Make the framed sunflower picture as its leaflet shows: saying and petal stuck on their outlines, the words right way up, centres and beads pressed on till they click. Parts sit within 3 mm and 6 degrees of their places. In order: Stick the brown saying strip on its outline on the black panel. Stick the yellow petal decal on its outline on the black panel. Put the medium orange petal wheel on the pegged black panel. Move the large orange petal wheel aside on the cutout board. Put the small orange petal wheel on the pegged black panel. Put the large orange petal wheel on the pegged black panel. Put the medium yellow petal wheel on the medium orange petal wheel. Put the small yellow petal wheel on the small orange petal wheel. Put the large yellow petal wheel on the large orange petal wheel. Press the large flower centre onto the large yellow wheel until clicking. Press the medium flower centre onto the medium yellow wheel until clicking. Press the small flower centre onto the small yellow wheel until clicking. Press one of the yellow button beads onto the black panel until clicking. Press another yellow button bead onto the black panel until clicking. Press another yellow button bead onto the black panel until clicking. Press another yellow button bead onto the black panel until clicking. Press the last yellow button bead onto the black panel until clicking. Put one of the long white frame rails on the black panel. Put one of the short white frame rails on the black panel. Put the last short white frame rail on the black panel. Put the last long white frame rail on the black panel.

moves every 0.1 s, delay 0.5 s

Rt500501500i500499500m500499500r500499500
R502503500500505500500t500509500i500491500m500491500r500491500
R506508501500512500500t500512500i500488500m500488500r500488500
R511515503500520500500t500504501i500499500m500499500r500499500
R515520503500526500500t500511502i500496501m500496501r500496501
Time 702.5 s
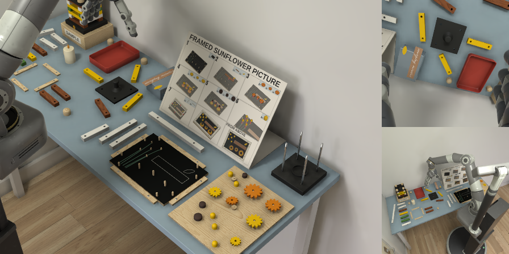C542 R433754668500600500415500553152t500408676i530590678m500590678r470590678e425650576

R517522504500530500500t500501499i500497499m500497499r500497499
R517523503501532500500i500497499m500497499r500497499
R517523503501532500500t500498498i500502499m500502499r500502499
R517522503500531500500t500511502i500495501m500495501r500495501
R517523504500531500500t500501500i500499500m500499500r500499500
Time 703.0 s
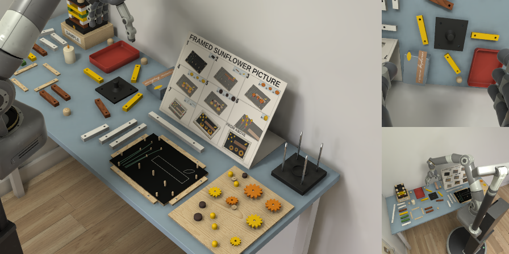C542 R438760669500600500434500575142t500417677i530583679m500583679r470583679e426653579

R517523504501532499500t500506501i500495501m500495501r500495501e507515509
R517523503501531499500t500495498i500502499m500502499r500502499e506515509
R517523503500531500500
R517523504500532500500
R517523504501532499500
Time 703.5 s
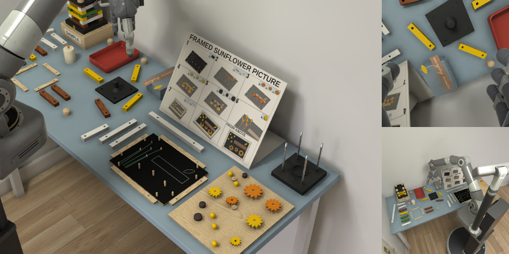C542 R447773671499600499490500599129t500424677i530576679m500576679r470576679e427660585

R516522503501529499500
R515519502501526500500
R512516502501522500500
R509512502500517500500
R506507502500510499500
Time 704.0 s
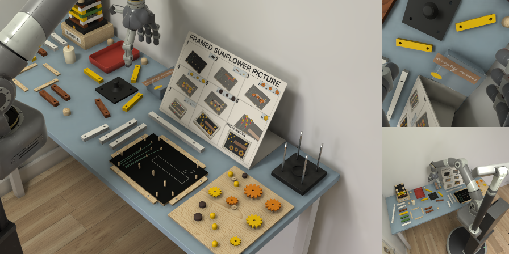C542 R456786673500600500550501587135t500420676i530578678m500578678r470578678e429669591

R502503500500504499500
hold
hold
R501501500
R508505500
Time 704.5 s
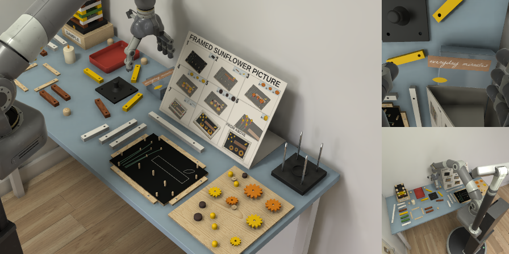C542 R462794674500600500578500562136t500420676i530578678m500578678r470578678e430676595

R516510500
R520513500
R520513500
R519512501
R519513500
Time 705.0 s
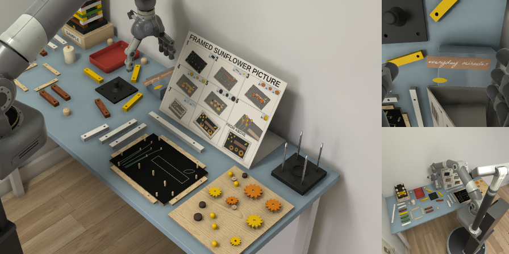C542 R464795674500600500578500562136t500419676i530578678m500578678r470578678e431676596

R517517500
R513519500
R508521500
R504522500
R501520500
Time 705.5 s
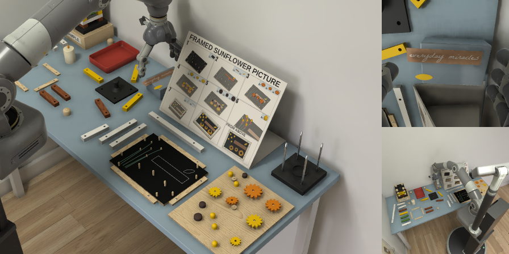C542 R475802675500600499578500562136t500419676i530578678m500578678r470578678e435687597

R499516500
R496509499501502500500
R492503496501504500500e502492496
R490499495500506500500e501489495
R488499494500506500500r500498501
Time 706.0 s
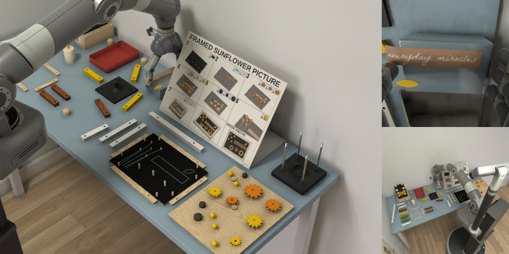C542 R479813674500600499578500562136t500419675i530578678m500578678r470578678e437697599

R487499493500506500500i500498501m500496501r500495501
R486499493500506500500i500496501r500492502
R487499494500506500500m500493502r500491502
R488499495500506500500i500496501m500493502r500490502
R491499496m500493502r500489503
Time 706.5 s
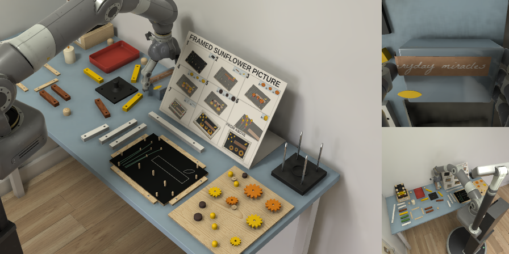C542 R475816673500600500583500556140t500419675i530581677m500582677r470584677e437694598

Ri500497501m500493502r500488503
Ri500497501m500493502r500488503
Rm500493502r500488503
Ri500499500
Ri500501499m500495501r500489502
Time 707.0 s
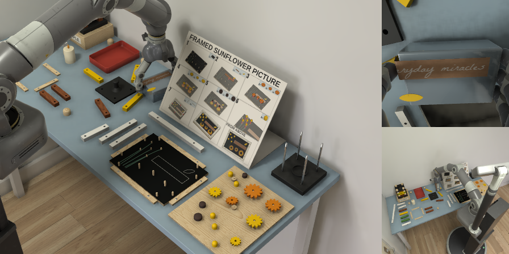C542 R471816671500600501588499548138t500419675i530578678m500580678r470583677e436689597

R497499499r500489502
R499493501
R501486502i500501500r500489502
R501479502
R500477501m500499499r500493501
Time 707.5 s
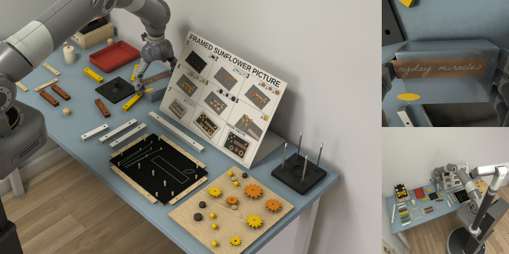C542 R471816671501600501588499548135t500419676i530576678m500577679r470579678e436689597

R499484500m500503499
Rm500505499r500506499
Rr500508498
Rr500508498
R500498499r500504499
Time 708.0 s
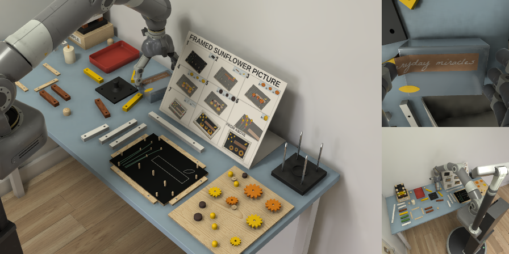C542 R471808671500600501588499548131t500419675i530578678m500573679r470570680e435685596

R499491498500499500500r500502500
R497485496500497500500
R492485491500493500500
R489488487499490500500
R489492487499490501500
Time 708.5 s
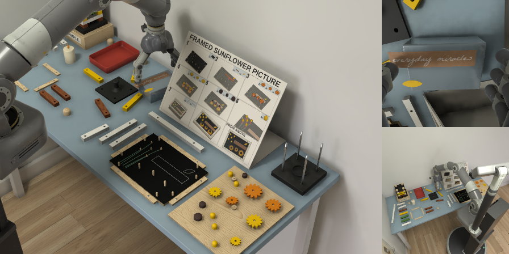C542 R471807671500600500588499548135t500420676i530578678m500578678r470577678e435684596

R490495490500492501500
R495497494500496500500
hold
R500500500
hold
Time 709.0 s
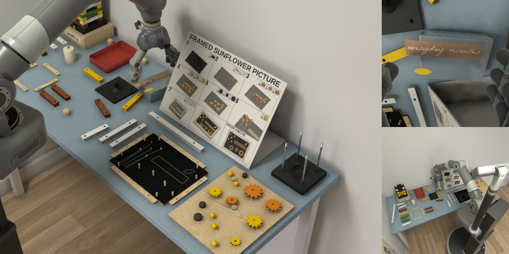C542 R467800666500600500580500559135t500419675i530578678m500578678r470578678e434675592

R500500500i500501500
Rt500498501i500508499m500502500r500508499
Rt500494501i500521495m500506500r500518495
Rt500493501i500536486m500510500r500534487
Rt500492501i500535483m500510500r500532485
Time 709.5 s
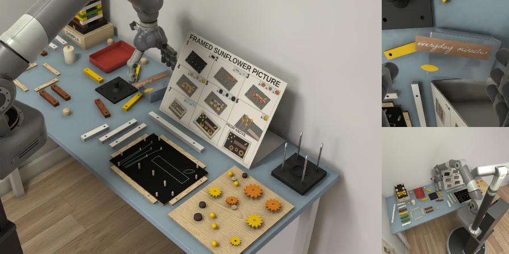C542 R465799665500600500578500562135t500419675i530578678m500578678r470578678e434673590

Rt500495500i500524485r500524486
Rt500496499i500512491r500511492
Rr500507495
Ri500504496
R500500500500498500500t500504500i500502498m500496500r500504497
R499500501500492500500t500512500i500502498m500488500
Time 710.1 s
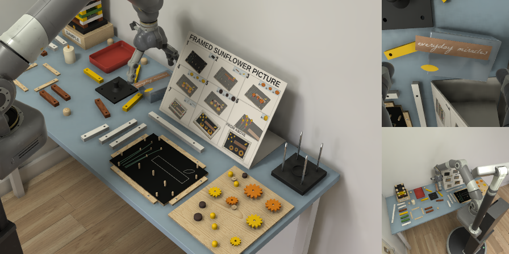C542 R465799665500600500578500562152t500410677i530617663m500590678r470613665e434673591

R497501502500485500500t500512500m500488500
R495501502500477500500t500510499m500489499
R494501503500471500500t500507500m500489500
R494502503500469500500t500507500m500489500
R493502504500468500500t500506500m500488500e507506497
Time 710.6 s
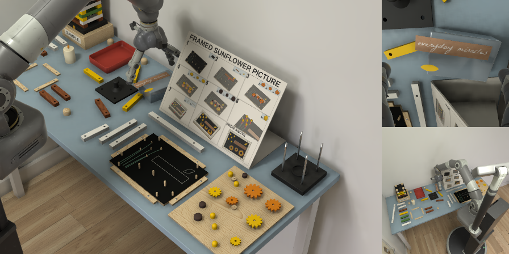C542 R465800665500600500576500564152t500411676i530622660m500588678r470624658e434673590

R494502503500468500500t500507500m500489500
R494502503500469500500t500507500m500489500
R494501504500469500500t500508500m500488500
R494501504500469500500t500508500m500488500
R495502503499472500500t500509499m500488496
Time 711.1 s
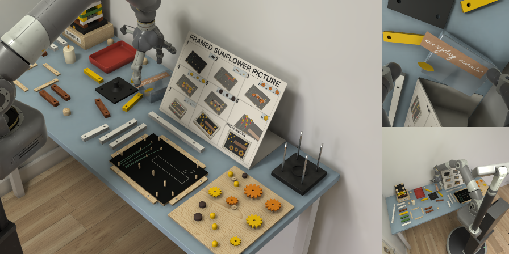C542 R462800666500600500536500593119t500425676i530622660m500568678r470624657e436675589

R495502502500476500500t500509499m500488490
R496501502500482500500t500510500m500487484
R498500501500488500500t500510500m500488486
R499500501500494500500t500510500m500489492
Rt500511493m500491497
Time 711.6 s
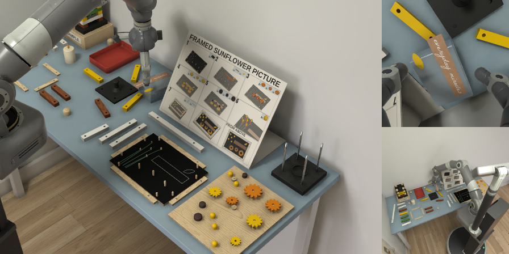C542 R459801668500600500476500597092t500435676i530622660m500550678r470624657e438677589

R500500500500500500500t500512488m500495499
Rt500512484m500497499
Rt500512487m500498500
Rt500509493
Rt500507497
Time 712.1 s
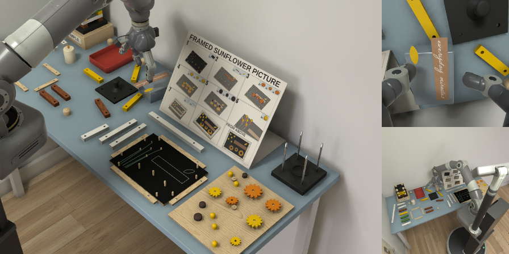C542 R458802669500600500452500588058t500449676i530622660m500530661r470624657e439678589

Rt500506500
Rt500495503i500502498m500496498r500499501
Rt500502501i500504496m500501500r500501500
Rm500501500
hold
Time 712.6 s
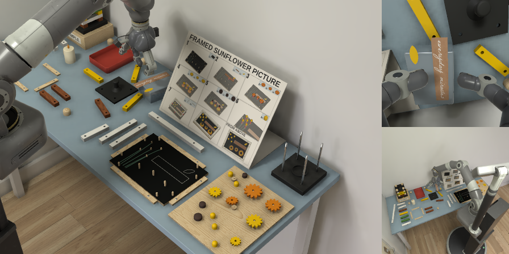C542 R458802669500600500452500588035t500468657i530622660m500526660r470624657e439678589

R505503503500499500500
R514508507500498500500
R521513510500497500500
R523514511500496500500
R522515510500496500500
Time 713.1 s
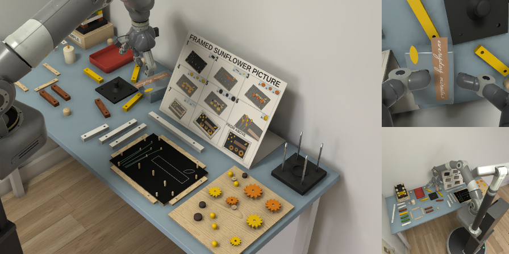C542 R458802669500600500452500588031t500470658i530622660m500525660r470625657e439678589

R520517509500497499500
R514519507501498499500
R506518504
R501512501
R500505500
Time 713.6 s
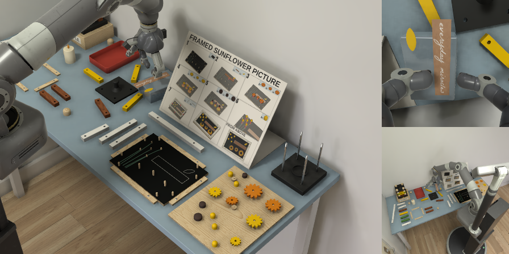C542 R467807674499600500448500585031t500472658i530622660m500525660r470624658e441690593

hold
Rm500500501
Ri500503497
Rt500504501m500496501
hold
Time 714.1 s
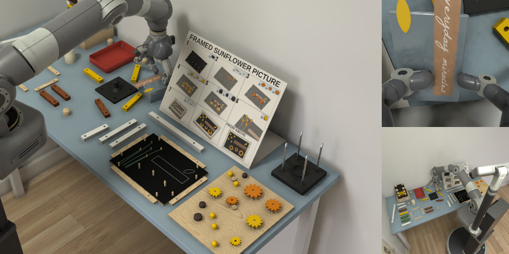C542 R472815676500600500446500584030t500472658i530622660m500525660r470624658e441698595

Rt500505500m500495500
Rm500495500
Rt500504500m500495500
Rm500495500
Rt500504500m500499500
Rt500504500
Rt500505500m500501500
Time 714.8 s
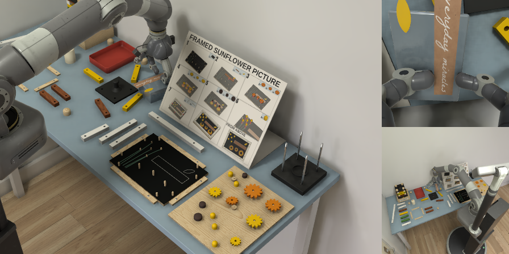C542 R472815676500600500446500584025t500474658i530621660m500522660r470624658e441698595

hold
Rt500500499m500498499
Rt500501499i500502498m500495498r500499501
Rt500502499i500497502m500494498r500494505
Rt500503499i500495504r500491507
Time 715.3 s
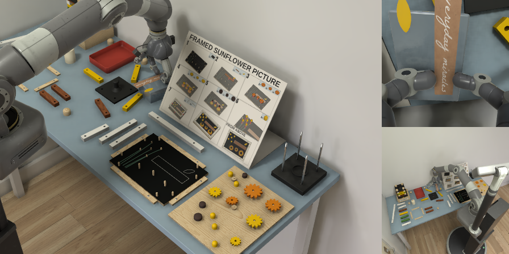C542 R472815676501600500446500584020t500476658i530621660m500520660r470624658e441697595

Ri500495504r500491507
Ri500498502r500492506
Ri500499501r500492505
Rr500492505
hold
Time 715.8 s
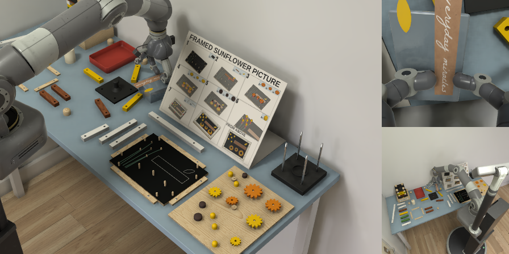C542 R472815676501600500446500584020t500476658i530615665m500520660r470619662e441698595

R498499500i500499501r500493504
R496492499
R493484496e502484493
R491477494t500504499m500497499r500497501e502479491
R490476493m500498499r500498501
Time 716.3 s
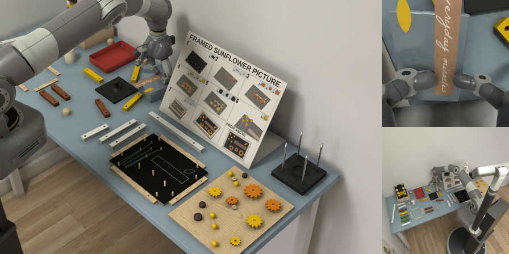C542 R472815676500600500446500584020t500476658i530611668m500520660r470607670e441698595

R492482494t500504501i500514488m500497502r500524484
Rt500504501
Rt500504501m500497502
Rt500504500i500505496m500495500
R500500500500500500500t500504500m500495500
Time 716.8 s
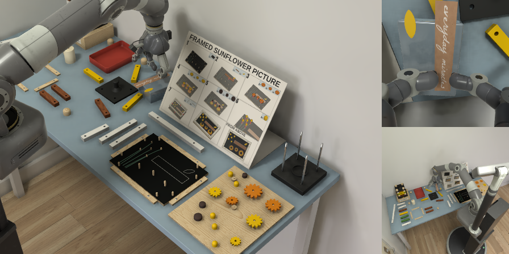C542 R468806674501600501446500584012t500480657i530611668m500515658r470600674e442688591

Rt500498500m500504500
Rt500489500m500514500
Rt500487500m500516500
hold
hold
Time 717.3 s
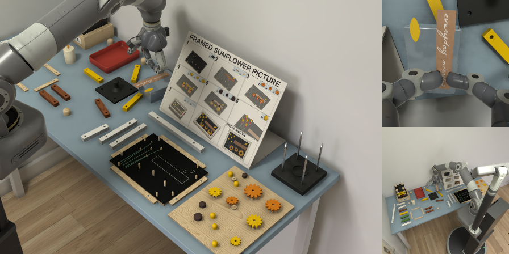C542 R467804673500600501446500584001t500485658i530625656m500509660r470624657e441686591

hold
hold
hold
hold
hold
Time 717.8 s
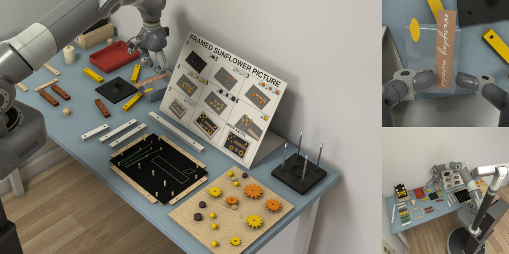C542 R467804673500600501446500584028t500474658i530625657m500525660r470624657e441686591

R505506503
R511513507
R511520507
R509521506499500500500
R505518503
R501513501
R500507500
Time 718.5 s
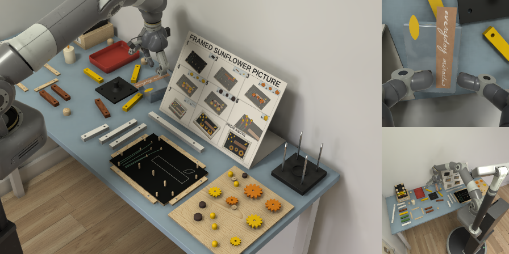C542 R469807675500600501446500584030t500472658i530625657m500525660r470624657e442690592

hold
hold
Rt500506500m500495500
hold
hold
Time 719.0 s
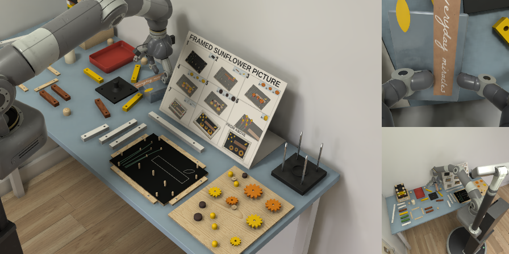C542 R472815676500600500446500584030t500472658i530625657m500525660r470624657e441698595

Rt500499500m500496500
Rm500496500
Rm500496500
Rm500496500
R500502499m500496500
Rt500501500m500499500
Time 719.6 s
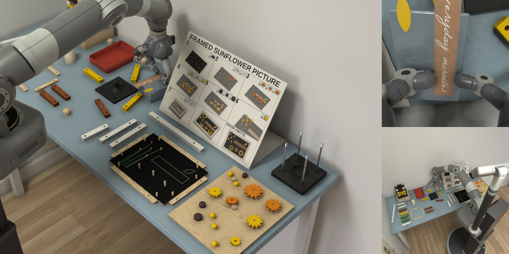C542 R472815676500600500446501584022t500476658i530625657m500521660r470624657e441698595

R500502499t500504499i500498502m500497498r500497503
Rt500505499i500493506m500496498r500493506
Ri500491508
Ri500491507r500492506
Ri500493505r500492506
Ri500496503m500495499r500492506
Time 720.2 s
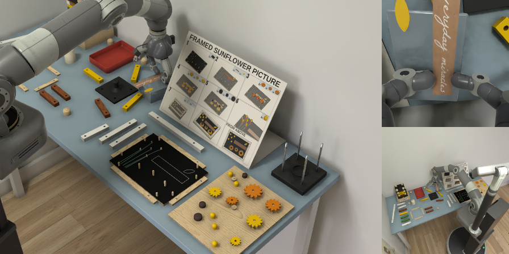C542 R472815676500600500446500584020t500475657i530624657m500518660r470624657e441698595

Rr500492505
Ri500502498r500493504
R500501499
R500500499t500503499r500494503
R500498499
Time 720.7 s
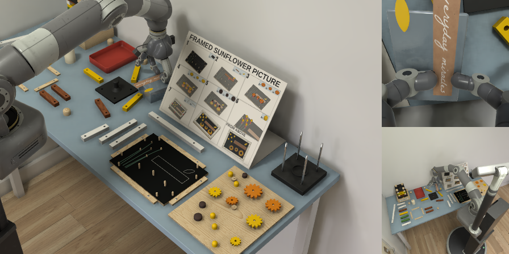C542 R472815676500600500446500584017t500477657i530609670m500517659r470612667e441698595

R499495499
R498493499t500503499m500495498r500497501
R497491498r500498501
R495489496
R493484495
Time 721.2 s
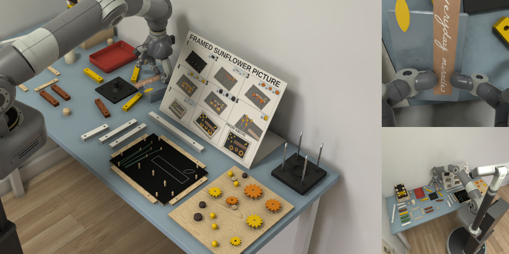C542 R472815676500600500446500584015t500478657i530605672m500516660r470602672e441698595

R491480494
R490477493
R489476493
R490476493
R491477494
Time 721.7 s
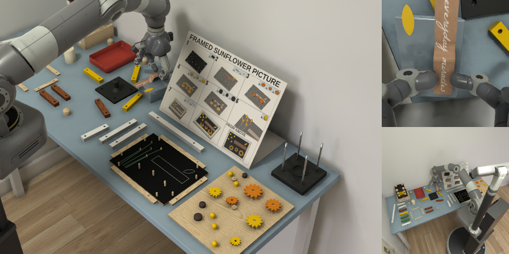C542 R469809675500600500446500584015t500478658i530605672m500516660r470600674e441691593

R493477496
R496476498e499487492
R500475500
R502480500
hold
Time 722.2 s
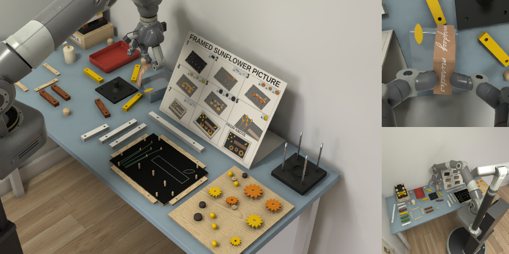C542 R464796671501600500446500584015t500478658i530605672m500516660r470600674e439678588

R500499501
hold
hold
R501498489500504501500r500501500
R503496477500509501500i500507495m500496499r500503499
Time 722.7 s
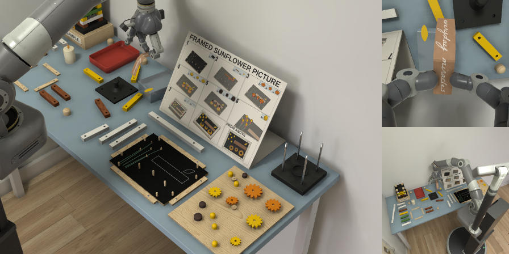C542 R463785671500600500446500584015t500478658i530605672m500516660r470600674e438673586

R506494466500513501500i500508494r500505498
R507494459499516502500t500502499i500509494r500505497
R507493456499517502500i500509494r500505497
R507493455499517502500i500508494r500505497
R507494454499518502500i500505496r500504497
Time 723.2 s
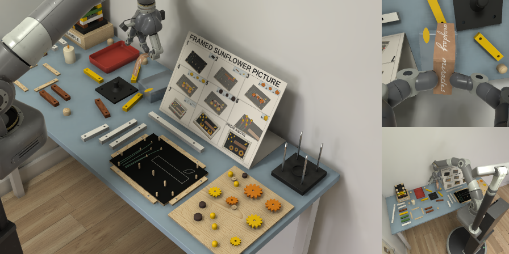C542 R464785666500600500451500587015t500478658i530605672m500516660r470601673e439670582

R507496455499518502500r500503498
R507498455499517502500i500504497m500497499r500503498
R506500456500517502500
R506502456500518502500i500504496
R506504456499518502500r500501499
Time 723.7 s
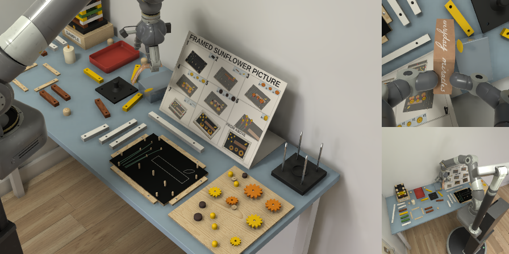C542 R468781642497600500482500598014t500478658i530613667m500516660r470609669e440657567

R507506457500517502500e501493476
R506508459500516502500e502495476
R507508463500514502500
R507508468500513502500
R507508473500510501500
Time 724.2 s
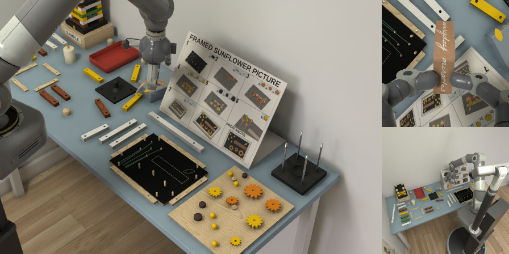C542 R472782618494600501516500599014t500478658i530614666m500516661r470612667e438648553

R507508475500509501500
R505509472500511501500
R502511470500513501500
R500513468500514501500
R499514469501514501500
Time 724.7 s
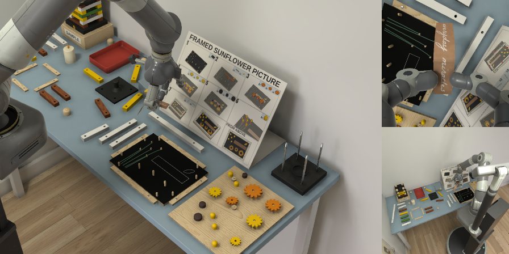C542 R476786598492600504541500591014t500478658i530612668m500516661r470612667e439646542

R499513473501513500500
R500511478500511500500
R502509485500507500500
R503509489500503500500
R504505493500501500500
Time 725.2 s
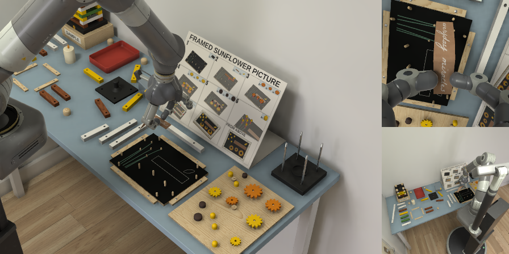C542 R477793582491599507562500578014t500478658i530612668m500516661r470612666e440646535

R504501496
R502500498
R501500498
hold
R501500499
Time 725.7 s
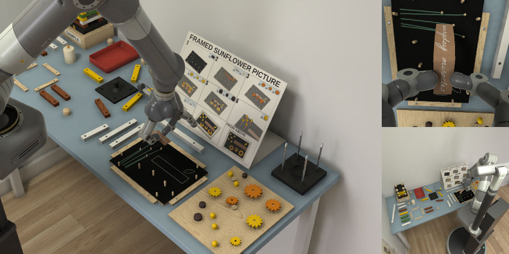C542 R478798574492599508571500570014t500478658i530612668m500516661r470612667e441648532

hold
hold
R500502500
R501505499
R502506498
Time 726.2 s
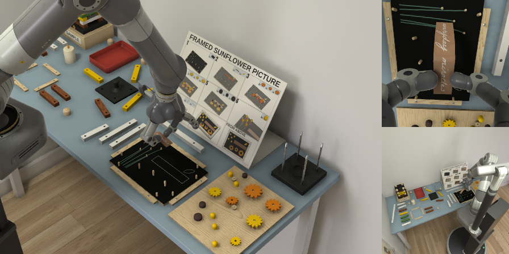C542 R479798573492599508571500570014t500478658i530612668m500516661r470612667e442648531

R502505498500501500500
R502505497
R503506497
R504506496
R504505496
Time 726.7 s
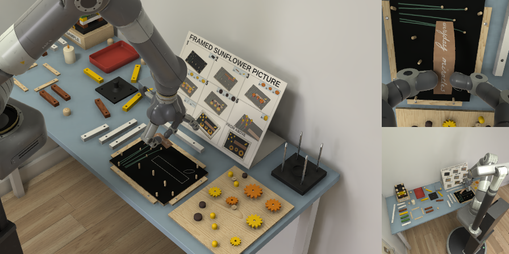C542 R479799573492599508571500570014t500478658i530612668m500516661r470612667e443649531

R504505496
R504505497
R503506497
R503506497
R503505497
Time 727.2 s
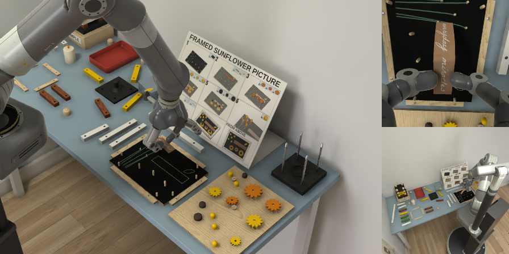C542 R481803571492599508572500570014t500478658i530612668m500516661r470612667e445651530

R502505498500501500500
R501505499
R501505499
R501506499
R500506499
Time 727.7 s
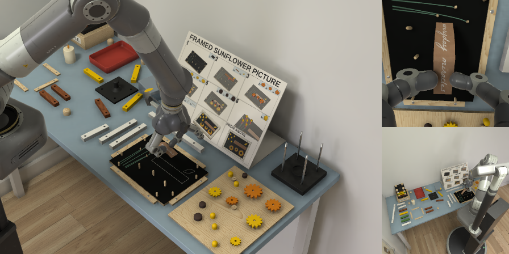C542 R483806569491599508572500570014t500478658i530612668m500516661r470612667e447654530

R500504500
R500503500
R499503500
R499503500
R500502500
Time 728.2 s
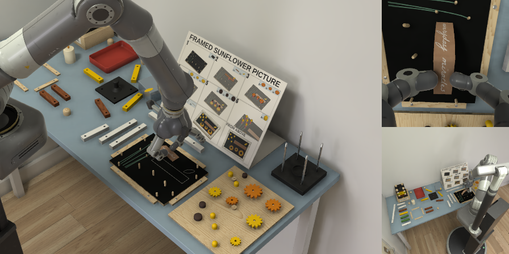C542 R484809568491599508572500569014t500478658i530612668m500516661r470612667e449656530

hold
hold
R500498500
R500497500
R500496500
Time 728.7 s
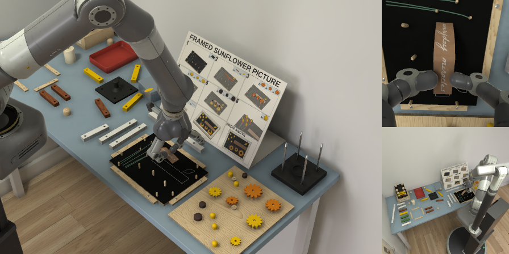C542 R484810568491599508572500569014t500478658i530612668m500516661r470612667e450657530

R499496500
R499496500
R500496500
hold
hold
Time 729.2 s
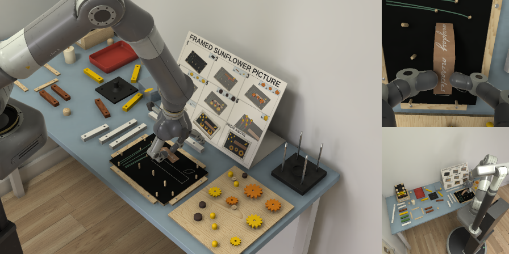C542 R484809568492599508572500569014t500478658i530612668m500516661r470612667e449656530

hold
hold
R501500501
R501501501
hold
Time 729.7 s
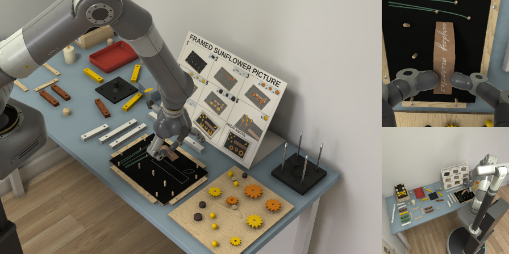C542 R484808568492599509572500569014t500478658i530612668m500516661r470612667e449655530

R499501500
hold
R500501500
hold
hold
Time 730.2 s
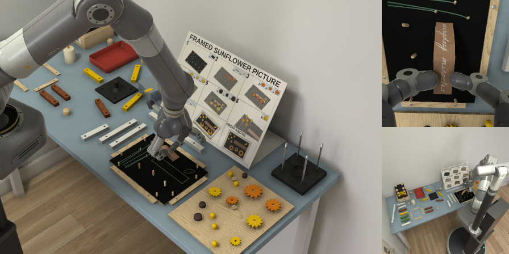C542 R484808569491599508572500569014t500478658i530612668m500516661r470612667e449656530

R499501500
hold
R500501500
R500502500
R500503500
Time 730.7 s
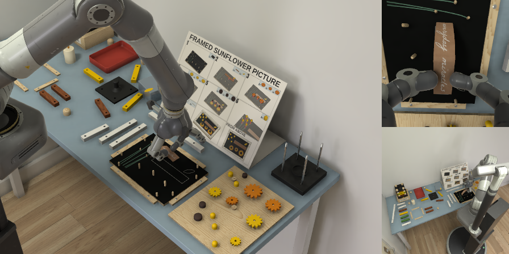C542 R484809569491599508572500569014t500478658i530612668m500516661r470612667e449656530

R500503500
R500503500
hold
hold
hold
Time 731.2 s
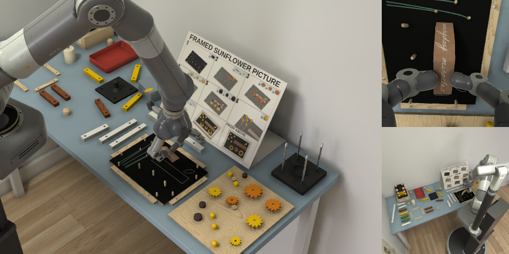C542 R484810569491599508572500569014t500478658i530612668m500516661r470612667e450657531

R500498500
R500497500
R500496500
R500496500
R500496500
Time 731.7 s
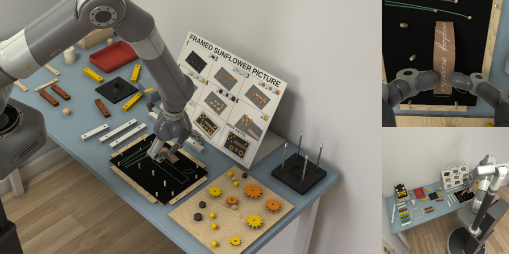C542 R484810569491599508572500569014t500478658i530612668m500516661r470612667e450657531

R499496500
hold
hold
hold
hold
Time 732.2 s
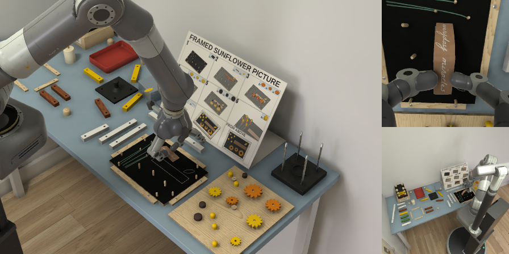C542 R484809569492599509572500569014t500478658i530612668m500516661r470612667e449656530

hold
R501501500
hold
R500501500
hold
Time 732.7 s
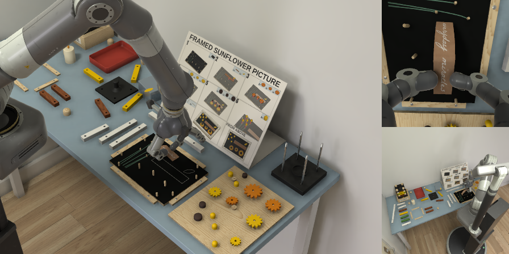C542 R484808569491599508572500569014t500478658i530612668m500516661r470612667e449655530

R499501500
hold
hold
R500501500
hold
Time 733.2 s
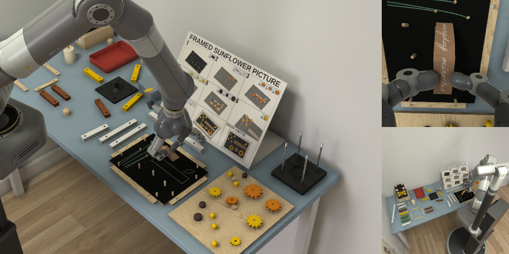C542 R484808569491599508572500569014t500478658i530612668m500516661r470612667e449656530

hold
R500502500
R500503500
R500503501
R500503500
hold
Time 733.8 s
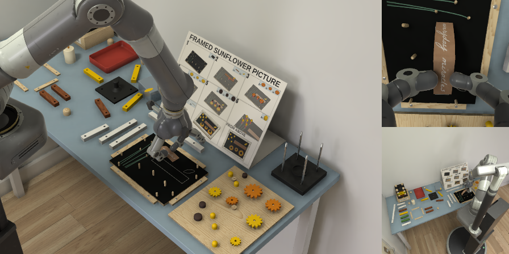C542 R484809569491599508572500569014t500478658i530612668m500516661r470612667e449656530

R500500500
hold
hold
R503504497
R507508493499500499500
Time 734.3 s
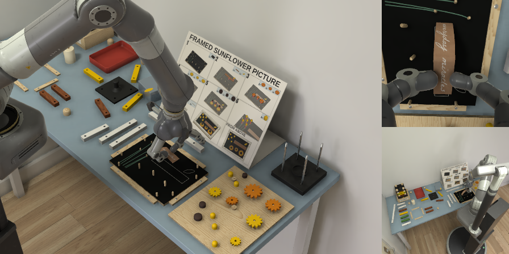C542 R484810569491599508572500569014t500478658i530612668m500516661r470612667e450657531

R508509491496500496500
R507509491494500494500
R506510493494499494500
R506511494496500496500
R505512494498500498500
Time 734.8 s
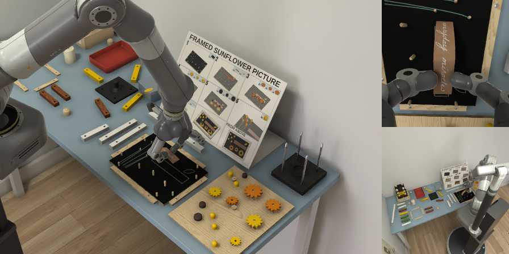C542 R485812568492599508572500569014t500478658i530612668m500516661r470612667e451658531

R503511495
R501506498
hold
hold
R501500499
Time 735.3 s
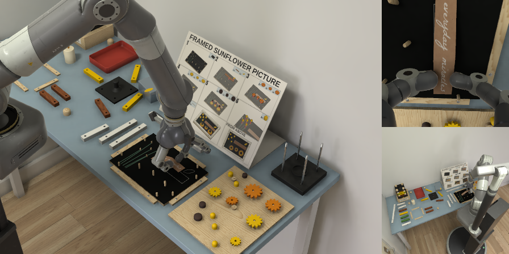C542 R489817563499600500572500569014t500478658i530612668m500516661r470612666e452661539

R502500498
R502500498
R501501498
hold
R500500499
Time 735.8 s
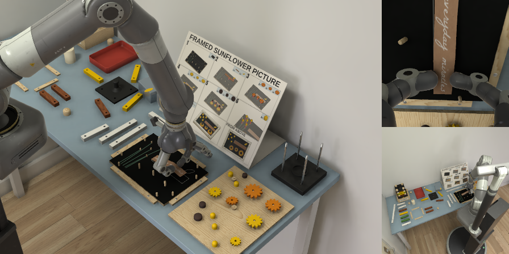C542 R489820562500600500572500569014t500478658i530612668m500516661r470612666e453662540

hold
hold
R500501500498500497500
R500501500495500494500
R499501501494500492500
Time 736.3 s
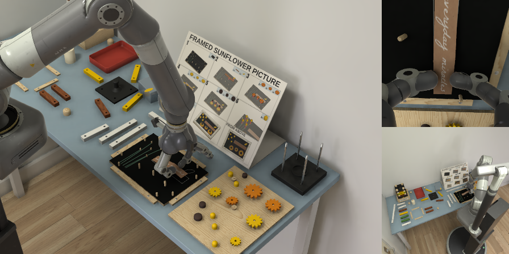C542 R490820562500600500572500569014t500478658i530612668m500516661r470612667e453662539

R499501501494500492500
R499501501494500492500
R500501501494499492500
R499501501494499492500
R499501501494499492500
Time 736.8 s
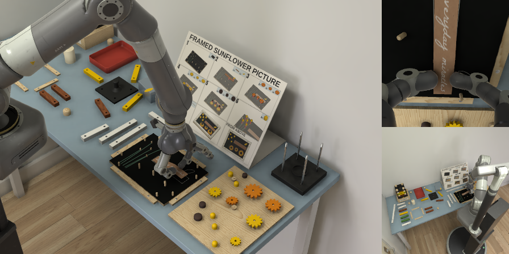C542 R490820561506600496572499569014t500478658i530612668m500516661r470612666e450661549

R499501501494499492500
R499501501494500492500
R499501501494500491500
R499502501495499492500
R500501501496499495500
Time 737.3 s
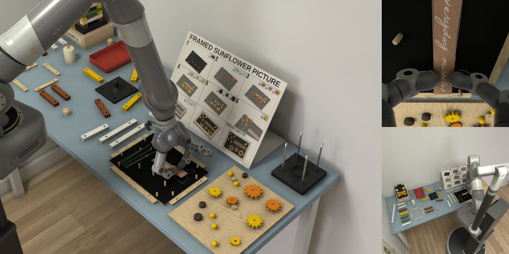C542 R490821561520597486571495570014t500478657i530612668m500516661r470612666e440662573

hold
hold
hold
Rt500502500i500505496r500501500
Rt500501500m500499498r500504498
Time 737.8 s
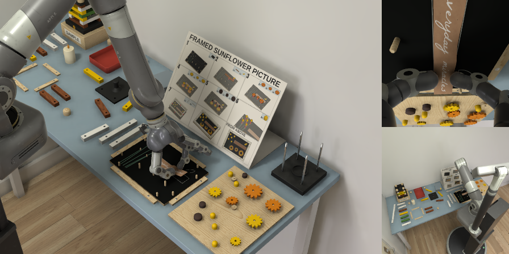C542 R490822562533592478569492572014t500479657i530612668m500516661r470612666e427670594

Rt500498501i500512490m500503499r500508494
Rt500497501i500511491m500506499r500510492
Rt500496501i500510492m500507499r500505496
Ri500507494m500507499r500505496
Rt500495503m500507500r500504496
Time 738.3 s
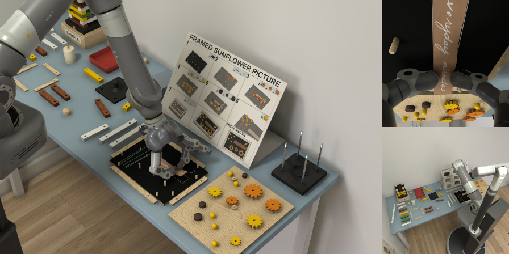C542 R490822561534591476569493572014t500479657i530612668m500516661r470613666e426671595

Rt500494503i500504497m500508500
Rt500496502m500507501
Rt500499500m500504501r500504496
Rt500501500m500500501
Rm500497501
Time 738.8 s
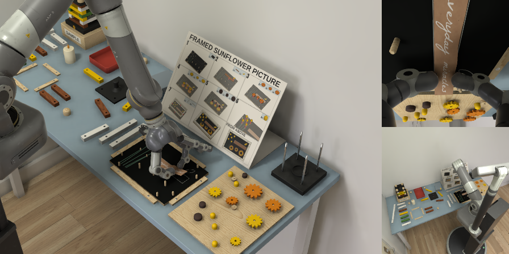C542 R490822561534591476569493572017t500478656i530622660m500519659r470622659e426671595

Rm500497500
R500499500t500501500
R500498500
Rm500499500
hold
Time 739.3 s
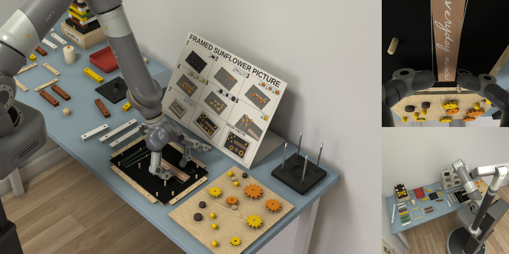C542 R490822562534591477569492572028t500474658i530624657m500526660r470621660e426671595

hold
hold
R501498499503500504500t500497500m500503500
R502495498505499508500
R505494496506499509500m500503500
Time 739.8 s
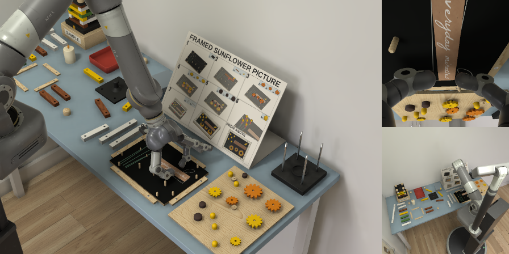C542 R490821562534591476569493572024t500475658i530625657m500523660r470621660e426670595

R506496497506499509500
R507497498506498509500
R507498496506498509500
R508499494507499509500e524498443
R509499495507499510500e522503445
R508501496507498510500e520507447
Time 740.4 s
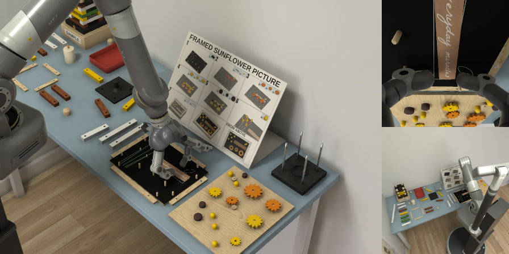C542 R491820561525595483569495572030t500473658i530625657m500525660r470621660e439662574

R507506495506498508500
R506512496505499507500
R503514498
R501513499502500502500
R500507500
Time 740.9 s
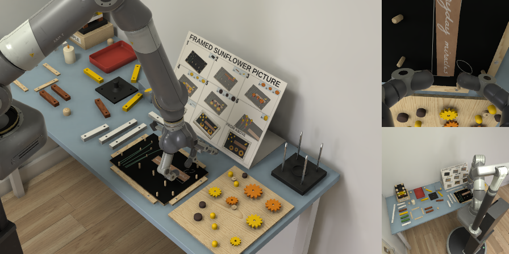C542 R495819559508599493567499574030t500472658i530625657m500526660r470621660e451661546

hold
Rt500499500m500503501
hold
Rt500506500m500497501r500503497
Rm500496501
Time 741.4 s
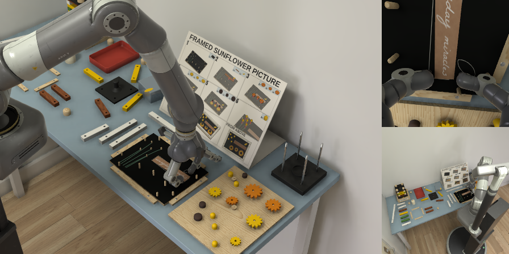C542 R497825557500600500566500575028t500472658i530625657m500524659r470621660e457668537

hold
Rt500503500m500495500
Rt500502500m500495500
Rt500502500
Rt500503500m500501500
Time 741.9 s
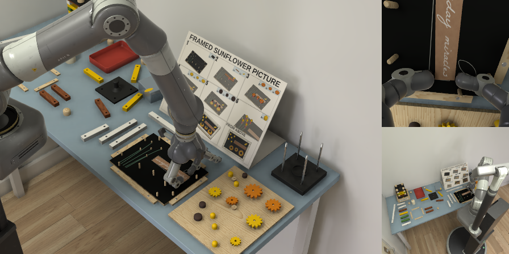C542 R497825557500600500566500575023t500476658i530625657m500522660r470621660e457668537

Rt500504500m500501500
hold
Rt500504500
hold
Rt500503500
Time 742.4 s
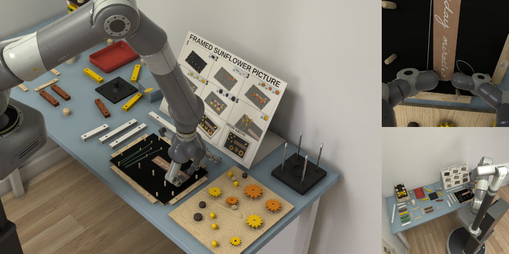C542 R497825558500600500566500575016t500479657i530625657m500518660r470620661e457668537

Rt500503500
hold
Rt500503500
Rt500503501
hold
Rt500503501
hold
Rt500503500
Rt500500501
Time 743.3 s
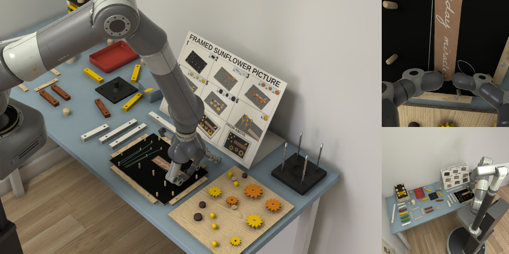C542 R497825557500600500566500575010t500486657i530625657m500519660r470620661e457668537

Rt500499500i500497503m500497499r500503498
Ri500493506r500500499
Ri500493506r500498501
Ri500494505r500494504
Ri500494504r500494505
hold
Rr500497503
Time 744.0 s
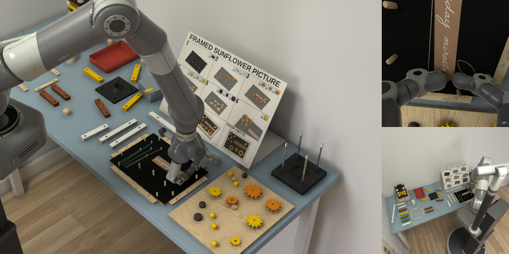C542 R497825558500600500566500575007t500489657i530622659m500519660r470621660e457668537

R499502499500501500500t500496501i500503498m500500499r500501499
R498501498t500490501i500508494m500503500r500507494
R498501497500501500500t500486503i500510492m500505501r500510492
R497501497500501500500t500486503i500508493r500509493
R497501498500502500500t500488502i500505496m500504501
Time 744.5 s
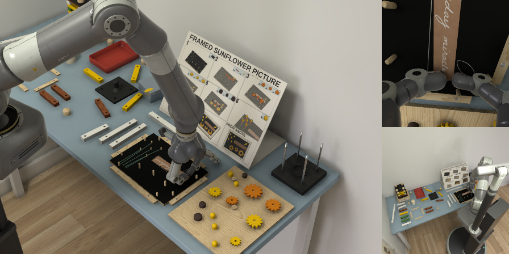C542 R497825558500600500566500575007t500489657i530613666m500519660r470614665e457668537

R497502498500502500500t500490501
R497502497500502500500
R497502497500502500500t500495501
R497502497499502500500
R497502497499502500500t500501500m500499500
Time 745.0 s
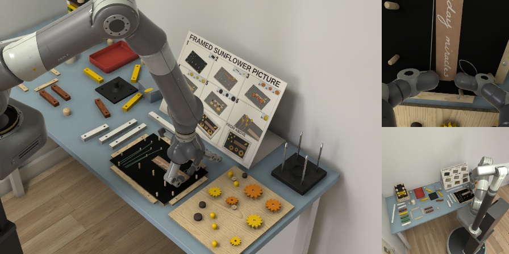C542 R496825557500600500568500573023t500476658i530624657m500523660r470625657e457667537

R497502497500502500500t500505499i500497503m500497499r500497502
R497502497i500495505r500495504
Ri500494505r500494505
Rt500502500i500495504r500492506
Ri500498502m500496499r500492506
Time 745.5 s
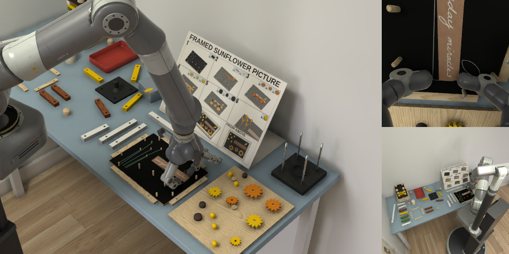C542 R495825556500600500570500571032t500470658i530625657m500526660r470625657e456667537

Rr500493505
Rt500502500m500494499
Rt500503499i500499501m500491497r500495504
Rt500505498i500496503m500489496r500492505
Ri500494505r500492505
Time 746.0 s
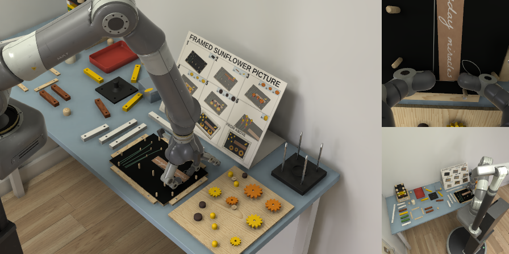C542 R495825556501600500571499571028t500475657i530615665m500527660r470615665e456667537

Ri500494504r500494504
Rt500495502i500508493m500498501r500514490
Ri500510492r500517488
Ri500512491r500517486
Ri500508494m500497500
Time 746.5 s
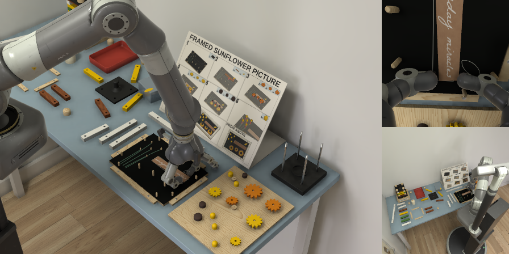C542 R495825556501600500571499571023t500479656i530613667m500525659r470607670e456667537

R500500500500500500500m500496500r500504497
Rm500495500
Ri500501499
Rm500496499
hold
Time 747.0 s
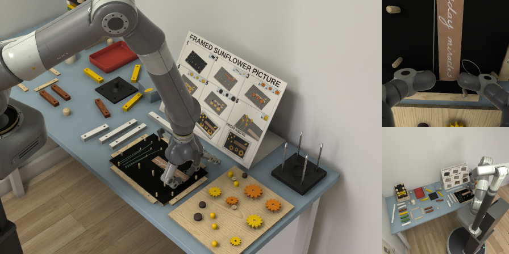C542 R495825556501600500571499571028t500475658i530623659m500526660r470623658e456667537

Rm500496498
R500500499
R501499500499500501500m500495498
R502499501498500502500
R503500502m500499500
R502501502499500501500m500502501
R501502500m500503501
R500502500
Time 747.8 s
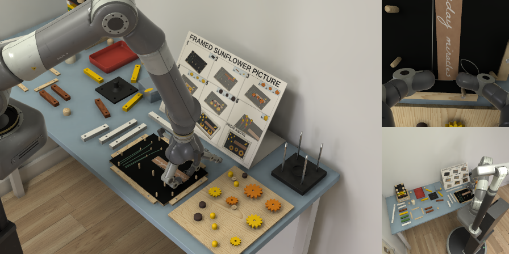C542 R496825556501600500571499571027t500474658i530623659m500524660r470625657e456667537

R500502500
R500503500m500502501
Rm500503501
hold
Rm500503502
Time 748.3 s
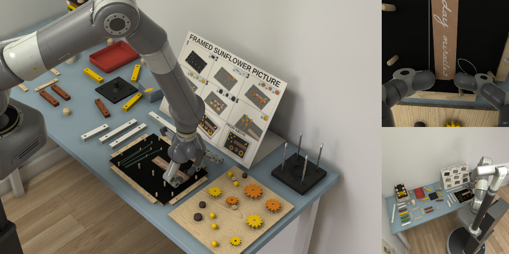C542 R497825557499600498571502571024t500474658i530623659m500522659r470625657e457668538

R500502500t500503501m500500502
Rt500505501m500497502
hold
Rt500504500m500496501
Rt500500499m500499500
Rt500502498i500499501m500496498r500496503
Ri500495504r500493506
Ri500494505r500493506
Ri500494505r500492506
Ri500494505r500492506
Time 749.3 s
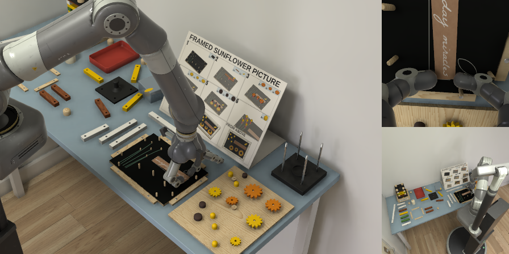C542 R497825557499600499571502571021t500477658i530623659m500521660r470625657e457668538

Ri500496503r500493505
Rr500493505
R500501500500499500500t500503499i500499501m500496499r500494504
R500501500500498500500r500494504
R500500500500498500500i500499500
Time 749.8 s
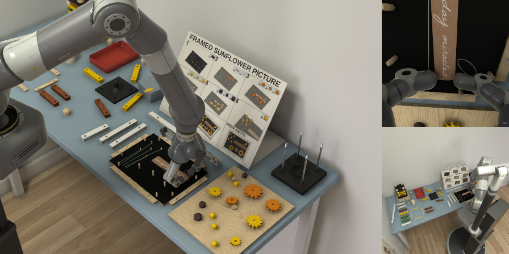C542 R497825557499600499570502571021t500476658i530616664m500521659r470614665e457668538

R499499500500498500500m500496499r500495503
R499499500500498500500i500498501r500495503
R499498500501499500500t500503499i500494504m500495498
R499498500501499500500t500503499i500493504r500496502
R499498501t500502499m500497499r500496502
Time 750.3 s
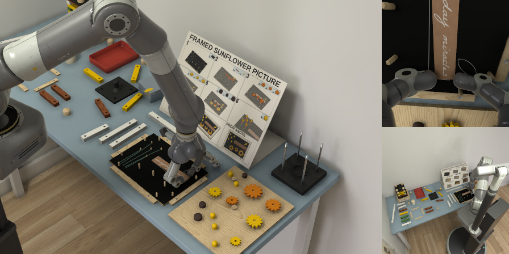C542 R497825557499600499569501572021t500476658i530612667m500520659r470609669e457668538

R500498501t500502500m500498500
Rt500501501i500521485m500499502r500522484
Rt500504501m500498502r500522484
R500500500t500504501m500497502
Rt500505501m500496501
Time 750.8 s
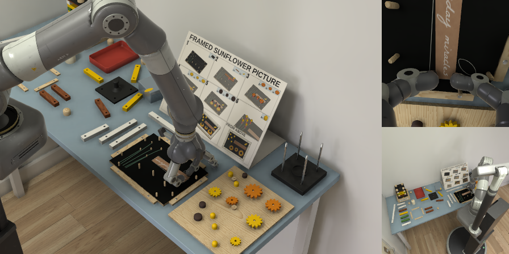C542 R496824557500600500567500574013t500479657i530604672m500516658r470603672e456667537

Rt500504500m500495500
Rt500504500m500495500
R500500499500501500500t500496500m500506500
R499499497502507497500t500487500m500516500
R499499496504512495500t500486501
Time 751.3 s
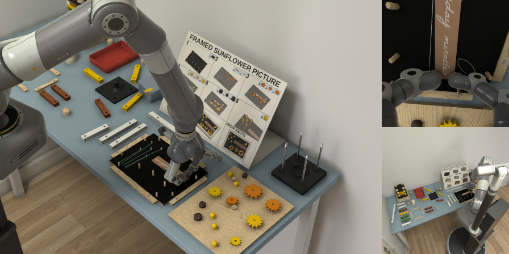C542 R496824557500600500567500574005t500484658i530624657m500512660r470624657e456667537

R499499497503509497500t500490500
R500499499501504499500
R500500500
hold
hold
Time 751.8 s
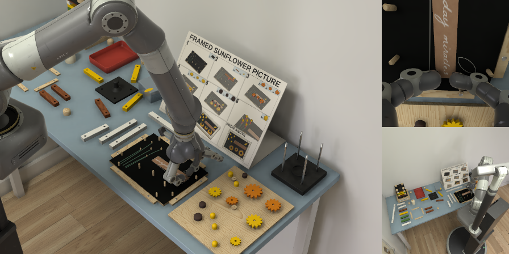C542 R496824556504600503574495567021t500477658i530625657m500522660r470624657e455665536

hold
hold
hold
hold
hold
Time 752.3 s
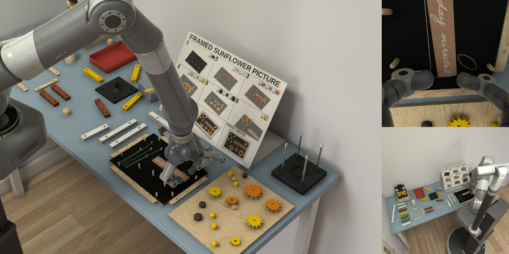C542 R496823556505600504576494564030t500472658i530625657m500525660r470624657e455665536

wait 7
R500502500
R500505500
R500506500
R500505500
R500505500
R500506501
hold
hold
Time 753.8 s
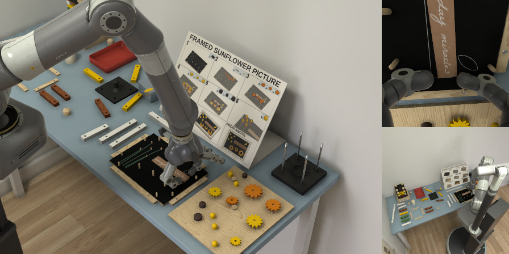C542 R496825556505600504576494564029t500473657i530625657m500525660r470624657e456666536

R502504502t500498503
R503503503500500501500
R503503503499499501500t500498504
R502504503499499501500
R501505502t500500503
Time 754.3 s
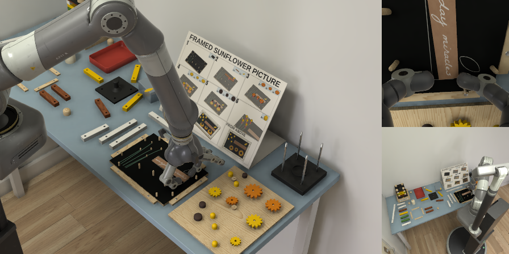C542 R496825556504600503576495564029t500473656i530625657m500525660r470624657e456666536

R500506501
hold
hold
R500505500t500500503
R499505499
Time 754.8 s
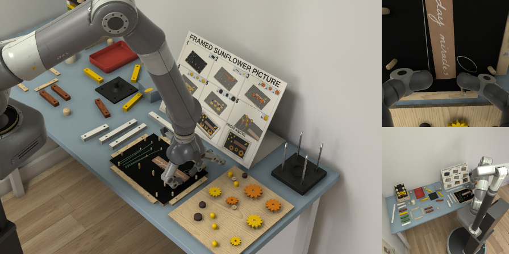C542 R497825556502600501576498565031t500471658i530625657m500525660r470624657e456667537

R498505498
R497505498
R497505498
R498505498t500497503
R498505498t500496503
Rt500495503
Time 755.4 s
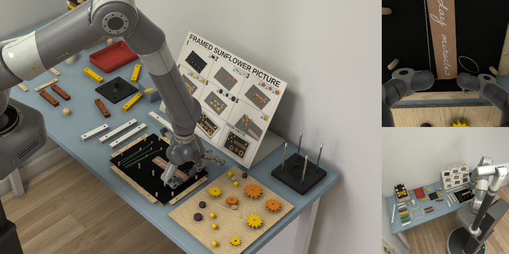C542 R496825556502600501576498565028t500474658i530625657m500525660r470624657e456667537

Rt500494504
Rt500493504
Rt500492504
R498505498
R497505497t500492504
R496505497t500491504m500501500
R496505497
hold
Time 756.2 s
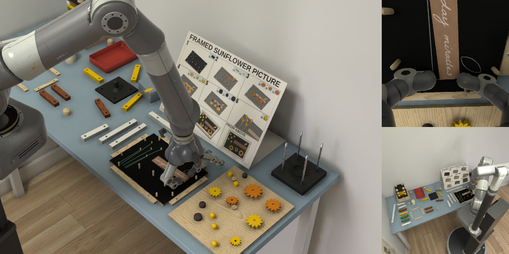C542 R496825555502600501576497565027t500475657i530625657m500525660r470624657e456667537

Rt500492505
Rt500492505m500499500
hold
Rt500499501m500497499r500499501
R497506498t500503500i500497503m500494498r500496504
Rt500505498i500493506m500490496r500493506
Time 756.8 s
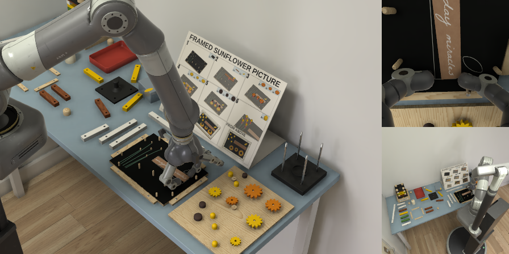C542 R495825555502600501576498565031t500472657i530625657m500527660r470624657e456666537

R497505497t500506498i500491508m500488495r500492506
R496505497i500492506m500487495r500492506
Ri500492506m500488496r500492506
Ri500493505m500489497r500492505
Rm500490497r500492505
Rt500500501m500491498r500492505
Rt500498502i500501499m500493499r500492505
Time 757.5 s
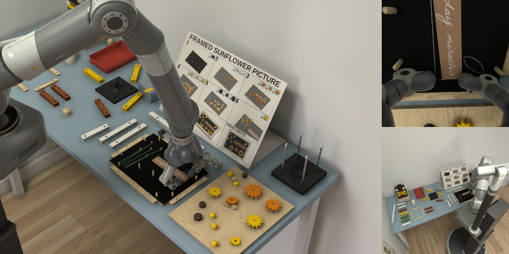C542 R495825555503600502576497565027t500477655i530618663m500527659r470617663e456666536

R496503497t500497502m500495500r500492505
R496503497500501500500t500496502i500504497r500495502
R497503498501501499500t500496502i500507495m500496500r500501499
R497502498501500499500t500496502i500510493m500497500r500506496
R498501498502500499500i500511492r500510494
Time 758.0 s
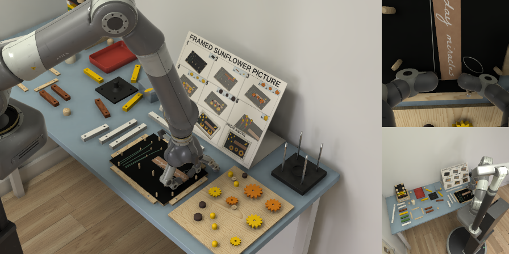C542 R495826555503600502576496565025t500478655i530607671m500526659r470605671e456666536

R498501499502500498500t500496502i500511492r500511494
R498500499502500498500i500509493m500498499r500509494
R498500499502501498500i500508494m500498499r500507495
Rt500495503i500509492m500499499r500511491
Rm500498499
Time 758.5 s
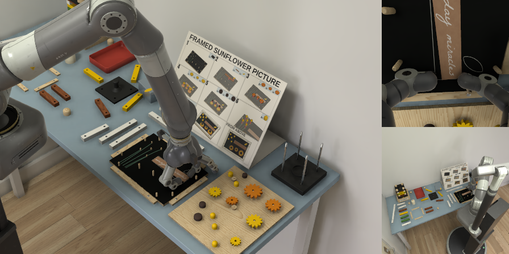C542 R495825555505600504576494565027t500477655i530609670m500527660r470605671e456666535

Rt500494504
Rt500494504
R500500500500500500500t500493504m500497498
hold
Rt500493504
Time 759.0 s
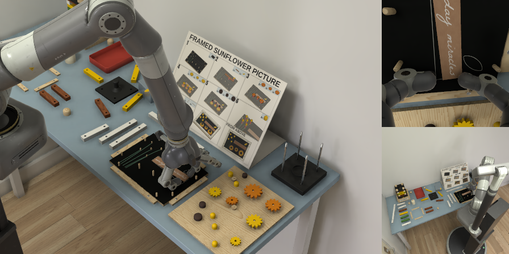C542 R495825555508599506576490564028t500476656i530621660m500527661r470620660e455665534

hold
hold
R499502499500500500500t500497503m500496498
R499502499500500501500t500503501m500494499
R499502499500500501500t500504500
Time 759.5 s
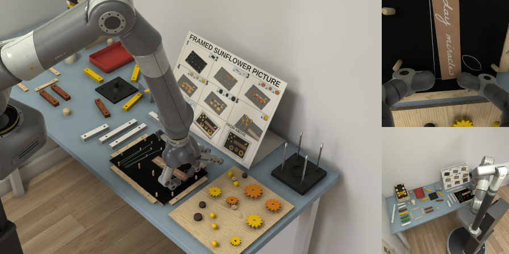C542 R495825555508600506576490564029t500473657i530625657m500526661r470624657e455665535

Rt500504500
Rt500503500m500494499
Rt500503501m500493499
hold
Rt500503500m500492498
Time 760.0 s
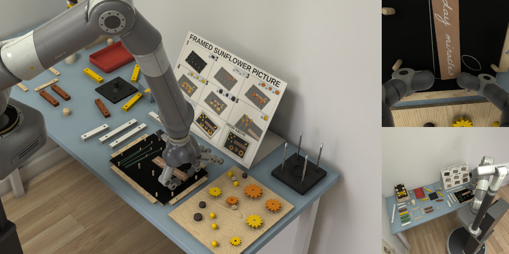C542 R495824555507600505576492564027t500474658i530625657m500525661r470624657e455665535

Rt500503500
Rm500491497
Rt500502501
R498501499501500499500t500503501
R497501499502500498500t500498500
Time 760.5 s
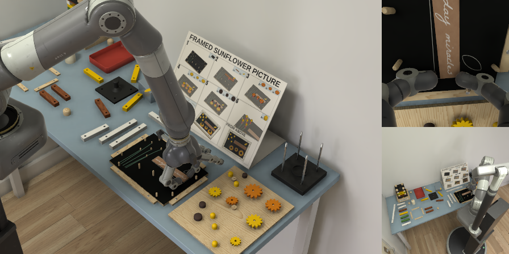C542 R495825555507600505576492564022t500478658i530625657m500523663r470624657e455665535

R498501499502500498500m500491497
R498501499
R498501498501501499500m500491497
Rm500491497
R497501498m500491497
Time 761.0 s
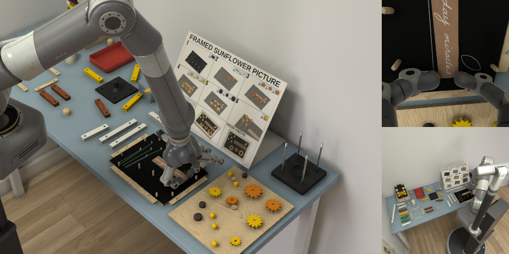C542 R496825555508599506576490565018t500481658i530625657m500522663r470624657e455665534

Rm500490497
hold
hold
R498501498499499501500m500489497
R498502499m500489496
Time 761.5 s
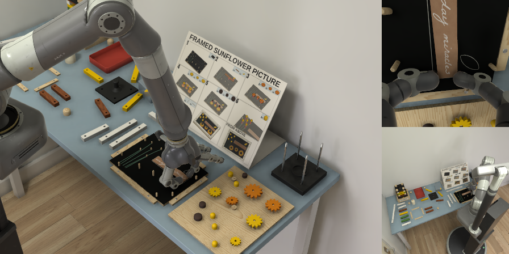C542 R496824555510599508576487564018t500479657i530625657m500520663r470624657e455664533

R498502500499499502500
R498502500499499502500m500490496
R498502500499499502500
R498502500m500490497
R498502500499499501500
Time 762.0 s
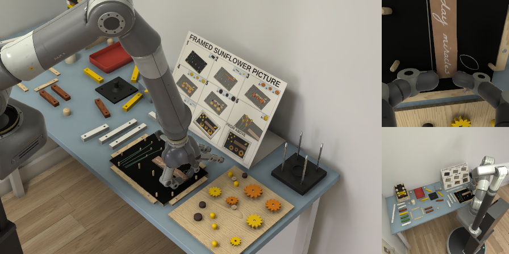C542 R496824555510599508575487565017t500479657i530625657m500519664r470624657e455664534

R498502500499499501500m500491497
R498502500499499501500t500502500i500498502m500493496r500499501
R498502500499499501500t500503499i500493506m500492495r500494505
Ri500493506r500493506
Ri500492506r500492506
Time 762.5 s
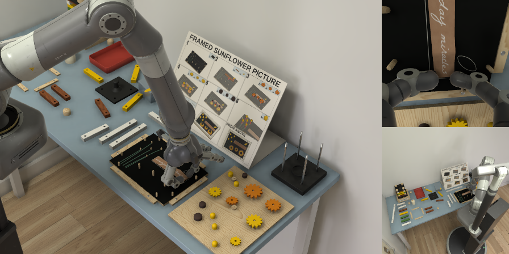C542 R497824556508599507574489566013t500479657i530625657m500516663r470624657e455665534

Ri500492506r500492506
Ri500492506r500492506
R497501499500500501500i500492505r500492505
R497500499r500493504
R497499499499499501500i500496502r500495503
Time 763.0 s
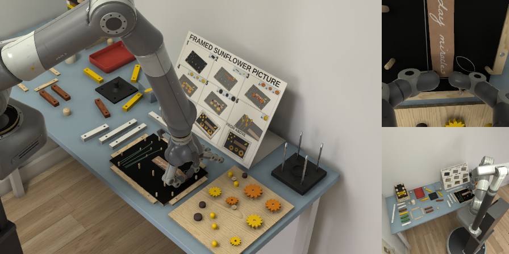C542 R497825556507600506573491568010t500481657i530619662m500514662r470619662e456665535

R497498499498499502500i500498501
R498497499498499502500
R497496498498499502500i500499501m500492496
R497495499499499502500
R496496499499499502500
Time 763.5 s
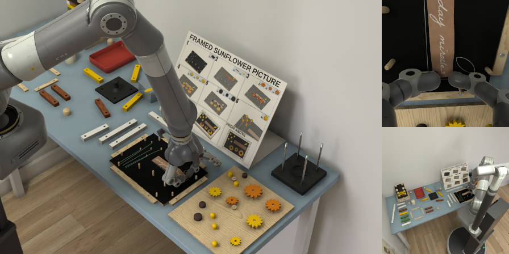C542 R497825557506600505573492568010t500481656i530607670m500514662r470607670e456665535

Rt500501500
hold
R500500500500500500500
hold
Rm500492496
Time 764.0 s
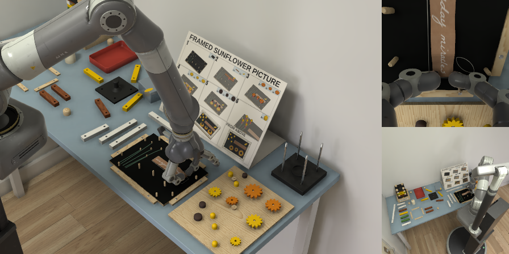C542 R496823557503600503572496570009t500481657i530606671m500514662r470605671e455665536

hold
hold
R497500497
R495500496501500499500i500503498m500495497r500503498
R495500495t500497501i500511493m500501498r500511493
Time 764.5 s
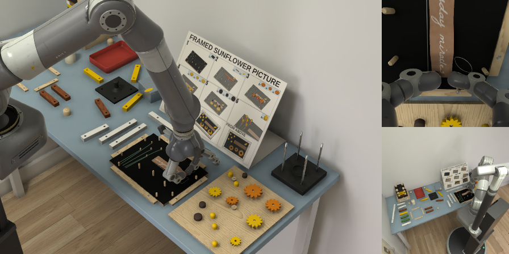C542 R497822557503600502571496570007t500482656i530606671m500513662r470605671e455665536

R495500495502500499500t500495501i500516489m500506498r500517488
R495500496503500498500i500515489m500505497r500515489
R496500497503500497500i500509492m500503497r500509492
R498500498503500497500
R499500499503500497500i500503497r500501499
Ri500505496m500498499
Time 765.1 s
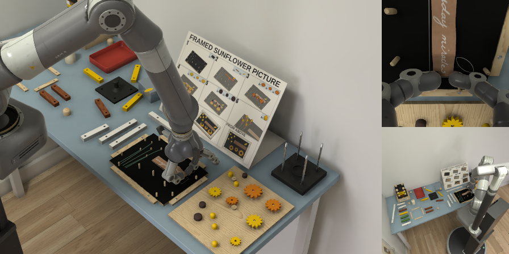C542 R496822557504600504571494570013t500481657i530613667m500517662r470612667e455664534

Rm500497499r500503497
Ri500503497m500496498r500504496
hold
Rt500504500m500495499r500504496
Rm500495500
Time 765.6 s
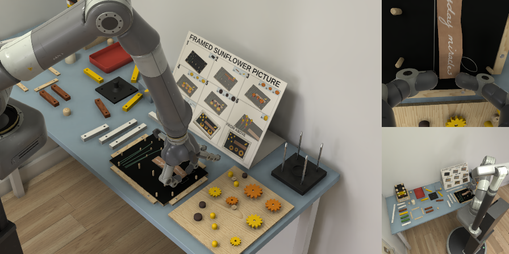C542 R495823556509599509571487570023t500477657i530621660m500524660r470621660e454663531

hold
Rt500503500m500494499
Rm500493499
Rt500503500
Rt500503500m500492498
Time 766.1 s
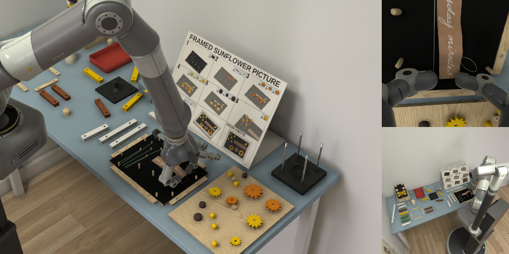C542 R495822556509599509571487570021t500479657i530625657m500523660r470621660e454663531

Rt500503500m500492498
Rt500503500m500491497
Rt500498500m500491497
Rm500490497
hold
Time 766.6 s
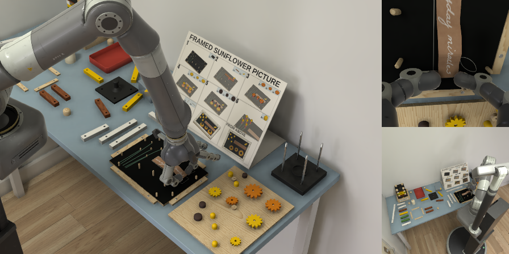C542 R495822556509599509571487570015t500483658i530625657m500521663r470620661e454663531

Rm500490497
Rm500490497
Rm500490496
Rm500489496
hold
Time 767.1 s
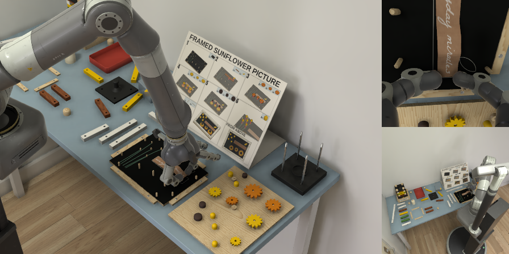C542 R495822556510599509570487570014t500482658i530625657m500520664r470620661e454663531

hold
Rm500489496
hold
Rm500489496
Rt500503498i500498502m500491494r500503497
Rt500504498i500493506m500489493r500499500
Ri500493506r500498502
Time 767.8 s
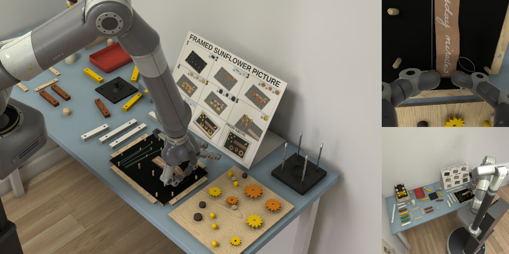C542 R495822556510599510570486570014t500481659i530625657m500518664r470620661e454663531

Ri500492506r500498502
R498500498i500492506r500499501
Ri500492506
R499500499499500501500i500492505r500498501
hold
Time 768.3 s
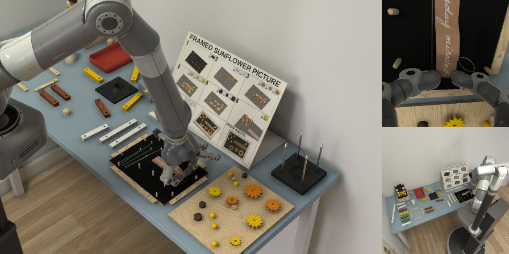C542 R495822556510599510570486570014t500481659i530620661m500518664r470616664e454663531

R499500499498501501500i500496502
R499500499498501502500i500498501r500496503
Rr500494504
R499499499499500502500
R499499499498500502500i500499501r500498501
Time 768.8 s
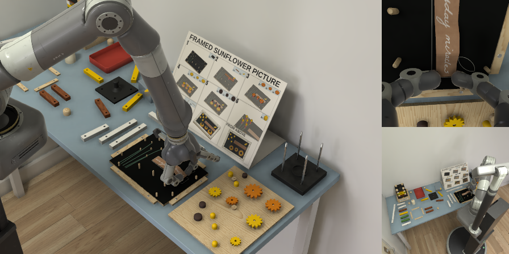C542 R495822556509599509570487570013t500482659i530608669m500518664r470613666e454663532

Rr500498501
R499500500499500501500
R499500499499500501500
Rr500498501
hold
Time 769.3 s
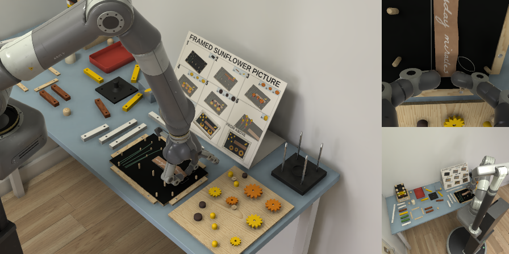C542 R496822556506600506571491570013t500481659i530606670m500518663r470608670e454663534

hold
R497495501498499502500
R496490503497498503500
R495488504497498503500
R494488504498498503500
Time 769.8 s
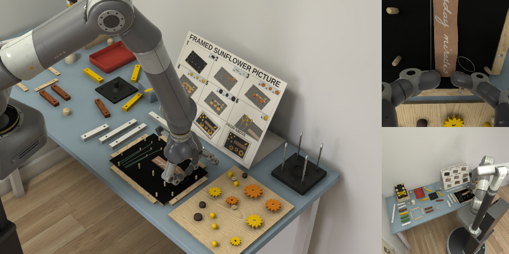C542 R496822556506600505571493570013t500481659i530605671m500518663r470606671e454664534

R493489504
R493489504499499501500
R492489505499499501500
R492489505499499502500
R492489505
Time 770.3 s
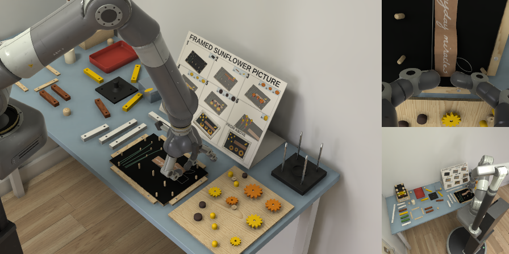C542 R494817558502600502569498572013t500481659i530605671m500517662r470605671e452661537

R492490505
R491490505
R492491505
R495494503
hold
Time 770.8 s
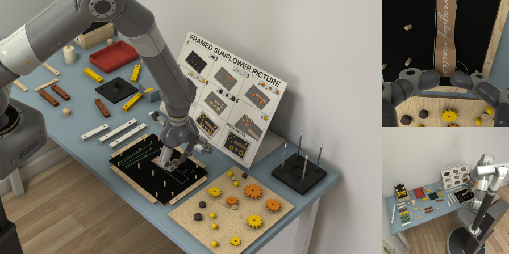C542 R491811561500600501569499573013t500481660i530605671m500517662r470605671e448656538

hold
hold
R498496504
R495492507
R493490507i500501499m500492497r500501499
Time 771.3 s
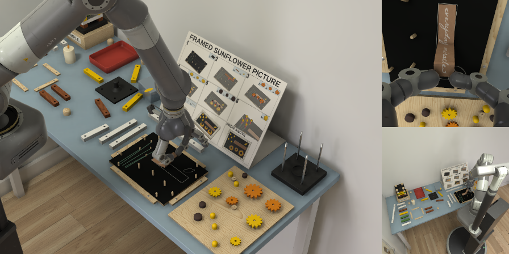C542 R488808563500600500569500573013t500480660i530605671m500516662r470605671e445653539

R492490507t500504497i500502499r500502499
R493490507i500503498m500493497r500503498
R493490507500501501500
R493490508501501501500i500502499r500502499
R493491508
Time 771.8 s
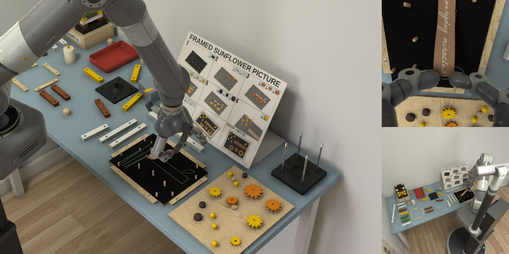C542 R486805565500600500568500573013t500479660i530605671m500515662r470605671e443651540

R493491507501500502500i500501499r500501499
R493490508502500502500
R494490507502501502500
R493490506502502503500
R494489506503501503500
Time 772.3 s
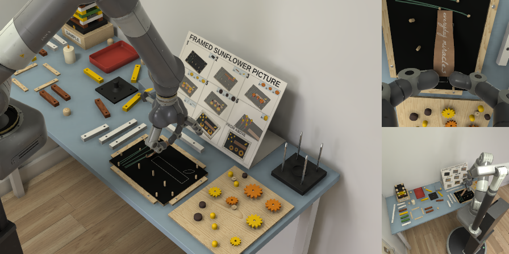C542 R482800569499600501569500572013t500479660i530609669m500515662r470609669e439646541

R496489505503501503500
R498488502503502503500
R499489501503501503500
R500493500
R500498500
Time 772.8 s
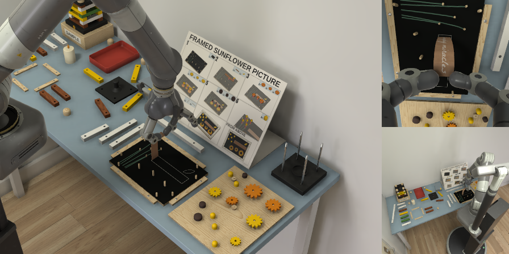C542 R478794573495600505570500571013t500479660i530609668m500515662r470609668e436643538

hold
hold
R501502498
R503503497
R505505496500501500500
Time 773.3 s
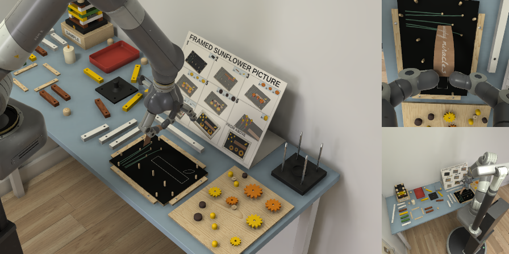C542 R478789574491599509571500570013t500479660i530609668m500515662r470609668e435642534

R505506495
R505506495
R505506494
R506507494
R506506495
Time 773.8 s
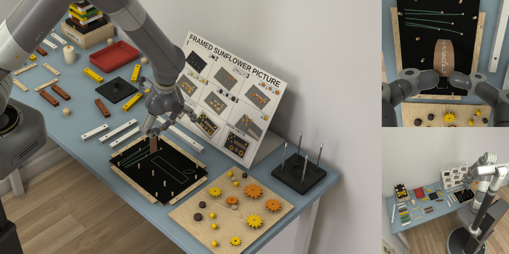C542 R479791573491599509572500570013t500479660i530609668m500515662r470609668e436643534

R505506495
R504507495
R504507495
R504507497
R502506498
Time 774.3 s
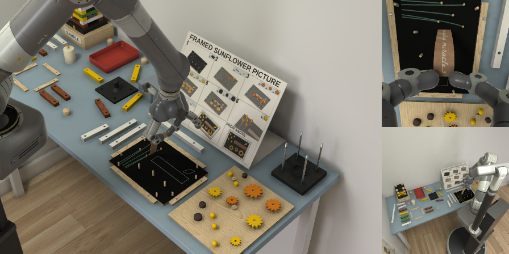C542 R482794570491599509572500569013t500479660i530609668m500515662r470609668e439646533

R501505499
R501503500
R501503499
R504504495
R508505492
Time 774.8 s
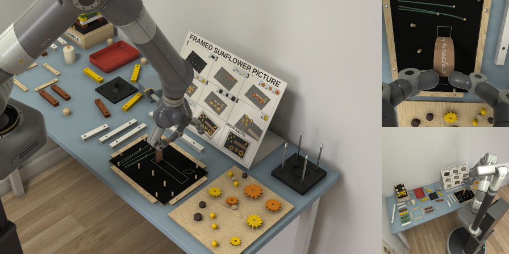C542 R484798568491599509572500569013t500479660i530609668m500515662r470609668e442649532

R509507490499500499500
R509509490
R509510491499500499500
R509510490498500498500
R508511491498500497500
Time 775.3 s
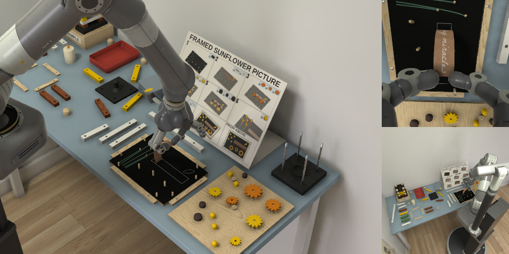C542 R486800566491599509572500569013t500479660i530609668m500515662r470609668e444650531

R508512492497500497500
R507513492497500497500
R506513493497500497500
R505513494497500497500
R504512495
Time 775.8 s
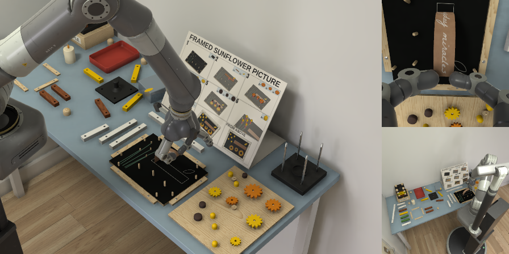C542 R491806561494600506572500569013t500479660i530609668m500515662r470609668e448654531

R502507498499500499500
R501502499499500499500
hold
hold
hold
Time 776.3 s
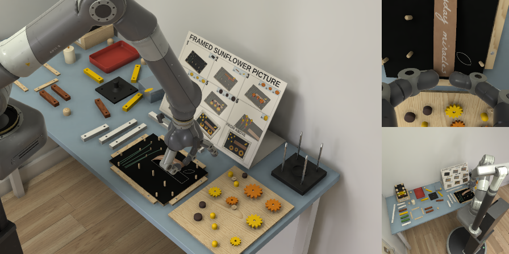C542 R494813557498600501572500569013t500479660i530609668m500515662r470609668e451659536

R501505498
R501510497499500499500
R502513497
R501513498
R502512497
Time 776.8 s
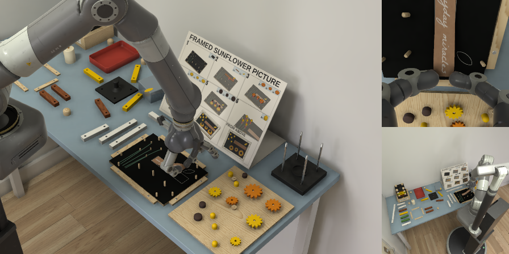C542 R495814557499600500572500569013t500479660i530609668m500515662r470609668e451659537

R502512498
R501512498
R500511499
R499506500
hold
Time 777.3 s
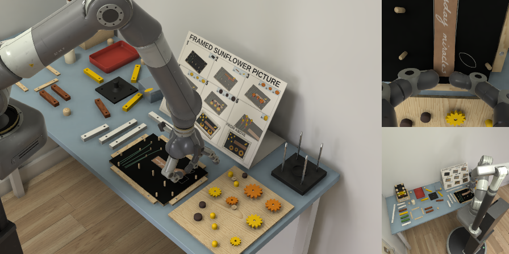C542 R496821555500600500572500569013t500479660i530609668m500515662r470609668e454664538

hold
R500501500
R500502500i500502499r500502499
R500504500i500503499m500494497r500503499
Rt500504498i500503498r500503498
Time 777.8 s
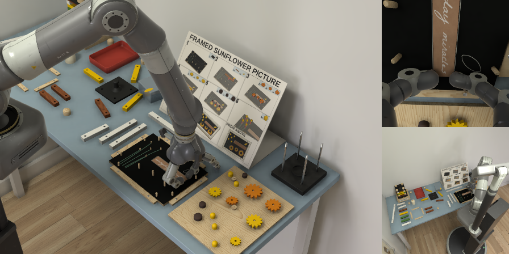C542 R496825555500600500572500569013t500479659i530609668m500515662r470609668e456667538

R500504500i500502498m500494498r500503498
Ri500503498r500503498
Rr500503498
Ri500503498r500502498
R500500500
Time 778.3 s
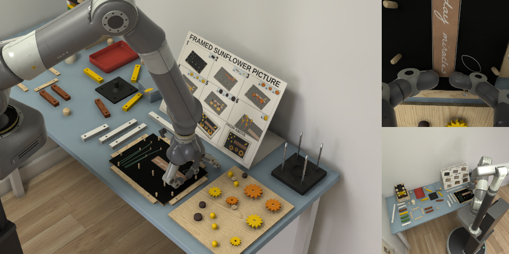C542 R496825555500600500572500569013t500479659i530612667m500515661r470612667e456667538

Rr500502499
hold
hold
R500500500r500501499
Rr500502498
hold
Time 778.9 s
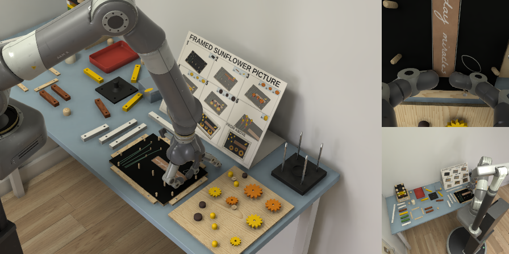C542 R496825555500600500572500569013t500479659i530616664m500515661r470616664e456667538

Rr500499500
Ri500501499m500495498
Rt500501498i500503498m500499498r500501499
Rt500498499i500506495m500505499r500505496
Rt500495499i500507494m500508499r500507495
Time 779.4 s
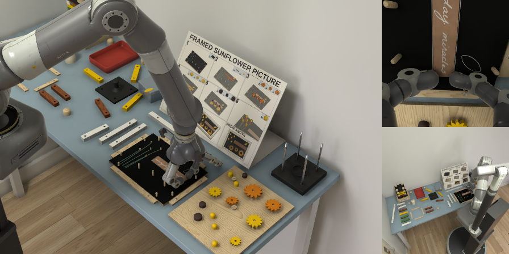C542 R496825555500600500572500569013t500479659i530616664m500515662r470619662e456667538

Rm500509499r500506496
Rt500494501m500510501
Rt500493502m500510502
Rt500492502m500511502
Rt500494502m500510502
Rt500499500m500509502
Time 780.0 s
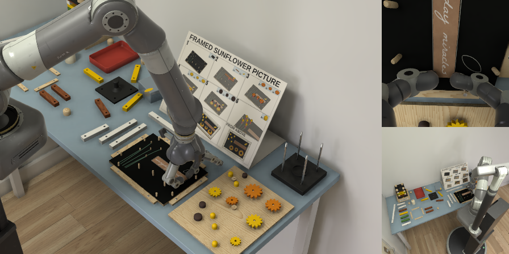C542 R496825555500600500572500569015t500479656i530624658m500517659r470624657e456667538

Rt500502500m500499501
Rm500496500
Rm500495500
hold
hold
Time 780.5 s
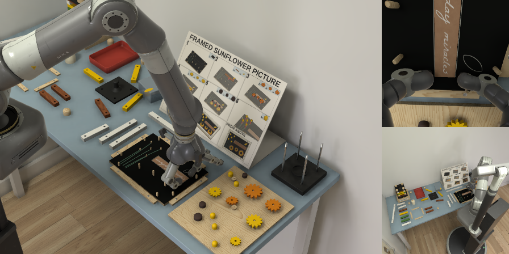C542 R496825555500600500572500569033t500472658i530625657m500528660r470624658e456667538

hold
R500496500t500503500m500495500
R500493500501500500500t500510500m500489500
R502493503503500497500t500510500m500495500
R504495506506499494500t500505500m500494500
R505498509507499493500t500502500
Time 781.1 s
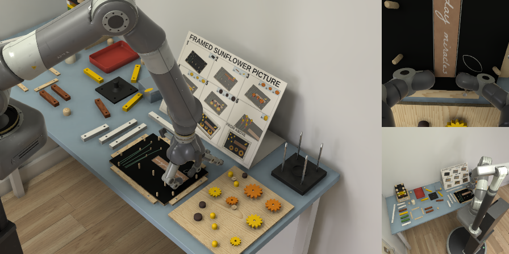C542 R496825555500600500572500569026t500474658i530625657m500524660r470624658e456667538

R506502508507499493500t500502500
R504507506505499495500t500499499i500499501m500498499r500500499
R500510502t500500499i500497503m500498499r500499501
R493507506t500500499i500499500r500501499
R489502512i500498502r500502498
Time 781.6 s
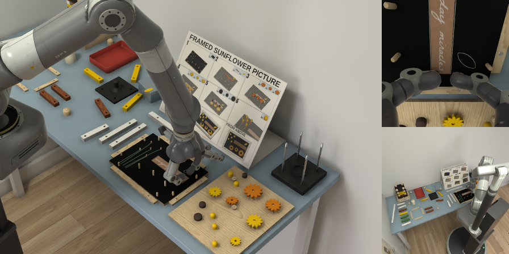C542 R498822557506600506571492570010t500482658i530625657m500516661r470624658e455664534

R485502515t500500501r500501499
R485501516r500500499
R484501516r500501499
R484501516i500499500m500499500
R484501515t500500502i500503497m500501500r500505496
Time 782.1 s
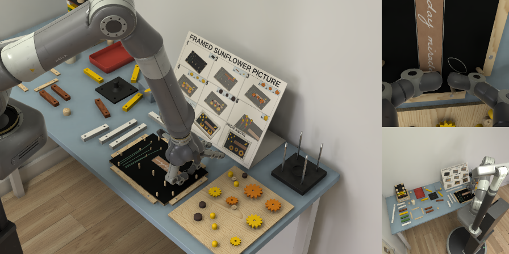C542 R497825561511599511570484570005t500484656i530622659m500513660r470622660e456665535

R484501515
R484501516t500500503r500505496
R484501516t500499503r500504496
R484501516t500498503
R484502516
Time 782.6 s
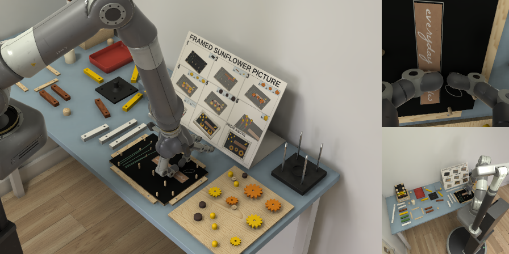C542 R489825569512599511570484570004t500485656i530620661m500512660r470618663e453663544

R485502515
R486502513t500497503
R491502508t500496503
R496500503
R499492501
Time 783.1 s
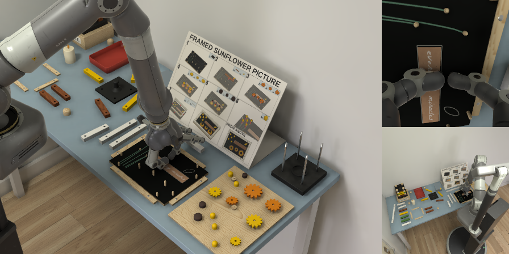C542 R481825577512599511570484570003t500487657i530624657m500513660r470624657e449662554

R499482501
R500475501t500499500
R500475500t500501498
R500485499
hold
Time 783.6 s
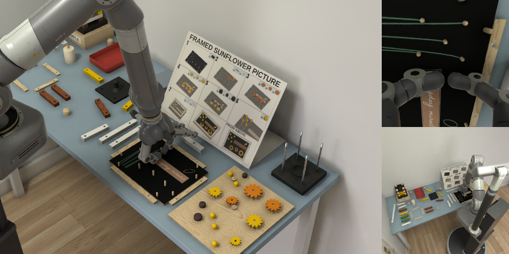C542 R476824581511599511570484570005t500485658i530624657m500513660r470625657e446660557

R500500500
hold
R499499502500501500500t500496500m500505500
R491497510500508500500t500493500m500507500
R482494520499516501500
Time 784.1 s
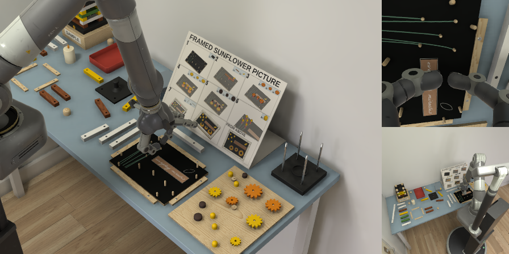C542 R476814582512599511570484570006t500484658i530624657m500513660r470625657e441653554

R475491529499523502500
R472490534499527502500e465492541
R472490537498530502500e464495540
R475490542498532503500e463498539
R482492547499533503500
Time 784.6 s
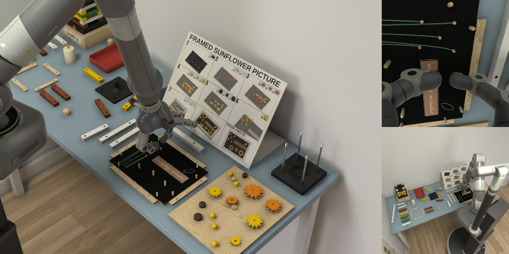C542 R474813584512599510576484563014t500480658i530624657m500518660r470625657e437651560

R489495550499534503500
R497497553500534503500
R504499554501534503500
R508500555501533503500
R509500555502533503500
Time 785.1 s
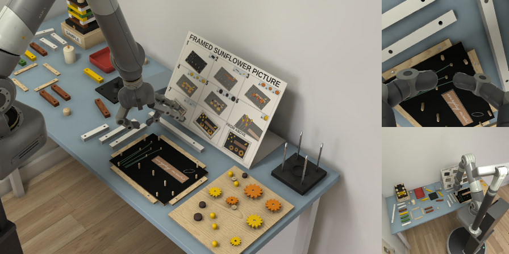C542 R459808605510599502599490513019t500478658i530624657m500520660r470625657e418649582

R509500552502531502500
R508500546502528501500
R506500537502522501500
R505500526502516501500
R504500515502510500500
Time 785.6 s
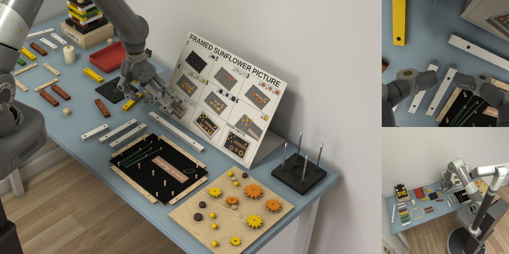C542 R460806634503600497586496449019t500478658i530624657m500520660r470625657e408662600

R502500506
hold
hold
R500502499
R500510499
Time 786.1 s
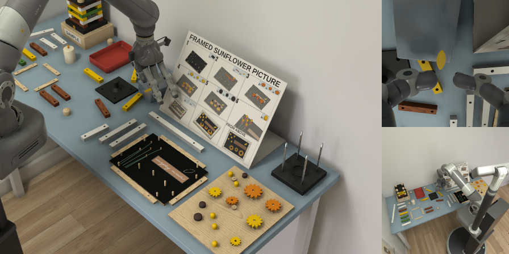C542 R463806655500600499556499417019t500478658i530624657m500520660r470625657e406672608

R500519498
R500520498
R500516499
R501508500
hold
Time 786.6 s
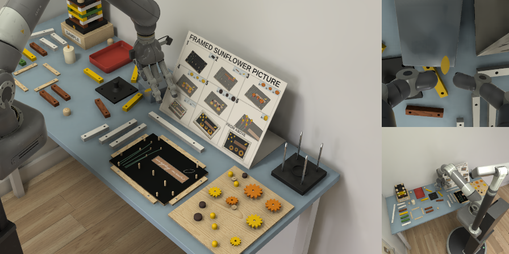C542 R463807656500600500555500416019t500478658i530624657m500520660r470625657e407673608

hold
Rt500506500m500496500
hold
Rm500496500
R500501499t500504500m500495500
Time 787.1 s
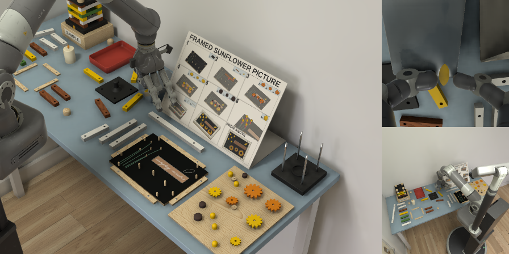C542 R463815655500600500555500416019t500478657i530624657m500520660r470625657e408677610

Rt500498500
Rm500495500
Rm500495500
hold
Rm500495500
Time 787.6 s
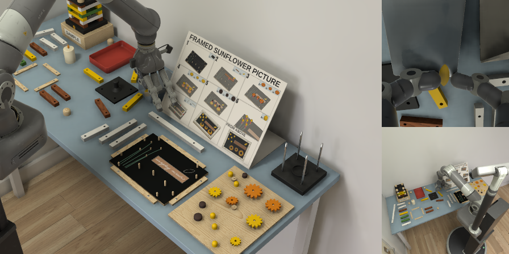C542 R463815655500600500555500416010t500482658i530624657m500516660r470625657e408677610

Rt500502500i500499501m500499499r500499501
Rt500504499i500493506m500496498r500494505
Rr500493506
Rt500504499i500492506r500492506
Ri500492506r500492506
Ri500492506r500492506
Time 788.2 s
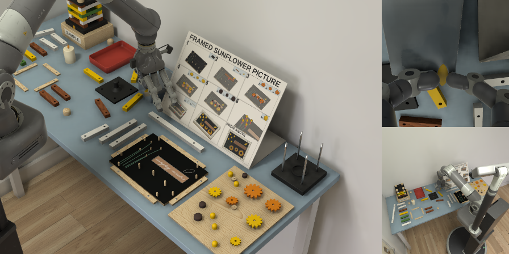C542 R463815655500600500555500416008t500480658i530624657m500511660r470625657e408677610

Ri500492505m500495497r500492505
Ri500492505r500492505
R500501500i500492505r500492505
R500499500i500492505r500493504
R500496500i500492504r500494503
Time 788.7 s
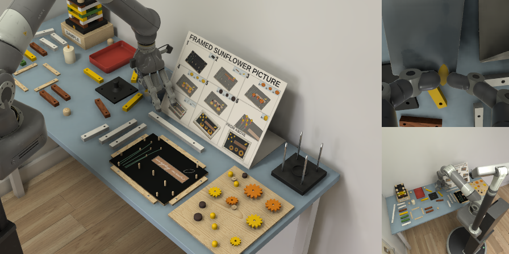C542 R463815655500600500555500416007t500481658i530613666m500512660r470613666e408677610

R499493500
R500493500
R500496500
hold
Ri500499501
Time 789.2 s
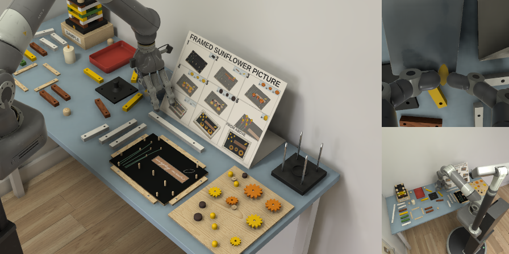C542 R463814655500600500555500416007t500481658i530605671m500512660r470602673e408677610

hold
R498498495500498500500t500503498i500501500m500496498r500501500
R496496486500493500500i500504498r500504499
R496493476500489500500t500502499i500506497m500497499r500506497
R498491467500485500500i500507496r500507496
R503492464499484500500i500507495r500507495
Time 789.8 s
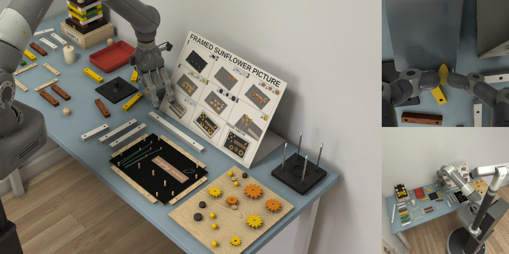C542 R463812655500600500555500416007t500481658i530601673m500512660r470600673e407676609

R509495466499486500500i500507496m500498499r500507496
R513498471499489499500i500506496r500506496
R515499475499492499500i500505497r500504497
R516499474499496499500t500501499i500503498r500503498
R520500467498499499500i500503498r500503498
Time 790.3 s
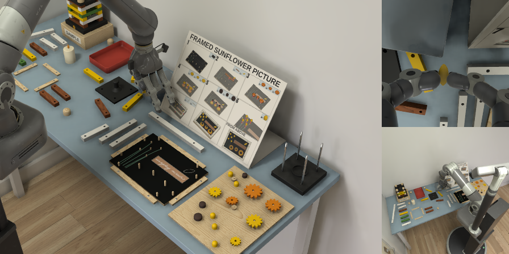C542 R462809643501600500570499429007t500481658i530607670m500512660r470607670e410665602

R522501461498504499500
R521502458499511499500i500501499r500501499e515496486
R517502463499514499500i500501499e513497488
R512502471499513499500
R509502478499511499500
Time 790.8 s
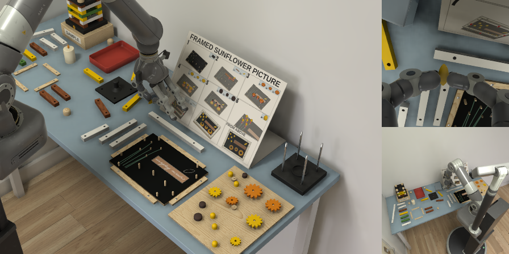C542 R470808627503600499580497441007t500481658i530615665m500512660r470616665e417661595

R508502480499511499500
R509502477499513499500
R511503471499515500500
R514504466499516500500
R516506463499517499500
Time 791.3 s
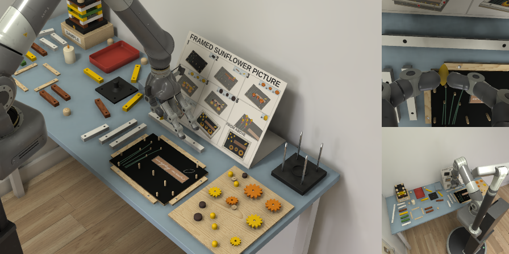C542 R479809608504600496567495426007t500481658i530617663m500512660r470617663e423660590

R516507463499517499500
R515506466499514500500
R514505470499511500500
R512506475499509500500
R512507476499509500500
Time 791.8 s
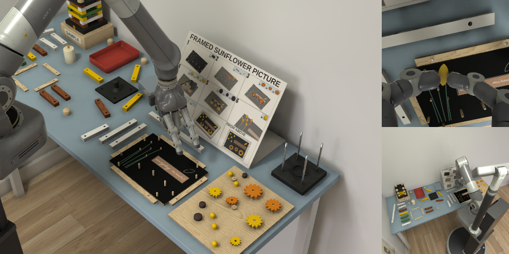C542 R486811592503600493544493411007t500481658i530617663m500512660r470617663e428662587

R515508471499510499500
R515509471500509499500
R511510478500507500500
R506508488500504500500
R502504496
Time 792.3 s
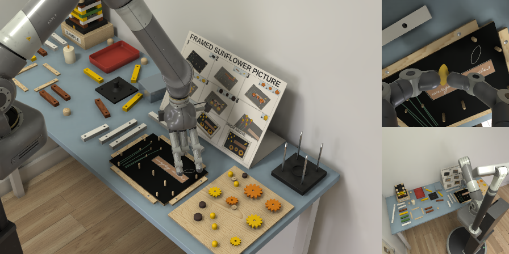C542 R494814576501600491522491403007t500481658i530617663m500512660r470617663e436666583

hold
hold
R499506500499501500500
R498512500
R499514500500501500500
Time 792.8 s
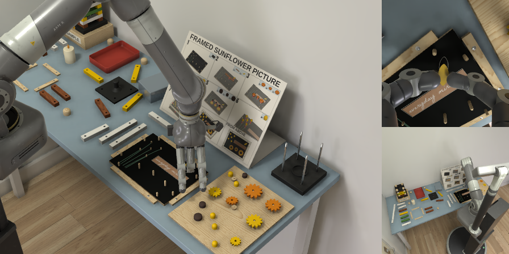C542 R500819564500600491509491401007t500481658i530617663m500512660r470617663e442670579

R500512499
R500506499
hold
R499501500
hold
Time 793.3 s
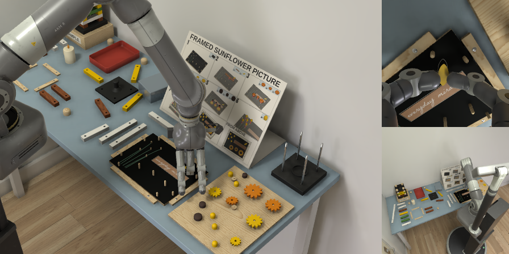C542 R499823564500599490508490401007t500481658i530617663m500512660r470617663e443673580

hold
R500502500
R500503500
hold
hold
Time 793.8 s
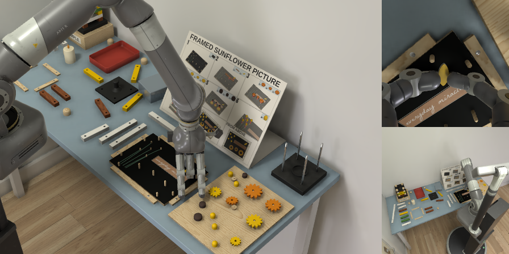C542 R499825564500600490507490401008t500481657i530617663m500512660r470617663e444674580

R500500500
hold
hold
hold
Rt500500501i500501499
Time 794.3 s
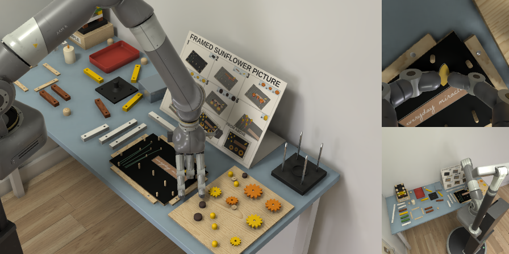C542 R499825564500600491507491401008t500482657i530617663m500513661r470617663e444674580

Ri500501500m500499499
Rt500499500i500500501m500501500
Rt500498500m500502500
Rt500497500m500503500
Ri500499500
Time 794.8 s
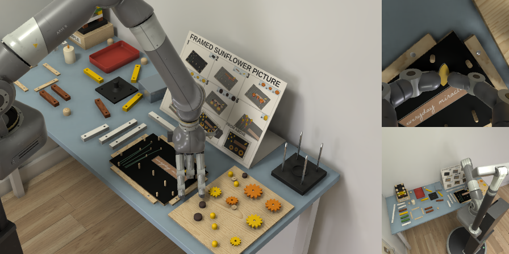C542 R499825564500600490507490401008t500482657i530617663m500513661r470617663e444674580

hold
hold
Rt500498501i500501499
Ri500501499
Rt500498501i500501499
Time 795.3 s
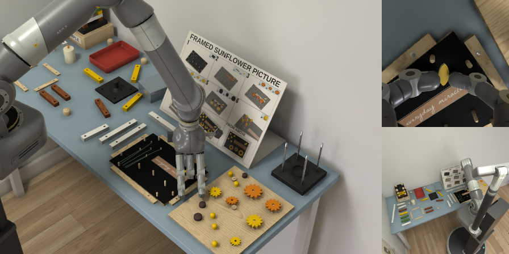C542 R499825564500600490507490401011t500480656i530615665m500515661r470617663e444674580

Rt500498501
R500498500t500497501i500504497
R500495500
R499495496500504500500t500500501m500502500r500502498
R499497491500509500500t500503501i500515488r500505496
R499498489500511500500r500506495
R499499490500511500500i500513490r500505496
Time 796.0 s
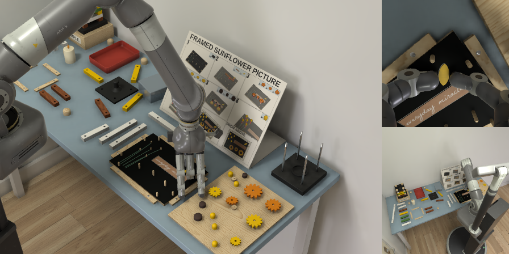C542 R499825564500600490507490401014t500479657i530607671m500516661r470617663e444674580

R499501494500507500500i500506495r500503497
R500504497i500505496
R500505499i500505496m500499499r500501499
R500505500r500501499
R500503500i500504496
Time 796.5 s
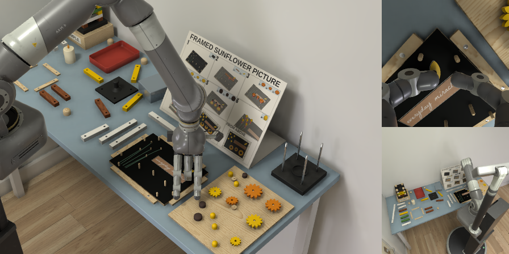C542 R499823560499600490492490401014t500480658i530617663m500517661r470622659e444673579

R500503499i500502498
hold
hold
R500493499
R500484499
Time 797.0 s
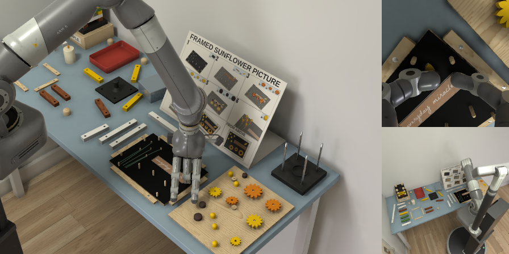C542 R499825560499600491490491401012t500481657i530624658m500517660r470624657e445675579

R499478500
R499478501
R500487501
hold
hold
R503489497t500496500m500504500
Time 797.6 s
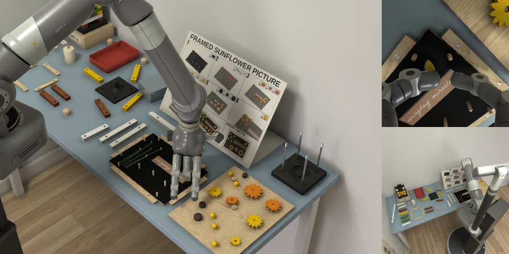C542 R499819559499600491490491401013t500481658i530624657m500517660r470624657e442670579

R508479494t500487501m500513500
R517481489501500500500t500483501m500517500
R525490483501499500500t500486501
R527496482501498500500
R526499483
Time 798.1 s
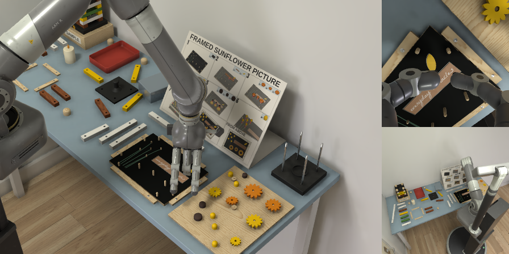C542 R499814559499600490490490401014t500480658i530624657m500517660r470624657e440667579

R532499479502499500500t500498500
R540500473503498499500t500499499
R544500470503498499500t500500499
R542500471502498500500
R535500477
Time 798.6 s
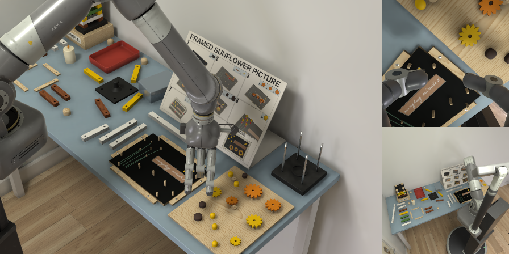C542 R511808551499600492492492401047t500464659i530624657m500534660r470624657e445668572

R527500482501499499500
R516500490
hold
hold
hold
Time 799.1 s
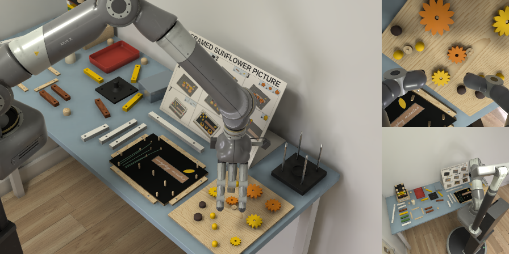C542 R533808537499600496495495400048t500463658i530624657m500534660r470624657e458680559

B501500500
B508500500
R500499500 B518500500
B522500500
B515500500
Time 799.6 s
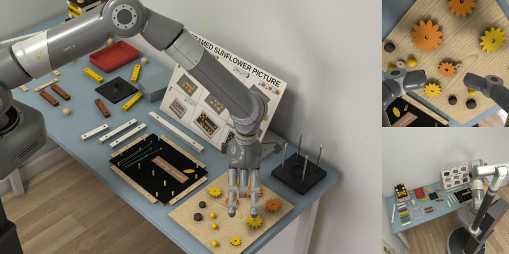C542 R537808534500600496496496400048t500463658i530624657m500534660r470624657e460682556

hold
hold
hold
hold
hold
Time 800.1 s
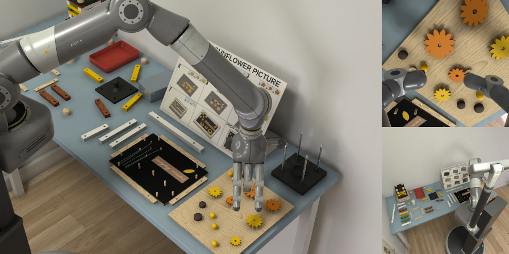C542 R542808541499600496496496400048t500463658i530624657m500534660r470624657e464682563

hold
hold
hold
R508502495
R517505488501499500500
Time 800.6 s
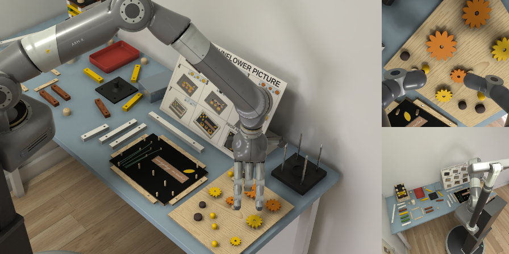C542 R542808541500600496496496400048t500463658i530624657m500534660r470624657e464682563

R525509482
R530510480502499500500
R529509481
R525508483501499499500
R519506487501499499500
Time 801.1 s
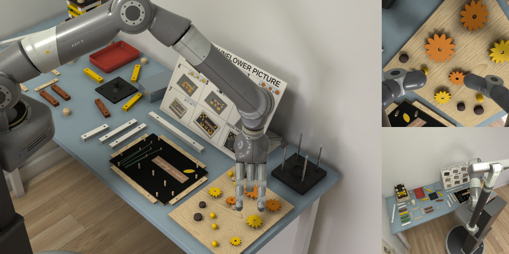C542 R545809538500600497496497400048t500463658i530624657m500534660r470624657e466685560

R514504491501499499500
R507502495
hold
hold
hold
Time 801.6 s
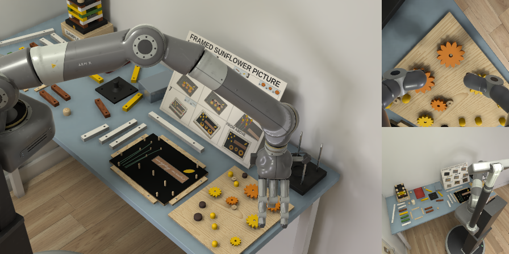C542 R559814529499600499498499400048t500463658i530624657m500534660r470624657e473702548

R501510499
R501519498
R500521498
R500516500
R500509501
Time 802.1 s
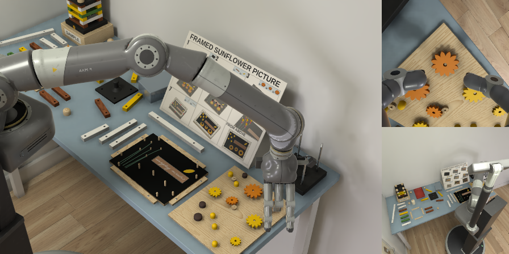C542 R561814528500600499499499400048t500463658i530624657m500534660r470624657e473704546

hold
hold
hold
Rt500504500m500495500
R500500500
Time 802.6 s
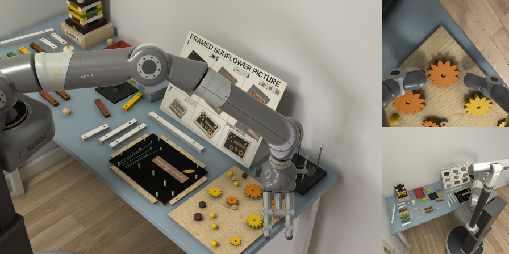C542 R561823527500600499499499400048t500463658i530624657m500534660r470624657e474711545

Rt500504500m500495500
Rt500505500m500495500
Rt500506500m500495500
Rt500501500m500499500
Rt500501499i500497502m500496498r500497503
Ri500493506r500495504
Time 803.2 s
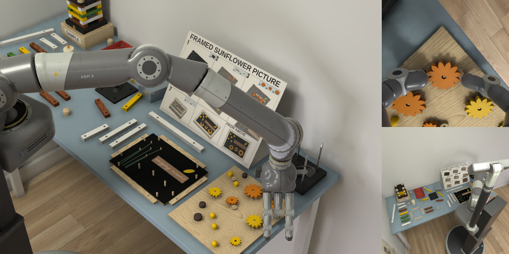C542 R561823527500600499499499400040t500466658i530624657m500530660r470624657e474711545

Rt500502499i500493506r500494505
Ri500493505r500493506
Ri500493505r500494504
Ri500494504r500493505
hold
R497494501500501500500
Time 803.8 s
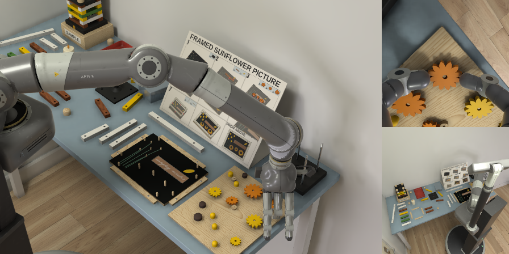C542 R561823527500600499499499400038t500467658i530620661m500528660r470621660e474711545

R492485503500502500500
R483480508500505500500i500499501r500499501
R469484513500509500500
R460488516500512500500
R455490518500513501500
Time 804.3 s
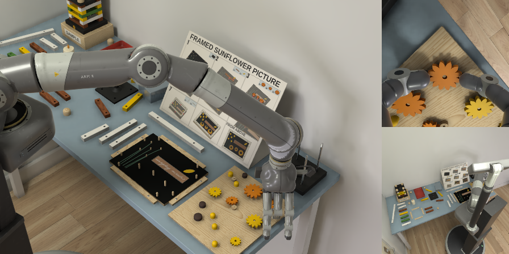C542 R561823527500600499498499400038t500467658i530612667m500528660r470612666e474709546

R452490520500514501500
R451491520499514501500
R451491520499514501500
R451491521500515501500
R451492520500515501500
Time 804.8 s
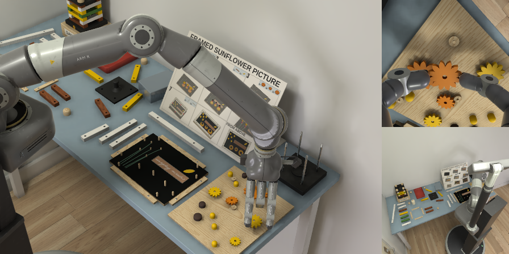C542 R546815534501600500483500401038t500467658i530611668m500528660r470611667e467687558

R451495520500514501500
R451499521500514501500
R451504521500515501500
R451507520499514501500
R451507520499514501500
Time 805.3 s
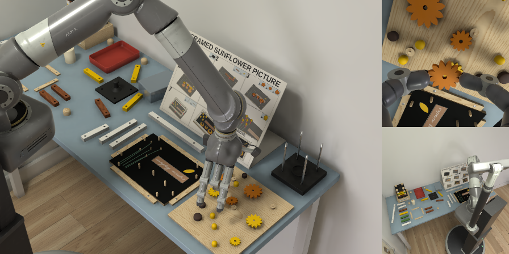C542 R519810544501600500456500410038t500467658i530611668m500528660r470611667e453668571

R451507520500514501500
R451507520500514500500
R452508519500514501500
R456507519500513501500e487492505
R462508516500511500500e491494502
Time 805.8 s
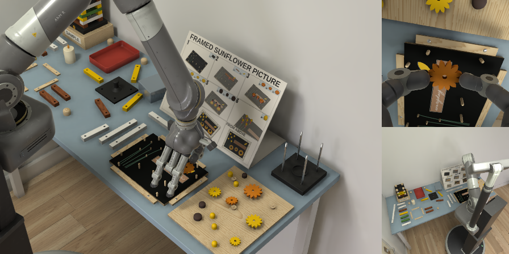C542 R492811555500600499433500426038t500467658i530611668m500528660r470611667e440659581

R474510510500507500500
R484510506500504501500
R493506502
hold
hold
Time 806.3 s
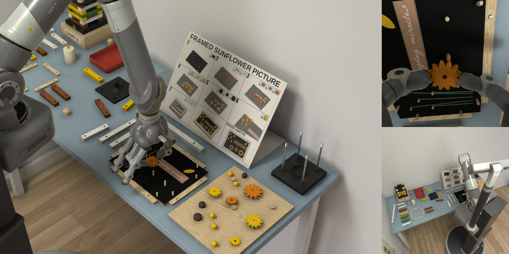C542 R466815566500600499416500446038t500467658i530611668m500528660r470611668e432654585

hold
hold
hold
R500502500
R500504501
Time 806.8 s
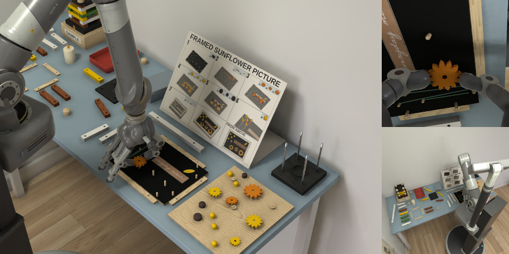C542 R460818568500600499413499451038t500467658i530611668m500528660r470611668e433655585

R500505501
R499506500
R499506499
R500499500
hold
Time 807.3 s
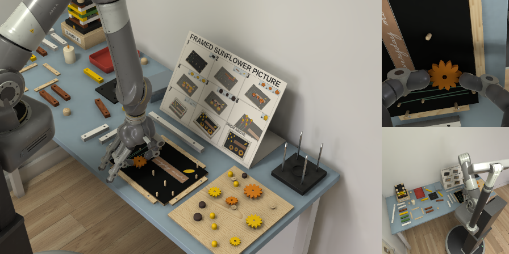C542 R460819568500600499413499451038t500467658i530611668m500528660r470611668e434656585

Rt500503499m500497500
hold
hold
hold
R500496500
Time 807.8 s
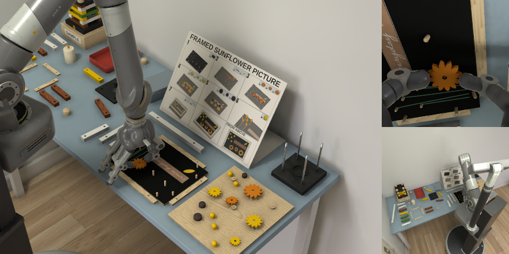C542 R460820568500600499413499450037t500468658i530611668m500528659r470611668e434657585

R500494500
R499496500
hold
hold
hold
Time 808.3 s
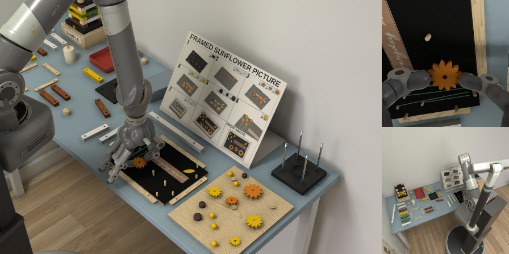C542 R460820568500600499413499451037t500468658i530611668m500528660r470611668e434656585

R500502500
R500504500
R500505499
R500506499
R500506500
R500506500
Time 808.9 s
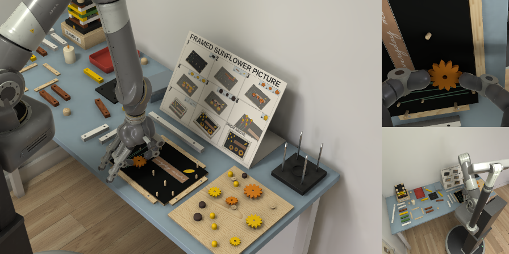C542 R460818568500600499413499451037t500468658i530611668m500528660r470611668e433656585

R500505500
R500505500
R500505500
R500505500
R500505500
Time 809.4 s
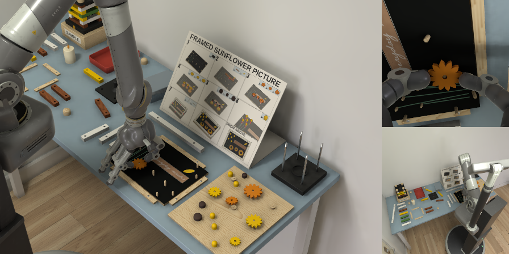C542 R460821568500600499413499450037t500468658i530611668m500528660r470611668e436658585

R500504500
hold
R500500500
hold
hold
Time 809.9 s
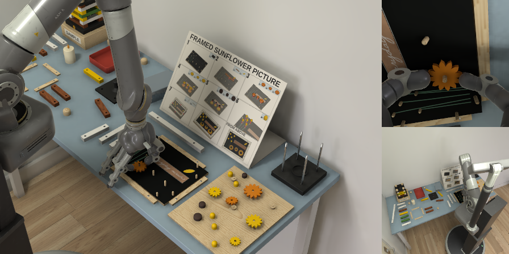C542 R460824568500600499413499451037t500468658i530611668m500528660r470611668e439660584

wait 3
R500499500t500502499m500498499
Rt500501500m500499500
Rt500499500m500501500
Rt500498500m500502500
Rt500496500m500504500
Ri500503498m500504500r500503498
Rt500498500i500508494r500508494
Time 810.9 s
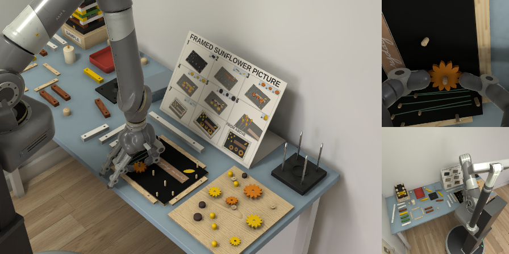C542 R460825568500600499413499451037t500468658i530611668m500529660r470611668e439660584

Ri500511492r500510492
R500497500500499500500t500497502i500510492m500505504r500509493
R500486497500495500500t500496504i500506495m500505505r500506495
R501475493500489500500i500502498r500504497
R503470487500480500500i500504496
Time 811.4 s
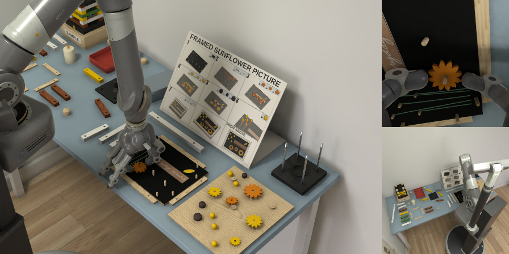C542 R460825568500600499413499451045t500465658i530613666m500533661r470614666e439660584

R504470481500471501500r500501499
R505473478500467501500i500505496
R505475478499466501500i500503497
R506476479499465500500t500499500i500503497
R507478480499465501500
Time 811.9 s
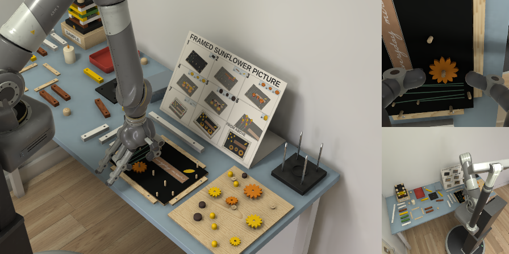C542 R461815565500600499423500436054t500461662i530621660m500538665r470624657e433652581

R511483482499466501500
R516488485500466501500
R521494489500466500500
R526499492499466500500
R529504495499466500500
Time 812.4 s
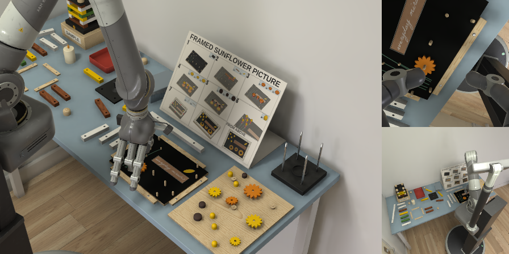C542 R464801553500600499480499402055t500460663i530624657m500538665r470624657e427641569

R531507497500466500500
R533507497500467500500
R533507497500467500500
R532507497500466499500
R532507497500466499500
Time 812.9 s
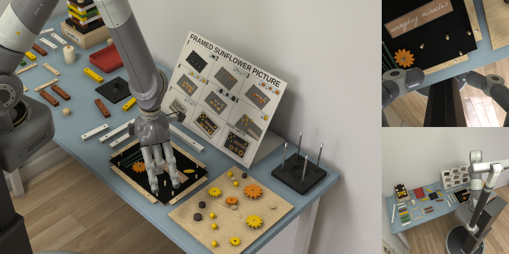C542 R476798548501600498545498411055t500460663i530625657m500538665r470624657e432641561

R533507497500466499500
R533507497500466499500
R533507497500466499500
R532507497500466500500
R532507497500466500500
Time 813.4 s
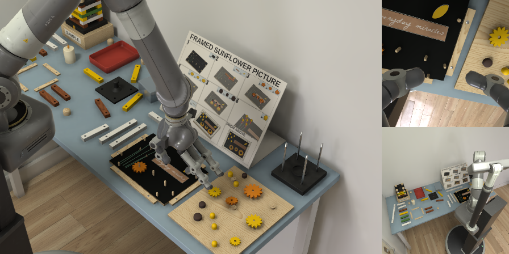C542 R494803546502600498591498458055t500460663i530625657m500538665r470624657e443648553

R533507496501466499500
R533507496501466499500
R533507496501466499500
R532507497501466499500
R532507497500466499500
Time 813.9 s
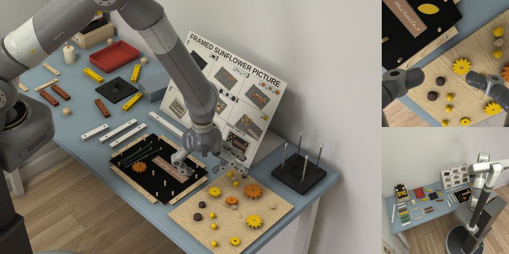C542 R513807545502600500597498523055t500460663i530625657m500538665r470624657e454657544

R533507497500466499500
R533508497501466499500
R529507497501469500500
R525506497500473500500
R520504499500480499500
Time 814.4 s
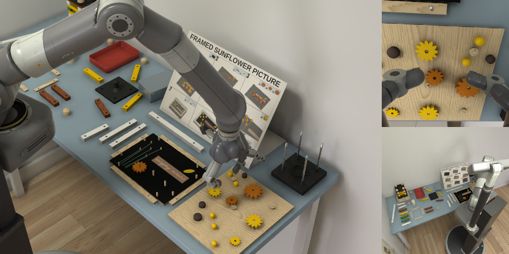C542 R531811543502600502562497579055t500460663i530625657m500538665r470624657e462670532

R514503499501486499500
R507501499501493499500
hold
hold
hold
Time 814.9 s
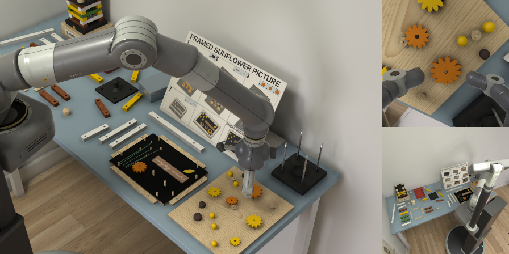C542 R546814542500600504512496599055t500460663i530625657m500538665r470624657e469685527

hold
R496496491500499500500
R493493483500498500500
R495493483500494500500
R497497489500489500500
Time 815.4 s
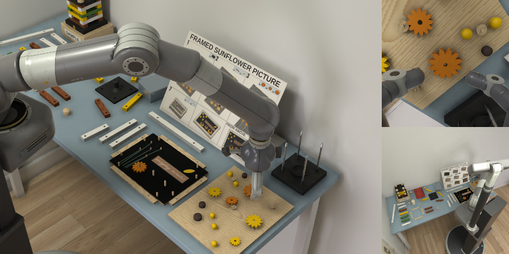C542 R548814541500600505505495600055t500460663i530625657m500538665r470624657e469686526

R499499497500485500500
R500498501499483500500
R502497505499484500500
R503498510500485501500
R503502513500483501500
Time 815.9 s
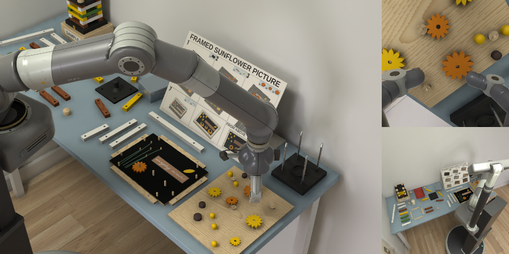C542 R546812535500600505496495600055t500460663i530625657m500538665r470624657e468683521

R503506513500480500500
R502508511500482500500
R501508508500487500500
R501504504500493500500
hold
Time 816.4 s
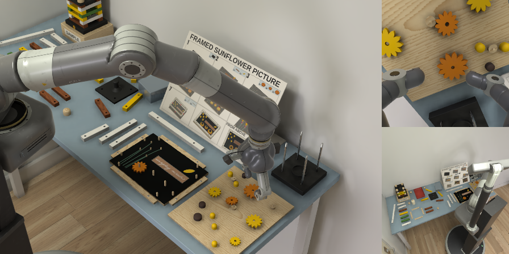C542 R547812539498600504464496593055t500460663i530625657m500538665r470624657e469686522

hold
R500509500
R500519500
R500521500
R500516500
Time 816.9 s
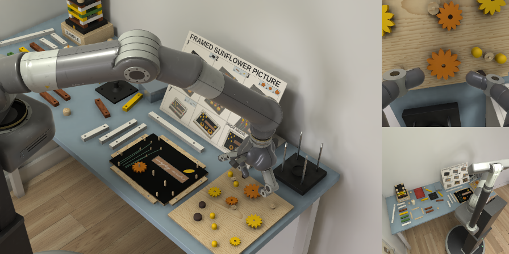C542 R547815542497600503445496584055t500460663i530625657m500538665r470624657e470689523

R499508500
hold
R500501500
hold
Rt500502498m500496495
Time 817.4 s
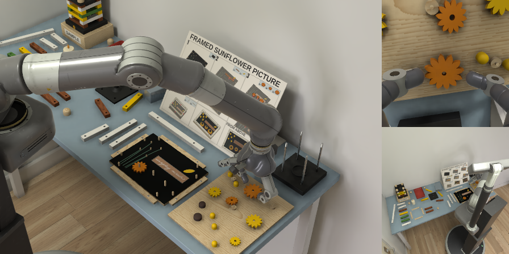C542 R547823542497600503446495584055t500460663i530625657m500538665r470624657e472695523

Rt500505495m500495494
Rm500495496
Rt500501499m500496499
Rt500497504m500495500
Rt500498504i500499501m500498499
Rt500501502i500494506m500497498r500494505
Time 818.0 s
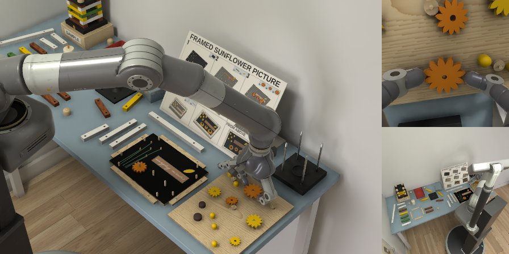C542 R547823542497600503446496584049t500462661i530625657m500534661r470624657e472695523

Rt500503500i500493506r500493506
Rt500505496i500493506m500496499r500492506
Ri500493506r500492506
Ri500493505r500492506
R499498500i500496503r500493505
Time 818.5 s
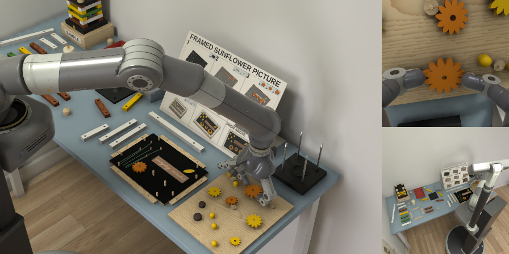C542 R547823542497600503446496584047t500461662i530623658m500531660r470623658e472695523

R495490500500502500500t500502499i500498501r500493505
R488483501500504500500i500497502e493478493
R473483502500507500500
R459488502501510500500i500496502
R454492502501512500500
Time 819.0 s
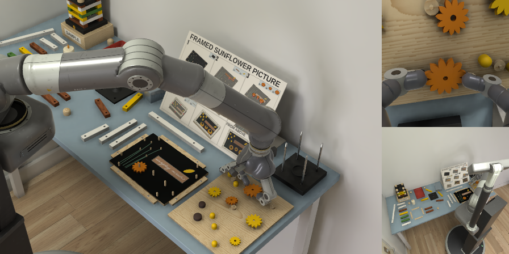C542 R547823542497600503446496584045t500464659i530612667m500532661r470611668e472695523

R456496502501511501500i500497501
R464498502500508501500i500498501
R470500501500507501500
R466500502501508501500
R458500503501510501500
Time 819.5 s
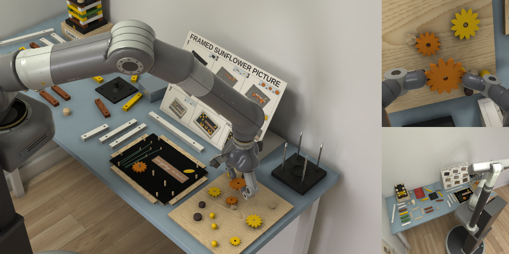C542 R531816543499600504459495591045t500464658i530608670m500532661r470606671e465677520

R452499504500511501500
R450500505500512501500
R455500507501511501500
R461500507501509501500
R469500508500508501500
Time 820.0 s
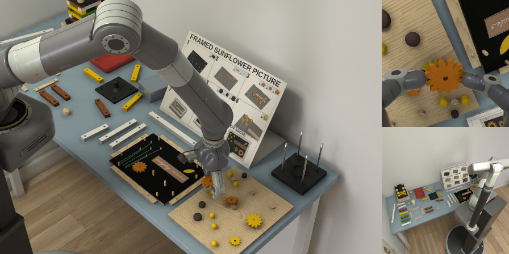C542 R510816544499600506476494597045t500464658i530606670m500532661r470606671e459665521

R475501509500506501500
R480505508500505501500
R485508506500504500500
R492506503
hold
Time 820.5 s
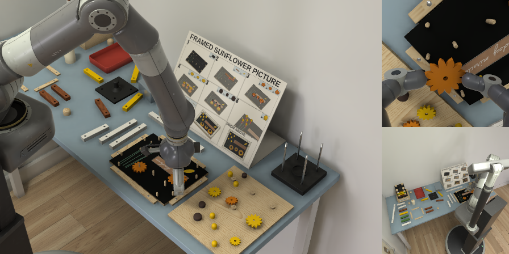C542 R487816547500600506495494600045t500464658i530606670m500532661r470606671e453656527

R500500500
hold
R501499500
R506495496500502500500
R513492490500504500500
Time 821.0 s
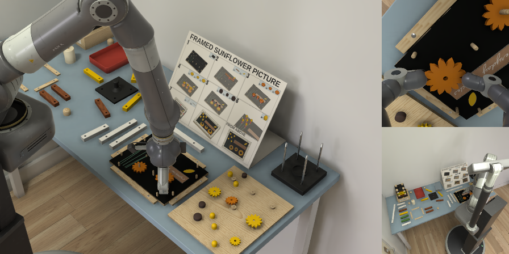C542 R481818550500600506501494600045t500464658i530606670m500532661r470606671e453656531

R524494482500507500500
R533497475500510500500
R537499471500511500500
R538500470500511500500
R539500471500512500500
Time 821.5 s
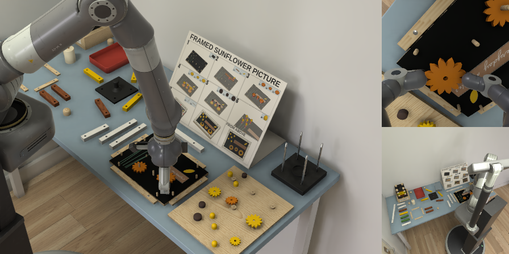C542 R484816548500600506504494600045t500464658i530606670m500532661r470606671e452655529

R540500471500512499500
R539500471500511499500
R538500470500511500500
R536500472500511500500
R532501475499510499500
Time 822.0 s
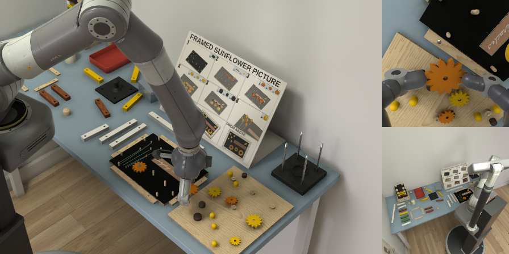C542 R504816533501600506525494597045t500464658i530606670m500532661r470606671e455661518

R525503481499508499500
R517507488500507499500
R509512494500505499500
R502515498
R500510500
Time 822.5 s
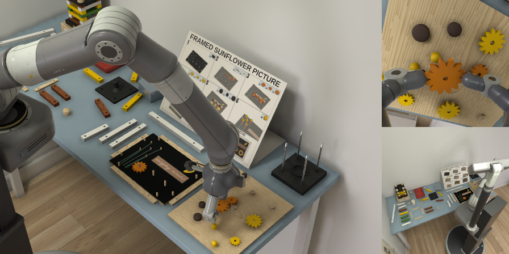C542 R524816518502600506544494589045t500464658i530606670m500532661r470606671e460670512

hold
hold
hold
hold
R500502501
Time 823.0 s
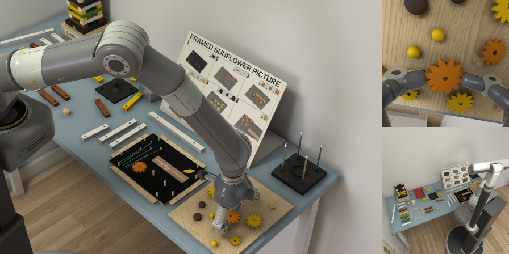C542 R529822514503600506551494586045t500464658i530606670m500532661r470606671e463677511

R500505501
R500506501
R499505501
R499504501
R500503500
R500502500
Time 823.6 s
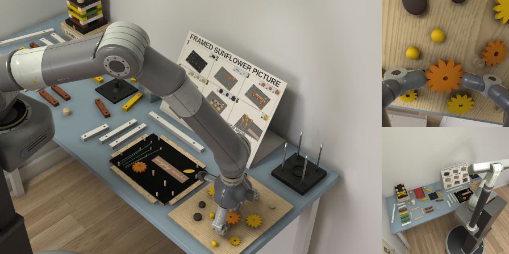C542 R529822514503600506550493586045t500464658i530606670m500532661r470606671e464678511

R500501500
hold
hold
Rt500501500m500497499
Rt500501500m500499500
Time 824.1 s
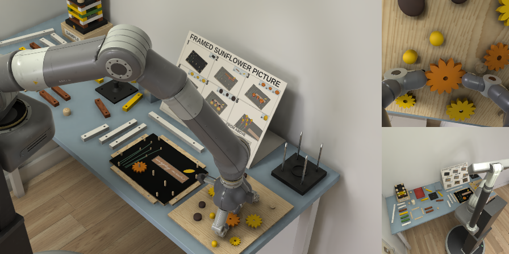C542 R529825515504600506550493586045t500464658i530606670m500532661r470606671e464679511

Rt500499502m500501500
Rt500498504m500503500
hold
hold
Rt500497502
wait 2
R500493501500503500500t500503497i500519486m500496499r500518486
R500484504500506500500t500501498i500517488m500497499r500516488
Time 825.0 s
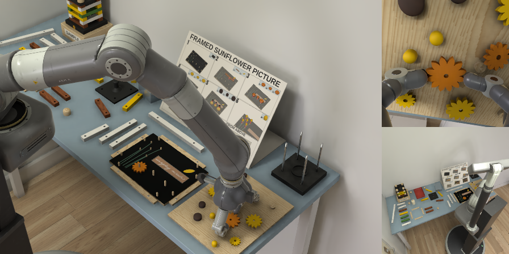C542 R529824515503600505551494586048t500464660i530606670m500535661r470606671e464679512

R501482509500510500500t500502498i500507495m500496499r500507495
R501488513499513501500t500502498i500493505m500497498r500494505
R503494514499514501500t500498500i500504497m500499500r500504496
R503497514499515501500t500500499i500504497m500497500r500504497
R503497517499520501500t500501500i500508494m500500501r500508493
R503497522498524502500t500502500
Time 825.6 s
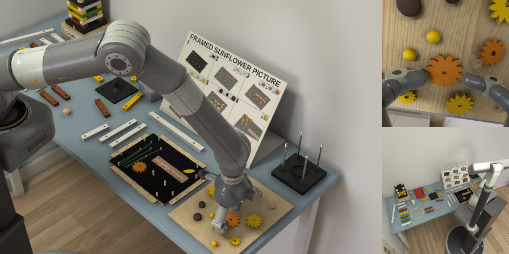C542 R529820516504600505556494583044t500465659i530621660m500533660r470620661e463675515

R504498523498524502500
R503499521499522502500
R502500515499517501500
R502500511499511501500
R501500506500506501500
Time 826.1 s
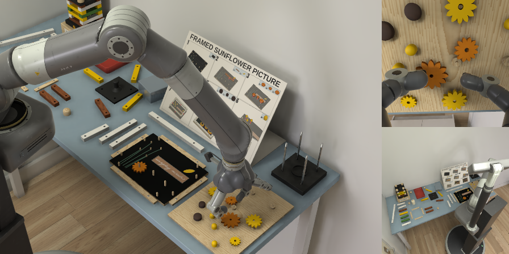C542 R531817524503600502580497560041t500465658i530623658m500530660r470623658e464673527

R500500502
hold
hold
R498504501495500496500
R496508501490501493500
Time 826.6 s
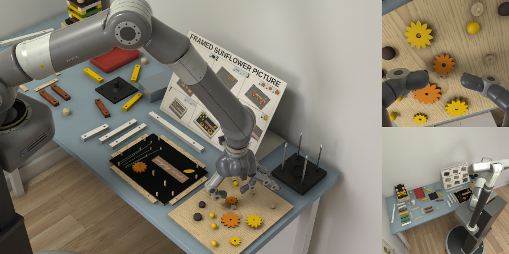C542 R532816533500600499595500530040t500467658i530625657m500530660r470624657e465675537

R495510503489502492500
R497510502490501493500
R500512499494500495500
R501512498497500498500
R500507498
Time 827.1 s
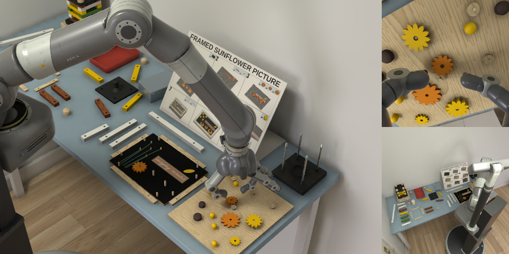C542 R532818533503600495596498529040t500467658i530625657m500530660r470625657e464674543

hold
R500500500
hold
Rt500505500m500496500
Rm500495500
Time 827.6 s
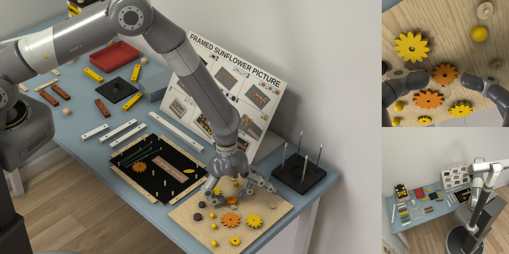C542 R531824533511598483596494528040t500467658i530625657m500530660r470625657e464677553

Rt500505500m500495500
Rt500504500m500495500
Rm500495500
Rt500503500m500495500
Rt500499499i500499501m500498499r500499501
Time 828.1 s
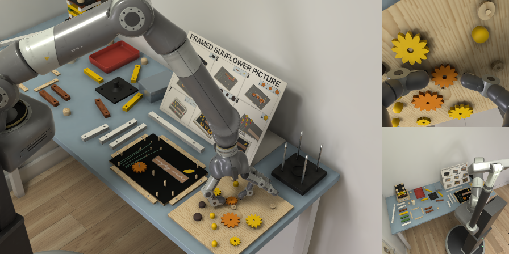C542 R531824533511598483596494528037t500469658i530625657m500529660r470625657e464677553

Rt500500499i500496503m500497498r500495504
Rt500502499i500494505m500495498r500494505
Ri500494505m500496499r500493505
Ri500492506r500494504
Rr500495504
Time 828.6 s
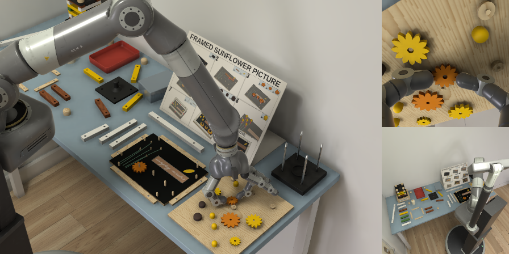C542 R531824533512598483596494528028t500472659i530625657m500524661r470624657e464677553

Ri500495504
R500498500i500496502r500498502
R500488500i500497502m500496498r500496503
R500478500501499500500
R498475501
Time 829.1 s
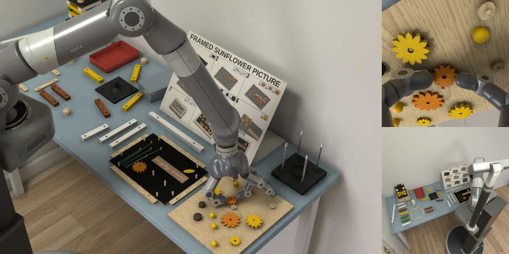C542 R531824533511598483596494528028t500472658i530616664m500523661r470616663e464677553

R494479502501498501500
R483487508502497501500
R470493514503496501500
R461498519504496501500
R457501521504495502500
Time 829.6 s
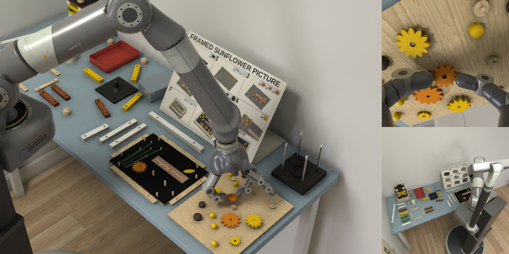C542 R531817533512598484596493529028t500472658i530611668m500523661r470612667e462671552

R455503521504495502500
R455503521504495502500
R455503521503496502500
R455503522503496502500
R455503522504495502500
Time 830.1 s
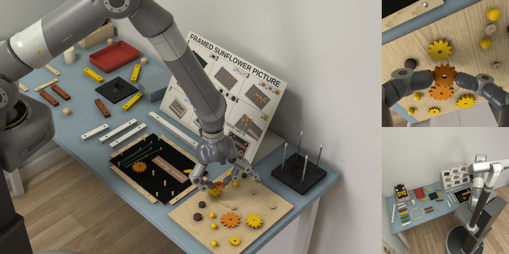C542 R516813540511599490594493535028t500472658i530611668m500523661r470611667e455660551

R456503521504495503500
R460503518503496503500
R465505517503496502500
R475507513502497501500
R485508507502498501500
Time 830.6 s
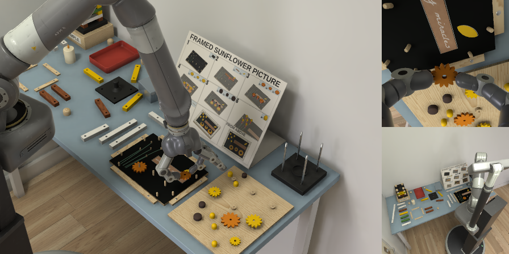C542 R491814552510599497590493543028t500472658i530611668m500523661r470611667e448653552

R493506503
hold
hold
hold
R500501500
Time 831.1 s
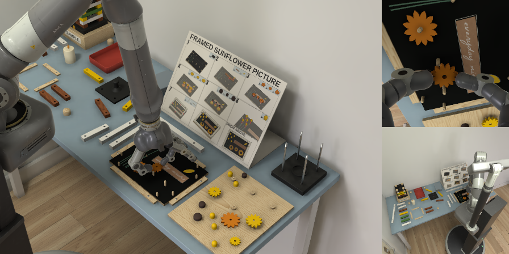C542 R473817561507600502587493549028t500472658i530611668m500523661r470611667e447652553

R500504499500501500500
R500505498
R500505499500501500500
R500505499
R500506500
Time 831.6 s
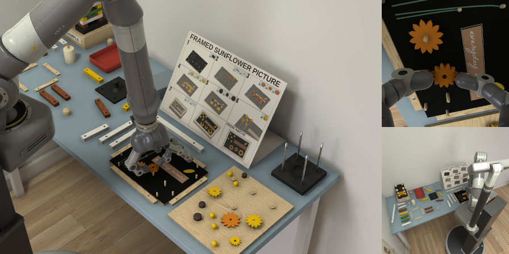C542 R472818561506600503587493549028t500472658i530611668m500523661r470611667e448652552

R500506500
R500505500
R500505500
R500506500
R500506500
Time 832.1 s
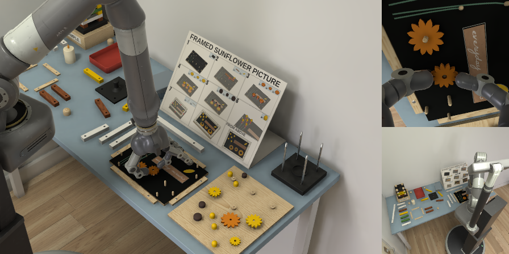C542 R472821561506600503587493548028t500472658i530611668m500523661r470611667e450655553

R500504500
R500500500
hold
R500500500
hold
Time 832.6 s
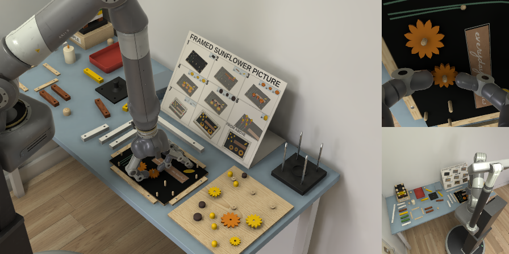C542 R472824561506600503587493548028t500472658i530611668m500523661r470611667e452658553

hold
hold
R500499500t500501499
Rt500501500m500498499
R500499500t500499500m500501500
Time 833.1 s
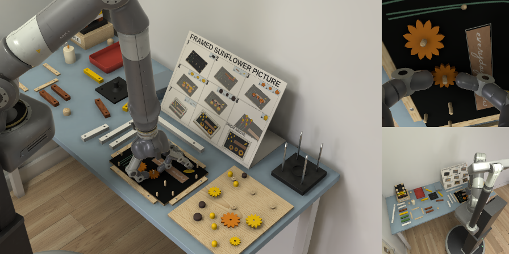C542 R472824561506600503587493548028t500472658i530611668m500524660r470611667e452658553

Rt500498500m500502500
Rt500497500m500504500
Ri500506496m500504500r500506496
Rt500499500i500510493r500509493
Ri500511492r500510492
R500498499500501500500t500498500i500508494m500503500r500508494
R501490495500503500500t500493502i500504496m500508502r500505496
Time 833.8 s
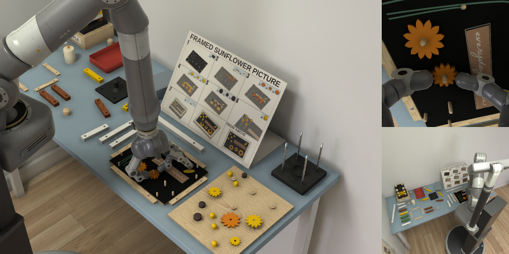C542 R472824561506600503587493548031t500471658i530611668m500525660r470611667e452658553

R503481490500506500500t500493502r500503498
R508480480500512501500i500502498
R511484472499517501500r500503497
R511490472499517501500r500502498
R510493476500516501500r500502498
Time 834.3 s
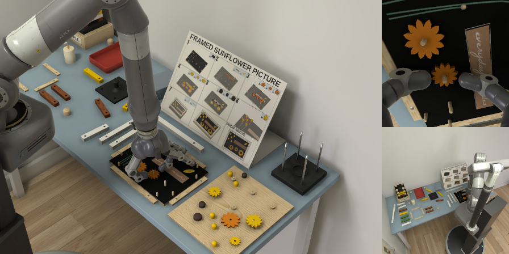C542 R472823560506600503588493547037t500469658i530622659m500529661r470623658e451656552

R516494472500520501500r500503497
R525495466500526501500
R535497466500529501500
R542500467500531501500
R547502471500532501500
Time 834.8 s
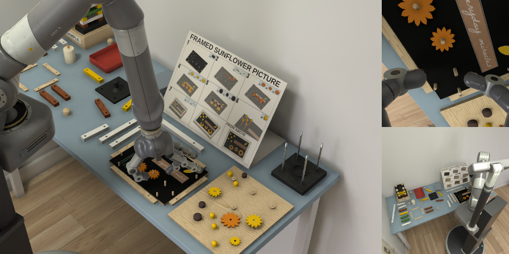C542 R477815548506600501597494523050t500462660i530624657m500536662r470622659e447650544

R551503473500533501500
R552503475500532501500
R551504476500531500500
R546503477500528500500
R539503481501524500500
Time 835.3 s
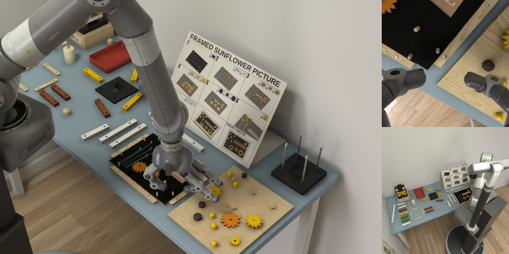C542 R494813530503600499595497470050t500462660i530624657m500536662r470622659e453656540

R530502486501519499500
R521501490500513499500
R511500495499506499500
hold
R500500500500500499500
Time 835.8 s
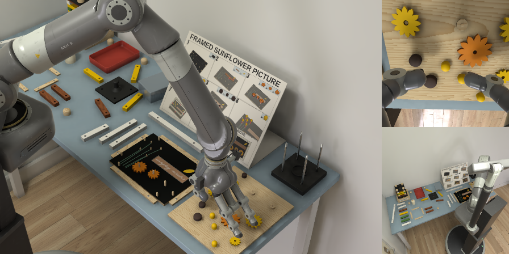C542 R521815517499600499562500422050t500462660i530624657m500536662r470622659e463672542

hold
R500501500
R500510502
R501518503
R501521502500501500500
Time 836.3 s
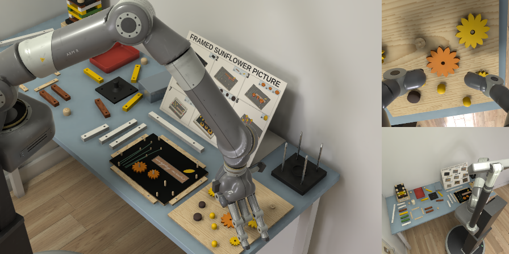C542 R529816514499600499549500413050t500462660i530624657m500536662r470622659e466676542

R501517500
R499510500
hold
hold
Rt500505498m500495498r500502498
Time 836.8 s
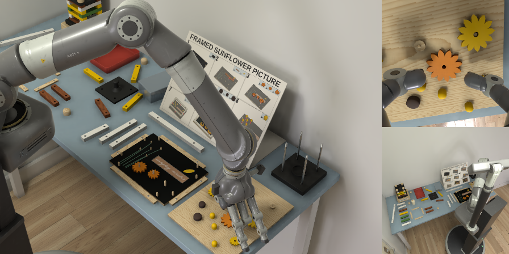C542 R530821515500600499548500412050t500462660i530624657m500536662r470622659e468681542

hold
R500501500
Rt500498500m500501500
R500501499t500501500i500497503m500498499r500501499
Ri500493506r500498502
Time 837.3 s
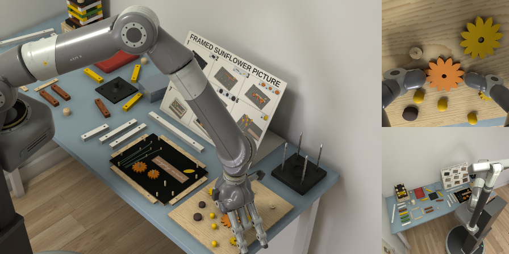C542 R530824515500600500548500412050t500462660i530624657m500536662r470622659e468682541

Rt500503498i500493506m500496498r500496503
R500501500i500492506r500496503
Ri500492506r500496503
Ri500493505r500494504
Ri500493504
Rr500495503
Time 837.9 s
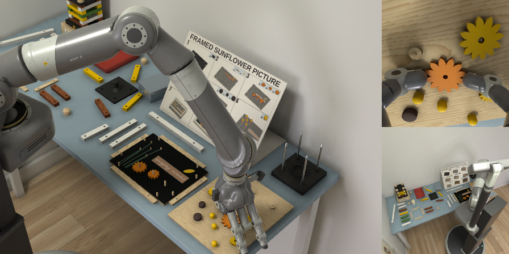C542 R530825515500600500548500412046t500464659i530620661m500533660r470619662e468683541

Ri500496502r500495503
R499501500r500494504
hold
R499501501
hold
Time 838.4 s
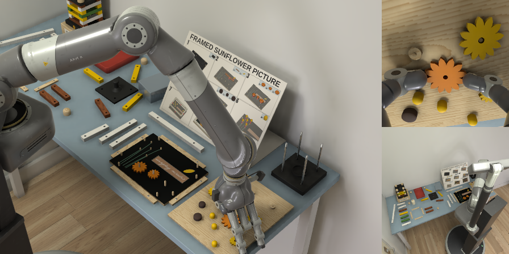C542 R530825514500600499548499412046t500464658i530607669m500533660r470612667e468683541

hold
R499488501500502500500
R499475501500505500500
R500471501501509500500
R499475501501512500500
R495480504500516500500
R487485510500521501500
R476491518500526501500
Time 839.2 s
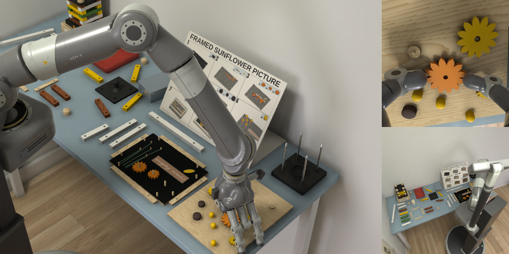C542 R529820515500600499545499411046t500464658i530606670m500533660r470607670e467679543

R467497525500530500500
R461502529500532500500
R459505530500532500500
R458507531500532500500
R458507531500532501500
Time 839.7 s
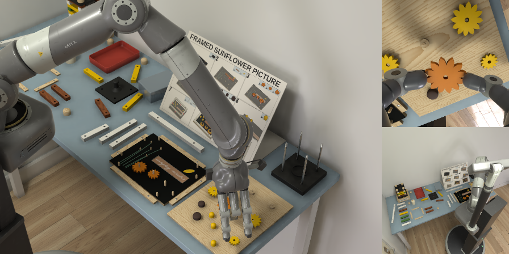C542 R524810519500600500510500401046t500464658i530606670m500533660r470607670e461670550

R458506531500532501500
R459507530499531500500
R464507526499527500500
R469507523500523501500
R478509516500517501500
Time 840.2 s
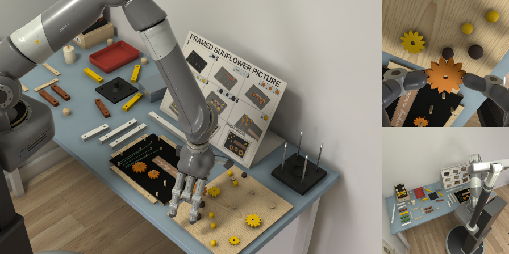C542 R501813535500600500450500414046t500464658i530606670m500533660r470607670e452664567

R486510510500510500500
R493506505
hold
R500500500500500501500
hold
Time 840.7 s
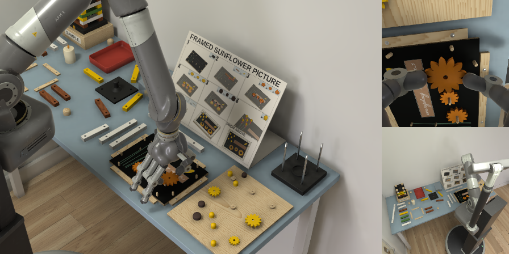C542 R483817549500600499415500447046t500464658i530606670m500533660r470607670e443662581

hold
hold
R500502500
R501505500
R501506499
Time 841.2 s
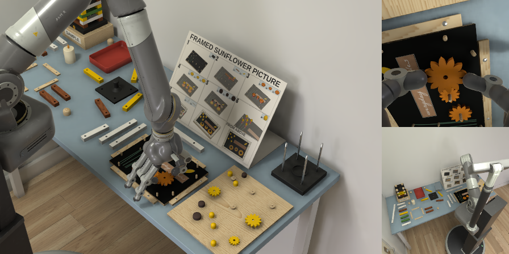C542 R481818550499600499413499451046t500464658i530606670m500533660r470607670e443663582

R501505499
R500505499
R500505500
R500505500
R499506500
R499506500
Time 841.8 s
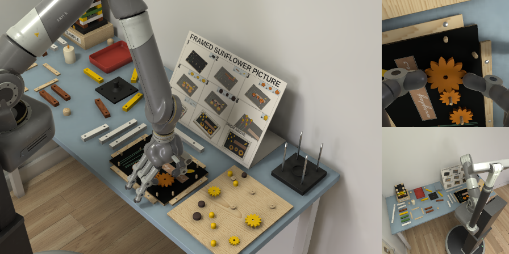C542 R481820550499600499413499451046t500464658i530606670m500533660r470607670e445665582

R500505500
R500505500
hold
hold
R500500500t500502499i500499501m500497499r500499500
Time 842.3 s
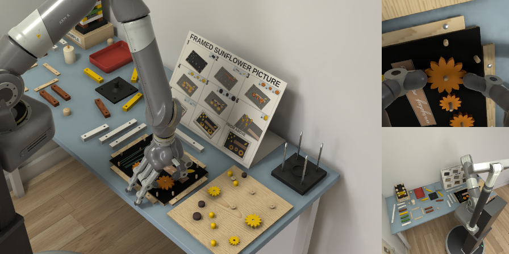C542 R481823550499600499413499451046t500464658i530606670m500533660r470607670e447667581

R500499500t500501500i500499500m500499500
Rt500499501i500500499m500501500r500501500
Rt500498502i500501499m500502501r500501500
hold
Rt500500501i500505498m500502502r500503498
Ri500504498
hold
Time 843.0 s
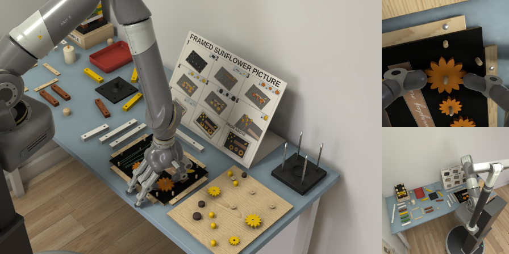C542 R481825550499600499413499451046t500464658i530605670m500533660r470606670e447668581

R501499500t500503499i500515489m500496499r500516488
R504490499t500501499i500513490m500497499r500513490
R509481498t500502499i500503498m500496499r500504497
R517481496i500494504m500497499
R525486494i500492506r500496503
R527492493500500500500t500502499i500492506m500497498
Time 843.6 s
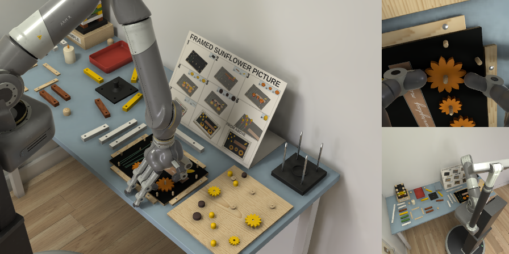C542 R481824550499600499413499451049t500463659i530611667m500535662r470611668e447668581

R527494493t500501500i500509493m500500499r500509492
R534495491m500501500r500512490
R542495490
R543497489500501500500
R540499490e516516489
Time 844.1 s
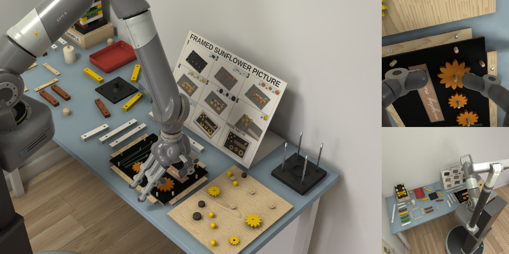C542 R490817548500600499413499451043t500465658i530615665m500531660r470614666e446666582

R531499492e513512489
R522499494e509509493
R511500497e504505497
hold
hold
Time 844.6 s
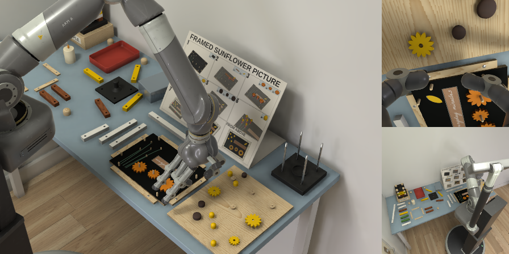C542 R510814542499600499413499451042t500466658i530624658m500532660r470625657e453675579

hold
R499510502
R499519503
R499521502500501500500
R500516501
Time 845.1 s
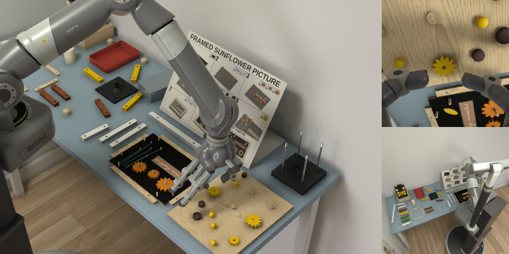C542 R518814540499600499413499451042t500466658i530624657m500532660r470625657e456678577

R499509500
hold
R500500500
hold
Rt500505500m500496500
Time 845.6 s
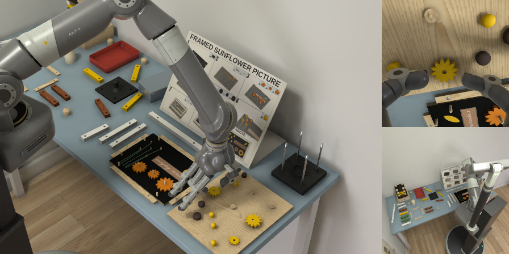C542 R518822541499600499412499452042t500466658i530624657m500532660r470625657e458683577

Rt500506500m500495500
hold
Rt500504500m500495500
Rm500495500
Rt500499500
Rt500499499i500499501m500498499r500499501
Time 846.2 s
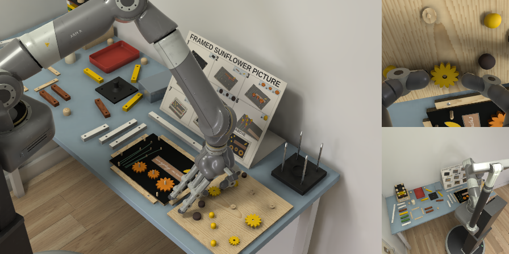C542 R518823541500600499412499452036t500469658i530624657m500529660r470625657e458684577

Rt500500498i500495504r500496503
Rt500503499i500494505m500497499r500494505
Rt500503499i500493505r500495504
Ri500493505r500492506
Ri500493505
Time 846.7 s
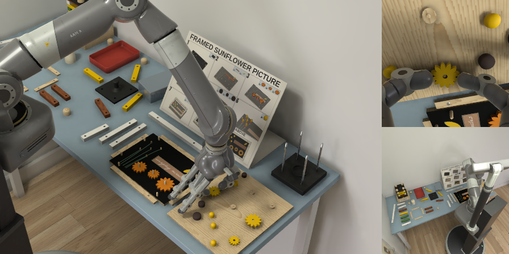C542 R518823541500600499412499452031t500471658i530624657m500525660r470625657e458684577

Ri500495504r500493505
R499498500
R495489502500499500500
R490479505
R478475511500497500500
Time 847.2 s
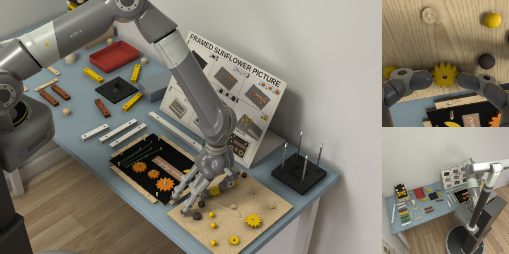C542 R518823541500600499412499452031t500471658i530614665m500525660r470615665e458684577

R466476517500495500500
R461478519500494500500
R459480519500494501500
R458483520500494501500
R458488521500494501500
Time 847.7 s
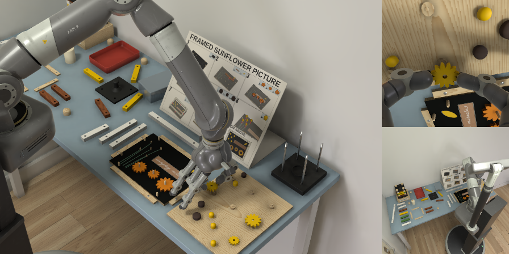C542 R513816544500600499413500450031t500471658i530611668m500525660r470611667e453675579

R457498521500494501500
R457508520500495501500
R458515520500495501500
R459517520500494501500
R462516518500495500500
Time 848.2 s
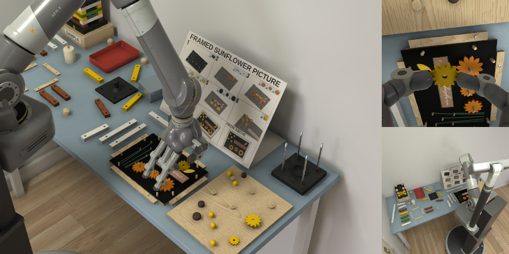C542 R490805554501600500420500440031t500471658i530611668m500525660r470611667e437658583

R467516515500496500500e501498498
R476515510500497501500e507502496
R486514506500498501500
R494508503
R498502501
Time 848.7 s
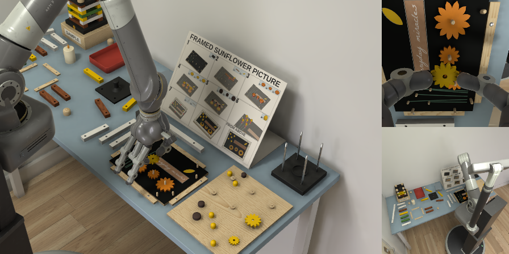C542 R467813565500600500426500432031t500471658i530611668m500525660r470611667e431654585

hold
hold
hold
R500502499
R500505499500501500500
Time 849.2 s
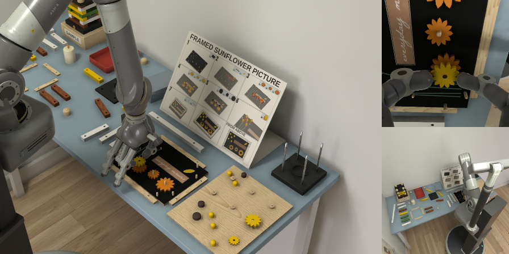C542 R460818568500600499429499430031t500471658i530611668m500525660r470611667e433655584

R500506499500502500500
R500505499
R500505500
R500506500
R500506500
R500505500
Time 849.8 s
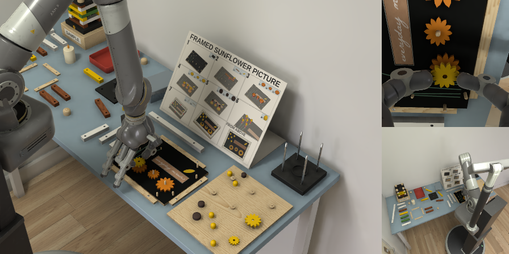C542 R460819568500600499428499431031t500471658i530611668m500525660r470611667e435656584

R500503500
hold
hold
R500500500t500501500m500497499
R500499500t500501500m500499500
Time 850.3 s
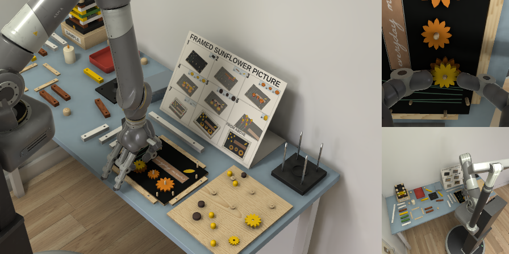C542 R460823568500600499427499431031t500471658i530611668m500525660r470611667e438659583

Rt500499500m500501500
Rt500497500m500503500
Rt500496500m500504500
Rt500498500i500506496r500506496
Ri500510493r500509493
Ri500510492r500510492
R501499499t500502500i500507494m500499500r500508494
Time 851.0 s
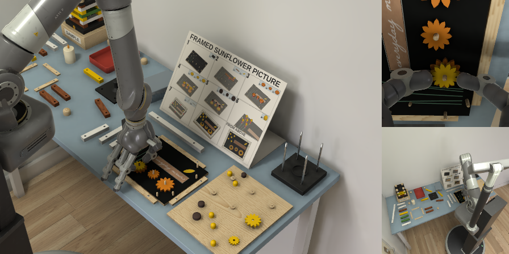C542 R460823568500600499427499431031t500471658i530611668m500525660r470611667e438658583

R504492496500499500500i500505496r500505496
R509485492500497500500
R519485480500493500500r500501499
R529490470500490500500
R533495467500489500500
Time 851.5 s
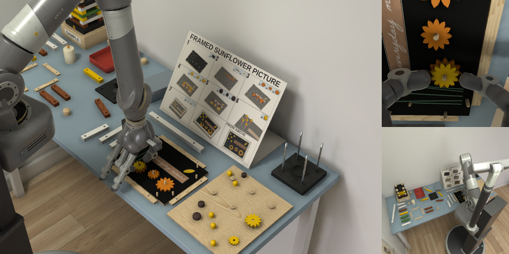C542 R460823568500600499427499431037t500468658i530620661m500529660r470620660e438658583

R529497469500490500500
R523498475500492500500
R521499478500493500500
R526500474500492500500
R531500468500490500500
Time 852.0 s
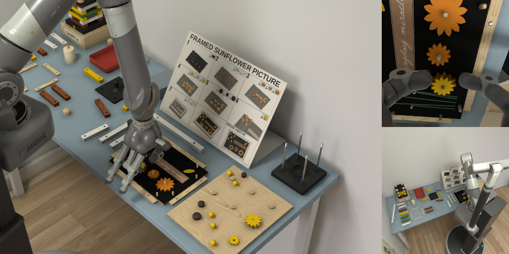C542 R470817558500600499436500423035t500470658i530624657m500528660r470624657e440656578

R535499464500488500500
R537499462500487500500
R537499462500488500500
R537499462500488499500
R537499462500487499500
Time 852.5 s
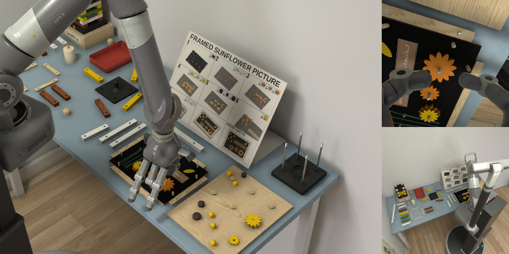C542 R485816543500600500450499413035t500470658i530625657m500528660r470624657e448660569

R537500461500487499500
R538500462500488499500
R537500462500488500500
R534500464500488500500
R531500468500489499500
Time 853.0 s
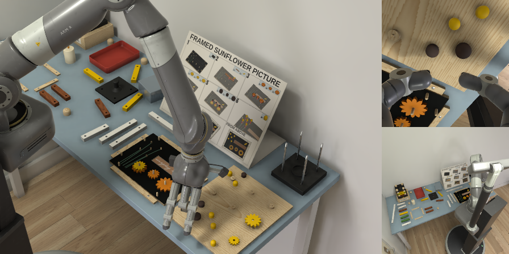C542 R505816522499600500473499404035t500470658i530625657m500528660r470624657e459668556

R525499475500492499500
R517499482500495499500
R509499491499497499500
hold
hold
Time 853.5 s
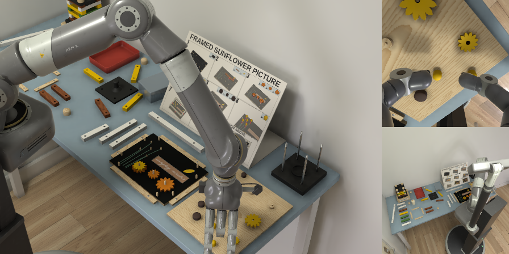C542 R525816502499600500496500400035t500470658i530625657m500528660r470624657e467680541

R500500500
R500502500
R498510502
R497518503500501500500
R498521502
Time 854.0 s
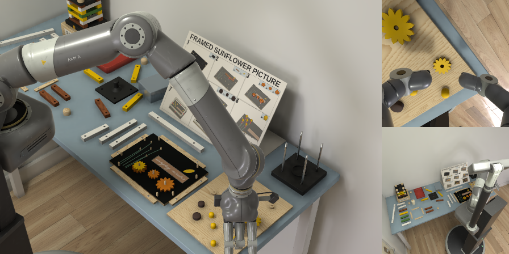C542 R532816496499600499504499400035t500470658i530625657m500528660r470624657e469683538

R500518500
R500510500
hold
hold
hold
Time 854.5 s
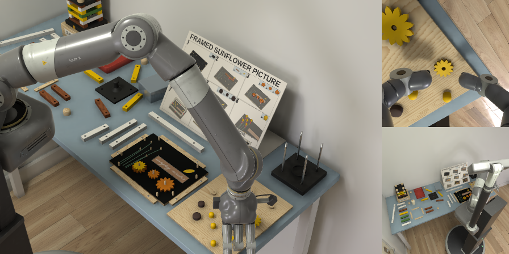C542 R531821496499600499503499400035t500470658i530625657m500528660r470624657e470687537

Rt500504500m500495500
Rt500505500
Rm500495500
Rt500503500m500495500
Rt500503500m500495500
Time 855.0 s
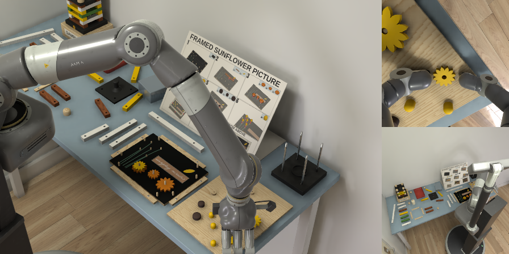C542 R531825496500600499503499400035t500470658i530625657m500528660r470624657e471689537

Rt500503500m500495500
Rt500500499i500499501m500498499r500499501
Rt500500498i500496504m500497498r500494505
Ri500494505r500493506
Rt500503499m500496499r500492506
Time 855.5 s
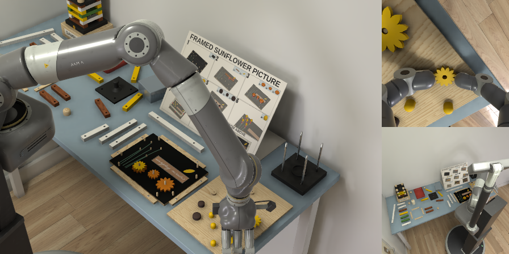C542 R531825496500600499503499400023t500475659i530625657m500521661r470624657e471689537

Ri500497503r500493505
Rr500494504
hold
R499499501m500496498r500497502
R496492504500501500500i500499501
R491483510
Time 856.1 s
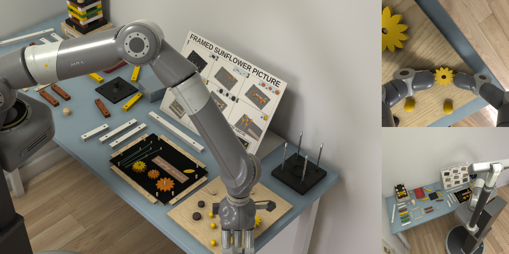C542 R531825496500600499503499400023t500474658i530616665m500520660r470617664e471689537

R482479520500502500500
R474481529500504500500
R473485530500504500500
R476489527500504501500e486477515
R479492523500503501500e488482512
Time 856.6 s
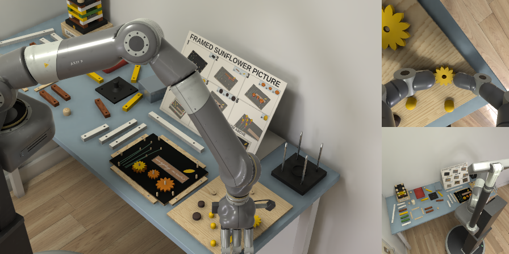C542 R530822497500600499502499400023t500474658i530617664m500520661r470611667e469684539

R480493522501503501500e489484514
R475493528501504500500
R469494534500504500500
R466495538500504501500
R465497539500505501500
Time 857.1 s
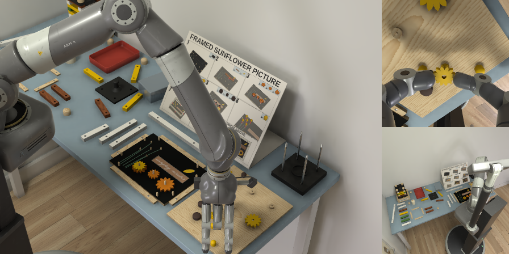C542 R517814512500600499495499400023t500474658i530616665m500520661r470611667e461670549

R466500537500505501500
R468502535500505501500
R474504529500504500500
R480504523500503500500
R479505522500503501500
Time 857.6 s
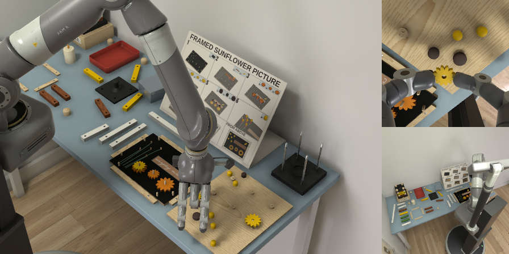C542 R501811529500600500488500401023t500474658i530616665m500520661r470611667e452659560

R476507526501503501500
R473509530501503500500
R473509529500503500500
R479510523500503500500
R487510515500502500500
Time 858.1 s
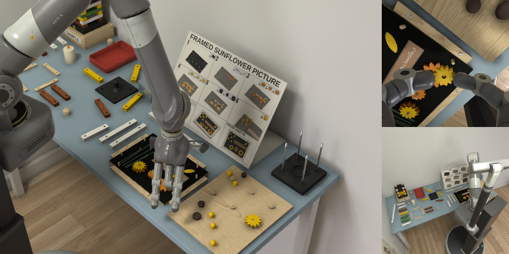C542 R486812545500600499480499402023t500474658i530616665m500520661r470611667e444656569

R494506506
R498502502
hold
hold
hold
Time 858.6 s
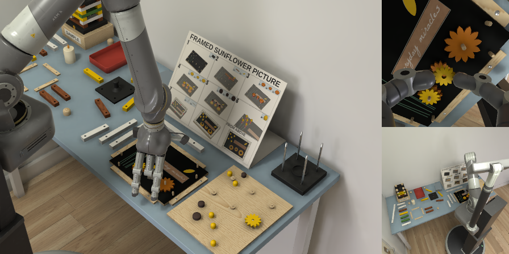C542 R473817559500600499474499404023t500474658i530616665m500520661r470611667e442656574

R500502499
R500504499500499500500
R500505499500498500500
R499506499500498500500
R500506499
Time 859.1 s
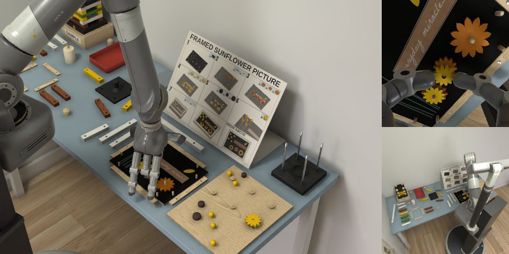C542 R472818560500600500474500404023t500474658i530616665m500520661r470611667e442656575

R500506500
R500505500
R500504500
hold
hold
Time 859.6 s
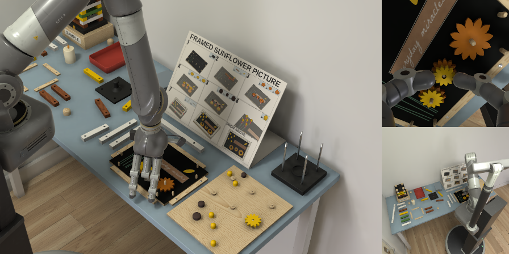C542 R472821560500600499476499403023t500474658i530616665m500520660r470611667e445658573

Rt500502499m500497499
R500499500t500501500m500499500
Rt500499500m500501500
Rt500498500m500502500
Rt500496500m500504500
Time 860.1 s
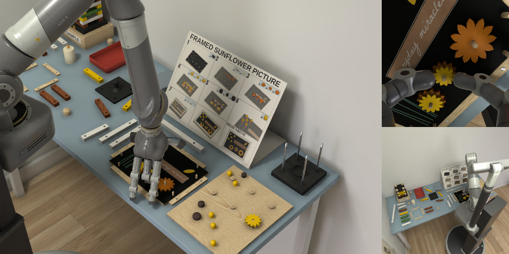C542 R472823560500600500476500403023t500474658i530616665m500520660r470611667e446659572

Rt500498500i500504497m500505500r500506496
Ri500506495r500510493
Rr500510492
R501498499t500498500i500505495m500503500r500507494
R504491497t500491500i500504496m500509499r500505496
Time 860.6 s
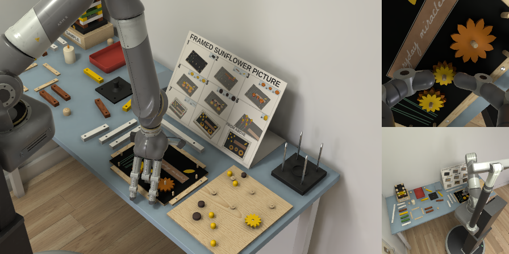C542 R472823560500600500476500403026t500473658i530616665m500522661r470611667e446659572

R510484493500499500500i500504496
R523482486500498500500m500506500
R534485479500497500500
R535490477500497501500
R530494479500497501500
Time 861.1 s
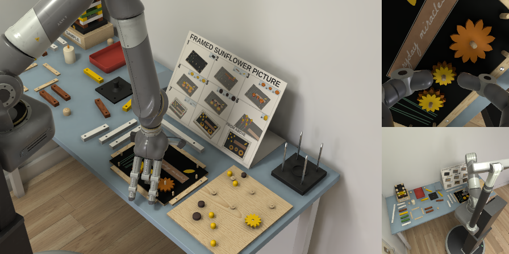C542 R472821559500600499476499403036t500470658i530620661m500529660r470623658e445658573

R526495482500498500500
R525496483500498499500
R532497479500497499500
R540497475500497500500
R544497472500497500500
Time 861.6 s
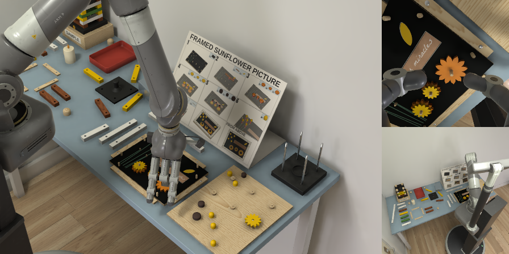C542 R488814549499600500481500402048t500463658i530621661m500534660r470625657e446658571

R544498471500496500500
R544500471500496500500
R544502471500496499500
R544502471500496499500
R544503471500496499500
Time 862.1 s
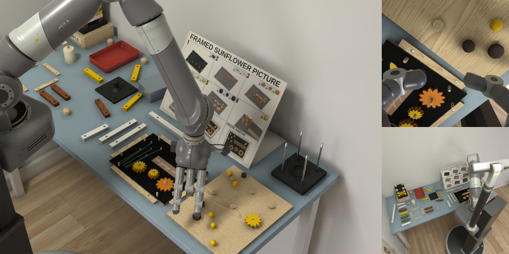C542 R507812537499600500486500401048t500463658i530621661m500534660r470625657e454665566

R541503473500497499500
R537504476500497499500
R529503481500498499500
R520502487500498499500
R510501494
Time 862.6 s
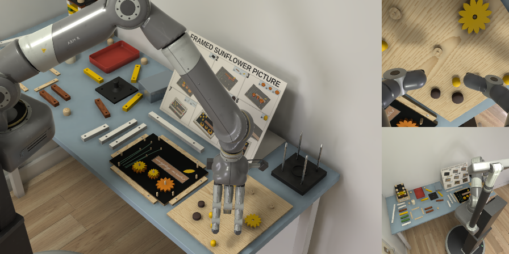C542 R532813521499600500494500400048t500463658i530621661m500534660r470625657e465680555

R503500499
hold
hold
R499510502
R498519503
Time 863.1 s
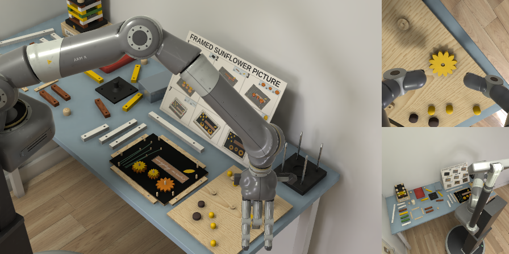C542 R546814512499600500499500400048t500463658i530621661m500534660r470625657e471691546

R498521502
R499517501
R499510500
hold
hold
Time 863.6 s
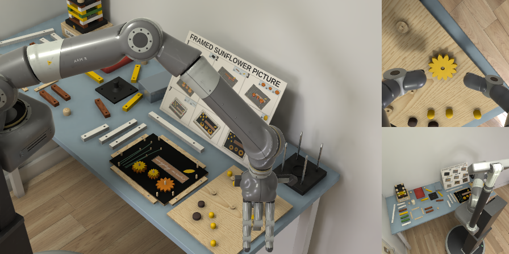C542 R545819513499600500498500400048t500463658i530621661m500534660r470625657e471694546

hold
Rt500505500i500504496m500495500
hold
Rm500495500
Rt500505500m500495500
Rt500506500m500495500
Rt500501499m500499499
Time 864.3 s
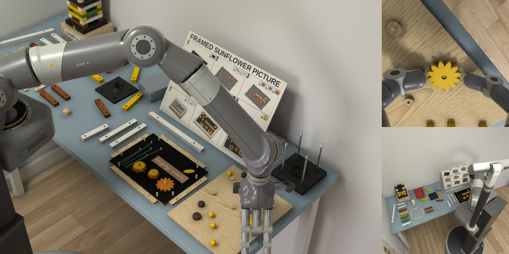C542 R545823513500600500498500400048t500463658i530621661m500534660r470625657e472696546

Rt500502498i500502498m500496498r500498502
Ri500500499r500495504
Ri500499501r500494505
hold
Ri500501499r500494504
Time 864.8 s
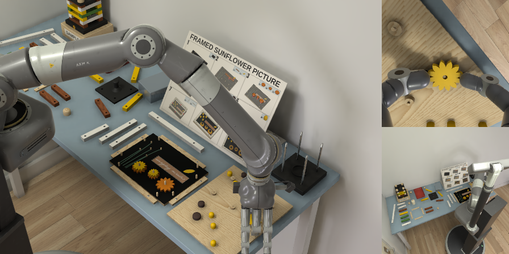C542 R545823513500600500498500400038t500468659i530620661m500529661r470625657e472696546

hold
Ri500499500r500494504
R497494502500498500500i500497502r500496503
R493485504500494500500i500496503
R484480510500487500500i500495504
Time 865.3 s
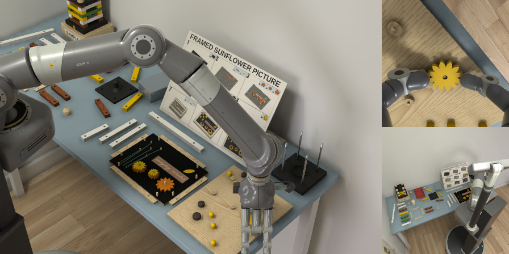C542 R545823513500600500498500400038t500467658i530618663m500529660r470618663e472696546

R472481517500477500500
R464484522500470500500
R461486523500468501500i500500499e481458502
R460488523500468501500
R461490523500467501500i500499500
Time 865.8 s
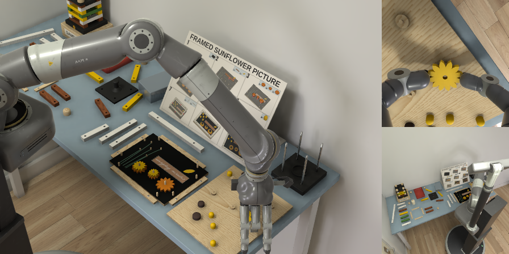C542 R542818515500600500509500400038t500467658i530613666m500529660r470611667e470689547

R460494524500467502500
R460497524500468502500
R461501523500468501500
R461504523500467501500
R460507523500467501500
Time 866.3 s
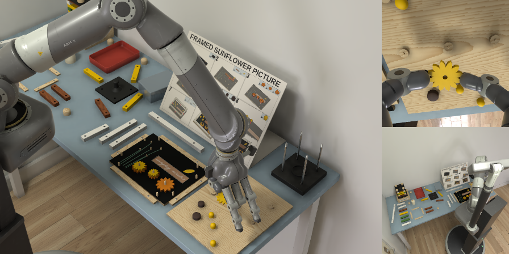C542 R521811527501600499565499424038t500467658i530611667m500529660r470611668e459666549

R460509523500468501500
R463509522500471501500
R468509519500474501500
R475510515500479501500
R482511510500486501500
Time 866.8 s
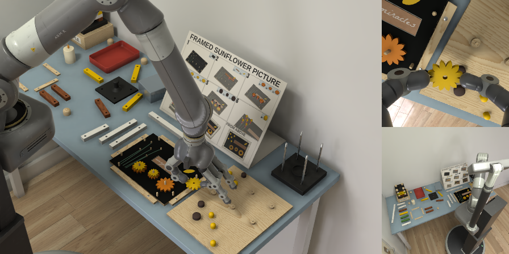C542 R499812540501600499597499478038t500467658i530610668m500529660r470611668e452656548

R490509506500492501500
hold
hold
hold
R500500500
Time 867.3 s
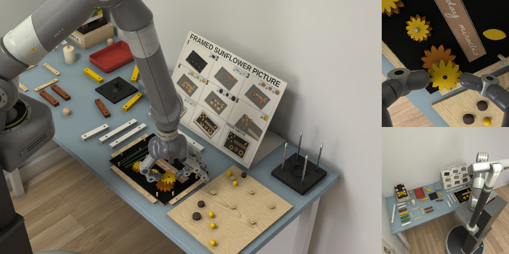C542 R483817549500600499597500523038t500467658i530610668m500529660r470611668e451655549

R499502500
R499504500
R498505499
R499505499
R499506500
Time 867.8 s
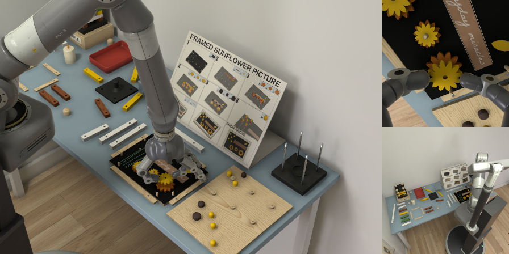C542 R482818550500600499597501525038t500467658i530610668m500529660r470611668e451655549

R499506501
R500506500
R500504500
hold
hold
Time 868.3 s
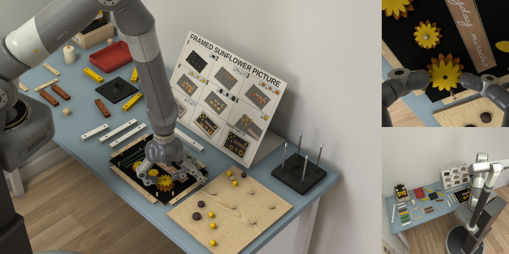C542 R481821550500600499597501525038t500468658i530610668m500529660r470611668e453657549

hold
Rt500501500m500498499
R500499500t500499500m500499500
Rt500498500m500502500
Rt500497500m500503500
Rt500497500i500503498m500505500r500503498
Ri500509494m500503500r500508494
Ri500511492r500510492
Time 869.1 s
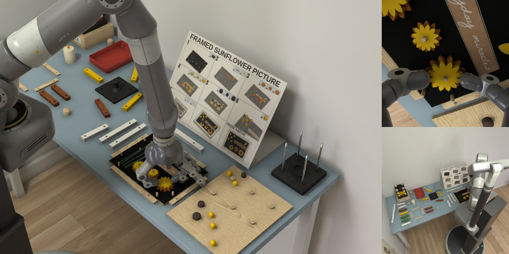C542 R481823550500600499597501525038t500467658i530610668m500529660r470611668e454659549

Ri500510493r500509493
R500498500t500502500i500507494m500495500r500508494
R502491497500503500500t500509500
R505483493500508500500m500495500
R510484486500517500500t500506500m500495500
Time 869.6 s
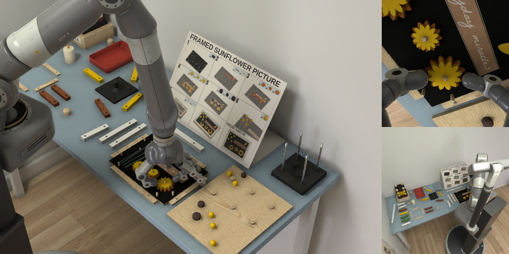C542 R481823550500600499597501525045t500465658i530616664m500533660r470615664e454659549

R515490479500525500500t500499500m500499500
R519495474500530500500t500499499i500497503m500497498r500497502
R521498472500533500500t500501500i500501500m500498500r500499500
R520499472500534499500t500500499i500499501m500497499r500499501
R520498472500533499500t500501499i500497503m500497499r500496504
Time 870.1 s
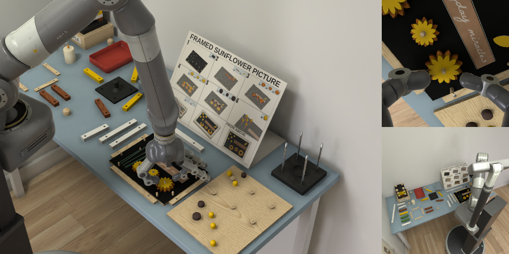C542 R483818548500600499599500516034t500471658i530624657m500528660r470625657e451655548

R520498472500532500500t500501500i500500499m500499500r500501500
R520499473500532500500t500502500i500500499m500498500r500497503
R519499476499529499500t500501500i500503497m500500501r500503498
R516499479499525499500t500501500i500503498m500501501r500502498
R512499483500519499500
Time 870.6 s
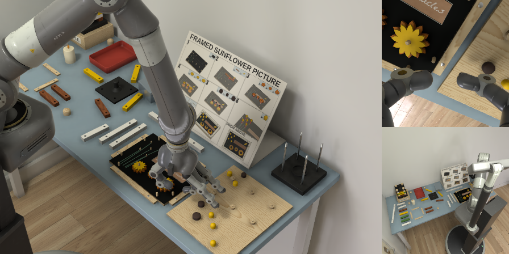C542 R493815533500600499590500457030t500471658i530623659m500524659r470624658e454657544

R508499488500513500500r500502498
R504499494500507500500r500503497
hold
R500500500r500504496
hold
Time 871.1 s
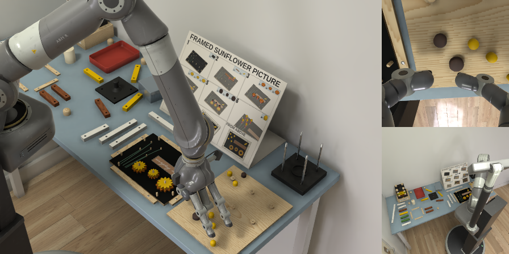C542 R503815520500600500554500416028t500473658i530625657m500524660r470623659e457662544

R500502500
R500510500
R500518500
R500521500
R500518500
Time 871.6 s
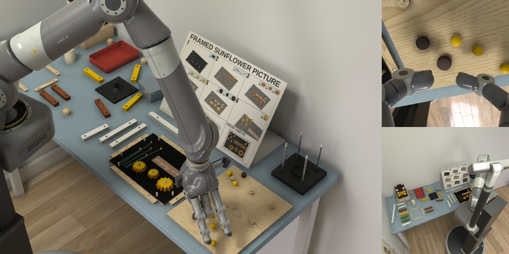C542 R505815518500600500546500411028t500473658i530625657m500524660r470622659e458663544

R500510500
hold
hold
Rt500504500m500496500r500503497
Rt500505500m500495500
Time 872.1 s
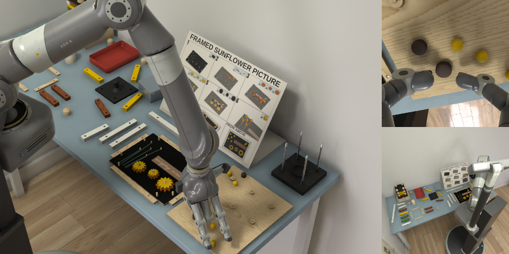C542 R505822517499600500546500411028t500473658i530625657m500524660r470622659e462669543

Rm500495500
Rt500504500m500495500r500503497
Rm500495500
Rt500499500m500499500
Rt500500499i500498502m500497498r500502498
Ri500494505m500496497r500498501
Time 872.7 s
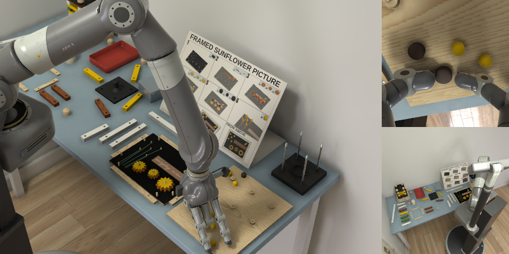C542 R505824517500600500546500411021t500476658i530625657m500521660r470621660e462670543

Rt500503499i500493506m500495498r500497503
Ri500493506m500496499r500497502
Ri500493505r500499501
Ri500496503r500498501
Ri500498502r500496503
R499499501t500504498i500496503m500495498r500497502
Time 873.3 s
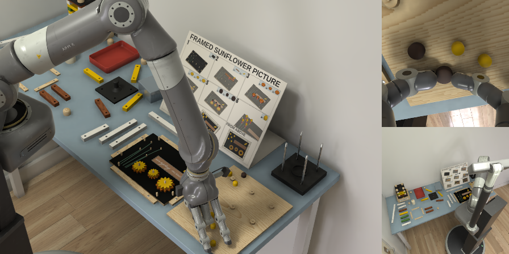C542 R505824517500600500546500411017t500477658i530621661m500517660r470617664e462669543

R496489505500497500500m500494497r500494504
R493479510500495500500m500493497r500494504
R488478516500492500500t500505498r500493504
R485484521500489500500i500501499r500494504
R485489522500489500500r500495503
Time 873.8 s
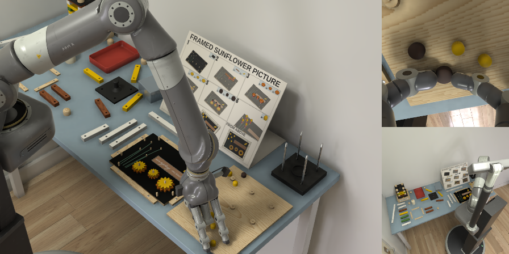C542 R505824518500600500546500411017t500477658i530615666m500517660r470613667e462669543

R484491522500489501500r500495503
R481494526500486501500r500498501
R478496531500485500500
R479499528500487500500r500499500
R483502523500489501500
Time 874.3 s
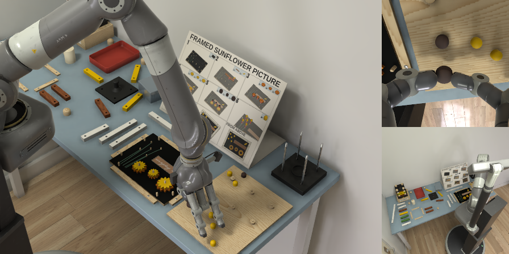C542 R499815525500600500558500419017t500477658i530605672m500518660r470605672e454659547

R485505521500489501500r500498501
R485507522500489501500r500496501
R486509519500491500500
R490510513500494500500
R495507506r500498501
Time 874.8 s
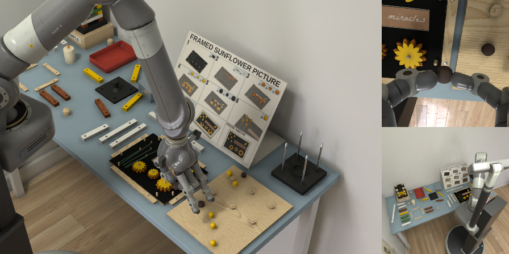C542 R488813540500600500577499436017t500477658i530603673m500518660r470601674e449653552

R499503502501499500500
hold
hold
hold
R499502500
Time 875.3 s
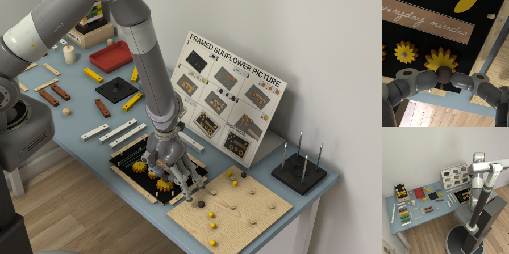C542 R482817549500600499586500449017t500477658i530603673m500518660r470596675e449655556

R499504500
R499506499
R500506500
R500505500
R500505500
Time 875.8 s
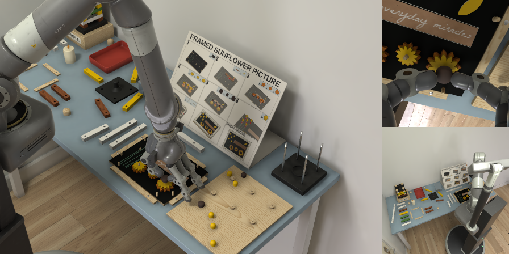C542 R482817549500600500586500449017t500477658i530603673m500518660r470595676e450655555

R500506500
R500508500
R500509500
R499508500
hold
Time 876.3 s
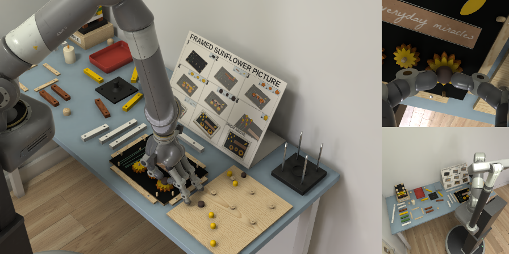C542 R481820549500600500586500449017t500477658i530603673m500518660r470595676e452657554

R500507499
hold
Rt500504499i500505497
R500504500t500502500i500502499m500497500
R500500500t500499500i500499500m500501500
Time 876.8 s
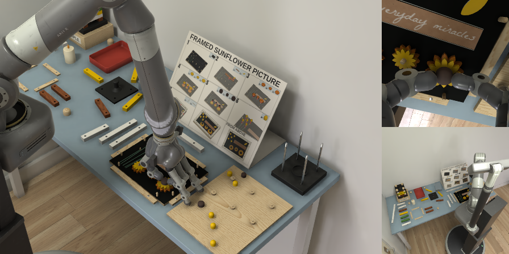C542 R481821549500600500586500449018t500477657i530603673m500518659r470595676e452658554

R500499500t500498500i500498501m500502500
Rt500497500m500504500
R499500500t500497500
Rt500498500i500506496m500504500r500510495
Rt500499501i500514490m500503501r500519489
Ri500516488r500520488
R500499500t500502501i500516487m500500501r500521485
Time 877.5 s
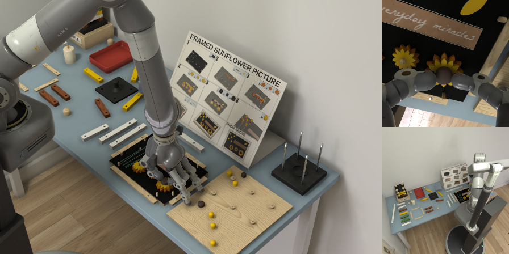C542 R482821549500600500586500449020t500476657i530603673m500519659r470595676e452658554

R502492498499499500500t500503500i500509493m500498500r500512491
R505484496499498500500t500502500i500506495m500499500r500508493
R515485489500494500500
R527490480500490500500
R535496474500488501500
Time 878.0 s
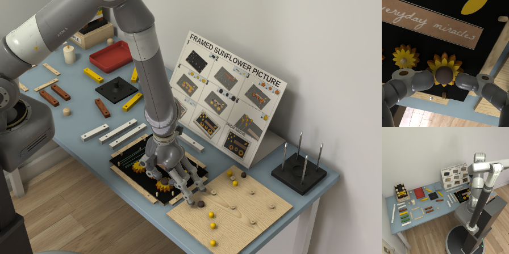C542 R481821549500600500586500449027t500473657i530617663m500523660r470613666e452657554

R537499473500487501500
R535500474500487500500
R531500476500488500500i500503497
R525500482500490499500
R518501487500493499500
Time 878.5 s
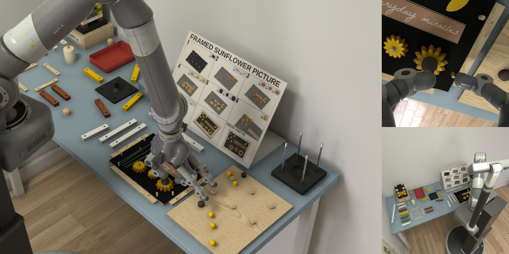C542 R490815543500600499591500459024t500475658i530623659m500522660r470624657e451656550

R510500493
R503500497500499500500
hold
hold
R500509502
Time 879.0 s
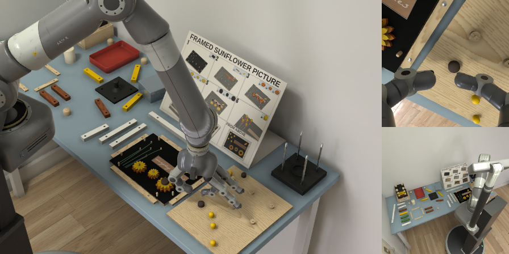C542 R507815531500600499598500481024t500475658i530623659m500522660r470624657e457662541

R501519502
R501521501
R500517500
R500509500
hold
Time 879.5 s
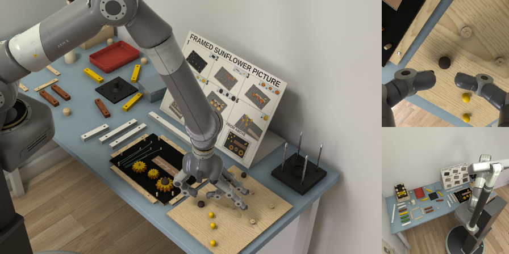C542 R509815529500600500598500483024t500475658i530622659m500522660r470624657e458663541

hold
hold
Rt500505500i500502498m500495500
hold
hold
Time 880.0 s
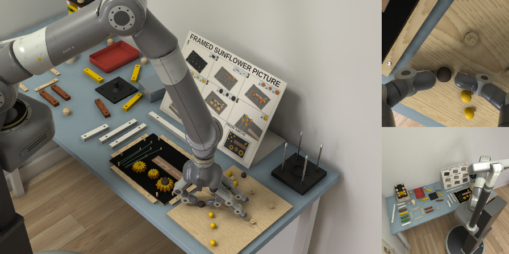C542 R509824530500600499598500483024t500475658i530622659m500522660r470624657e462669541

Rt500503500m500495500
Rt500503500
Rt500503500m500495500
Rt500500499m500498499r500500501
Rt500501498i500499500m500497498r500497503
Ri500497503r500493506
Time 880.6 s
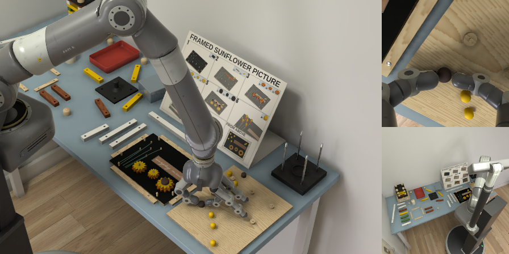C542 R509824530500600499598500483014t500480658i530621660m500518660r470624657e462668541

Rt500503498i500496503m500496498r500491508
Ri500497502r500496504
Rr500499501
Rt500503499i500495504
R497495502t500505498i500493505m500493497r500497502
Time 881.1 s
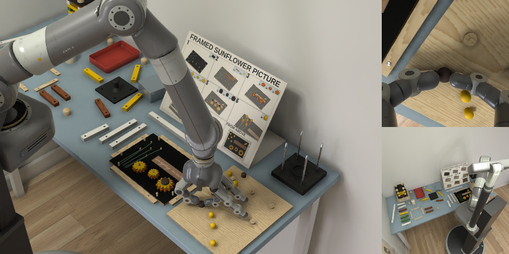C542 R509824530500600499598500483012t500480658i530618663m500516660r470620661e462668541

R493485506i500493505r500496503
R484479513500498500500i500496502r500496503
R471481523500497500500i500496502r500495503
R463484530500496500500i500496503r500497502
R461487533500496500500i500493504r500498501
R460490533500496501500i500495503r500496502
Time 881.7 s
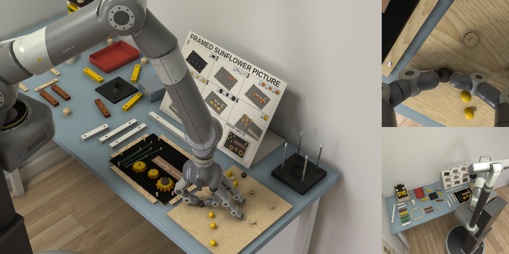C542 R508822530500600500598500483012t500480658i530610669m500516660r470613667e460666541

R459494533500496501500i500500499
R459499534500496501500i500499500r500495503
R459504534500496501500i500498501r500495503
R461506532500496501500i500495502
R464506529500496501500
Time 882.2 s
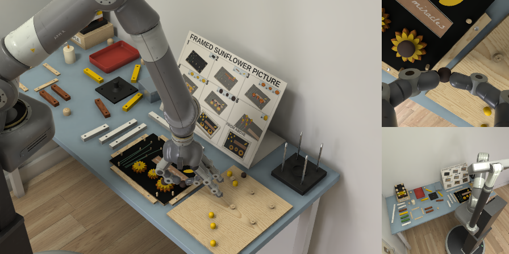C542 R491813545501600500599499489012t500480658i530602673m500516660r470608670e449652550

R471508523
R481510515500498500500i500497501
R490509508
R496504503
hold
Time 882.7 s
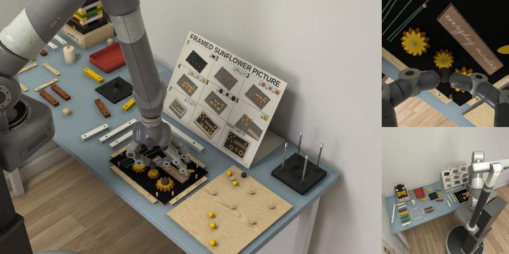C542 R468813563500600499600500497012t500480658i530598675m500516660r470601674e442649561

hold
hold
R500502500
R500504499
R499505499
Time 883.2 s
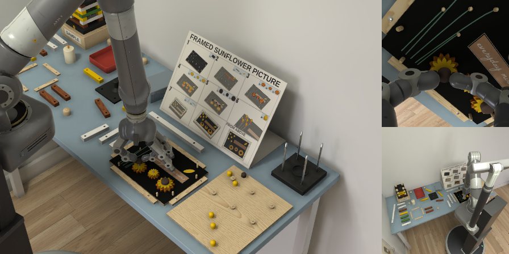C542 R461817568500600499600500499012t500480658i530595676m500516660r470600675e442651565

R499505500
R499505500
R500506500
R500506500
R500506500
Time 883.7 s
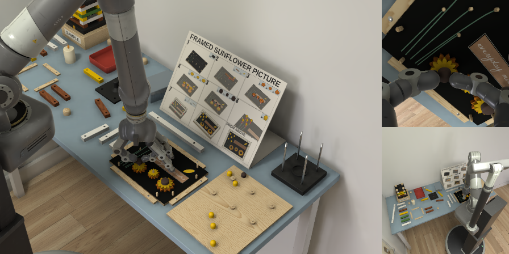C542 R461818568500600499600500499012t500480658i530595676m500516660r470600675e443652565

R500508500
R501509500
R501509500
R500500500
hold
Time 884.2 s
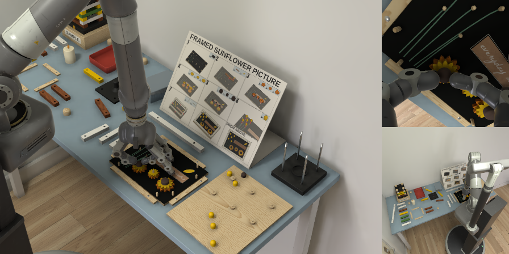C542 R460820568500600499600500499013t500480658i530595676m500516660r470600675e445654565

hold
hold
hold
hold
R501501500t500503499m500495498
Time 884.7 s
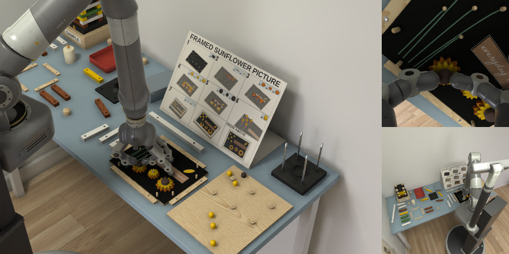C542 R460821568500600499600500499013t500480657i530595676m500516660r470600675e445654565

R501500500t500501500m500499500
Rt500499500m500501500
Rt500497500m500503500
Rt500496500m500504500
Rt500495500m500505500
Rt500497500i500502499m500504500r500502499
Rt500499500i500514492r500513492
R500498500t500503500i500529481m500499500r500524483
R505490499500502500500t500505499i500523485m500496498r500518487
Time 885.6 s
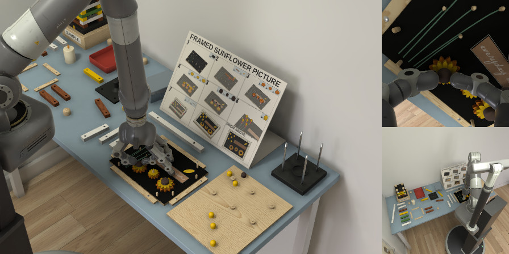C542 R461821568500600499600500499016t500478658i530595676m500517660r470600675e445654565

R512483498500505500500t500502500i500516488m500498500r500512490
R526486497500510500500t500502500i500505496m500498500
R540494495500515500500t500499501i500503498m500501501r500503497
R548499494500518500500i500502499
R550500494500519500500r500501499
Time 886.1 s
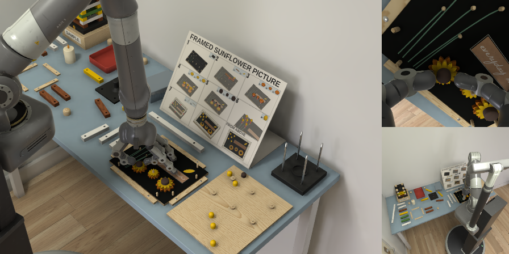C542 R461820568500600499600500499021t500476658i530614665m500521660r470617664e444653565

R549500494500519500500
R549500494500518499500
R549500494500518499500
R549500495500519499500
R549500495500519499500
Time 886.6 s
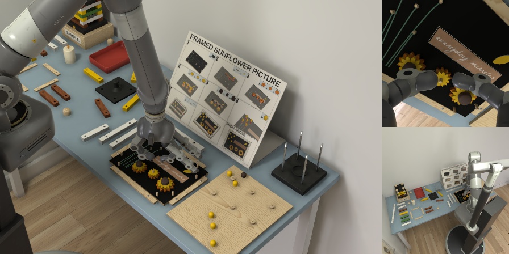C542 R480815566499600500596500473018t500478658i530625656m500520660r470624657e445655566

R549500494500518499500
R549500493500518499500
R548500494500518499500
R546501495500517499500
R542501495500515499500
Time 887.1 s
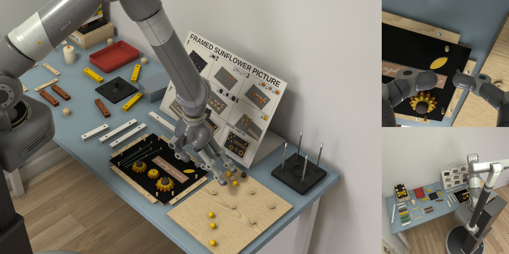C542 R507815563499600500580500441019t500478658i530625657m500520660r470624657e453666569

R533500496500512499500
R523500497500509499500
R512500498500505499500
hold
hold
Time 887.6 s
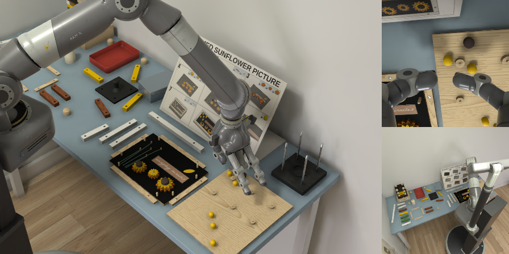C542 R534815560499600500556500417019t500478658i530625657m500520660r470624657e461683570

hold
R499509501
R499518502
R499520501
R500515500
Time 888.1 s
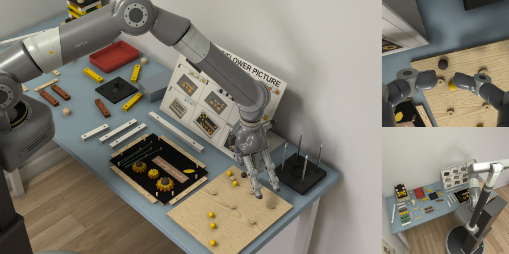C542 R542816559499600499546500411019t500478658i530625657m500520660r470624657e464688569

R499508500
R500502500
hold
hold
Rt500505500m500495501
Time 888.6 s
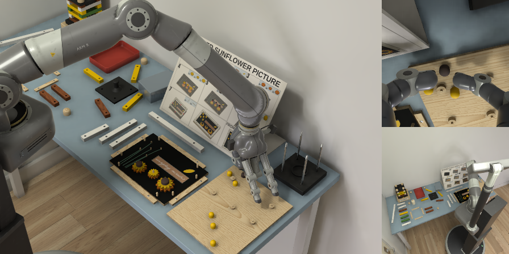C542 R542822559499600499546500411019t500478658i530625657m500520660r470624657e465693569

hold
Rt500505500m500495500
Rt500504500m500494500
Rt500503500m500494500
Rt500499499m500498499
Rt500501498i500497502m500496497r500496504
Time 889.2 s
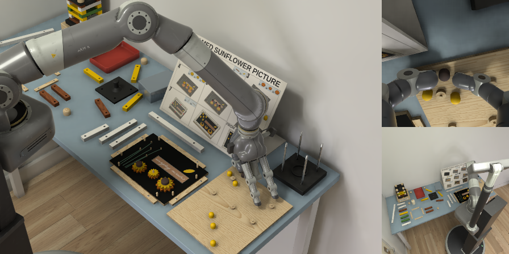C542 R542824559500600500546500411013t500480658i530625657m500517661r470624657e465693569

Ri500494505r500493506
Rt500504498i500493506m500496498r500493506
Ri500492506r500493506
Ri500492506r500493505
Rt500503499i500493505
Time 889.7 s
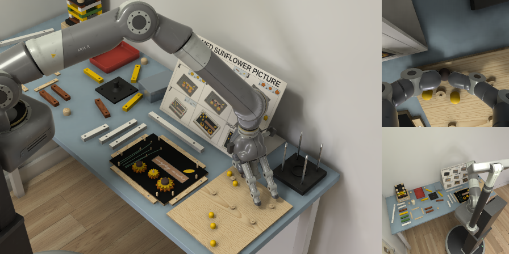C542 R542824559500600500546500411008t500482658i530624658m500513660r470624657e465693569

Ri500493505r500497502
R497495500t500505498i500493504m500493497r500495503
R492485500500501500500i500493504r500492505
R482477501500503500500i500493504m500493496r500492505
R470475501500504500500t500505497i500492504r500492505
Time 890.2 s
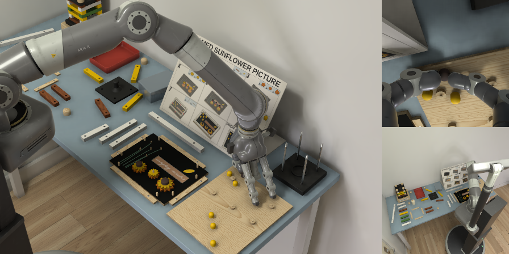C542 R542824559500600500546500411008t500482658i530613666m500513660r470612667e465693569

R465478501500505500500i500492504m500492496r500494503
R468483501500505500500i500494503r500495502
R472487501500504501500i500496502r500497501
R472488501500504501500i500497501r500496502
R466489501499505501500
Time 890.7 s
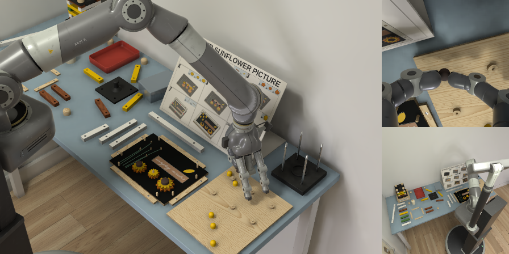C542 R534815559500600500543500410008t500482658i530602673m500514661r470604672e460681572

R456490502499506501500
R451493502500507501500
R451498501500507501500
R456504500500507501500
R464507501500505501500
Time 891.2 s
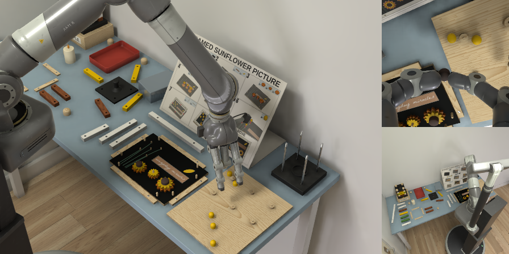C542 R517807560501600500534499406008t500482658i530595676m500514661r470597676e450666575

R470508501500504501500
R472509501500504500500
R469511500500504500500
R465514500500505501500
R468515500500505501500
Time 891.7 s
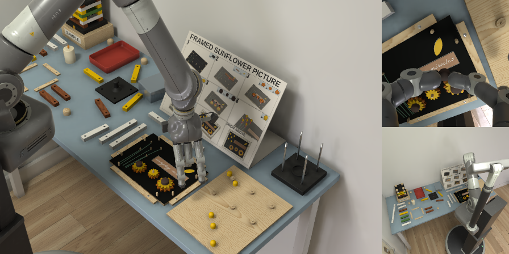C542 R492807560500600500522500402008t500482658i530595676m500513661r470596676e440655576

R477515501500503500500
R487511501500502500500
hold
R499500500
hold
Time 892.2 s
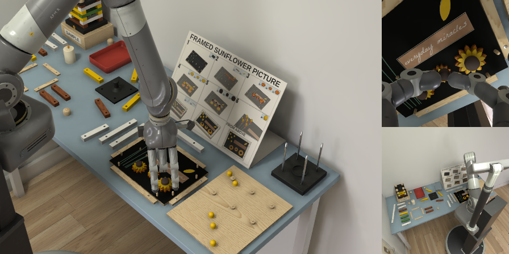C542 R475814560500600500514500401008t500482658i530595676m500513661r470596676e440654574

hold
R500502500
R500504499
R500505499
R500505499
R500505500
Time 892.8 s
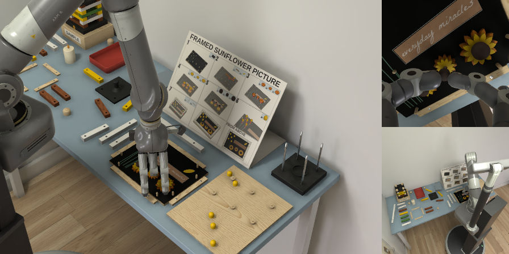C542 R471817560500600500512500401008t500482658i530595676m500513661r470596676e441654572

R500505500
R500506499
R500506499
R500508500
R499509500
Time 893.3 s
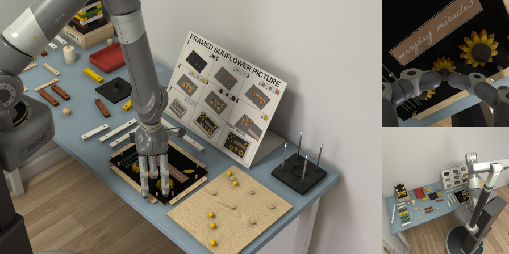C542 R471819560500600500512500401008t500482658i530595676m500514661r470596676e444656571

R499509500
R500500500
hold
hold
hold
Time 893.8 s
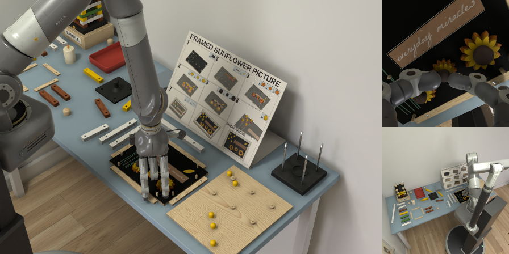C542 R472821560500600500512500401009t500482657i530595676m500514659r470596676e445657570

hold
hold
R499501500t500504499m500494498r500499500
R499500500t500501499m500498499r500499500
Rt500499500m500501500r500501500
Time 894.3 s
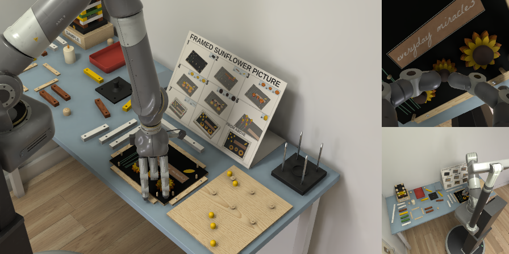C542 R472821560500600500512500401008t500482658i530595676m500514660r470596676e445657571

Rt500497500m500503500r500501500
Rt500496500m500504500
R500500500t500495500m500504500
Rt500498500i500512494m500504500r500512494
Ri500517491r500517490
R501499499i500521488r500516490
R504491496500498500500i500518488r500513491
R508484492500495500500i500512490r500513490
R516484484500492500500i500507494r500510492
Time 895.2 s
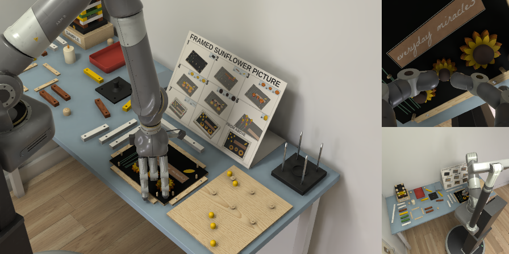C542 R471821560500600500512500401017t500478658i530595676m500518660r470596676e445657571

R524488477500489500500i500504496
R524493477500489500500r500503497
R520496481500490500500
R522497479500489500500i500503497
R527497474500487500500
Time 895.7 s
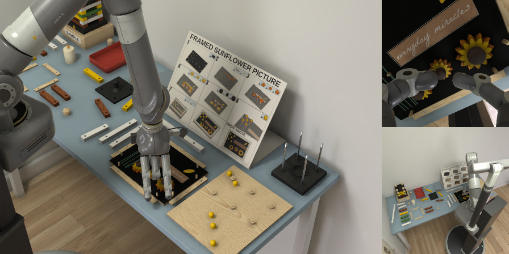C542 R474816558500600500517500402019t500478658i530621661m500520660r470620661e442654570

R532499469500485500500i500503497
R535500467500484500500
R535502466499483500500
R535503466499483500500i500503497
R533504468500484500500
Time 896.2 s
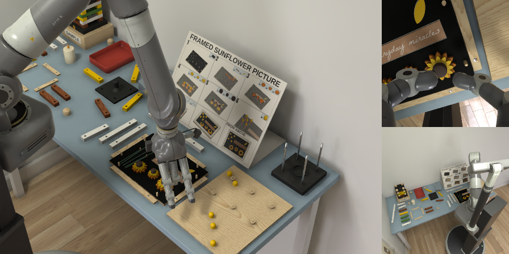C542 R487813545500600500538500408019t500478658i530621661m500520660r470624657e448655562

R529504472500486499500i500503497
R523503478500489499500i500503497
R516502485500492500500i500503497
R508501492i500503497
R502501498500499499500
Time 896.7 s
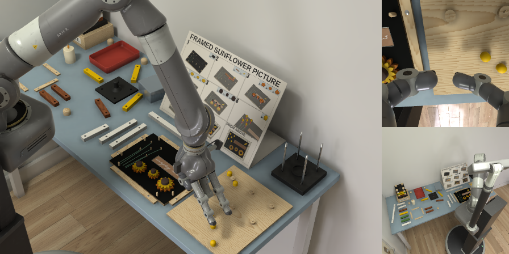C542 R506814527499600499566500424019t500478658i530619662m500520660r470624657e457663549

Ri500505496
Ri500506495
R500501500
R500509501i500505496
R500517502i500505496
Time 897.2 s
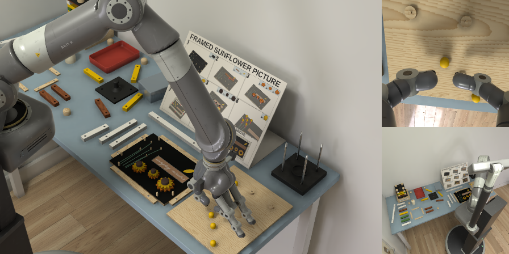C542 R516815518499600500577500436019t500478658i530616665m500520660r470624657e461668543

R501519501i500505496
R501516500i500503497
R500509500
hold
hold
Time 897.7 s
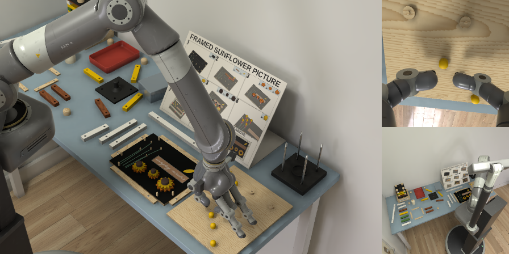C542 R516818519500600500577500436019t500478658i530620661m500520660r470624657e462670543

hold
Rt500504500m500496500
Rt500505500m500495500
Rm500495500
Rt500504500m500495500
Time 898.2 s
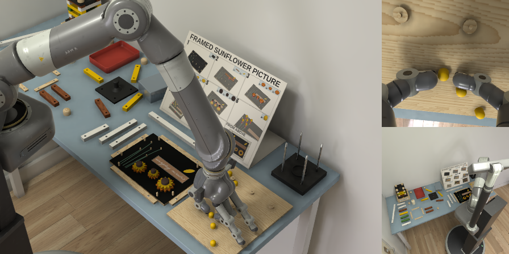C542 R516823519500600500577500436019t500478658i530624657m500520660r470624657e464673542

Rt500503500m500495500
Rt500503500m500495500
Rt500500499i500499501m500498498r500499501
Rt500501498i500493506m500496497r500494505
Rr500493506
Rt500503499i500492506m500495498r500492506
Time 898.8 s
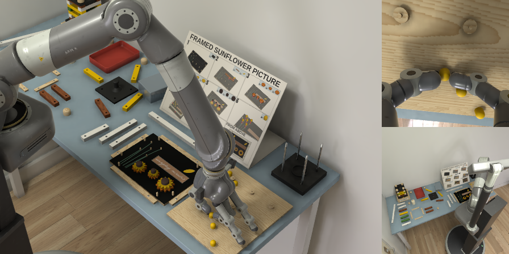C542 R516823519500600500577500436008t500483658i530624657m500514660r470624657e464673542

Ri500492506r500492506
Ri500492506r500492506
Ri500492505r500493505
R499498500r500493505
R499489500i500496502
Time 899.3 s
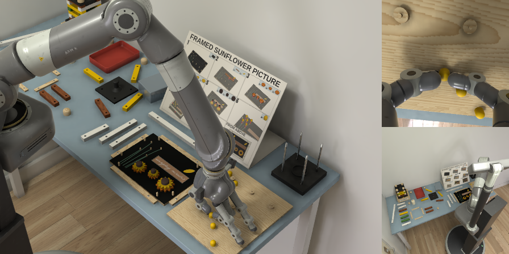C542 R516823519500600500577500436008t500482658i530619662m500513660r470619662e464673542

R499479501
R496479507500499500500
R492485516499497500500t500503498i500498501
R485492529499496500500
R478496541499495499500
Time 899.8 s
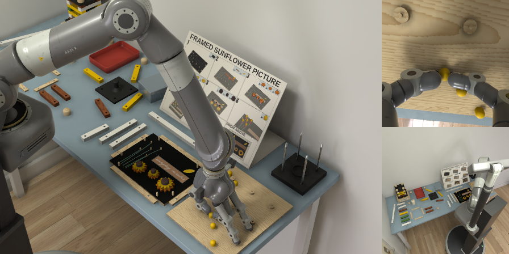C542 R516822519500600500577500436008t500482658i530607670m500513660r470608670e463672543

R474498547499495499500
R474499548499495499500
R474500548499495499500
R474501548499495499500
R474501548499495500500
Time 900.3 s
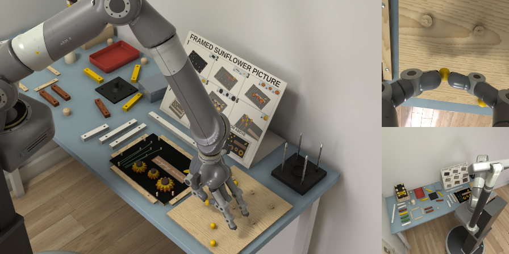C542 R511814528501600499580498440008t500482658i530605670m500513661r470606671e457663550

R474500548499494500500
R474500548500494499500
R474501548500495499500
R475502546499495499500
R476502543499495499500
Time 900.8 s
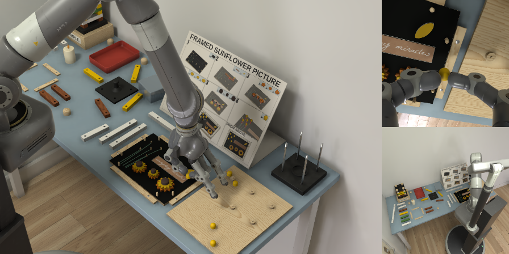C542 R496814555504600497585495448008t500482658i530605671m500513661r470606671e447657567

R480503536500496499500
R486506526500497499500
R493512514500498500500
R498516505501498500500
R500511500
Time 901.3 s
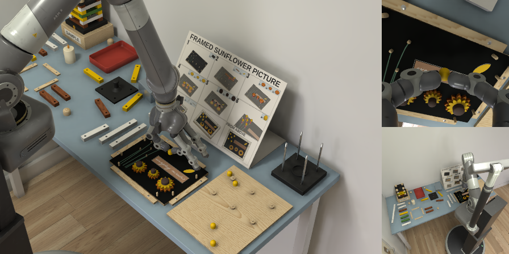C542 R482815580506600496590493457008t500482658i530605671m500513661r470606671e435656584

hold
hold
R500500500
hold
R500502499
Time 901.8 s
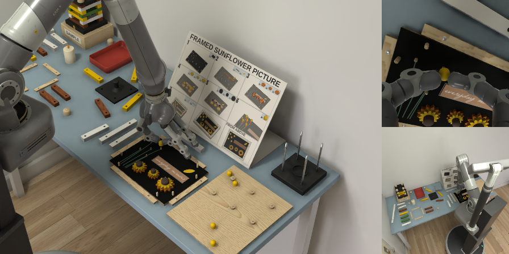C542 R477820590508600496592492461008t500482658i530605671m500513661r470606671e434660589

R499504499
R499506499
R500506499
R500505500
R500505500
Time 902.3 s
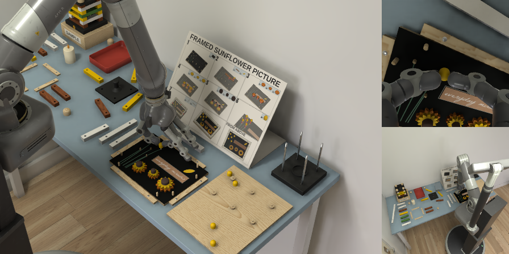C542 R477821590508600497592492461008t500482658i530605671m500513661r470606671e435660588

R500507500
R500508499499500500500
R500510499
R501500500500500500500
hold
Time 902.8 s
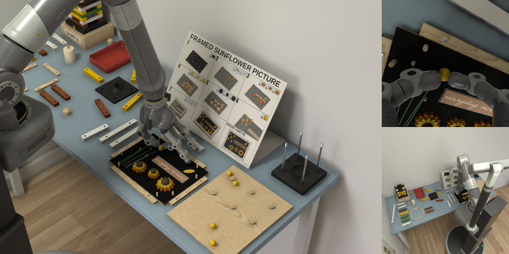C542 R476823590508600497592492461008t500482658i530605671m500513660r470606671e437662588

R500501500
hold
hold
hold
R499501499m500495498
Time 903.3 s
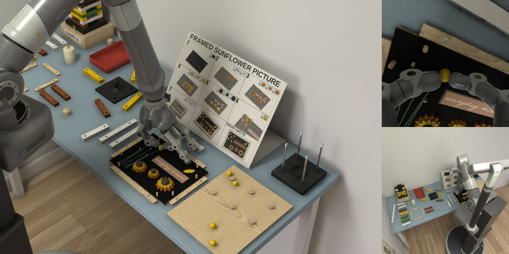C542 R477823590508600497592491461008t500482657i530605671m500514660r470606671e437662588

R499500499t500501500m500498499
Rt500499500m500501500
Rt500498500m500502500
Rt500496500m500504500
Rt500495500m500505500
Rt500497500i500505497m500505500r500504497
Ri500511493r500511492
R501499499i500515490r500514490
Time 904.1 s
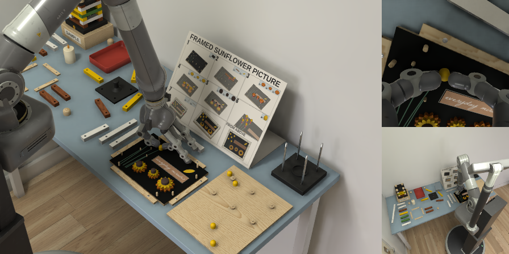C542 R476823590508600497592491461009t500482657i530605671m500514661r470606671e437662588

R503492495i500513491r500513491
R506485488i500509493r500508493
R513485474500501501500r500504496
R519490460r500503497
R524494453501500502500i500503497
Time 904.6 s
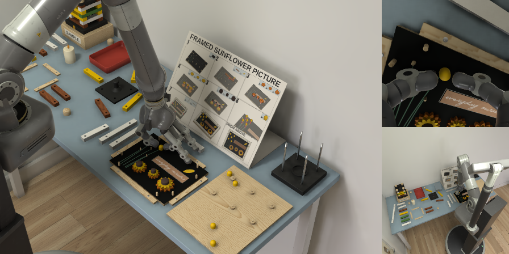C542 R476823589508600496592491461019t500478657i530612666m500520661r470613666e437662588

R524496451501501502500r500505496
R524497451r500505496
R524498451500500501500i500504496
R524499451500501502500r500501499
R524499451r500501499
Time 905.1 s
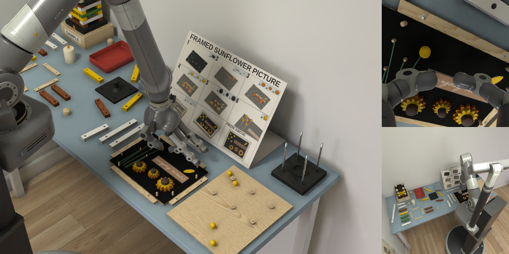C542 R483817576507600497592492461019t500478657i530622660m500520661r470620661e442657575

R524498451501501501500i500504496
R524498451i500503497
R524499450501500501500
R524499451500501501500
R523498454500501501500
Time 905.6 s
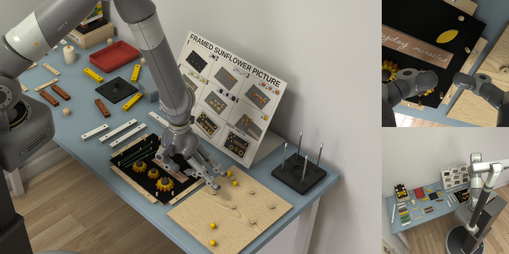C542 R497816549504600497591496459020t500478657i530622659m500520661r470623658e452659557

R520498458
R516499467500501501500i500503497
R511500477
R506499489500500500500
Ri500503497
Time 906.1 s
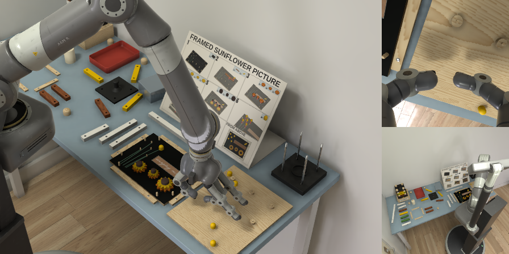C542 R510815522501600499591499458019t500478657i530621660m500520661r470623658e459664539

R500499500
R500500500
R500502500i500503497
R501510500
R501518501i500503497
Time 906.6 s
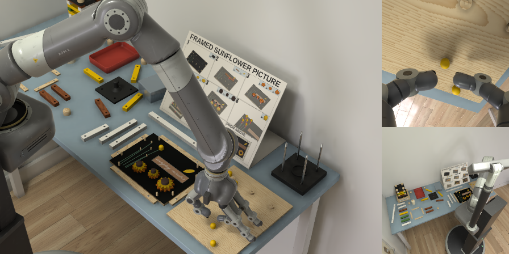C542 R517815509499600500591500458019t500478657i530620661m500520661r470623658e461668533

R501520501i500507494
R500517500
R500509500i500508493
R500503500i500503497
hold
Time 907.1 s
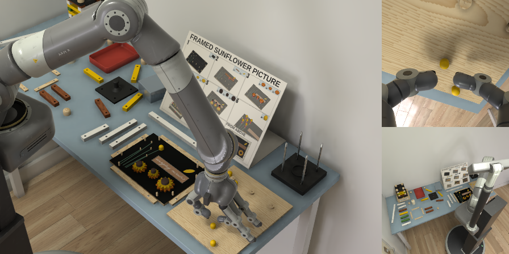C542 R517818509500600499591500458019t500478657i530618663m500520661r470623658e463671533

hold
Rt500504500m500495499
Rt500505500m500494499
hold
Rt500503500m500495500
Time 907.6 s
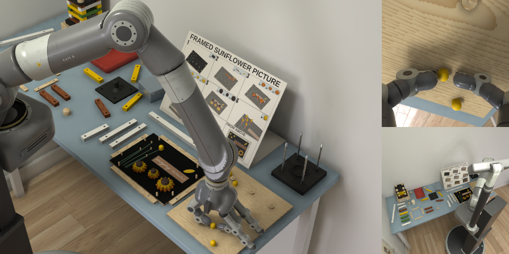C542 R517824509500600499591500458020t500478657i530625657m500520661r470623658e465674532

Rt500503500m500495500
Rt500499500m500499500
Rt500500499i500496503m500497498r500499500
Rt500501499i500493506r500496503
Rt500503499i500493506m500496498r500495504
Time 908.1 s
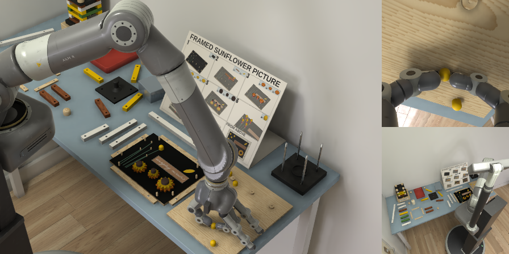C542 R517824509500600499591500458009t500482658i530625657m500515660r470623658e465674532

Ri500492506r500497502
Ri500492506r500499501
Ri500492506
Ri500492505
R499498501
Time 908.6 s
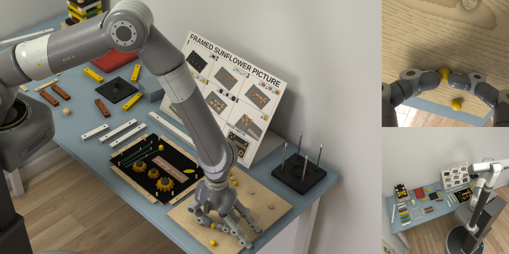C542 R517824509500600499591500458009t500482658i530619662m500513660r470616665e465674532

R497490504
R493481510
R485479522500500499500i500498501r500499500
R477482533
R473484539499499499500
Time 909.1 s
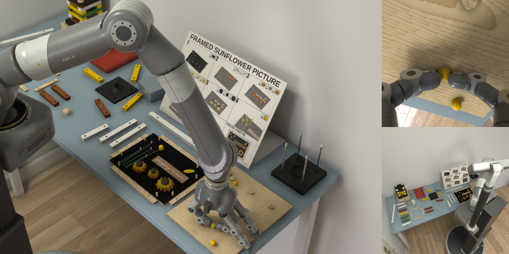C542 R517823509500600499591500458008t500482658i530609669m500514660r470614666e465673532

R472485540r500495503
R472486540r500493504
R472487540500499500500
R472490540499499499500
R472493540
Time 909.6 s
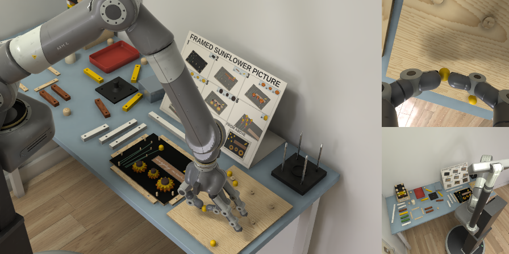C542 R508813522502600499591498458008t500482658i530606670m500514660r470613666e457661541

R472500541500500499500
R472507540500499499500
R472511540
R472513541500499500500
R472514540499499499500
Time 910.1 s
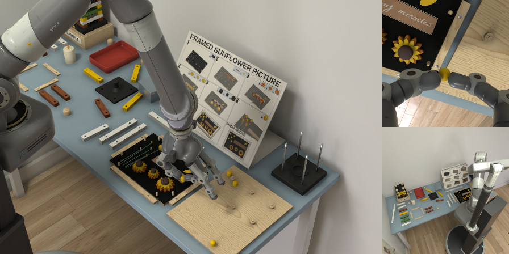C542 R492807544504600497591495459008t500482658i530605670m500514660r470606670e445650555

R472514538
R475513536500500499500
R478513531500499499500
R484513523500499499500
R491511514
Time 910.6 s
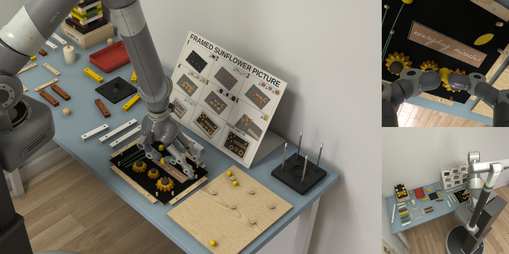C542 R476813566506600496592493461008t500482658i530605670m500514660r470606670e439651570

R496507506
hold
hold
hold
R500500500
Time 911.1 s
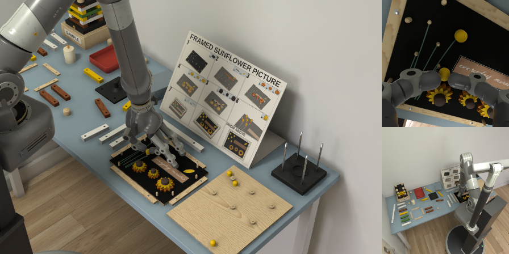C542 R466820581508600496592491461008t500482658i530605670m500514660r470606670e436656582

R499502500
R498504499
R498505499
R499506500
R500506500
R500506500
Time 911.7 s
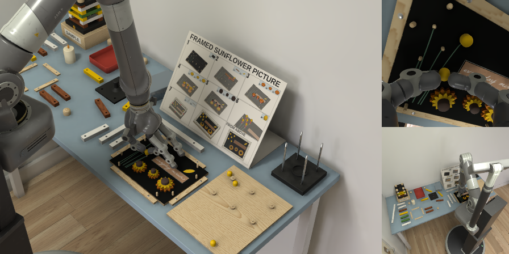C542 R466821581508600496592491461008t500482658i530605670m500514660r470606670e436656582

R500506500
R500507500
R500507500
hold
Rt500503499m500496501r500499501
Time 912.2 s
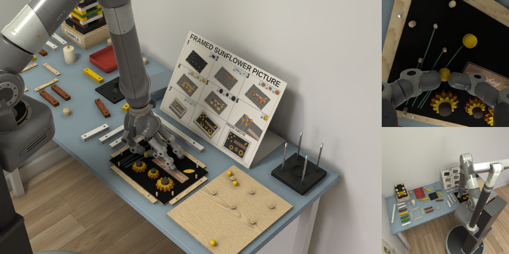C542 R465823581508600496592491461008t500482658i530605670m500514660r470606670e439658582

hold
Rm500497501
R500503501t500501500m500498501
R500500501t500499500m500499500r500501499
R499499500t500498500m500502500
R499500500t500497500m500503500
hold
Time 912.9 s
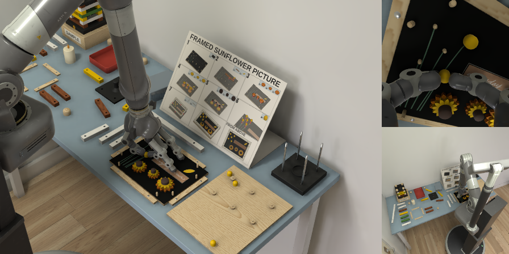C542 R465824581508600496592491461009t500482657i530605670m500514658r470605671e439659582

Rm500502500
hold
Rt500499500i500506496m500501500r500506497
Ri500512493m500502501r500511493
R503493499500503500500i500515490r500513491
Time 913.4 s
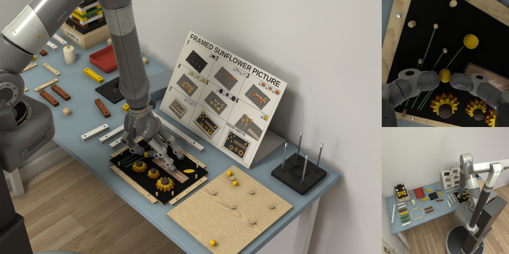C542 R465824581508600496592491461015t500479657i530605670m500517659r470606670e439659582

R508483498500507500500t500499501i500511491r500511492
R519480495500515500500i500506495m500501501r500508494
R530483490500524501500i500503497r500504496
R538487488501530501500
R540490487501532501500i500504496
R540492487501533501500
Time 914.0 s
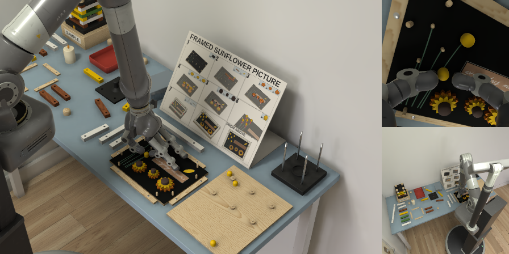C542 R467821581508600496590491457018t500478657i530619662m500519659r470620661e436656582

R540493487501533500500r500501499
R541495487501533500500
R541497486501532500500
R541500486501532500500
R541502486502533499500
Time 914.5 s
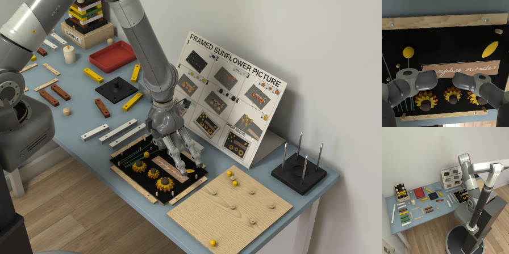C542 R486813575503600495553494415019t500478658i530624658m500520660r470624657e435659587

R540503487502533499500
R540504486501532499500
R537505488501529499500
R532504489501526498500
R525503491501521498500
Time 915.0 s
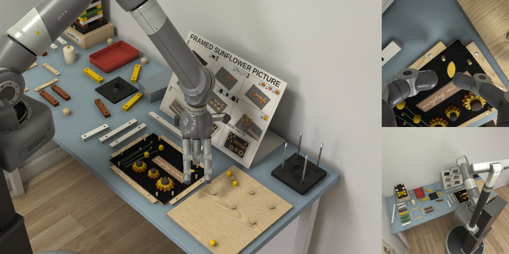C542 R509812567499600497491496400019t500477658i530625657m500520660r470625657e444672590

R519502494501515498500
R511501497501508499500
hold
R500500499500500499500
hold
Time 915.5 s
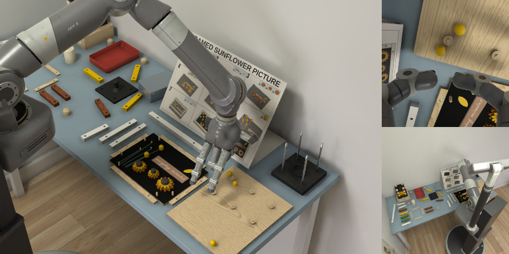C542 R528814561499600499442498419019t500477658i530625657m500520660r470625657e453687588

hold
R500507500
R500516500
R500520500
R500518500
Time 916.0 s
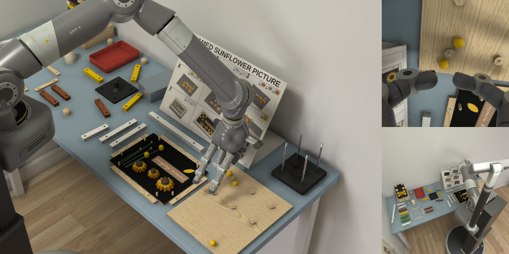C542 R530815560500600500436500423019t500477658i530625657m500520660r470625657e454689587

R499512500
hold
hold
hold
R500500500
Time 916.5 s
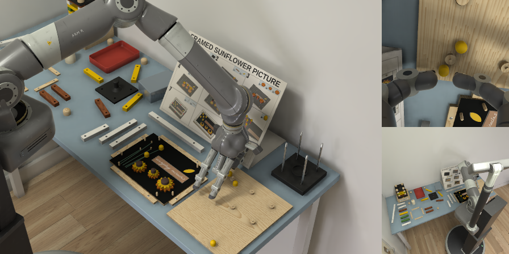C542 R531822560500600500436500423019t500477658i530625657m500520660r470625657e456694587

Rt500505500m500495500
hold
Rt500505500m500495500
Rt500504500m500495500
Rt500504500m500495500
Rt500499499m500499499
Rt500501498i500497503m500496497r500497503
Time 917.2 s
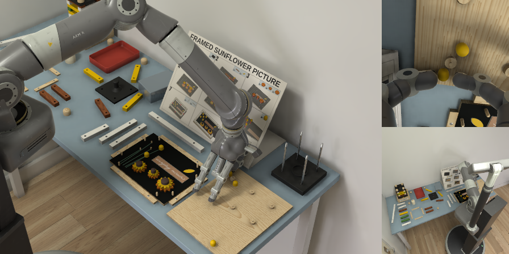C542 R530824560500600500436500423015t500479658i530625657m500518660r470625657e456695587

Ri500493506r500494505
Rt500503498i500493506m500496498r500493506
Rt500503499i500492506r500492506
Ri500492506r500492506
Ri500492506r500492506
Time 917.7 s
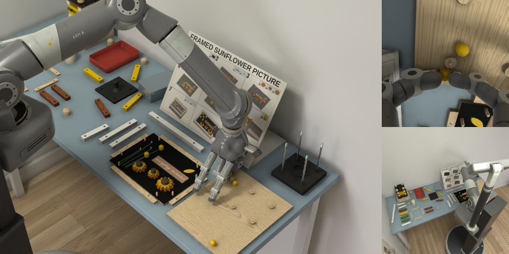C542 R530823560500600500436500423008t500482658i530625657m500514660r470625657e456694587

Ri500492505r500493505
R500496500r500493505
R500486500
R498478501500498500500i500497502
R493480505499494501500
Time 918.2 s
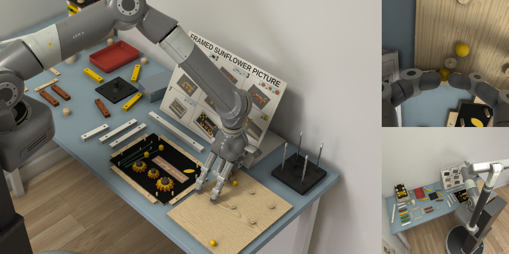C542 R530824560500600500436500423008t500482658i530614666m500514660r470614665e456695587

R484487510499489501500
R470493519499484501500
R458496526498479501500
R451498530498477501500
R448499532498477502500
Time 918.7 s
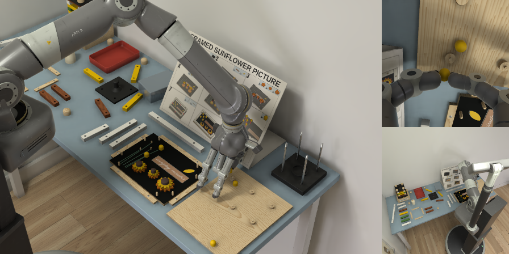C542 R530817561500600499438500422008t500482658i530606670m500514660r470606671e454689588

R448500532498477502500
R448500532498477501500
R448500532498477501500
R450501531498477501500
R453502528498479501500
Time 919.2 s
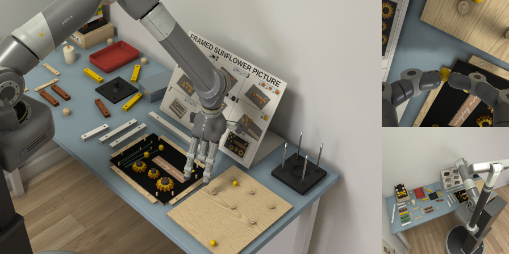C542 R509814573500600497469497405008t500482658i530605671m500514660r470606671e440675596

R459503525498481500500
R469504519498484500500
R478507513499489501500
R490513506500493501500
R498516502500496501500
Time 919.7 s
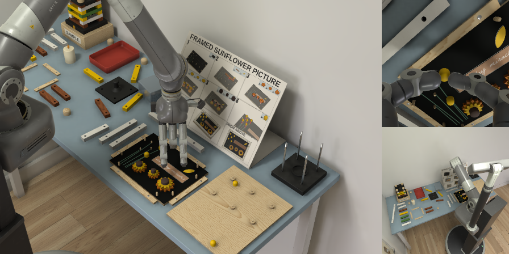C542 R481814590501600493514493401008t500482658i530605671m500514660r470606671e422664603

R500510500
hold
hold
hold
R501500500500500499500
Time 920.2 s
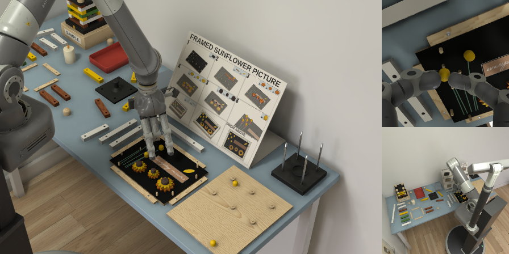C542 R468819597503600491536491407008t500482658i530605671m500514660r470606671e418665606

R500502500
R500504500
R500505499
R500505499
R499506500
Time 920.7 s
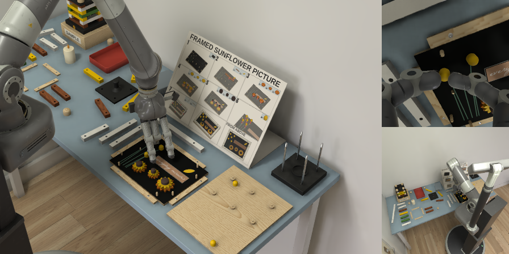C542 R468820598502600491537491407008t500482658i530605671m500514660r470606671e418665606

R499508500
R499509500
R498509500
R500507500
R500507499
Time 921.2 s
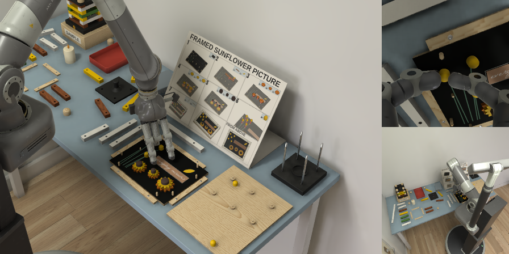C542 R469822597503600492537491407008t500482658i530605671m500514660r470606671e420666606

hold
hold
R500502500m500496501
R500500500t500501500m500498501
R500500500t500499500m500500499
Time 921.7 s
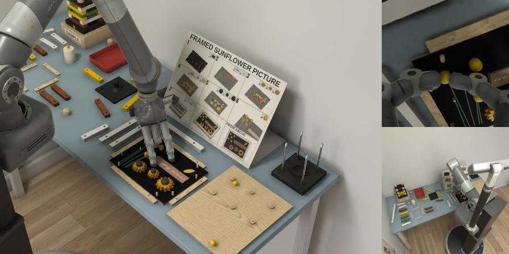C542 R468824597503600492537491407009t500482657i530605671m500515658r470606671e421668606

Rt500498499m500502499
Rt500497500m500503500
Rm500503500
Rt500498500
Ri500506497m500502500r500505497
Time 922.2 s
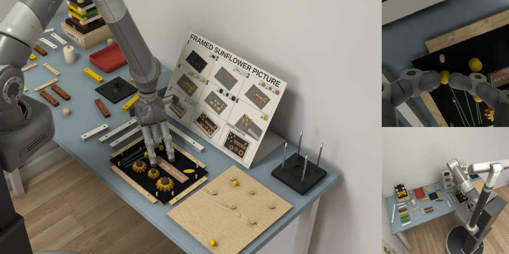C542 R468824597503600491537491407009t500482658i530605671m500514659r470606671e420668606

R500498499t500499500i500512492m500502501r500512492
R504489497500502500500i500513490r500513490
R510479493500505500500t500499501i500510492r500510492
R521480484501510500500i500509493m500501501r500508493
R532486476501515501500i500506495r500506495
R540489472501518501500
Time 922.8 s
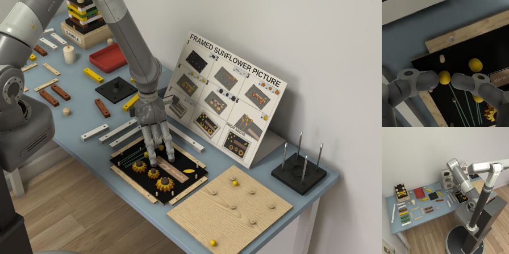C542 R468824597503600491537491407016t500479657i530609669m500518658r470608670e421668606

R540491471502518500500r500502498
R539492471502518500500i500504496
R539492470501519500500i500505496
R540494471501519500500
R540497471502518499500
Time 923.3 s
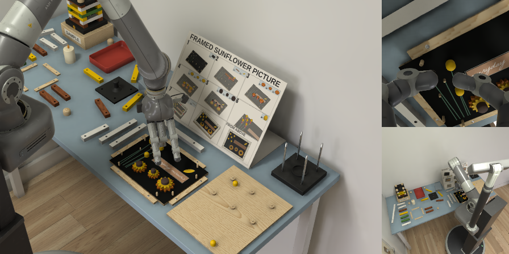C542 R480816589501600492519492402018t500478658i530623658m500520660r470623658e425665602

R540500471502518499500i500501499
R539503470501518499500
R539504471501518499500
R539504471501518498500
R537504472502517498500
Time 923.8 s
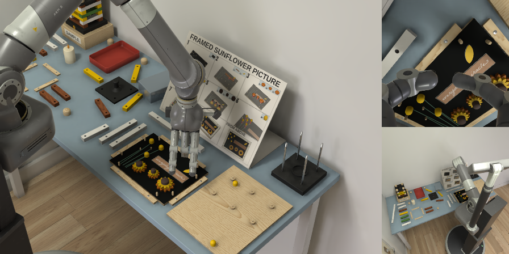C542 R502812574499600495483495402019t500478658i530624657m500520660r470624657e439672595

R534504475502516498500
R526503480501513499500
R518502487500509499500
R510500493
hold
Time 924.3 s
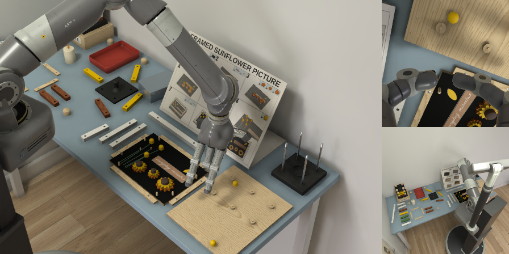C542 R524813558499600498450497413019t500478658i530625657m500520660r470624657e453685586

hold
hold
hold
R500510501
R500520502
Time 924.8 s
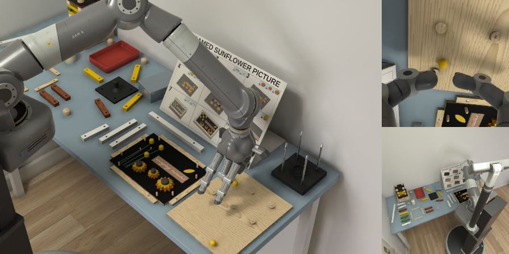C542 R534815549499600499436499423019t500478658i530625657m500520660r470624657e459691581

R500522502
R500517501
R499509500
hold
R500500500
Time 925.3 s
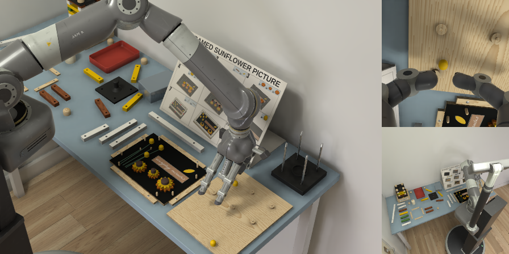C542 R534817550500600499436499423019t500478658i530625657m500520660r470624657e459693581

hold
Rt500504500m500496500
Rt500505500
Rt500505500m500495500
Rt500504500m500495500
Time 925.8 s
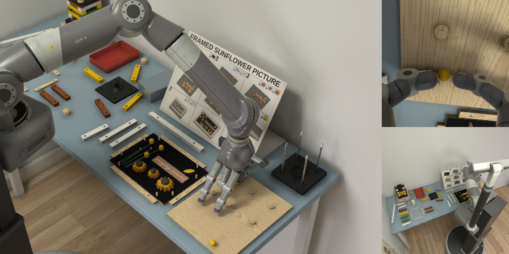C542 R534824550500600499436499423019t500478658i530625657m500520660r470624657e460696581

Rt500504500m500495500
Rt500499500m500499500
Rt500501498i500497503m500497498r500497503
Ri500493506r500494505
Rt500503498i500493506m500496498r500493506
Ri500493505r500492506
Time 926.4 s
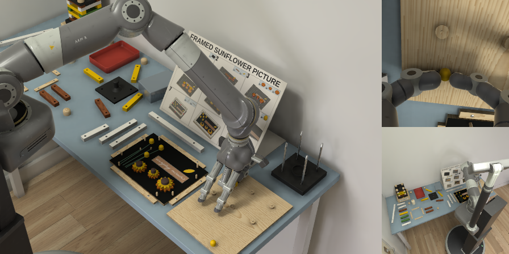C542 R534823550500600499436499423008t500483659i530625657m500515661r470624657e460696581

Ri500494505r500492506
Ri500494505r500492506
Ri500494504r500492505
R500498500i500499500r500493504
R500488500500499500500i500501499
R499479501500497500500i500497502
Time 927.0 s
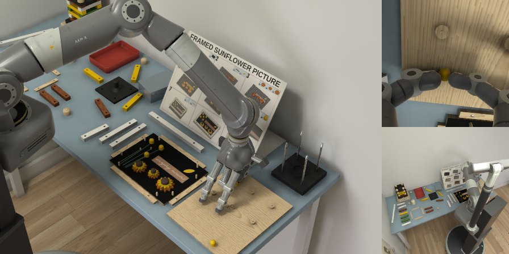C542 R534824550500600499436499423009t500482658i530616664m500514660r470616664e460696581

R496479502500493500500
R490485505500488501500
R478492512499480501500
R466496519499474501500
R458497523499470501500
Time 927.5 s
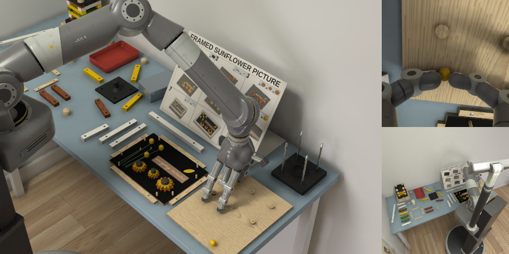C542 R534820550500600499437499422009t500482658i530612667m500514660r470606670e459693581

R454499524498468501500
R453500526498467501500
R453500526498467501500
R453500525498467501500
R453500525499467501500
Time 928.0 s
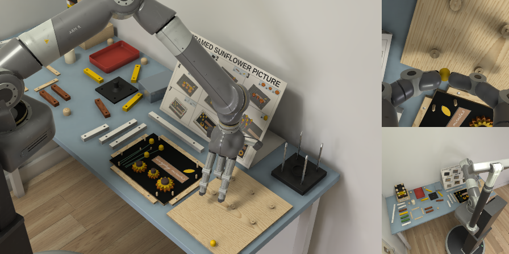C542 R523814557500600498468498405009t500482658i530608670m500514660r470606670e451679585

R453500526499468500500
R453500525499468500500
R453500525499468500500
R454500525499468500500
R457501523499470500500
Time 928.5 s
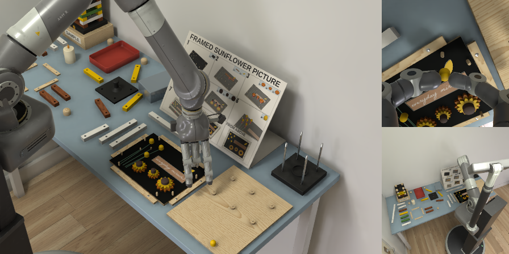C542 R497814570502600495532495405009t500482658i530608670m500514660r470606670e438663588

R463502520499474500500
R472504515500479500500
R482507510500484501500
R491513504500490501500
R497516501500494500500
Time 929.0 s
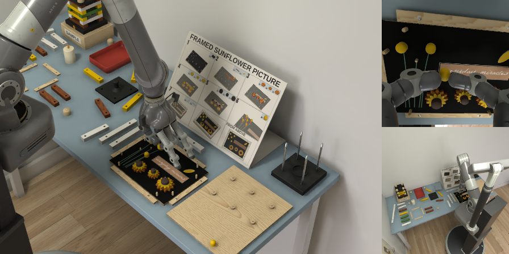C542 R471814584506600495581492442009t500482658i530608670m500514660r470606670e428653588

R500510500
R501503499
hold
hold
hold
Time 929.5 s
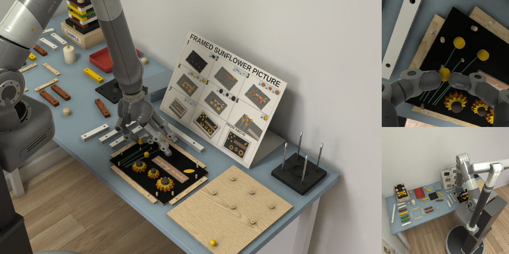C542 R460819590508600497595492471009t500482658i530608670m500514660r470606670e430655588

R499502500500499500500
R499505499
R499506499
R500505499
R500506499
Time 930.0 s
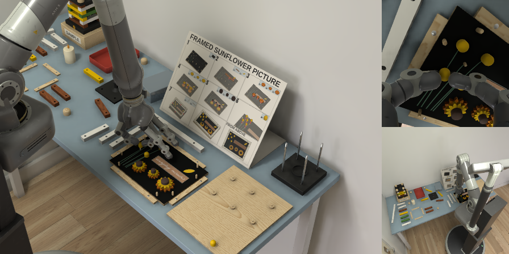C542 R460820590508600497596492472009t500482658i530608670m500514660r470606670e431656588

R500506500
R499506501
R500507500
R500507500
Rt500502501m500494499
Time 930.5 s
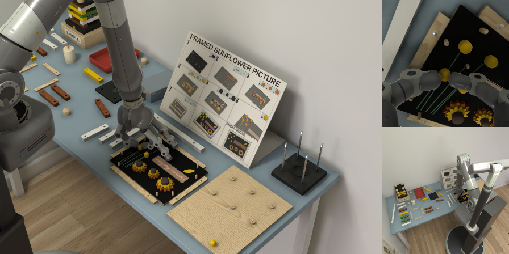C542 R460823589508600497596492473008t500483658i530608670m500514660r470606670e433658588

hold
hold
R500502500t500501500m500496500
R499500500m500499500
R499500500t500499499m500501500
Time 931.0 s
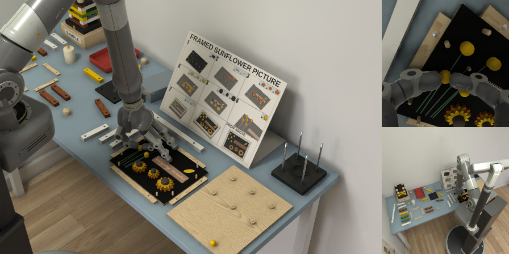C542 R460825589508600497596491473009t500482657i530608670m500515659r470606670e434659588

Rt500498500m500503500
Rt500497500m500503500
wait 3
R503489496i500502499r500502499
R507478489t500499500i500509493m500501501r500510493
R514478476i500512491r500514491
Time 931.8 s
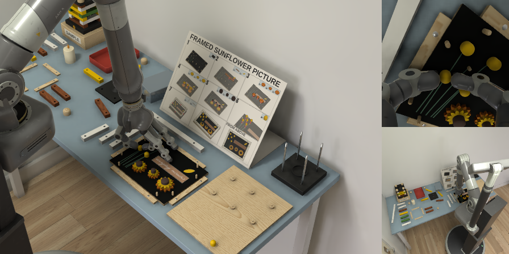C542 R459824589508600497596492473015t500480658i530608670m500518659r470606670e434659588

R521484462500501501500i500512491r500514490
R526488456i500509493m500501500r500509493
R527489454501500502500t500499500i500505496m500501500r500505496
R527489454i500502498r500503497
R527490454500501501500
R527490455500501501500i500501499
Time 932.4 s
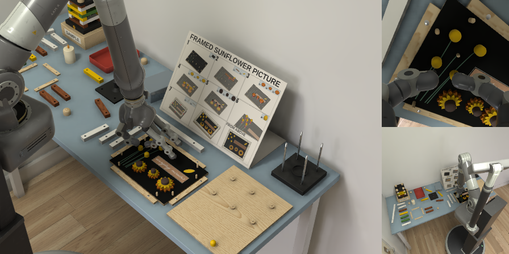C542 R464817582508600497596491473017t500479657i530617663m500519660r470617663e434652579

R527490455500501501500i500503497
R526493454500501501500r500503497
R527496453500500501500r500503497
R527501453500500501500r500503497
R527505454500501501500r500503497
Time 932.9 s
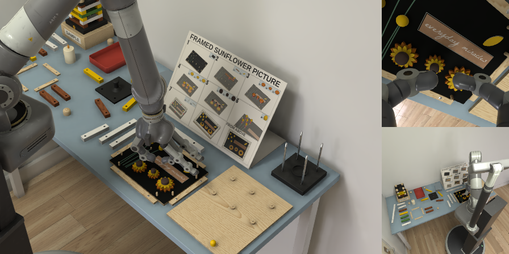C542 R479811557506600498596494472018t500478657i530622659m500520660r470621661e442648558

R526507454500501501500r500503497
R527507454500501501500
R527507454r500505496
R526506455500500501500r500506495
R525506457
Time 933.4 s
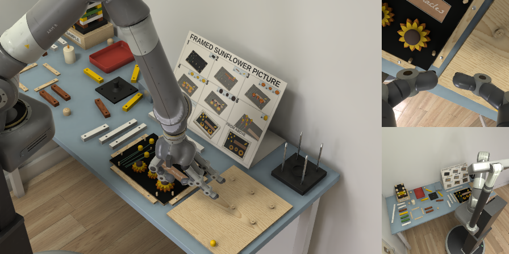C542 R494809531503600499596497471019t500478657i530622659m500520660r470617663e450652542

R523506460500501500500r500505496
R518505469500501500500r500505496
R512503479r500505496
R506501490r500503497
hold
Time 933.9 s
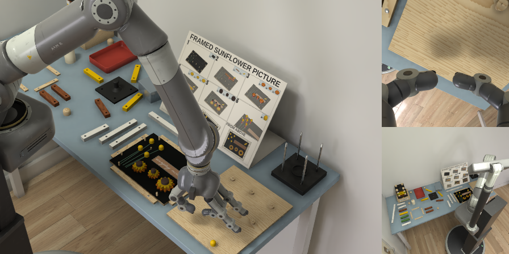C542 R509812506500600499596500471019t500478657i530622659m500520660r470618663e458663528

Rr500502498
hold
R500500500
hold
R501505500
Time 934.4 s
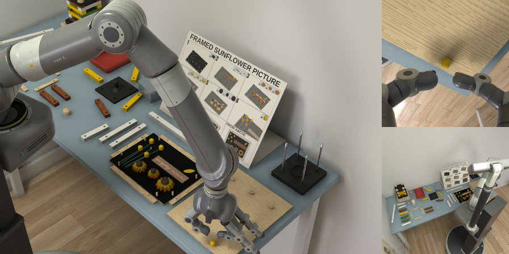C542 R516814493500600499595500470019t500478657i530622659m500520660r470623658e461668522

R502515500
R502521500
R500520500
R500513500
R500506500
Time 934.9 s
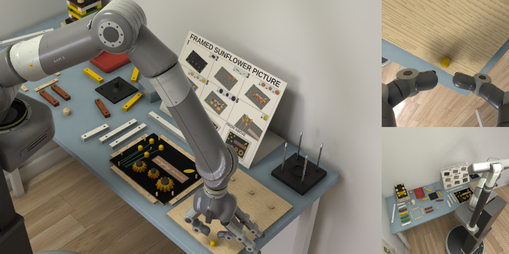C542 R516815494500600499595500470019t500478657i530622659m500520660r470625657e461669522

hold
hold
R499499500
Rt500505500i500503498m500495500
hold
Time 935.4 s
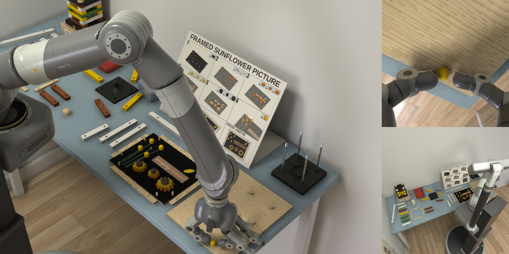C542 R517824494500600499595500470019t500478657i530622659m500520660r470625657e464675521

Rm500495500
Rt500503500m500495500
Rt500503500m500495500
Rt500499500m500499500
Rt500501499i500497503m500497498r500496503
Ri500493506r500493506
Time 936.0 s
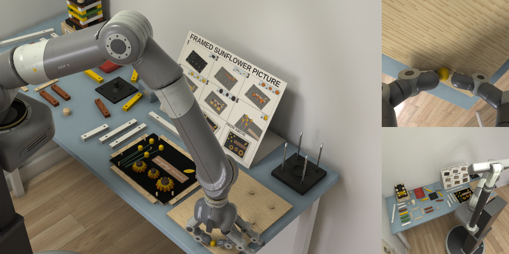C542 R517823494500600499595500470011t500482657i530624658m500516660r470625657e464675521

Rt500503499i500493506m500496498r500493506
Ri500492506r500492506
Ri500492506r500492506
Ri500492506r500492506
Ri500492505r500492505
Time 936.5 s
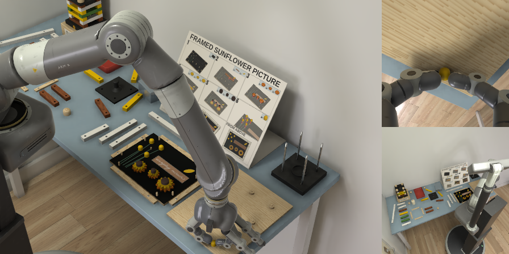C542 R517823493500600499595500470008t500482658i530622659m500514660r470621660e464675521

R499496503
R496487508500501500500
R492480518500502500500i500498501r500499501
R486477531500503499500
R481479538500504499500
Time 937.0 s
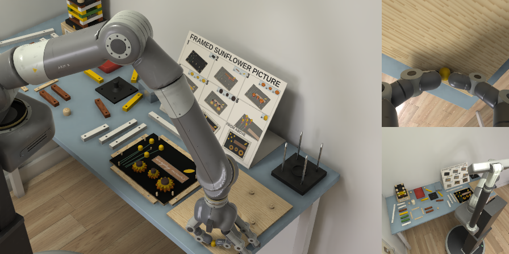C542 R517823494500600499595500470008t500482658i530610668m500514660r470610669e464675521

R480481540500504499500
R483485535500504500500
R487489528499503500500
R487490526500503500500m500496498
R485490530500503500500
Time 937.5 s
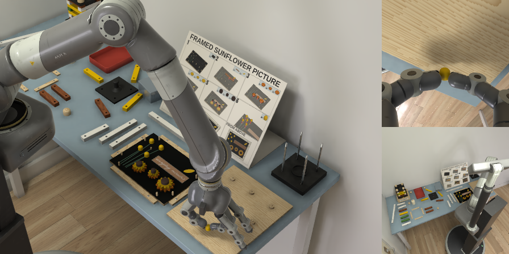C542 R511814506502600499594498465008t500482658i530606670m500514660r470606671e458663529

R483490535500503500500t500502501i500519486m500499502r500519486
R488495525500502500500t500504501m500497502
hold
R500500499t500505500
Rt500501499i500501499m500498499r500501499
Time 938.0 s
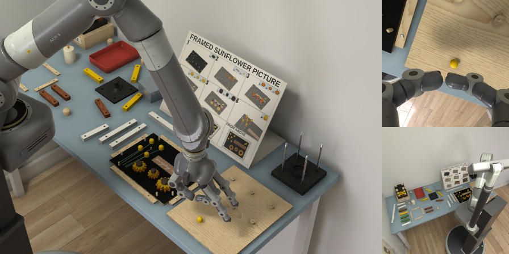C542 R502807523503600498591497459001t500485657i530606671m500509658r470606671e451654541

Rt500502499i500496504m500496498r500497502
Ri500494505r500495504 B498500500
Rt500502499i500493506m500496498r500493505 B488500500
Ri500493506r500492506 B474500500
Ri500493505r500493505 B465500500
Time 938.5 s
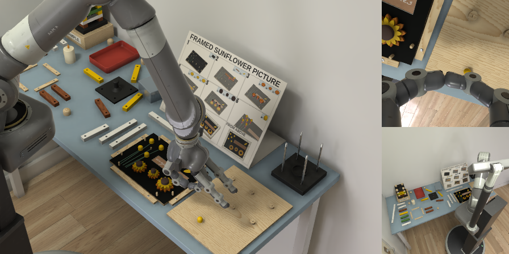C542 R499805529503600498591496458000t500488658i530624657m500508661r470624657e448651545

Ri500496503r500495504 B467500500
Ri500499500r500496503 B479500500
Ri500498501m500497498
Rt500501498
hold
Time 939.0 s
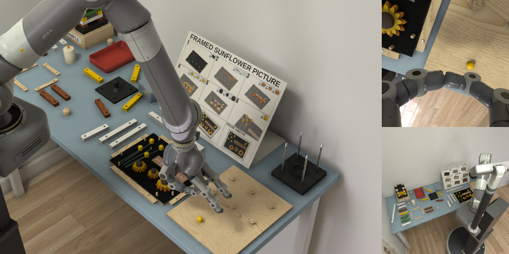C542 R494805521503600498591497458000t500488658i530615665m500507660r470615665e443651537

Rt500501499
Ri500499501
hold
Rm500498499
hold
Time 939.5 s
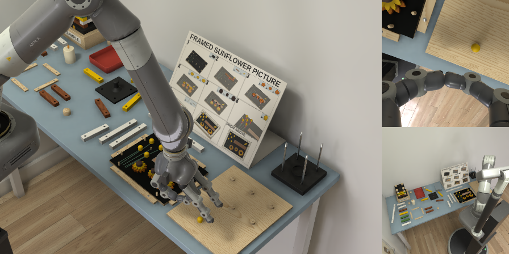C542 R491805517503600498591497458000t500488658i530611667m500507660r470611667e440651533

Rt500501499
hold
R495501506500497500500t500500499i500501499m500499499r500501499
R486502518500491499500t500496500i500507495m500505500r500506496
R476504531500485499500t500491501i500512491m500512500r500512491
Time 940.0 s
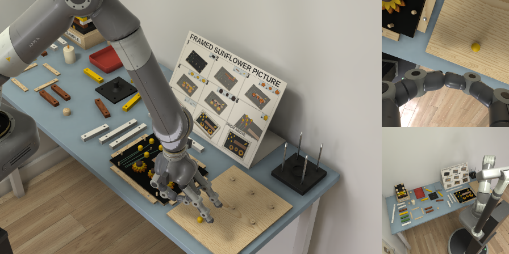C542 R491805517503600498591497458000t500487658i530611668m500507660r470611668e440651533

R468505542499480499500t500490500i500512490m500513500r500512491
R464506547499477498500t500493500r500508493
R463506549500476498500
R462507548500476499500m500501500
R462507549501475499500t500500501
R462506549501476499500i500501500m500499500r500503497
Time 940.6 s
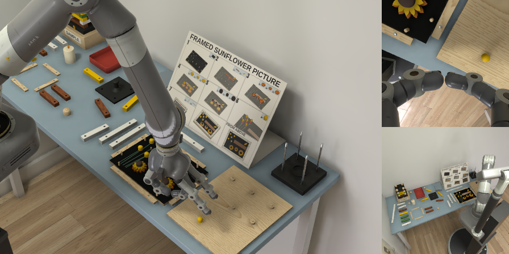C542 R483807526504600499596496474009t500482658i530619662m500514660r470619662e437648537

R462506548501476498500t500501500r500503497
R462507549501476498500r500503497
R462507549501476499500r500503497
R463506549501476499500r500503497
R463506548502476499500r500506494
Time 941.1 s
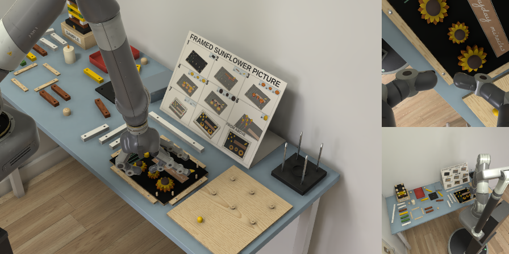C542 R463810553508600501598492520020t500477658i530624657m500521660r470620661e430646548

R465506545502477499500
R468506540501480499500
R474505533501484500500
R481503525501488500500
R489501515501492500500
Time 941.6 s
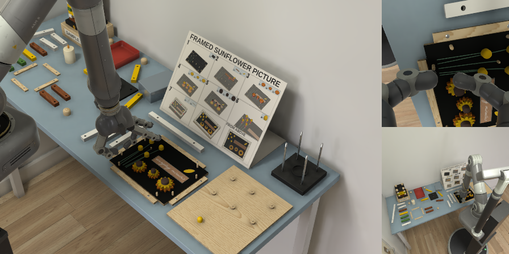C542 R442814580509599507578488562019t500478658i530625657m500520660r470618663e422648566

R496500506
hold
hold
hold
hold
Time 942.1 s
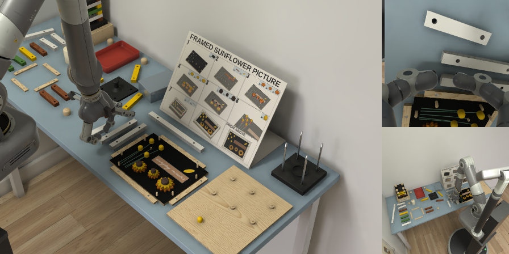C542 R427816599508599511554487583019t500478658i530625657m500520660r470619662e413650577

R508497492500501500500
R517494482500503500500
R527494472499505501500
R533495466499506501500
R532496466499506501500
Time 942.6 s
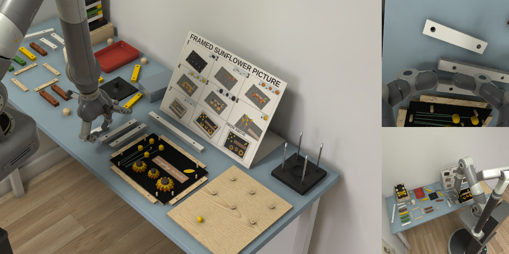C542 R427816600507599512553486584019t500478658i530625657m500520660r470619662e414650577

R529497469499506501500
R524498475499505501500
R520498479499504501500
R524498475498505501500
R531498468498506501500
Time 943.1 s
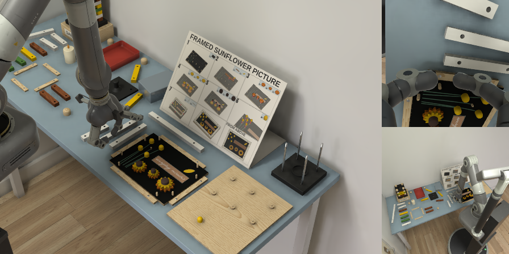C542 R439814587507599510559488580019t500478658i530625657m500520660r470619662e424648564

R535499463499506501500
R536499461499506501500
R536499462498507501500
R537500463498507501500
R537501462499507501500
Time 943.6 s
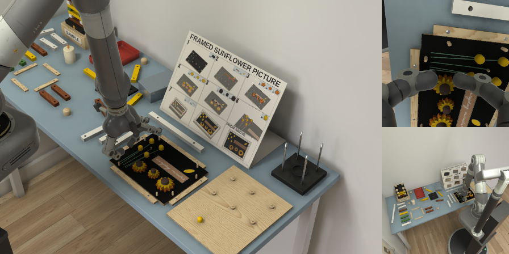C542 R453813572506600507567491574019t500478658i530625657m500520660r470619662e431648551

R537501461499507501500
R537502461499507501500
R536503462498507501500
R536503462498507501500
R537503462499507501500
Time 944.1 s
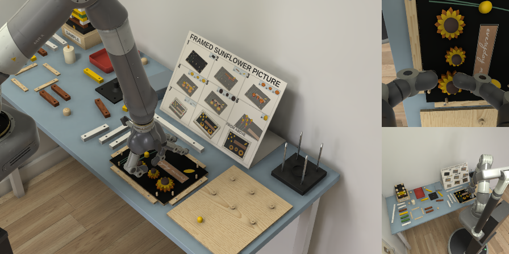C542 R474812551504600504576494565019t500478658i530625657m500520660r470619662e440651535

R534503464499506501500
R531503467499506501500
R524502475499505501500
R517501482499503500500
R509500490
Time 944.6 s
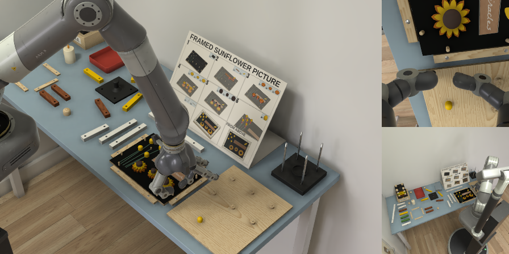C542 R494814530502600501584498554019t500478658i530625657m500520660r470619662e447658523

hold
hold
hold
R500510500
R500519500
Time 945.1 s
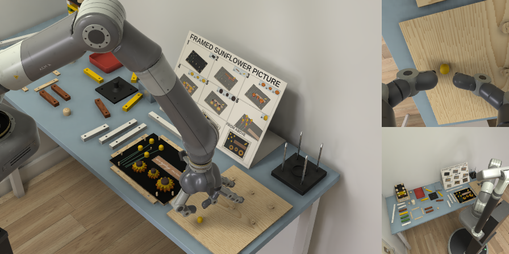C542 R508815515500600500588500547019t500478658i530625657m500520660r470619662e451665517

R500520500
R500516500
R499509500
hold
hold
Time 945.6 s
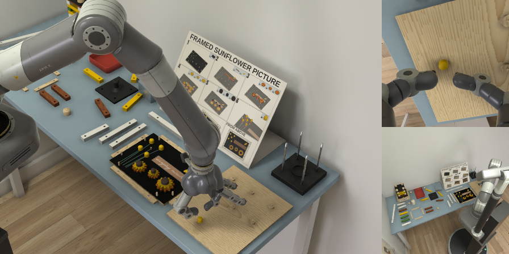C542 R508818515500600500588500547019t500478658i530625657m500520660r470619662e453668517

hold
Rt500505500m500495500
hold
Rm500495500
Rt500504500m500495500
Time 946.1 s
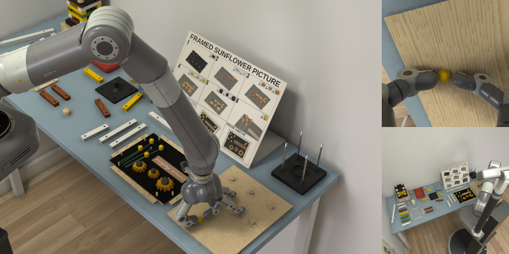C542 R508824515500600500588500547019t500478658i530625657m500520660r470619662e455671517

Rm500495500
Rt500499500m500499500
Rt500501498i500497502m500497497r500503497
Ri500494505r500499500
Rt500503498i500493506m500496498r500498501
Rt500503499i500492506r500499501
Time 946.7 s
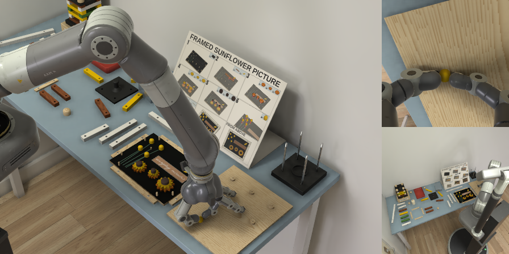C542 R508824515500600500588500547008t500483658i530625657m500514660r470619662e455671517

Ri500492506r500501499
Ri500493505
Ri500493505
R500493500500501500500r500497502
R500480500500502500500r500495503
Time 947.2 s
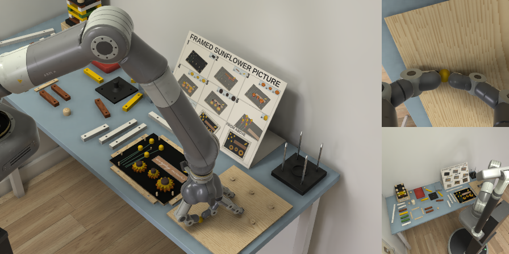C542 R508824515500600500588500547008t500482658i530619662m500514659r470613667e455671517

R499474501500504500500
R498477504501506500500r500496503
R493484514501509500500r500495503
R486488527500513499500
R480492539500517499500r500499500
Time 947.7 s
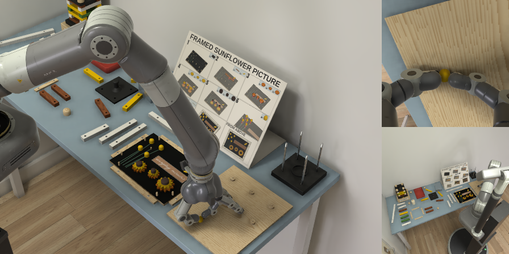C542 R508821515500600500589500546008t500482658i530609669m500514660r470613666e453668517

R476495546500518499500r500499500
R475498548500518499500
R474499548500518499500
R474500549500518499500
R474500550500518499500
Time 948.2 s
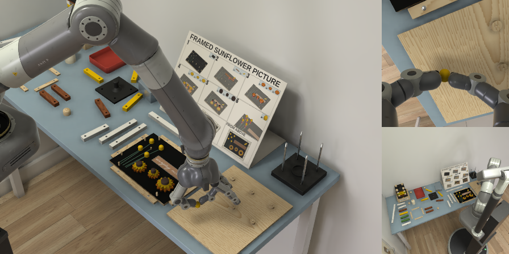C542 R503811524502600501596498529008t500482658i530608670m500514660r470605671e447659526

R474500549500518499500
R474500549500518499500
R474500549500518499500
R475501550499518499500
R476503547499517499500
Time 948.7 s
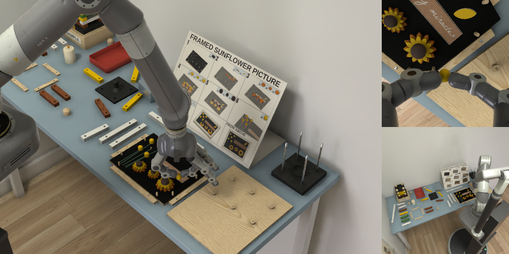C542 R489810550504600500600496494008t500482658i530608670m500514660r470605671e439654548

R478505542499516499500
R483508531500514499500
R490511520500511499500
R495515510500508499500
R498519504500505500500
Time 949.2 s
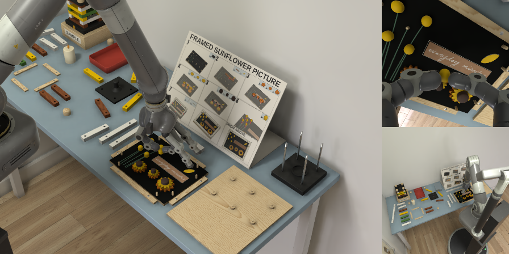C542 R475811577506600497591493460008t500482658i530608670m500514660r470605671e424654573

R499517501500503500500
R500508500
hold
R500499499
hold
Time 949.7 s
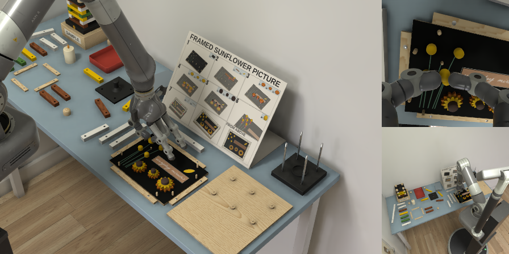C542 R468817590507600495580491440008t500482658i530608670m500514660r470605671e419661584

R500501500
R500504500
R501505500
R501506500
R500506500
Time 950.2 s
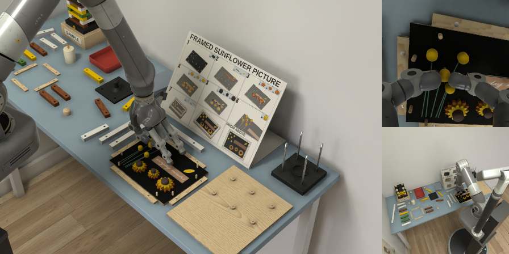C542 R468820590507600495579491439008t500482658i530608670m500514660r470605671e420663585

R500506500
R500505500
R500506500
R500508500
R500508500
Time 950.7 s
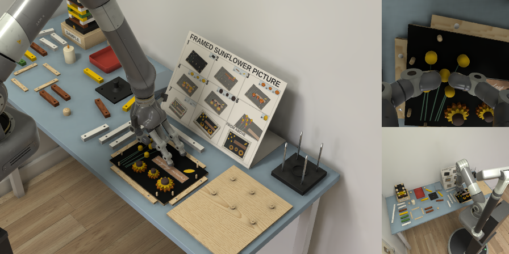C542 R468823590507600495579491439008t500482658i530608670m500514660r470605671e421665586

R500507500
hold
hold
R500503500t500502500m500497501
R500500500t500501500m500499500
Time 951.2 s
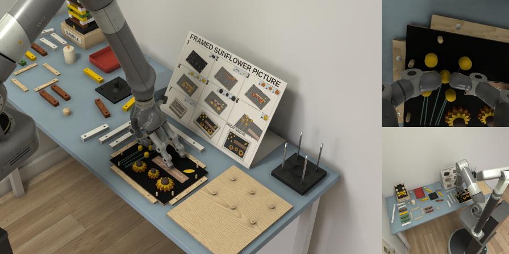C542 R468824590507600495579491439009t500482657i530608670m500515659r470605671e422666586

R499500500t500499500m500501500
Rt500497500m500503500
Rm500503500
R500500500t500497500
hold
Ri500506496m500501500r500507496
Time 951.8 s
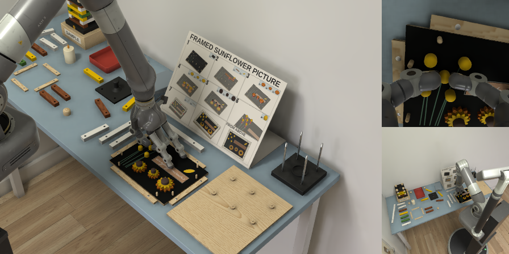C542 R468824590507600495579491439010t500482657i530608670m500515659r470605671e422666586

R500498500i500511492m500502501r500512492
R500489500i500512491r500515490
R500479500i500510492r500512491
R500475500i500507494r500508494
R500477500r500505496
R500486500i500503497
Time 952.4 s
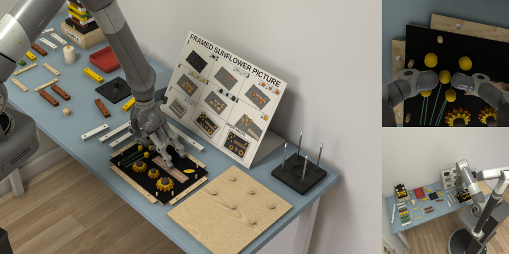C542 R468824590507600495579491439016t500479657i530611668m500518659r470608669e422666586

Rr500501499
R500500500i500501499
hold
Rt500499501m500501501
Rt500491509i500495504m500508507r500497502
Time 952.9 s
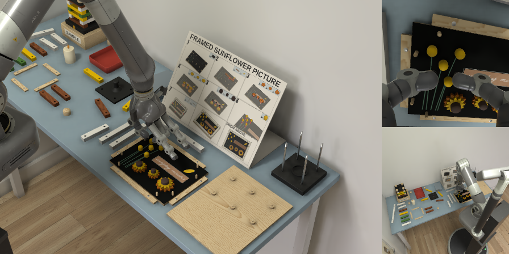C542 R468813590507600495579491439018t500478657i530623658m500519660r470624658e416658583

Rt500472519i500485512m500530519r500487510
Rt500447520i500474517m500548519r500476515
Rt500444512i500472517m500555511r500480512
Rt500454500i500480510m500538501r500488505
Ri500489505r500498500
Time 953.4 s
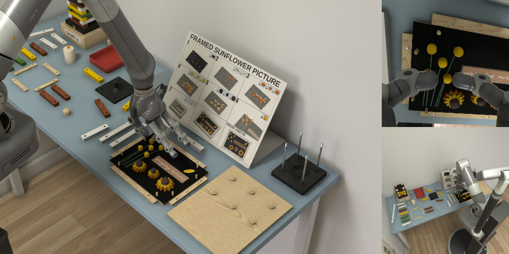C542 R468813590507600495579491439022t500476660i530624658m500521662r470622660e416658583

Ri500496502m500511497
Rr500498500
R500498500t500502499i500495500m500498499r500492501
R500485500500502500500t500511500i500487500m500489500r500485501
R500470500500504500500t500511500m500488500
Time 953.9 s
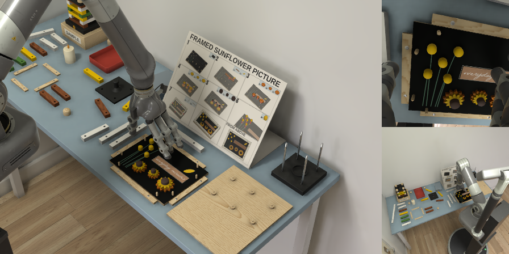C542 R468813590507600495579491439148t500412678i530592677m500584680r470593678e416658583

R500457499501508501500t500510499i500489499m500489499r500490499
R500450500501512501500t500508499i500489499m500489499r500490499
R501446500500514501500t500506500i500488500m500489500r500489500
R501446500500515502500t500506500i500487500m500488500r500488500
R501446500501516502500t500507500i500487500m500487500r500488500
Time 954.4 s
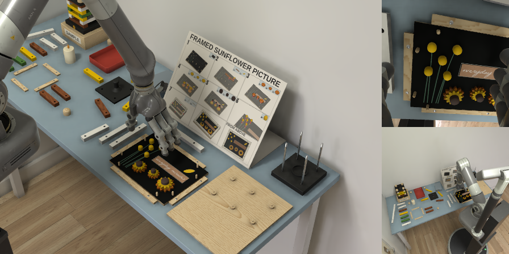C542 R468806590507600495577492437138t500418677i530579678m500579679r470580679e412654582

R501446499501516502500t500508500i500487500m500488500r500488500
R501446500501516501500t500509499i500487500m500488500r500488500
R500446500500515501500t500509499i500487500m500488500r500488500
R500446500500515502500t500510500i500488500m500488500r500488500
R502447501501516502500t500511500i500488500m500488500r500488500
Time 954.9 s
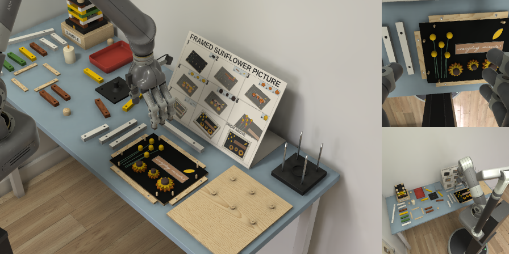C542 R468777590504600496558495418110t500428676i530561678m500561678r470563678e397639573

R505452504501516501500t500512500i500488500m500488500r500488500
R510459509501516501500t500511500i500488500m500488500r500488500
R520474521501515501500t500512500i500488500m500488500r500488500
R530489532501515501500t500512500i500488500m500488500r500488500
R535499537501516501500t500512500i500495500m500490500r500488500
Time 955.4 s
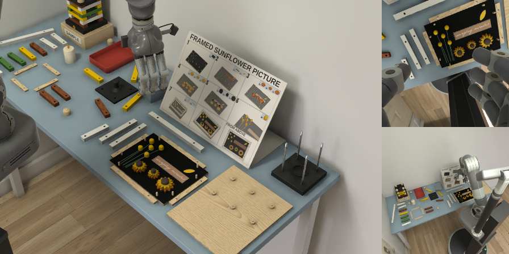C542 R468747590501600498531498405079t500440676i530542678m500543678r470545678e387630561

R534506536501516500500t500512500i500495500m500495500r500495500
R525518526502515499500t500512500i500496500m500497500r500495500
R516532516502515499500t500512500
R508544508502516499500t500512500i500498500
R503552502503516499500t500502500i500498500m500498500r500497500
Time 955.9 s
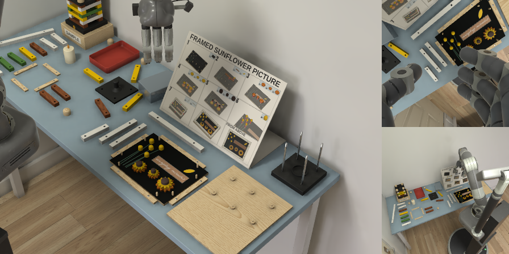C542 R480735603500600500501500400045t500457676i530526678m500525678r470527678e392636570

R500555500503516499500t500503500i500500501m500499500r500499500
R499555499502516498500t500502500i500499500r500499500
R500555499502515498500t500505498i500498499m500498499r500499499
R499555499502516498500t500501500i500500499m500500499r500500499
R500555499501516498500t500502500i500501500m500501500r500501500
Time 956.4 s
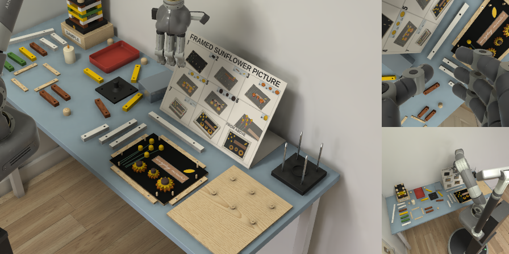C542 R488754611500600503472503404026t500472676i530522678m500522678r470522678e399648584

R499555499501515498500
R499552500502515498500
R500547499502513498500
R500537498501509499500
R500526499500505499500
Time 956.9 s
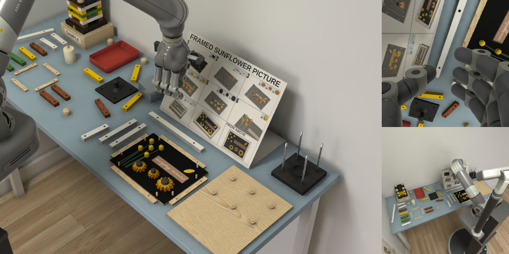C542 R488784611503600505445506417023t500475675i530521677m500521677r470521677e403662594

R500514499500502499500
hold
hold
hold
R499511500
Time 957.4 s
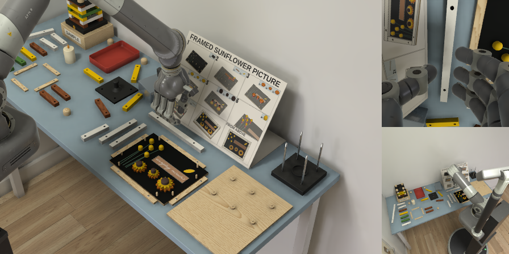C542 R488806611506600506429508430023t500476676i530522678m500522678r470522678e407675601

R499521499
R500527499
R500526499
R499522499
R500515499
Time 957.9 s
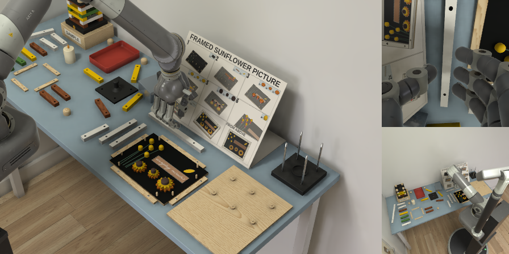C542 R488809611506600506429509430023t500476676i530522678m500522678r470522678e408677601

R500508501
hold
hold
Rt500504500i500496500m500496500r500496500
hold
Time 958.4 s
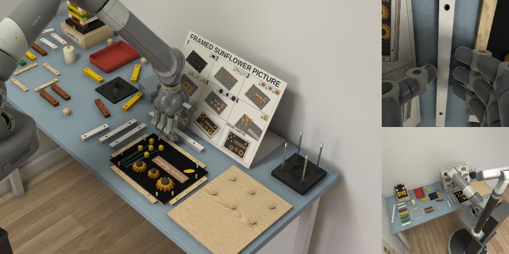C542 R488822610506600506429508430023t500476676i530522678m500522678r470522678e412684603

Rt500505500i500496500
Rt500505500i500496500m500496500r500496500
Rt500499500i500501500m500496500r500496500
Rt500501500i500501500m500501500r500501500
Rt500505498i500499499m500499499r500500499
Rt500509497i500496499m500498499r500498499
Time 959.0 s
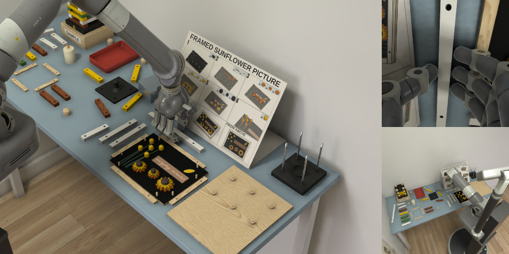C542 R488822610506600506429508430017t500478676i530519678m500519678r470519678e412685603

Rt500511496i500495499m500496499r500496499
Rt500509497
hold
hold
R500491496
R500482492
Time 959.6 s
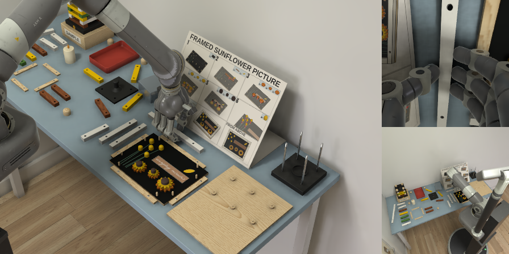C542 R488822610506600506429509430014t500481676i530518678m500518678r470518678e412685603

R501481486
R502486480
R503490475
R503493472
R503495472
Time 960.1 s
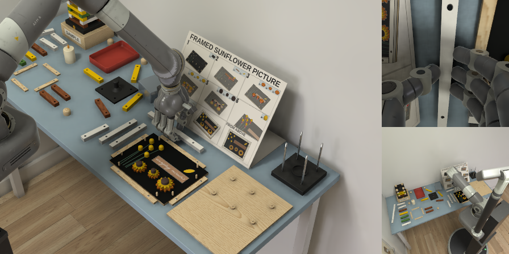C542 R488818609506600506429509430014t500481675i530518678m500518678r470518678e412681602

R502497472
R502499474
R502501477
R501505482
R501507488
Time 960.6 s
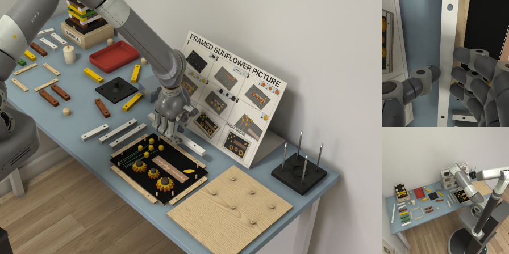C542 R489813595506600506429509430014t500481675i530518678m500518678r470518678e415674596

R501505493
hold
R500500500
hold
hold
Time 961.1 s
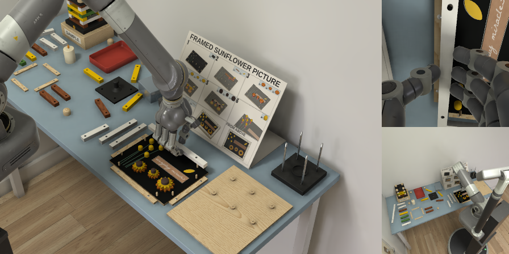C542 R490815584506600506429509430014t500481675i530518678m500518678r470518678e420673592

R500502500
R501505501
R501506501
R500505501
R500505500
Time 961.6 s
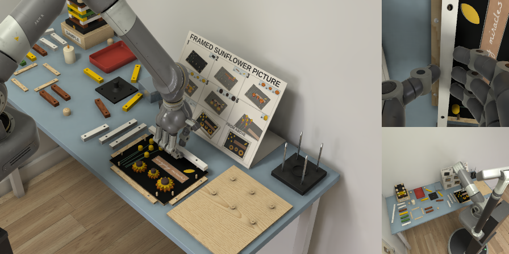C542 R490815584506600506429509430014t500481675i530518678m500518678r470518678e421673592

R500506500i500495498m500495498r500495498
R500506500
R500500500
R500499500
hold
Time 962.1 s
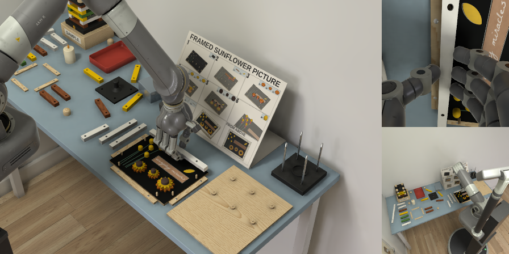C542 R490818584506600506429509430014t500481675i530518678m500518678r470518678e422675592

hold
hold
hold
R500493500
R500488500
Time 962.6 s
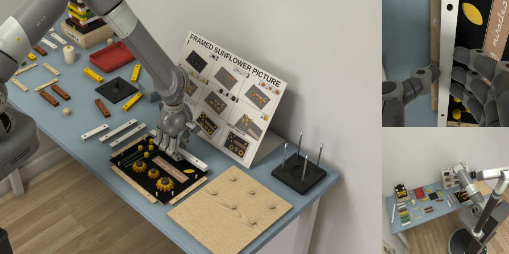C542 R490818584506600506429509430014t500481676i530518677m500518677r470518677e422675592

R500491500
hold
hold
R500501499
R499502499500499500500
R500504499
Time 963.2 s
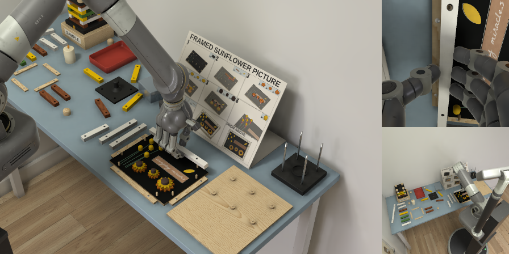C542 R490815584506600506429509430014t500481676i530518677m500518677r470518677e420673592

R500505499
R500506499
R500506500
R500506501
R500500500
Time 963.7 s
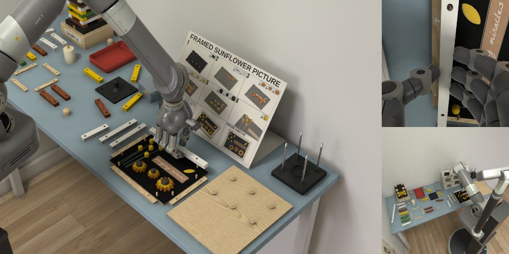C542 R490816584506600506430509429014t500481676i530518678m500518677r470518677e421674592

hold
hold
hold
hold
hold
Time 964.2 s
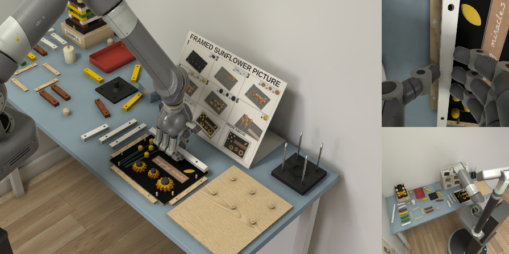C542 R490817583506600506429509430014t500481675i530518678m500518677r470517677e422674592

R500496501
R500493501
R499495500
hold
hold
hold
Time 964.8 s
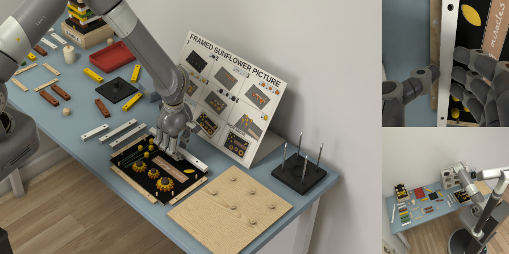C542 R490817584506600506430509430014t500481676i530518678m500518677r470518677e421674592

R501501500
R502503500
R502504501
R501505501
R500505501
R500505500
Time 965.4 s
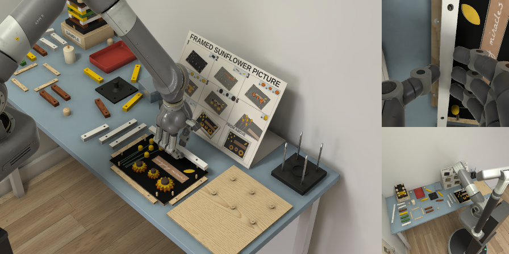C542 R490815584506600506430509429014t500481676i530518678m500518677r470518677e421673592

R500499500
hold
hold
hold
hold
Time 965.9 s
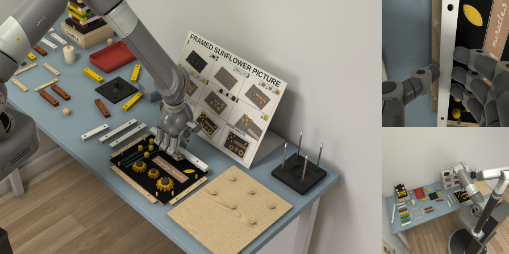C542 R491817584506600506430509430013t500481676i530518677m500518677r470518677e422675592

R500500500
R500498500
R500495500
R500493500
hold
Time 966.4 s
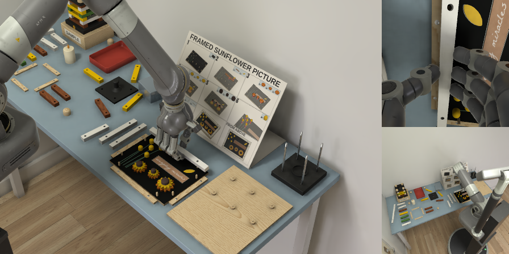C542 R491817584506600506430509430014t500481676i530518677m500518677r470518677e422675592

hold
hold
hold
R500501500
R500503500
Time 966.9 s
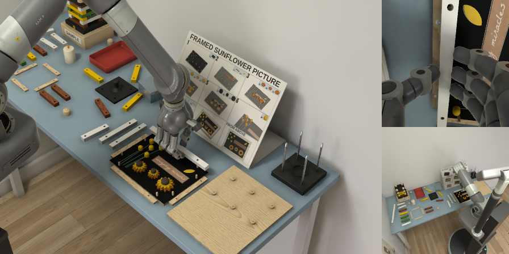C542 R491815584506600506430509430014t500481676i530518677m500518677r470518677e421673592

R499505501
R499505501
R499505501
R500505500
R500506500
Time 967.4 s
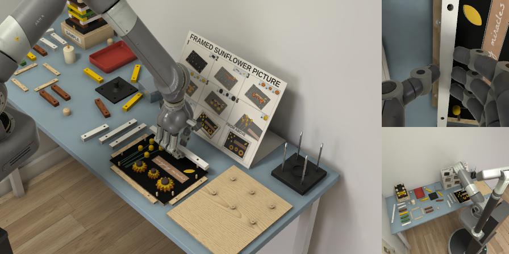C542 R491816584506600506430509430014t500481676i530518677m500518677r470518677e421674592

R500506500
R500505500
R500504500
R500499500
hold
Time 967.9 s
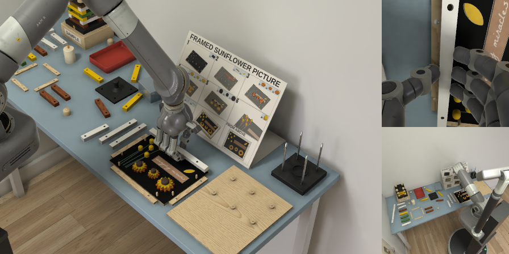C542 R491819584506600506430509430014t500481676i530518677m500518677r470518677e422676592

hold
R500500500
hold
hold
R500499500t500505498i500497499m500497499r500497499
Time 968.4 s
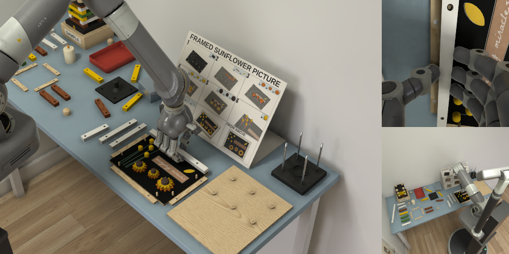C542 R491819584506600506430508430014t500481676i530518677m500518677r470517677e423676592

Rt500501500i500499500m500499500r500499500
R500499500t500499500i500501500m500501500r500501500
Rt500498500i500503500m500503500r500503500
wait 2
Rt500499500i500499500m500499500r500500499
Rt500498500i500500501m500500501r500501500
R499498500500499500500t500497500i500501501m500502501r500502501
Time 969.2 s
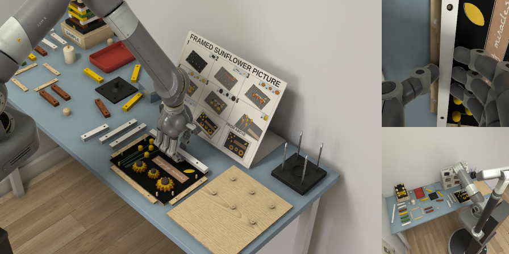C542 R491819584506600506430509430017t500479676i530519678m500519678r470519678e422676592

R495490500500497500500i500502500m500502500
R488482501500492500500
R474481502499483501500m500501500
R460485502499474501500
R453489502499469501500
R450492503498468501500
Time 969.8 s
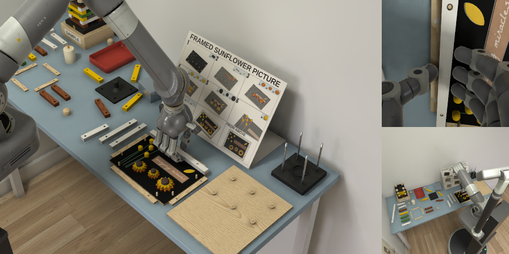C542 R490817584506600506431509428022t500476676i530521678m500522678r470522678e422674592

R452493507497467501500
R455494511497467501500
R461495517498468501500
R467497521498470501500
R476498524498474501500
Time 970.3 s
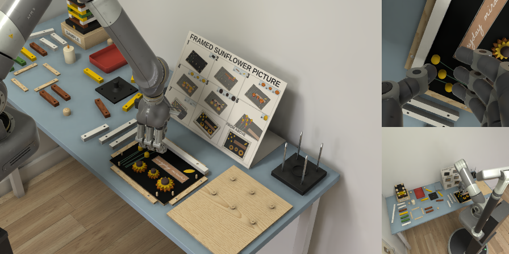C542 R469810585502600506473507404024t500475676i530522678m500522678r470522678e413658586

R483499525499479500500
R489500523499483500500
R492500522499485500500
R492501527499482500500
R491502530499480500500
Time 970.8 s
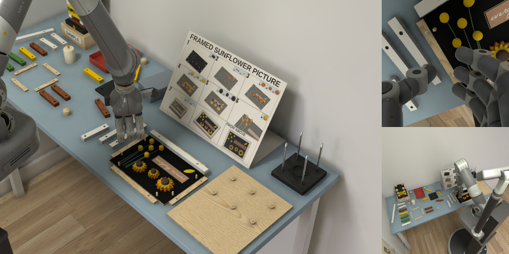C542 R449807595499600503531503405024t500475676i530522678m500522678r470522678e402651586

R492505525500484500500
R494507516500489499500
R498505507
hold
hold
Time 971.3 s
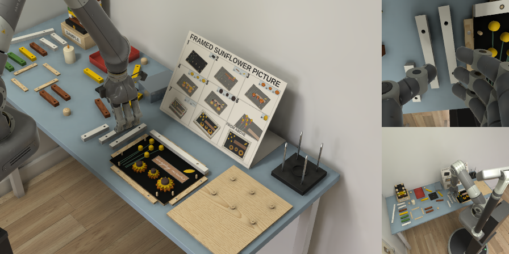C542 R443808609499600500562500421024t500475676i530522678m500522678r470522678e396654590

hold
R498509501
R497517502
R498520502
R500517501
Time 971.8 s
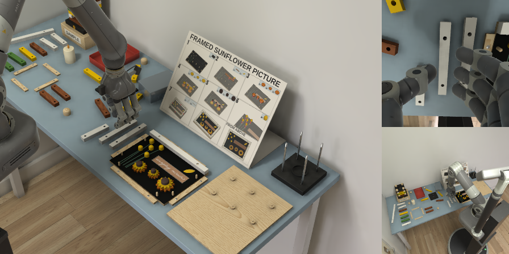C542 R441810613500600500569500428024t500475676i530522678m500522678r470522678e395656593

R500513500
R500509500
R499507500
R499506501
R499505502
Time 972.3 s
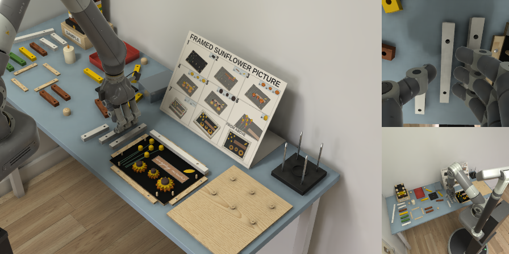C542 R440817614500600500569500428024t500475676i530522678m500522678r470522678e398661596

R498504502
hold
hold
hold
Rt500505500i500496500m500495500r500495500
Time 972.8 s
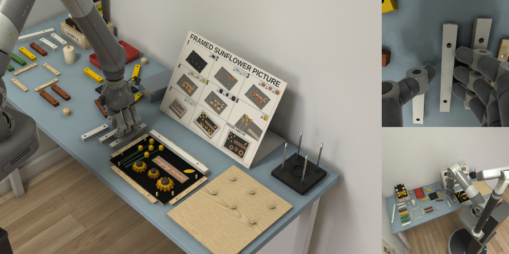C542 R440822614500600500569500428024t500475676i530522678m500522678r470522678e400664597

hold
Rt500505500i500496500m500495500r500495500
Rt500505500i500496500m500495500r500495500
Rt500501500i500496501m500499500r500499500
Rt500503499i500499500m500498499r500498499
Rt500507497i500498499m500497498r500497498
Rt500511496i500497498m500495498r500495498
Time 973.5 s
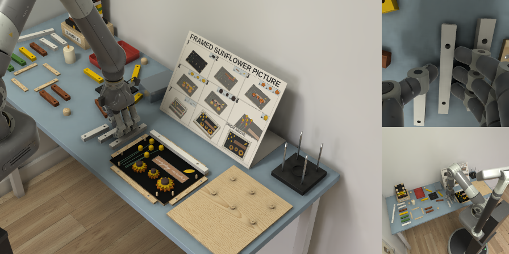C542 R440822615500600500569500428017t500479676i530519678m500519678r470518678e400664597

Ri500496498
Ri500495498m500494498r500495498
hold
hold
R500488500
R500476499
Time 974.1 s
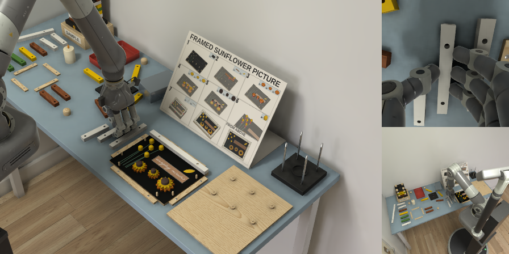C542 R440822615500600500569500428014t500481676i530518678m500517678r470517678e400664597

R501474498
R504479495
R514485486
R523490475500499501500
R529494467
R531496465
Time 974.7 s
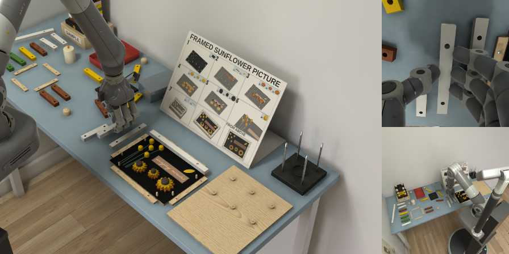C542 R440814614500600500569500427013t500481676i530518678m500517678r470517678e396658594

R531499465
R531500465
R531500465
R531500465
R531500465
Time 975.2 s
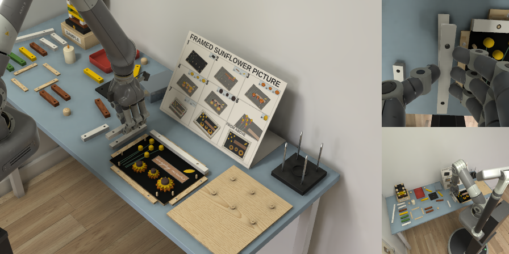C542 R452809601500600501570501428013t500481676i530518678m500517678r470517678e405654586

R531500466
R530499465
R531499465
R531500465499500499500
R531501465
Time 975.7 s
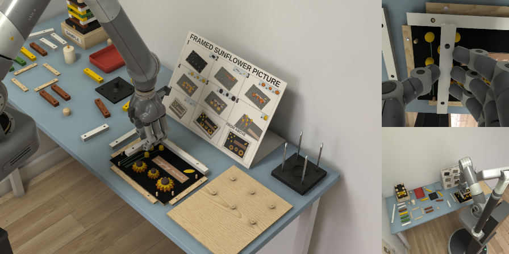C542 R470809582499600501570501428013t500481676i530518678m500517678r470517678e420655577

R530501466
R529502468
R523504473
R517506481
R509511490
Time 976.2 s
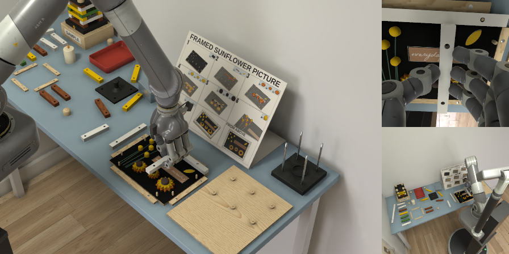C542 R487809562500600500570500428013t500481676i530518678m500517678r470517678e432658567

R502515497
R500511500
hold
hold
R500499500501499500500
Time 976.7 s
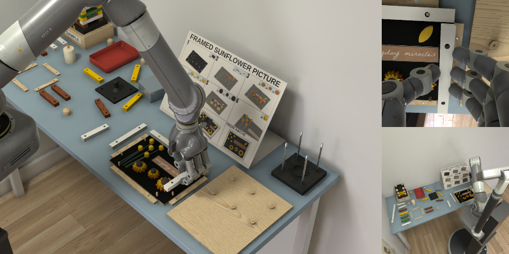C542 R498812550500600500570500428013t500481676i530518678m500517678r470516678e441663560

hold
R500500500500500500500
hold
hold
hold
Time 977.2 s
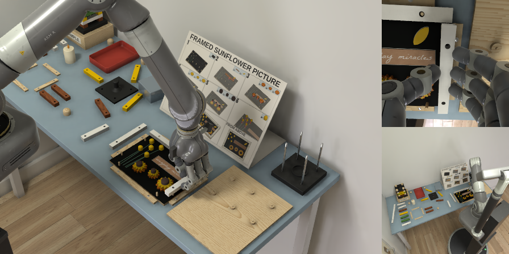C542 R498815550500600500570500429012t500481676i530517678m500517678r470516678e442665560

R499502500
R498504501500499500500
R498505501
R499505500i500494498m500496499r500496500
R500505500
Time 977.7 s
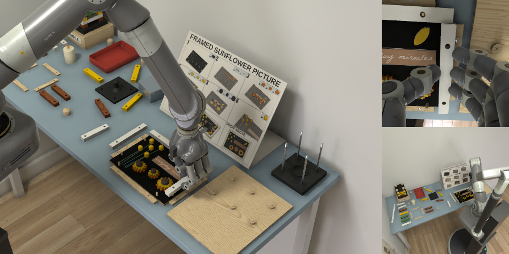C542 R498815550500600500570500429011t500482676i530517678m500516678r470516677e442665560

R500505500
R499506500
R499506500
hold
R500501501
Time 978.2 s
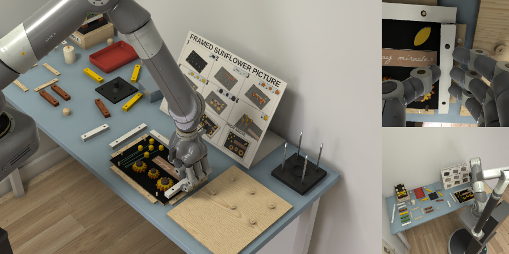C542 R498818550500600500571500429012t500481676i530518678m500516678r470516678e443667560

R500500500
hold
hold
hold
hold
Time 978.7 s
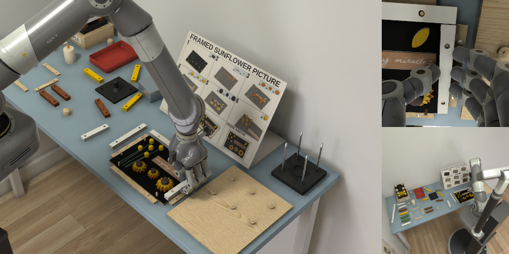C542 R498820550500600500571500429013t500481676i530518678m500517678r470517679e444668560

hold
R500499501t500505498i500497499m500497499r500497499
Rt500501500i500499500m500499500r500499500
Rt500499500i500501500m500501500r500501500
Rt500498500i500503500m500503500r500503500
Rt500497500i500504500m500504500r500504500
hold
Ri500501500r500503500
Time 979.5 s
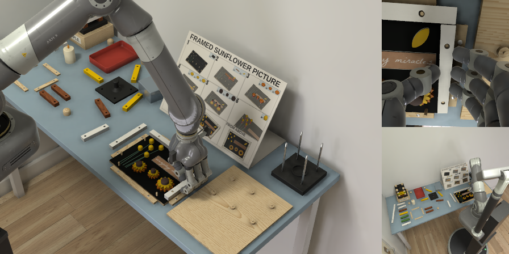C542 R498820550500600500571500429014t500480676i530518678m500518678r470517679e444668560

hold
R499498500t500498499i500501500r500501499
R498490502500497500500
R495482504500492500500
R490483509500483500500
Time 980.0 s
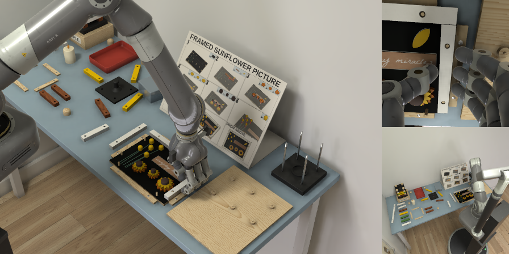C542 R498820550500600500571500429022t500477676i530522678m500522679r470522679e444668560

R485488515500474500500
R482492518500469500500
R481494520500467501500
R481495519499467500500
R480496519500467500500
R480496520500467501500
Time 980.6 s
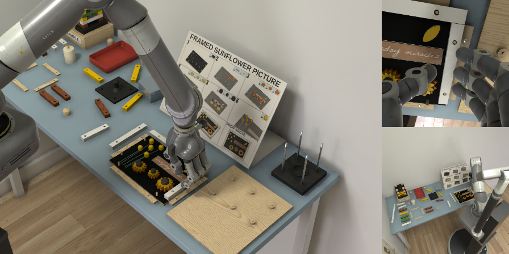C542 R494813553500600501583500444024t500475676i530523678m500522679r470522678e440660559

R481495519500467500500
R480496519500467500500
R480496520500467501500
R480496520500466501500
R481497519500466500500
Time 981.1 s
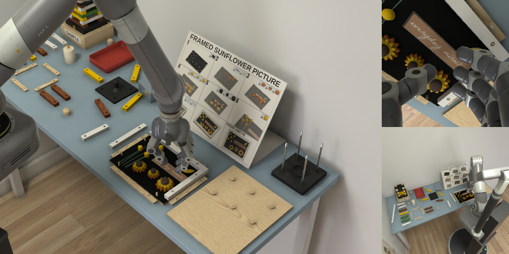C542 R483810564500600500600500505024t500475676i530523678m500522679r470522678e435654558

R480498519500467500500
R480498520500467500500
R481499520500467500500
R481500519500467500500
R480500519500467500500
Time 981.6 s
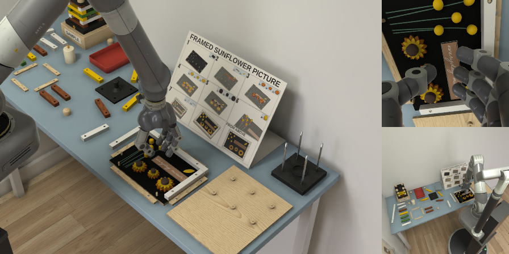C542 R473808575500600500576500565024t500475676i530523678m500522679r470522678e431650557

R480500520500467500500
R480500520500467501500
R480500520500467501500
R480500519500467500500
R481500519500468500500
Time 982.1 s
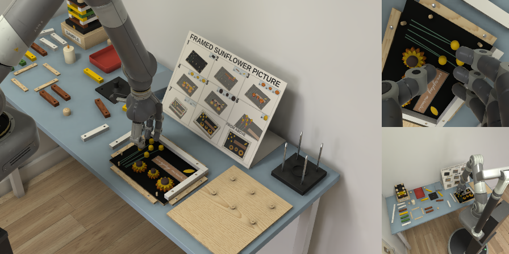C542 R462807585500600500522500598024t500475676i530523678m500522679r470522678e428649559

R483500517500471500500
R485502515500475500500
R489505511500482500500
R493507507500489500500
R497505503501495500500
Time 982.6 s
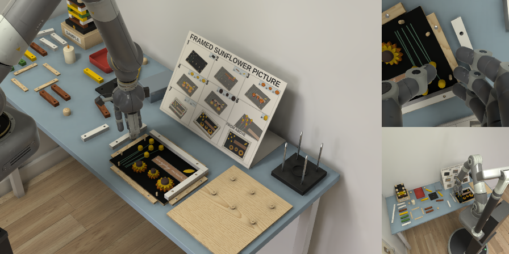C542 R450807596500600500459500591024t500475676i530523678m500522679r470522678e426649562

hold
R500500500500500500500
hold
R500500500
R500501499
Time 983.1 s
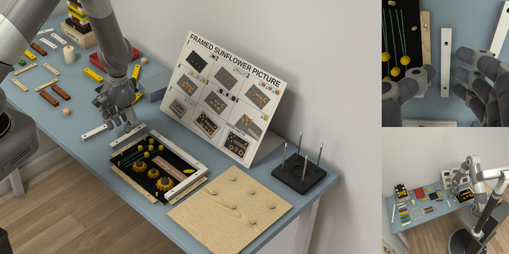C542 R444810602500600500429500570024t500475676i530523678m500522679r470522678e426651565

R500509500
R500517501
R501522501
R500522500
R499518499
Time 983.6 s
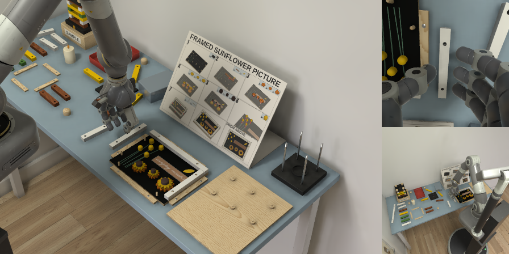C542 R444810602500600500429500570024t500475676i530523678m500522679r470522678e426651565

R500513500
hold
R500502499
Rt500499501
hold
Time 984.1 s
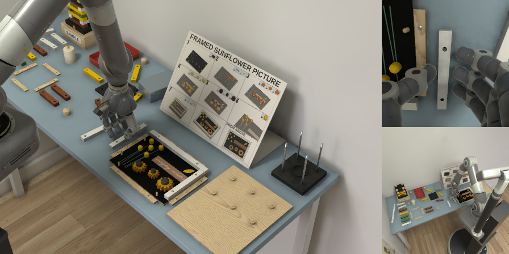C542 R444820602500600500429500570024t500475676i530523678m500522679r470522678e429659571

Rt500502501i500496500m500495499r500496500
Rt500503501i500495500m500494500r500495500
Rt500504501i500495500m500494500r500495500
Rt500504500i500495500m500495500r500495500
Rt500499500i500494500m500500499r500495500
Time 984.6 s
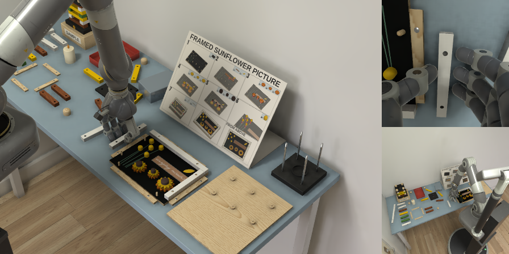C542 R444822603500600500429500570022t500477675i530523678m500522679r470522678e429660573

Rt500502499i500499499m500498499r500499499
Rt500506498i500498499m500496499r500498499
Rt500510496i500497498m500495498r500497498
Rt500512496i500495498m500494498r500495498
Rt500511496
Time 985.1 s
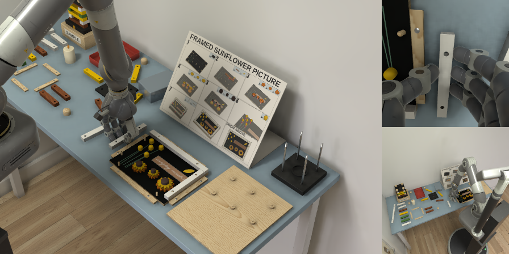C542 R444822602500600500429500570015t500479676i530517679m500517679r470517679e430660572

hold
hold
R500489500
R500479500
R501478498
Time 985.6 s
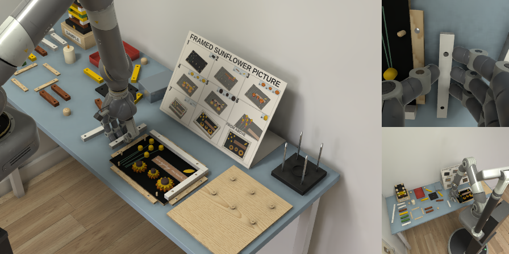C542 R444822602500600500429500570013t500480676i530517678m500517678r470517678e430660572

R502484494
R505490487
R508495479500501501500
R509499476
R509502478
R507505483
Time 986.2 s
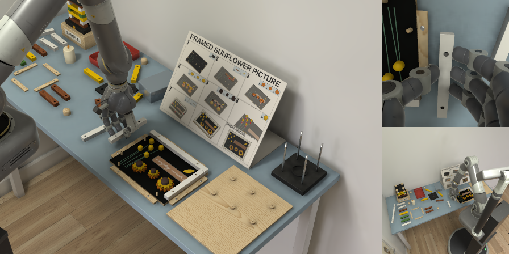C542 R445814601500600500429500570013t500480676i530517678m500517678r470517678e428653567

R504508488
R502506493
hold
R500499500500501499500
hold
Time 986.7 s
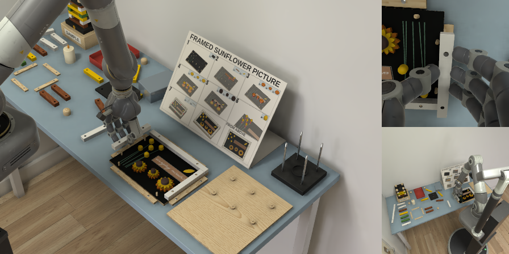C542 R449814590499600500429499571013t500480676i530517678m500517678r470517678e431652559

hold
hold
R501503500500499500500
R500505500
R500506500
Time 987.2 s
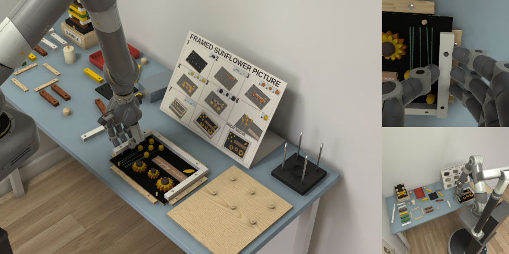C542 R450815588500600500430500571013t500480676i530517678m500517678r470517678e432653560

R500505500
R500505500
R500506500
R500506500
R500505500
R500503500
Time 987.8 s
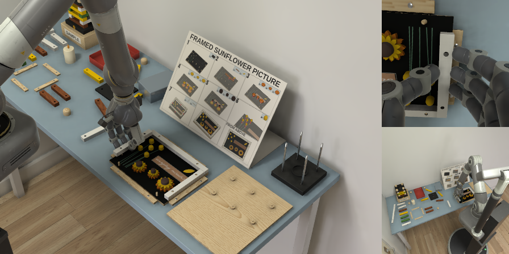C542 R450817588500600500429500571013t500480676i530517678m500517678r470517678e433655561

hold
R500501500
hold
Rt500509497
Rt500504498i500498499m500497499r500498499
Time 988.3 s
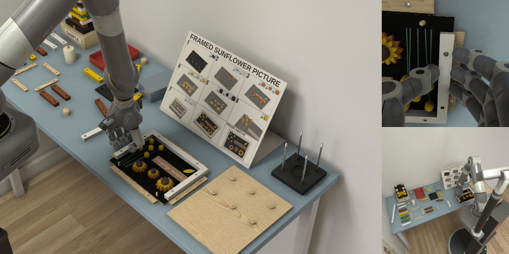C542 R450820588500600500429500571013t500480676i530517678m500517678r470517678e434657563

R500500500t500499500i500501500m500501500r500501500
Rt500498500i500502500m500502500r500502500
Rt500497500i500503500m500503500r500503500
hold
Ri500502500m500502500r500502500
hold
Rt500499500
hold
R500497501t500498500
R501489505500501500500
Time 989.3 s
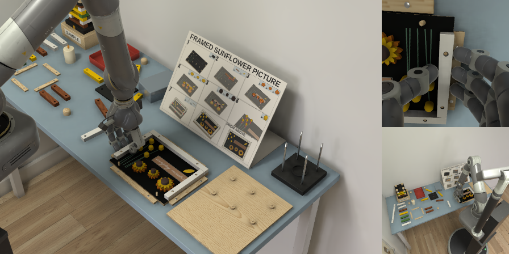C542 R450820588500600500429500571020t500477676i530521678m500520678r470520678e434657563

R501481512500503500500t500499500i500501500m500502500r500501500
R502478526500506500500t500501500
R503479539500510500500t500501500
R504482547500512501500r500501500
R504485549500512501500
R504487550500512500500
R504487550500513500500
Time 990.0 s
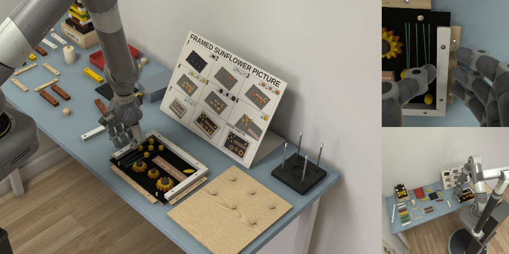C542 R450814592500600500432500573023t500475676i530521678m500521678r470521678e430653562

R504487550500513500500
R504488549500512500500
R505489548500512500500
R504489546501511500500
R503491539501509499500
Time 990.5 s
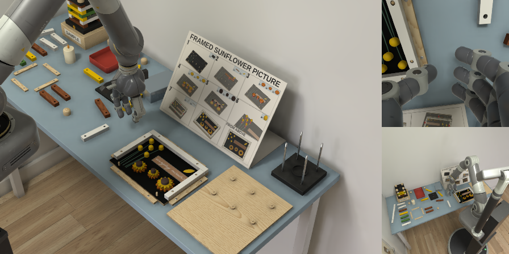C542 R452805619500600500450500587023t500476676i530522678m500522678r470522678e425654571

R503493528500507499500
R502496515500504500500
hold
hold
hold
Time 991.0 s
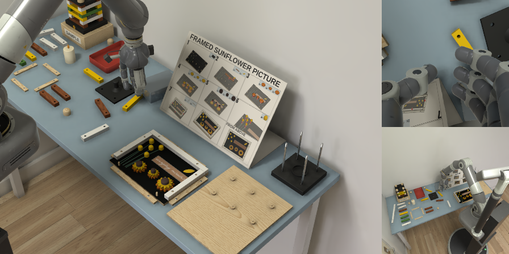C542 R454799645499600500471500596023t500476676i530522678m500522678r470522678e422662582

B500500501
R500500500 B500500506
B500500516
B500500528
R498500501 B500500538
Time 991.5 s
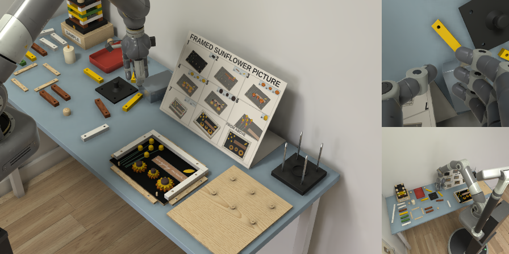C542 R455797650500600500476500597023t500476676i530522678m500522678r470522678e421663584

B500500547
B500500555
R499500500 B500500563
B500500569
B500500574
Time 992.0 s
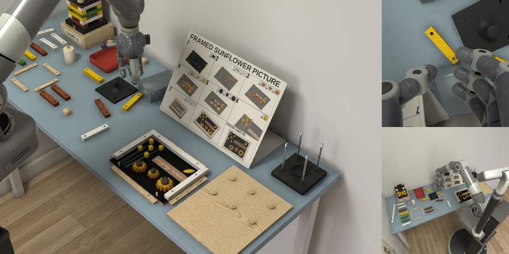C542 R446797656499600500470500595023t500476676i530522678m500522678r470522678e415663589

B500500576
R500499500 B500500578
B500500578
B500500576
B500500573
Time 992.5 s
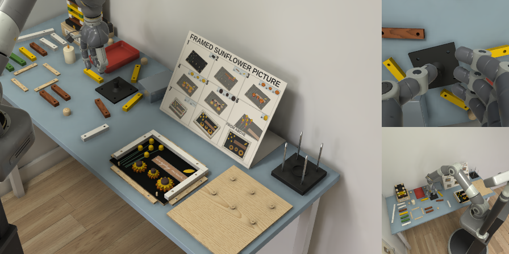C542 R409797672500600500449500586023t500476676i530522678m500522678r470522678e394663599

B500500568
B500500562
B500500555
R501500500 B500500547
B500500537
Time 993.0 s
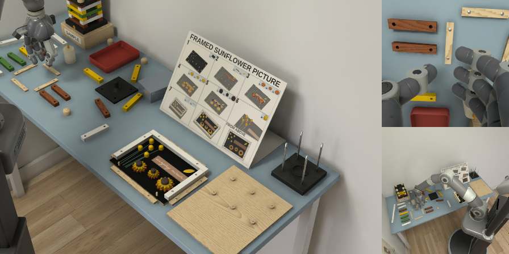C542 R359797678500600500426500567023t500476676i530522678m500522678r470522678e366663605

B500500527
R502500500 B500500517
B501500506
B508500495
R501500501 B520500484
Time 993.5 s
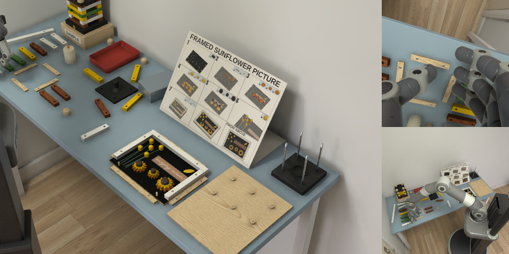C542 R323797674500600500413500550023t500476676i530522678m500522678r470522678e347663604

B533499475
R501502503 B544499468
B553498463
B558498458
B561498457
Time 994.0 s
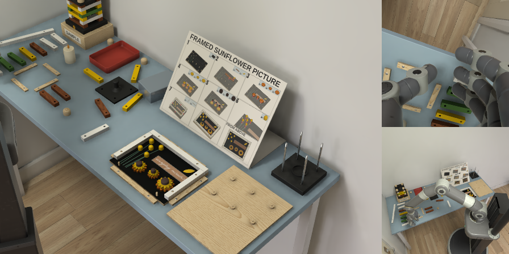C542 R318797674500600500412500547023t500476676i530522678m500522678r470522678e345663607

B561498457
B557498459
B550498464
B541499471
B530499480
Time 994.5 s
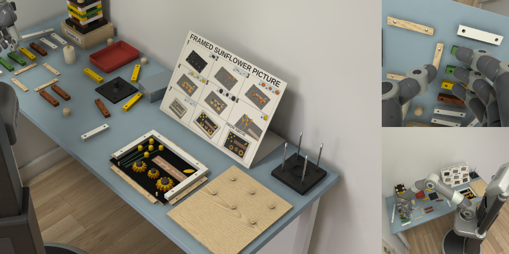C542 R335797706500600500419500559023t500476676i530522678m500522678r470522678e354663637

R499499499501500500500 B517499488
R499499498
hold
hold
hold
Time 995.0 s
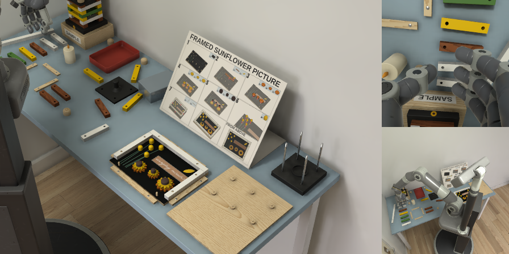C542 R357797735500600499428500569023t500476676i530522678m500522678r470522678e364663662

hold
hold
hold
hold
R499493503500501500500
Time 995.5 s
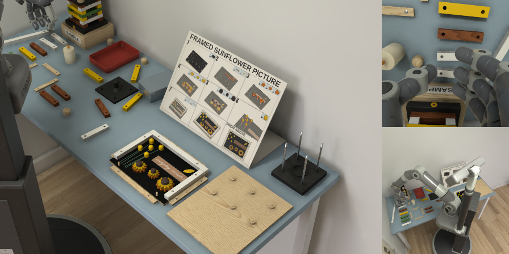C542 R358797737500600500429500570023t500476676i530522678m500522678r470522678e365663663

R496488508500502500500
R490494518500505500500
R485504527500508500500
R484509529500508500500
R487510525500507500500
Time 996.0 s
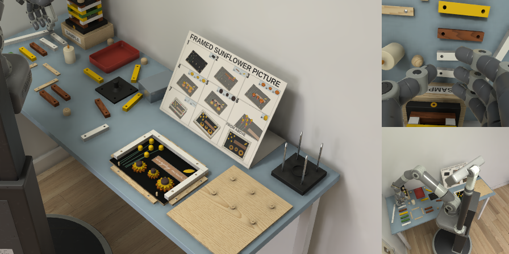C542 R358797737500600500429500570023t500476676i530522678m500522678r470522678e364662663

R488511523500506500500
R488512525501507500500
R485515528501508500500
R484516528501508500500
R488516522501506500500
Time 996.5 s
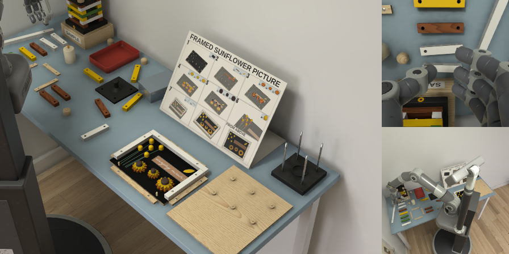C542 R352797749500600500438500578023t500476676i530522678m500522678r470522678e359672669

R493513515501503500500
R498507507
R499502502501501500500
R500500500
hold
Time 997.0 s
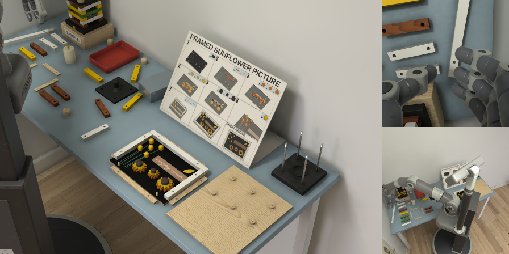C542 R344804763500600500449500586023t500476676i530522678m500522678r470522678e352691677

R500501500t500499500i500501500r500501500
R500510500
R500520499
R500527499
R499527500
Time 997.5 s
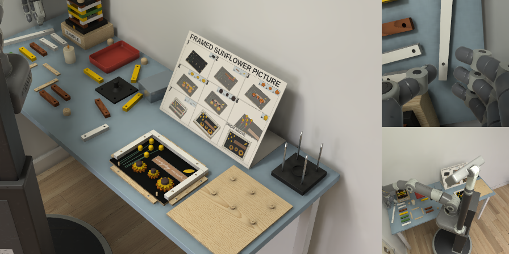C542 R343807766500600500452500587023t500476676i530522678m500522678r470522678e352694677

R500522500
R500516501
R500508500
hold
hold
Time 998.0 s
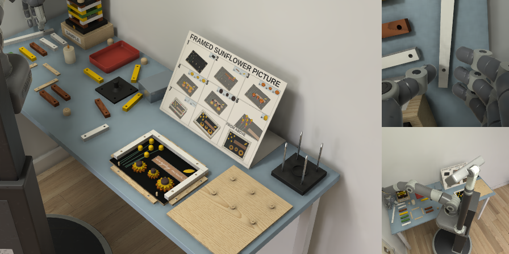C542 R343816765500600500451500587024t500475676i530523678m500522678r470523678e351702679

Rt500503500i500496500m500496500r500496500
Rt500504500i500495500m500495500r500495500
Rt500504500i500495500m500495500r500495500
Rt500504500i500495500m500495500r500495500
Rt500501500i500495500m500495500r500495500
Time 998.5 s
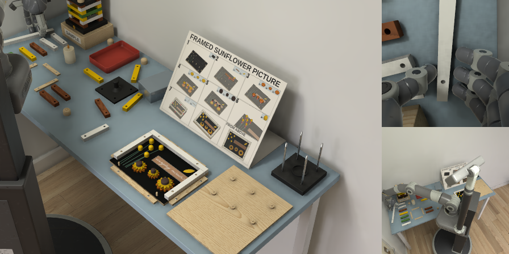C542 R343822766500600500451500587024t500475676i530523678m500522678r470523678e351705679

Ri500499500m500499500r500499500
Rt500504499i500499499m500498499r500499499
Rt500508497i500497498m500497498r500498498
Rt500511496i500496498m500495498r500496498
hold
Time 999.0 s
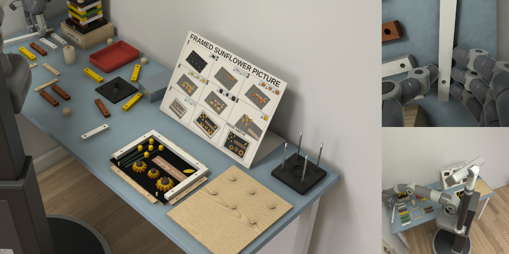C542 R343822766500600501451499587015t500478676i530516679m500516679r470516679e351705679

R500500500i500495499r500495499
hold
hold
R500488494i500495498
R499476488
R499474482
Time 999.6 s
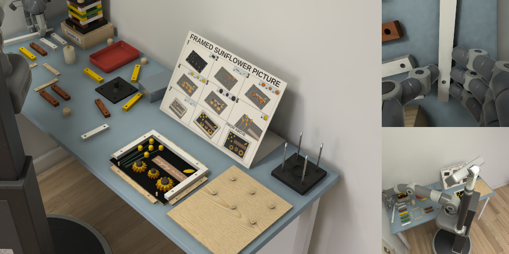C542 R343822766500600500451500587013t500480675i530517678m500516678r470517678e351705679

R499481477
R500484472499504500500
R503483467499508500500
R509483461499514500500
R513483457499520501500
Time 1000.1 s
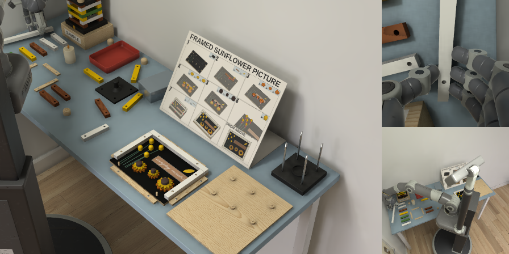C542 R343816762500600501451499587014t500480675i530516678m500516678r470516678e352693677

R516484456499524501500
R518485456499526500500
R518486457499527500500
R518486457499527500500
R519486457499527500500
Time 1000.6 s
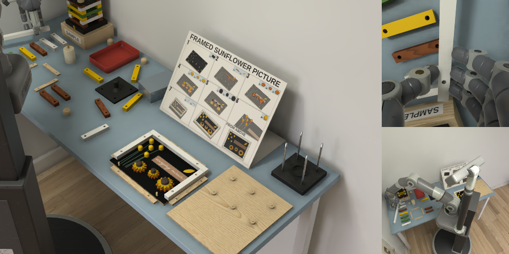C542 R345807744500600501466499594014t500480675i530516678m500516678r470516678e353670668

R519486457499528500500
R518486457499528500500
R518487457499527501500
R518487457499527501500
R520486457499527500500
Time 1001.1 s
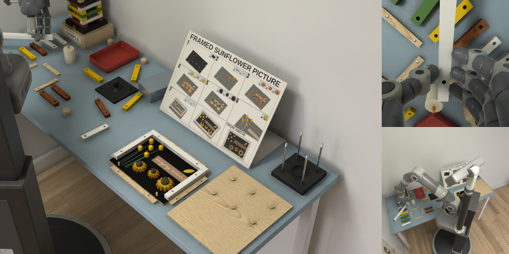C542 R355798720500600501517499599014t500480675i530516678m500516678r470516678e353651655

R520487457499528500500
R521489457499529500500
R524491458498529500500
R526493459499530500500
R528495461499531500500
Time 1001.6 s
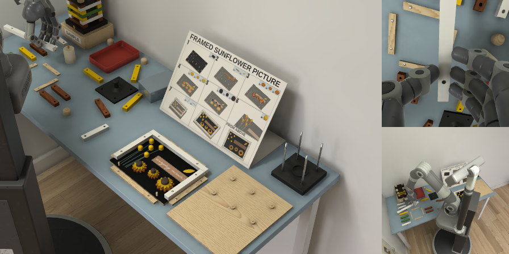C542 R366791696499600501565499576014t500480675i530516678m500516678r470516678e354638640

R529497462499531500500
R531498462499532500500
R532499462499532500500
R531500463499532500500
R531500463499532500500
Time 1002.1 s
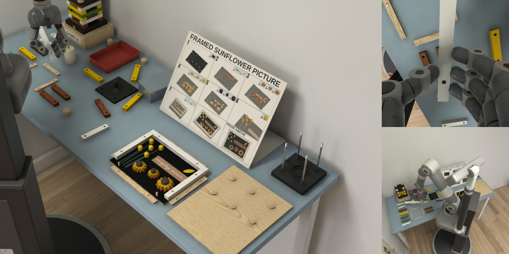C542 R379786673500600501596500529014t500480675i530516678m500516678r470516678e356631627

R532499462500532499500
R532499462500532499500
R532500462499531500500
R532500463499531500500
R532499463499532499500
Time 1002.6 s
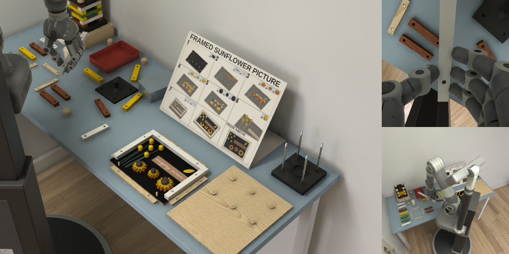C542 R396785652499600500595501467014t500480675i530516678m500516678r470516678e362628621

R531499462499533499500
R531500463499532500500
R532500463499531500500
R531502462499531499500
R529504461500531499500
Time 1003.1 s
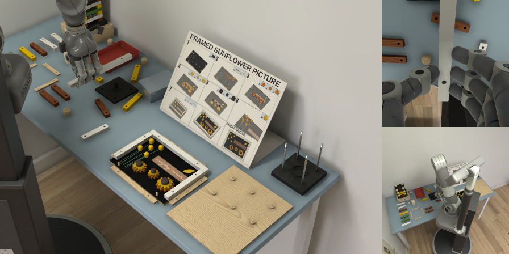C542 R414784631499600501558501419014t500480675i530516678m500516678r470516678e370628618

R525510460500529500500
R523516460499526500500
R519522461499523500500
R514523464499520499500
R509521470499516499500e533515490
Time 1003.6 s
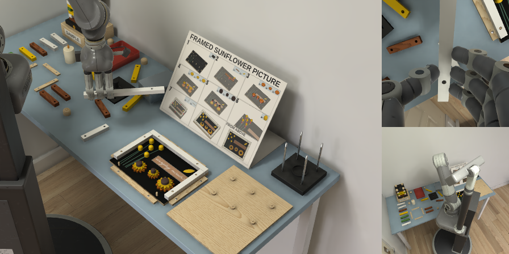C542 R431785610499600501500501400014t500480675i530516678m500516678r470516678e382632621

R507519476500512499500e528513488
R506521475500511499500e529516488
R507524473500512499500
R507527471500513499500
R507528470500513500500
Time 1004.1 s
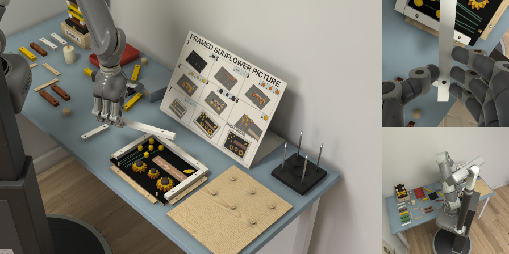C542 R442795589499600500456500410014t500480675i530516678m500516678r470516678e404643621

R506524476499511500500
R504519485499507499500
R501510493500503499500
hold
hold
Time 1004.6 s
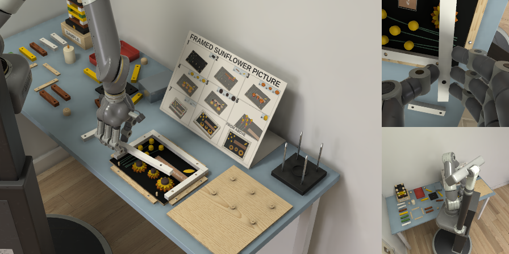C542 R446809575499600501436500423014t500480675i530516678m500516678r470516678e422655613

hold
hold
hold
R499500500
R497501499
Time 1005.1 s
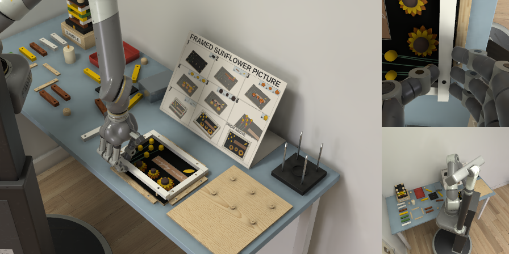C542 R447816569499600501429500429014t500480675i530516678m500516678r470517678e427659610

R496502498
R497504498
R499505499
R500505500500501500500
R500506500
R500506500
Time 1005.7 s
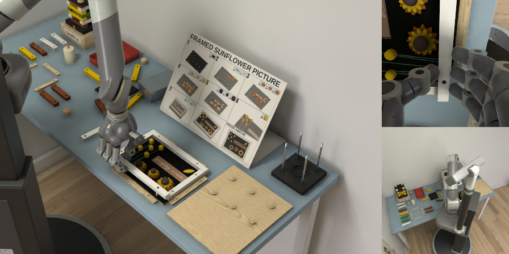C542 R446816569500600501429500429014t500480675i530516678m500516678r470517678e427659609

R500505500t500508497i500496499m500494498r500494497
R500500500
hold
hold
hold
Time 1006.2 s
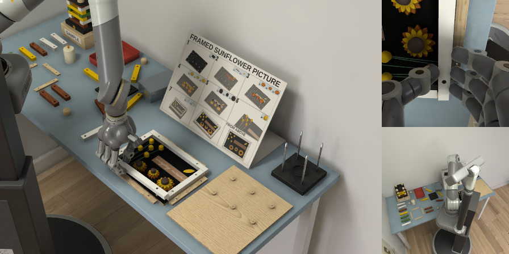C542 R446819568500600500429500430013t500480675i530516678m500516678r470517679e429662608

hold
hold
R499499500t500508498i500497499m500495499
Rt500503499i500498499m500498499r500498499
R500499500t500499500i500501500m500501500r500501500
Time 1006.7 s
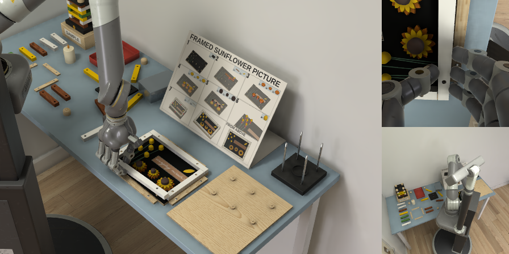C542 R446819568500600500429500430013t500479675i530516678m500516678r470517678e429661608

Rt500498500i500502500m500502500r500502500
Rt500498500i500503500m500503500r500503500
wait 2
Ri500502500m500503500r500502500
R500500500499500499500i500502500m500502500
R500501501497500497500i500502500
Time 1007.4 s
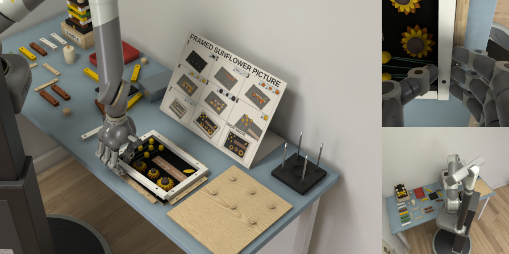C542 R446819568500600501429500430017t500477676i530518678m500518678r470518678e429661608

R500501502496500496500
R499500501
R499500501499500499500
R500500500
hold
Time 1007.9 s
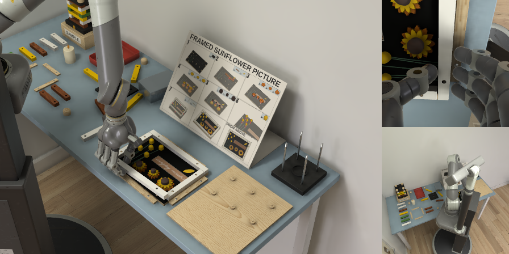C542 R446819568502600499429500430021t500477676i530521678m500521678r470521678e428661609

Rt500504500i500496500m500495500r500496500
Rt500505500i500495500m500494500r500495500
Ri500495500
Rt500499500i500495500m500499500r500495500
Rt500501499i500499499m500498499r500499499
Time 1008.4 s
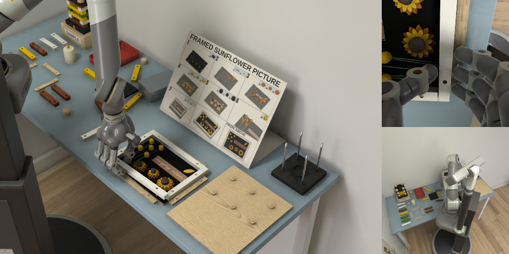C542 R446819569504600496429500430021t500477676i530521678m500521678r470521678e428660609

Rt500505498i500499499m500497498r500498499
Rt500509497i500498499m500496498r500498499
Rm500496499
Rt500507498i500497499r500497499
hold
hold
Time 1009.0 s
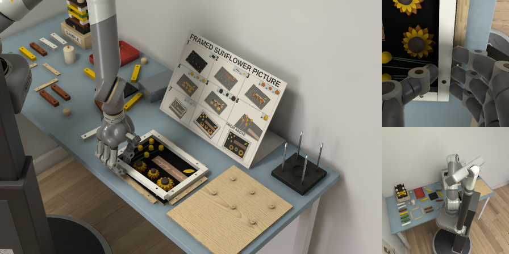C542 R446819569504600496429500430016t500478676i530517678m500517678r470517678e428660609

hold
R500500500500501500500
hold
hold
hold
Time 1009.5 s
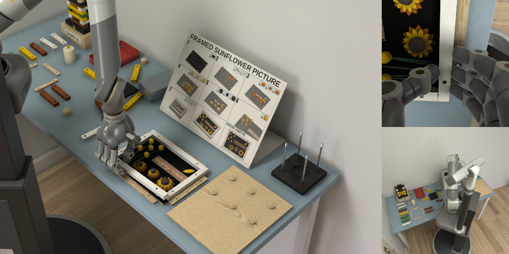C542 R446819569504600496429500430014t500480676i530517678m500517678r470518678e428660609

R500500499501500501500
R500501499501500502500
R500501499502500502500
R500501500502500502500
R500502499502500502500
hold
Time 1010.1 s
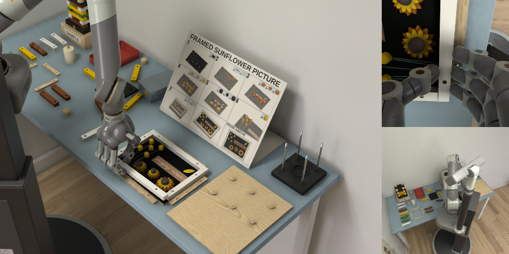C542 R446819569503600497428500430014t500480676i530517678m500517678r470518678e428660609

R500500500501500501500
hold
hold
Rt500505499m500496499r500497499
Rt500502500i500499500m500499500r500499500
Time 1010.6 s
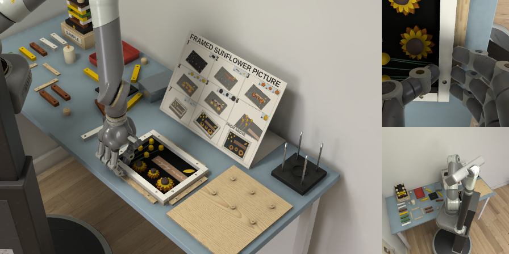C542 R446820568500600500428500430014t500480676i530517678m500517678r470518678e429662608

R500500500t500499500i500501500m500501500r500501500
Rt500498500i500502500m500502500r500502500
Rt500497500i500503500m500503500r500503500
hold
Rt500498500
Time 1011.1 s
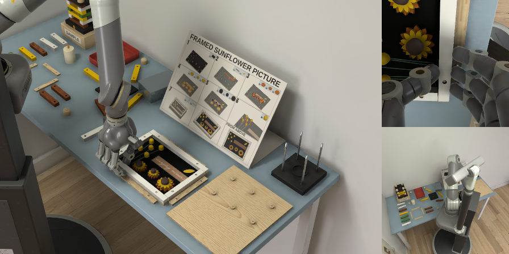C542 R446820568499600500428500430016t500479676i530518678m500518679r470519678e430662608

Rt500498500
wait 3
Rt500499500
hold
hold
R500488500t500490500i500508500m500509500r500508500
R500475500t500487500i500510500m500510500r500509500
R500465500t500492500m500508499
R500459500t500497500
R500456500500500500500t500501500
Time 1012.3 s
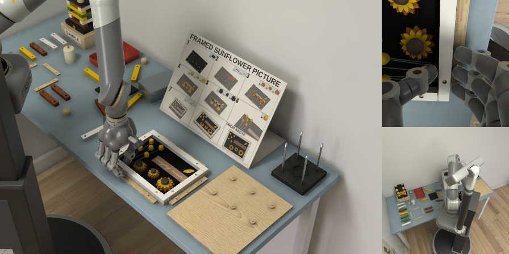C542 R446820568499600500428500430021t500476676i530521678m500521679r470521678e430662608

R500456500
R499460500
R500465500
R501473500
R501481499
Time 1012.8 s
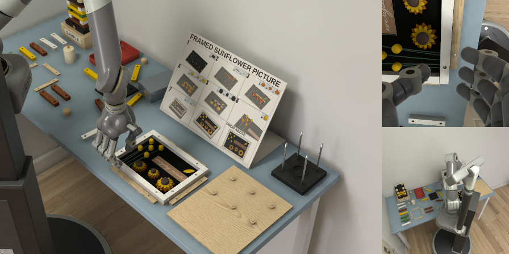C542 R446803568500600500428500430040t500466676i530530678m500530678r470530678e416648613

R501490499
R500497500
hold
hold
hold
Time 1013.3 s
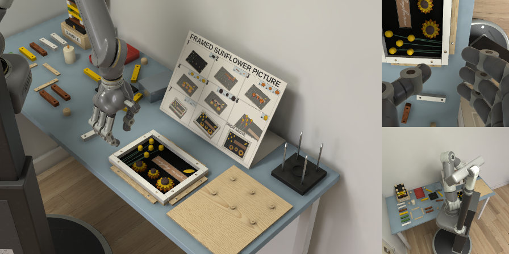C542 R446784568500600501428501430040t500467676i530531678m500530678r470530678e402639615

hold
hold
hold
hold
hold
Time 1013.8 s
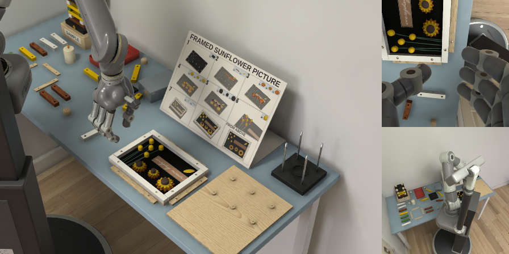C542 R446782568500600500428500430040t500467676i530531678m500530678r470530678e401639615

hold
hold
hold
hold
hold
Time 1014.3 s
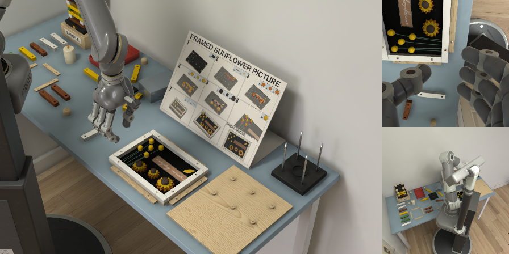C542 R446782568500600500428500430040t500467676i530531678m500530678r470530678e401639615

done
